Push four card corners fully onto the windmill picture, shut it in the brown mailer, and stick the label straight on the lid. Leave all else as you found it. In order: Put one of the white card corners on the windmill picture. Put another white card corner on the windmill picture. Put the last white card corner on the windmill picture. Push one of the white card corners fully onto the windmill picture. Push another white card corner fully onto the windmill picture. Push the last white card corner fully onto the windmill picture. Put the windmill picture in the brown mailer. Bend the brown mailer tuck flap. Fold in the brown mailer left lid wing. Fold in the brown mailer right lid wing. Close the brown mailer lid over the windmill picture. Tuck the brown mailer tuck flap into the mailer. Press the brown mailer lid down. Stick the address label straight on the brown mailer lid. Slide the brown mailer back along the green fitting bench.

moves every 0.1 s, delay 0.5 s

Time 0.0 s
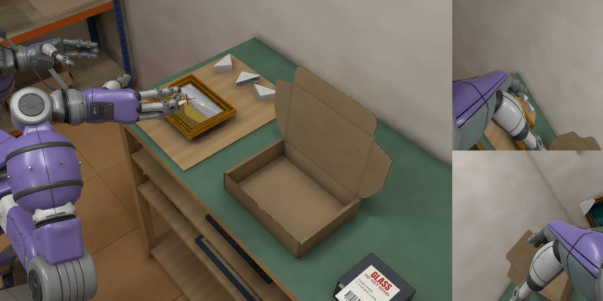C547 R462647437550530582586492450096t515488623i521606624m504606625r487607622e430683354 L405687519595503469470479407096t515512623i521394624m504394625r487393622e316745527

hold
R500497500e494495496 L500497500e506502494
R499490499e486484490 L500490500e516503483
R499482498e482474488 L500481499e523498476
R499475498501500500500e483468490 L499475499e525491475
R500473500e487467493 L500472500e525486478
R500474500e490469494 L500473500e521483480
R500477500e491471495 L501478500e516484479
R500483501e492474494 L501484500e510488476
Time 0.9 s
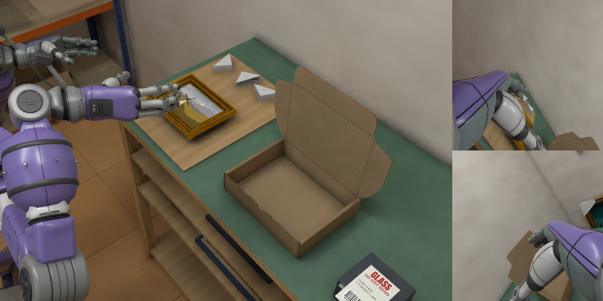C547 R461644437550530581586492450096t515488623i521606624m504606625r487607622e427680352 L405684519595503469470479407096t515512623i521394624m504394625r487393622e319746524

R501491502499500500500e493482495 Le509495476
R501499502e497493498 L500500501
Re498498500
hold
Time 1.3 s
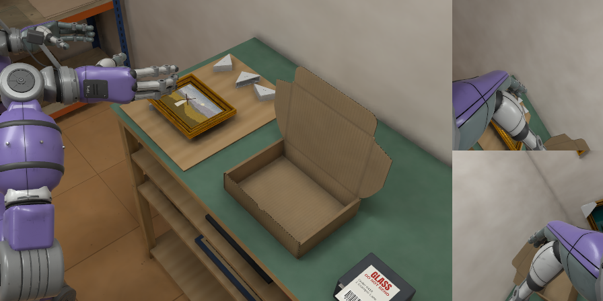C547 R461633437550529582586492450096t515488623i521606624m504606625r487607622e421666349 L405673519595503469470479407096t515512623i521394624m504394625r487393622e329740515

hold
hold
Lm500503500
Li498500500m500520498r500513502
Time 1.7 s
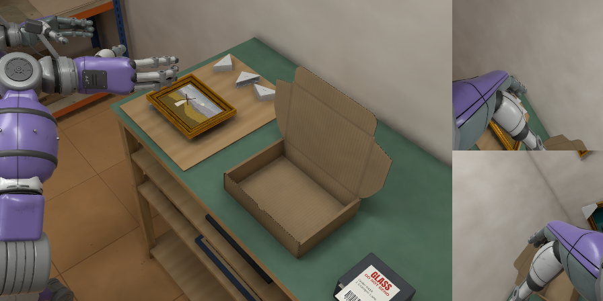C547 R462630437550530581586492450096t515488623i521606624m504606625r487607622e419658347 L405671519595503469470479407096t515512623i521394624m504394625r487393622e332737506

Li496500500m500547483r501546492
Li495500500m502556459r502561468
Lm502541454r502551450
Li498500500m502517466r502523457
hold
Lr500501492
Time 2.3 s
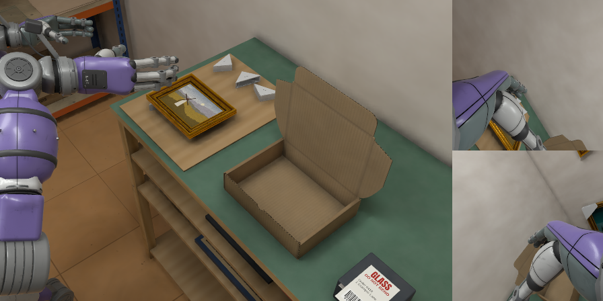C547 R462630437550530581586492450096t515488623i521606624m504606625r487607622e418658347 L405670519595503469470479407096t515512623i521394624m504399625r487395622e333737506

Lm500500499r500500495
Rm500497500 Lr500499495
Ri498500500m500480498r500487501 Lr500499497
Ri496500500m500453483r500460494
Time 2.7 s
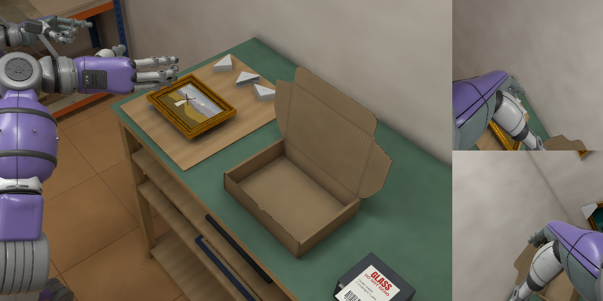C547 R461630437550530581586492450096t515488623i521606624m504606625r487607622e418658347 L405670519595503469470479407071t515512623i516396624m506456579r490460577e333737507

Ri495500500m502444459r502439468
Rm502459454r503448451
Ri498500500m502483466r503474452
hold
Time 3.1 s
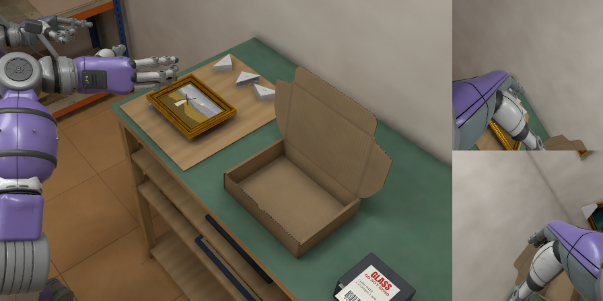C547 R461630437550530581586492450096t515488623i521606624m504606625r487607622e418658347 L405670519595503469470479407071t515512623i516395624m506457575r490460567e333737507

Rr500501490
Rt500501500i499499500r500500497 Lt500499500i500501500
R512500498t500506501i499493501r500500499 L495504510507503505500t500494502i499506502e481495520
R528500496t500512501i500489501 L486510524516507511500t500489501i500511501e450485546
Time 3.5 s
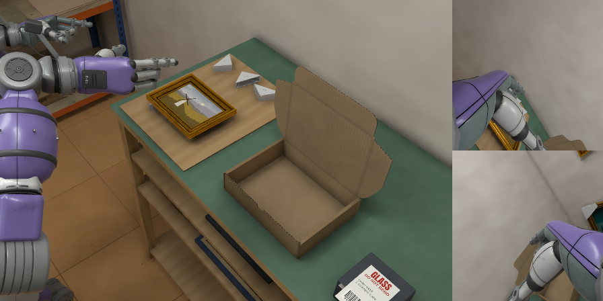C547 R461630437550530581586492450073t515488623i516605624m506547589r489546594e418658347 L405670519595503469470479407071t515512623i516395624m506457575r490460566e333737507

R527500497t500516501i500486501 L475514529521509515500t500485501i500515501e435479551
R513501500t500513500i500487500 L466514523522510516500t500488500i500512500
Rt500512500i500487500 L463514515523510517500t500490500i500510500
Rt500513500i500488500 L464514513523510517500t500488500i500512500
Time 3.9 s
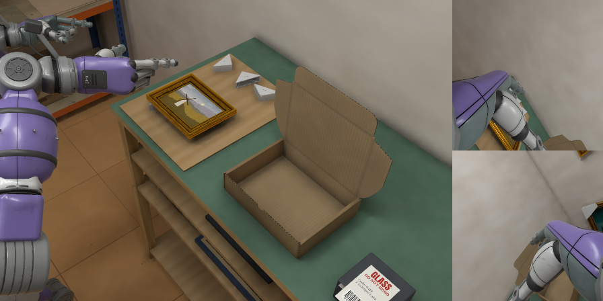C547 R461630437550530581586492450071t515488623i515605624m506543575r490540567e418658347 L405670519595503469470479407071t515512623i516395624m506457575r490460566e333737507

R501500500t500514500i500487500 L466515516523510517500t500487500i500512500
Rt500512500i500488500 L468515519523510517500t500489500i500511500
R501501501t500509500i500488500 L469515519522510517500t500491500i500512500
Rt500508500i500488500 L471515518522510516500t500492500i500512500
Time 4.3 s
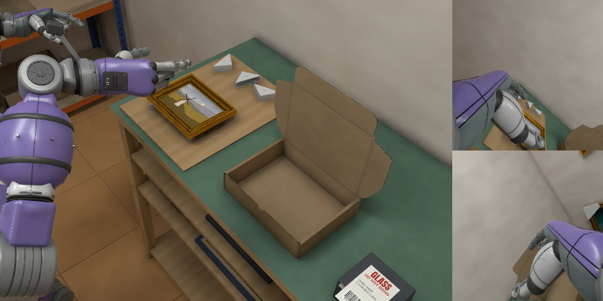C547 R470630436549530582587492451048t515504624i515589625m506543575r490540566e420661347 L396676528588529463462498408049t515497625i515410625m506457575r490460566e311730524

R499501500t500509500i500490500 L470516519523510517500t500491500i500512500
R497500501t500510500i500495500 L470516519523510517500t500489500i500506500
R493500501t500503499i501495499 L471516518522510516500t500497499i500503499
R489501502t500499500i500499500 L471517518522510516500t501490497i502512496m500500498r500500498
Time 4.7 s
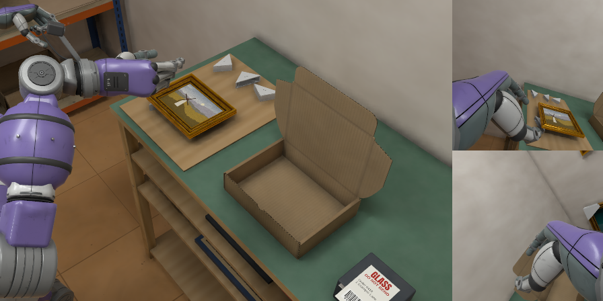C547 R471630436550530582586492450025t515519624i515574625m506543575r490540566e420661347 L381684535572561467447517417028t515484625i515424626m506457575r490460566e292723530

R483501502t500502500i500499500 L471517518522510516500t500498500i500502500m500499500r501500500e476490493
R478500503t501510497i501491497m500500498r500500499 L471517518522509517500t500498501e476491492
R483500503t500500501i499500500m500500499 L479512512516507512500t499500501m500500501r500500501
R492500501t500501500i500499500r499500500 L491505505507503505500t500494498i501506498m500500499r500500499
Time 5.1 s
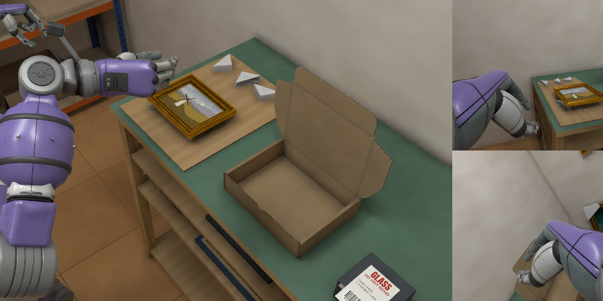C547 R470631436550530582586492450009t515529624i515562625m506543574r490540566e420661347 L368691544551584482431528433011t515474625i516437626m506457575r490460566e278716531

R499500500t500506498i501495498m500500499r500500499 Lt500499500i500499500m500501500r499500500
Rt499500500i500503501m500500501r500500501
Ri499504501 Li499496501m500500501
Rt500496502
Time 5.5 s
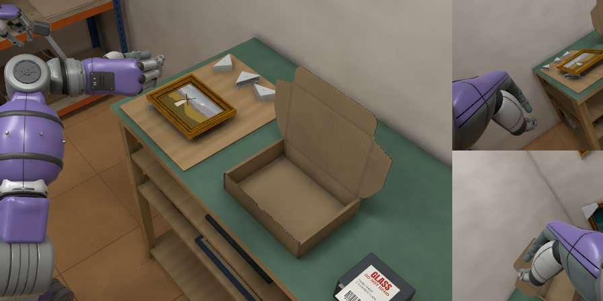C547 R463631437550529581586492450003t515533624i516559625m506543574r490540566e419659347 L355699553529596506416529454005t516468624i516441625m506456574r491460566e267711528

Rt500498501
R500502503500499501500
R498506509499496502500
R496511516499492505500e505500503
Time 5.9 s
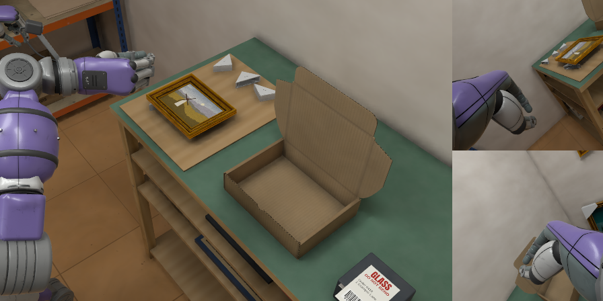C547 R461631438550530581586492450000t515537623i517554623m506543573r490540565e419658347 L352700554525596512414528458002t515467624i516441625m506457574r490460566e265711528

R493515523498488508500e506499504
R489519530498485510500e509498506
R484523536499481512500e512499509
R478526541500478515500e514499509
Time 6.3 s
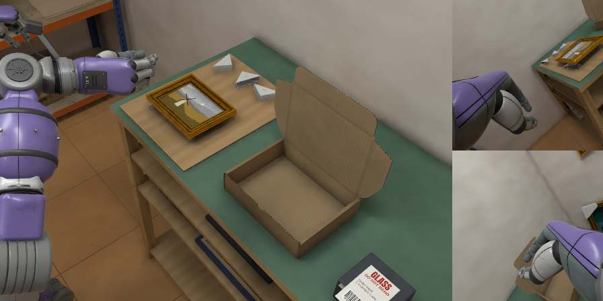C547 R461631438549530582587492451004t515533624i516560625m506543574r490540566e419658348 L352700554525596512414528458004t515468624i516440625m506456575r490460566e265711528

R472527542500475518500e515499511
R464528544502472522500e517500513
R459525543505472526500e519502515
R454519540507472530500e520504516
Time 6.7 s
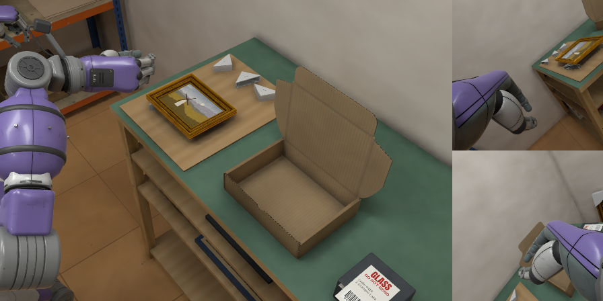C547 R458637448533536587594500465004t515533625i516560625m506543574r490540566e422658350 L352700554525596512414528458004t515468625i516440625m506456575r490460566e265711528

R453512536509473534500e521506518
R455503533512475538500e522509519
R462494529514480541500e521510520
R474488527515485545500e521514521
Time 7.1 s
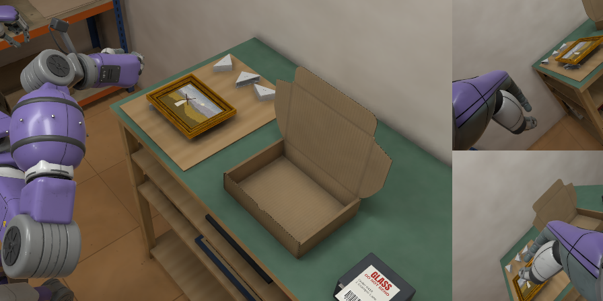C547 R445649466491538592597525499004t515533625i516560625m506543574r490540566e429657354 L352700554525596512414528458004t515468625i516440625m506456575r490460566e265711528

R489484527515490549500e521516522
R508485527514497552500e520521522
R519489523507502552500e516522520
R520493518500501552500e513521518
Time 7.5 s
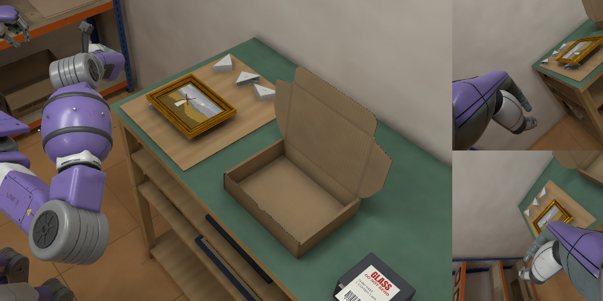C547 R424653481445510583568563538004t515533625i516560625m506543574r490540566e438659362 L352700554525596512414528458004t515468625i516440625m506456575r490460566e265711528

R520497516496499552500
R523503516494499552500
R526512517492499553500
R527520517491499553500
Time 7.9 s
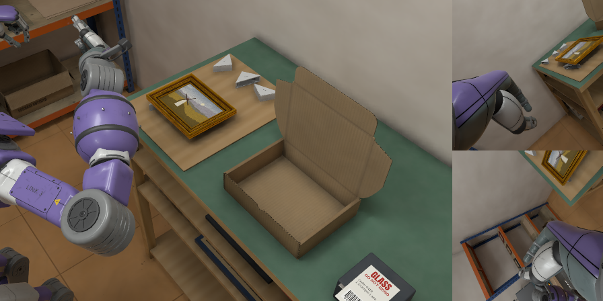C547 R419645492447452570509579561004t515533625i516560625m506543574r490540566e446666371 L352700554525596512414528458004t515468625i516440625m506456575r490460566e265711528

R526528517489499553500
R523534516487499551500e502526513
R520533513486500550500e501522511
R522519506487504551500e501512506
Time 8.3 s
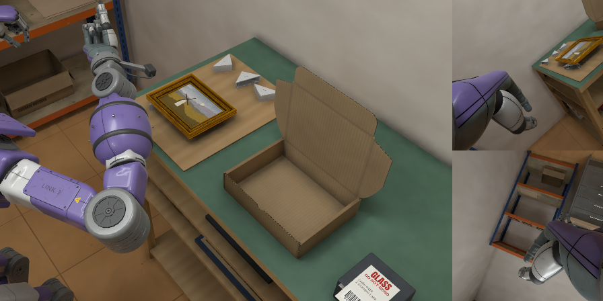C547 R430643499494431572453565559004t515533625i516560625m506543574r490540566e451674378 L352700554525596512414528458004t515468625i516440625m506456575r490460566e265711528

R522499498489507548500e502499503
R519487491492509545500e502492501
R514488489494509543500e501490501
R510489487496509541500e501492499
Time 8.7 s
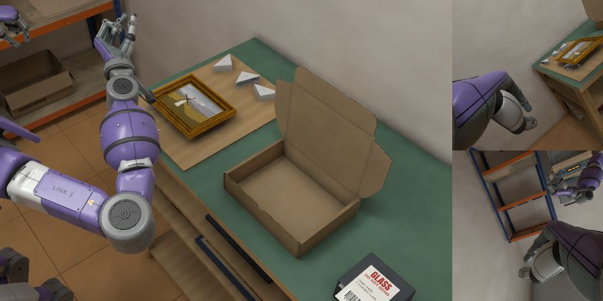C547 R442654506538454580418522552004t515533625i516560625m506543574r490540566e453685383 L352700554525596512414528458004t515468625i516440625m506456575r490460566e265711528

R507492487497509538500e501493500
R505512490492509539500e502501503
R502539496486507538500e501507507
R497559498481505537500e501515509
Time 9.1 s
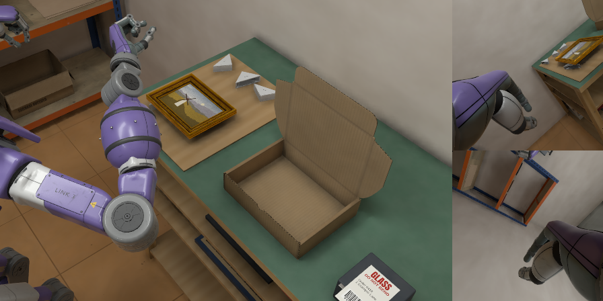C547 R452659506560503580424472559004t515533625i516560625m506543574r490540566e454686385 L352700554525596512414528458004t515468625i516440625m506456575r490460566e265711528

R492560495479505533500e501516508
R487555491480504529500e500516508
R485544490482503525500e500513507
R485537489484502521500e499511506
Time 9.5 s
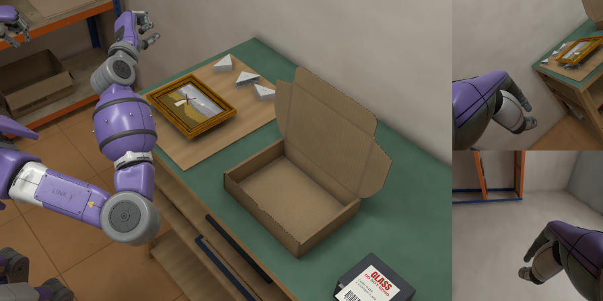C547 R455659501556544570459441570004t515533625i516560625m506543574r490540566e454684385 L352700554525596512414528458004t515468625i516440625m506456575r490460566e265711528

R487528490487501516500e499509505
R489522491489501512500e499507505
R492515493492501509500e500505503
R495508496495501505500
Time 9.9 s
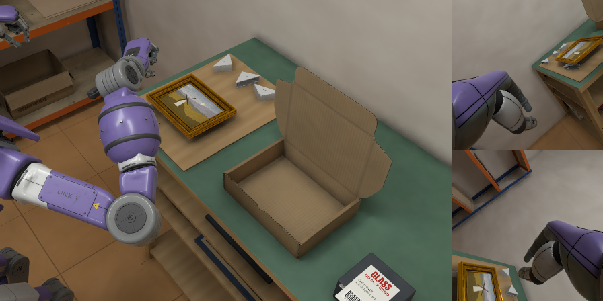C547 R451684498529582550492450586004t515533625i516560625m506543574r490540566e455690388 L352700554525596512414528458004t515468625i516440625m506456575r490460566e265711528

R498504498498500502500
hold
hold
hold
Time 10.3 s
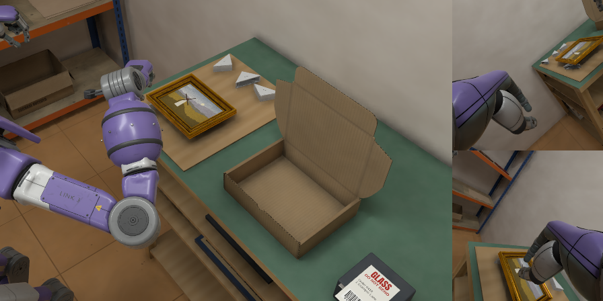C547 R445698493507595532505468595004t515533625i516560625m506543574r490540566e454694390 L352700554525596512414528458004t515468625i516440625m506456575r490460566e265711528

B502500499
B512499493
B526498485
B541496477
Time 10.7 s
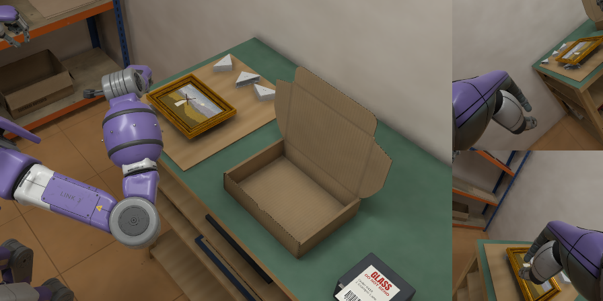C547 R443700492502596528507472596004t515533625i516560625m506543574r490540566e454695390 L352700554525596512414528458004t515468625i516440625m506456575r490460566e265711528

L503502504500500501500 B552495471
B559494467
B558494467
B554494469
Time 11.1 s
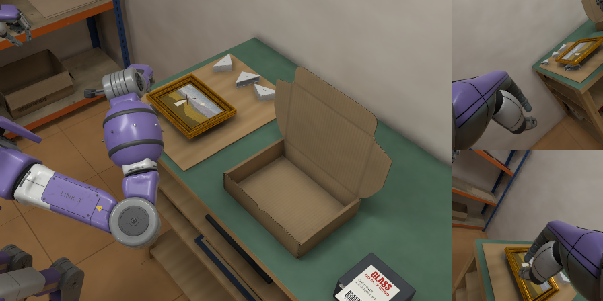C547 R445700492503596528508472596004t515533625i516560625m506543574r490540566e455695391 L355700555526596512413528459004t515468625i516440625m506456575r490460566e267711530

B545495474
B533497481
B517499490
hold
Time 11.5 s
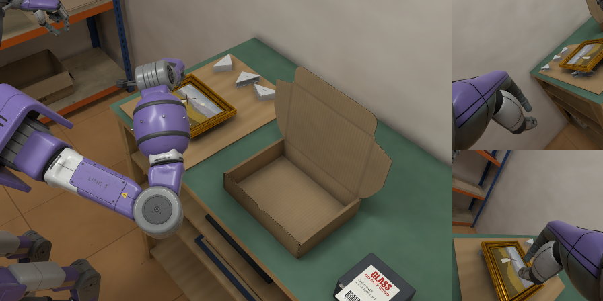C547 R466700500505596527516472595004t515533625i516560625m506543574r490540566e465695396 L381700571526596510410527467004t515468625i516440625m506456575r490460566e289711550

B499500500
B500500500
B503499498
B505499497
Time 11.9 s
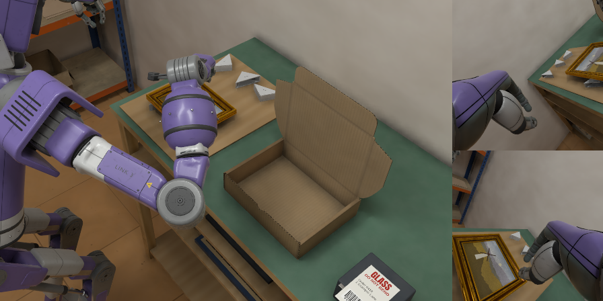C547 R483701504506596527523472593004t515533625i516560625m506543574r490540566e475695401 L403701581526596508408527473004t515468624i516440625m506456575r490460566e311710568

B506500497
B506500497
B507500497
B507499496
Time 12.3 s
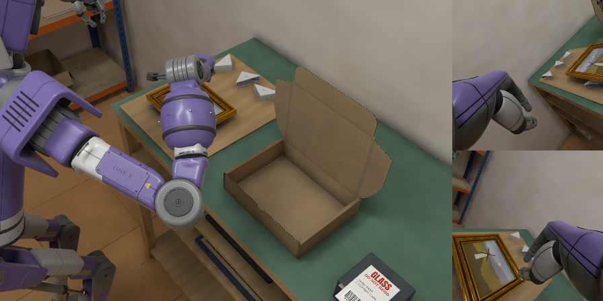C547 R482700504507596527523472593004t515533625i516560625m506543574r490540566e476695401 L403700580526596508408527473004t515468625i516440625m506456575r490460566e313711569

B508499495
B509499495
B509499495
B510499495
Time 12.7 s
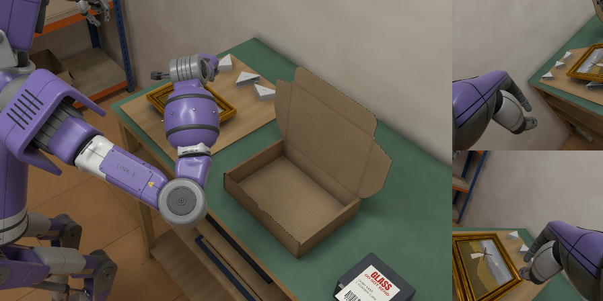C547 R484700504507596527524472593004t515533625i516560625m506543574r490540566e477695402 L406700582526596507407527474004t515468625i516440625m506456575r490460566e315711571

B510499494
B510500494
B511500494
B511499494
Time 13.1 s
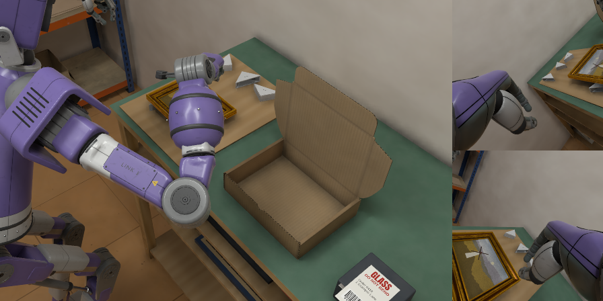C547 R488700505507596527525472593004t515533625i516560625m506543574r490540566e479695402 L410700583526596507407527475004t515468624i516440625m506456575r490460566e319711574

B511499493
B511499493
B511499494
B511499494
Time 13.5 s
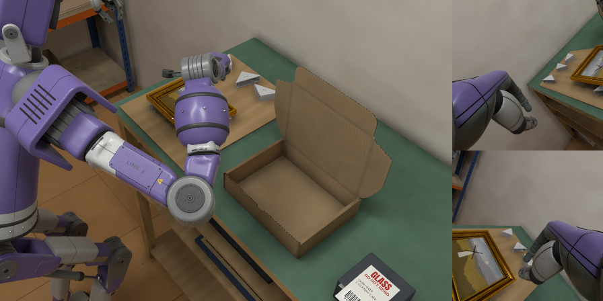C547 R492700505508596527527472592004t515533625i516560625m506543574r490540566e481695403 L415700585526596507407527477004t515468625i516440625m506456575r490460566e324711577

B511499494
R500500500 B510499494
B510499495
B509499495
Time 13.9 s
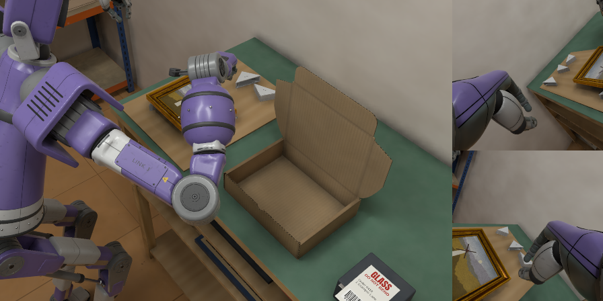C547 R496700506508596527529472592004t515533625i516560625m506543574r490540566e483695404 L421700587527596506406527479004t515468625i516440625m506456575r490460566e330711581

B509500495
B508500495
B508499495
B507499496
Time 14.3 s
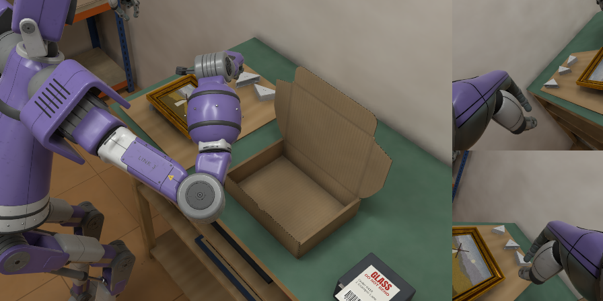C547 R500700507509596526530472591004t515533625i516560625m506543574r490540566e486695405 L427700589527596506406527480004t515468625i516440625m506456575r490460566e336711584

B506499497
B505500497
B504500497
B504500498
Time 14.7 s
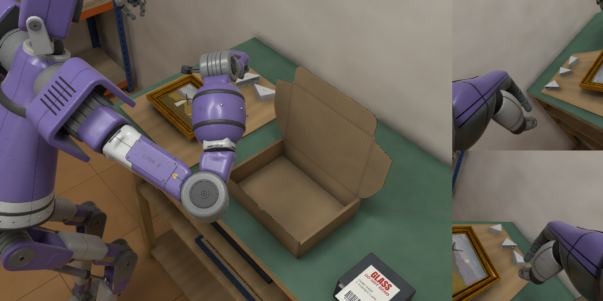C547 R504700507509596526531472591004t515533625i516560625m506543574r490540566e488695406 L432700591527596505406527482004t515468625i516440625m506456575r490460566e340711587

hold
B502500499
hold
hold
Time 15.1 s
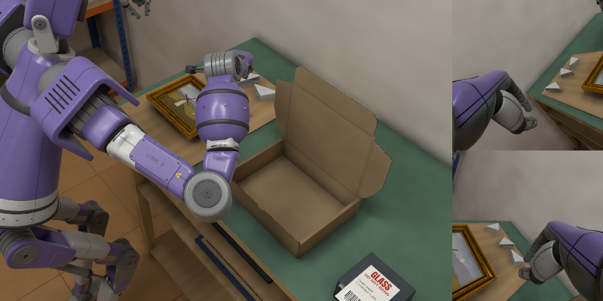C547 R506700507509596526532472590004t515533625i516560625m506543574r490540566e489695406 L435700592527596505405527483004t515468624i516440625m506456575r490460566e344711589

hold
hold
hold
hold
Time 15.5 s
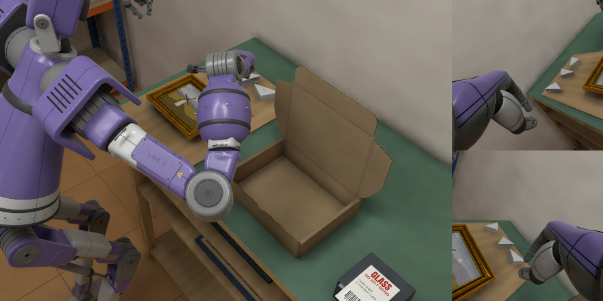C547 R507700508510596526533472590004t515533625i516560625m506543574r490540566e490695407 L436700592527596505405527483004t515468625i516440625m506456575r490460566e345711590

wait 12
R507509520497500501500
R513518540495500502500
R515522552494500502500
R514522552493500502500
R514521551493500501500
R515522551493500501500
R515522550494500502500
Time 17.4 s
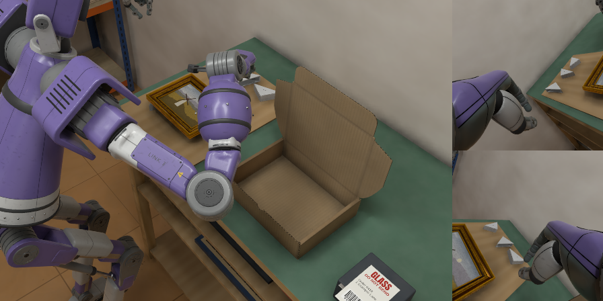C547 R508702510509596525533474591004t515533625i516560625m506543574r490540566e492697410 L436700592527596505405527483004t515468625i516440625m506456575r490460566e345711590

R515522551494501502500
R515522551494501501500
R515523550494500501500
R514523547495500501500
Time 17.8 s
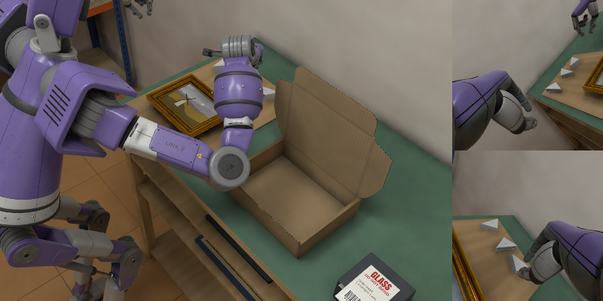C547 R515711531505599515534484593004t515533625i516560625m506543574r490540566e499705437 L436700592527596505405527483004t515468625i516440625m506456575r490460566e345710590

R512521541497500500500
R507513525
R503505509500501499500
hold
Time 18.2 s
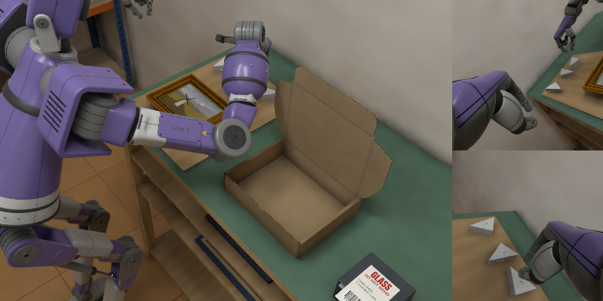C547 R521720552501600506535494594004t515533625i516560625m506543574r490540566e499705460 L436700592527596505405527483004t515468625i516440625m506456575r490460566e345710590

R500500499500500500500
hold
hold
R500511498t500498500i500503500
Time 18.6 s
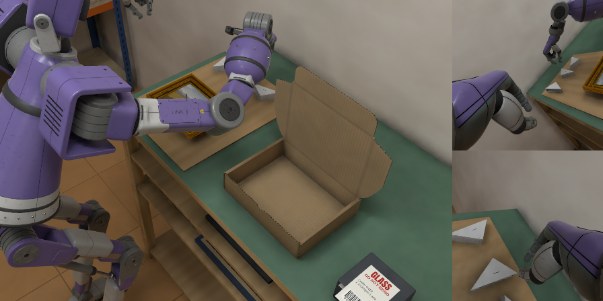C547 R526728568500600500534500594004t515533625i516560625m506543574r490540566e495702478 L436700592527596505405527483004t515468625i516440625m506456575r490460566e345710590

R499523497t500495500i499505500
R499527497
R500523499
R500521499i500502500
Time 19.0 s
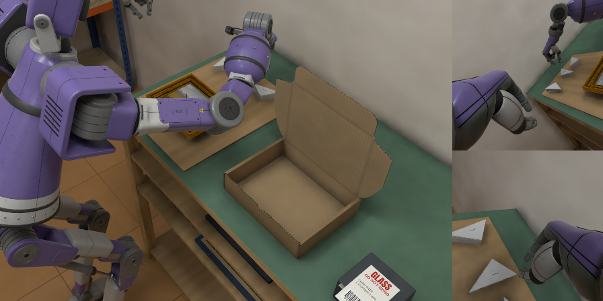C547 R526728568500600500534500594004t515533625i516560625m506543574r490540566e495702478 L436700592527596505405527483004t515468625i516440625m506456575r490460566e345711590

R500518500
R500512500
hold
hold
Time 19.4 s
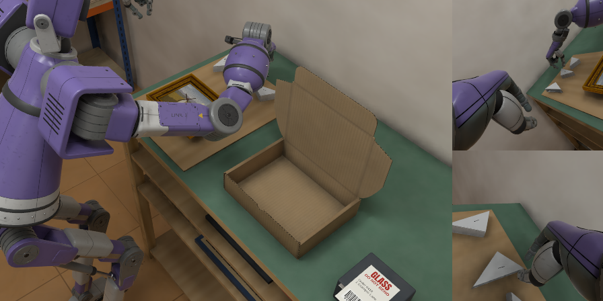C547 R526737567500600500534500594010t515528625i515564625m506543574r490540566e494706476 L436700592527596505405527483004t515468625i516440625m506456575r490460566e345711590

hold
Rt500506500i500496500
hold
Rt500506500i500496500
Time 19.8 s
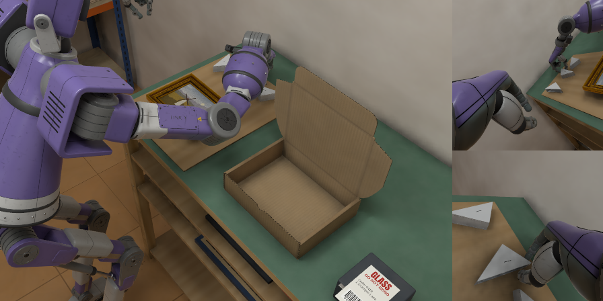C547 R526743567500600500535500594011t515528624i515566625m506543574r490540566e493709475 L436700592527596505405527483004t515468625i516440625m506456575r490460566e345711590

Rt500505500i500495500
Rt500505500
Rt500505500i501495500
Rt500505500i501495500
Rt500505500i501495500
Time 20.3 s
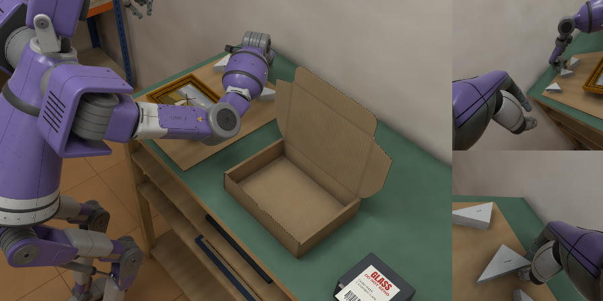C547 R526743567500600500534500594005t515533625i515562625m506543574r490540566e493709475 L436700592527596505405527483004t515468625i516440625m506456575r490460566e345711590

Rt500504500i500495500
Rt500503499i500497499
Rt501507497i501493497m500500498r500500498
Rt501511495i502489495m500500497r500500497
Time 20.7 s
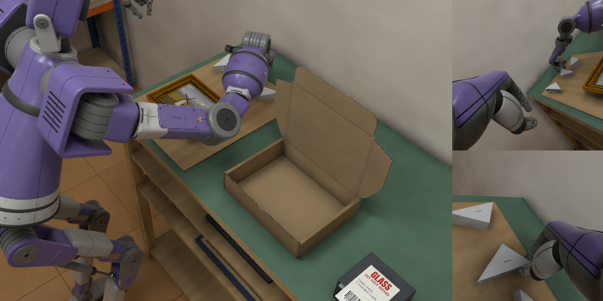C547 R526743567500600500534500594000t515538625i516558626m506543574r490540566e493709475 L436700592527596505405527483004t515468624i516440625m506456575r490460566e345711590

Rt501512495m500500497
Ri502489496m500500497r500500497
Rm500500497r500500497
Rt501511497m500500497
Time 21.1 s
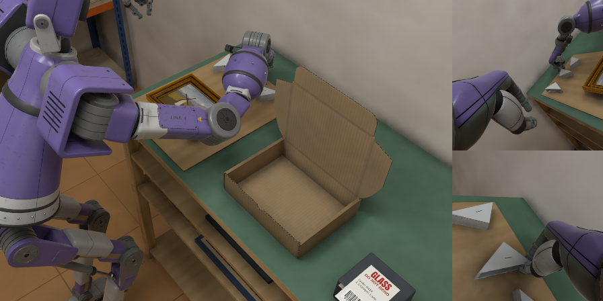C547 R526743567500600500534500594000t515540625i516555626m506543574r490540566e493709475 L436700592527596505405527483004t515468625i516440625m506456575r490460566e345711590

Rm500500497r500500497
R500491500
R500474500m500500497r500501497
R500460500
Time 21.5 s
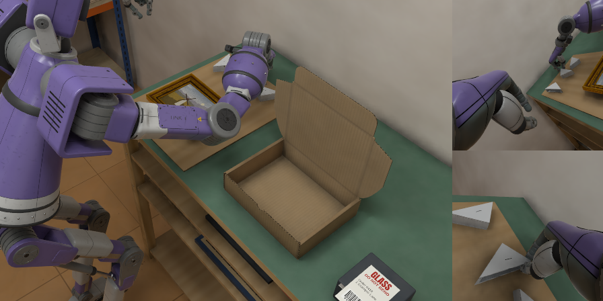C547 R526743567500600500534500594000t515542624i516555625m506543571r490540563e493709475 L436700592527596505405527483004t515468625i516440625m506456575r490460566e345711590

R500457500m500500497r500501498
R500465500
R500484500
R500496500t502510496m500501498r500501499
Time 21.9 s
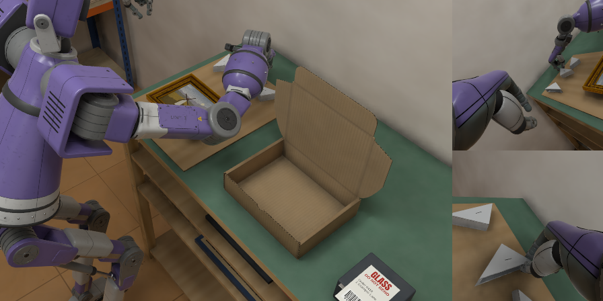C547 R526740567500600500534500594000t515542624i516555625m506543567r490540559e493709475 L436700592527596505405527483004t515468625i516440625m506456575r490460566e345711590

hold
hold
R478500498503511499500e501510488
R457500496506521498500e498521483
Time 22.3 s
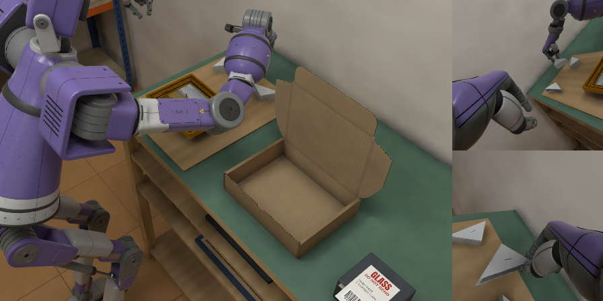C547 R526725566500600500535500594000t515542624i516555625m506544564r490541557e496702477 L436700592527596505405527483004t515468624i516440625m506456575r490460566e345711590

R446500494507525497500
R447499494507525497500
R447501495507525497500
R448503496506524498500
R459512497504517499500
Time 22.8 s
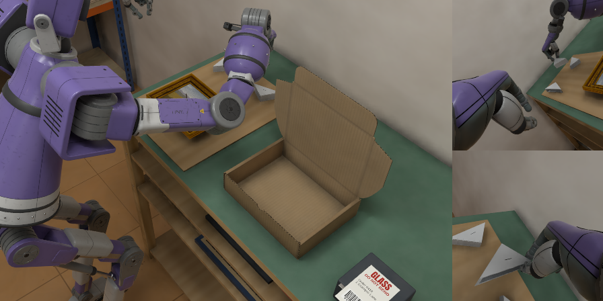C547 R523724566500600501540499592000t515542624i516555625m506545563r490542556e496703476 L436700592527596505405527483004t515468625i516440625m506456575r490460566e345711590

R472521498502509499500
R486517499
hold
hold
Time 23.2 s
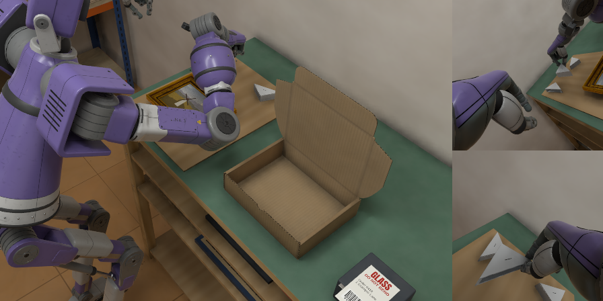C547 R501724564507599511570487571000t515542624i516555625m506545563r490542556e492713474 L436700592527596505405527483004t515468625i516440625m506456575r490460566e345711590

R498511499499499501500
R496520498499498501500
R496517495500498501500
R498505493
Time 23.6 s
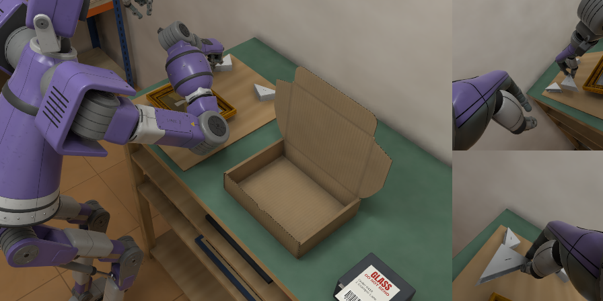C547 R488730564511598514580483558000t515542624i516555625m506545563r490542556e486719478 L436700592527596505405527483004t515468625i516440625m506456575r490460566e345711590

R499500490
R498500487e505500490
R498501485
R498500486
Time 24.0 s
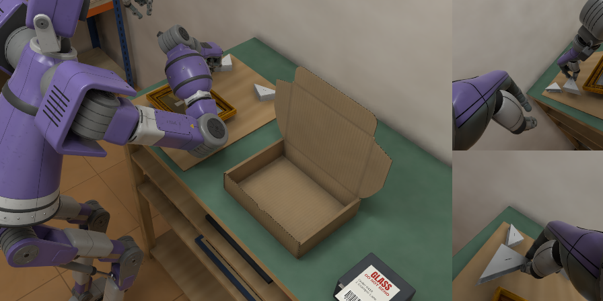C547 R487734563510599513579484559000t515542624i516555625m506545563r490542556e485721476 L436700592527596505405527483004t515468625i516440625m506456575r490460566e345711590

R499499491
hold
hold
hold
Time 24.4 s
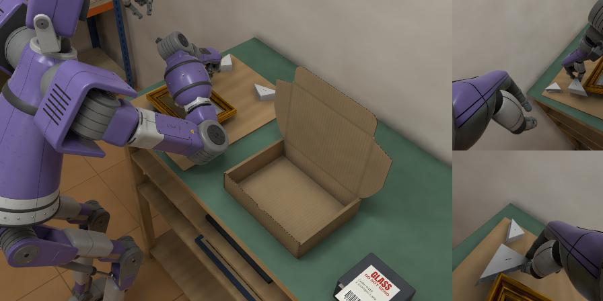C547 R486736559509599514579484559000t515542624i516555625m506545563r490542556e486723472 L436700592527596505405527483004t515468625i516440625m506456575r490460566e345711590

Rt501505498i501494498
Rt501500500i500499500
Rt500499500i500501500
Rt500498500i500502500
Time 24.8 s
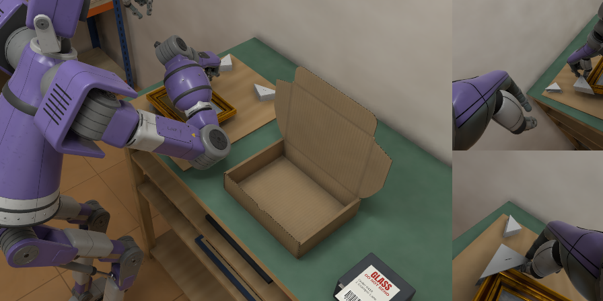C547 R486736555509599514579484559000t515542624i516555625m506545563r490542556e487723469 L436700592527596505405527483004t515468625i516440625m506456575r490460566e346711590

Rt500498500i500502500
Rt500497500i500503500
Rt500492500i499505499m500499504r500499504
Rt500491500i499504499r500499505
R500501500t499490501i499502500m500499508r500499505
Rt499492501r500499505
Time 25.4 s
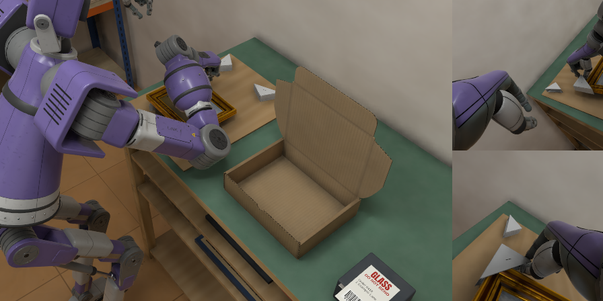C547 R486736556509599514579484559000t515540624i516557626m506545563r490542556e487723469 L436700592527596505405527483004t515468624i516440625m506456575r490460566e346711590

Rt499493501r500499505
R500501500i500499500m500501503
Rm500500502
R501502501m500500502
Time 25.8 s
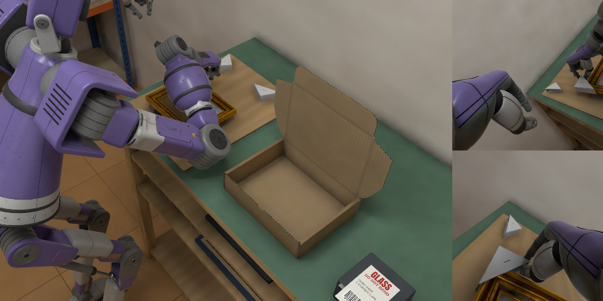C547 R486736556509599514579484559001t516536624i516561625m506544566r490541559e487723469 L436700592527596505405527483004t515468625i516440625m506456575r490460566e346711591

Rt499497501m500500502
R500501500t499498501
Rt499499501
Rt499500500
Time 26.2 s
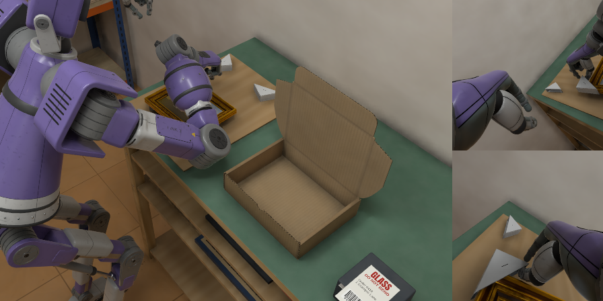C547 R486735556509599514579484559006t516531624i515561626m506543571r490540565e487723470 L436700592527596505405527483004t515468625i516440625m506456575r490460566e346711590

Rt499501500
R503500497t499501500
R507499492t500501500
R508489490t500502500
R505472493500498500500
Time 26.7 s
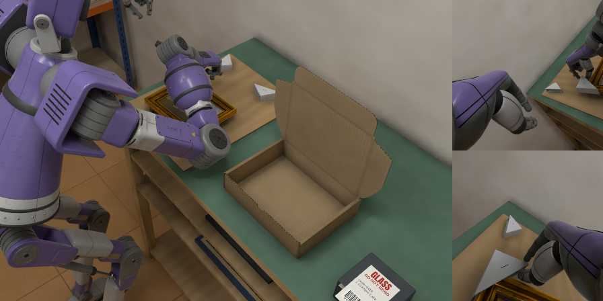C547 R486736556509599514579484559007t515530625i516561625m507544574r490540566e487723470 L436700592527596505405527483004t515468624i516440625m506456575r490460566e346711590

R500469496500491500500t501502500
R494482498500481500500
R491496498500475500500e510493479
R490500498500472500500
R490500498500471501500
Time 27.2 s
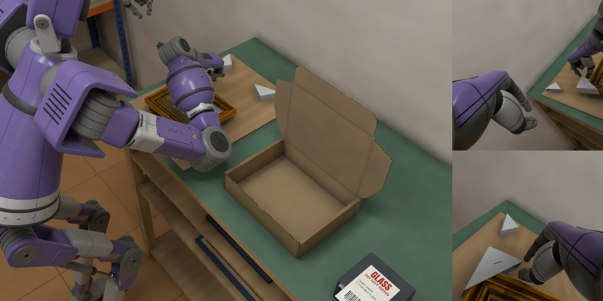C547 R488734553509599514579484559006t514531625i516561625m507544574r490540566e488722467 L436700592527596505405527483004t515468625i516440625m506456575r490460566e346711590

R490500499500471501500
R490500499500471501500
R490500499500471501500
R490500499501471501500
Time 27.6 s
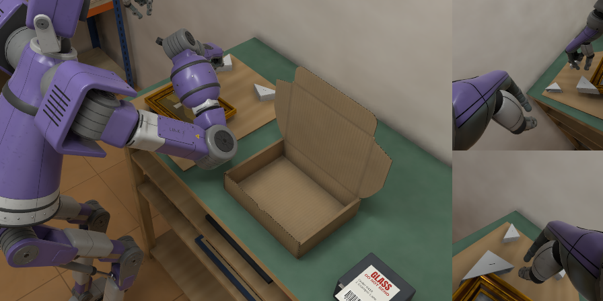C547 R486726552506599516563484576004t515533625i516561625m507544574r490540566e492718463 L436700592527596505405527483004t515468625i516440625m506456575r490460566e345711590

R489500499501472501500
R490500499500472500500
R490500500500471500500
R490500500500471500500
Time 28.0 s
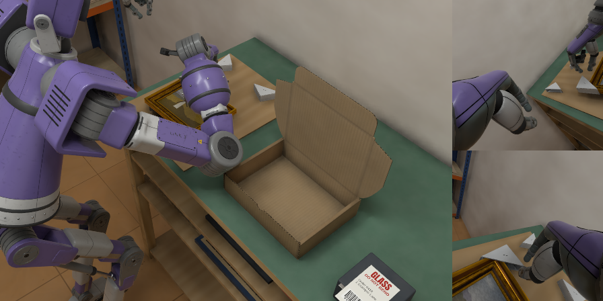C547 R481726552499599516527485595004t515533625i516561625m507544574r490540566e494716456 L436700592527596505405527483004t515468625i516440625m506456575r490460566e345711590

R489500499499471500500
R489500499498471500500
R489500500498472500500
R489500501497472499500
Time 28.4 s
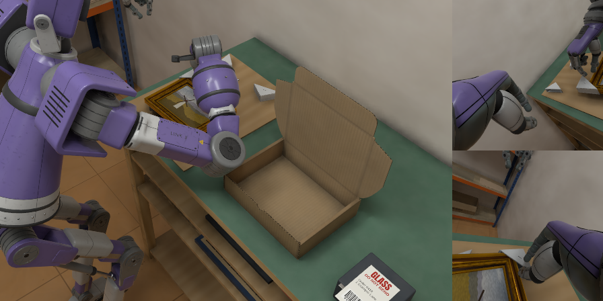C547 R477726551493599515486484598004t515533625i516561625m507544574r490540566e496713454 L436700592527596505405527483004t515468625i516440625m506456575r490460566e346711590

R489500500496472498500
R489500500496472498500
R489499500496472498500
R488500500496472498500
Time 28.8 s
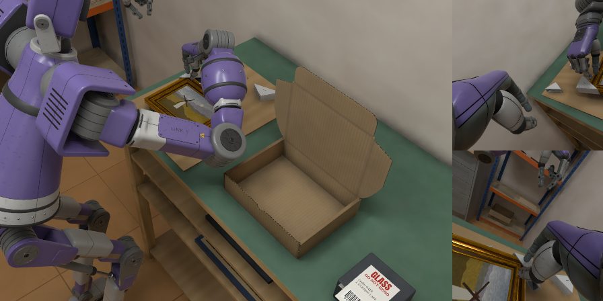C547 R472726551488599509447486584004t515533625i516561625m507544574r490540566e496711460 L436700592527596505405527483004t515468624i516440625m506456575r490460566e346711590

R489500500496472497500
R489500500495472497500e491481532
R488499500495472497500e493474529
R488500500495473497500e493472526
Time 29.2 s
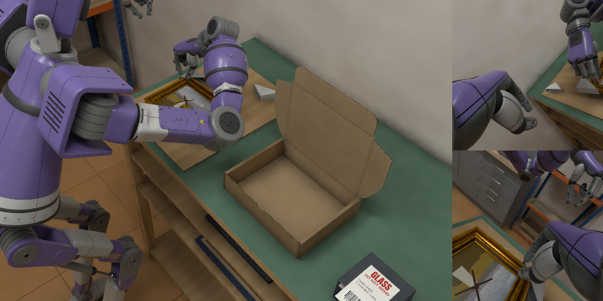C547 R468726550488599499418490556004t515533625i516561625m507544574r490540566e495708472 L436700592527596505405527483004t515468625i516440625m506456575r490460566e346711591

R488500500496472498500e491472527
R488500500496472498500e488473526
R488500499496473498500e486473526
R485502499496474497500e483479525
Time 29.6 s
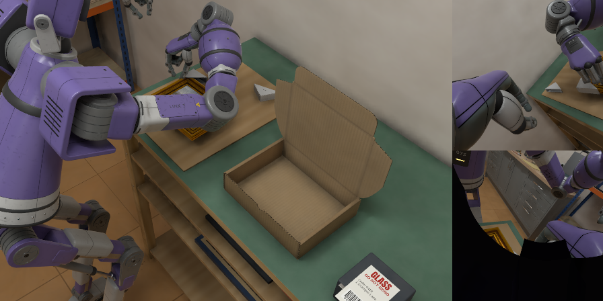C547 R463726550494599489402496518004t515533625i516561625m507544574r490540566e492702486 L436700592527596505405527483004t515468625i516440625m506456575r490460566e346711590

R482506499496478498500e483486520
R484507499498485499500e488492514
R492503499499493499500
R498501499
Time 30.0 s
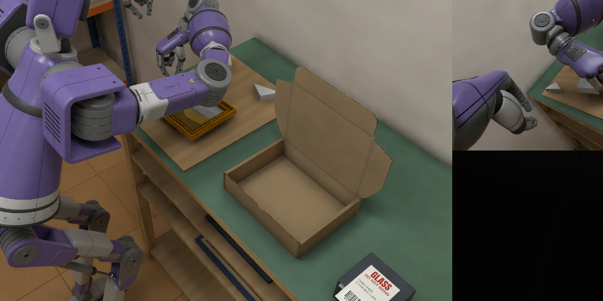C547 R458726550503598482402499479004t515533625i516561625m507544574r490540566e488691496 L436700592527596505405527483004t515468625i516440625m506456575r490460566e346711590

hold
hold
R499511500500501500500t500495500i500505500e500501500
R499522500e500502499
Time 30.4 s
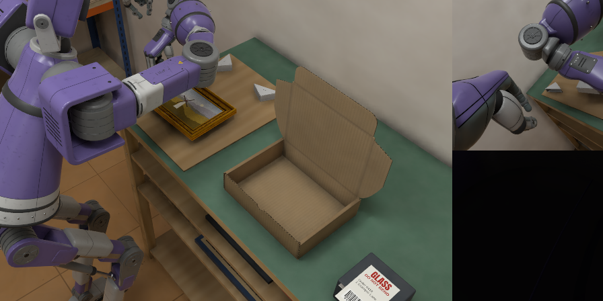C547 R452728549512597480414500449004t515533625i516561625m507544574r490540566e482684505 L436700592527596505405527483004t515468625i516440625m506456575r490460566e345711590

R500526501e499505499
R500523501i499502500
R500520500
R500518500
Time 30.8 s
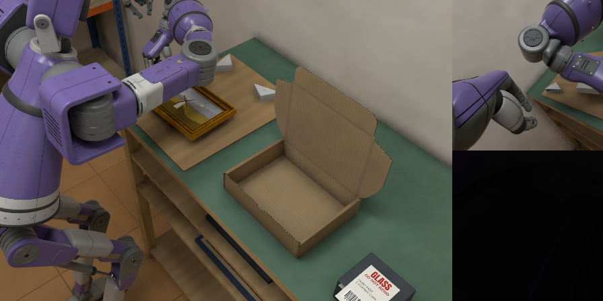C547 R451728549513597480415500447004t515533625i516561625m507544574r490540566e482684505 L436700592527596505405527483004t515468625i516440625m506456575r490460566e346711590

R500511500
R500504500
hold
hold
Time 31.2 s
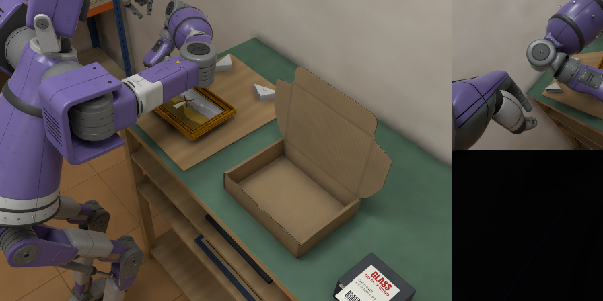C547 R451738549513597479415500448011t515528625i516565625m507544574r490540566e481686506 L436700592527596505405527483004t515468625i516440625m506456575r490460566e345711590

Rt500507500i501495500
hold
Ri501495500
Rt500506499i500495500
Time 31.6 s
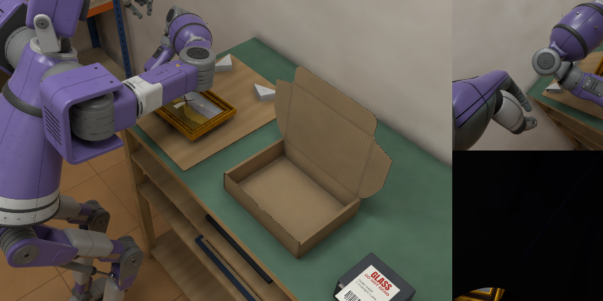C547 R451743549513597479415500448011t515528625i515566625m507544574r490540566e480689506 L436700592527596505405527483004t515468625i516440625m506456575r490460566e345711590

Rt500506500i500495500
Ri500495500
Rt500504500i501494500
Rt500504500i501494500
Rt500504499i500497499
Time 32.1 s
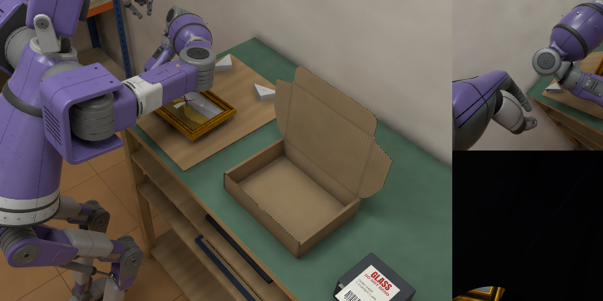C547 R451743549513597479415500448002t515535625i516561626m507544574r490540566e480689506 L436700592527596505405527483004t515468625i516440625m506456575r490460566e345711590

Rt500509497i501493497m500500498r500500499
Rt501511496i502492496m500500497r500500497
Rt500507497i501494497m500500497
Rt501505498m500500497r500500497
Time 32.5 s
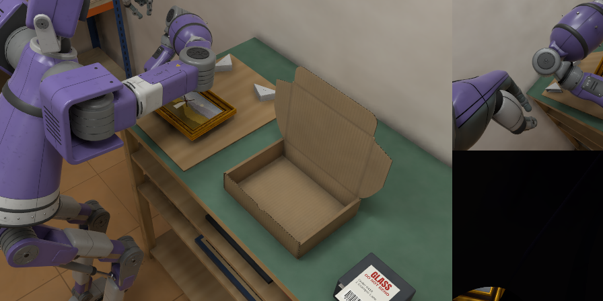C547 R451743549513597479415500448000t515540625i516556626m507544574r490540566e480689506 L436700592527596505405527483004t515468625i516440625m506456575r490460566e345711590

Rt501504499m500500497r500500497
Rm500500497
Ri501495499m500500497r500501498
hold
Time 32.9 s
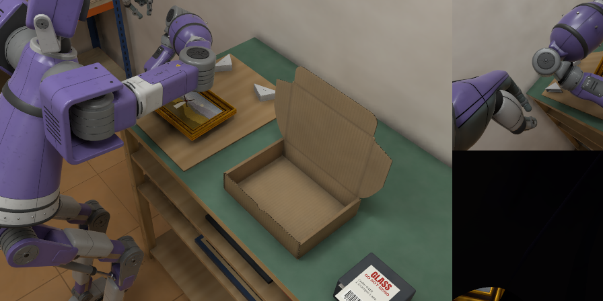C547 R451743549513597479415500448000t515542624i516556626m507544572r490540564e480689506 L436700592527596505405527483004t515468625i516440625m506456575r490460566e345711590

R497500504
R492500510
R487500515
R486500517
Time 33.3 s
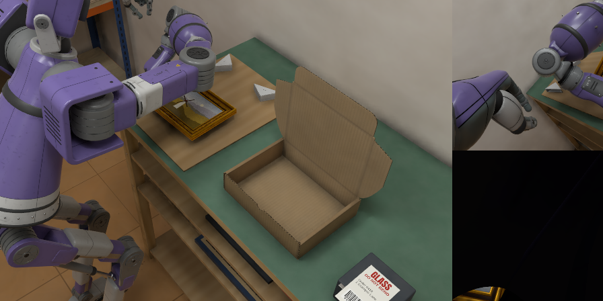C547 R451743549513597479415500448000t515541625i516555625m507544569r490540561e480689506 L436700592527596505405527483004t515468624i516440625m506456575r490460566e345711590

R485499517
R486499517
R489499514
R495498507
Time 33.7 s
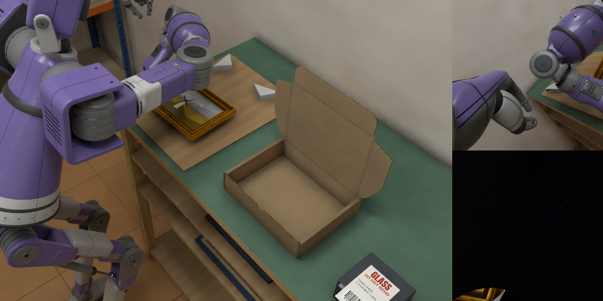C547 R449743552512597479415500448000t515541625i516556626m507544567r490541560e478689507 L436700592527596505405527483004t515468625i516440625m506456575r490460566e345711590

R499488501e501491502
R501473500e505483500
R500463500e505479500
R499459500e505474498
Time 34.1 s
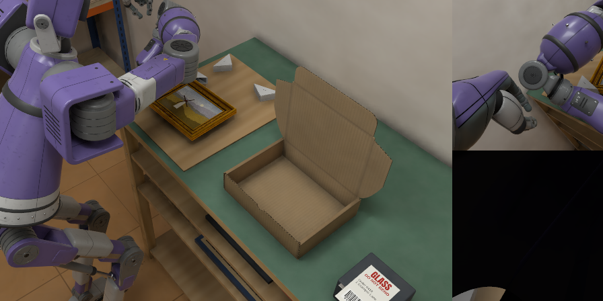C547 R443743559512597479415500448000t515541625i516556626m507544567r490541560e470689514 L436700592527596505405527483004t515468625i516440625m506456575r490460566e345711590

R500469499t501505498i501493498e503477500
R501485500i500494498e500487501
R501497500
Ri501495498
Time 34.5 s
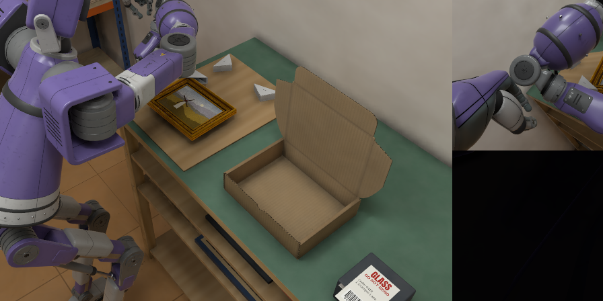C547 R443735560513597479415500448000t515541625i516556626m507544567r490541560e468685516 L436700592527596505405527483004t515468625i516440625m506456575r490460566e345711590

hold
R499505500
R499513500
R500520500
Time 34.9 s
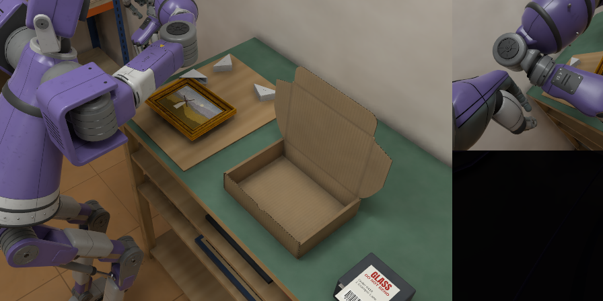C547 R443725560513597480415500448000t515541624i516555626m507544567r490541560e469677515 L436700592527596505405527483004t515468624i516440625m506456575r490460566e345711590

R501521500
R500522500
R499521500
R499521500
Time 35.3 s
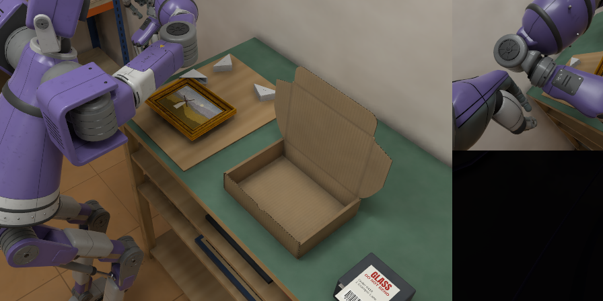C547 R442726560512597479415500448000t515541624i516556625m507544567r490541560e469677515 L436700592527596505405527483004t515468625i516440625m506456575r490460566e345711590

R500521500
R500517500
R500508500
R500502500
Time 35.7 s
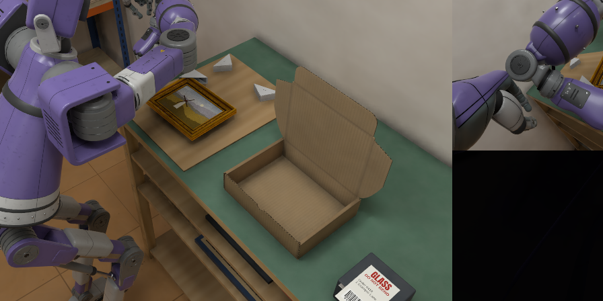C547 R443735560512597479415500448000t515541624i516556625m507544567r490541560e469682516 L436700592527596505405527483004t515468625i516440625m506456575r490460566e345711590

hold
hold
R501482500e504487499
R501465500e506478499
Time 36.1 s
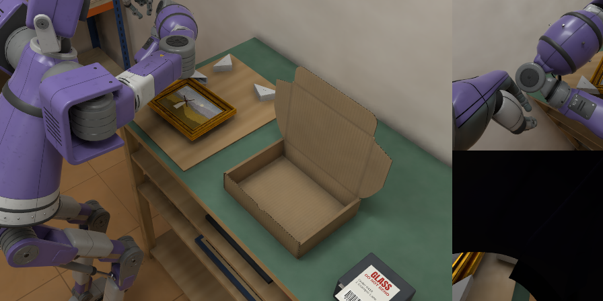C547 R442743560512597479415500448000t515541624i516556625m507544567r490541560e467687516 L436700592527596505405527483004t515468625i516440625m506456575r490460566e345711590

R500456500e505476499
R500460500t502506499i501493498e503479498
R500474500t502505499i501494498m500500499r500501499
R500492500
hold
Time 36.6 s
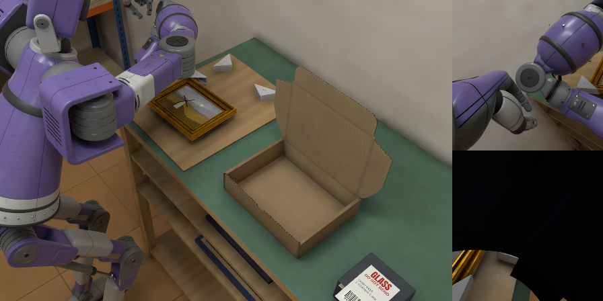C547 R443740560513597479415500448000t515541624i516556625m507544567r490541560e468685516 L436700592527596505405527483004t515468625i516440625m506456575r490460566e345711590

R500500500
R502500497500502500500
R514500482501511501500
R527500464501522502500
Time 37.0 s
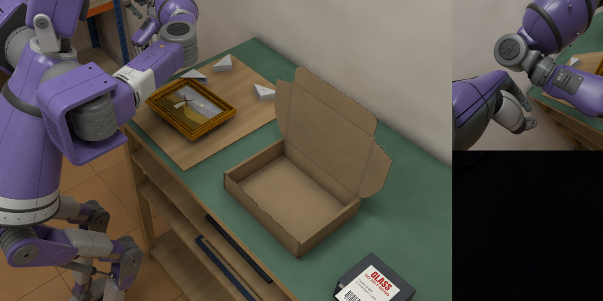C547 R443725560513597480415500448000t516541625i517555626m507544567r490541560e470677515 L436700592527596505405527483004t515468625i516440625m506456575r490460566e345710590

R534500454501527502500e564503436
R533499452501528502500t501507498i500493498e555501431
R531499453501528502500i501492497m500501499r500500499e545502427
R533500453501529503500t501509497i501490497m500501498r500500498e537503421
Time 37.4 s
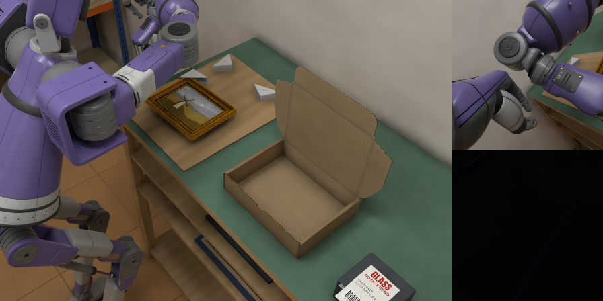C547 R443725559512597479413500450000t516541625i517555626m507544566r490542559e470677515 L436700592527596505405527483004t515468625i516440625m506456575r490460566e345711590

R534500452501529503500t502510496i502489496m500501498r500501498e527504420
R533500452501528502500t502511496i502488496m500500498r500501498e517502420
R532500453501528502500m500500498e508501420
R532500454501527502500e500499422
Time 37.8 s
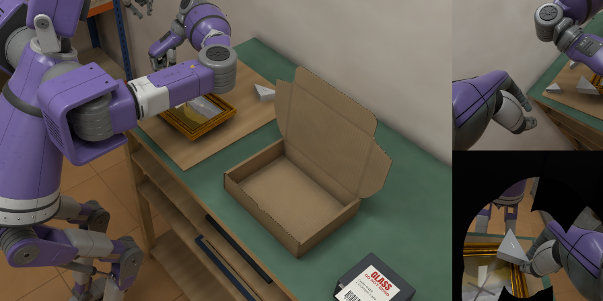C547 R456724540502598479401499486000t516542625i516556626m507544566r490542559e493678491 L436700592527596505405528483004t515468624i516440625m506456575r490460566e345711590

R533499452501528503500t502509497i502490496e491499421
R533499452501528502500t502510496e483498424
R533499452501528502500t502511496i502489495e476498429
R530503455501525502500e473498439
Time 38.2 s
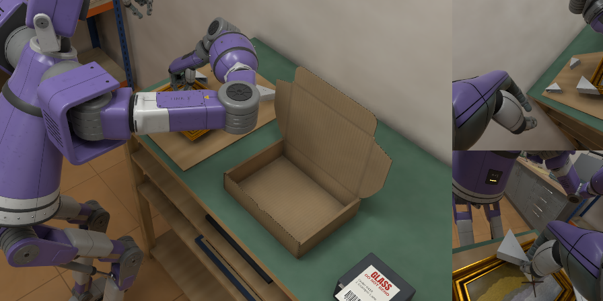C547 R469724521491598483404496527000t516542624i516555626m507545564r490543556e505679457 L436700592527596505405528483004t515468625i516440625m506456575r490460566e345710590

R525512464500518501500
R518520474500510501500t501509497i501491497
R509516487t501508497i501492497
Rt501504499i500495499m500500501
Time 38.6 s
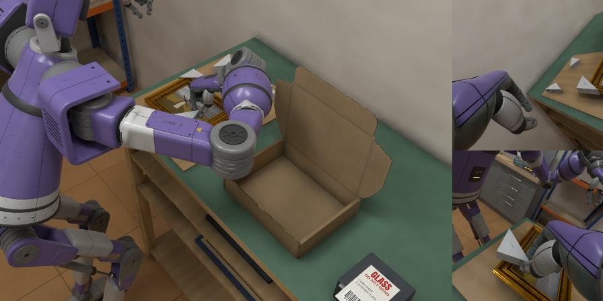C547 R482724501483598491423492563000t516542624i517555625m507545563r490543556e501678424 L436700592527596505405527483004t515468625i516440625m506456575r490460566e345710590

Rm500500502r500499502
Rm500499503
R500501500499500499500r500499502
R499506501495500500500
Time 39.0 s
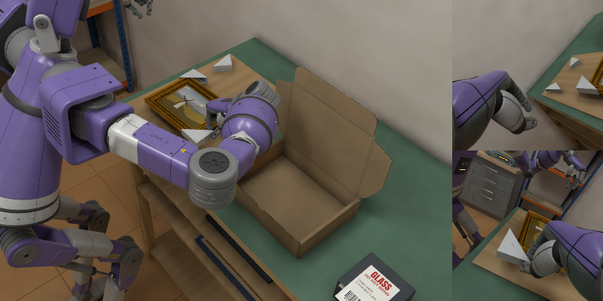C547 R491729487479598496439490579000t516542624i516555625m507545563r490543556e492678405 L436700592527596505405527483004t515468625i516440625m506456575r490460566e345711590

R499510502491499500500
R499513502488499500500
R499513502489499500500
R499508504493499500500
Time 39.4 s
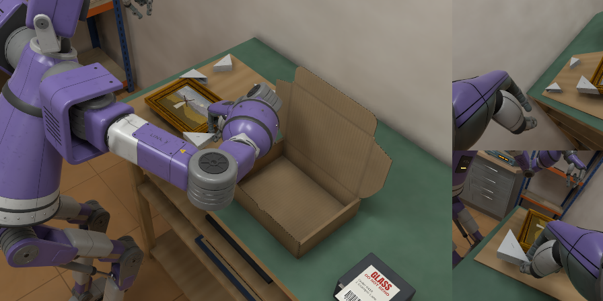C547 R491730487479598496439490579000t516541625i516555626m507544565r490542558e491679404 L436700592527596505405527483004t515468625i516440625m506456575r490460566e345711590

R499503506
R499500510
R500500514
R500500515
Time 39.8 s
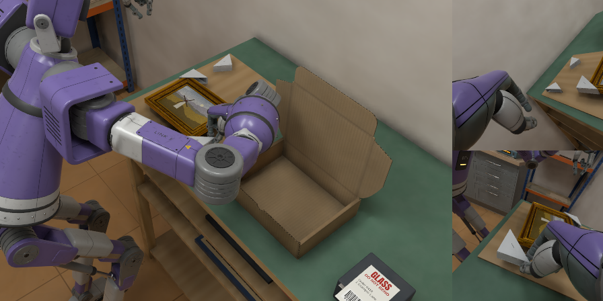C547 R491734487479596483438501579000t516541625i516555626m507544566r490542558e494680409 L436700592527596505405527483004t515468625i516440625m506456575r490460566e345711590

R500500514
R500500509
hold
hold
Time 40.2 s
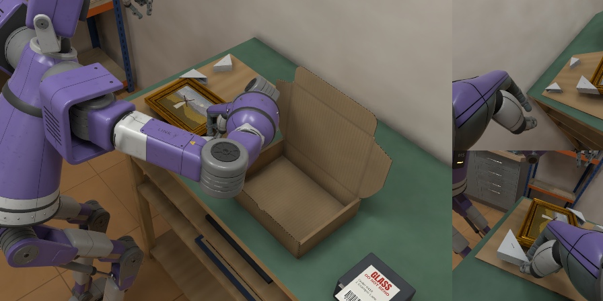C547 R491736490479595479437504578000t516541625i516555626m507544566r490542558e497681413 L436700592527596505405527483004t515468625i516440625m506456575r490460566e345711590

hold
Rt500503499i500497499
Rt499500500i500499500
Rt500499500i500501500
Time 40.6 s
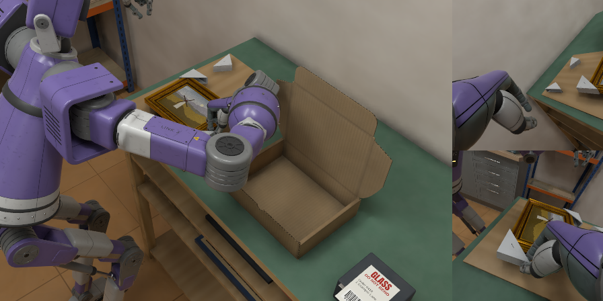C547 R491736495479595479438504578000t516541625i516555626m507544566r490542558e499681418 L436700592527596505405527483004t515468625i516440625m506456575r490460566e345711590

Rt501498500i500502500
Rt501498500i500503500
Rt500497500
Rt499494500i499505500m500500502r500499503
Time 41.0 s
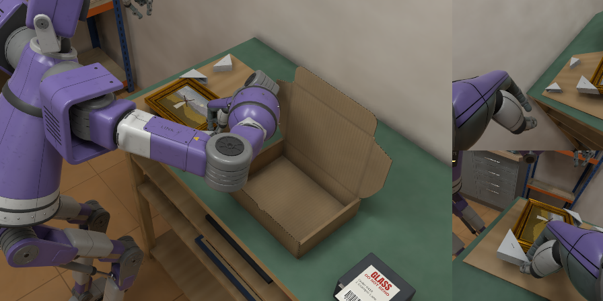C547 R491736494479595479438504578000t516541625i516555626m507544566r490542558e499681418 L436700592527596505405527483004t515468625i516440625m506456575r490460566e345711590

Ri499503500m500498504r500499505
Rm500498504r500499505
Rm500499504r500499504
Rr500499503
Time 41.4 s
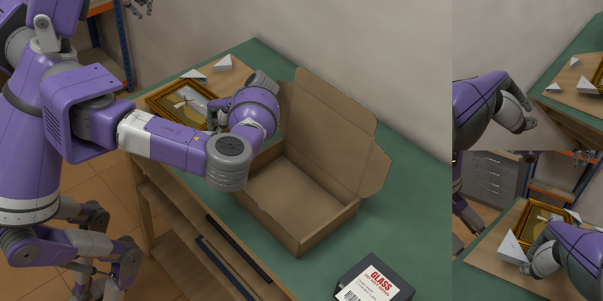C547 R491736494479595479438504578000t516538625i516558626m507544566r490542558e499681418 L436700592527596505405527483004t515468625i516440625m506456575r490460566e345711590

Rm500500502
Rm499500502
R500500499m499501502
R501500499
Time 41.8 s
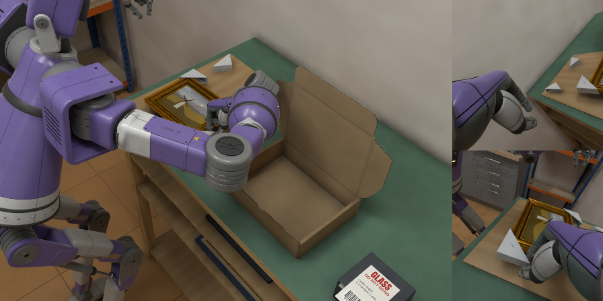C547 R491736494479595479438504578003t515533625i515561626m507542570r490541563e499681418 L436700592527596505405527483004t515468625i516440625m506456575r490460566e345711590

R501500498m500501501
R501500499
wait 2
R505500504 L517507501500500502500
R510496508 L534513502499501504500
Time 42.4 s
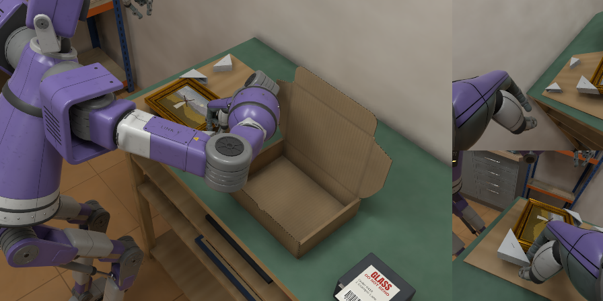C547 R491736494479595479438504578004t515533625i515561626m506543573r490540566e499681418 L436700592527596505405527483004t515468625i516440625m506456575r490460566e345711590

R510482508e504493509 L543516502499501505500
R507467505501502500500e501487501 L542516502499501505500
R506464504503509498500 L540516502500500505500
R507469505506517496500 L540516502500500505500
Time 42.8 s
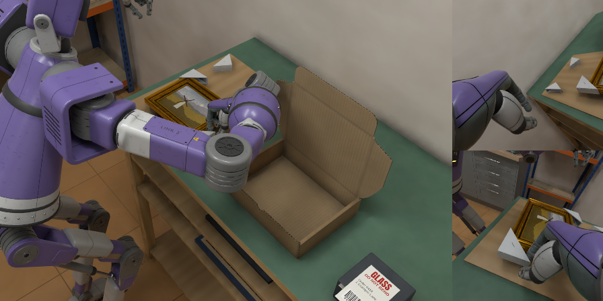C547 R491736494479595479438504578004t515533625i515561626m506543574r490540566e499681418 L437700592527596505405527483004t515468625i516440625m506456575r490460566e345711590

R509475507508522495500 L542517502499501504500
R510479507508523494500 L542516502499501504500
R510481508509524494500 L542516502500501505500
R510481508509524494500 L542516502500501505500
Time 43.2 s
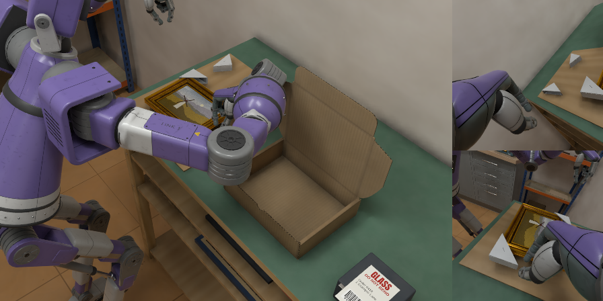C547 R495726497479596480440503580004t515533625i515561626m506543574r490540566e500679420 L454707593519598503403519484004t515468625i516440625m506456575r490460566e361712593

R509481507509524494500 L542517502500500504500
R509481508509524494500 L542517502500500504500
R509482508509525494500 L542516502499500504500
R509482508509525494500 L541516502499501504500
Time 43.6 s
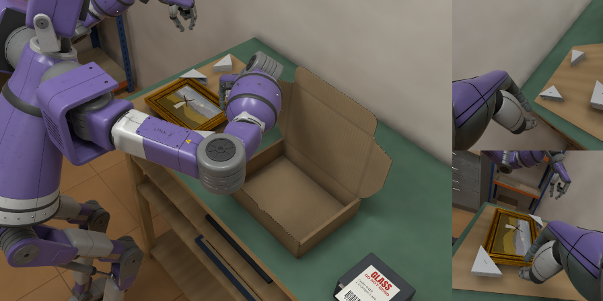C547 R499716500483598496467498594004t515533625i515561626m506543574r490540566e496676412 L470714593512599501402512485004t515468625i516440625m506456575r490460566e378712591

R509482508509524494500 L537517502500501503500
R508483508509522495500 L531516501500500502500
R505488505506515496500 L519511501
hold
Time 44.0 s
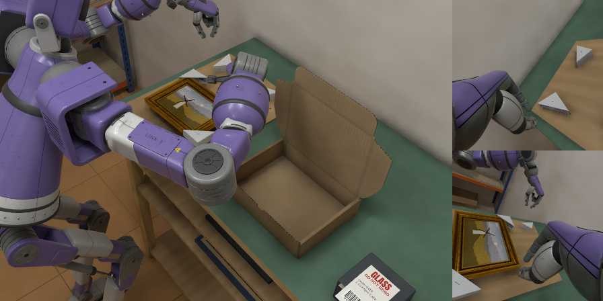C547 R503708504494599513501487599004t515533625i515561626m506543574r490540566e491674404 L487721594504600501401505485004t515468625i516440625m506456575r490460566e394710587

L501500501501500499500
L500500500
L500502500t500502500i500497500
L501512500500501500500t500505500i499494500
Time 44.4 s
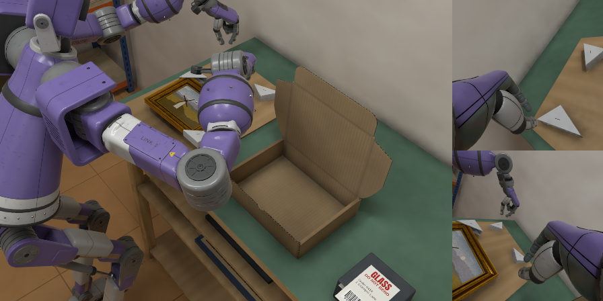C547 R507701508508596525531474591004t515533625i515561626m506543574r490540566e488674400 L501728594499600499401499486004t515468625i516440625m506456575r490460566e408705581

L502521501500502500500i499495500
L502526501t500503500
L501523501
L501520500501500499500
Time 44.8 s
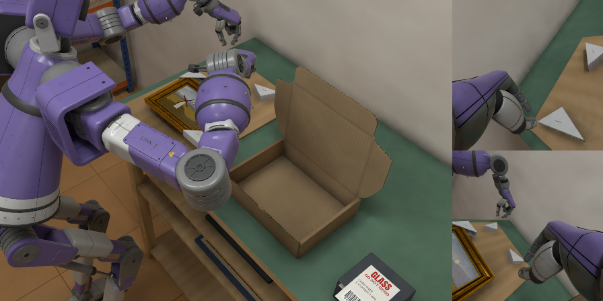C547 R508700508510596526533473590004t515533625i515561626m506543574r490540566e488674400 L502728595500600500401500486004t515468624i516440625m506456575r490460566e409705581

L500519500
L500512500
hold
hold
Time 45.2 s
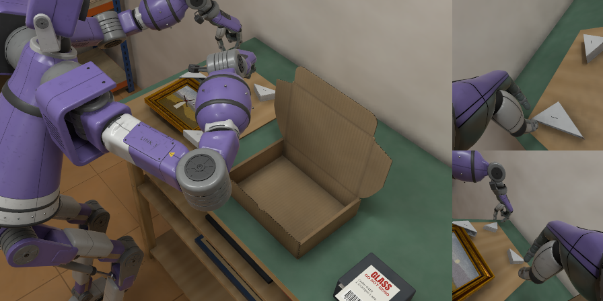C547 R508700508509596526533473590004t515533625i515561626m506543574r490540566e488674400 L503737595500600500401500488011t515472624i515435625m506456575r490460566e409707579

hold
Lt500494500i500504500
hold
Lt500494500i501504500
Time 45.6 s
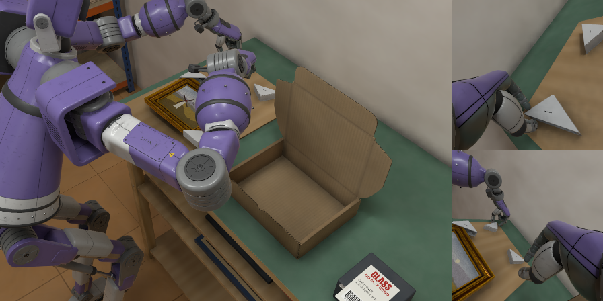C547 R508700508509596526533473590004t515533625i515561626m506543574r490540566e488674400 L503743595501600501401501488011t515472624i515435625m506456575r490460566e408711578

Lt500495500i501504500
Lt500495500i501504500
Lt500495500i500504500
Lt500495500i500504500
Lt500495500i500504500
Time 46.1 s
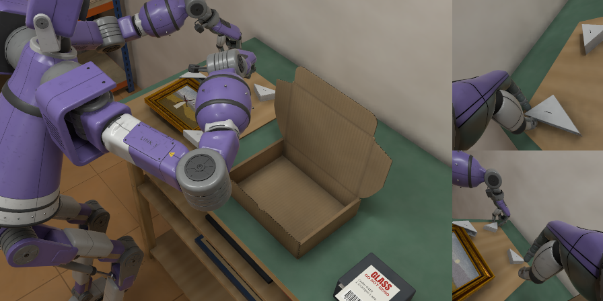C547 R508700508509596526533473590004t515533625i515561626m506543574r490540566e488674400 L503743595501600501401501488005t515467625i515438625m506456575r490460566e408711578

Lt500496500i501505500
Lt500497499i500502499
Lt500494498i501506498m500500498r500500499
Lt501489496i502510496m500500497r500500497
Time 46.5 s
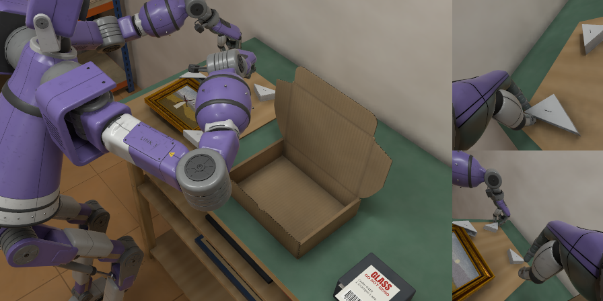C547 R508700508509596526533473590004t515533625i515561626m506543574r490540566e488674400 L503743595501600501401501488000t515462625i516442625m506456575r490460566e408711578

Lt501488496i502511496m500500497
Li502512496m500500497r500500497
Lt501489496m500500497r500500497
Lm500500497
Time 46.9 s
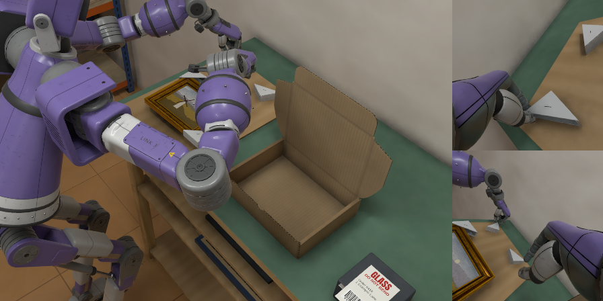C547 R508700508509596526533473590004t515533625i515561626m506543574r490540566e488674400 L503743595501600501401501488000t515460625i516444626m506456575r490460566e408711578

Lm500500497r500499497
L500491500
L500474500m500500497r500499497
L500461500
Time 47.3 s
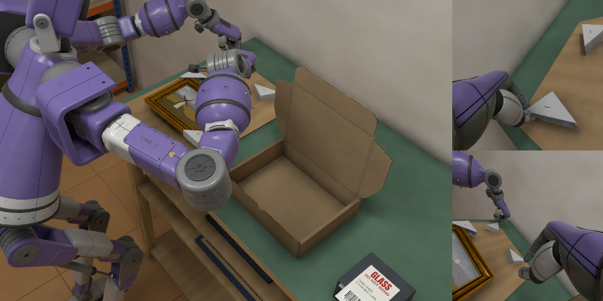C547 R508700508509596526533473590004t515533625i515561626m506543574r490540566e488674400 L503743595501600501401501488000t515458624i517445626m506456571r490460563e408711578

L500456500m500500497r500499497
L500466500
L500484500m500499497
L500496500
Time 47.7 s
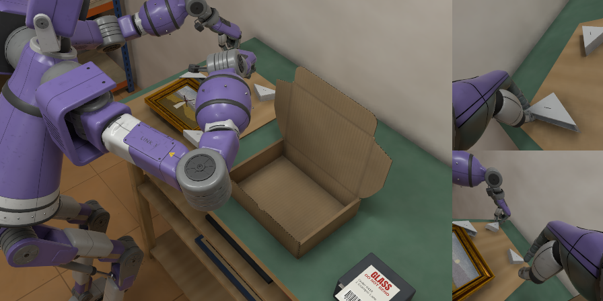C547 R508700508509596526533473591004t515533625i515561626m506543574r490540566e488674400 L503740595501600501401501488000t515458624i517445626m506456568r490459559e408710578

hold
hold
L503500478500494498500
L506500457501487496500
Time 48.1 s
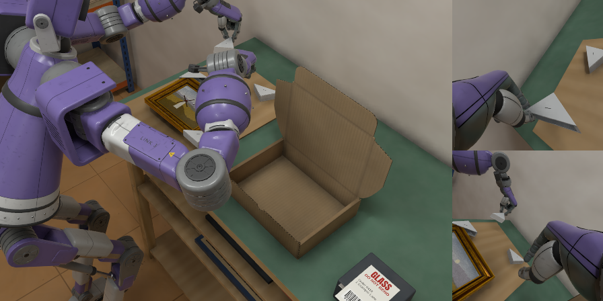C547 R508700508509596526533473590004t515533625i515561626m506543574r490540566e488674400 L503725595501600501401501488000t515458624i517445626m506456565r490458556e410703580

L508500445501483495500
L508499446501483495500
L507500446501484495500
L507500446501484496500e517510477
L508500447501484496500e520506474
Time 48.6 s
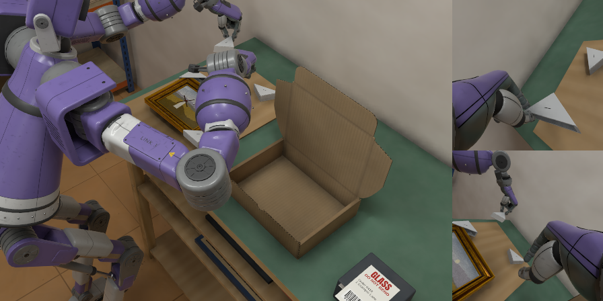C547 R508700508509596526533473591004t515533625i515561626m506543574r490540566e488674400 L503724592502600501401502485000t515458624i517445626m506455563r490458556e410704580

L508500445502483495500e523504470
R500500500 L507500446502483495500e523495474
L507502447501485496500e524485479
L506511459501489497500e518484487
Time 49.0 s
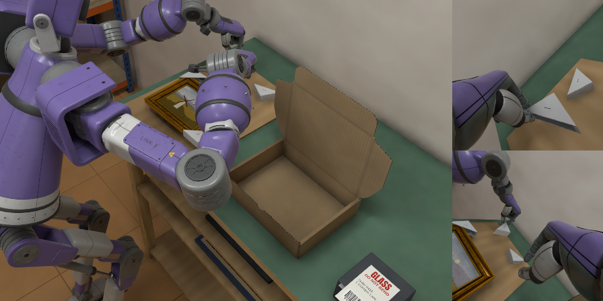C547 R508700508509596526533473591004t515533625i515561626m506543574r490540566e488674400 L506724569509600504408510462000t515458624i517445626m506455563r490458556e414712572

L505520472e510491492
L502516486500498500500t502489496r500499500e504496497
L501506495
L500501500499500500500
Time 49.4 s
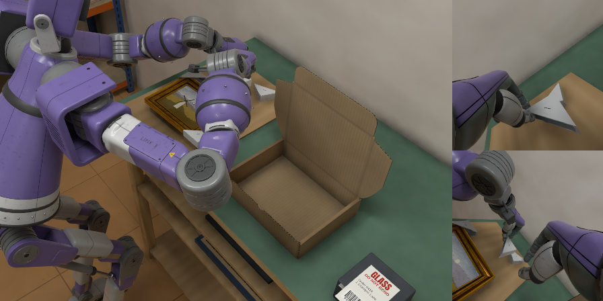C547 R508701508509596526533473591004t515533625i515561626m506543574r490540566e488674400 L509724547514599509421517441000t515458624i517445626m506455563r490458556e422713561

hold
L500502500
L499511499498501500500e497501504
L498519499496501500500e494501508
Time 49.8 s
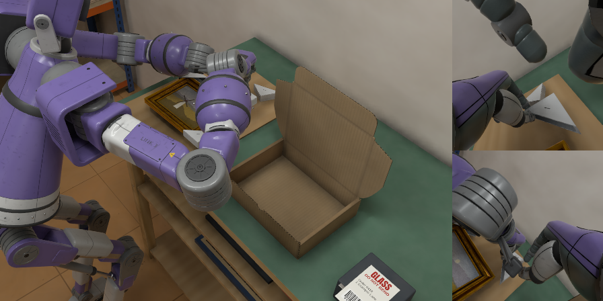C547 R508701508509596526533473591004t515533625i515561626m506543574r490540566e488674400 L511730534516598512428520433000t515458624i517445626m506455563r490457556e428709557

L496514500e495499509
L494505500e496497509
L490500499e496494511
L486500500e494497511
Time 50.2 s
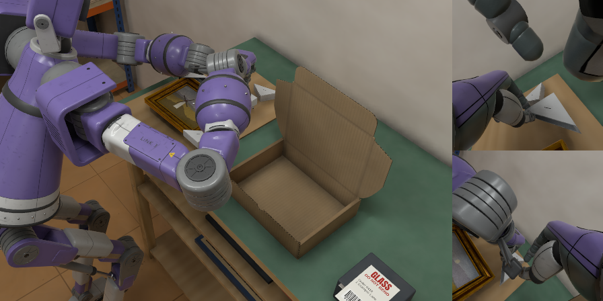C547 R508701508509596526533473590004t515533625i515561626m506543574r490540566e488674400 L511730534516598511428519433000t515458624i517445626m506455563r490457556e427709557

L485500501e493501510
L486501500
L491500500
hold
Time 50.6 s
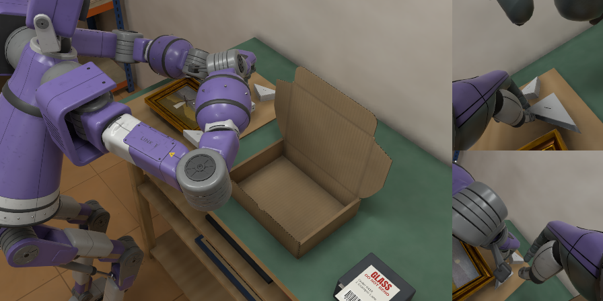C547 R508701508509596526533473591004t515533625i515561626m506543574r490540566e488674400 L510736534516598507427517433000t515458624i517445626m506455563r490457556e426709560

Lt503490496
hold
Lt502492497i501509496
Lt500497499i500503499
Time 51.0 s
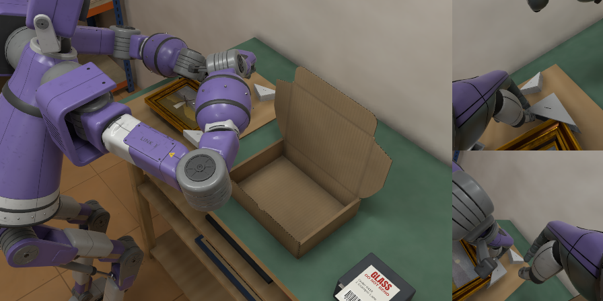C547 R508701508509596526533473591004t515533625i515561626m506543574r490540566e488674400 L504736534517598507427517433000t515458624i517445626m506455563r490457556e423709564

Lt499500500i500499500
Lt500501500i500498500
Lt500502500i500498500
Lt500502500i500498500
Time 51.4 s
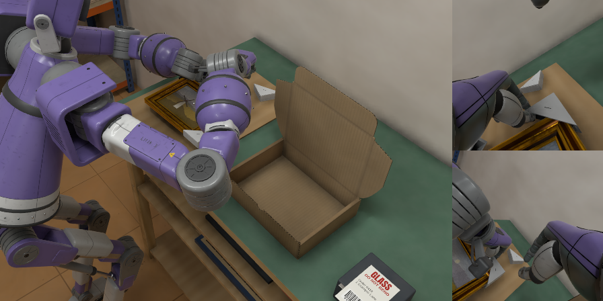C547 R508701508509596526533473590004t515533625i515561626m506543574r490540566e488674400 L503736534516598507427517433000t516458624i517445626m506455563r490457556e423709565

Lt500507500i499495500m500500502r500501501
Li499496500r500501505
Li499498500m500501507r501503507
Lt500504500m500501504r501502507
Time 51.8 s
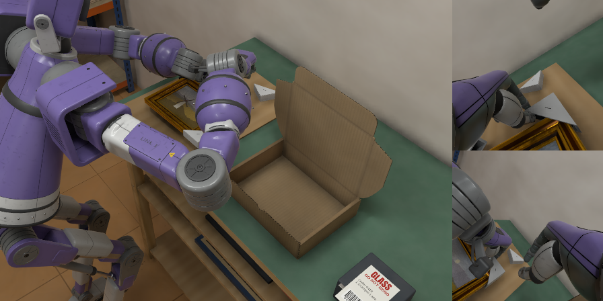C547 R508701508509596526533473590004t515533625i515561626m506543574r490540566e488674400 L503736534516598507427517433000t515460624i517444626m506455563r490457556e423709565

Lt499504500m500501507r500501505
Lm500500505r500500503
L501500501t499504501m500500505
Lr500500501
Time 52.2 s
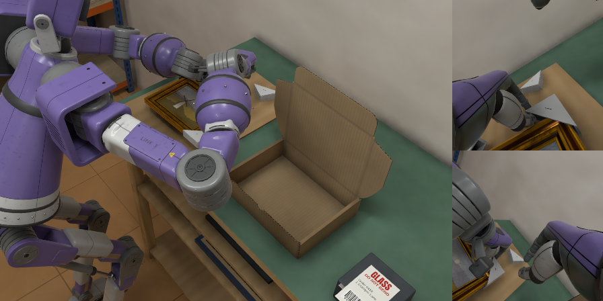C547 R508701508509596526533473590004t515533625i515561626m506543574r490540566e488674400 L503736534516598507427517433001t516464624i516440626m506455564r490458557e423709565

L501501501t499503501
hold
Lt499501500
hold
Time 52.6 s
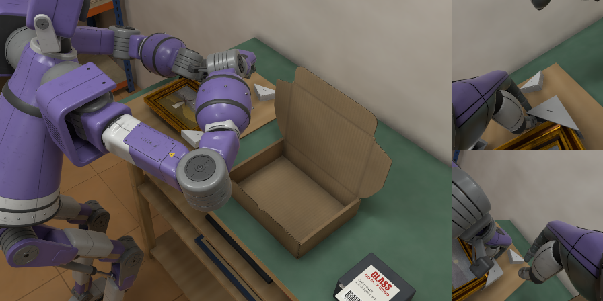C547 R508701508509596526533473590004t515533625i515561626m506543574r490540566e488674400 L503736534516598507427517433003t516466624i516439626m506457571r490460565e423709565

hold
L495500505
L491496510t499501500
L492481510
L499468508500503500500t500499500
L515475515499511504500e502479510
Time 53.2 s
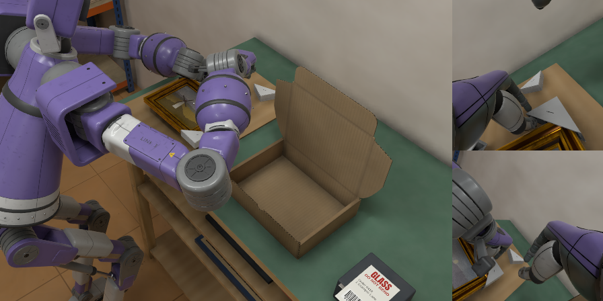C547 R508701508509596526533473590004t515533625i515561626m506543574r490540566e488674400 L503736534516598507427517433005t515468624i516439626m506456574r490460566e423709564

L531489525498520508500e501478511
L538498531498524509500e504479507
L539501531498524509500
L536504528498520507500
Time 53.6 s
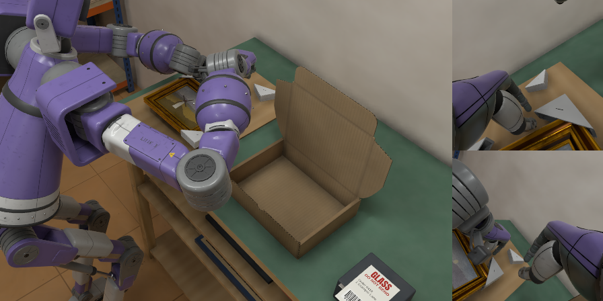C547 R508701508509596526533473591004t515533625i515561626m506543574r490540566e488674400 L501733537516598507427517433006t514469624i516439626m506456574r490460566e421708567

L532507524498515504500
L519506515499508501500
hold
hold
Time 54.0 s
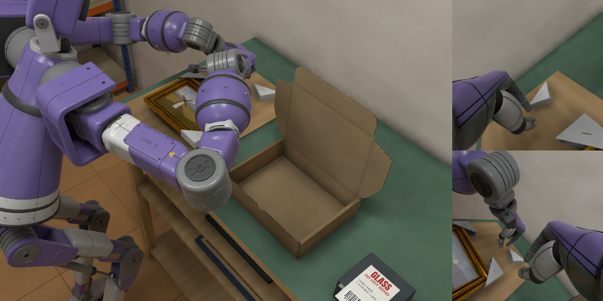C547 R508701508509596526533473590004t515533625i515561626m506543574r490540566e488674400 L511726546508600503412508453004t514468624i516439626m506456574r490460566e423699571

hold
L501512500501500500500t501502500i500497500
L501523501t501505500i500495500
L500527500
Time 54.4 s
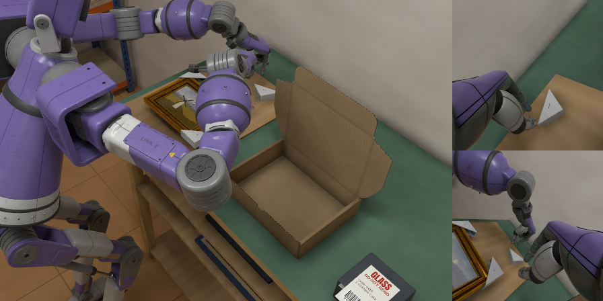C547 R508701508509596526533473590004t515533625i515561626m506543574r490540566e488674400 L523728555500600499404500473004t514467624i516439626m506456574r490460566e428694567

L499523500t500503500i499497500
L499521500
L500518501
L501512500
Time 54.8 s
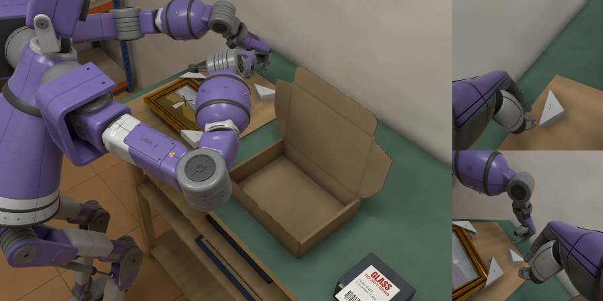C547 R508700508509596526533473590004t515533625i515561626m506543574r490540566e488674400 L523730555500600500404500473005t515468624i516439626m506456574r490460566e427694567

hold
hold
hold
Lt500494500i501506500
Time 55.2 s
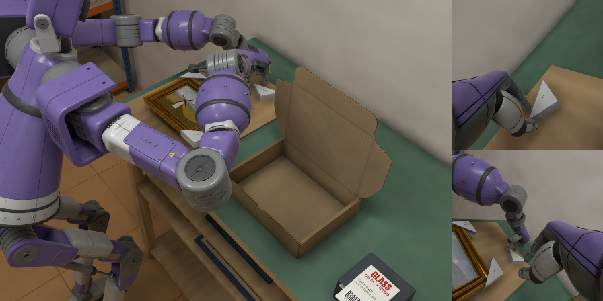C547 R508701508509596526533473590004t515533625i515561626m506543574r490540566e488674400 L523740555500600500404500473011t515472624i515435626m506456574r490460566e426700565

hold
Li501506500
Lt500495500i501506500
Lt500496500i501505500
Lt500496500i501506500
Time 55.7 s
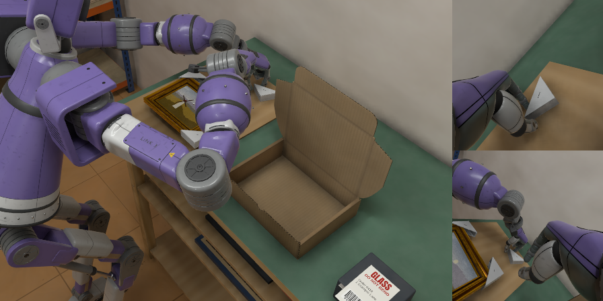C547 R508701508509596526533473590004t515533625i515561626m506543574r490540566e488674400 L523743555500600500404500473011t515472624i515435626m506456574r490460566e426701565

Lt499495500i500506500
Lt500495500
Lt500498499
Lt501493497i501506497m500500499r500500499
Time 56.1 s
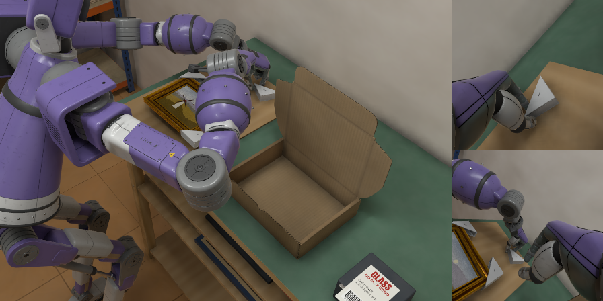C547 R508701508509596526533473590004t515533625i515561626m506543574r490540566e488674400 L523743555500600500404500473001t515465624i516442626m506456574r490460566e426701565

Lt502488495i502510496m500500497r500500497
Lt502486495i502510496
Lt501485495i501508497m500500497r500500497
Lt501486496i501507497m500500497r500500497
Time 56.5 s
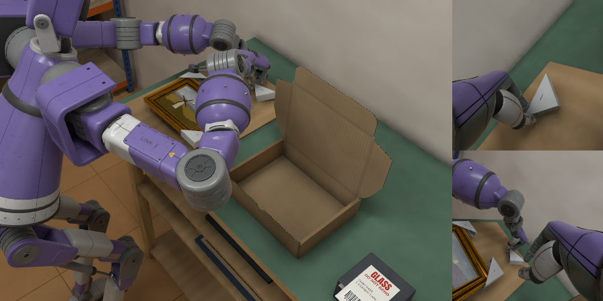C547 R508701508509596526533473590004t515533625i515561626m506543574r490540566e488674400 L523743555500600500404500473000t515463625i516447626m506456574r490460566e426701565

Li501506497m500500497
Lm500500497r500500497
hold
L499491500m500500497r500499497e501493503
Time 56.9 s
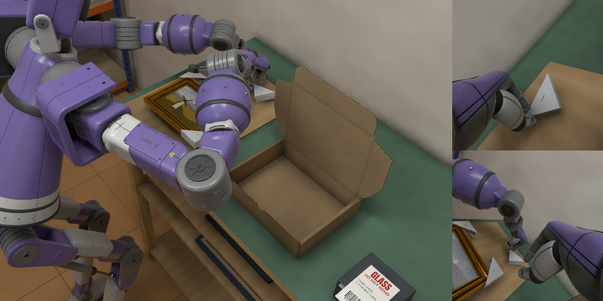C547 R508701508509596526533473590004t515533625i515561626m506543574r490540566e488674400 L523743555500600500404500473000t515464625i517451625m506456571r490459563e426701565

L500474500e502484505
L500460500t502488496i501504498m500500497r500499498
L500457500t502491497i500501499m500499498r500499499
L500465500t502492498i500500499m500499499r500499500
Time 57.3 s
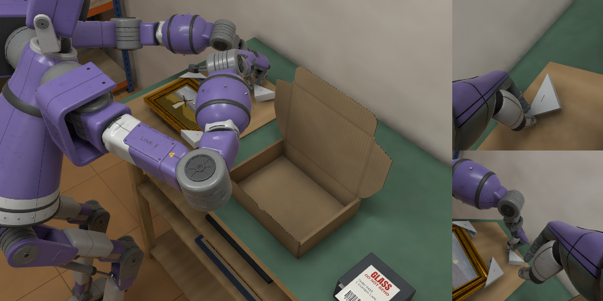C547 R508701508509596526533473590004t515533625i515561626m506543574r490540566e488674400 L523743555500600500404500473000t515464625i517451625m506456568r490459560e426701565

L500483499t502491497m500500501r500500501
Lm500500502r500500502
hold
hold
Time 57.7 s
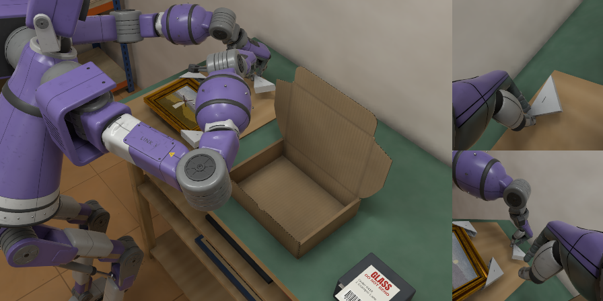C547 R508701508509596526533473590004t515533625i515561626m506543574r490540566e488674400 L523731555501600500404501473000t515464625i517450625m506456565r490458557e427696566

L478500498501506502500
L455499496501512504500
L444500496501515506500t502490497m500501501
L443500495501516506500t502489497i500502499e465507531
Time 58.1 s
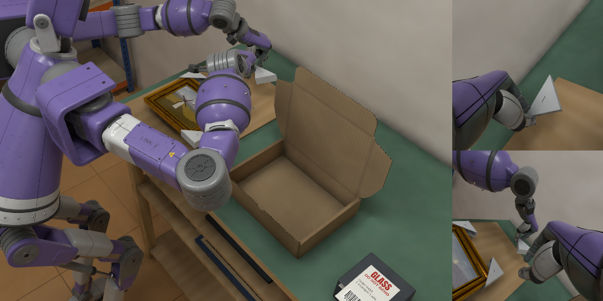C547 R508701508509596526533473590004t515533625i515561626m506543574r490540566e488674400 L523725555500600500404500473000t515464625i517450625m506456565r490458558e428692567

L445500494501516506500t502488496i500503498m500500499r500500499e466504528
L445500494501516506500t502486496i501504498m500499498r500500498
L443500494500516507500t502485495i501506497r500499498
L444500494500515507500i501507497m500499498
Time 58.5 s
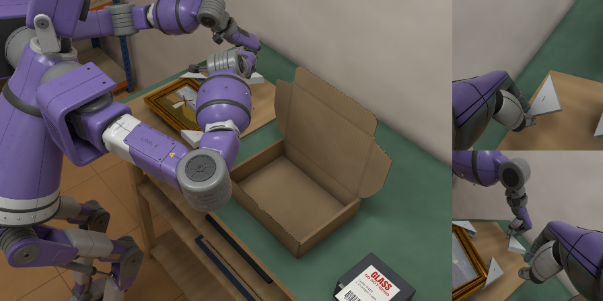C547 R508701508509596526533473590004t515533625i515561626m506543574r490540566e488674400 L512724554497600502401498484000t515464625i517450625m506455566r490458559e422694573

L444500494501516507500t503486495r500499499
L444501493501516506500i501506497
L444500494501516506500m500500499
L444500494500516507500
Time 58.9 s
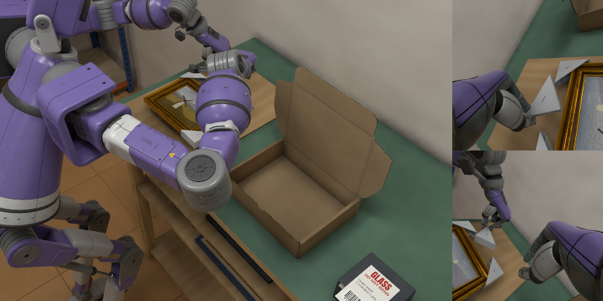C547 R508701508509596526533473590004t515533625i515561626m506543574r490540566e488674400 L488724552491599506401491506000t515464625i517450625m506455565r490458557e408697585

L445500494500515507500e466494511
L447502494501514506500
L457512495501511504500
L469521496500506503500
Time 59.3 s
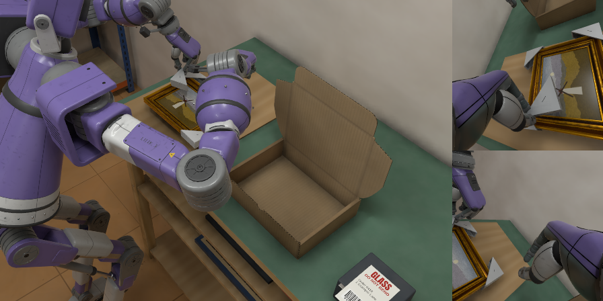C547 R508701508509596526533473590004t515533625i515561626m506543574r490540566e488674400 L465724550485598510405483528000t515464625i517450625m506455563r490457556e394699592

L483517498t503487496i501504498
L494506499t502491497i500501499
Lt502493498m500501502r500501501
Li500501499m500501503r500501502
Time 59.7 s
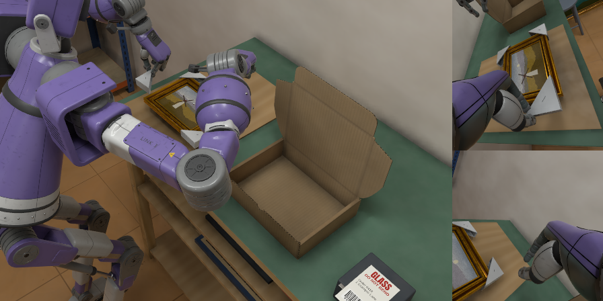C547 R508700508509596526533473590004t515533625i515561626m506543574r490540566e488674400 L442725548480597516415475546000t515464624i517450625m506455563r490457556e379697597

L500502500t502491498
L501510499499501502500m500500502r500501502
L502517498499501504500
L504514498
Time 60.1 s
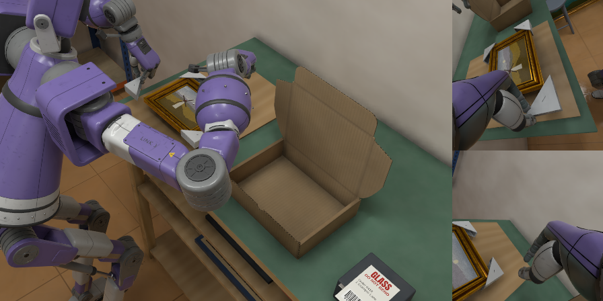C547 R508701508509596526533473590004t515533625i515561626m506543574r490540566e488674400 L436730548479597516417474549000t515464625i517450625m506455563r490457556e372700597

L506506499
L510500499
L514499499
L516500498
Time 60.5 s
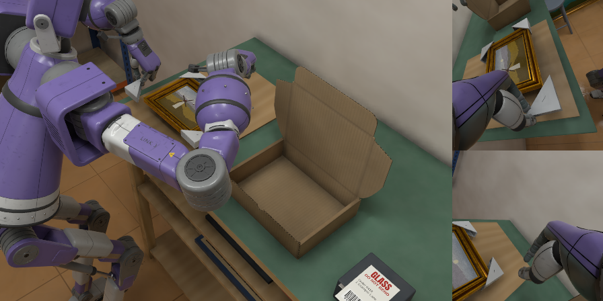C547 R508700508509596526533473590004t515533625i515561626m506543574r490540566e488674400 L436733547477596515418473550000t515464625i517450625m506456566r490458559e372700597

L514500498
L508500499
hold
hold
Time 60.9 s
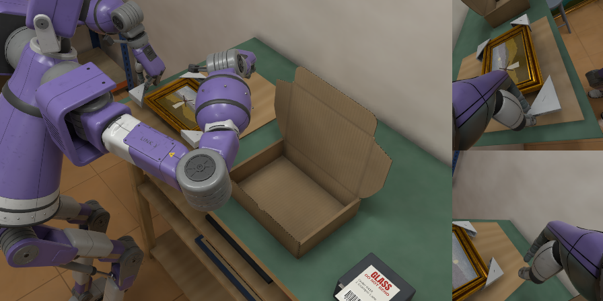C547 R508700508509596526533473590004t515533625i515561626m506543574r490540566e488674400 L439735547476596515418471550000t515464625i517450625m506456566r490458559e375702596

Lt501493498
Lt500498499i500500501
Lt500501500i500499500
Li500499500
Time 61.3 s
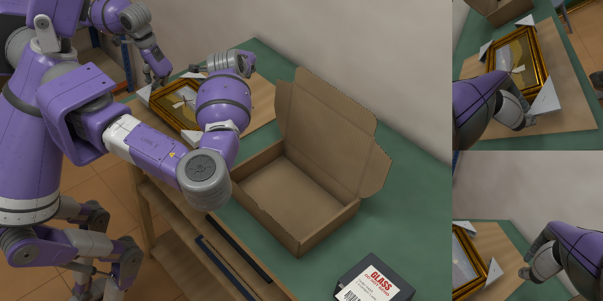C547 R508701508509596526533473591004t515533625i515561626m506543574r490540566e488674400 L444735546476596515418471550000t515464625i517450625m506456566r490458559e380703595

Lt501502500i500499500
Lt501503500i500498501
Lt501506500i499493501m500500501r500500501
Li499490500m500501504r500501504
Lt500502499i499493499m500501505r500501505
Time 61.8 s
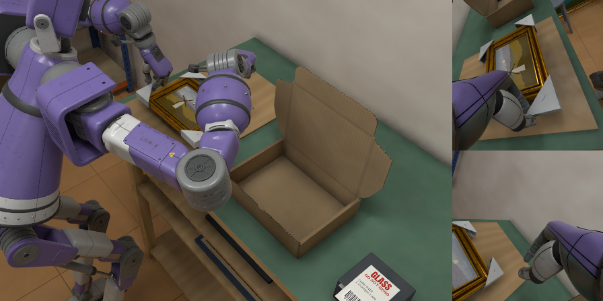C547 R508701508509596526533473591004t515533625i515561626m506543574r490540566e488674400 L444735546476596515418471550000t515465625i517449625m506456566r490458559e380703595

Lt499498500i499496499m500500505r500501505
Lt499496500i499495500m500501503
Lt500497500m500500502r500500502
Li499495500m500500502
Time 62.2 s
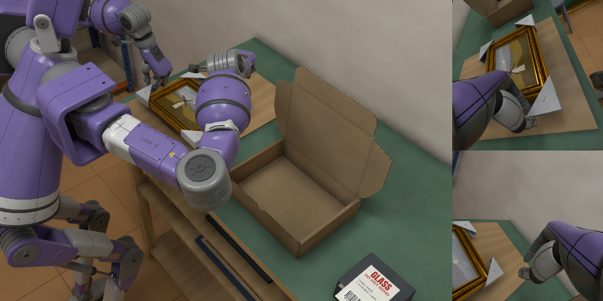C547 R508701508509596526533473590004t515533625i515561626m506543574r490540566e488674400 L444735546476596515418471550003t515468625i516445627m506456566r490458559e380703595

L500501500
L499501501i499494501
L499501501
Li499495501
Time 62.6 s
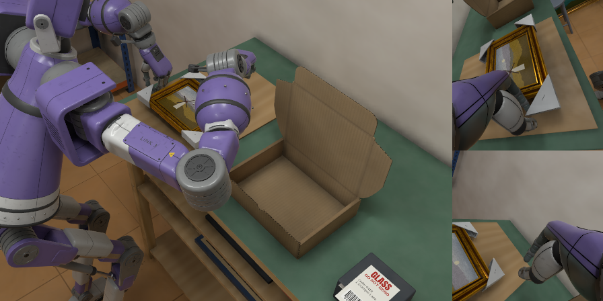C547 R508700508509596526533473590004t515533625i515561626m506543574r490540566e488674400 L444735546476596515418472550005t515469625i516442625m506456572r490460565e380703595

hold
L500501500i499496501
hold
hold
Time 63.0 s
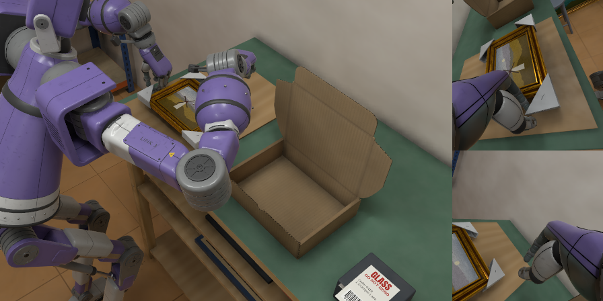C547 R508701508509596526533473590004t515533625i515561626m506543574r490540566e488674400 L443735546476596515418472550004t515467625i516441625m506456574r490459566e380703595

L503500506
L507497511i500498501
L507486511i500499500
L504475506i501503500
L501480502i500503499
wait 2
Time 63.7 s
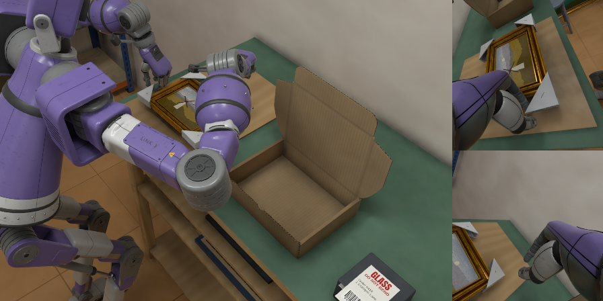C547 R508701508509596526533473590004t515533625i515561626m506543574r490540566e488674400 L444735547476596515418472550005t515467624i515437626m507456574r490459566e379703595

hold
R493508503498510503500t500499500i500501500 L509495513500496498500t500503500i500497500
R488517506497520505500t500493500i500507500e511498514 L519490525499492495500t500508500i500492500
R490520512496525505500t500488500i500512500e517498525 L525492534498490494500t500512500i500487500
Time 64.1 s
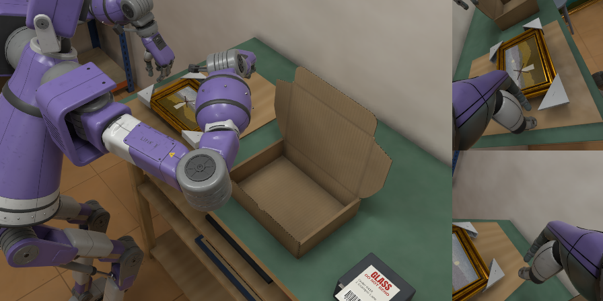C547 R508700508509596526533473590004t515533625i515561626m506543574r490540566e488674400 L446728550476596515418472550005t515467624i516438626m507456574r490459566e381699596

R496519515496525504500t500488500i499512500e522496535 L526498536498489494500t500510500
R496520516495525505500e523498543 L528501538498489493500e497500501
R493519516496526504500 L529501538498489493500
R487519514496526505500 L529499539498488493500
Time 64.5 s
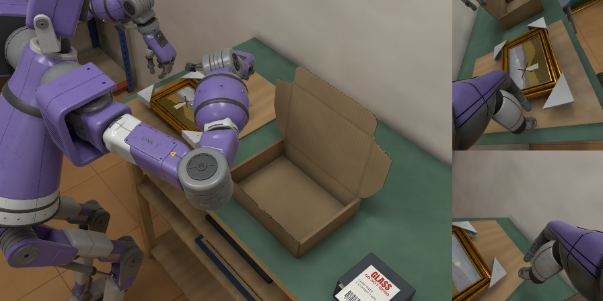C547 R506703509509597523542475587005t515532625i515561626m506543574r490540566e489674401 L448726553477596514416473547006t515469624i515438625m507456574r490459566e381699596

R482521510496525505500 L528502538498488493500
R478520505495525505500 L528501538499488492500
R476519501495525505500 L528501537499488493500
R475519498495525505500e505502547 L528500537499488493500
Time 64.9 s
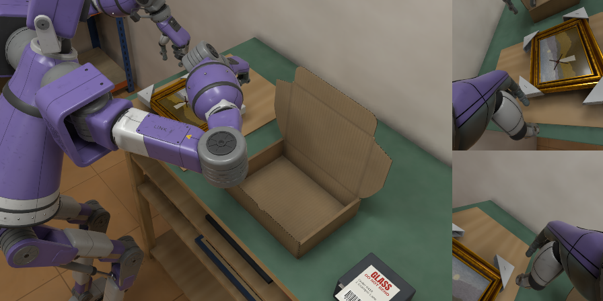C547 R503711514508599514572484568023t515520625i515574626m506543574r490540566e497673414 L460725568484598508408482534023t515479624i515426625m506456574r490459566e380698597

R477519496495523504500e502496542 L527500535499489493500
R486512497497515503500e500495526 L517500522499493495500
hold
L501500499
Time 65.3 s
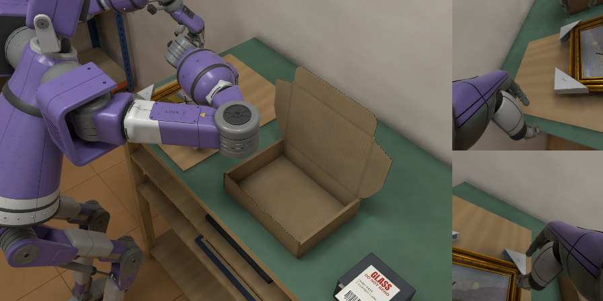C547 R496720517505600506592493538024t515519625i515574626m506543574r490540566e504675435 L472726584493600502402492518024t515480624i515426625m506456574r490459566e382698596

hold
L500501500 B499499500
B492495499
B480488497
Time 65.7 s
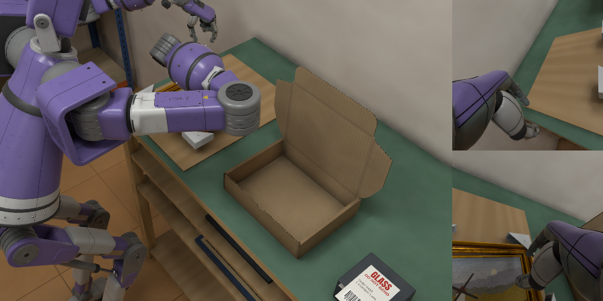C547 R488726516500600501599499512024t515519625i515574626m506543574r490540566e506674451 L482726596500600499400500505024t515480624i515426625m506456574r490459566e387698595

B467480495
B457474494
B454472494
B458474494
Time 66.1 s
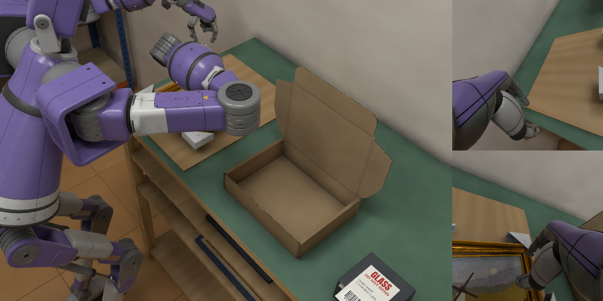C547 R488726516500600501599500512024t515519625i515574626m506543574r490540566e506674451 L482726595500600500400500505024t515480624i515426625m506456574r490459566e387699595

B468480496
B481489498
hold
hold
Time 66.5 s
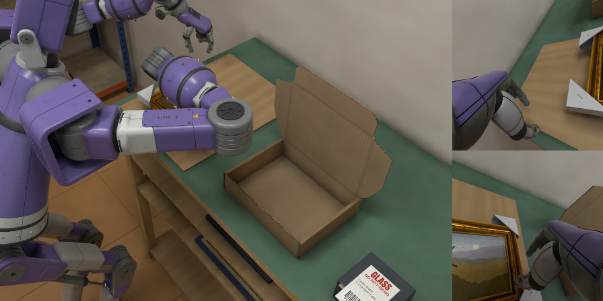C547 R483726498500600501599500511024t515519625i515574626m506543574r490540566e501674436 L478726578500600500400500507024t515480624i515426625m506456574r490459566e384699581

hold
hold
hold
hold
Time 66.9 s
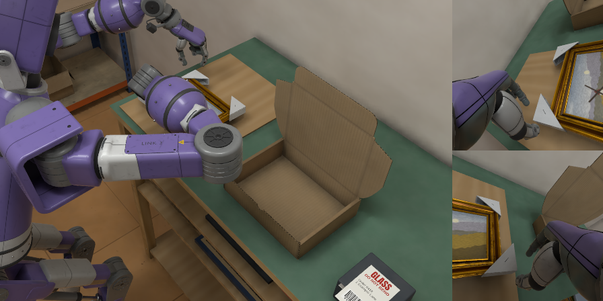C547 R479725483500600501600500510024t515519625i515574626m506543574r490540566e495674419 L474725562500600500400500508024t515480624i515426625m506456574r490459566e380699565

hold
R501509500e500499500 L501509500
R501518500e499498503 L502518498
R502523500e499504503 L503523498
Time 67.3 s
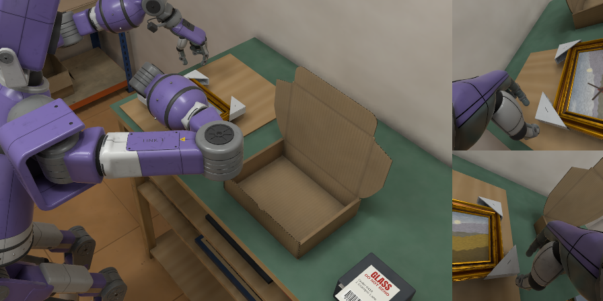C547 R479726485500600501600500510024t515519625i515574626m506543574r490540566e495674419 L475726564500600500400500507024t515480624i515426625m506456574r490459566e380699566

R502521502499500500500e500507504 L503520499
R499514506 L499514495
R495505511 L495505492
R493500513 L492500491
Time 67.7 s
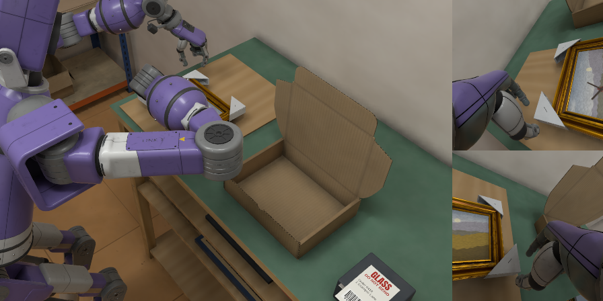C547 R479728485500600501600500510024t515519625i515574626m506543574r490540566e495674419 L475728564500600500400500508024t515480624i515426625m506456574r490459566e380699566

R493500514e498495519 L492500491
R495500514e499490516 L494500491
R497499512e498491514 L496500492
R499499509e498495510 L497500493
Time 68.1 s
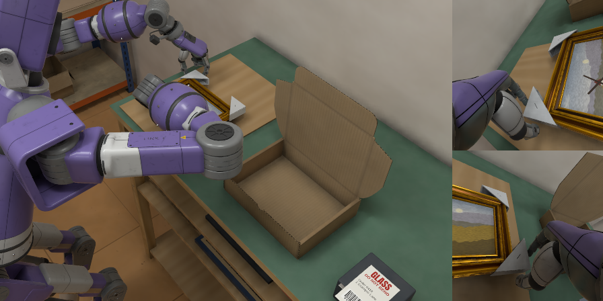C547 R479735487500600500600500510024t515519625i515574626m506543574r490540566e495676421 L475735562500600500400500508024t515480624i515426625m506456574r490459566e379703564

R500500507t501501499e499499506 L498500494
R500500507i501499499e499500506 L499500494
R500500507t501502499e499499506 L500500495i500501500
R500500505501500500500 L500500496
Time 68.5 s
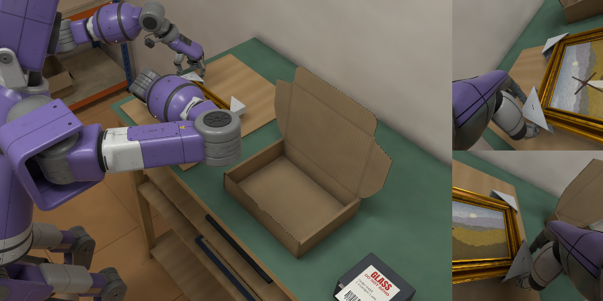C547 R477735492500600500600500510025t515519625i515574626m506543574r490540566e494674429 L472735558500600500400500507024t515480624i515426625m506456574r490459566e376704565

Rt502501500 Lt503498500i500502500
Rt502505500i502493500m500500499 Lt505497500
R500499502t502509499i502489499m500500497r500500497 Lt505496500
R500499501t502508499i502490499m500500498r500500498 L501500499t506499500i501500500
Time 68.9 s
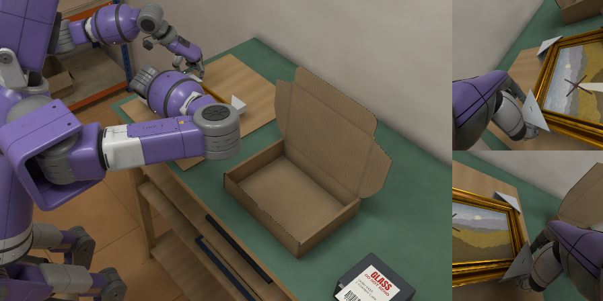C547 R477735495500600499600500510026t514519624i514575625m506543574r490540566e494673432 L471735556500600500400500507025t513481624i515425625m506456574r490459566e375704565

R499499494t500502500i500497500m500500501r500500499 L501500505t507499500
R498496487t500499500i500502500r500500502 L502497512i501499500
R499481487e501482487 L501481512
R502468494500497500500t500496500e499468489 L498468506500498500500t500500499
R510473506500488500500 L490473497500488500500t497501500
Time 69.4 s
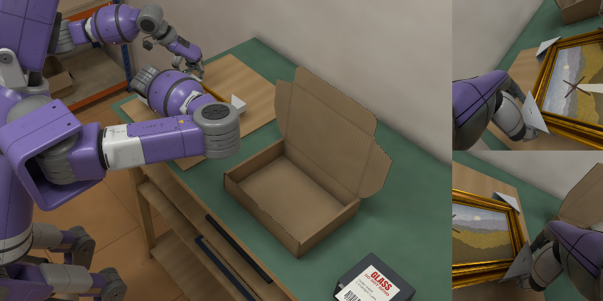C547 R477735495500600499600500509024t514520624i514575625m506543572r490540564e494673433 L471735556500600500400500507027t512482624i514425626m507456574r490459566e375704565

R518489516499479500500t501498500 L481490489500478500500
R524498522500474500500 L477499486500474500500
R525501522500473501500m500500501 L476501485500473500500
R525501522500472501500 L476501485500473500500
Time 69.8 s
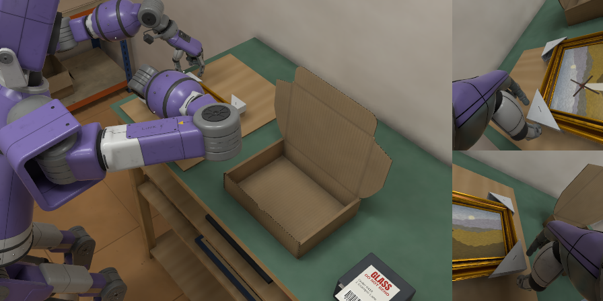C547 R477730492500600500599500510025t514520624i515576625m506543574r490540565e494670429 L472730560500600500400500507026t518482624i515424626m506456574r490459566e376703566

R523501522501473500500 L477500485500473501500
R524501523501472500500 L476501485500473501500
R524501522501472500500 L476501484500473501500e505503498
R525501522501472501500 L476501484499473501500e508503497
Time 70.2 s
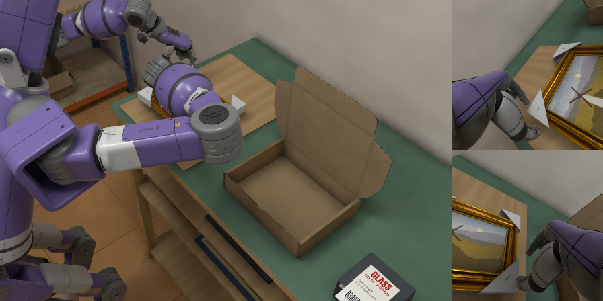C547 R484725498500600500592500539027t514517624i515576625m506543574r490540565e494665422 L464726556500600500403500477028t515483624i516424626m506456574r490459566e371701567

R524502522501473501500 L477501485499473501500e512499498
R524502522501473500500 L477502484500473501500e514489501
R524501523501472500500 L477500483500473501500e516464508
R524500523501472500500 L477500483500474501500e516440512
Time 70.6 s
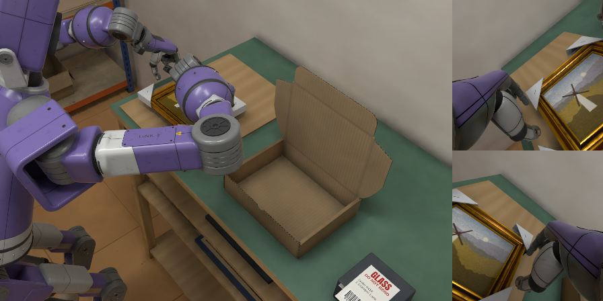C547 R494725507500600499569501572027t515517624i515577625m506543574r490540565e494667417 L454726550501600500419501441028t515483624i516424626m506456574r490459566e369703567

R522501521501475500500 L477501487500475502500e517435508
R514500514501484500500 L484500493500483502500e511457503
R505501505501493500500 L493499498499493501500e505484499
R501500500 L499500500499498501500e501497500
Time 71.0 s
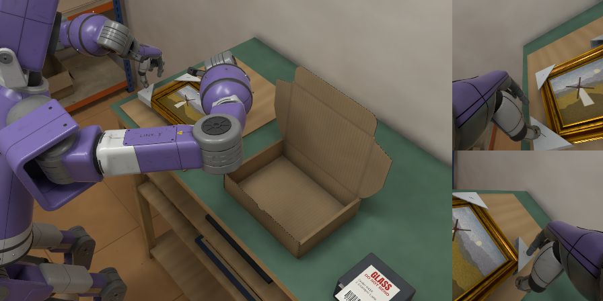C547 R504726516500600499536501593027t515517624i515577625m506543574r490540565e495668418 L444726543501600500447501415028t515483624i516424626m506456574r490459566e373702567

L500500500
hold
R500502500 L500502500
R500509500500500499500 L500509500e500498500
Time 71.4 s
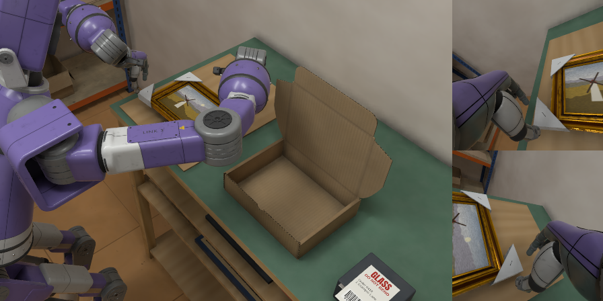C547 R512726523499600500508501600027t515517624i515577625m506543574r490540565e495672428 L436726539501600501474501404028t515483624i516424626m506456574r490459566e378681570

R500518501 L499517501500499501500e501495500
R500523501 L498521501e501495500
R500521500500499499500 L499520500499499501500e501497500
R495513498 L504512497e507495498
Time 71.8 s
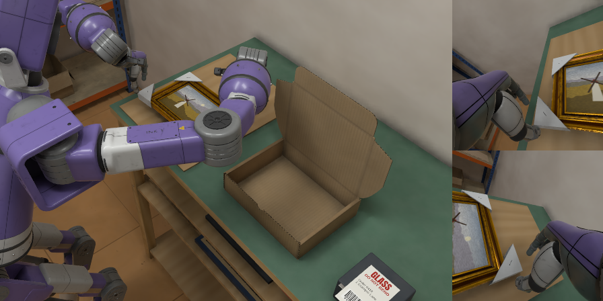C547 R512726523499600500507500600027t515517624i515577625m506543574r490540565e495673428 L436726539501600500475500403028t515483624i516424626m506456574r490459566e379680570

R489505495500500500500 L509505493500500500500e514493496
R487500493 L512501492e517491495
R488499492 L512500492e516493494
R488500493 L512499493e515493494
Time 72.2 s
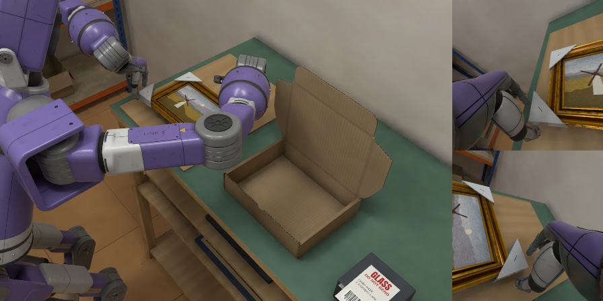C547 R512733524500600500507500600027t515517624i515577625m506543574r490540565e495675428 L435733539499600500475500403028t515483624i516424626m506456574r490459566e379679570

R489500495500501500500 L510499494e512493495
R491501497 L508500496e509493496
R493500500 L508500498e507491497
R493500500 L507500500500501500500e506491497
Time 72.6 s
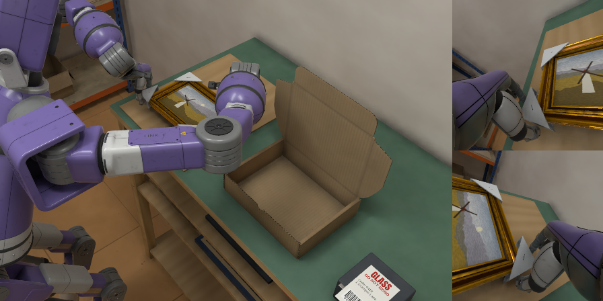C547 R508735522500600500507500600027t515517624i515577625m506543574r490540565e495676426 L439736536499600500476500403028t515483624i516424626m506456574r490459566e384677568

R493500500t502501501i501500500 L506500500e504492498
Ri501499500 Le503495498
Rt505503501 L503500499
Rt505504500i501498500 Lt502498500i501502500
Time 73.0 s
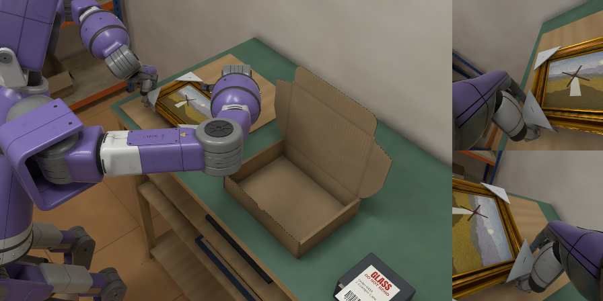C547 R504735520501600500508500600028t514517624i515577625m506543574r490540565e495675423 L443735534499600500476500403028t515483625i515424626m506456574r490459566e389674566

Rt504508499i501494499m500500499 Li501503500
R499501501t503508499m500500498r500500499 L501500500t502502500i501500500
R506500501t501502500i500498500m500500499 L494499500t503509500i502493500e495492502
R512498500t500499500i500501500m500500501r500500501 L487496500t503516500i502485500e492483502
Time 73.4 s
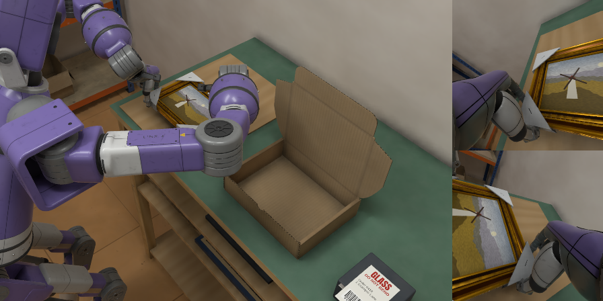C547 R502735520501600500508500600032t511514625i515578625m506543575r490540565e495675422 L445736534499600500475500403029t514484624i514422626m506456574r490459566e391670565

R512493500t499497500i500503500r500500501 L487480501t501519499i502480499e489478503
R506488499t501493500i500508500e500500499 L492465501500501500500t499518499i500482499e486482503
R503483499t502489500i500512500e500493499 L500463503500508498500t499515498i500486498e481486505
R502482500t503485500i500516500 L507471506501516496500t499509499i499493499
R501483500t502483500i500517500 L511485509502523494500
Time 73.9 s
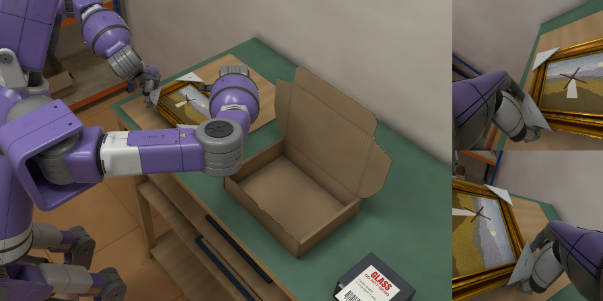C547 R503735520500600500508500600029t512515624i515576625m506543573r490540565e495675423 L444735534499600500475500403032t515486625i515420626m506456574r490459566e390669565

R501482500t502483499i501513500 L513494510503525493500
R499483499502499501500i501511498 L513500510503527493500
R496484497504498501500 L513501510502527493500
R493489495507498502500 L513501510502527492500e464509506
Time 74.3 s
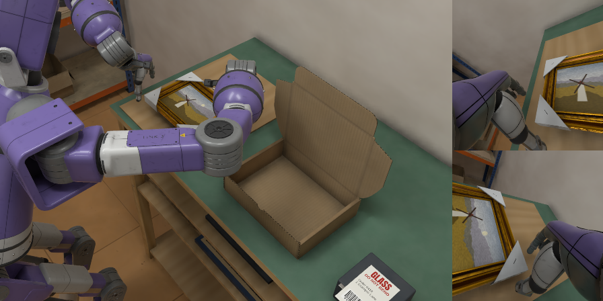C547 R506731519500600500508500600039t513509624i515583625m506543575r490540566e495674422 L441724535501600500471500404067t515508624i516397625m506456574r490459566e385662566

R491494494509497502500 L513501511502527492500e464510505
R491499493509496502500 L513501511502527492500e467510503
R491500493509496503500 L514501511502527492500e471509502
R491501493509496503500 L514501511502527492500e477507500
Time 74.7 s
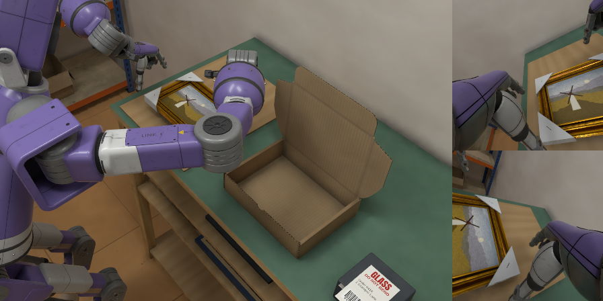C547 R507723519500600501507499600068t515489624i515602625m506543575r490540566e495671421 L446720539510599502440507420072t515512623i515394624m506456574r490459566e373662570

R491501493509496503500 L513501511501527493500
R490500493509496503500 L514501511501528493500
R491501493509497503500 L513502511501527492500
R493501495508497502500 L512500510501522493500
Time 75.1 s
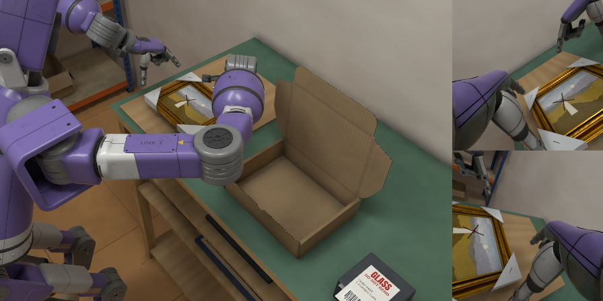C547 R503720517498599513503487599072t515488623i516606623m506543575r490540566e495673414 L452720543520598499415517450072t515512623i515394624m506456574r490459566e359666572

R494501496506498501500 L509500509501516494500
R495501496505498501500 L509500508502515495500
R496500497504498502500 L507500506502512496500
L504500503501507498500
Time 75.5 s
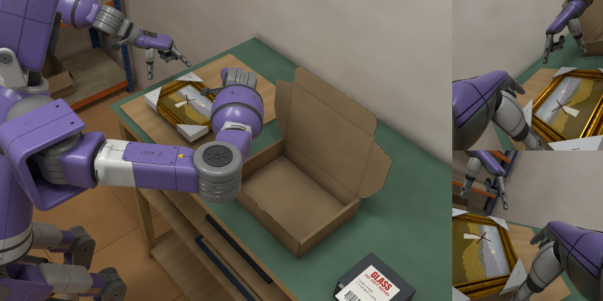C547 R499720515493597525498475597072t515488623i516606623m506543575r490540566e494677406 L458720546528596492404526487072t515512623i515394624m506456574r490459566e352667572

hold
hold
hold
hold
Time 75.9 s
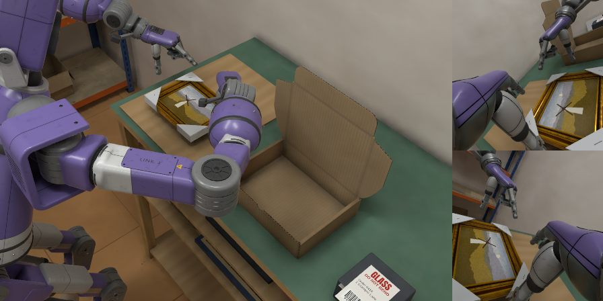C547 R496720513490593534495465594072t515488623i516606623m506543575r490540566e493680401 L463720550533593485407535513072t515512623i515394624m506456574r490459566e354666572

hold
hold
R499502500 L500502499
R498512501500501500500 L502512497
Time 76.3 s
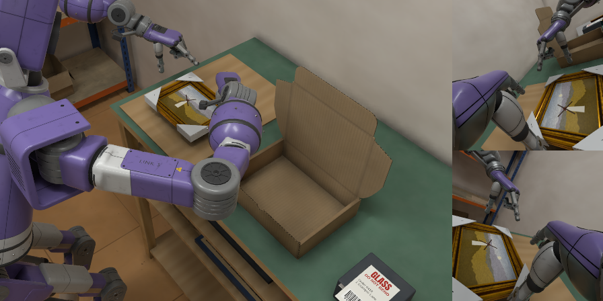C547 R495720513489593536495463593072t515488623i516606623m506543575r490540566e492681401 L464720551534593484409536519072t515512623i515394624m506456574r490459566e354669573

R497523503 L505522494500501500500
R495524505500501499500e501504506 L507524492
R493519507500501499500 L509520491e515501500
R492510509 L508511490e515496499
R492504509 L508503491e513493499
R493500508 L507500492e510491499
R494501506 L506501492500501500500e510493499
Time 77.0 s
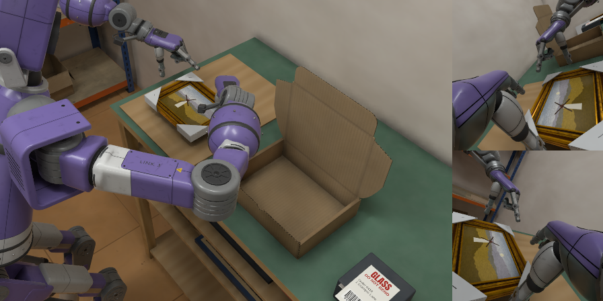C547 R495725514489593536496464593072t515488623i516606623m506543575r490540566e492683401 L465725549533593484409536520072t515512623i515394624m506456574r490459566e356671573

R496498505 Le506494499
Rt504506502 L502499498t504494502
Rt505508503 Lt506492503
Rt506510504 Lt507490504
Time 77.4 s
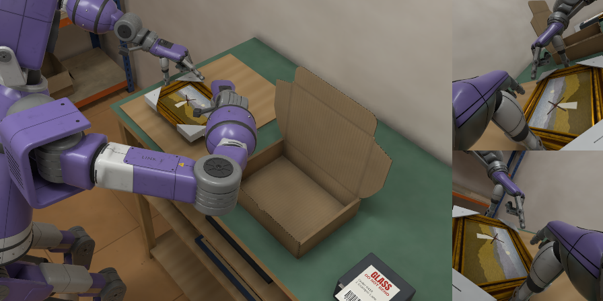C547 R492730517490593536496463593072t515487623i516606623m506543575r490540566e493683405 L468730546534593484409537520072t515513623i515394624m506456574r490459566e362670572

Rt507510504 Lt508490504
R499497502t508511504 L502497499t508489504
R499495502t509513504 L502495499t509487505
R498491502t510513505 L502491499499499499500t510486505
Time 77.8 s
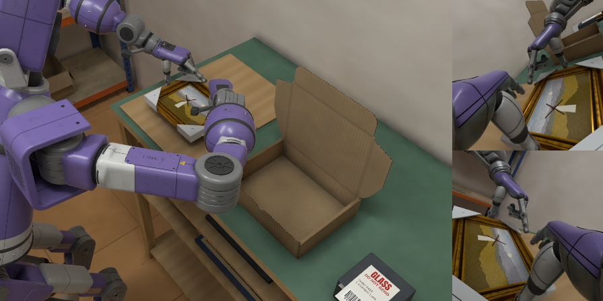C547 R491730519490593535496464593078t511482620i516606623m506543575r490540566e494683406 L470730544533593484409536521078t511518620i515394624m506456574r490459566e364668572

R498488502t510514505 L501488498t510485505
R498484502t510516505 L501484498t511484505
R498480502t511518506 L502480499t511483505
R497476503t511518506 L503475499t511482506
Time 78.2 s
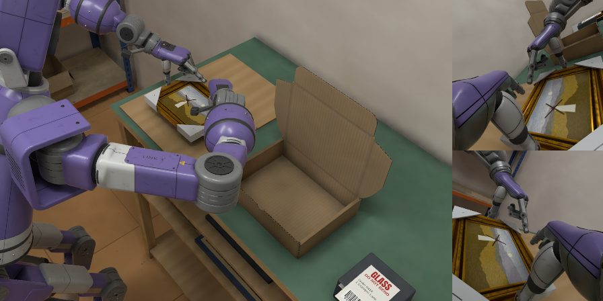C547 R491730518490593535496464593077t511482621i516606623m506543575r490540566e494683406 L469730544533593484409536522077t511518621i515394624m506456574r490459566e364668572

R497474503t512518505 L503474498t511481506
R497480502t512519506 L502479498t512480506
R497490502t513520506 Lt513479506
R497496503 Lt513478506
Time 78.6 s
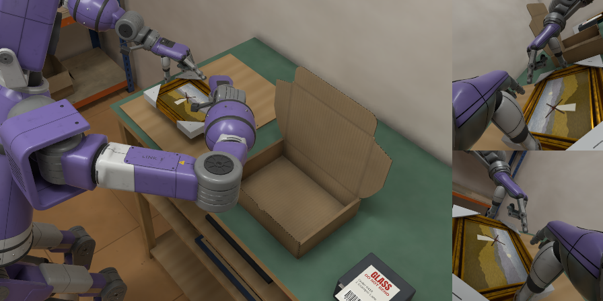C547 R491726518490593535495464593077t512482621i516606623m506543575r490540566e494682406 L469726544533593484409536521077t513517621i515394624m506456574r490459566e363667572

Rt514521506 Lt514478506
Rt514522506 Lt514478506
Rt514523506 Lt514477506
R497498504501502501500t515523506 Lt515477506 B500499500
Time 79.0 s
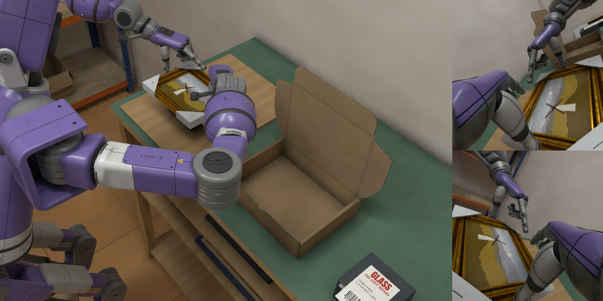C547 R491718518490593535495464593076t513484621i516606623m506543575r490540566e494678405 L469718544533593484409536522076t512517621i515394624m506456574r490459566e361664572

Rt515523506 Lt515476506 B499494500
R496498503t515524505 Lt516475506 B498486500
Rt515525506 Lt516475506 B497478500
Rt516526506 Lt516474506 B496473500
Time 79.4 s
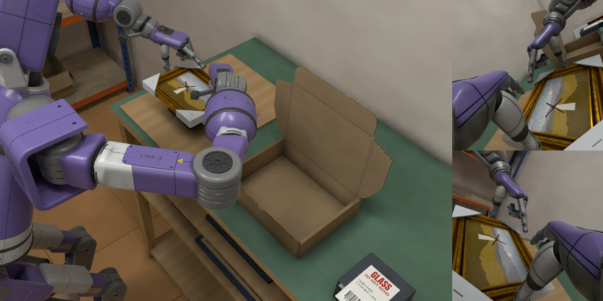C547 R491717518490593535495464593075t513484621i516606623m506543575r490540566e494678405 L469717544533593484409536522075t513516622i515394624m506456574r490459566e361664572

B495469500
Rt516525505 Lt517473505 B494468500
B495469499
Lt517473505 B496473499
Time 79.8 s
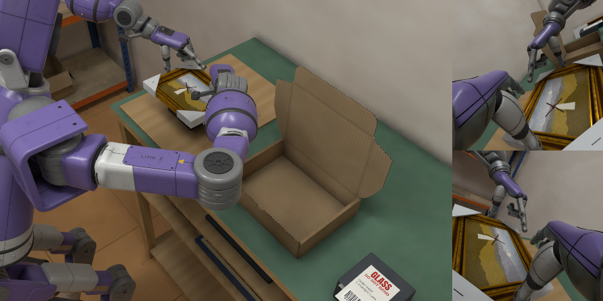C547 R492717516491593535495465593075t513485621i516606623m506543575r490540566e495678403 L470717543533593484409536522074t513515622i515394624m506456574r490459566e362664570

Rt517526505 Lt516473505 B497478500
B497486500
Rt518527505 Lt516472505
R494498506
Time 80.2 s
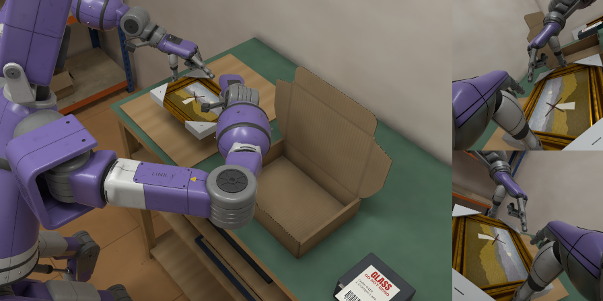C547 R499717505491593535495465593074t513486622i516606623m506543575r490540566e501678392 L476717531533593484409536522074t514514622i515394624m506456574r490459566e368665559

Rt518528505 Lt517472505 B500500500
Rt518529505 B500498500
L505497495t517471505
Rt518530505 Le506491498 B500497500
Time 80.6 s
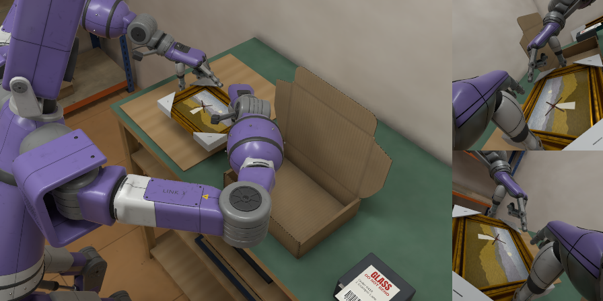C547 R504717496491593535495465593074t514485622i516606623m506543575r490540566e506678383 L482717522533593484409536522073t514514622i515394624m506456574r490459566e373664550

B499496500
Rt518529505 Lt517470505 B499495500
Rt518528505 B499495500
Lt518470505 B499495500
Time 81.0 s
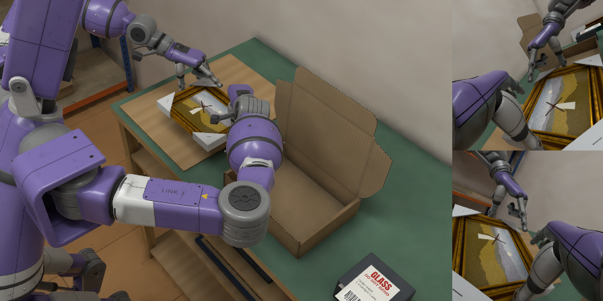C547 R504717496491593535495465594074t514485622i516606623m506543575r490540566e506678383 L481717523533593484409536522073t514514622i515394624m506456574r490459566e373664550

Lt518469504 B499494500
Rt519527505 B499494500
B499493500
B499492500
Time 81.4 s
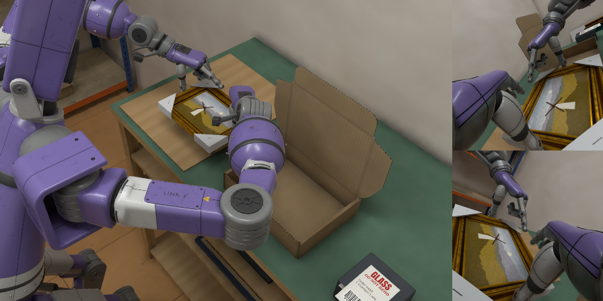C547 R505717494491593535495465594074t514485622i516606623m506543575r490540566e507678381 L482717521533593484409536523073t514514622i515394624m506456574r490459566e375663549

Rt518527505 B499492500
Rt518528506 Lt518471504 B499492500
Rt518527506 Lt518473504 B499491500
Rt517527506 Lt518474504 B498490500
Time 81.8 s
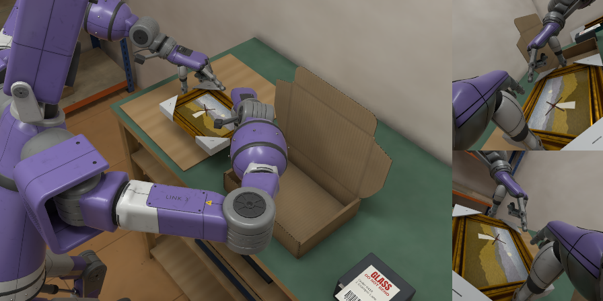C547 R506717492491593535495465594075t514484622i516606623m506543575r490540566e508678379 L483717519533593484409536523072t515513623i515394624m506456574r490459566e376663546

Lt518474504 B498490500
Rt516528506 Lt518474505 B498490500
Lt518474505 B499490500
Rt515529506 Lt518474505 B499490500
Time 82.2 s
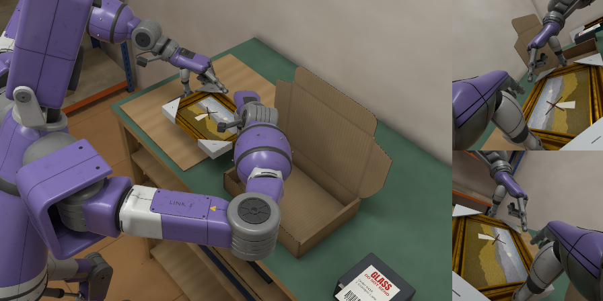C547 R507717489491593535495465593076t515483621i516606623m506543575r490540566e510678377 L485717516533593484409536523071t514512623i515394624m506456574r490459566e377663544

Rt515529506 B498490500
Rt515530505 B498489500
Lt516473505 B498489500
Lt516472505 B498489500
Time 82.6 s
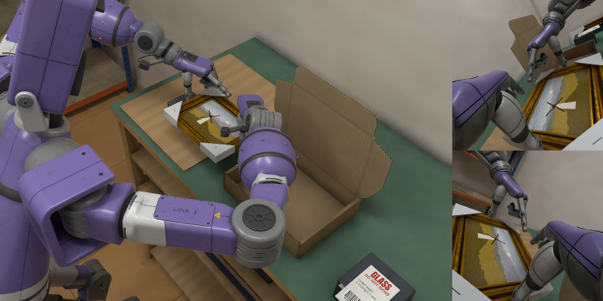C547 R509717486491593535495465593076t516484621i516606623m506543575r490540566e512678373 L487717512533593484409536523074t515515622i515394624m506456574r490459566e380663540

Rt516529505 B498489500
Lt516472506 B498489500
B498489500
Rt517528505 B498489500
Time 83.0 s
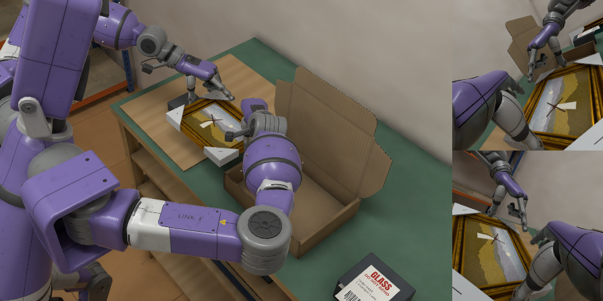C547 R512717482491593535495465593074t515485622i516606623m506543575r490540566e514678369 L489717508533593484409536523075t516516622i515394624m506456574r490459566e382663536

Rt517527505 Lt516472506 B498488500
B499489500
Rt518527505 Lt516472506 B499489500
Lt516472505 B498490500
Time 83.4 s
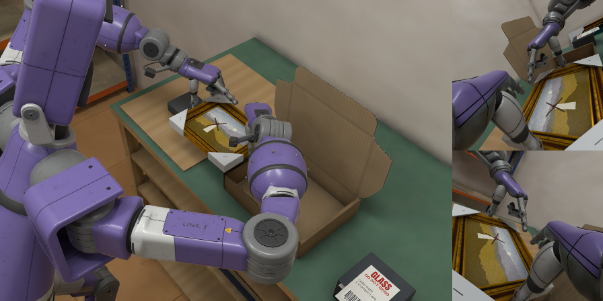C547 R514717478491593535495465593073t514487623i516606623m506543575r490540566e516678365 L492717504533593484409536523075t515516622i515394624m506456574r490459566e384663532

B498490500
Rt518528505 Lt516472505 B498490500
B498490500
Rt518528505 Lt516471505 B498490499
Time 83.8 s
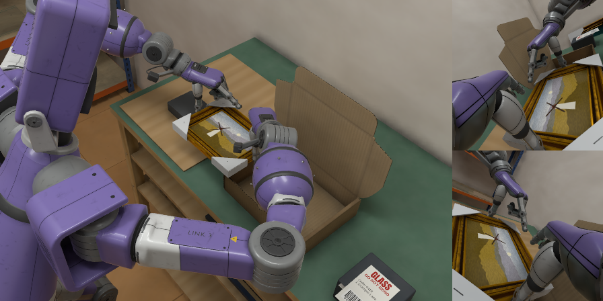C547 R516717473491593535495465593074t514485622i516606623m506543575r490540566e518678361 L494717500533593484409536523074t515515622i515394624m506456574r490459566e386663528

B499490499
B499491500
B499492500
Lt517470505 B499492500
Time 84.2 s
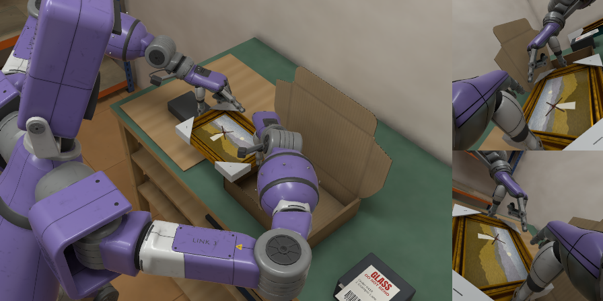C547 R518717470491593535495465593074t514486622i516606623m506543575r490540566e521678357 L496717496533593484409536523074t515514622i515394624m506456574r490459566e388663524

B499492500
B499493500
B499494500
B499494500
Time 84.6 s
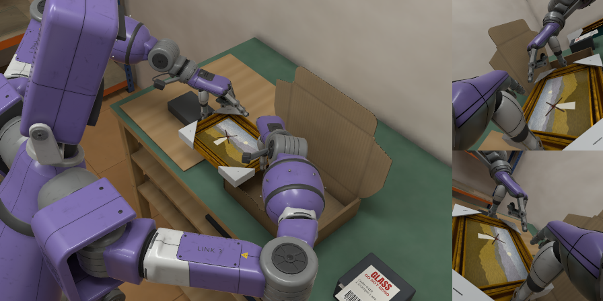C547 R521717466491593535495465593074t514486622i516606623m506543575r490540566e523678353 L498717492533593484409536523074t515514622i515394624m506456574r490459566e391663520

Lt517471505 B499495500
B499495500
Rt517528505 B499496500
B499496500
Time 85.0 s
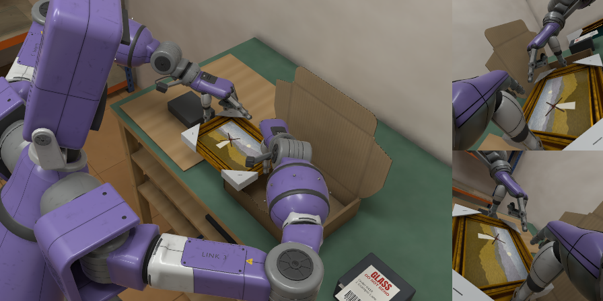C547 R522717463491593535495465593074t514486622i516606623m506543575r490540566e524678350 L500717490533593484409536523074t515514622i515394624m506456574r490459566e392663518

Lt517472505
B500498500
hold
B500499500
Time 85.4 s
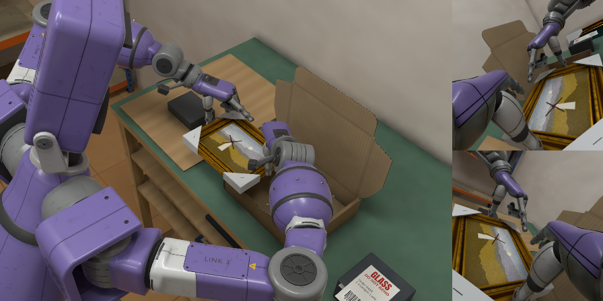C547 R523717461491593535495465593074t514486622i516606623m506543575r490540566e525678348 L501717488533593484409536523074t515514622i515394624m506456574r490459566e393663516

Lt517472505 B499499500
B499495500
B498489500
Lt517473505 B497482500
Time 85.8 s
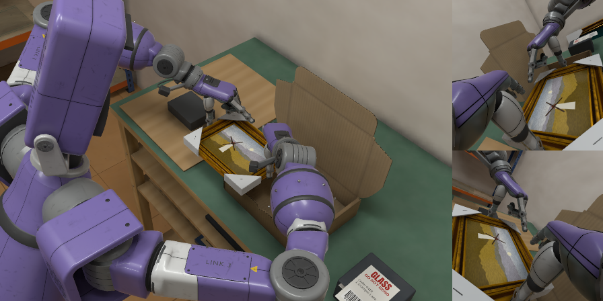C547 R524717460491593535495465593074t514486622i516606623m506543575r490540566e526678347 L502717487533593484409536523074t515514622i515394624m506456574r490459566e394663515

Rt516528505 B496475500
B495470500
B495467500
B494465500
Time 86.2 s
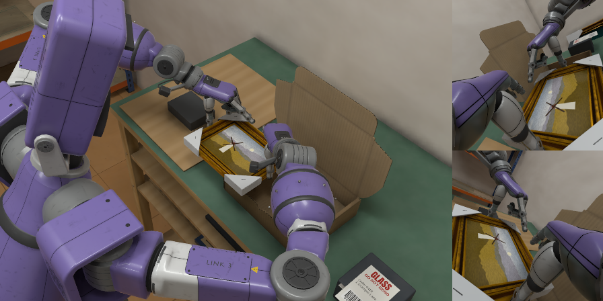C547 R524717460491593535495465594074t514486622i516606623m506543575r490540566e526678346 L502717486533593484409536523074t515515622i515394624m506456574r490459566e394663514

R496498504 Lt517473505 B494466499
Rt516527505 B495467499
Lt517474505 B495469500
B496473500
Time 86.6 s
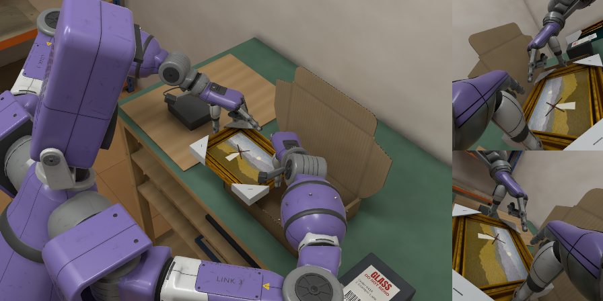C547 R529717451491593535495465594074t514486622i516606623m506543575r490540566e531678338 L507717478533593484409536523074t515515622i515394624m506456574r490459566e399663505

B496478500
B497485500
B499492500
hold
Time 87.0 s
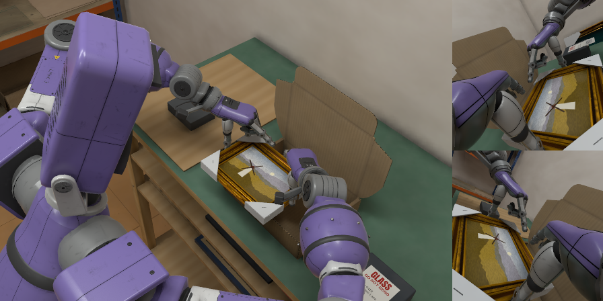C547 R536717438491593535495465593073t514486622i516606623m506543575r490540566e538678325 L514717464533593484409536523074t515515622i515394624m506456574r490459566e407663493

Rt516526505 Lt517474505
hold
hold
Lt517475505
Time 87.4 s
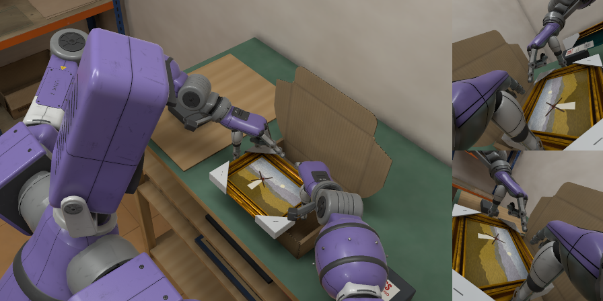C547 R541717429491593535495465593073t514486622i516606623m506543575r490540566e543678316 L519717456532593484409536523074t515515622i515394624m506456574r490459566e411663484

hold
hold
Lt516475505
hold
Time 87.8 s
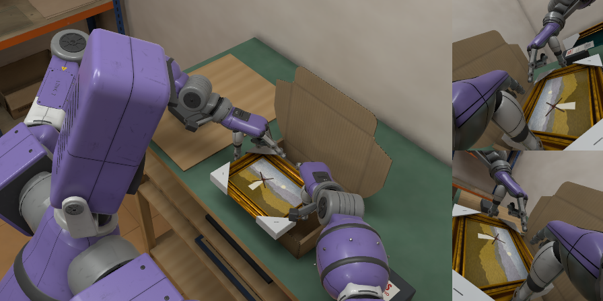C547 R542717429491593535495465594073t514486622i516606623m506543575r490540566e543678316 L519717456533593484409536523074t515515622i515394624m506456574r490459566e412663484

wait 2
R506499510 L514498502
R516499516 L525498508498499499500
R522500519 L531500511
R522500518501503502500 L530500511t515475505
R517503516t515526505 L526502508499499499500
R512505514t515525505 L522504505
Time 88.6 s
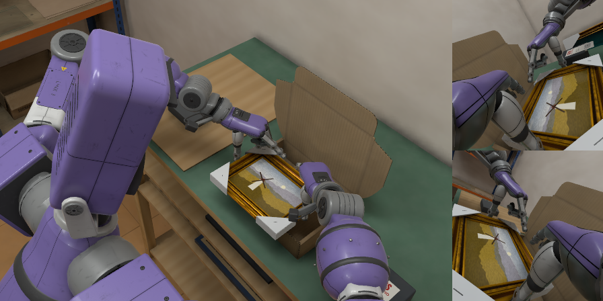C547 R542717429491593535496465593073t514486622i516606623m506543575r490540566e543678316 L519717455533593484409536523075t515516622i515394624m506456574r490459566e412663484

R505509510 L515508501t514476505
R500512507 L509511498
R496514505501502500500e500503503 L505514495t514477505e505503499
R495514505e500502503 L504515494
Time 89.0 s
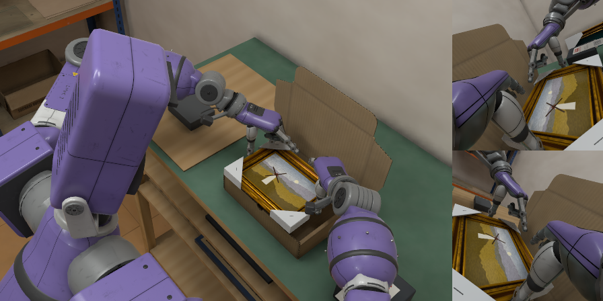C547 R551718434491593535496465594073t514487623i516606623m506543575r490540566e544681322 L529718461532593483410535524074t515515622i515394624m506456574r490459566e420669483

R495515506500501500500e500502505 L504515494500499500500t514477505
R495517506500501500500 L505516495
R495518506499502499500 L505517495501498501500t513477505
R495519506499502499500 L505519494502498501500
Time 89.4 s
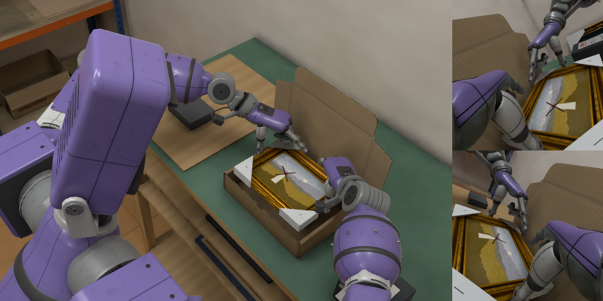C547 R556722436491593535497465594072t514488623i516606623m506543575r490540566e544684326 L534722464532593483410535524074t515515622i515394624m506456574r490459566e425674483

R495517506499501499500 L505517493502498501500
R495515506499501499500t515523504 L505515494501498501500t514478505
R494512506499501500500 L505511495t513478505
R494509506 L504508494499499500500t513479505
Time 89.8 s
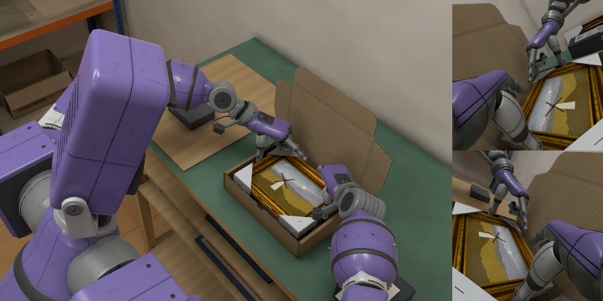C547 R556729437493594533496466594072t514488623i516606623m506543575r490540566e544685327 L534729464531594485409534525075t515516622i515394624m506456574r490459566e426676482

Rt514522504 L504504494499499500500
R495500505501502500500 Lt513479505
Lt513480505
hold
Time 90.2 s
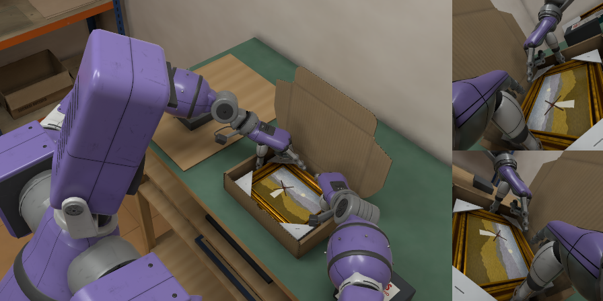C547 R556737437496595530495470595071t514488623i516606623m506543575r490540566e544688329 L535737464528595489408530526075t514515622i515394624m506456574r490459566e429678481

hold
R497500504499501500500t513522504 L503500496501498501500t512480505
R499501502496501498500 L501501498503498503500t512481505
R500502500495501496500 L500502500505499504500e508481497
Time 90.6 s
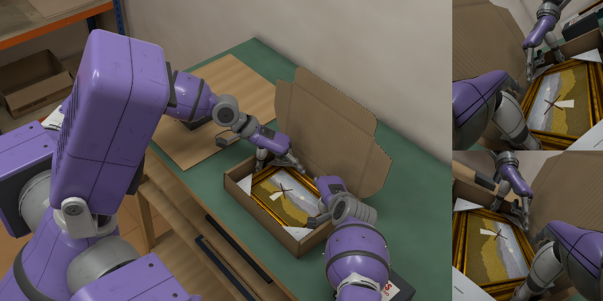C547 R556740437497596529495471596072t515488623i516606623m506543575r490540566e544689329 L535739464527596489408529526075t514516622i515394624m506456574r490459566e430679481

R501502498495502495500t511519503 L499502502505499504500
Rt509516503 L499501502504499503500t509486503
R499500501499501499500t507512502
Rt505508501 Lt505491502
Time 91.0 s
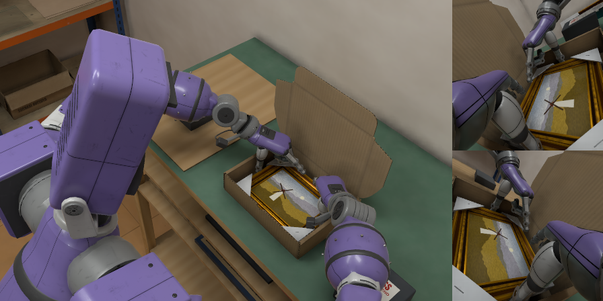C547 R556740437497596528495472596071t515489623i516606623m506543575r490540566e544688330 L535740464526596491408528526075t514516622i515394624m506456574r490459566e430678481

Rt504506501 L502499498t504493501
Rt503504501 Lt503495501
Rt502503500 Lt503495501
Rt502502500 Lt502495501
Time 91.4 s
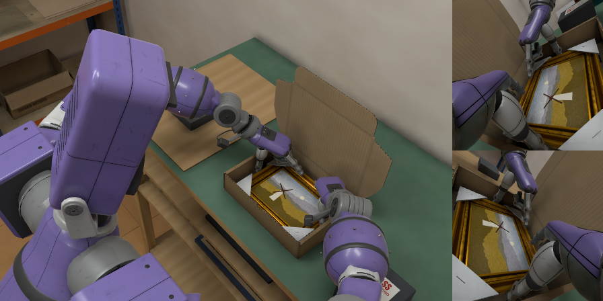C547 R557741435504598521494480598063t520497625i516606623m506543575r490540566e544685331 L533741465521598498406521528068t519508624i515394624m506456574r490459566e432672480

Rt501501500
R499497501t501500500 L501497499t501495501
R499494501t500499500 L501494499
R499491501t500500499 L502490498t500496500
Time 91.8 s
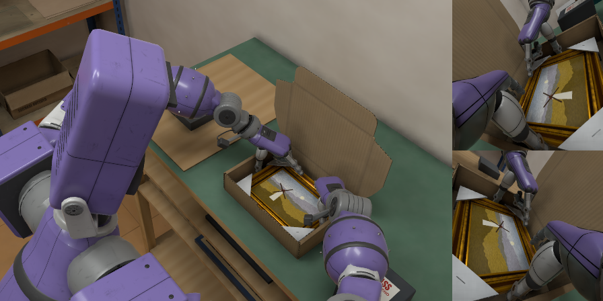C547 R557741435504598520494480598064t520495625i516606623m506543575r490540566e544685331 L533741465520598498406520528067t519508624i515394624m506456574r490459566e433672480

R499489501t499500499 L502488498t500497500
R500492501 L501491498t500498500
Rt500502500
R500500500t499498500 Lt498504500
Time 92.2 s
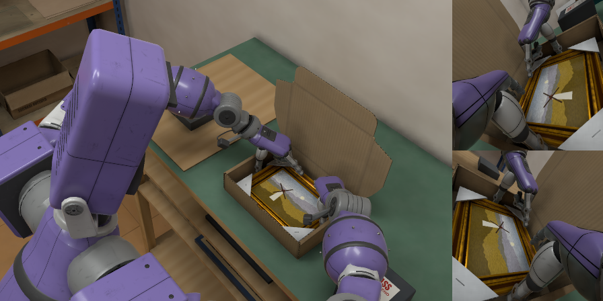C547 R557741436504598520494480598067t519493624i516606623m506543575r490540566e544685331 L533741465521598498406520528067t518508624i515394624m506456574r490459566e433672480

Rt498496500 Lt498506499
Lt498506499
R500493501500500501500e500495500 L501493499
R498483503501499501500e501490502 L503483497499499499500
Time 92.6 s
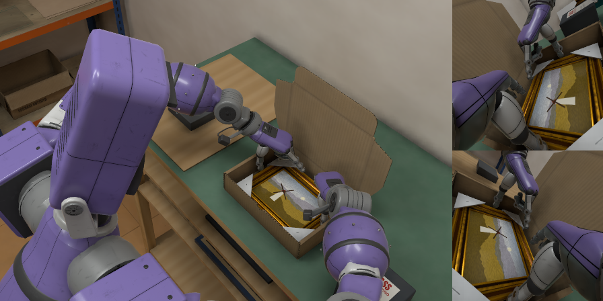C547 R557737436504598521495479598068t517492623i516606623m506543575r490540566e544683331 L534737464521598498406521527065t518505624i515394624m506456574r490459566e433670480

R498472502502499502500 L502472497498498498500e495485500
R499465499504500504500 L499465500496498497500e490486502
R501468493504504503500 L493468502497496496500
R500480486503508501500 L487480503498493497500
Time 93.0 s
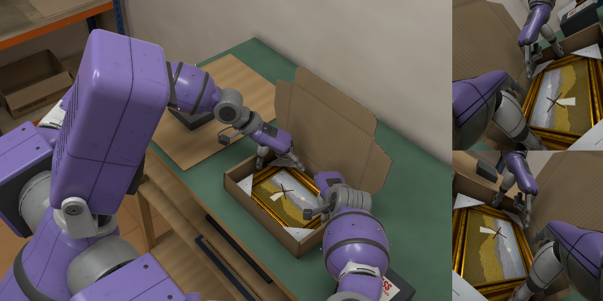C547 R557737436504598521495479598071t516489623i516606623m506543575r490540566e544683331 L534737464521598498406521527070t516510624i515394624m506456574r490459566e432670480

R500488482503510500500 L482488503499490497500
R500489480503511500500 L480490502499489497500e483468495
R499489479503512500500 L478490501499489498500e477486500
R498489474503515500500 L474489502499485498500e462515510
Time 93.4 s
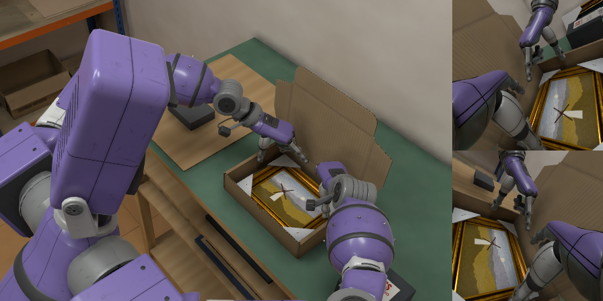C547 R556726437500597524495476597071t515488623i516606623m506543575r490540566e545679330 L535726464523597495406524524072t515512623i515394624m506456574r490459566e430664480

R498487470504518500500 L470486504500482496500
R498489474504515500500 L474488506500484496500
R500494486502508500500 L487493503500491497500
hold
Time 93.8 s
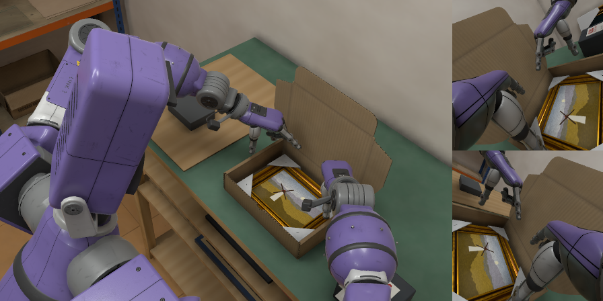C547 R556719430503596528508472596071t515488623i516606623m506543575r490540566e544674320 L528719465529596497405529512072t515512623i515394624m506456574r490459566e423653479

hold
hold
hold
hold
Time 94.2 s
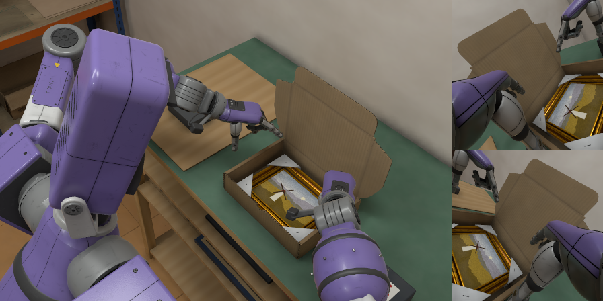C547 R555714419510594532529466590071t515488623i516606623m506543575r490540566e541673307 L517714467533594503406534490072t515512623i515394624m506456574r490459566e408660483

Li501500500m500500503r500500501
Li503500500m499499518r500502512
Li504500500m498480540r499493536
Li505500500m498446546r497459553
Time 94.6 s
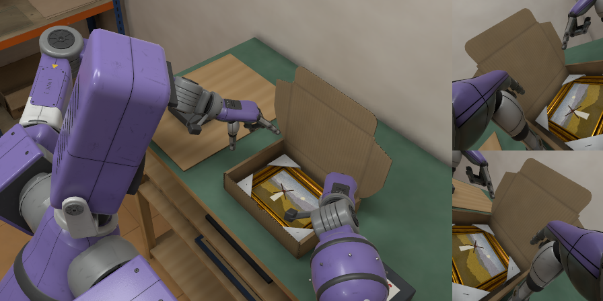C547 R556714418511594532531466589071t515488623i516606623m506543575r490540566e541674306 L516714467534594504407535488072t515512623i515394624m506456574r490459566e407661483

Lm499446532r498440544
Lm500461511r499444520
Lm500481500r500472502
Lm500490500r500486498
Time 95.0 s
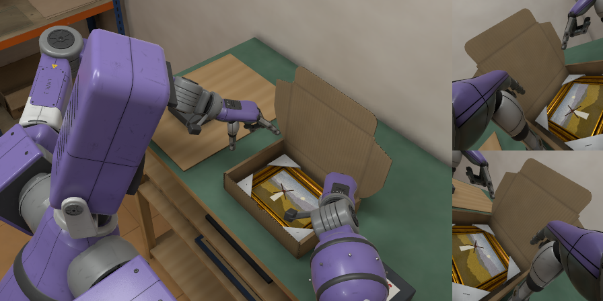C547 R556714418511594532531466589071t515488623i516606623m506543575r490540566e541673306 L516714467534594504407534488071t515512623i516395624m506457579r490460568e407661483

hold
Rm500500502 Lm500498500
Ri502500501m499503518r500499510
Ri504500501m498517538r499504532
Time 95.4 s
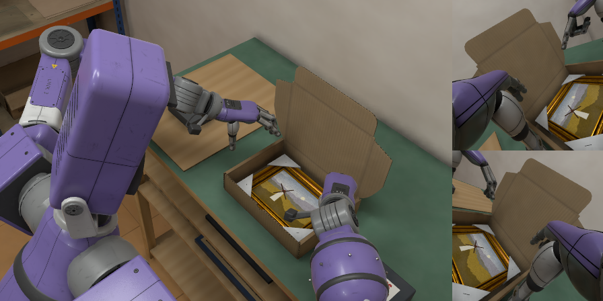C547 R556714418511594532531466589071t515488623i516606623m506543575r490540566e541673306 L516714467534594504407534488096t515512623i521395624m504403626r488407624e407661483

Ri505500501m498548546r497535553
Rm499559532r496562545
Rr497559524
Rm500522501r501537503
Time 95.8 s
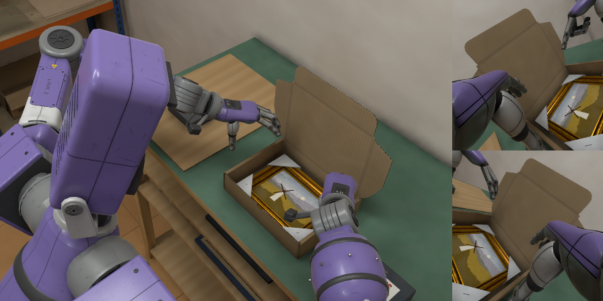C547 R556714418511594532530466589071t515488623i516606623m506543575r490540566e541673306 L516714467534594504407534488096t515512623i521395624m504394626r488394622e407661483

Rr501515498
R499499500500501500500t500501501i500498501m500499500r501502498 Lt500499500i500504501m500502500r500501499
R496483506501505499500t500506501i500493501m500492500r500493499 L500502500504506501500t500493501i500513502m500507500r500507499
R492463514501510499500t500512502i500488501m500489500r500489500 L500505500508513503500t500488501i500517501m500512500r500511500
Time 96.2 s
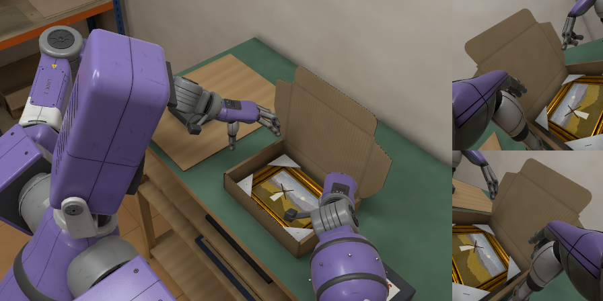C547 R556714418511594532531466589091t515488623i520605624m504584624r487568619e541673306 L516714467534594504407534488096t515512623i521395624m504394625r488394622e407661483

R489451519502514499500t500514501i500489500m500489500r500488500 L500506500510517504500t500485501i500514501m500512500r500512500
R488449520502515499500i500491500m500488500r500488500e504476529 L499506501511518504500t500487500i500511500m500512500r500513500e504491498
R489449519502514498500i500491500m500488500r500488500e502472532 L499506501511518503500t500487500i500512500m500512500r500512500e503500500
R489448519501514498500t499503499i500490500m500488500r500488500e500470535 L499506500510518503500t500487500i500511500m500512500r500512500e503504501
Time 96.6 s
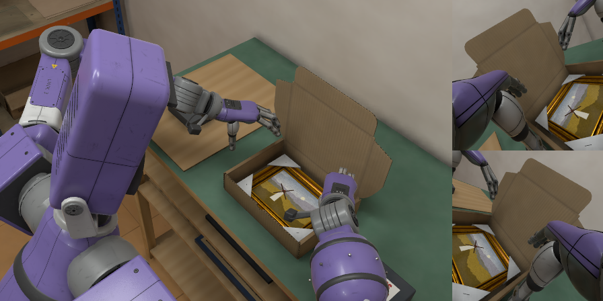C547 R556714418511594532531466589096t515488623i521604625m504605626r487605622e541673306 L516714467534594504407534488096t515512623i521395624m504394625r488394622e407661483

R489448520502514498500t499508500i500491500m500488500r500488500e497469537 L500505500511518503500t500487500i500512500m500512500r500512500e503508502
R489448520502515498500t500511500i500490500m500489500r500490500e493467539 L500506500511519503500t500489500i500505500m500512500r500512500e504511503
R490449521502515498500i500495500m500495500r500495500e490467539 L499507500511519503500t500491500i500506500m500511500r500510500
R492450522502514498500t500509500i500494500m500496500r500497500e486467539 L499507500511519503500t500499500m500501500
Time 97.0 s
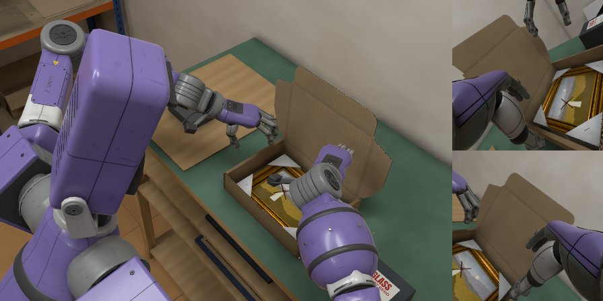C547 R552696425518593532546463581073t516503626i521590626m504591626r487591622e542667315 L516716467531595510405530513071t515497624i521413626m504408625r488408622e408657482

R505460528501511499500t500500499i500496499 L499507500511518504500i500502500m500501500r500501500
R520472534501508499500t500504499i500493499m500497499 L499507501511518504500t500501500i500501500m500501500r500501500
R534487536501505499500t500502500i500499500m500499500 L500506501511518503500t500495499i500503499m500504499
R540498534t500505500e493503529 L500507501511518503500t500499500i500501500m500501500
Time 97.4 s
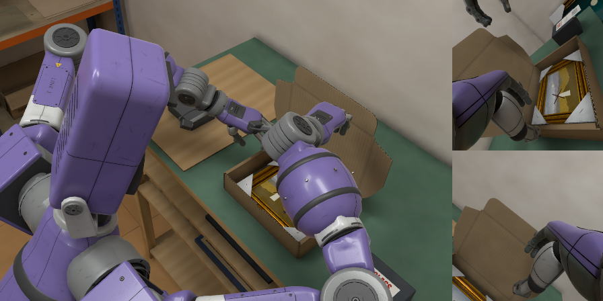C547 R548674433526592530560460569052t515510625i521579626m504576626r487576622e542654329 L516719468531594516411522541041t515482624i521427626m504423625r488423622e410660483

R530502523t500502500i500501500 L500505500507513502500t500499500m500501500
R514502510t500503500i500501500m500501500 L500501500503505501500t500496500i500502500m500501500
Lt499500500i500499500m499500500
Lt500499500m500501500
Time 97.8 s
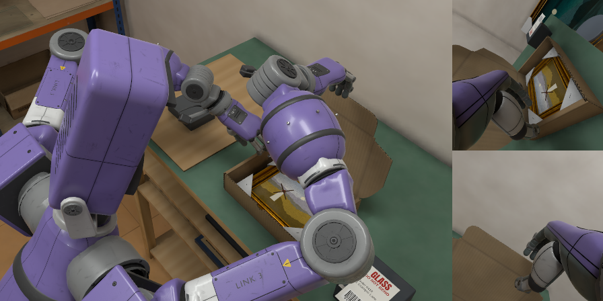C547 R550657444532591527570458558041t515516624i521572625m504572625r487573622e536644346 L515721468531592523425509565036t515480624i521430626m504427625r488428622e412663483

hold
hold
hold
hold
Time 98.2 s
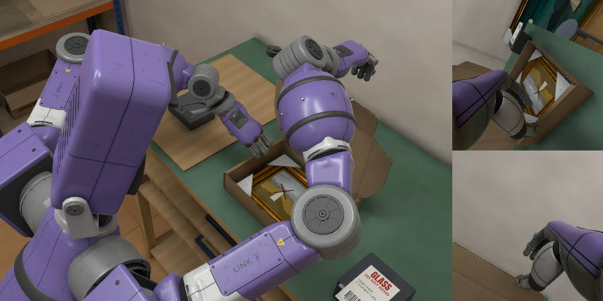C547 R562656454533591526572458556037t515520624i521572625m504572626r487573622e534645355 L515723468533591526438500578032t515477624i521431625m504429625r488429622e415665484

R500501501
hold
hold
hold
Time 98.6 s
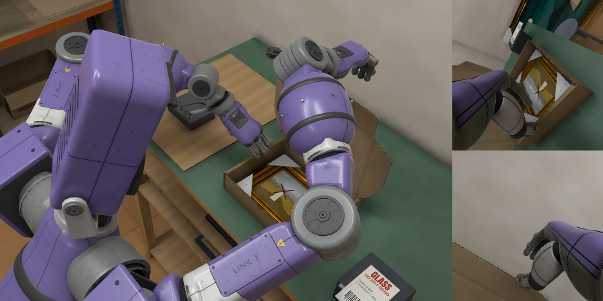C547 R562657454533590527571457556036t515521624i521572626m504573625r487573622e534645354 L515723468533591527437500578031t515476624i521430625m504430625r488429622e415665484

R503516500499499500500 L500514499
R505531500 L500528498e504509500
R505536501 L500533498e504512501
R502527500 L501525499e505509500
R500517499 L499515499
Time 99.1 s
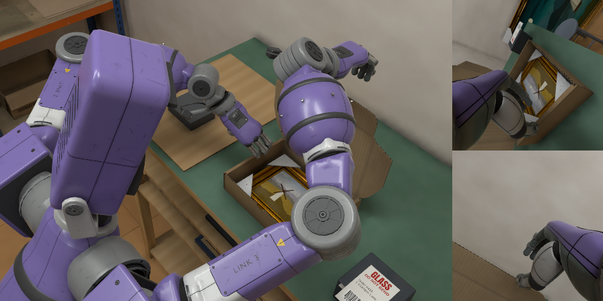C547 R562657454533590527571457556036t515521624i521572626m504573625r487573622e534645355 L515723468533591527437500578031t515476624i521430625m504430625r488429622e415665484

hold
L499503500
hold
hold
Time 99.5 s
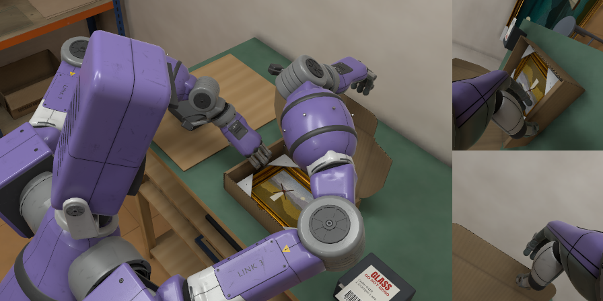C547 R563669454533591526571458557036t515521624i521572626m504573625r487573622e537650354 L515734468532591526437500578031t515476624i521430625m504430625r488429622e416668484

hold
hold
R500499500
hold
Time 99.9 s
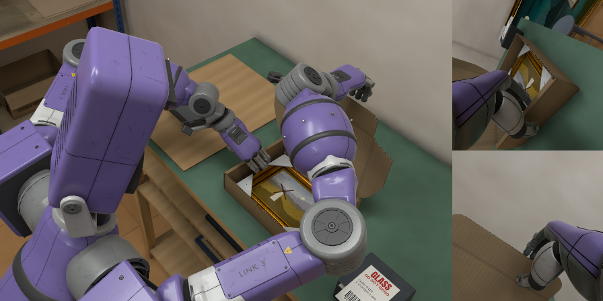C547 R563671454533591526571458557036t515521624i521572626m504573625r487573622e538651353 L515736468533591527437500578031t515476624i521430625m504430625r488429622e417670484

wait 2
Rt500504500i500494500m500495500r500495500 Lt500496500i500505500m500505500r500505500
hold
Rt500504500i500494500m500495500r500495500 Lt500496500i500505500m500505500r500505500
Rt500504500i500494500m500495500r500495500 Lt500496500i500505500m500505500r500505500
Rt499504500i500494500m500495500r500495500 Lt500496500i500505500m500505500r500505500
Ri500494500m500495500r500495500 Li500505500m500505500r500505500
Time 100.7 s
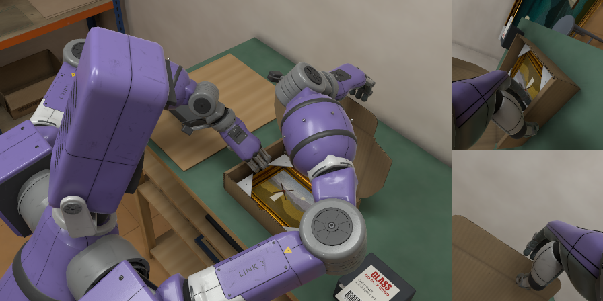C547 R563671454533591526571458557036t515521624i521572626m504573625r487573622e538651353 L515736468533591527437500578031t515476624i521430625m504430625r488429622e417670484

Rt500504500i500494500m500495500r500495500 Lt500496500i500506500m500505500r500505500
Rt500504500i500494500m500495500r500495500 Lt499496500i500506500m500505500r500505500
Rt500504500i500494500m500495500r500495500 Lt499496500i500506500m500505500r500505500
Rt500504500i500493500m500494500r500495500 Lt500501500i500506500m500505500r500505500
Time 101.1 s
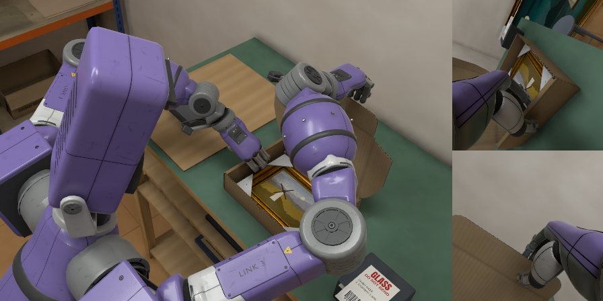C547 R563671454533591526571458557025t516526624i521566626m504567625r487567622e538651353 L515736468533591527437500578020t515472624i521436625m504436625r488435622e417670484

Rt500504500i500494500m500494500r500495500 Lm500505500r500505500
Rt500505500m500494500r500495500 Lt501492498i500505498m500501499r500506500
Rt500503500m500495500r500494500 Lt502477492i499510495m500503497
Rt501512496i499490496m500498498r500492500 Lt503466486i498515492m500506496r500504498
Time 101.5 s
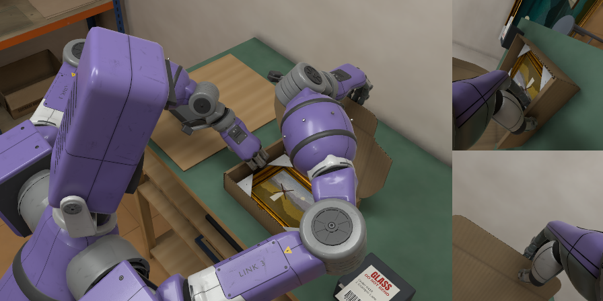C547 R563671454533591526571458557014t515530624i521558626m504561626r487561622e538651353 L515736468533591527437500578010t515468624i521443626m504443625r488442622e416670484

Rt503523490i499483493m500496496 Lt504465484i498518491m500508495r501507497
Rt504533484i498479490m500493495r501494497 Lr501508496
Rr502492496 Lm501509496r501507497
Ri501480491 Lm501508496r501508496
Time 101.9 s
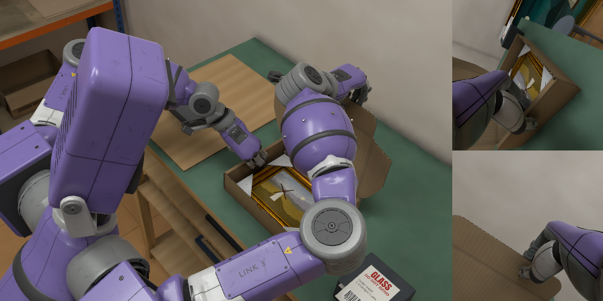C547 R563671454533591526571458557004t515534625i521552626m504554626r487555622e538651353 L515735467533591527438500578007t515469625i521447626m504447626r488447622e417670484

Rr501493497
Ri498481491
Ri498482491m501496498
R499501499502500497500
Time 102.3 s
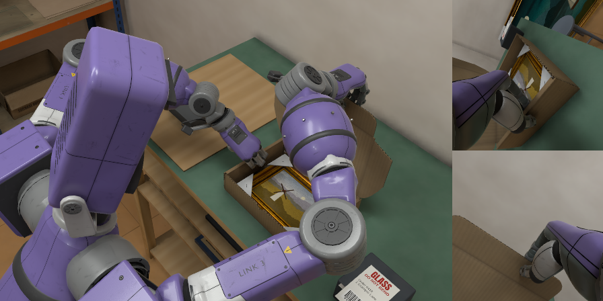C547 R563671454533591526571458557000t514536624i518549625m504551624r487550623e538651353 L515736468533591527438500578004t515465624i521447625m503446625r487447622e416670484

R497502497507501491500
R495504496511501487500
R495505496512500485500r502492496
R495506496513500485500
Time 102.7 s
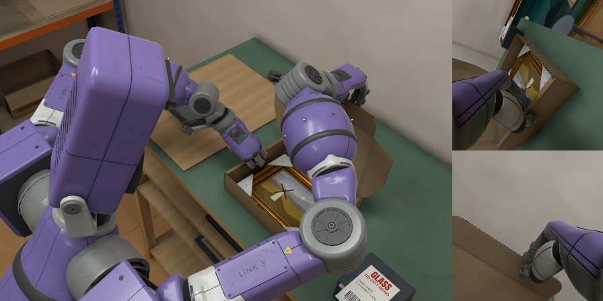C547 R563671454533591526571458557000t515536624i521548625m503550623r487549622e538651353 L515736468533591527438500578004t515466624i522447625m504446625r487447622e417670484

R495508496513501485500
R494509495512501485500e505516494
R494510495512500485500e504517497
R494511495513500485500e504519499
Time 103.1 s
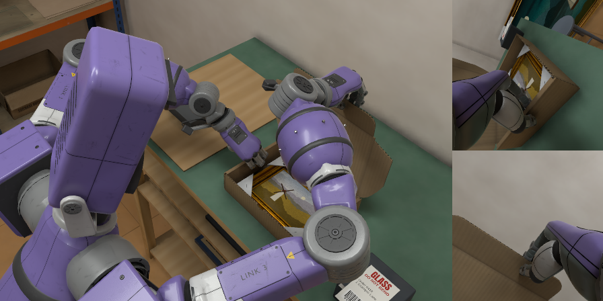C547 R562671453542585533566447553000t515536624i521549625m504550624r486550623e539653350 L515736468533591527438500578004t515466624i522447625m504447625r487447622e417670484

R495513496513500485500
R496515496512501485500r503490495 Lt503467485r502508496
R497516497512501485500
R498518499512501485500e500523508
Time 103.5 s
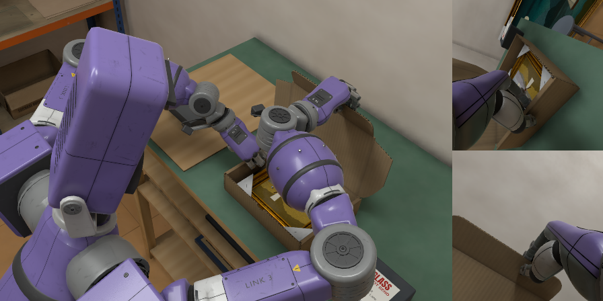C547 R560671452558567546552426542000t515537624i521550625m504550624r486550623e541659346 L515736468533591527438500578004t515466624i522447625m504447625r487447622e417670484

R500520500513500485500e499523509
R502521501513500485500e498524511
R503523503512500486500
R503520503510500489500
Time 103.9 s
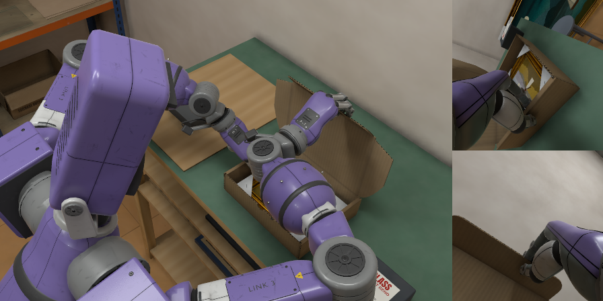C547 R558674450570544556534410527000t515537624i521549625m504551624r486550623e543667345 L515736468533591527438500578004t515466624i522447625m504447625r487447622e416670484

R502513502505500494500
Rm500496498
hold
hold
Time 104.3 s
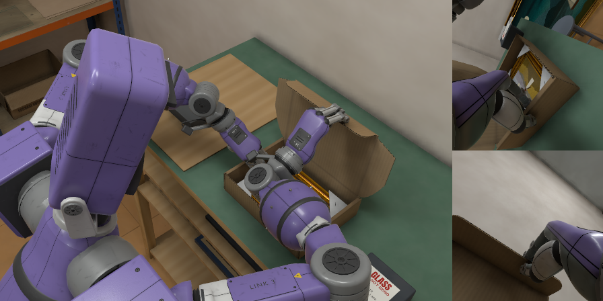C547 R557678449577516562513401510000t515538623i521550625m504551624r487550623e543676349 L515736468533591527438500578004t515466624i522447625m504447625r487447622e417670484

R503509503499500502500t503527488i498482492m501497500r502491495
R505514505498500503500t502522490i498485493m501499500
R506517505498500504500t502519493i499487495m500500501r502492496
R505518506498500504500t501517494i498490496m500501501r501494497
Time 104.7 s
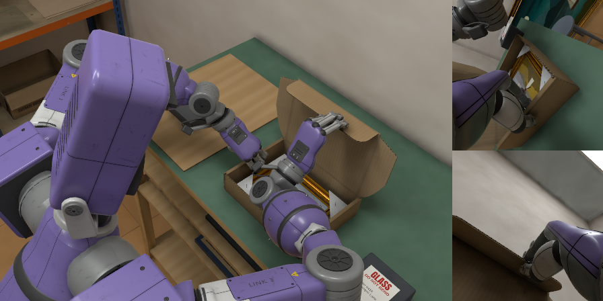C547 R558682450578502562502400502000t515538624i521549625m504550624r487550622e542682352 L515736468533591527438500578004t515466624i522447625m504447625r487447622e416670484

R505518506497500504500t500517494i496492497m500502501r501496497
R505518506t500515494e498503504
R504515504497500503500t500513495m500498499
Rt500511496i500488496m500495498r501493496
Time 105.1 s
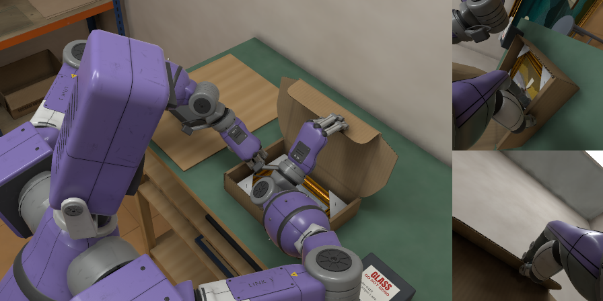C547 R559684451578504562503400502000t516536624i523548625m504550624r488548621e542682352 L515736468533591527438500578004t515466624i522447625m504447625r487447622e416670484

R501510501i500488496
Rr501494497 Lt502467485m501507497r502509496
Rt501509497i499491497m500496498r501496498 Lt501474489i498515493m501506497r501507496
R499506500498500503500t500504499i499497499m500498499r500498499 Lt500489497i499506498m500502499r500503499
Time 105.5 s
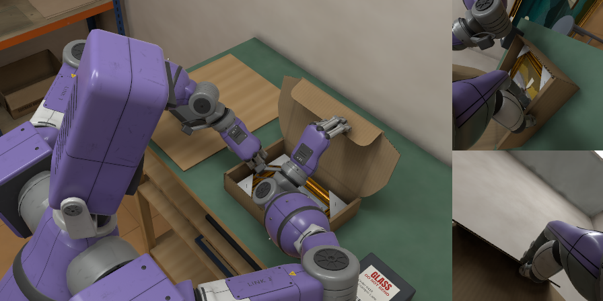C547 R561688453578506562505400503003t515537624i520553626m504556627r487553623e541684353 L515736468533591527438500578004t515466624i522447625m504446625r487447622e417670484

R497502498497500504500t499500500i500501500m500501500r500501500 Lt500501500i501500500m499500500r499500500
R495498497497500504500t500499500i500501500m500501500r500501500 Lt500501500i501499500m499499500r500499500
R495495497497500503500t500499500i500503501m500502500r500502500 Lt500501500i501498500m500498500r500498500
R496494497497500503500t500498500i500504501m500503500r500503500 Lt500501500i500498500m500497500r500497500
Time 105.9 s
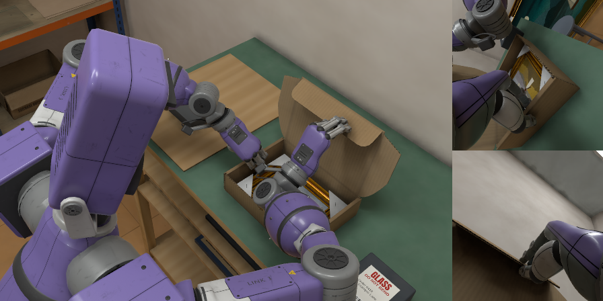C547 R561688453578507562506400504004t515535624i522553627m504556627r488552622e541684354 L515736468533591527438500578004t515466624i522447625m504446625r488447622e417670484

R496492497t500495500i500504499m500506500r500506500 Lt500504500i500494500m500494500r500494500
R495492497498500502500t500490500i500514498m500509499r500509500 Lt500510499i500487499m500489500r500487500
R495492496498500502500t500489500i500517497m500511499r500514499 Lt500509500i500487500m500488500r501489499
Rt500493500i499520496m500508499r501513499 Lt500505500r501491499
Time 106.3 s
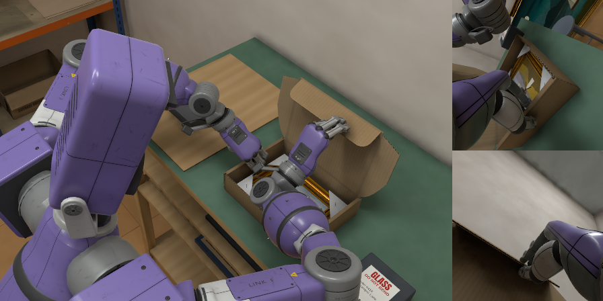C547 R560687451578511562509401506007t515534625i522555627m504557627r488553622e541683352 L515736468533591527438500578008t515468625i522445626m503445625r487446622e416670484

Rt500498500i499505499r501511498 Li499496500r500495500
R500500500i500497501m500501500r500506499 Lr500497500
Ri500493502r499500500
Rm500499500r499496501
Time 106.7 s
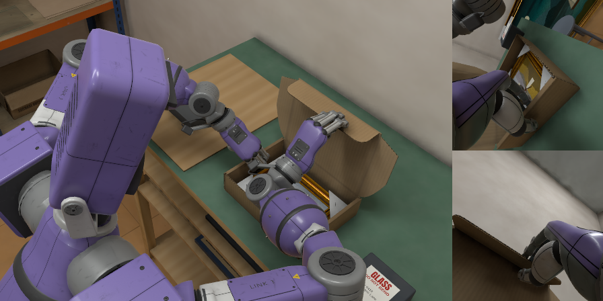C547 R558684450577515562512401509022t515527625i521564626m504564626r487562622e542681350 L515736468533591527437500578022t515474624i522437625m504437625r487436622e416670484

Ri500498500m500498499r500496501 Le498507501
Re500496501 Le496516502
Le495523501
Rr500499500 Le495524500
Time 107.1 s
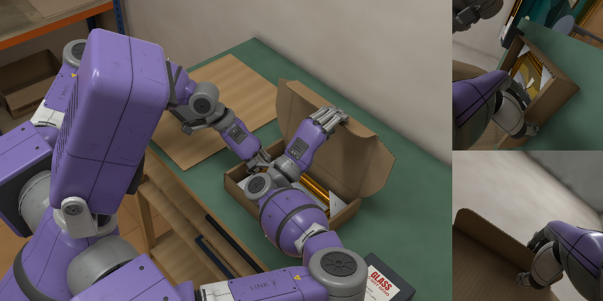C547 R557683449577516562513401510034t515523625i521573625m504571626r488575621e543680349 L515736468533591527437500578031t515477624i521430625m504430625r488430622e416670484

L500502500e496528499
Le498528498
Le497524498
Rm501499500 Le499525497
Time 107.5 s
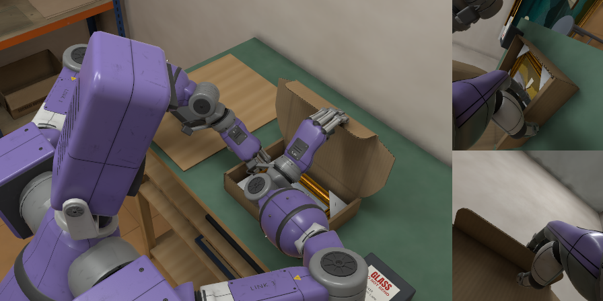C547 R557683449577516562513401510032t515523625i521570626m504570625r488571622e543680349 L515735468533591527438500578031t515477624i521430625m504430625r488429621e416673484

Le500527495
Ri500499500 Le501527494
Le502527493
Le503527492
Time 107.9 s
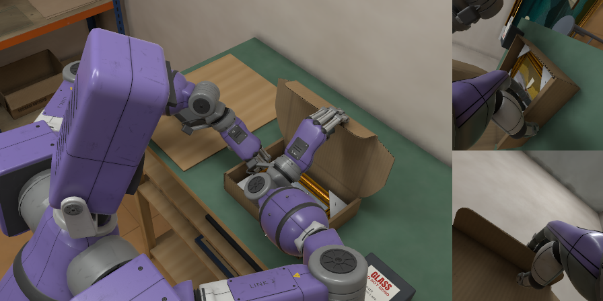C547 R557683449577516562513401510032t515523625i521570626m504570625r487571622e542679349 L515736468533591527437500578031t515477624i521430625m504430625r488429621e414684484

Le504528490
Ri500501500m499500500r500501500 L500499500i500499500m500499500r500499500e505528489
R493500491m499501500 L499483501498498499500e505514494
R484500478500500501500 L499463502495496498500
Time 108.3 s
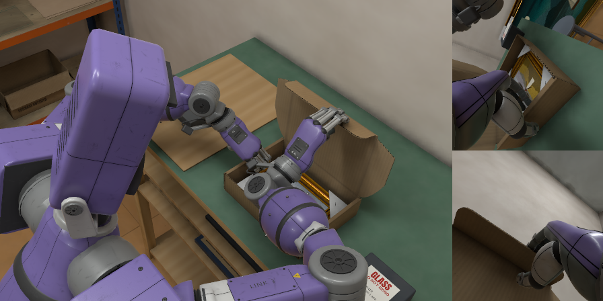C547 R557683449577516562513401510032t515523625i521570626m505570625r487571622e543679349 L515736468533591526437500578031t515477624i521430625m504430625r488429621e414695482

R485501471502499506500 L498463504489490496500
R493502470505498512500 L497477506484484494500
R502504474506497516500e503502475 L496489508480481493500
R508504479507497517500r500499500 L496491509479481492500
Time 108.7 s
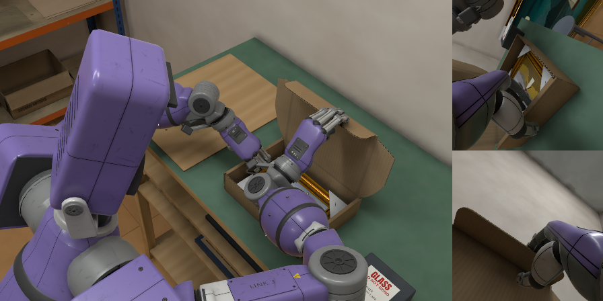C547 R557683449577516562513401510032t515523625i521570626m504570625r487571622e543679349 L515735468533591526437500578032t515477624i521430625m504430625r488429621e415707478

R511504482507497518500 L495492508479481492500
R511505482507498518500 L495493508480481492500
R511505481507498518500r500497499 L495493508480481492500
R512505481508497518500e499500473 L495493508479481492500
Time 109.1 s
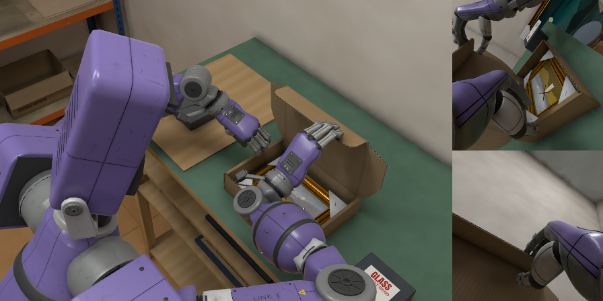C547 R552684438573522564524403506033t515523625i521571626m504572625r487573622e544680341 L514722469535592515426518564032t515477624i521429625m504430625r488428621e413706479

R512506481508497519500r500499500e498498472 L496493507479481492500
R512506482507497519500e497498472 L496493507479480492500
R511505482507497518500r500501500e495499473 L495493507480481492500
R511504481507497518500 L494493507479481492500
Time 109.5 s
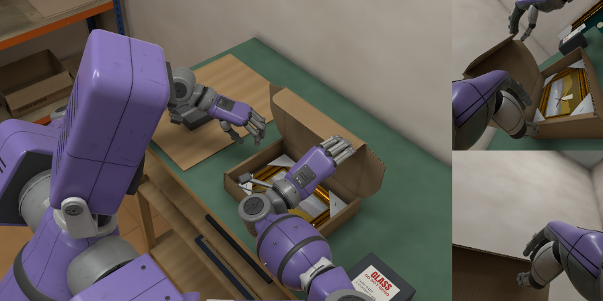C547 R555686430563533570548412498033t515523625i521571626m504572625r488573622e545681331 L513719472544590498415542532032t515477624i521429625m504429625r488428621e404709477

R511504481507497518500 L495493506479481492500
R511505482507498518500 L496494505479481493500
R512505482507497518500 L496494506479481493500
R513505483507496518500 L495494506480480492500
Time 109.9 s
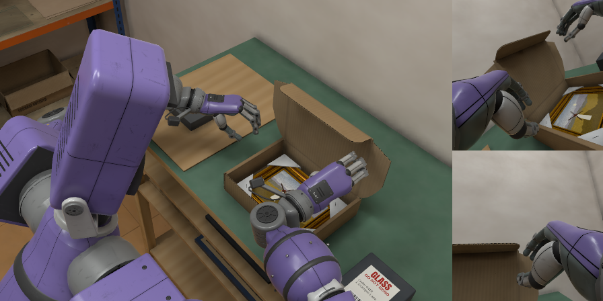C547 R560689422550540577570429492033t515523625i521571626m504571625r488571622e544681319 L511715475556582486417555493032t515477624i521429625m504429625r488428621e395712475

R515506484506495518500 L495494506480480492500
R517507486504494517500 L495494506479480492500
R521507490503491517500 L496494506478480493500
R524507494502489516500 L497494507478481493500
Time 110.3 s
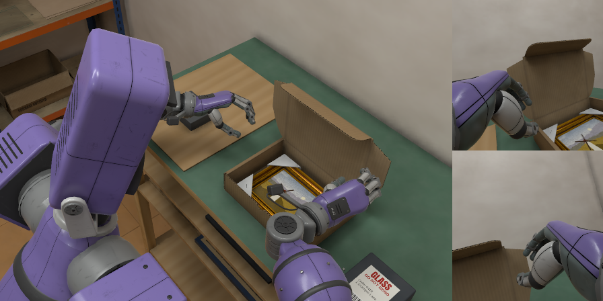C547 R564691415536543583586451488033t515523625i521571626m504571625r488571621e541681306 L510712477569570480430555455032t515477624i521429625m504429625r488428621e390718470

R527507500499486513500 L502491512477484494500
R529507505497484510500e503487504 L507490519476488496500
R524504508497486506500e506485510 L511491521482496499500
R517502507498490502500e506486511 L512494519490503502500
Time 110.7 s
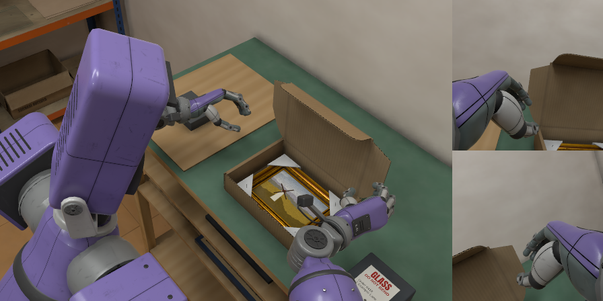C547 R569694409518543589597475493033t515523625i521571626m504571625r488572621e536679295 L508708480581555482454543422032t515477624i521429625m504429625r488428621e394732459

R511503506498493501500 L511494517495507503500
R511502506497493501500 L511494515497509503500
R511503506497493502500 L511496515497509503500
R513501505498494501500 L511496516497509503500
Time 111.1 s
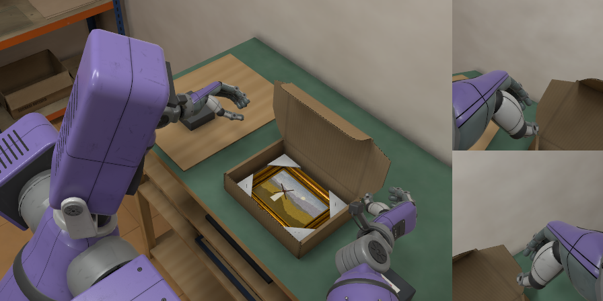C547 R580697409492545589599493513033t515523625i521571626m504571625r488572621e534676292 L509704486588544483474517405032t515477624i521429625m504429625r488428621e406740452

R513501505498494501500 L512495517498510503500
R513501506498493501500 L513495516498511504500
R512502507498492501500 L513496516498510504500
R512503507498492501500 L513496516499510503500
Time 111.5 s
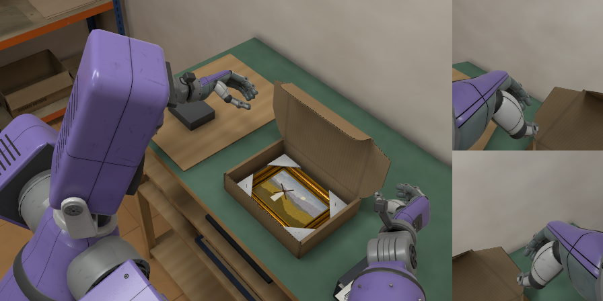C547 R584698412480547586597496525033t515523625i521571626m504571625r488572621e537670297 L514702493584546471463508407032t515477624i521429625m504429625r488428621e412733460

R510502506499493501500 L510496514499509502500
L505498507
L501499502500502501500
hold
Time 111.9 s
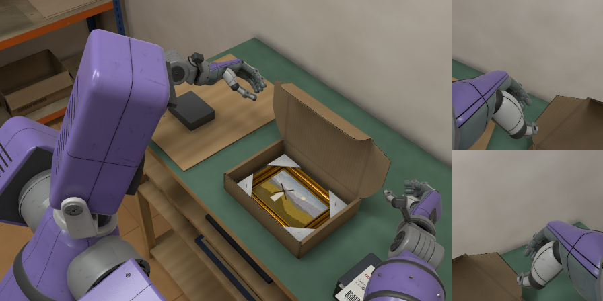C547 R590698414471549582594499533033t515523625i521571626m504571625r488572621e539670303 L519700499576549457449502414032t515477624i521429625m504429625r488428621e417724467

hold
R489501514501500498500 L511501488502499498500
R479501527502500496500e502489509 L520500476503498496500
R476501529502500497500 L522500473502499496500
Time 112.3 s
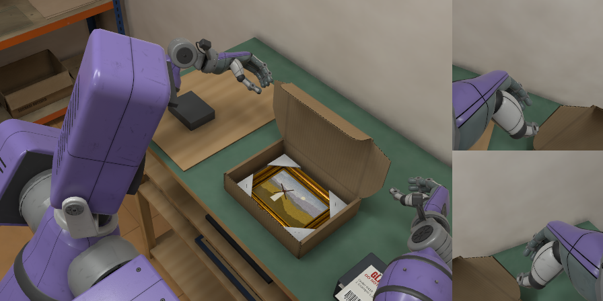C547 R593699416464550579591500541033t515523625i521571626m504571625r488572621e541675308 L523699503570550449441500419032t515477624i521429625m504429625r488428621e423717471

R481499523 L517500478
R489501513 L511501487
hold
R500500500
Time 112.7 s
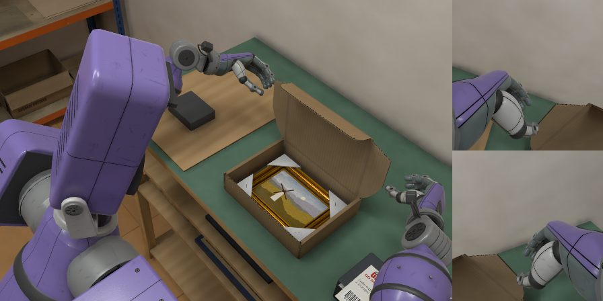C547 R590699419465550580591498541033t515523625i521571626m504571625r488572621e542674309 L525699500571550450441502419032t515477624i521429625m504429625r488428621e424718471

hold
Rt500503500i500496500m500497500r500498500 Lt500497500i500502500m500503500r500503500
Rt500506500i500494500m500495500r500496500 Lt500495500i500504500m500505500r500505500
Ri500494500r500496500 Lt500495500
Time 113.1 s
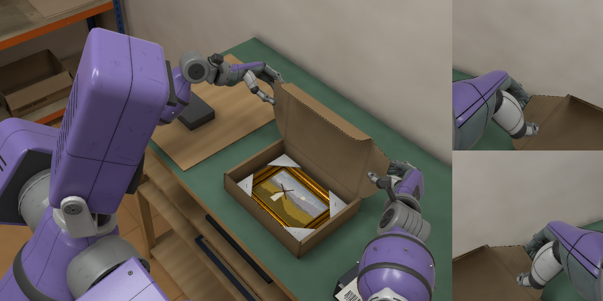C547 R583699427467549580591496541033t515523625i521571626m504571625r488572621e542669313 L531699492572549451442505419032t515477624i521429625m504429625r488428621e427721467

Rt500505500i500494500m500495500r500496500 Lt500495500i500504500m500505500r500505500
Rt500505500i500494500m500495500r500496500 Lt500496500i500504500m500505500r500505500
Ri500494500m500495500r500496500 Lt500496500i500504500m500505500r500505500
Rt500505500i500494500m500495500r500496500 Lt500496500i500504500m500505500r500505500
Rt500505500i500494500m500495500r500496500 Lt500496500i500504500m500505500r500505500
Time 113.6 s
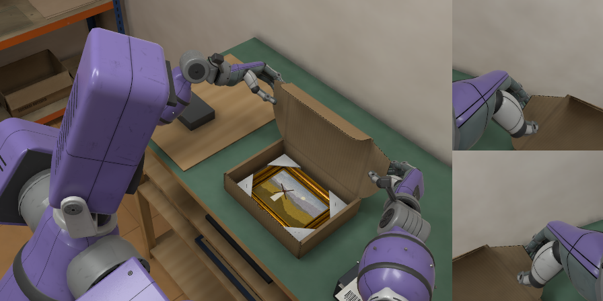C547 R583699427466549580591496541025t515527625i521567626m504568625r488569621e542669313 L531699492572549451442505419026t515474624i521432625m504433625r488432622e427721467

Rt500505500i500493500m500495500r500496500 Lt500496500i500504500m500505500r500505500
Rt500505500i500493500m500495500r500496500 Lt500495500i500504500m500505500r500505500
Rt500505500m500495500r500496500 Lt500495500i500504500m500505500r500505500
Rt500505500m500495500r500496500 L500500499t500495500i500504500m500505500r500501500
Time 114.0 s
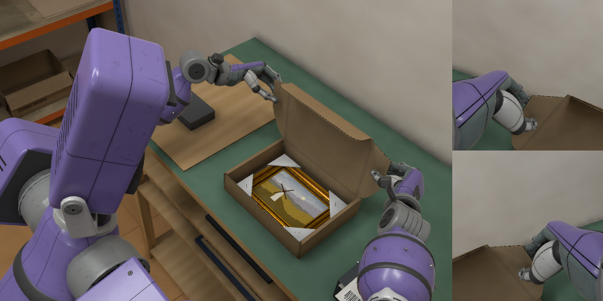C547 R583699427466549580591496541014t515532625i521560626m504562625r488564621e542669313 L531699492572549451442505419016t515469624i521436625m504439625r488438622e427721467

Rt500504498i500495498m500499499r500494500 Lt500500499i500505500m500504500
Rt501512496i499491497m501498498r500489500 Lt500500499i500505500m501500499
Rt502519492i499488495m501496497r500498499 Li500505500
Rt503523491i498488495m501495498r501496498 Lt500494499i500501499m501503499r500501500
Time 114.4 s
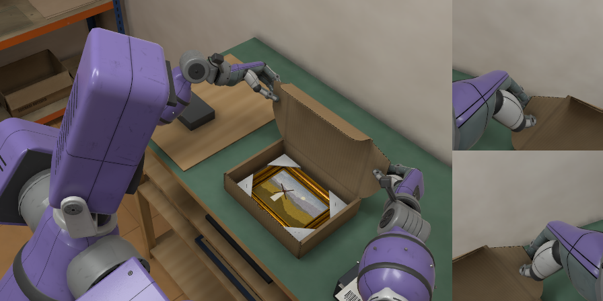C547 R583699427466549580591496541002t515538625i521553626m504556626r488559621e542669313 L531699492572549451442505419006t515464625i521441625m504445625r488443622e427721467

Rr501495498 L500500500t501487496i500504497m500506498r500502499
Ri499488495r501497499 Lt502481493i499507496m500508497r500503499
Ri500487495r501496498 Lt502480492i499509496m500508496r500504498
Rm500496498r501496498 Lm501509496
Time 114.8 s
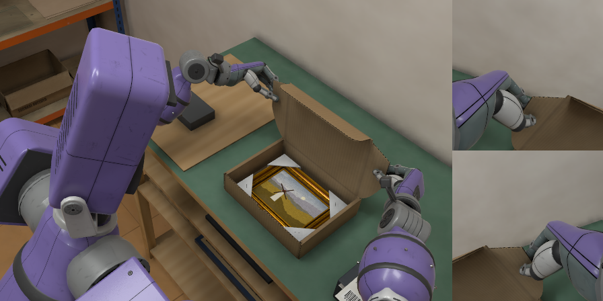C547 R583699427466549580591496541000t515537625i521551626m504554625r487554623e542669313 L531699492572549451442505419002t515464624i521446625m504446626r488443622e427721467

Lt502482493
Li500508497
hold
hold
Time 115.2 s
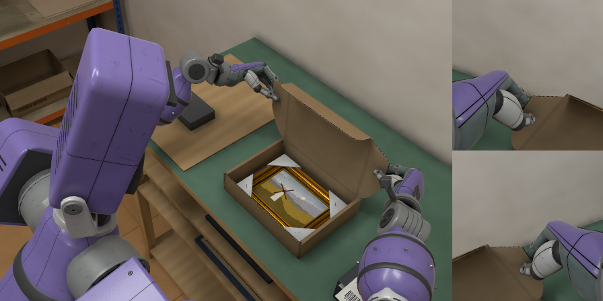C547 R583699427466549580591496541000t515539625i521551626m505553625r487555622e542669313 L531699492572549451441505419000t515461624i520448624m504447626r487444622e427721467

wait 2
Re500508499
Re501515499
Re501519499
R500500500e500520498
Re500521500
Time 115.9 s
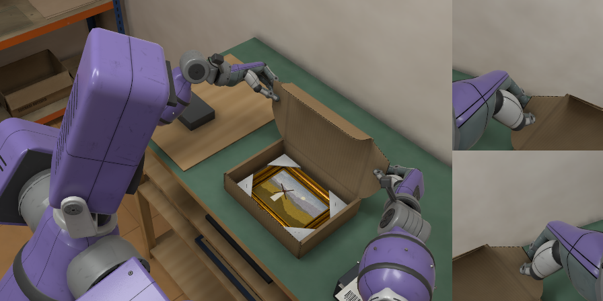C547 R583699427466549580591496541000t515539625i522551626m504553625r488554622e542669313 L531699492572549451441505419000t515461624i521448624m505447626r487445621e427721467

Re499521500
Re499520501
Re498521501
Re498522503
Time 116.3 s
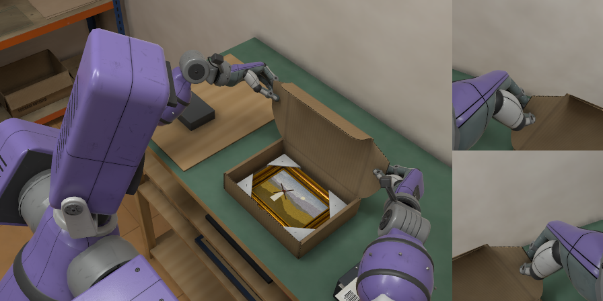C547 R583699427466549580591496541000t515539625i522551626m504553625r488554622e543674313 L531699492572549451441505419000t515461624i521448624m505447626r487445621e427721467

Re497522504
Re497523506 Li500507497m500509495r501502499
Re496523506
Re496524509
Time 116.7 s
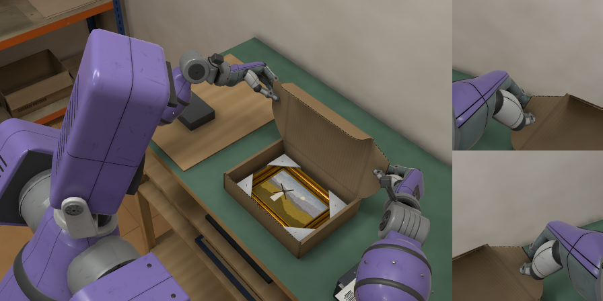C547 R583699427466549580591496541000t515539625i522550626m504553625r488554622e542683313 L531699492572549451441505419000t515461624i521448624m505447626r487445621e427721467

R499500501e494525509
Re494525512
Re493525515
Re492525517
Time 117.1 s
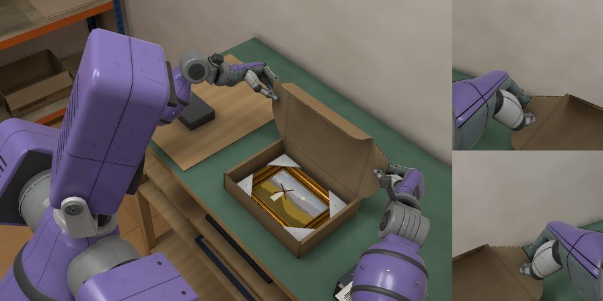C547 R583699427466549580591496541000t515538625i522550626m504553625r488554622e541692314 L531699492572549451441505419000t515461624i521448624m505447626r487445621e427721467

R499501500500501500500e491524517 L500500500500498500500
R497501499500508500500e492518507 L499500498499492501500
R495501499500515501500 L497500496499485502500
R494501499500519501500 L496500494499482501500t503481493i499506498m500510495r500501500
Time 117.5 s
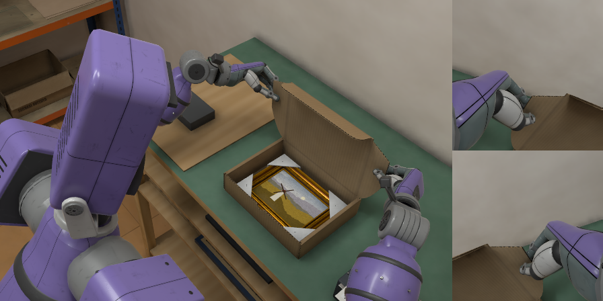C547 R583699427467549580591496540000t515539625i522550626m504553624r488554622e539702319 L531699492572549451441505419000t515461624i521448624m504448626r488445621e427721467

R493501499500519501500i498489495r501496498 L497501494498481501500
R492501499500519501500 L497501493498481501500
R491502499500519501500 L497501491499481501500r500504498
R489502500500519501500 L497502490499481500500
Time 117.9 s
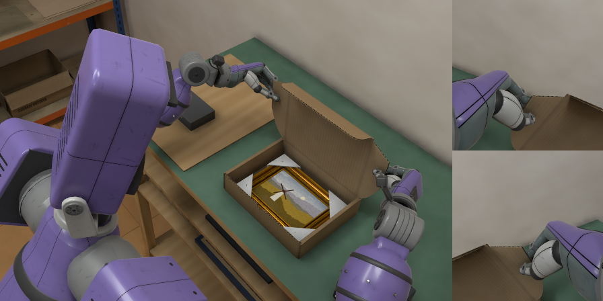C547 R583699427473549583594496533000t515538625i522550626m504553625r488554622e536712324 L531699492575549456448504415000t515461624i521449624m504447626r488444621e427722467

R488502501500519501500 L498502488499481500500
R486502502500519501500 L499502486499480500500
R484502504500519501500 L501502484499480500500
R482502507500519501500t505520492r500493496e493507529 L503502482499482501500i499505497m502512493e523502483
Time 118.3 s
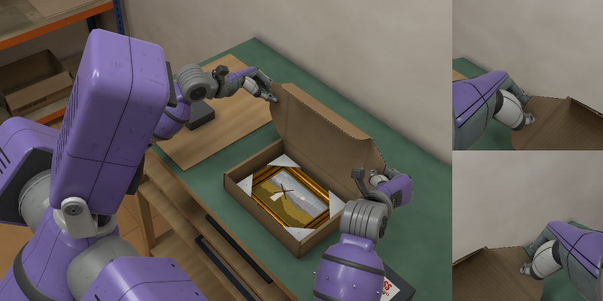C547 R581699426495549587600497507000t514539625i520551625m504554625r488557623e533716323 L530699490584549477473502404000t514461624i521449625m503447626r487442622e428727462

R480501510500519501500 L506501480499482501500e523497488
R480501514500517500500 L510501479499482500500i500507497r501502500e524492492
R480501519500516500500t503519492i500486495m500495498r501497499 L514501479499484500500e528491489
R483501523500513501500 L519501481499487500500e530491485
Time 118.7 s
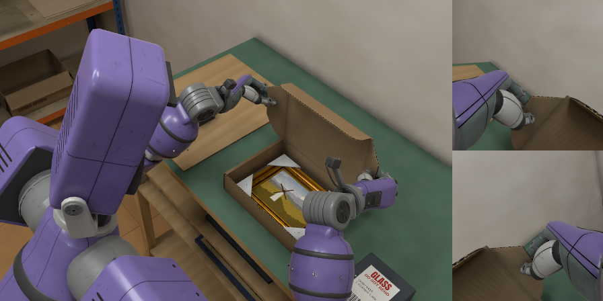C547 R578699426519548585598498479000t514540624i520551626m504554625r488557622e530722330 L528699487588548501501502400000t514460624i521448625m502447626r487443622e433731455

R487501526500511501500r500502501 L521501484499489500500t501483493i499510496m502509495r500501500e529490484
R492501519500505500500t499518493m500497499 L517501488499495501500i499509497
R494501513 L511502491499500501500t499482492i499513495m502508497
Rt498519492i497479492m500494497
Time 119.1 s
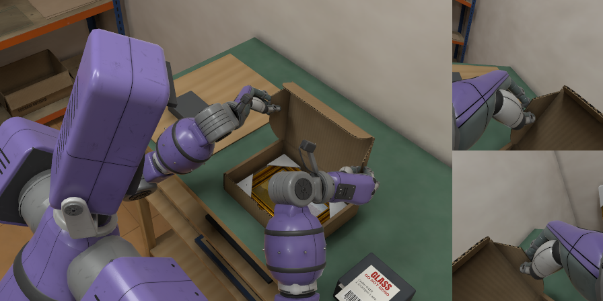C547 R572699428541548578589499454000t516540624i520554626m504553624r488552619e527724342 L530699480584548524527501404000t516460624i521446625m502448625r488446621e442731450

hold
R495501508t498514495i497484495m500495498 Lt499488495i499512496m501508497r500501500
R496501505500492500500t499504498i498494498m500498499 L504503497499507500500t499496499i499504499m500503499r500501500
R498501502499489500500t499499500i499500500m501500500 L501503499499511500500t500501500i500499500m500499500r500499500
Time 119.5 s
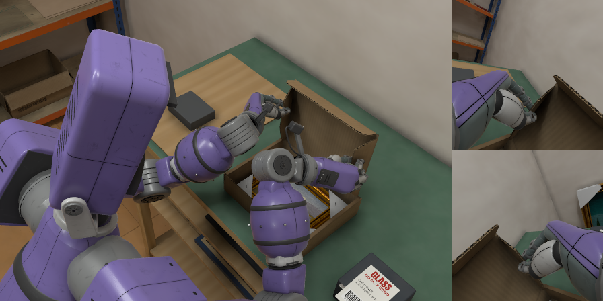C547 R569699433553547570580499440000t520541624i523558628m504555625r488553620e524723356 L534699477579548537542501409001t518459624i521441626m502445626r488447621e452727445

R500502498499488500500t500498500i501500500m501501500r500502500 L498504501499512500500t500501500i500499500m500499500r500498500e483505510
R501502497499488500500t500498500i500502500m500502500r500503500 L496504503500511500500t500502500i500499500m500498500r500497500e482503514
R502502496499489500500t500498500i500503500m500503500r500503500 L495503504500510500500t499502500i500499500r500496500e482503513
R502502495500490500500t499494500i499504499m500506500r500506500 L494503505499509500500t499506500i500497499m500493499r500493500
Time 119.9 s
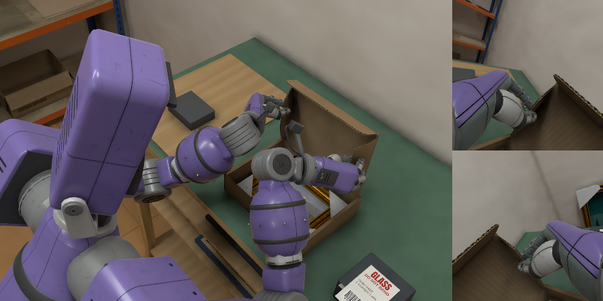C547 R569699434553548570580499440001t520541624i523559628m503555626r488553620e524723357 L534699477579548537542501409002t519459624i521440627m503444626r488447621e452727444

R503501493500491500500t497489500i499506497m500510500r500510501 L494502505499509500500t498512500i500492498m500488498r500488501
R503501493500492500500t496485500i499514494m500513500r500516501 L494501504500508501500t497517501i500486498m500482498r500484501
R502500496500494500500t497487500i499516494m500512500r500512501 L496501503500505500500i499488498m502487499
Rt498492500i498516496r500509500 Lt498508500i500494499m502495500r500492500
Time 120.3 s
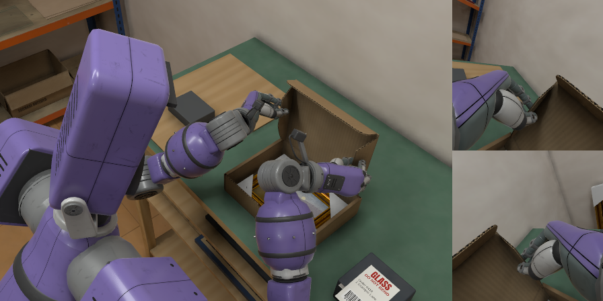C547 R569699432542548577588499452006t520538624i523561628m504557626r488555620e525724350 L533699477584548525529501404007t519461624i521437627m502442627r488445621e447729448

Ri499502501m500504500 L500500501500501500500i500502500m501502501
Ri500495503m500502499 Li500504501
Rt499499500i501492503 Lm500502500
hold
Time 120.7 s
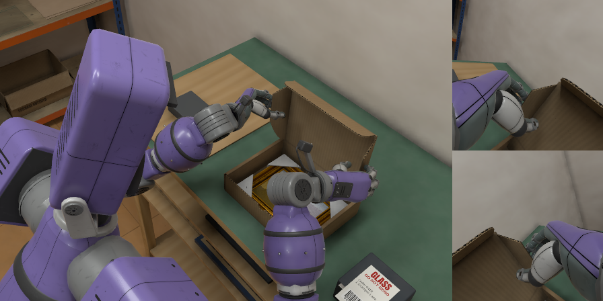C547 R570700430533548581593499463029t517526625i522571624m504569626r488568621e527725342 L530700479586549515517500401033t517474624i521426625m502427625r488431622e440730452

Ri500497500m500499500
R500499493500499500500t500499500i500499500m500500501r500501500 L493499500500501500500t500502500m500499500r500499500
R499496480499497500500m500499501 L480496501501503500500
R500494468499495500500e505498466 L470493505501506500500i500499500
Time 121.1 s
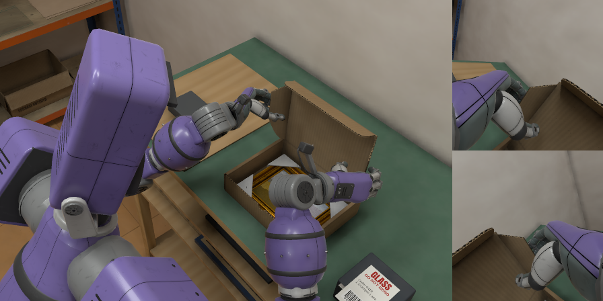C547 R570700430532548582593499464041t516521625i521577625m504575625r488574621e527725341 L530700479586548514516500401039t515479624i521425625m504426626r488426622e439730452

R504492464500492500500e506495456 L466492511501509500500i500499500
R513492469499486499500e507489453 L473491519502514502500
R525490479497479498500e509480454 L484490527503521503500
R527489489494475495500 L495489526506525505500
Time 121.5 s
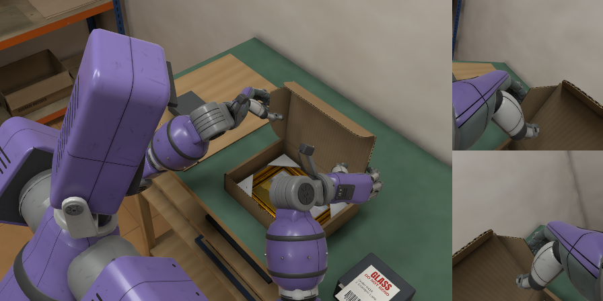C547 R570699428531548582594499465040t515520624i521575625m504575625r488575621e527725340 L528700479587548513515500401039t515480624i521426626m504426625r488425622e439730453

R518490499492476492500 L503491517510524507500
R510493505490476490500 L507493509512524508500
R507494509489476489500 L510494506513524509500
R507494509489477488500 L510494505513523509500
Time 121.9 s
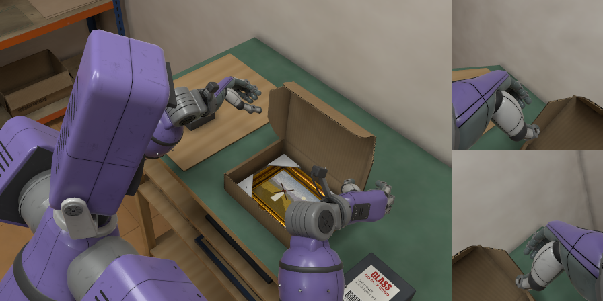C547 R573696415518550585598497481040t515519624i521574625m504574626r488575621e529723324 L517696484587550500498503400041t515481624i521425626m504425625r488425622e426731459

R507494509489477488500 L510494504513522509500
R506494510489477488500 L511495504514523508500
R505495511489477489500 L511495504514523508500
R505495510489477488500 L511495504514523509500
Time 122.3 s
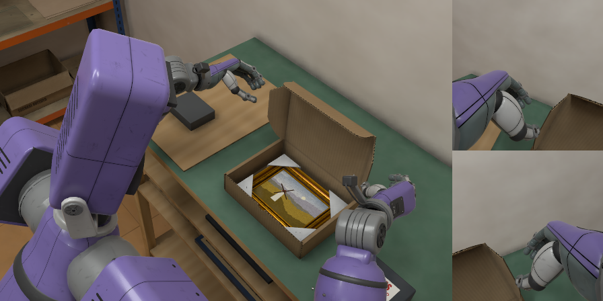C547 R579693414495560580597486517040t515519624i521574625m504574626r488575621e534712314 L518693490577560478462515409041t515481624i521425626m504425625r488425622e417722469

R505494510489477488500 L511494502513523509500
R505494510489476488500 L511494502514523509500
R504495510488477488500 L511495503514523509500
R504495510489477488500 L511495503514523509500
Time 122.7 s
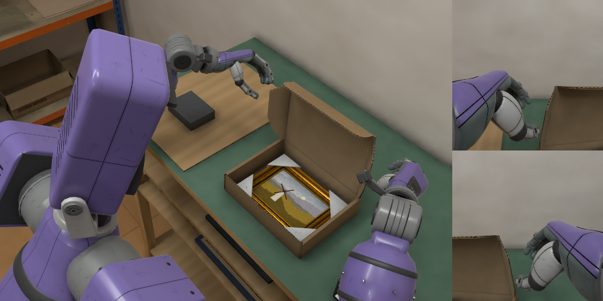C547 R581691418482574564583476551040t515519624i521574625m504574626r488575621e538704317 L521691491559574469433525430041t515481624i521425626m504425625r488425622e419712475

R504494510489477488500 L511495501514523509500
R502496508491482490500 L508496500511517507500
R501497504 L504497500505509503500
R500499501499498498500 L501499501502502501500
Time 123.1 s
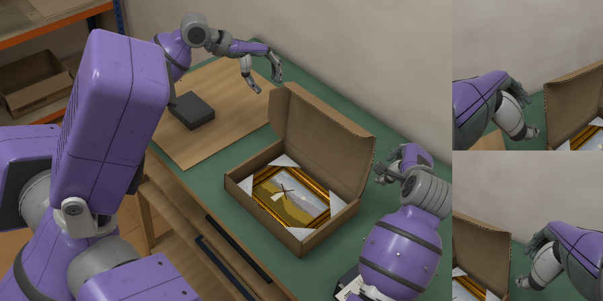C547 R583690421476587544556475579040t515519624i521574625m504574626r488575621e542695329 L525689492538587468411525462041t515481624i521425626m504425625r488425622e428700478

hold
L500500500
R499501503t500501500i500499500m500499500r500499500 L503501497t500498500i500502500m500501500r500501500
R496500510499499500500 L508500493500499500500t500493499i500504499m500502499
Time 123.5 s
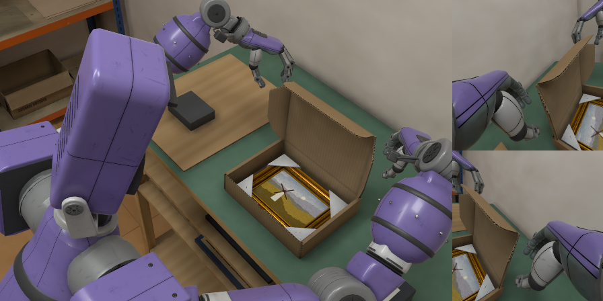C547 R584688424480595524528482594040t515519624i521574625m504574626r488575621e543683343 L528688493520595475402518492041t515481624i521425626m504425625r488425622e440687476

R494500516 L512500489500499501500t500498500i500502500m500501500
R493500517499499500500 L513500487500499501500t500501500
R492501516 L513501487
R490501515 L512501487i500499500
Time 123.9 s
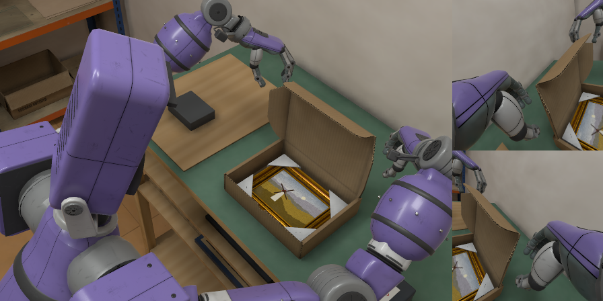C547 R584688424480595524527482594040t515519624i521574625m504574626r488575621e543682344 L528688493519595476402518493041t515481624i521425626m504425625r488425622e441686476

R488503514 L512502486
R488504513 L511504487
R488506510 L506507487
R487508504501500500500 L499508488500500499500t501498501
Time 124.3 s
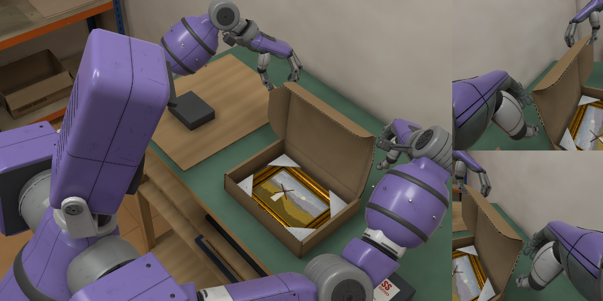C547 R581688430480595523526483595038t515520625i521574625m504573626r488574621e543681349 L533688489519595476402517492037t515479624i521427625m504426625r488426622e443686475

R487510497502500500500t502502500 L493509488500500498500t502497501
R487509492503500500500t503503500 L490509489500500497500
R487510490503500500500 L488510489500499497500t503496500
R487510490503500500500t504503500e501516477 L488511489500500497500
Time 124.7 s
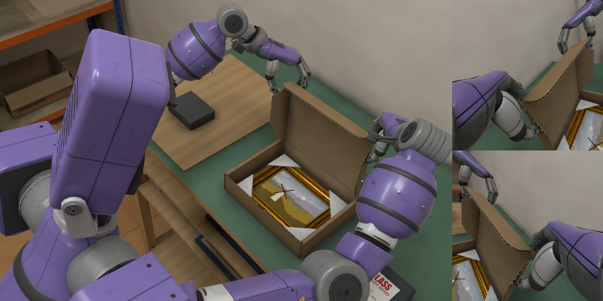C547 R577689436480595523526483595040t514519625i521574625m504573626r488574621e542682351 L537689483519595476402517492040t514482624i521426625m504426625r488426622e446687473

R488511490503499500500t504503500 L489511490500500497500t504496500
R489512490503500500500t504504500 L489512491499500497500e481516503
R489512490504500499500 L489512491500500496500t504497499i500501500
R489513490505500499500 L489513491500500496500
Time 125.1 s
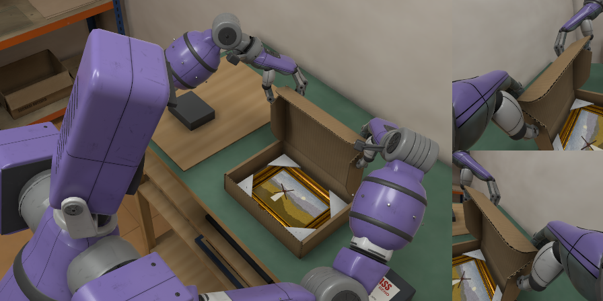C547 R572693435481595525526480595040t513519624i521573625m504573626r488574621e542689347 L534693478522595477402520492040t513481625i521426625m504426625r488426622e443693474

R492510493504500500500 L491510493500500496500
R496506497502500500500i500499500 L496506496
hold
Rt503502499i500498500 Li501502500
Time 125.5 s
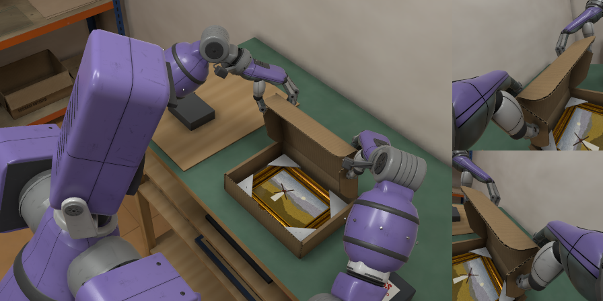C547 R567697430482594529526476594038t515520625i521574625m504573626r488574621e542695338 L530697475526594477403525491038t515479625i521426625m504426625r488426622e435700475

hold
R497506497502500500500 L498506498500501498500t501498500
R491513491506501499500 L492514493500502493500
R487519487509501498500t502503500 L487520490500502490500
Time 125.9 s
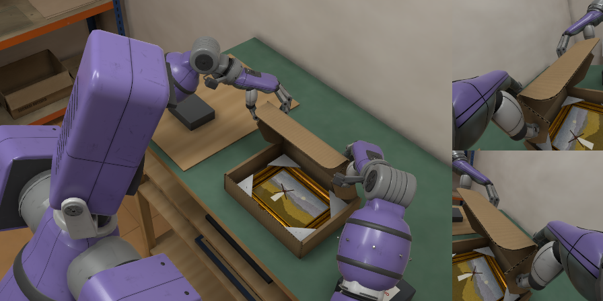C547 R564700428483593534525471592038t515521625i521574625m504573626r488574621e541700332 L527700472530593477405529491038t516479624i521426625m504426625r488426622e429706475

R486522487510500498500t501502500 L486522489501501489500i499501500
R488524488511500498500i499498500 L487524490501500489500
R489526489511500498500t500502500 L488525491501500489500
R490527490511500497500 L489526492501500489500t501497500
R491529490512500497500i500498499 L489528493501500488500i500501499
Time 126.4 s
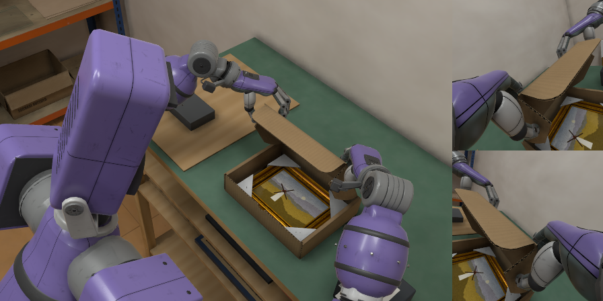C547 R562702426483591537525467591038t516520624i521574626m504573626r488574621e540704328 L525702471534591477406533493038t516480624i522427626m504426625r488426622e426709475

R494523492510500497500 L492522496501500490500
R498513497506500499500 L496511499500500494500t500497501
R501504500t501502501 L500503500
Li500500501
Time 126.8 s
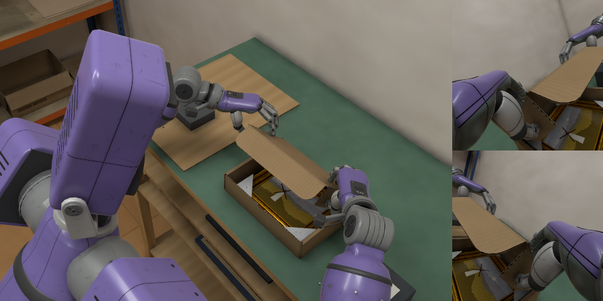C547 R557711422487585551524453585038t516520624i521574626m504573626r488574621e533713315 L520711467547585477412547494038t516480624i521427626m504426625r488426622e413720471

Lt501497500i500499501
L500498504500500502500t501501499i500496500m500497500r500497500
L497494509500499504500
L493490516500499505500t501501499i500497500m500498500r500498500
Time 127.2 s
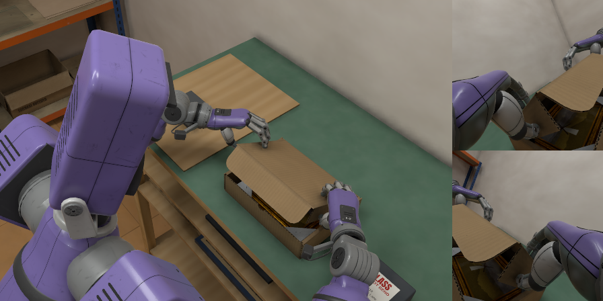C547 R554719419490578562522441578038t515520624i521574625m504573626r488574621e526721307 L517719465558578478419559494038t515480624i521428625m504426625r488426622e403728466

Ri501498500 L487488523500499506500t501500499
Rt501502499 L481481517500500505500t500502500
L475471502500500503500
L475465485500499503500
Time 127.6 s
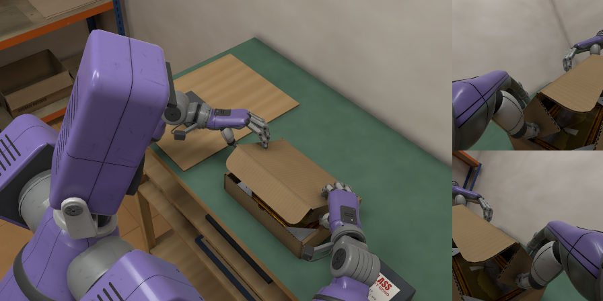C547 R554719419490578562522441578038t515521625i521573625m504573626r488574621e526721307 L516719465558579478419558494039t515480625i521427625m504426625r488425622e403727466

Ri500497501 L478464473500496505500
Rt501502500 L491472464500491509500
L508487458501484514500
Ri499497500 L522498456501479517500
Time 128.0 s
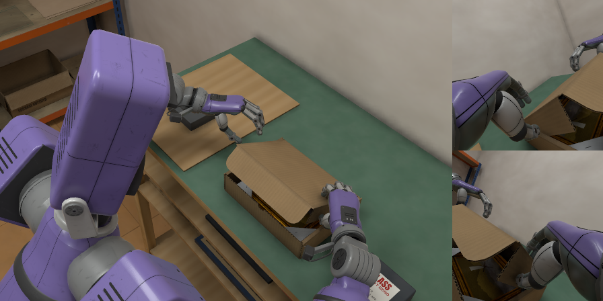C547 R554719419490578562522441578038t515521625i521574625m504573626r488574621e526721307 L511713472552583478415552494043t515482624i521423625m504424625r488423622e401721471

Ri499497499 L527501457502478517500
L528501456502478518500
L527502457502478518500e585465484
L527505460502479518500e573455481
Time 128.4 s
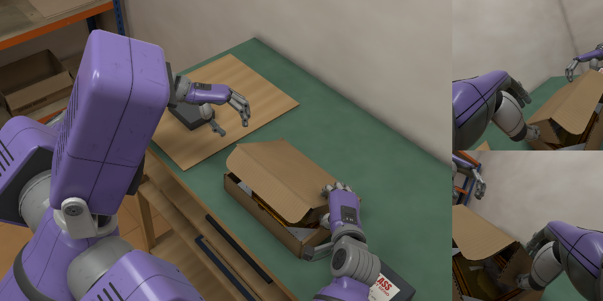C547 R554719419490578562522441578038t515520624i522574626m504573626r488574621e526721307 L503700463547587482412545488044t515483624i521423625m504424625r488423622e399713475

L526510467502481516500e558457478
Ri499497499 L522515479502486511500e537471483
L516519495501493505500e513485494
Rt502502500 L509518505e498496502
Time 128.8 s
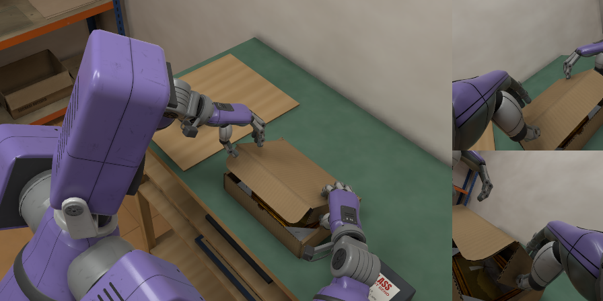C547 R554719419490578562522441578038t515520624i521574626m504573626r488574621e526721307 L512700445527596496411524461044t515483624i521423625m504424625r488423622e430707475

L503509505e496499503
L501503501
Ri501497500
hold
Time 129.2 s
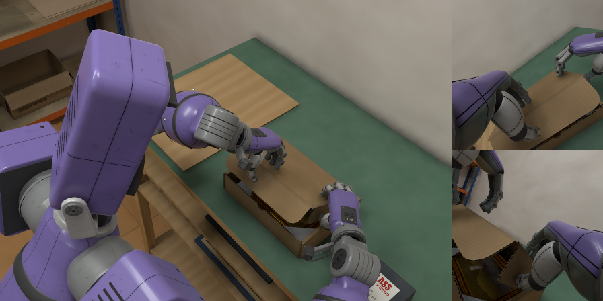C547 R554719419490578562522441578038t515520624i521574626m504573626r488574621e526721307 L521704431506600504421507439044t515483624i521423625m504424625r488423622e455690466

R501499500499500500500t502499500i501501500m500504500r500503500
R506495496497501500500t502492500i500508500m500509500r500509500
R512490491495501500500t502484499i500516499m500514499r500514500
R518487485494500501500t501482499i500516500m500513500r500513500
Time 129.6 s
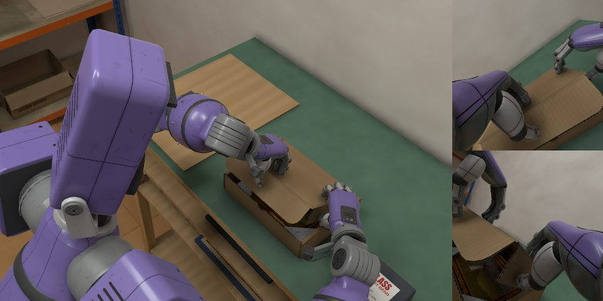C547 R554719419490578562522441578038t515520625i520573625m504573626r488574621e526721307 L524708432504600504422506437044t515483624i521423625m504424625r488423622e455689467

R523487484493499501500t499489500i500510500
R526487492493498499500t498497500m500504500
R527491506491496496500
R524505526488492493500
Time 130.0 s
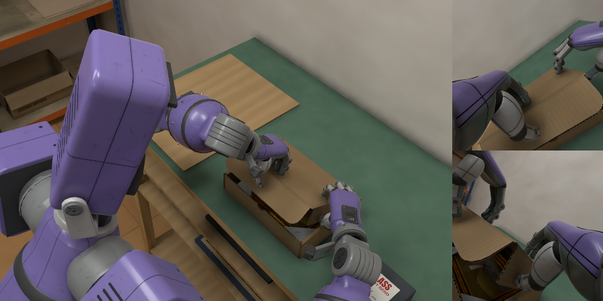C547 R555718418490579560522443579043t515518625i521575625m504577626r488577621e527720307 L524708432505600504422506437044t515483624i521423625m504424625r488423622e455689467

R522518541486490491500
R521525548485490490500
R518526545486491490500
R514528537488492491500
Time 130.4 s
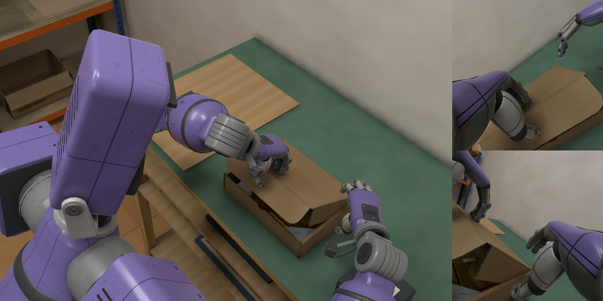C547 R564713413489584553521450584073t516502624i521590625m504590626r488590621e532713308 L524708432505600504422506437044t515483624i521423625m504424625r488423622e455689467

R510531526491494493500
R504533513495497496500
R499530502
R493520494500500499500
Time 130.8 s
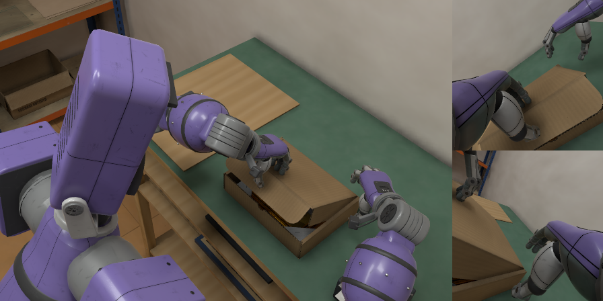C547 R574719426493594534505466594072t515503624i521590625m504590625r488590621e538707331 L524708432505600504422506437044t515483624i521423625m504424625r488423622e455689467

R491509492
R493502495
hold
Ri500499500
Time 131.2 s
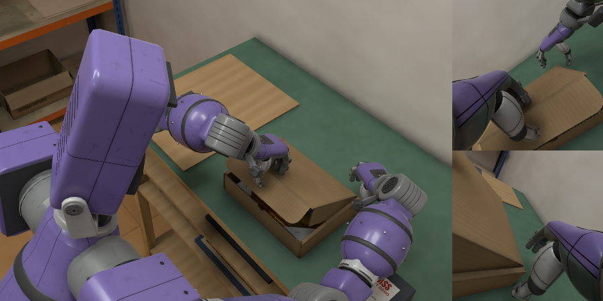C547 R579732437498598521494479598072t515503624i521590625m504590625r488590621e538703348 L524708432505600504422506437044t515483624i521423625m504424625r488423622e455689467

hold
hold
L500505501505500494500e495497504
L501510502510500489500e491494508
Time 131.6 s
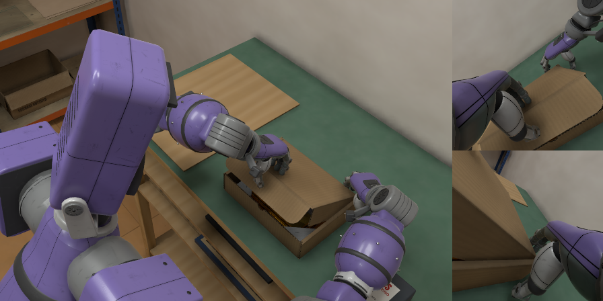C547 R576737435499598521494479598072t515503624i521591625m504590625r488590621e537708344 L524708432505600504422506437044t515483624i521423625m504423625r488423622e455689467

L501512502511500487500e491498507
L502513502510500488500
L503514502508500490500
L503515503506500493500
Ri501499501 L503515503504500495500t500498500
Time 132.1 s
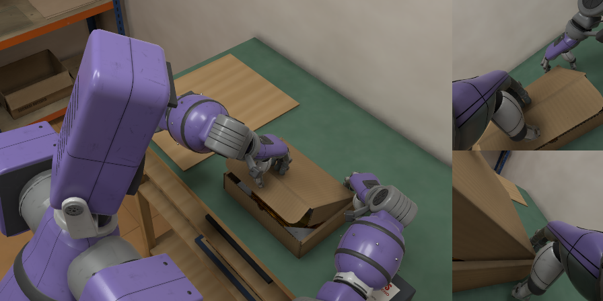C547 R576737435499598521494479598072t515503624i521590625m504590625r488590621e537708344 L524709432508600506423510438044t515483624i521423625m504424625r488423622e454689467

L502515503503500495500t500497500
L501516502504499495500t500495500
R500501500 L501516501505499495500
Ri502498500 L499516499505500494500t500494500
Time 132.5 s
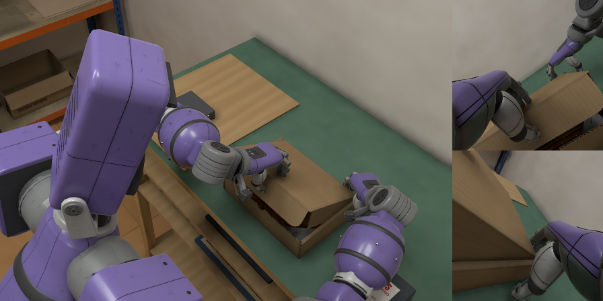C547 R576737435499598521494479598072t515503624i520590625m504590625r488590621e537708344 L525713433525595520426532441046t515484624i521423625m504424625r488423622e451690469

Ri502497500 L497514498506500493500t501493500
L498509499504500495500t501493500
hold
hold
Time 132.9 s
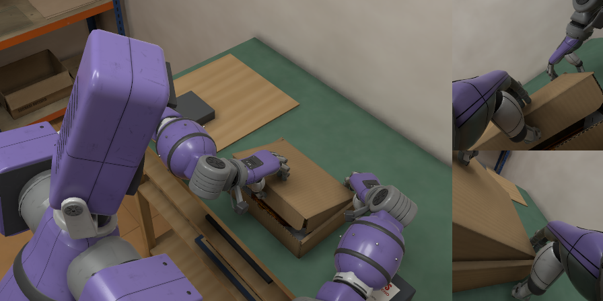C547 R576737435499598521494479598072t515503624i521591626m504590625r488590621e537708344 L526719434532591525429540443047t515486624i521423625m504424625r488423622e450694469

Lt501494499
L501502501t501497500i500497500m500498500r500497500
Ri501497500 L502503497498499503500t501504500i500491500m500491500r500491500
L503504493495498506500t501507500i500489500m500489500r500491500e510498494
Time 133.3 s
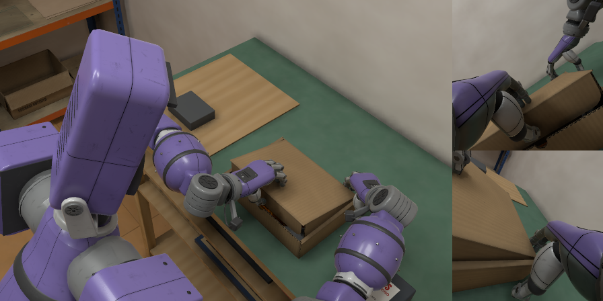C547 R576737435499598521494479598072t515503624i521591626m504590625r488590621e537708344 L525724433539587531432550446046t514484625i521423626m504423625r488423622e449698469

L502505493493498508500t501507500i500493500m501490500
Ri501498500 L499506495493499508500t502505499m501494499
L496509496494500507500t500503500
L496512496496500505500m500501500
Ri501499500 L496514496497500504500i500503500m500503500
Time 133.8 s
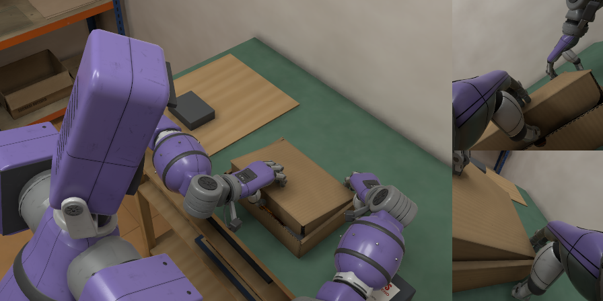C547 R576737435499598521494479598072t515503624i521590626m504590625r488590621e537708344 L525724433538587531432548445049t514485625i521420626m504420625r488420622e449698468

L497515497498500503500i501504500m500504500
L498515498i501505500m500505500
Ri500501500 L499514499m499506501
Li500504500m499506501
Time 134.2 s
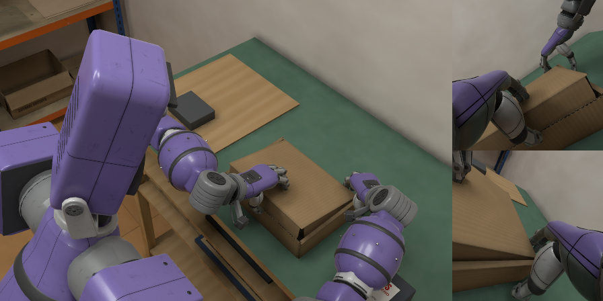C547 R576737435499598521494479598071t515503624i521589625m504590625r488590621e537708344 L525727430528593523428536440067t516492624i521411625m505409625r488414622e451698467

L499505500
Lm500507500
hold
Lm500508500
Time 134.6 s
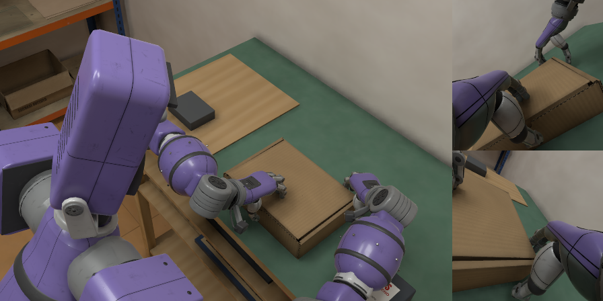C547 R576737435499598521494479598071t515503624i522589625m504590625r488590621e537708344 L523732429524595521427532439066t515493625i521413625m504410625r488414622e451701466

Li499502500m500509500
Re495507507
Ri499500500e491512512 Lm500510500
Re490513513 Lm500510499
Re491511512 Li500501500m500511499
hold
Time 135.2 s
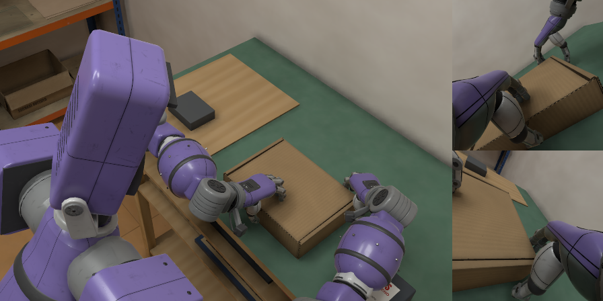C547 R576737435499598521494479598072t515503624i521590625m504590625r488590621e537708344 L523733429525594521428533440065t515493625i522414625m504410625r488414622e450702466

Li500500501m500511499
hold
Lm500511499
Li500500499
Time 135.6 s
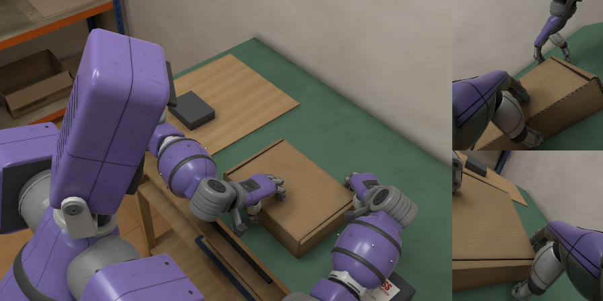C547 R576737435499598521494479598072t515503624i521590625m504590625r488590621e534712348 L523733429526594521428533440064t515493625i521415625m504411625r488414622e450702466

R501498500t500504500i501497500m500498500r500497500 L499503500t500499500i500500499m500508500r500502500
R502482499t500509500i501491500m500492500r500491500 L499490500t500493500i500505500m500509501r500508500
R503464496502501500500t500513500i500487500m500488500r500487500 L499476502499502502500t500489500i500511500m500512501r500512500e502485505
R500463481506504499500t500512500i500500501m500488500r500488500 L499471510499508502500t500489500i500512500m500511500r500512500e490479515
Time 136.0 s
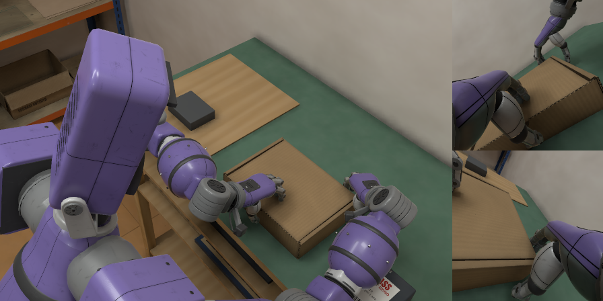C547 R576737435499598521494479598072t515503624i520590625m504590625r488590621e533714350 L523733429526594521428533440063t515493625i521415626m504414625r488414622e450702466

R496476463509507499500t500511500i500505500m500488500r500488500 L498477518499514502500t500490500i500512500m500506500r500510500e474482522
R493486452511508499500t500510500m500488500r500489500 L497486523499518502500t500491500i500505500m500506500r500505500e462485525
R492489450512508499500t500509500m500495500r500496500 L496493525500520502500t500497500i500504500r500503500
R492491449512509499500t500502500m500495500r500496500e480526446 L496496526500520502500t500496500
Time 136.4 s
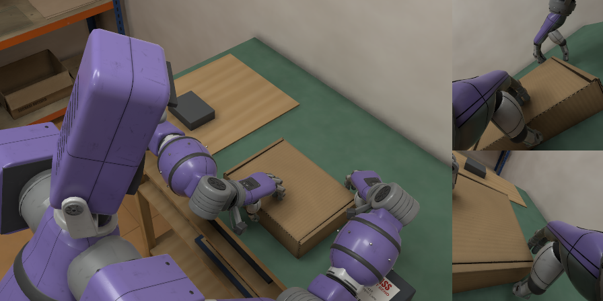C547 R576732434499598521494479598061t515509624i521585625m504586625r488585621e533712350 L523730429524595521427532440055t515489625i521417626m504421625r488418622e450701466

R493491449512509499500t500502500m500497500 L496496525499520502500t500497499i500504499m500502499
R493491449512508499500i500498500m500499500r500503500 L496497525499520503500t500498500i500501500m500500499
R492490449513508499500t501507498i500494500m500498499r500504500 L497497527499521502500
R492491450513509499500t500502500i500495500m500499500r500499500 L497496526499520502500m500499500
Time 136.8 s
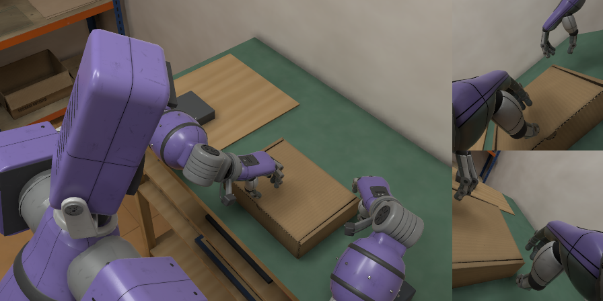C547 R575722419504594534503466594041t515522624i521587625m504570625r488570621e533718335 L522722436525596515415529456032t515477625i521430626m504430626r488430622e442694474

R492491449512509499500i500491500m500499500e462518467 L497496527499520502500
R492491448512509499500i500488500 L497497526500521502500
R491492449513509498500i500488500 L497497527500521502500
R484496453513510497500t500501500i500498500 L497497525500520502500
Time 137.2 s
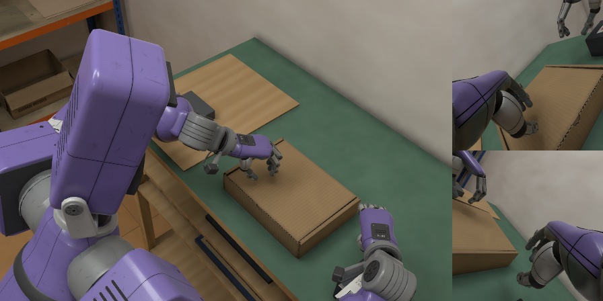C547 R571717399512586549513449585037t515525624i521586625m504568625r488570621e523727313 L521721447524597507405525483027t515475624i521433625m504432625r488431622e425689481

R476501456513511497500t501510498i500499499m500497499 L497496525500520503500
R468506461512512496500t500500501i500496500m500501500e430526504 L497497525500520503500
R464509467511512496500t500502500i500496500m500499500e426523512 L497497523499520502500
R475508479507508497500t499495501i500501501m500501501 L498498515499513501500
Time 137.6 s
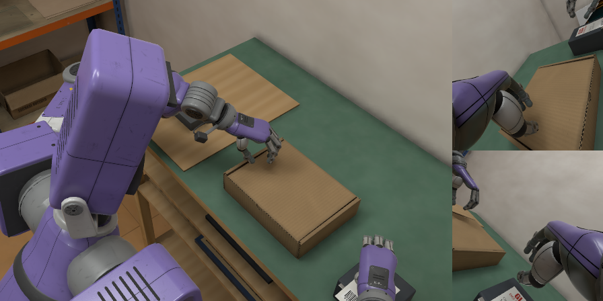C547 R568712378522575562522434572029t515527624i521574625m504567625r488568621e507734298 L520719457523597499403522512028t515475625i521432625m504431625r488431622e415684484

R490504491i500498500
Rm500501500 L501500500501501500500
hold
hold
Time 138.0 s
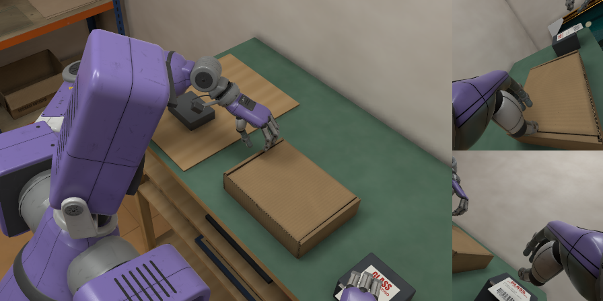C547 R557712361537561570528421555022t515531624i521570625m504566625r488568621e483744296 L518718468518598493410519539028t515475625i521432625m504431625r488431622e415683484

hold
hold
R500501500
hold
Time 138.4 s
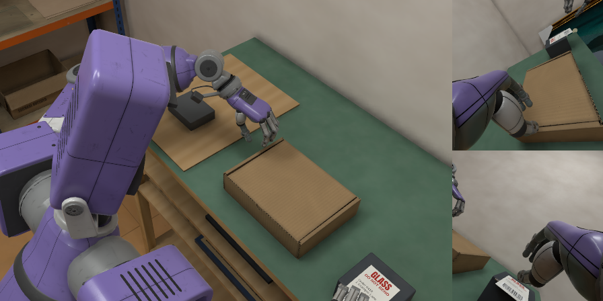C547 R553713357541557571529418550025t515527625i521568625m504567625r488568621e469748299 L518717470517598491414519547028t515475625i521432625m504431625r488431622e418684484

R500501500
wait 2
R503514501505500497500
R506527502510500494500e480506516 L501499500499501500500
R509530504511500494500e483504512
R510526505509500496500e493502506 L501499501
R511520507505500498500e502501501 L501499501
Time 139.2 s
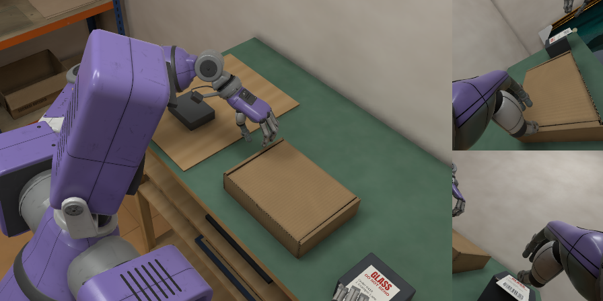C547 R553713357541558571529418550025t515527625i521567625m504567625r488568621e469748299 L518717470517598492414519547028t515475625i521432625m504431625r488431622e418684484

R512513509502500499500e508499495 L501498500499500499500
R513509510e511499497 L501498500499501499500
R512508509
R508505506
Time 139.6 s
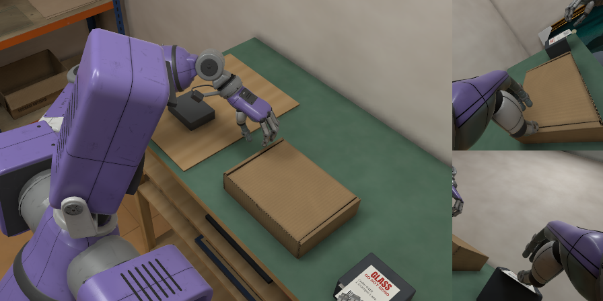C547 R556723359545545577522411539025t515527625i521567625m504567625r488568621e464749304 L518717470517598491414519547028t515475625i521432625m504431625r488431622e418684483

hold
hold
hold
hold
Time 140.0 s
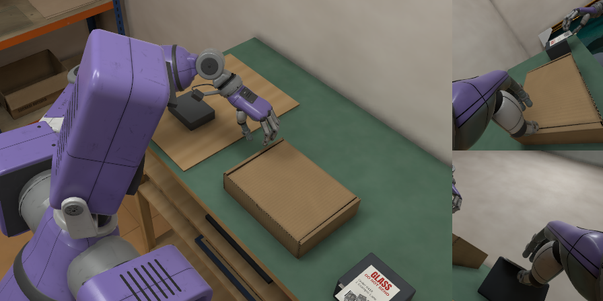C547 R561728362545542579521409536025t515527625i521567625m504567625r488568621e466749303 L519716471518598490415520548028t515475625i521432625m504431625r488431622e418684483

Rt500503500i500498500m500497500r500498500
Rt500505500i500496500m500495500r500496500
Rt500505500i500496500m500495500r500496500
Rt500505500i500495500m500495500r500496500
Rt500505500i500495500m500495500r500496500
Rt500505500i500495500m500495500r500496500
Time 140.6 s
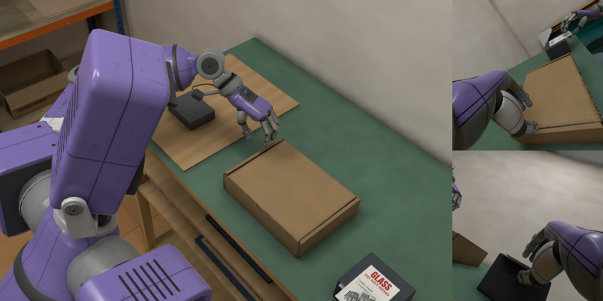C547 R562729363545542579521409536025t515527625i521567625m504567625r488567621e468750304 L519716471517598490415520548028t515475625i521432625m504431625r488431622e419684483

Rt500505500i500495500m500495500r500496500
Rt500505500i500495500m500495500r500496500
Rt500505500i500495500m500495500r500496500
Rt500505500i500495500m500495500r500496500
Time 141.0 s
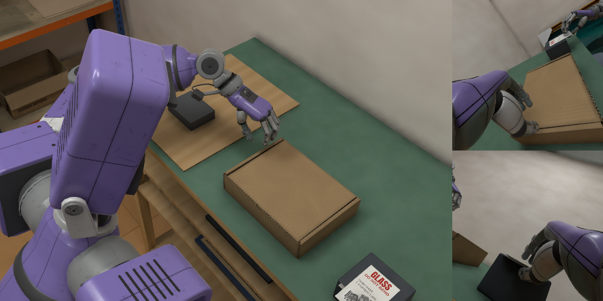C547 R562729363545542579521409536013t515533625i521562625m504561625r488563621e468750304 L519716471518598490415520548028t515475625i521432625m504431625r488431622e419684483

Rt500504499i500498499m500498499r500494500
Rt501512495i499494497m500496497r500493500
Rt502520491i499490495m501494496
Rt503521491i499488495m501493496r500497499
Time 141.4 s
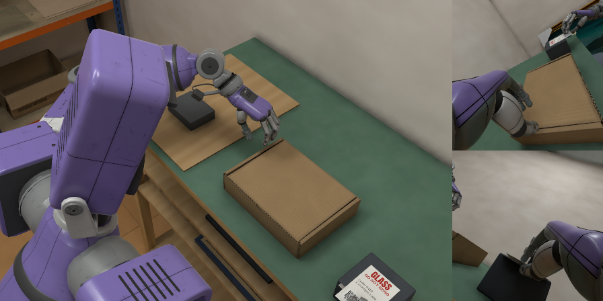C547 R562729363545542579521409536001t515539625i521556626m504555626r488558621e468750304 L519716471518598490415520548028t515475625i521432625m504431625r488431622e419684483

Rr501496498
hold
Ri499488495m500493497
hold
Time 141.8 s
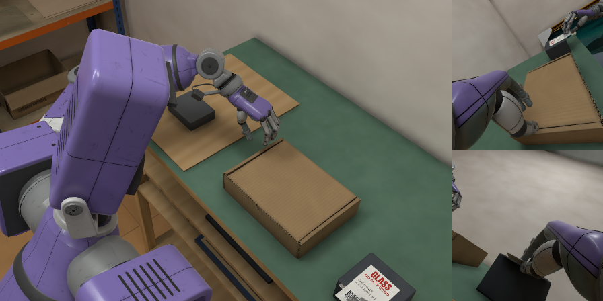C547 R562729363545542579521409536000t515541624i521555625m504554626r487552622e468750304 L519716471518598490415520548028t515475625i521432625m504431625r488431622e419684483

hold
R498494499
R497487498
R495481496
R494479495t502517493r500499500
R495476496
R496472497
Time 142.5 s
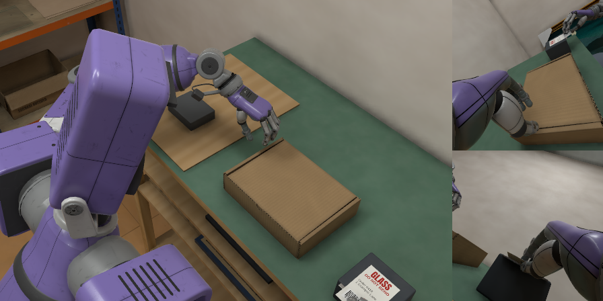C547 R562729363545542579521409536000t515543624i521554625m504554625r488551622e468750305 L519717471518598490415520548028t515475625i521432625m504431625r488431622e419684483

R495467499
R494467504
R491477519
R488489536501501501500
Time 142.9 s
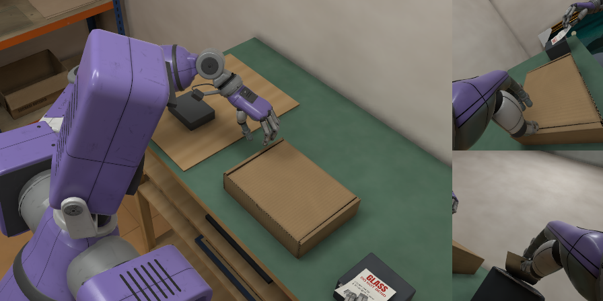C547 R560721362545542579521409536000t515544624i521554625m504553625r488548620e469748301 L519716471518598490415520548028t515475625i521432625m504431625r488431622e419684483

R486497546
R485501548502501501500
R485503547e501514530
R485502548e498517543
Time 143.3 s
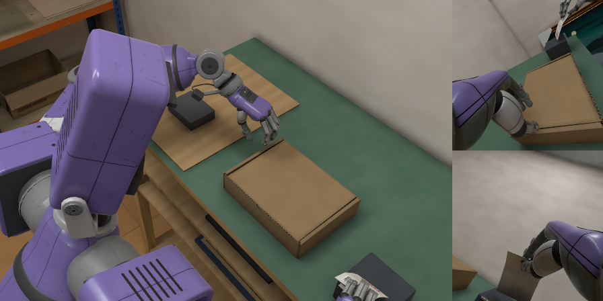C547 R558708363545542578521409537000t515544624i521554625m504553625r488548621e472745295 L519716471518598490415520548028t515475625i521432625m504431625r488431622e419684483

R485502548501500501500e495516547
R485502548e497511540
R485503547501501501500e500507531
R485503547501501501500e501505528
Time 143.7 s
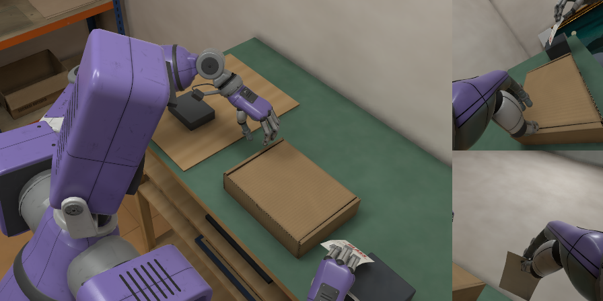C547 R552707382546542579523409535000t515544624i521554625m504553625r488548621e475746297 L519716471517598490415520548028t515475625i521432625m504431625r488431622e419684483

R485503547501501501500e501504530
R485502548501500501500e500502531
R485502547501500501500e498501533
R486503547501501501500e493500537
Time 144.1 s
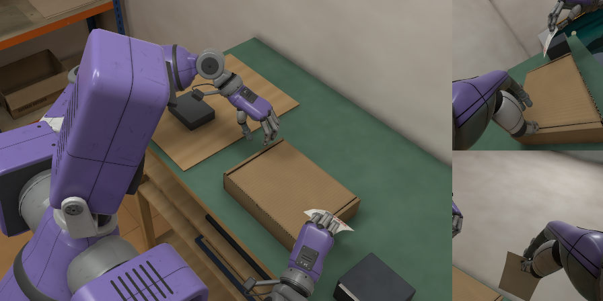C547 R547708402545541579524409533000t515544624i521554625m504553625r488548621e474752315 L519717471517598490415520548028t515475625i521432625m504431625r488431622e419684483

R486503546501501501500e492498536
R486502544e495497532
R491501528e498497518
Re500499506
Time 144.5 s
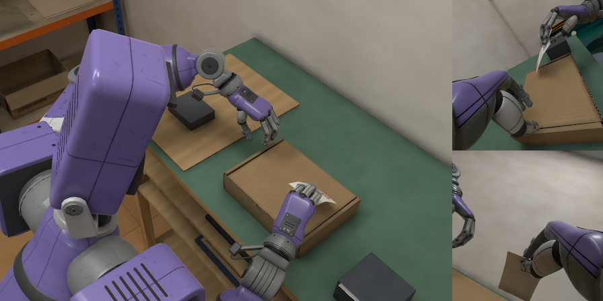C547 R541708422546540579526409531000t515544624i521554625m504553625r488548621e474754328 L519716471517598490415520548028t515475625i521432625m504431625r488431622e419684483

R500500500
R500501499
R500502500 L503500499
R500509500501501501500e497501495 L514501492504501500500
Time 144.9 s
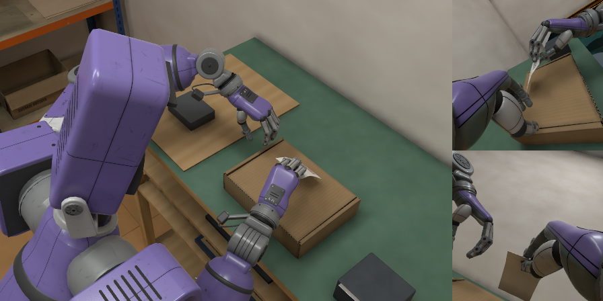C547 R535710441546540579527409530000t515544624i521554625m504553625r488548621e472753343 L519717471517598490415520548028t515475625i521432625m504431625r488431622e419684483

R501517499502502502500e494502492 L525503483508503499500
R500517498e495502491 L531504479510504499500
R499514498e497502491 L533505478511503500500
R497511498t502516493m501493496r500499500e498501491 L533504479511503500500
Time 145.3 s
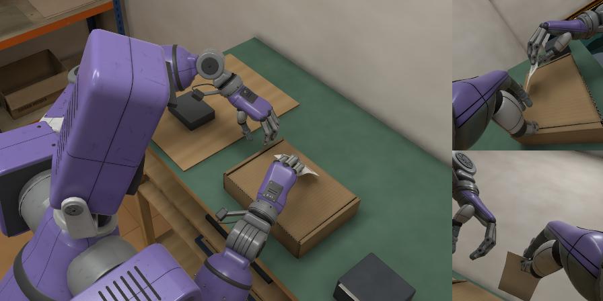C547 R535710442546540579527409530000t515544624i521554625m504553625r488548621e472753344 L519716471517598490415520548028t515475625i521432625m504431625r488431622e419684483

R495511497e497501490 L532505478511503499500
R495511496e495501490 L532504479511503499500
R496511496e494501492 L530505480510503499500
R496511497e494501493 L523510484507503499500
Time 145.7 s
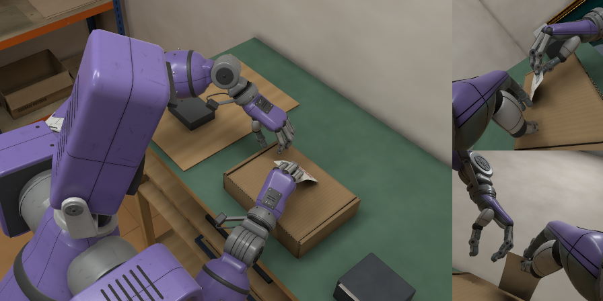C547 R535715441547539579529408527000t515544624i521554625m504553625r488548621e470754342 L529718464518598500417515553028t515475625i521432625m504431625r488431622e427683482

R496511497e494500493 L513516488505502500500
R496512497e495500493 L504518494
R497510497e496500494 L500516497
R498507499e498500496 L498514499
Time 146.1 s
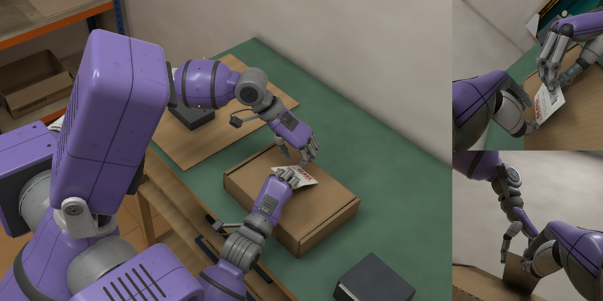C547 R533720440547539579529408528000t515544623i521554625m505553625r488547621e468754338 L543720456519597514419507559028t515475625i521432625m504431625r488431622e441681476

L499510499
L500506500
hold
hold
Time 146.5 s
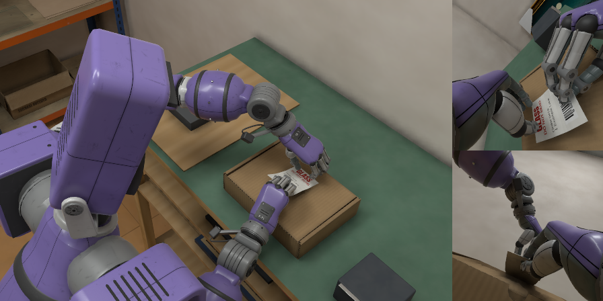C547 R532725439547539579529408528000t515544623i521554625m505553625r488547621e466754335 L548726451519596520421503561028t515475625i521432625m504431625r488431622e448682472

Rt501508497i500494498m500496498 L499505500
R500499500t500499500i500499500m500499500 L498506499
Ri500501500m500501500r500501500 L496507498i500499500
R501499500t500499500i500502500m500502500r500502500 L495507496
Rt500498500i500503500m500503500r500503500 L493507495i501499500
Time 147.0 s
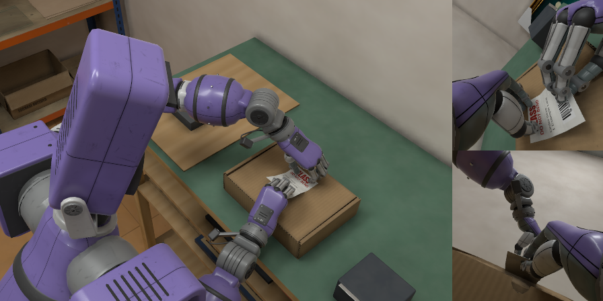C547 R531726438547539579529408528000t515544623i521554625m505553625r488547621e465754334 L547729451520596520421504561028t515475625i521432625m504431625r488431622e448683472

R500499500t500497500i500503500m500503500r500504500 L492507494500500501500
Rt500491500i500505500m500506500r500508500 L491507494t504500499
Rt500490500r500508500 L492507494t505500500
Rt500491500m499504500r500509501 L492507494e495497503
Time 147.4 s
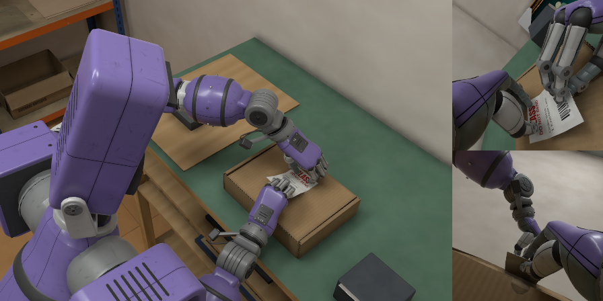C547 R531726438547539579529408528000t515542624i521554625m505554625r488547621e465754334 L547729451520596520421504561028t513475624i520432625m504431625r488431622e447684473

Rt500494500 L492507494t503501500e495497503
Rr499504501 L492507494t503497500i501502500m500501500e496501502
L493507495t503492499i500504500m500502500
Rt500501500 Li500505499
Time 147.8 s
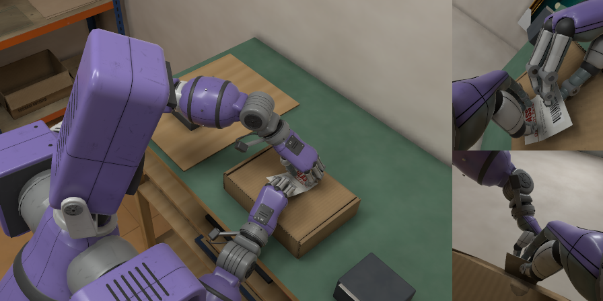C547 R531725438547539579529408528005t515538624i521558625m505558625r488552621e465754334 L544729449521596520421504561027t513474624i520431625m504431625r488431622e445684474

Rt500503500 L496506498m500502500
Rt500504500 Lt500501500i501503500m500501500
Rt500504500 L498506500t500504501i501501500m500499500
Rt500504500 Lt500505501i501500500
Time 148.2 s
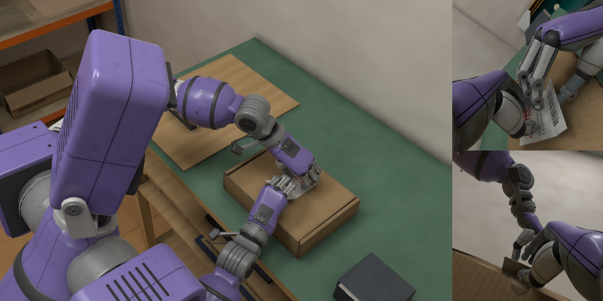C547 R531726438547539579529408528018t515528624i521561625m504562625r488561622e465754334 L542729447521596520421505561026t514473623i521431625m504432625r488431622e444683475

Rt500504500 Lt500505501
R498500498t500504500 Li501499501
R495499496t501504499 Lt500506501
R492499492
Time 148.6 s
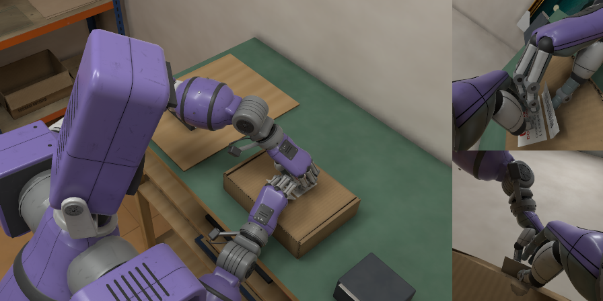C547 R531725438547539579529408528018t515528624i521561625m504562625r487562622e465754334 L541729446521596520421505561017t515466623i520434624m504434625r488431622e443683475

R490497489501500500500t501506499 Li500498501
R488495480 L499506502
R487492468t502508498
R488487461 L501507503
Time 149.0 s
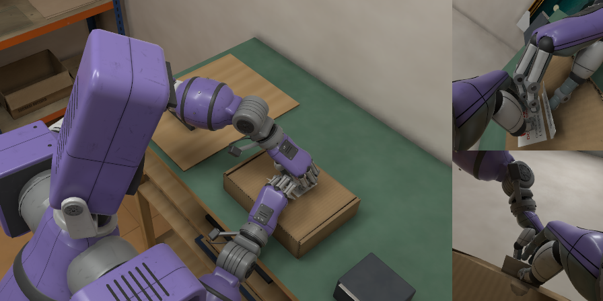C547 R531726438547539579529408528016t515530625i521561625m504562625r487562622e465754334 L541729446521596520421505561019t515468623i520434624m504433625r488431622e443683475

R490479462t502509497
R502472473498499501500t502511497 L502507504
R523470491493497502500 L504507506t499504501i500497500m500499500
R540472495489494503500 L507507508i501497500
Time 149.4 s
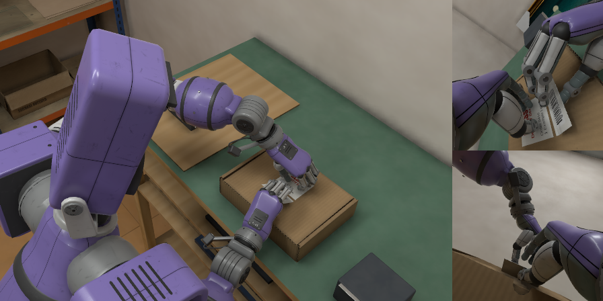C547 R527725434547539579529408527018t514529626i521561625m504562625r487562622e461754330 L541729445520596519421505561023t516472623i521435625m504432625r488431622e443683475

R547479483485492504500t498507498 L508508509t499505501
R544485469482491504500t499502499 L509508509t499506502
R535487461482491504500t499500500 L510508510
R523488460482491505500t499498500 L510508511t498500500i500501500
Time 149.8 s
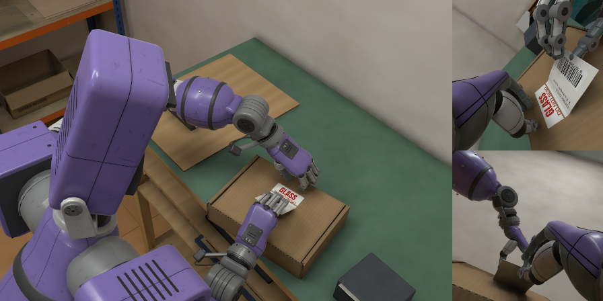C547 R524718420546540579530409529015t516532625i521561625m504562625r487562622e460753318 L541729446520596519421504561023t515472623i521434625m504432625r488431622e443683475

R514487460482491505500t499497501 L509508510t499500500
R513488464482491505500t499496501e531428453 L505507507t500498499i499499501
R521489468481491505500t500496501e526427465
R522490477486493504500t500496501e518444480 L497499498
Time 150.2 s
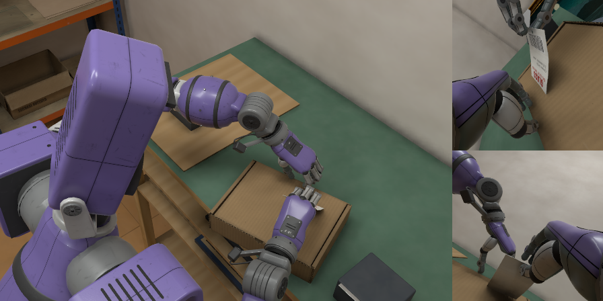C547 R541710413535557574530418549008t516538623i521561625m504562625r487562622e496745308 L544729448520596520421504561027t517473624i521431625m504432625r488431622e446683474

R513493488493496502500 L492500495
Rt500498501 L489501492
L487500489
Rt500499500 L486500488i501500500
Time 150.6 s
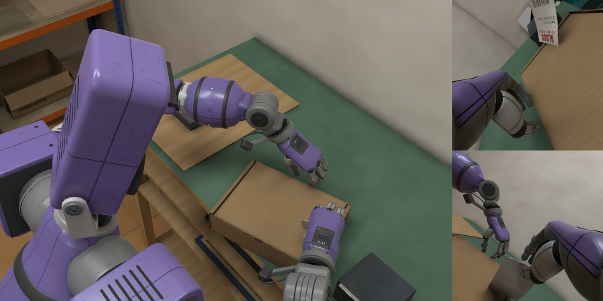C547 R548706396522577560527436572010t515536623i521561625m504562625r487562622e515717285 L547731451519596520421504561028t515475624i521432625m504432625r488431622e448684472

L486501488e492496505
L486501489
L486501489
Rt501500500 L486501488
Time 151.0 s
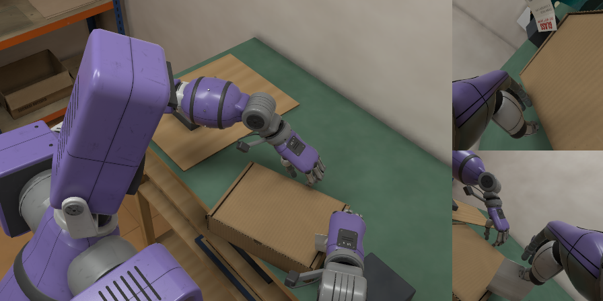C547 R553703390515585551524447581014t515532624i521561625m504562625r487562622e519702279 L545731449520596520421504561028t515474624i520431625m504432625r488431622e446684474

Rt501501500 L487501489
L489501490
L490501492
L491501493i501501500
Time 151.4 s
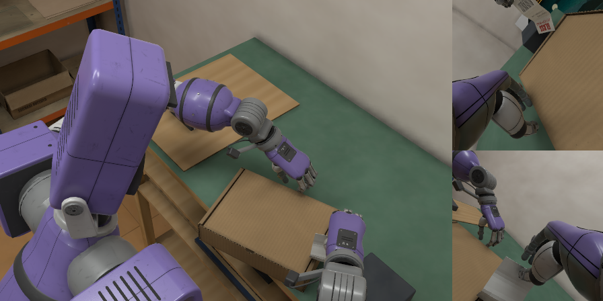C547 R553703390515585551524447581015t515531624i521561625m504562625r487562622e519702279 L539731445520596520421504561028t515474624i521431625m504432625r488431622e442683476

L493501494
L495501495
hold
hold
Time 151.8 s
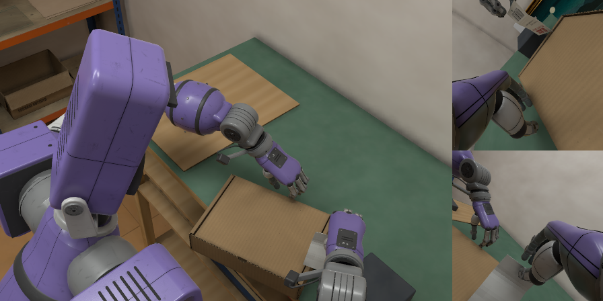C547 R553703390515585551524447581014t515532624i521561625m504562625r487562622e519702279 L534731440520596520420504561028t515474624i521431625m504432625r488431622e439683478

Rt500501500 Li500499500
hold
Rt499494500i500506500m500506500r500506500 L500493500t500507500i499492500m500494500r500494500
Rt499486500i500512500m500511500r501510500 L499480501t500512500i499484500m500488500r500489500
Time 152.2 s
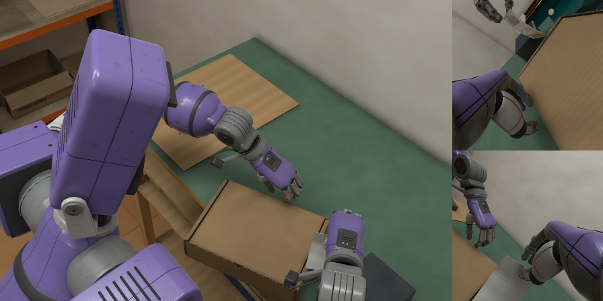C547 R553703390515585551524447581014t515532624i521561625m504562625r487562622e519702279 L531731438520596520421504561027t515474624i522433625m504432625r488431622e437683478

R500500500500499500500t499478499i500516500m500514500r500515500 L492472507498497498500e487486506
Rt500478498i500514500m500514500r500511500 L480474516495492495500i500493500r500494500e467490512
Rt501482498r500510500 L469479525492489492500i501500500e451498514
L464482530491487491500e442504512
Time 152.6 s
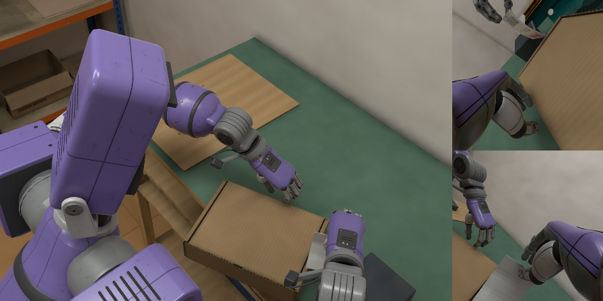C547 R553703390515585551524447581014t515533624i521561625m504562625r487562622e519702279 L530731438520596520421504561027t515474624i521433625m504432625r488431622e437683478

Rr500503500 L462485531491486490500e437504508
Rt500500501 L461485531490486490500i500501500e434501503
Rt500503501 L460486531490486490500
Rt500505501 L461485531490486490500
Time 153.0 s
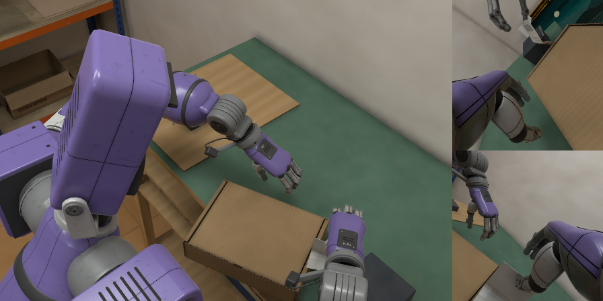C547 R553703390515585551524447581048t514513624i521576625m504576625r487576622e519702279 L527722441522596518418508556051t515485624i521418625m504420625r488420622e431679481

Rt500506501 L462486531491486491500
Rt500506501 L462486531491486491500
Rt500506500 L461486531490486491500
Rt500505500 L462486530490486490500
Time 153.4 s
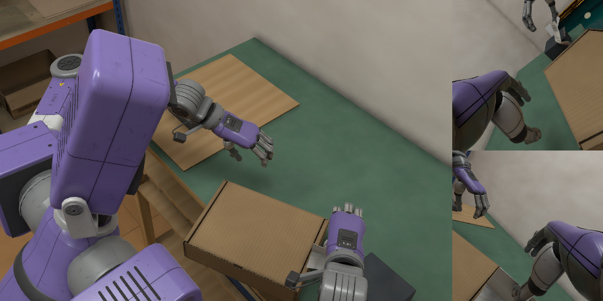C547 R553703390515585551524447581062t515503623i521580625m504581625r487581622e519702280 L511714453533594510411527537052t515486624i521419625m504420625r488420622e405680485

L470489524493489492500
Rt499502500 L485495512
L497499503499499500500
hold
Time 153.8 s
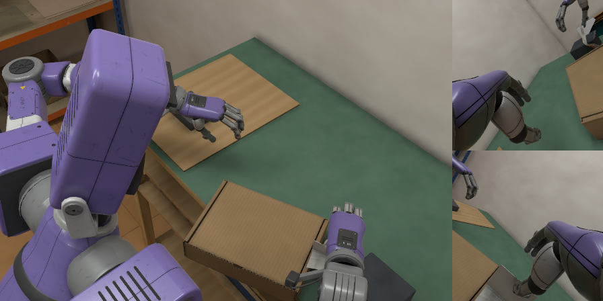C547 R553703390515585551524447581056t515509624i521580625m504581625r487581622e519702279 L496708467544589505411543513052t515486624i521420625m504420625r488420622e379679480

hold
hold
Rt500500501 L502504477503504503500t500503500i500497500m500497500r500497500
Rt500499501 L505508457507508506500t500509500i500492500m500492500r500491500
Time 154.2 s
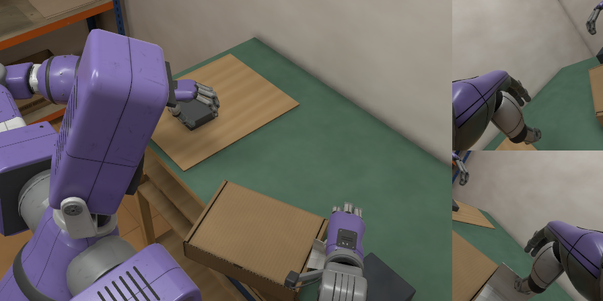C547 R553703390515585551524447581051t515514624i521580625m504581625r487581622e519702279 L484703476553585503415553495052t515486624i521420625m504420625r488420622e364676472

L512509454509510508500t500514500i500486500m500487500r500486500
Rt501499500 L519508465508510508500t500517500i500484500m500483500r500485499
L525509467508511509500t500517499i499486500m500482500r500486500e545505521
L526508467508510508500t500513499i499491500m500487500r500487500e549503519
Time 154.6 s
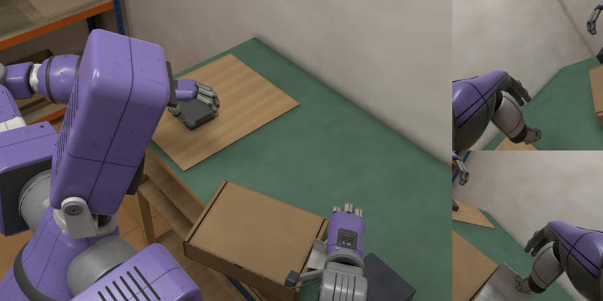C547 R553703390515585551524447581051t515515624i521580625m504581625r487581622e519702280 L484703476553585503415553495052t515486624i521420625m504420625r488420622e364676472

L523506468507508507500i500493499
L517506472505506505500
L515504474504505504500
L515504474504505504500
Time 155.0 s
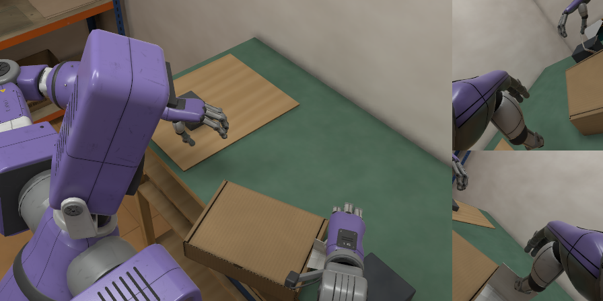C547 R553703390515585551524447581052t515514625i521580625m504581625r487581622e519702279 L488707460544589507411544512078t515500624i521406626m504407625r488406622e373678477

Rt500500499 L515504471504505504500
L513505468504505504500
L512505465504505504500e544498499
L511504465504505504500e543496497
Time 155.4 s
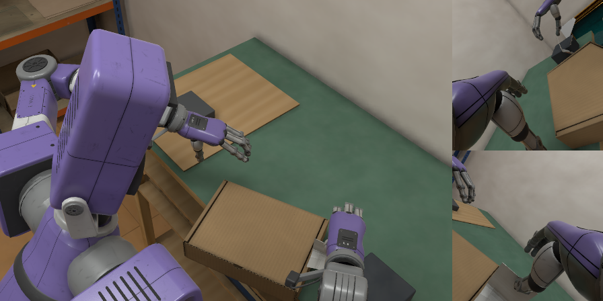C547 R553703390515585551524447581052t515513625i521580625m504581625r487581622e519702279 L497710447536593511409532526096t515512623i521395625m504394625r488393622e392680483

L507504463504505504500e542496495
L502505462504505504500
L500505460504506504500
L499504460504506504500
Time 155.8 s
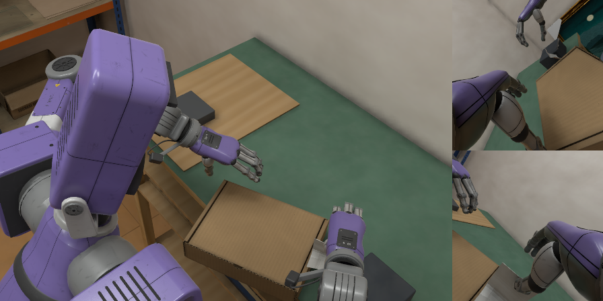C547 R553703390515585551524447581052t515514624i521580625m504581625r487581622e519702279 L503712435532594514410525535096t515512623i521394624m504394625r488393622e408681485

Rt499499501 L497504461504505504500
L496504462504505504500
L496504463504505504500
L495505463504505504500e538492477
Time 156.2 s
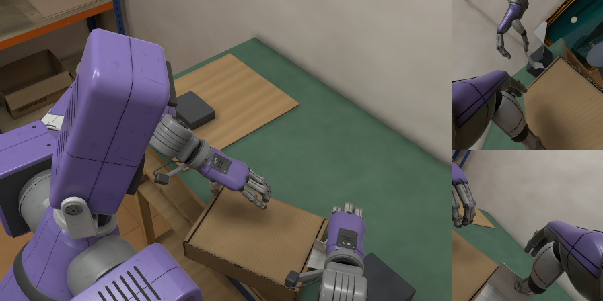C547 R553703390515585551524447581052t515513624i521580625m504581625r487581622e519702279 L505714419527595518411518542096t515512623i521394624m504394625r488393622e427680482

Rt500501500 L493505466503505504500
L491505468503505504500
L490505469504505504500
L490507470504505504500
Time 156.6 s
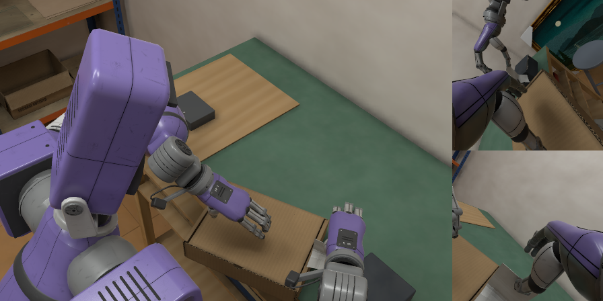C547 R553703390515585551524447581053t515512625i521580625m504581625r487581622e519702280 L504716403523595522414510550096t515512623i521394624m504394625r488393622e444678475

Rt501501500 L489516474504505504500
L489525481504505504500
L493531492e507514491
Rt500500499 L498533502e498516501
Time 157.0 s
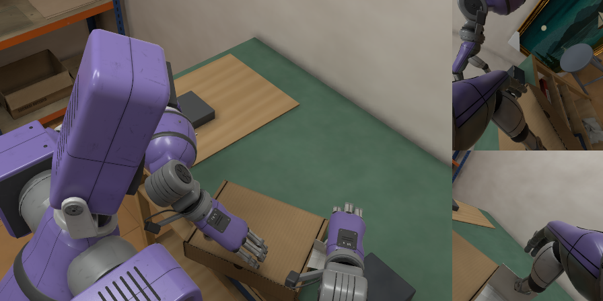C547 R553703390515585551524447581052t515513625i521580625m504581625r487581622e519702279 L501718389519595525417502556096t515512623i521394624m504394625r488393622e458676465

L505534506
L509531505
L507520502
L503507500
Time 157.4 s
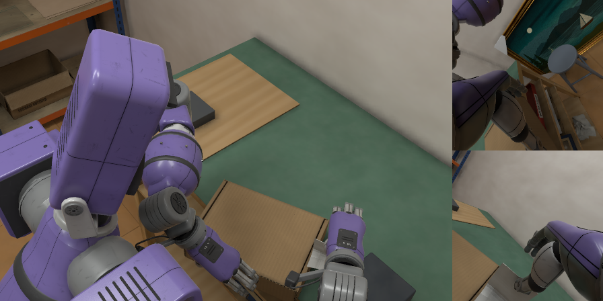C547 R553703390515585551524447581052t515514625i521580625m504581625r487581622e519702279 L496724378516594530422493562096t515512623i521394624m504394625r488393622e468677455

hold
hold
Rt500499501
hold
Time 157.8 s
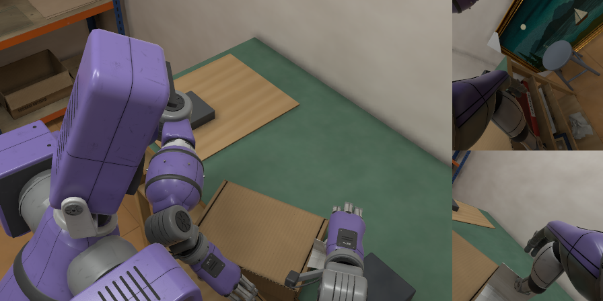C547 R553703390515585551524447581051t515514624i521580625m504581625r487581622e519702280 L497738379516594531422493563096t515512623i521394624m504394625r488393622e467685455

hold
hold
hold
Rt500501500
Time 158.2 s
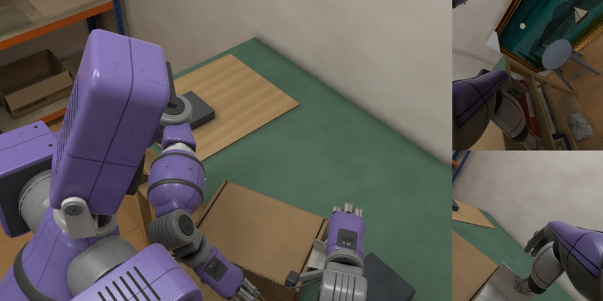C547 R553703390515585551524447581052t515514624i521580625m504581625r487581622e519702280 L498740379516594530422493563096t515512623i521394624m504394625r488393622e467686455

hold
hold
hold
hold
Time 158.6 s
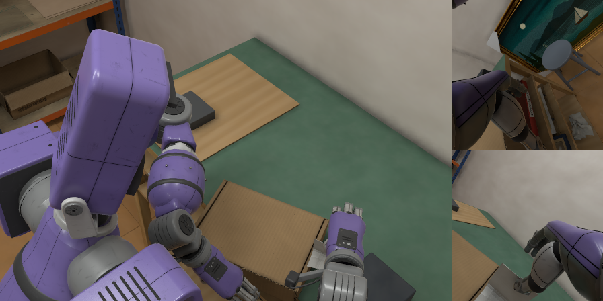C547 R553703390515585551524447581053t515513625i521580625m504581625r487581622e519702280 L498740379516594530422493563096t515512623i521394624m504394625r488393622e467686455

hold
hold
Rt500500499
hold
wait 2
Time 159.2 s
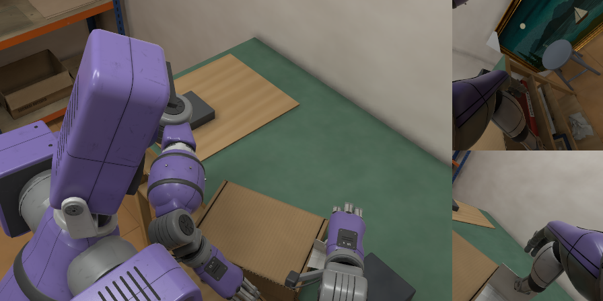C547 R553703390515585551524447581052t515513625i521580625m504581625r487581622e519702280 L498740379516594530422493563096t515512623i521394624m504394625r488393622e467686455

hold
hold
hold
Rt500500501
hold
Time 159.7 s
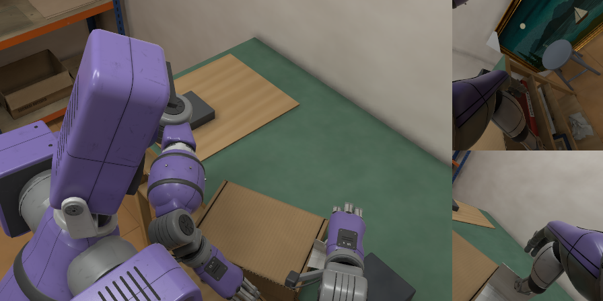C547 R553703390515585551524447581052t515513624i521580625m504581625r487581622e519702280 L498740379516594530422493563096t515512623i521394624m504394625r488393622e467686455

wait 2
L503499507500501501500
L506499513
L507499515
L506500513
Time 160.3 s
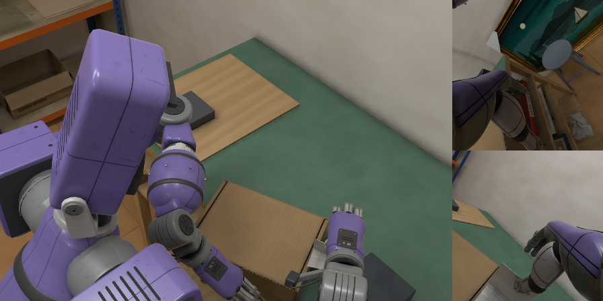C547 R553703390515585551524447581052t515513624i521580625m504581625r487581622e519702280 L498740379516594530422493563096t515512623i521394624m504394625r488393622e467686455

R501500502500502500500 L504500512500502500500
R502500505500504500500 L503500514500503500500
R503500508500505500500 L503500516500505500500
R503500509500505500500t500500499 L503500518500505500500t498500500
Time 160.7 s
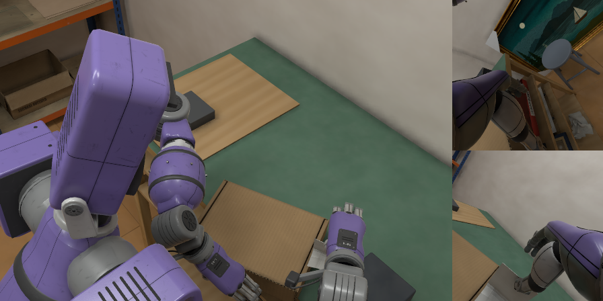C547 R553703390515585551524447581052t515513625i521580625m504581625r487581622e519702279 L499740382515594530423492563096t515512623i521394624m504394625r488393622e465685458

R504501509500505500500 L504500520500506500500
R504500509500506500500 L504500521500506500500e480491516
R505500510500507500500 L506500523500506499500e479490516
R505500511500507500500 L507500524500507500500t498500500r499500500
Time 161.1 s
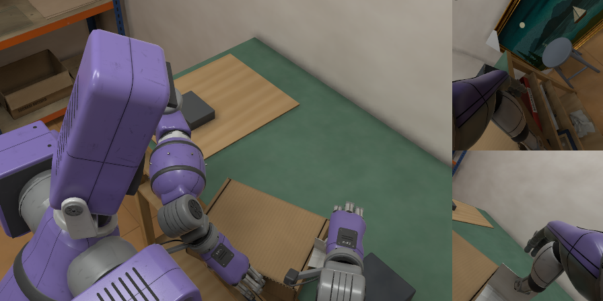C547 R553703391516585551526447581052t515513625i521580625m504581625r487581622e520702280 L501740387516594530425492565096t516512623i521394624m504394625r488393622e460684463

R506501511500507500500 L507500524500507500500
R506500510500507500500 L507500523500507500500
R506500510500507500500t500500501 L508500523500507500500
R507499510500507500500 L509500522500507500500
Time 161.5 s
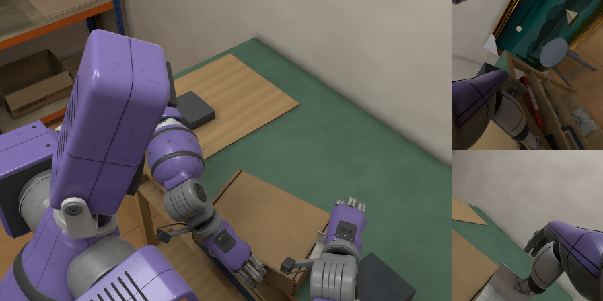C547 R555703394520585549532447578052t515513624i521580625m504581625r487581622e523705285 L503740395518594529430492571096t516512623i521394624m504394625r488393622e453682469

R507500510500507500500 L509501522500507500500
R507500510500507499500 L510501523500507500500
R507500509500507499500 L510500521500506500500
R507500509500507500500 L511499521500506500500e493492503
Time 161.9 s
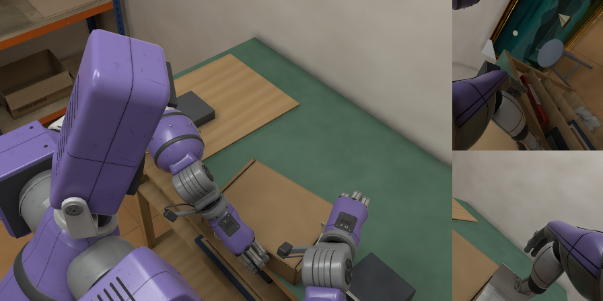C547 R558703399525585547540447575052t515513624i521580625m504581625r487581622e525710292 L506740405521594527438492578096t515512623i521394624m504394625r487393622e445678475

R506500508500506500500 L510500518500506500500e497493501
R506500507500505500500 L509500516500505500500
R505500505500504500500 L507500512500504500500
R504499504500503500500 L506499510500503500500
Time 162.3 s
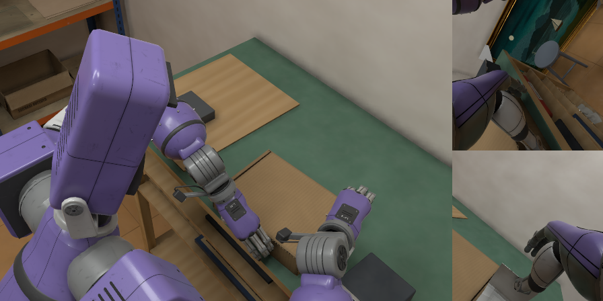C547 R561703403529585544548447570052t515513625i521580625m504581625r487581622e528714300 L510740414524594524446492584096t515512623i521394624m504394625r487393622e439675478

L503500505500502500500
L501500502
Rt500499499 Lt500499500
Lt500499500
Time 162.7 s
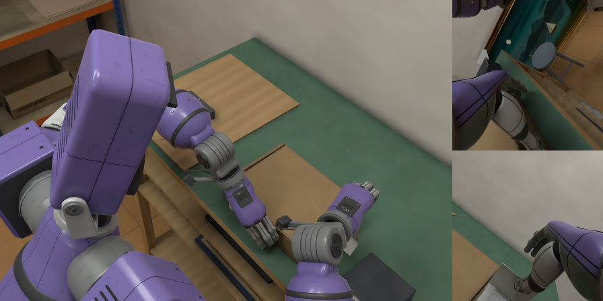C547 R564703406533585541554447566052t515513625i521580625m504581625r487581622e529716307 L514740422526594522453492588096t515512623i521394624m504394625r487393622e437673478

Ri500497500m500497500r500497500 L499499499t500498501i500507501m500503500r500503500
R499500500i500495500m500495500r500495500 L494491495t500493501i500513501m500509500r500509500
R499499499m500495500r500495500 L488479493t500488501i500515501m500512500r500512500
R498498498i500495500m500495500r500495500 L486464498t500485501i500513500m500512500r500511500e485479504
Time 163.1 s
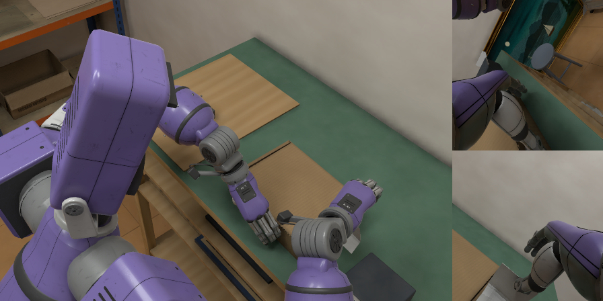C547 R565703407534585540556447564052t515513625i521580625m504581625r487581622e530717309 L516739424527594521456492590096t515512623i521394624m504394625r487393622e437673479

R498498498t500501501i500495500m500495500r500495500 L488456509499499501500t500488500i500513500m500512500r500511500e480476505
R498499499i500495500m500495500r500494500 L495459525495494501500t500488500i500512500m500512500r500512500
R498499499i500495500m500495500r500494500 L503470540490488502500t500487500i500512500m500512500r500512500
R498498499i500495500m500495500r500494500 L511483550486483502500t500488500i500512500m500512500r500512500
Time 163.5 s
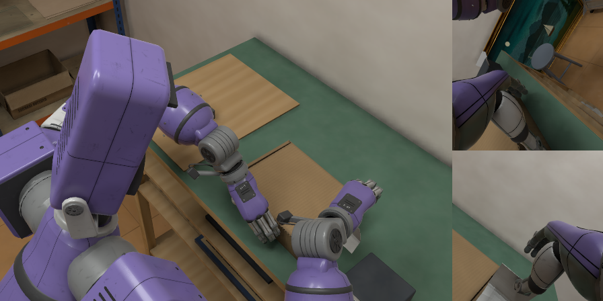C547 R565703407534585541555447564050t515513624i521578625m504578625r487578622e530717309 L515738424527594521456492590095t515510624i521401625m504397625r487397622e436673479

R498499499i500495500m500495500r500494500 L515492555484480502500t500489500i500510500m500512500r500512500
R499499499i500495500m500495500r500494500 L516498557484480502500t500491500i500505500m500511500r500512500e489512503
R499498498i500495500m500495500r500494500 L516498557484480501500t500493500i500503500m500505500r500505500
R498498498i500495500m500495500r500494500 L516498557485479501500t500497500m500504500r500504500
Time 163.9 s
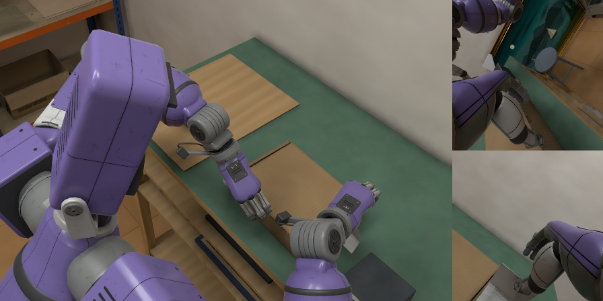C547 R564703406534585541555447564044t515513624i521571625m504572625r487572622e530717308 L511722427526595520453495588062t515493624i521418625m504413625r487412622e428665481

R498500499i500495500m500495500r500494500 L513500552486481502500t500501500m500501500
Ri500495500m500495500r500494500 L509499534491488501500t500496499i500503500m500503500
Ri500495500m500495500r500494500 Lt500498500i499500500m500501500
Ri500495500m500495500r500494500 Lt500496500i500502500
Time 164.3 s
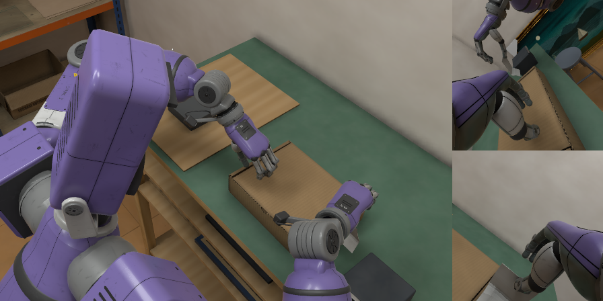C547 R563702406534585540555447564037t515513625i521565625m504566625r487565622e529716308 L516717448519598504432510572035t515480625i521431625m504428625r487427622e421670483

Ri500495500m500495500 Lt500500501i500499500
Ri500494500m500495500 Lt500501500
Rt500508499i500499499m500500499r500498499 Lt500501500
Rt500513499i499498499m500500499 Li500499500
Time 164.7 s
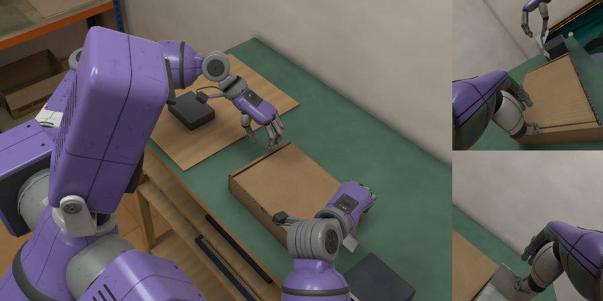C547 R563701405534585540555447564031t515514625i521559625m504560625r487557622e529715307 L522717468518598489416521550030t515477624i521432625m504431625r487431622e421674483

Rt501514498i499498498m500500499
Rr500499500
Rt500508499i500495499m500496500r500497500
hold
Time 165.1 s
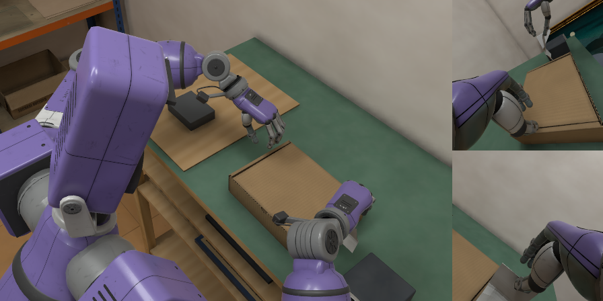C547 R563701405534585541555447564025t515514625i521554626m504554626r487551622e529715307 L522717468518598490416521550027t515474625i521433625m504432625r487431622e421674483

Rt500504500m500496500
Rt500504499i500496499m500496499
R499500500t500502500i500497500m500497500
R493499507502501497500t500499500i500499500
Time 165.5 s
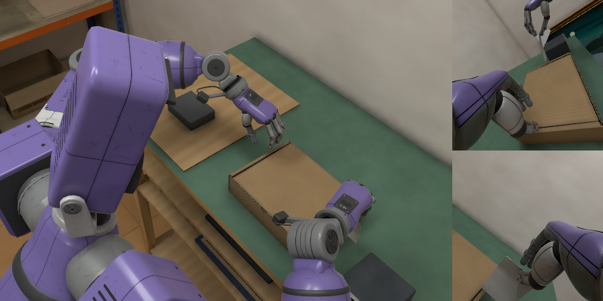C547 R563701405534585541555447564009t516527623i520550624m504553624r487550621e529715307 L522717468518598490416521550028t515475625i521432625m504432625r487431622e421674483

R485499517504501493500t500499501i500499500
R479498524506501490500t500501500i500498499m500498500
R477497525507501489500
R477498525507501490500t500503500i500498499m500498500
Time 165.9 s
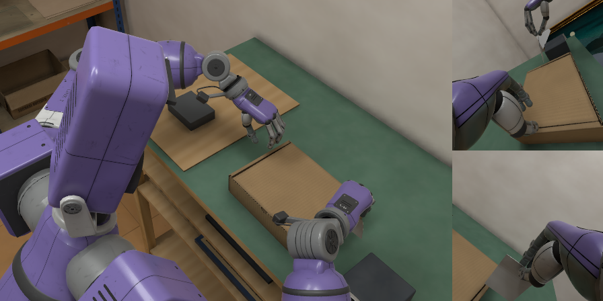C547 R563701405534585541555447564000t516533623i521547624m504549624r487547621e529715307 L522716468518598490416521550028t515475625i521432625m504432625r487431622e421674483

R478499525506501490500
R479501524506502490500
R480503522506501491500t500504499
R482505521506501492500i500498499
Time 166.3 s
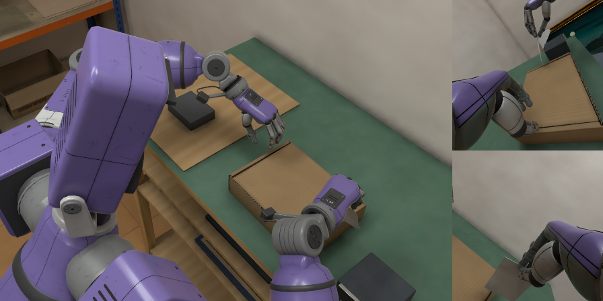C547 R558700411542580544551439561000t515532623i521545624m504547625r487547621e528720313 L522717468518598490416521550028t515475625i521432625m504432625r487431622e421674483

R483507520505501492500e483516515
R483509519505501492500t500504499i499497499m500498499e483515512
R484510518505501493500e482514510
R484511518505501493500t500505499
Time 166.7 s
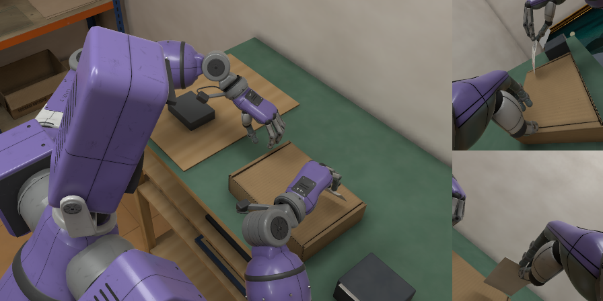C547 R549700422554568550543427554000t515532624i521545624m504546625r487547621e522729324 L522717468518598490416521550028t515475625i521432625m504432625r487431622e421674483

R485510517504501493500
R490508512503500495500
Rt500506499
Rm501498499
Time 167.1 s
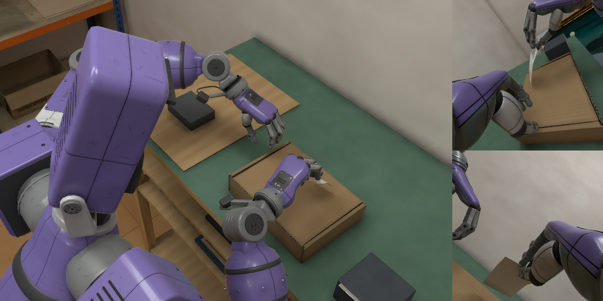C547 R542702430562558554534419547000t515533624i521546624m504546625r487547621e515736331 L522717468518598490416521550028t515475625i521432625m504432625r487431622e421674483

R500500499
Rt500506498i500496498
R499504500503502502500
R499508500506506505500
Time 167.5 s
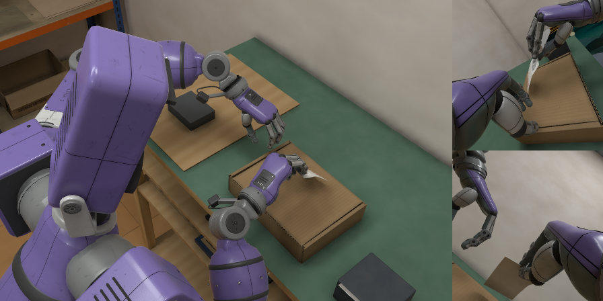C547 R537705437567548556527413542000t515533624i520545624m504546625r487547621e508741335 L522717468518598490416521550028t515475625i521432625m504432625r487431622e421674483

R499511500507507506500
R499513500507506506500
R499513499505504504500
R498512498
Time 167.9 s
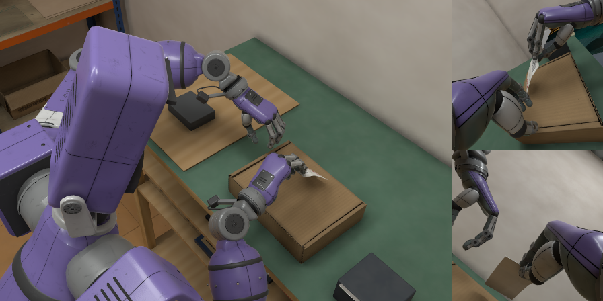C547 R536705437567548556527413542000t515533624i520546624m504546625r487547621e507741335 L522716468518598490416521550028t515475625i521432625m504432625r487431622e421674483

R496511497
R495511497
R495511496
R495511496e497502492
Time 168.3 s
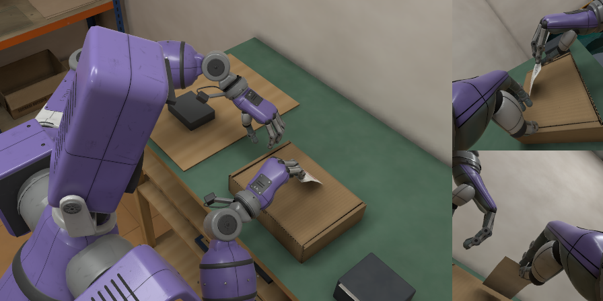C547 R536710437568548555536412531000t515533624i521545624m504546625r487547621e499746337 L522717468518598490416521550028t515475625i521432625m504432625r487431622e421674483

R495511496
R495512497
R496512497
R497512498
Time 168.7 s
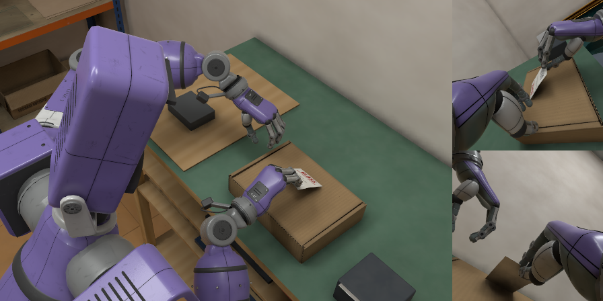C547 R535715436568548555538412529000t515533624i521545624m504546625r487547621e495748335 L522716468518598490416521550028t515475625i521432625m504432625r487431622e421674483

R499509499
hold
R500501500
hold
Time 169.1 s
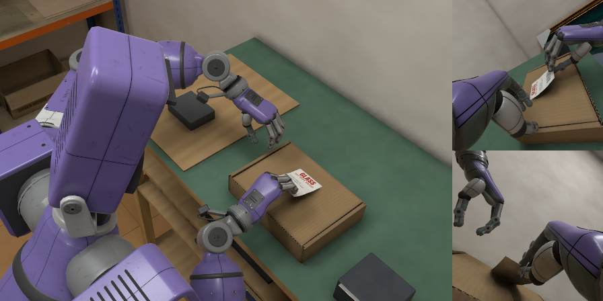C547 R533719435568548555538412529000t515533624i521545624m504546625r487547621e493749331 L522717468518598490416521550028t515475625i521432625m504432625r487431622e421674483

hold
R499500501500501500500
R498500502500503500500
R498500502500504500500t501507498i500497499
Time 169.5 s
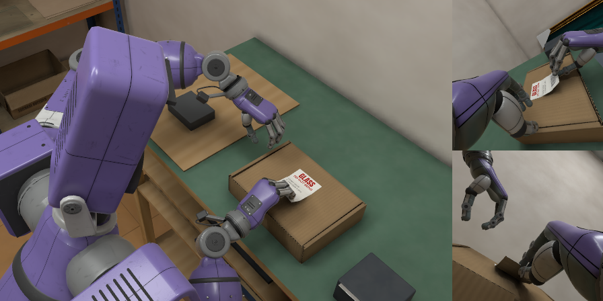C547 R532723434568548555538412529000t515533624i521545624m504546625r487547621e491749330 L522716468518598490416521550028t515475625i521432625m504432625r487431622e421674483

R498500503500504500500
hold
R499499501500501500500
hold
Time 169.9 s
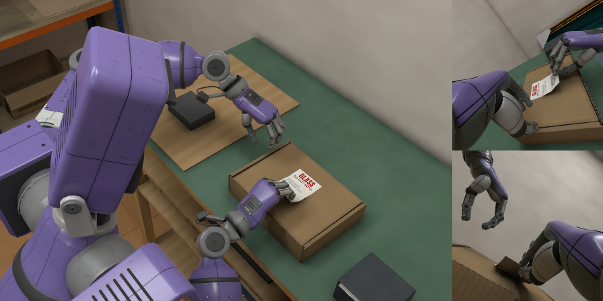C547 R532723434569548555538412529000t515533624i521545624m504546625r487547621e491749330 L522716468518598490416521550028t515475625i521432625m504432625r487431622e421674483

R499500500
hold
R500501501499500501500 L513501491504502500500
R501501502498500502500 L532504479510504500500
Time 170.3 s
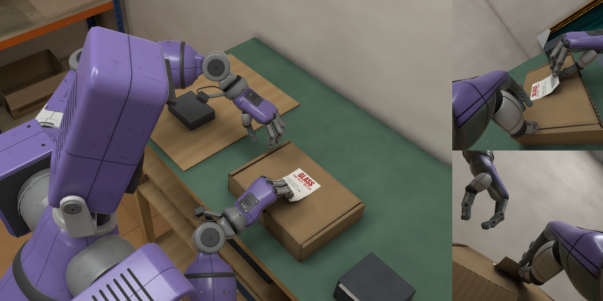C547 R531723435571548551539412527000t515534624i522545624m504546625r487547621e488750333 L522717468518598490416521550028t515475625i521432625m504432625r487431622e421674483

R503501502498500503500 L545506469514506499500e546489487
R503502501498500503500 L547506468515506499500
R502502501497500503500 L545507468515506499500
R502502501497500503500 L542509470514505499500
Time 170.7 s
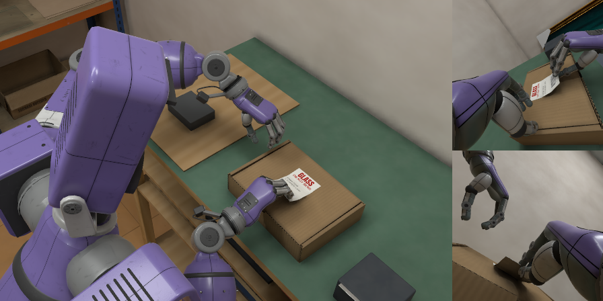C547 R531723435571548551540412527000t515534624i522545624m504546625r487547621e488750333 L522717468518598490416521550028t515475625i521432625m504432625r487431622e421674483

L530515476510504499500
Rt501506499m500496498r501499500 L513521486505502499500e514503491
R501500501500500501500 L501522495502501500500
L499516499
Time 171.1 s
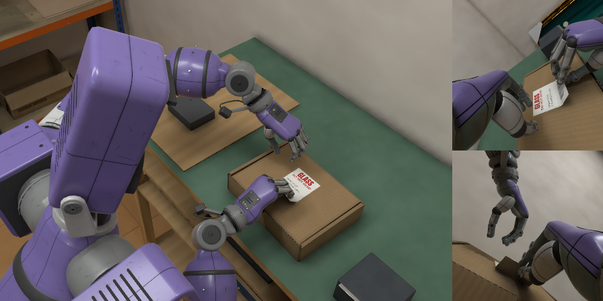C547 R532724436570552550543414529000t516534624i522546624m504546625r487547621e488750335 L537719458519598505420512559028t515475625i521432625m504432625r487431622e438671478

L500511499
hold
hold
L500502501500500500500
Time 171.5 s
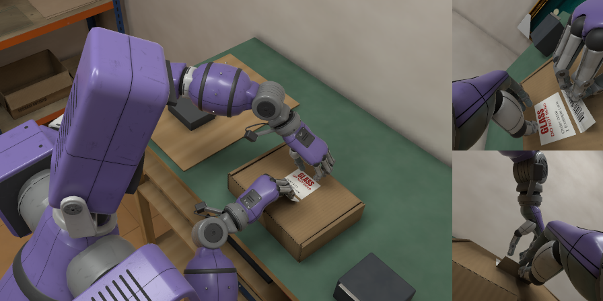C547 R532724436568555549545416531000t516534624i522545624m504546625r487548621e489750335 L550725449520596518423504564028t515475625i521432625m504432625r487431622e451671471

hold
L500504501
L501506501
L501508501
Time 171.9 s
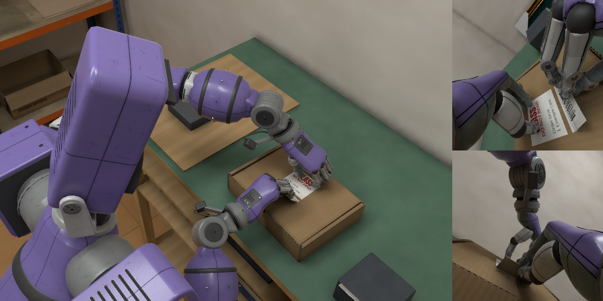C547 R532724436568555549546417531000t516534624i522545624m504546625r488547622e489750336 L549729448520596519424503565028t515475624i521432625m504432625r487431622e451672470

R501501500 L500509501
Rt502507498i499497499 L498510500
L496510499t500498500i500499500
L495511498t501499500
L493511496t502499500i501499501
L492512495t504499500
L491513495i502499501
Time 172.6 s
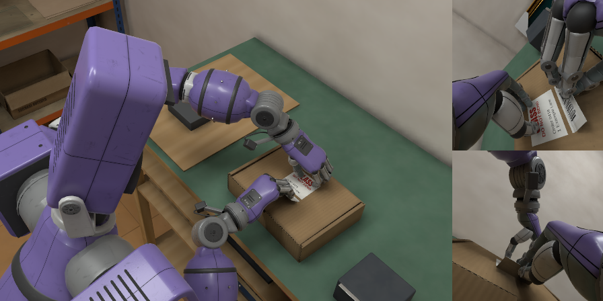C547 R532724436568555549546417531000t516533624i522545624m504546625r488547622e489750335 L549729448521596519424504564028t515476624i521432625m504432625r487431622e451673470

R501501501 L491514495t505500500
L490514494t505501501
L490515494t506502501
L490515495
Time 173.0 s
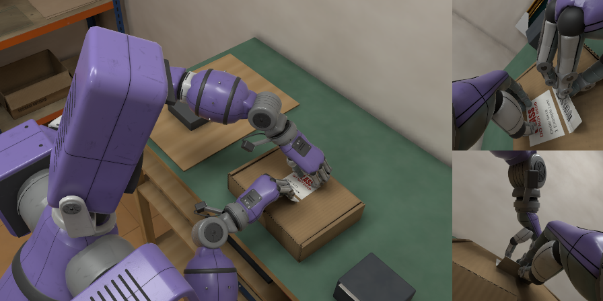C547 R532724436568555549546417531000t516534624i521545624m504546625r488547622e489750335 L548729447522596519424505564027t512474624i520432625m504432625r487431622e450672471

L491516495t507503501i503500500
L492516496t508504501
hold
L494515497t508505502i504502501
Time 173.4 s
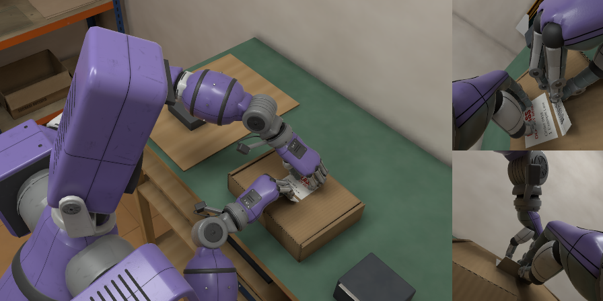C547 R532724436568555549546417531000t516534624i521545624m504546625r488547622e489750335 L546729446523596519424506564026t513473624i520431625m504432625r487431622e448672473

Lt509506502
Lt509507502i504503501
Lt509507501i504503500
Lt509508501
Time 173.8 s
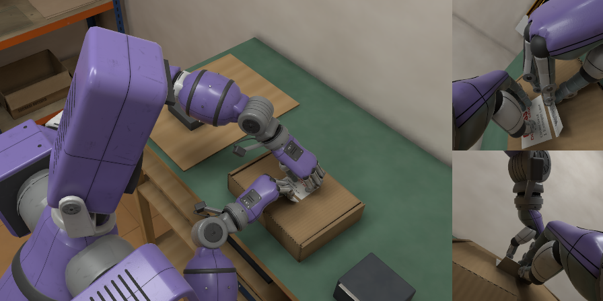C547 R532724436568555549546417531000t516534624i521545624m504546625r488547622e489750335 L544729445523595519424506564026t512472624i520430625m504432625r487431622e447671473

hold
Li502502500
Lt509506501i502501500
L494516498
L492516497
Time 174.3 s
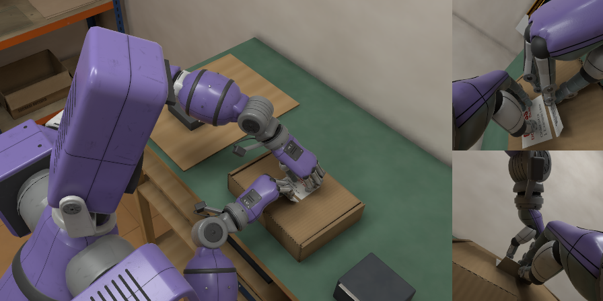C547 R532724436568555549546417531000t516534624i521545624m504546625r488547622e489750335 L544729445523595519423506564026t514472624i521430626m504432625r487431622e446671473

L491515497i501500500
L491515497i501499500
L493515498
Lt510505501
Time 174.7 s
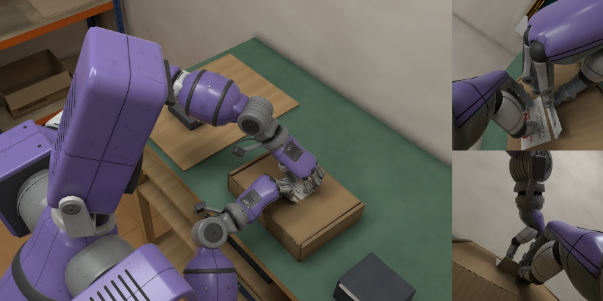C547 R532724436568555549546417531000t516534624i521545624m504546625r488547622e489750335 L544729444523596519424506564027t515475624i523433626m504432625r487431622e446671473

L497515501i500498501
Rt501507498m501496497 L500514503
L502513505t510504501
L504513506i500497501
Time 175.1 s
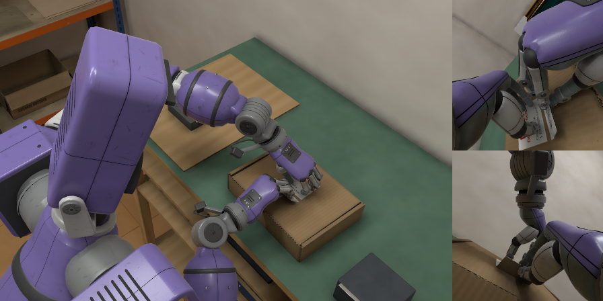C547 R532724436568555549546417531000t516534624i521545624m504546625r488547622e489750335 L542729443522596519424505565028t514475624i523433625m504432625r487431622e446670474

L503512506
L502512504t506503501i499498500
Lt504502501
Li498500500
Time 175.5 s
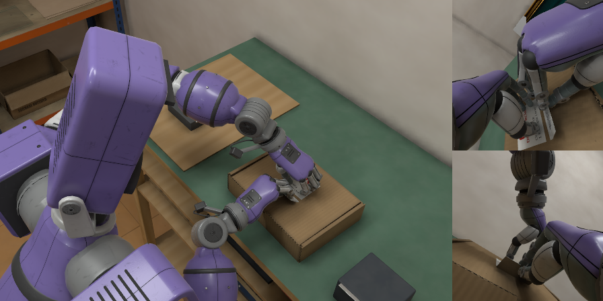C547 R532724436568555549546417531000t516533624i521545624m504546625r488547622e489750335 L542729442522596519424505565028t515476624i523434625m504432625r487431622e446670474

Lt502502501i499501500
Lt501501501
Ri500498499m500497498 Lt500501501
Rt500503499i500499500m500499499 L500512503t499501501
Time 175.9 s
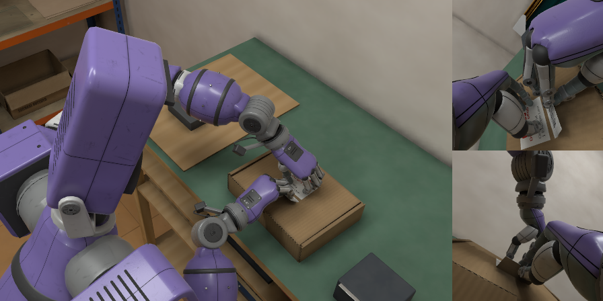C547 R532724436568555549546417531000t516533624i521545624m504546625r488547622e489750335 L543729444520596519424503565030t521477624i523431626m504432625r487431622e447671473

R501501501t500499500i500501500m500501500r500501500 L500511503t498500501
Lt497500501
Rt500498500i500502501m500502500r500502500 Lt496500501
Rt500498500i500503501m500503500r500503500 Lt495500501
Rt500496500i500504501m500504500r500505500 L501510503t495500500
Rt500493500i500509500m500512500r500511500 Lt495500500
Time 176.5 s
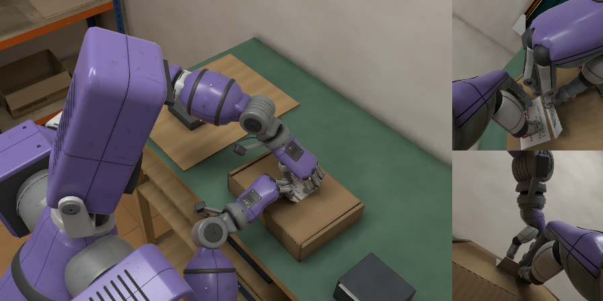C547 R532724436568555549546417531000t516533624i521545624m504546625r488547622e489750335 L543729444520596519424503565029t520476625i521431626m504432625r487431622e447671473

Rt500493500i500512501m500512501r500508500 Lt495500499
Rt500494500i500511501r500508500 Lt495500499
Lt495500499
R501501500t500498500
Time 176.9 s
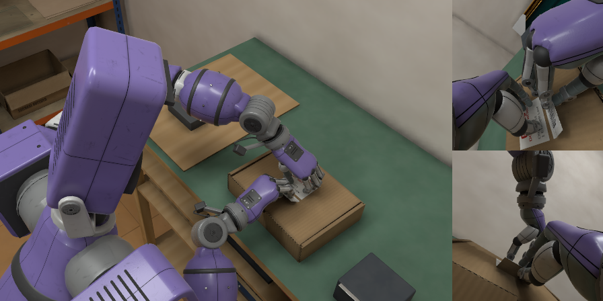C547 R532724436568555549546417531002t516531624i521547625m504548625r488549622e489750336 L543729443520596519424503564029t518475625i521431626m504432625r487431622e447671473

R500501500 L500509504
R500500500t499501501r499501500 L500510504
R500500500t499502500 Lt501500500
R499500499 Lt502499500i500498500
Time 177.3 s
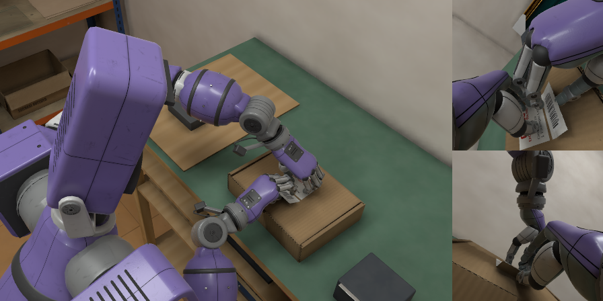C547 R532724436568555549546417531020t515524624i521559625m504560625r488559622e489750336 L543729443520596519424503564028t515475625i521432625m504432625r487431622e447671473

R498500499t499502500 Li499498501
R497500498t499502500 Lt503499500
R496500497t499503500 Li499498501
R495499497t499503499e501500497 Lt503500501
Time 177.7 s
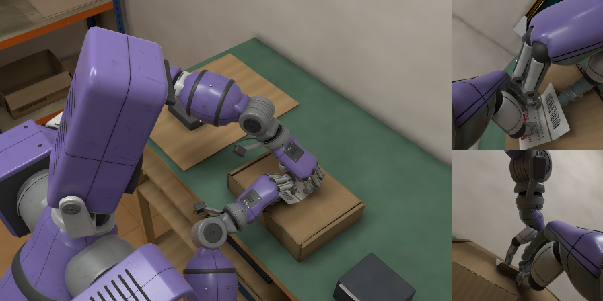C547 R532724435568555549546417531024t515522624i521561626m504561626r488561622e489750335 L544729443521596518424505565028t512475624i521433625m504432625r487431622e447672473

R495498496 Lt503500501i500497501
R497500497t500502500 Lt504500501
R497501498t501502500 L500511502
Rt501503500 Lt504501500i501498500
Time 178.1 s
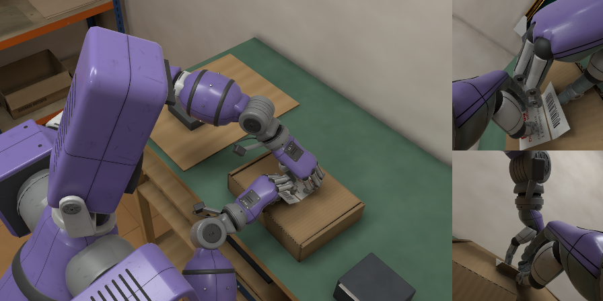C547 R531724435568555549546417531023t515523625i521561626m504561626r487562622e488750335 L544729444521596518424505565027t513475624i521433625m504432625r487431622e447671473

Rt500504500 Lt504501500
Rt500504500 Lt505501500
Rt500503500 Li501498501
Rt500502500 Lt505501501
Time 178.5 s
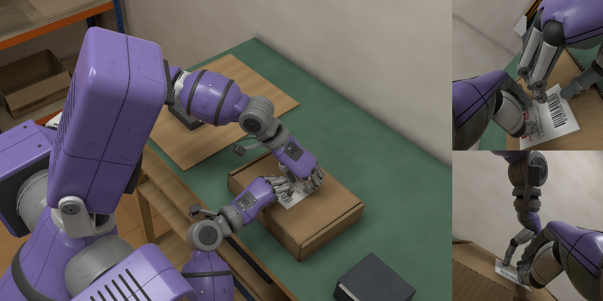C547 R529724433568555549546417531020t514526624i521561626m504561626r487562622e488750334 L544729444521596518424504565027t513474624i520432625m504432625r487431622e447671473

hold
hold
R502501501 Li500497501
hold
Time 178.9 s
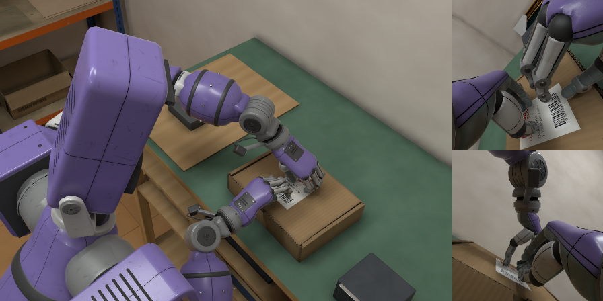C547 R528724433568555549546417531016t515530624i521561626m504561626r487562622e487750333 L544729444521596519424504565027t514474624i521432625m504432625r487431622e447671473

Lt505502501
hold
Lt506502500
R499499498
R494495489
R491490479
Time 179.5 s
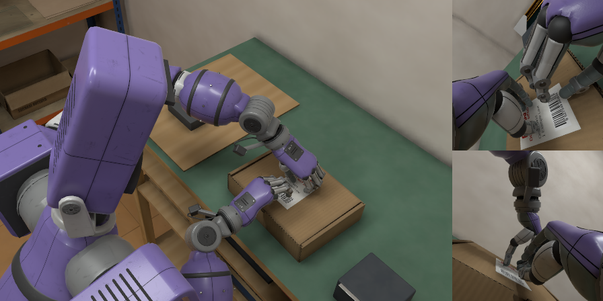C547 R529724433568555549546417531014t515532624i521561626m504561626r487562622e488750334 L544729444521596519424504565027t514474625i521432626m504432625r487431622e447671473

R493486471 L500511501
R500481472 L501510499
R512474489e517495503 L504510496t506501501
R523470502499498501500e529491516 L507510493i500495501
R527479500496495502500e534487504 L509510493
R528488490495492503500e537483484 L511511495t507494500i500495500
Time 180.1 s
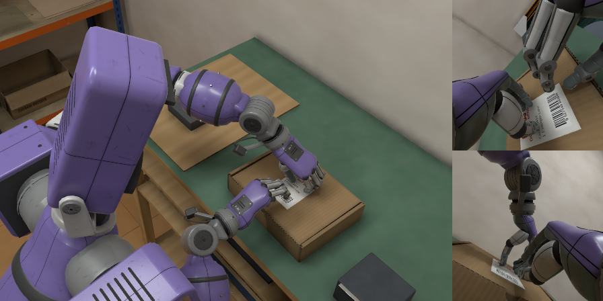C547 R526721429568555549546417531014t515532624i521561626m504561626r487562622e486751330 L544729444522596518424505565028t515475624i521432625m504432625r487431622e447671473

R527492484495490504500 L513511500t507489499i500501499
R527493483494489504500 L515511505t506484499i500502499
R524495480494489504500 L515511510t504480498i500503500
R521497477494489504500 L513511513t502479497i500502500
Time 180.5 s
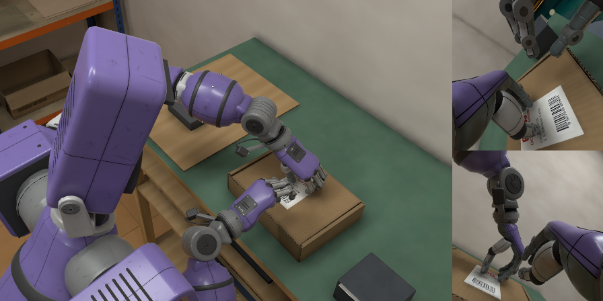C547 R529711423567556549546417532014t515532624i521561626m504561626r487562622e493749330 L545729443521596519424504565034t514481625i521432626m504432625r487431622e449671472

R518498475494488505500 L510512516t500480497
R518498474493487505500 L506512516t499484497
R518498468491484506500 L500511514t497490498
R517497465489481508500e511421436 L497510512t495496500
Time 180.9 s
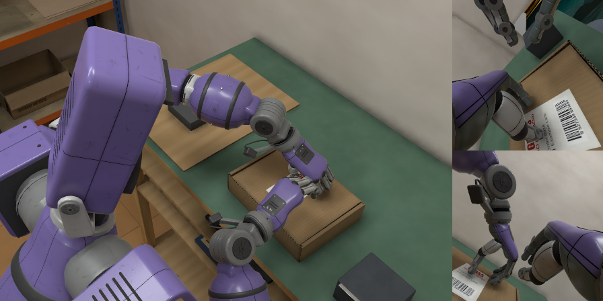C547 R540707417557563553544422544014t515532624i521561626m504561626r487562622e508740320 L550729442519596520423502564041t519487626i521430625m504432625r487431622e453672469

R514496470490482508500e505424452 L496510510t495501501
R511495477492484507500e502422465 L497510508t496509502
R507497483492485506500e502411479 Lt498510502i499504500
R508497487495490504500 Lt498511502i499505500
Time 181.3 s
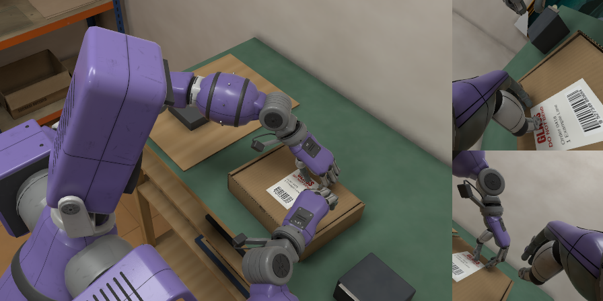C547 R547705406544571555540429559014t515532624i521561626m504561626r487562622e518724299 L553729447519596519424502564020t522467623i521432625m504432625r487431622e455674467

R508497492 Lt499511502i499506500
R503501498499500501500 Lt499512501i500506499
Lt500512501i500506499
Lt500511501i500506499
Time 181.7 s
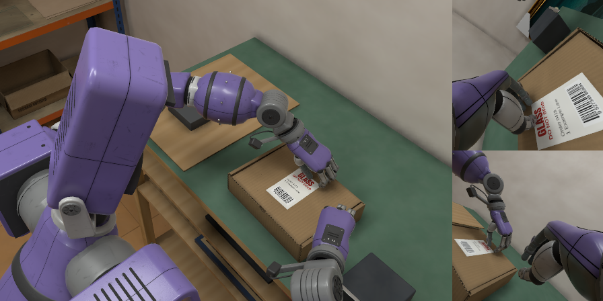C547 R551704393523582553529442576014t515532624i521561626m504561626r487562622e521692277 L553729449522596517424505565020t516465623i521428626m504432625r487431622e453676469

Lt501509502i500506499
Lt501508502i500506499
Lt502508502i500506499
R500502502 Lt502501500i500505499m500501500r500505500
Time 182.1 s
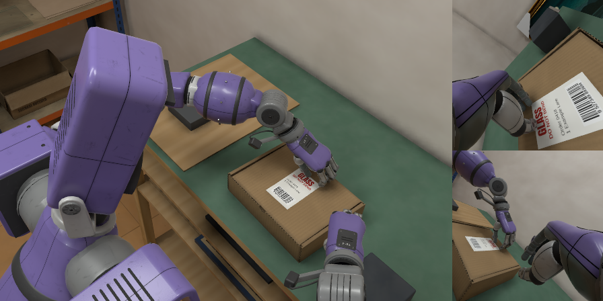C547 R553703390516585551524447581014t515532624i521561626m504561626r487562622e520672274 L553729449522596518424505565025t514471624i521429626m504432625r487431622e453676469

Lt502495499m500502499r500506500
hold
R500500501
hold
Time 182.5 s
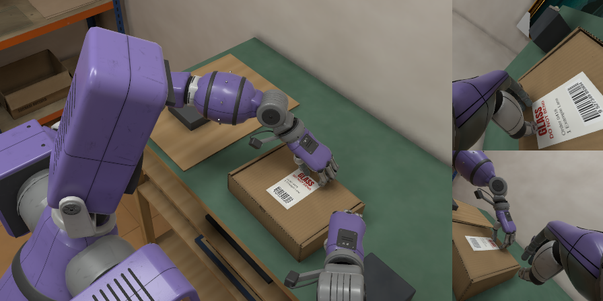C547 R553703390516585551524447581014t515532624i521561626m504561626r487562622e520673274 L553729449521596518424505565028t514475624i521431626m504432625r487431622e454676469

L497510504t501499500
L494510503t501500500i500505499
L490510501t501501500
L486510497t501503501m500499501
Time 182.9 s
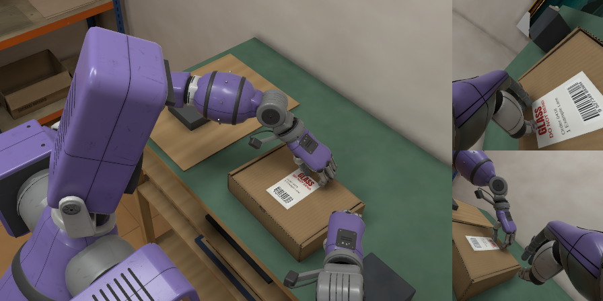C547 R553703390516585551524447581014t515532624i521561626m504561626r487562622e520674274 L553729449522596518424505565025t514472623i521430626m504434624r487436622e454676469

L484511494t501503501
L482512490t501501500
L481513489
L480514488t503500501m500501500
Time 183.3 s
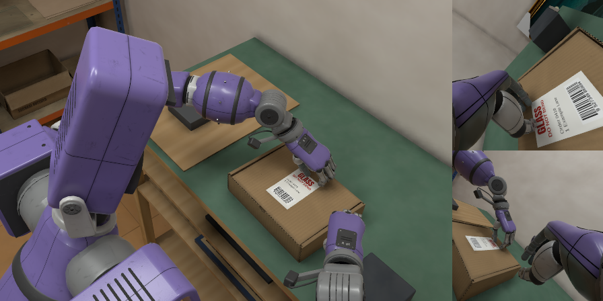C547 R553703390516585551524447581014t515532624i521561626m504561626r487562622e520673274 L552729449522596518424506565024t514470623i520428626m504434624r487437622e453676469

L480514488t503500501
L479515487t504498500i502506499
L479516487t504499500
L480516487t505501501i502504500
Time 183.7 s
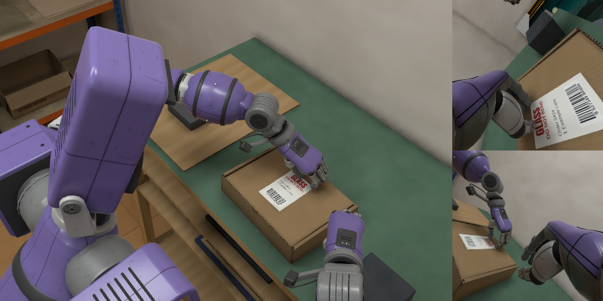C547 R553703390516585551524447581014t515532624i521561626m504561626r487562622e520673274 L547729447523596519424506564025t512471623i519430625m504433625r487437622e449674472

L481516488t505502501m500499500
L482516489t505502501
L483516490i502503500
L487516493t505503501
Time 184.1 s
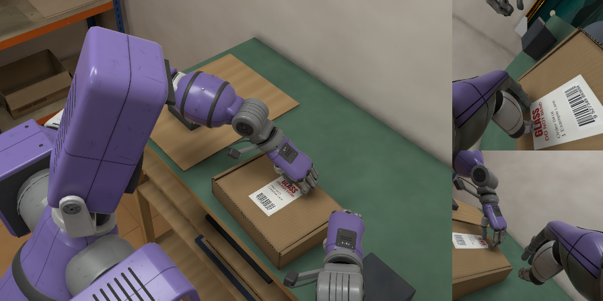C547 R553703390516585551524447581014t515532624i521561626m504561626r487562622e520673274 L540729442523595519424506564024t511471623i519430625m504434625r487437622e444673475

L490515495i502502500
Lt505503501
hold
Lt505502501
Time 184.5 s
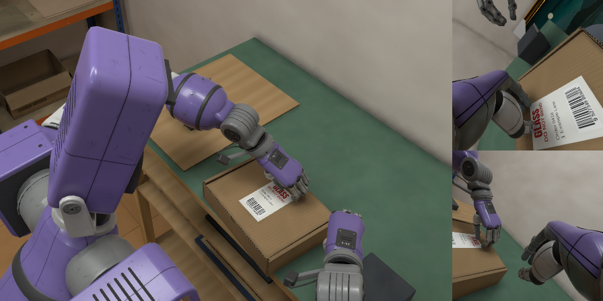C547 R553703390516585551524447581014t515532624i521561626m504561626r487562622e520673274 L535729438524595519424506564024t510471623i519431625m504433625r487437622e440672477

Li502503500
L495514499t505501501
L497509500
L497504502
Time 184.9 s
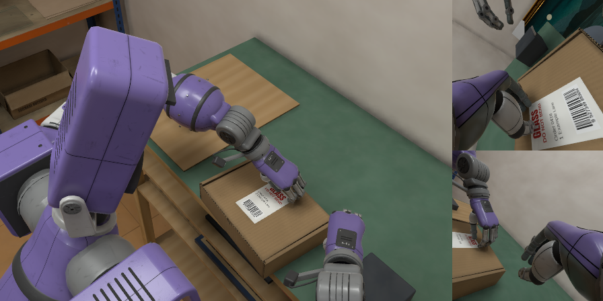C547 R553703390516585551524447581014t515532624i521561626m504561626r487562622e520673274 L533729436523595519424506564025t510471623i519431625m504433625r487437622e439671477

L495502506500502503500t504502501
L492500509501504502500t503503501i501503500
L493500508
Lt501503500i500502500
hold
Lt500502500
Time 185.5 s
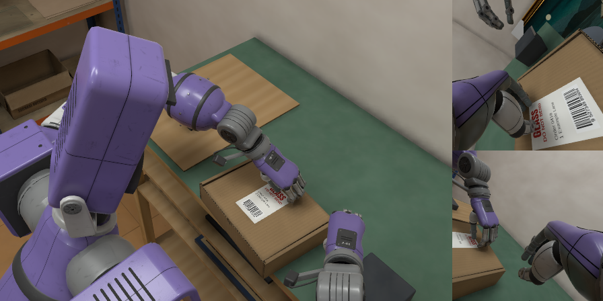C547 R553704390516585551524447581014t515532624i521561626m504561626r487562622e520673274 L532729437522596518424505565025t513471624i520430625m504433625r487437622e439671477

Lt500500501i500501500m500499500r500494500
L499502500
Lt500499500
L499503500500500501500
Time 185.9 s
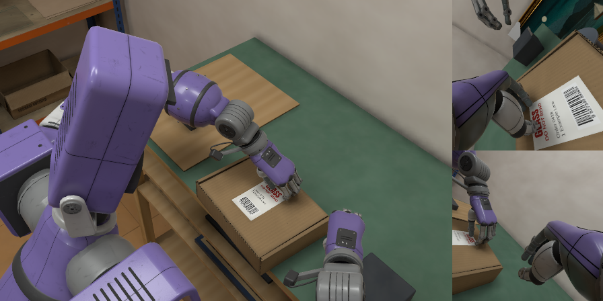C547 R553703390516585551524447581014t515532624i521561626m504561626r487562622e520673274 L530729439521596518426503567027t515474624i521431626m504433625r487437622e437671478

Li500502499
hold
L500500500500500500500
Li500503500
hold
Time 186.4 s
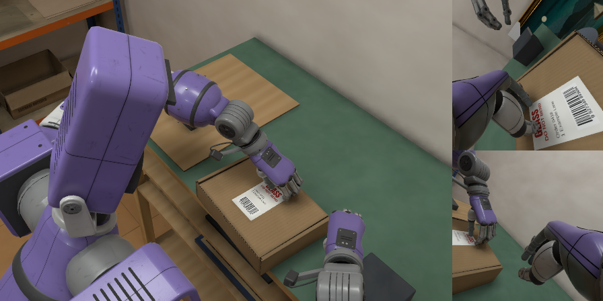C547 R553703390516585551524447581014t515532624i521561626m504561626r487562622e520673274 L530729439521596518426503567029t515475625i521431626m504432625r487431622e437671478

hold
hold
L499496499
L495491497i501500500
L484489489i500499500
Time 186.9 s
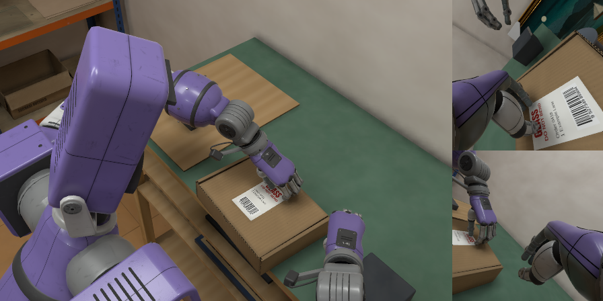C547 R553703390516585551524447581014t515532624i521561626m504561626r487562622e520673274 L530729439520596518426503567028t515475624i521432625m504432625r487431622e437671478

L472491481
L466497477
L468503478e486497504
L478508485
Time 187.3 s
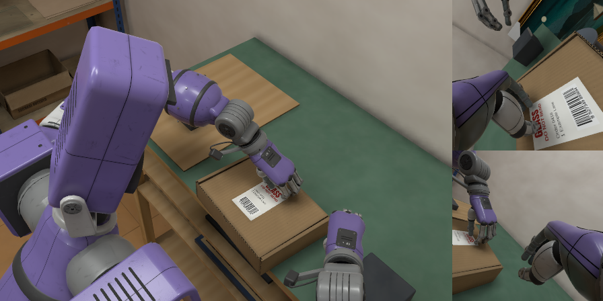C547 R553704390516585551524447581014t515532624i521561626m504561626r487562622e520673274 L530728438521596518426503567027t515475624i521433625m504432625r487431622e437671478

L490509492
L497509497
L499508499
hold
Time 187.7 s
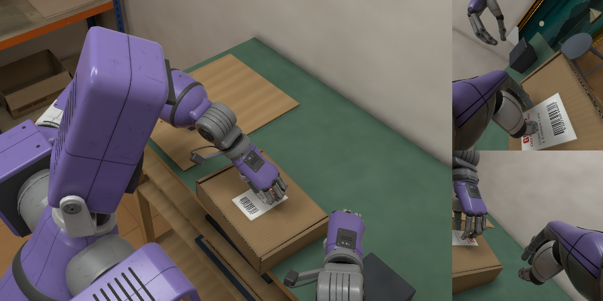C547 R553703390516585551524447581014t515532624i521561626m504561626r487562622e520673274 L518725431521596519426503567027t515475624i521432625m504432625r487431622e431669480

hold
hold
L500502500
L500503500i500499500
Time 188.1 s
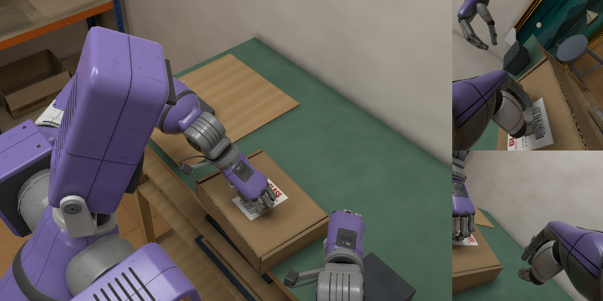C547 R553704390516585551524447581014t515532624i521561626m504561626r487562622e520673274 L514728428521596518426503567028t515475624i521432625m504432625r487431622e429670481

L500505500
hold
L500505501
Li501499501
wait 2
L500501501500500500500
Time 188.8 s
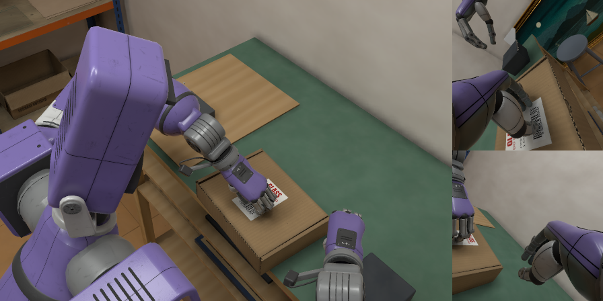C547 R553703390516585551524447581014t515532624i521561626m504561626r487562622e520673274 L514729428521596518426503567028t515475624i521432625m504432625r487431622e429670481

L500497500
L503496496i501498500
L506497492i500499500
L505501493i499500500
L502505498i499501500
L500507500
L500506500
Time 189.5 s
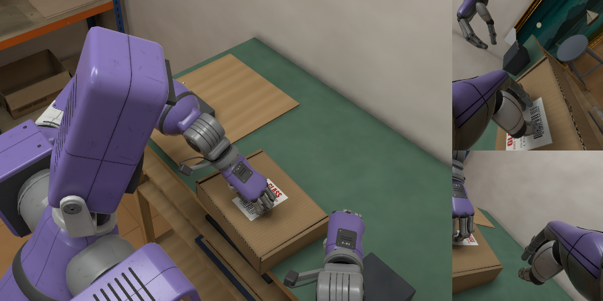C547 R553704390516585551524447581014t515532624i521561626m504561626r487562622e520673274 L514729428521596518426504567028t515475624i521432626m504432625r487431622e429670481

hold
hold
L501500502
L503495505
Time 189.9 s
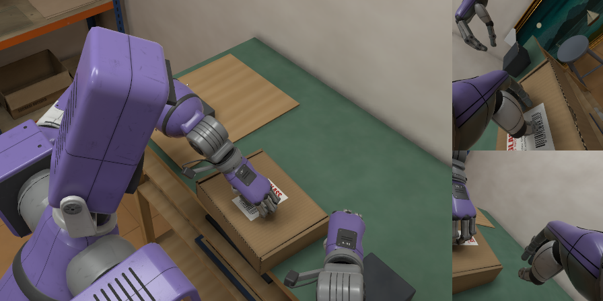C547 R553704390516585551524447581014t515532624i521561626m504561626r487562622e520673274 L516729426521596518426503567028t515475624i521431626m504432625r487431622e432671480

L512491515i501500499e501492499
L520491526e502493499
L524497533e505498498
L523502532e506502498
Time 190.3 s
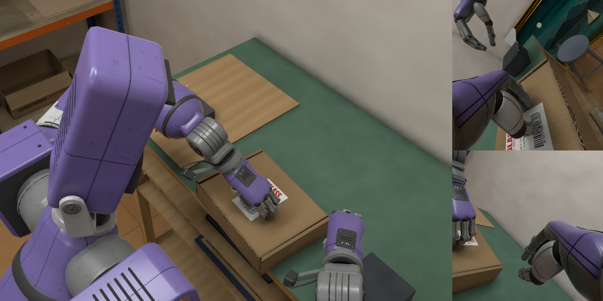C547 R553703390516585551524447581014t515532624i521561626m504561626r487562622e520673274 L516729426521596518426504567028t514475624i520432626m504432625r487431622e432671480

L515506521i499500501
L507509509
L503507501
L501506500
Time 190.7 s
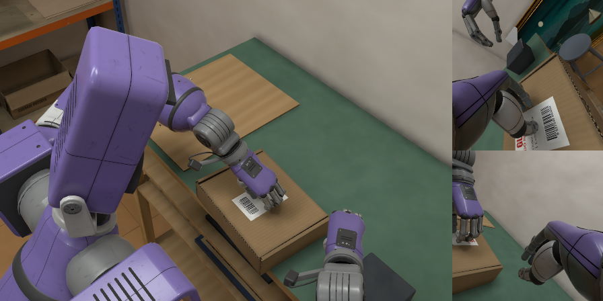C547 R553704390516585551524447581014t515532624i521561626m504561626r487562622e520673274 L520727431521596518426503567028t515474624i521432625m504432625r487431622e432669480

hold
hold
L498501500i501498500
L495496498
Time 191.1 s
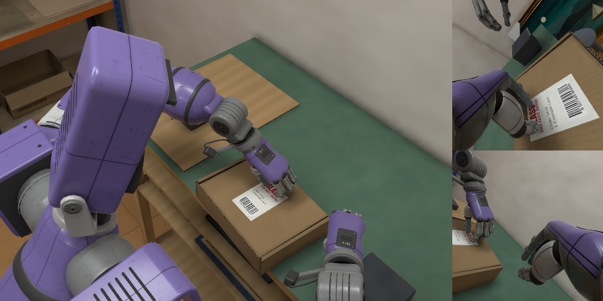C547 R553704390516585551524447581014t515532624i521561626m504561626r487562622e520673274 L527729441521596518426503567028t515474624i521431626m504432625r487431622e434670479

L484493489
L472492480
L465497476i500501500
L465503478e483498504
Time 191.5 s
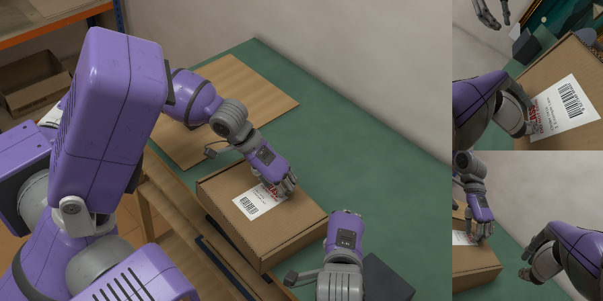C547 R553703390516585551524447581014t515532624i521561626m504561626r487562622e520673274 L527729440521596518426504567027t515475624i520433625m504432625r487431622e434671479

L477508486
L490509494
L498509498
L500506500
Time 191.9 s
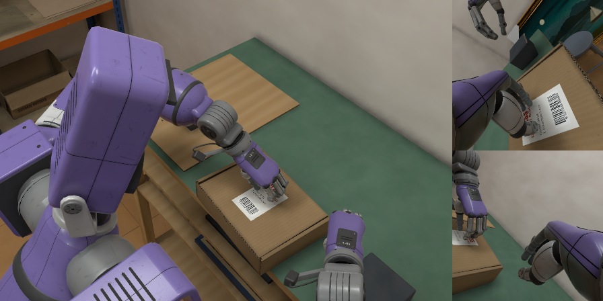C547 R553703390516585551524447581014t515532624i521561626m504561626r487562622e520673274 L519726435521596518426504567028t515475624i521431625m504432625r487431622e430669481

L500506500
Li500499500
hold
Li500498500
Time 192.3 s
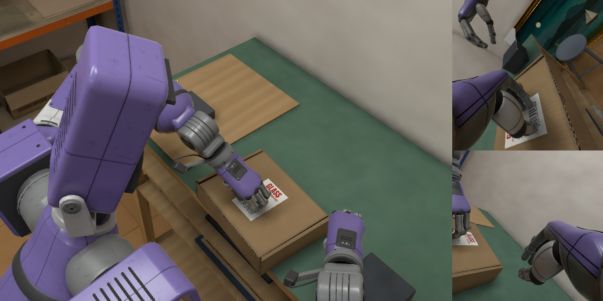C547 R553704390516585551524447581014t515532624i521561626m504561626r487562622e520673274 L511729430522596518426504567027t515475624i521432625m504432625r487431622e425670482

L500504500t501503500i500495501m500497500r500497500
L498495499500502501500t501510500i500488501m500491500r500492500
L494486497500504501500t502518500i500480500m500486500r500488500
L486485491502509500500t501520500i500479499m500483500r500484500
L477492484504514500500t500514500i500487499m500486500r500486500
L473497481505517501500i500495500r500490500e494491500
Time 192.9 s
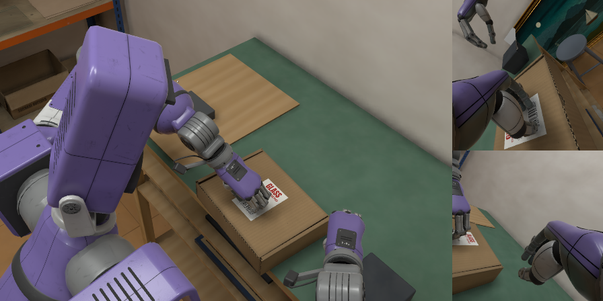C547 R553703390516585551524447581014t515532624i521561626m504561626r487562622e520673274 L511729430522596519426504567028t514475624i521433625m504432625r487431622e425670482

L473498481505517501500
L473498481505517501500
L472499481505517501500
L474505482504517502500
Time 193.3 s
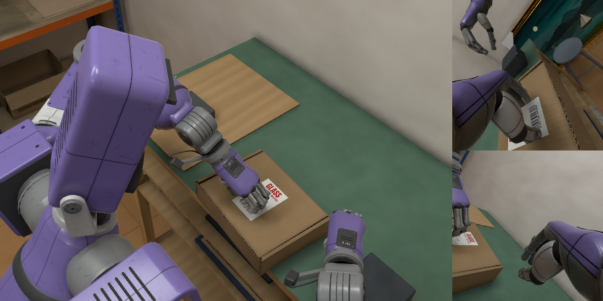C547 R553704390516585551524447581014t515532624i521561626m504561626r487562622e520673274 L508725428522596518430502572059t516490624i521414625m504418625r487419622e424668482

L479513485504515502500
L489522492502509501500
L498527498e504512501
L502530502500501501500
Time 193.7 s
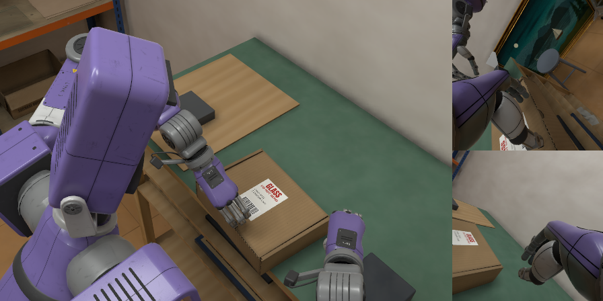C547 R553703390516585551524447581014t515532624i521561626m504561626r487562622e520673274 L497724420526595520450496586073t515497624i521409625m504410625r487409622e421665483

L504528503
L506518504500500500500
L509506506
L510500507
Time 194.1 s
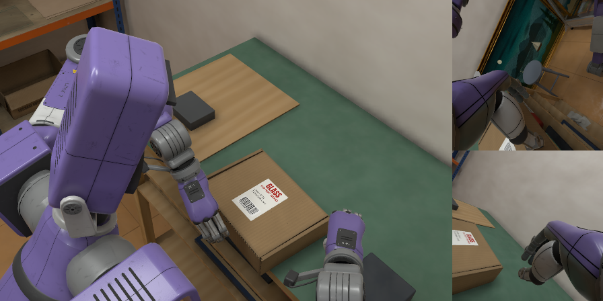C547 R553703390516585551524447581014t515532624i521561626m504561626r487562622e520673274 L488729414529594519468490594073t515497624i521409625m504410625r487409622e421667483

L510500507
L510500506500499500500
L511500506
L515500508500498500500t499500500
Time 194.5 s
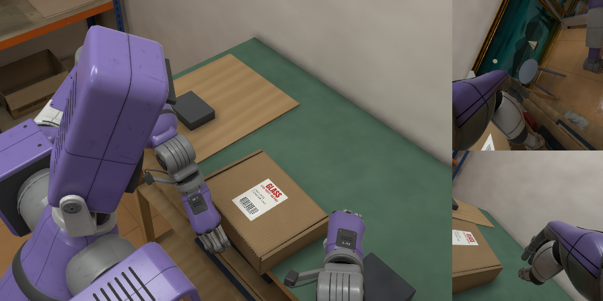C547 R553704390516585551524447581014t515532624i521561626m504561626r487562622e520673274 L490740416528594519469490595073t515497624i521409625m504410625r487409622e423672483

L517500509500498500500
L519500510500498500500e509497498
L519500511500498499500t499500500r500500499e508497498
L519500511501497499500t498500500
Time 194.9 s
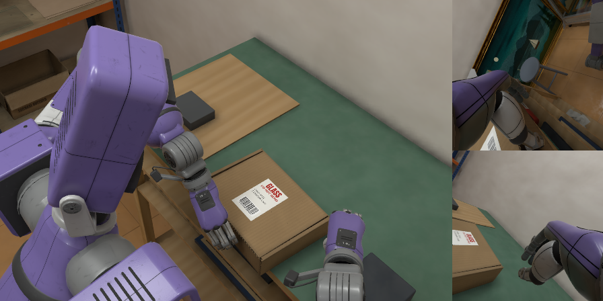C547 R553704390516585551524447581014t515532624i521561626m504561626r487562622e520673274 L494740418528594519469490594073t516497624i521409625m504410625r487409622e424672482

L519500511500497500500
L518500511500498500500t499500500
L515499510500498500500t499500500
L512499507
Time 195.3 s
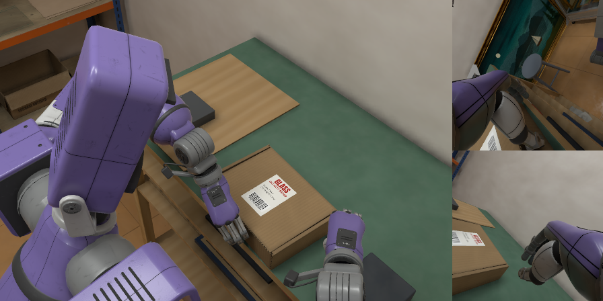C547 R553704390516585550524447581014t515532624i521561626m504561626r487562622e520673274 L501740422527594520466490594072t516497624i521409625m504410625r488409622e427672482

L510500505500499500500
R500500500 L505501503r499500501
hold
L500500501
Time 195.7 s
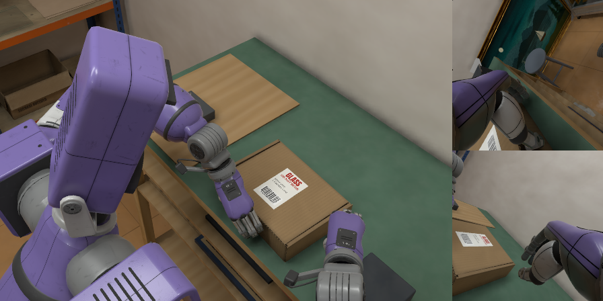C547 R553703390516585551524447581014t515532624i521561626m504561626r487562622e520673274 L508740426527594521463490592072t515497624i521409625m504410625r488409621e431672481

Lr500501500
Rt500498500i500502500m500503500r500502500 L499499500t501500500
Rt500492500i500508500m500508500r500508500 L494491496t500501500
Rt500487500i500513500m500513500r500513500 L489481493t500501500
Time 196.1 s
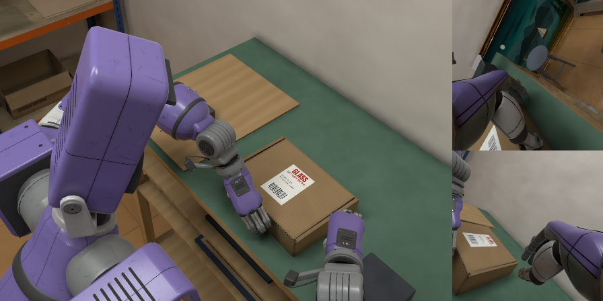C547 R553703390516585551524447581014t515532624i521561626m504561626r487562622e520673274 L512740428526594521462490592072t515497624i521409625m504410625r488408621e433673480

Rt500483500i500517500m500517500r501513500 L485467498t500501500e485479503
Rt500482500i500517500m500517500r501516500 L484458506500499499500t500499500
Rr500512500 L483455517497495498500
Rt500493500 L482460524494490497500
L482470530490484495500
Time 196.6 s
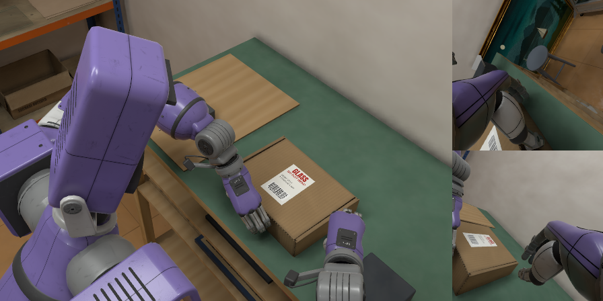C547 R553704390516585551524447581018t515530624i521563626m504564626r487565622e520673274 L511738428526594521462490592072t515497624i521409625m504410625r487409622e432672480

L483479534488479493500
L484487535486477492500e444509499
L485490534486477491500
L485491533486477491500
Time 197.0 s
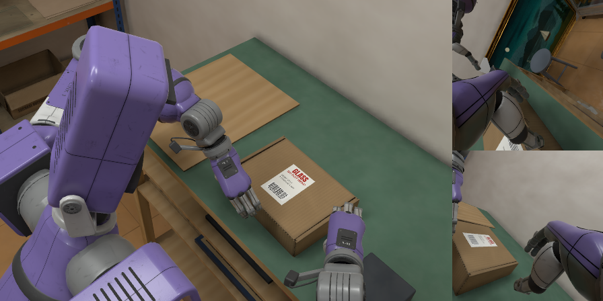C547 R553704390516585551524447581058t515510625i521583626m504583626r488583622e520673274 L505722430528594521459492591072t515497624i521409625m504410625r487409622e422664482

L484491534486476492500
L484492533487477492500
L485492533487477492500
L485492532487478492500
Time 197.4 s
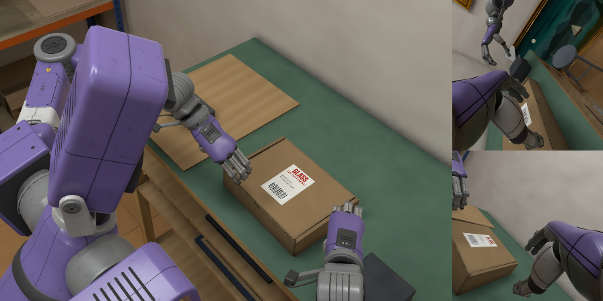C547 R553704390516585551524447581062t515508624i521585626m504585626r487586622e520673274 L498712444532594513436511576072t515497624i521409625m504410625r487409622e401666484

L485491534487477491500
L484491534487477491500
L486492530487479492500
L491495519492486495500
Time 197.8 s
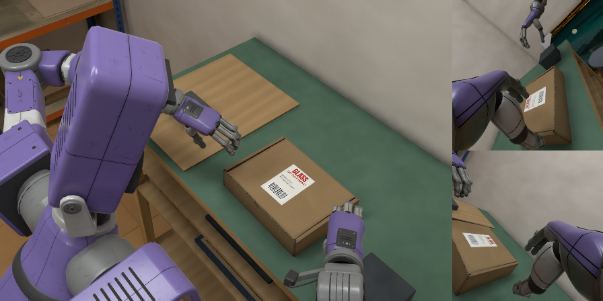C547 R553703390516585551524447581062t515508624i521585626m504585626r487586622e520673274 L492708458540591506417533545072t515497624i521409625m504410625r487409622e381671480

L497498507497494498500
hold
L500500500
hold
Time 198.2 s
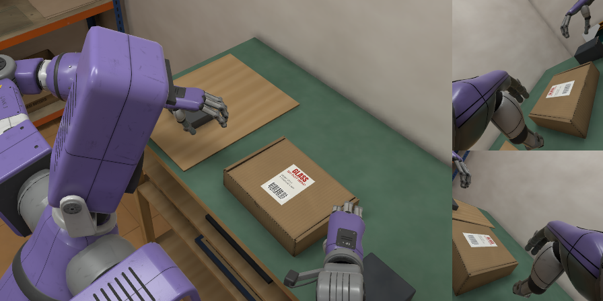C547 R553703390516585551524447581062t515508624i521585626m504585626r487586622e520673274 L486705471549587504413549509072t515497624i521409625m504410625r487409622e368674474

hold
R500499499
hold
hold
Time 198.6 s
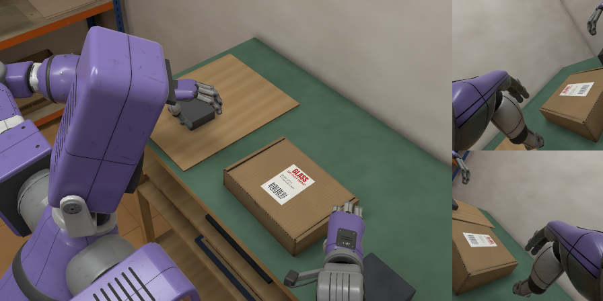C547 R553703390516585551524447581062t515508624i521585626m504585626r487586622e520673274 L484703476553585503415553494072t515497624i521409625m504410625r487409622e364675472

hold
hold
hold
hold
hold
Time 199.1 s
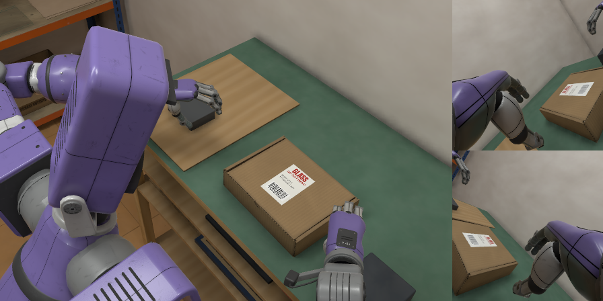C547 R553703390516585551524447581062t515508624i521585626m504585626r487586622e520672274 L484703476553585504415553494072t515497624i521409625m504410625r487409622e364675472

hold
hold
hold
hold
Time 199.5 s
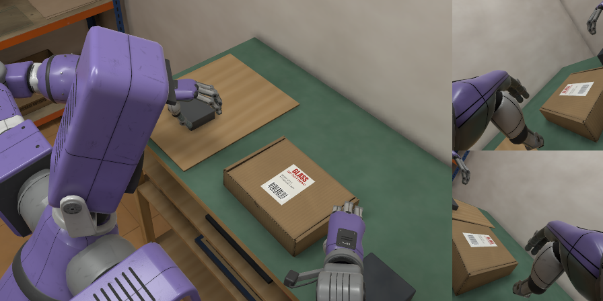C547 R553703390516585551524447581062t515508624i521585626m504585626r487586622e520672274 L484703476553585504415553494072t515497624i521409625m504410625r487409622e364675472

hold
hold
hold
hold
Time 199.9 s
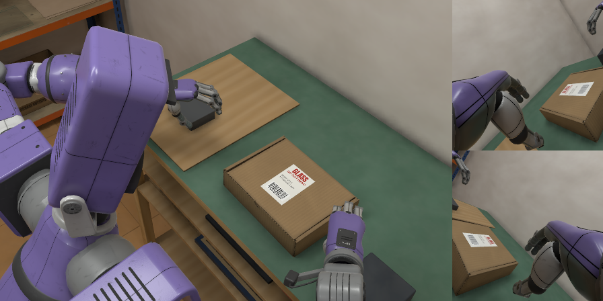C547 R553703390516585551524447581062t515508624i521585626m504585626r487586622e520672274 L484703476553585504415553494072t515497624i521409625m504410625r487409622e364675472

done
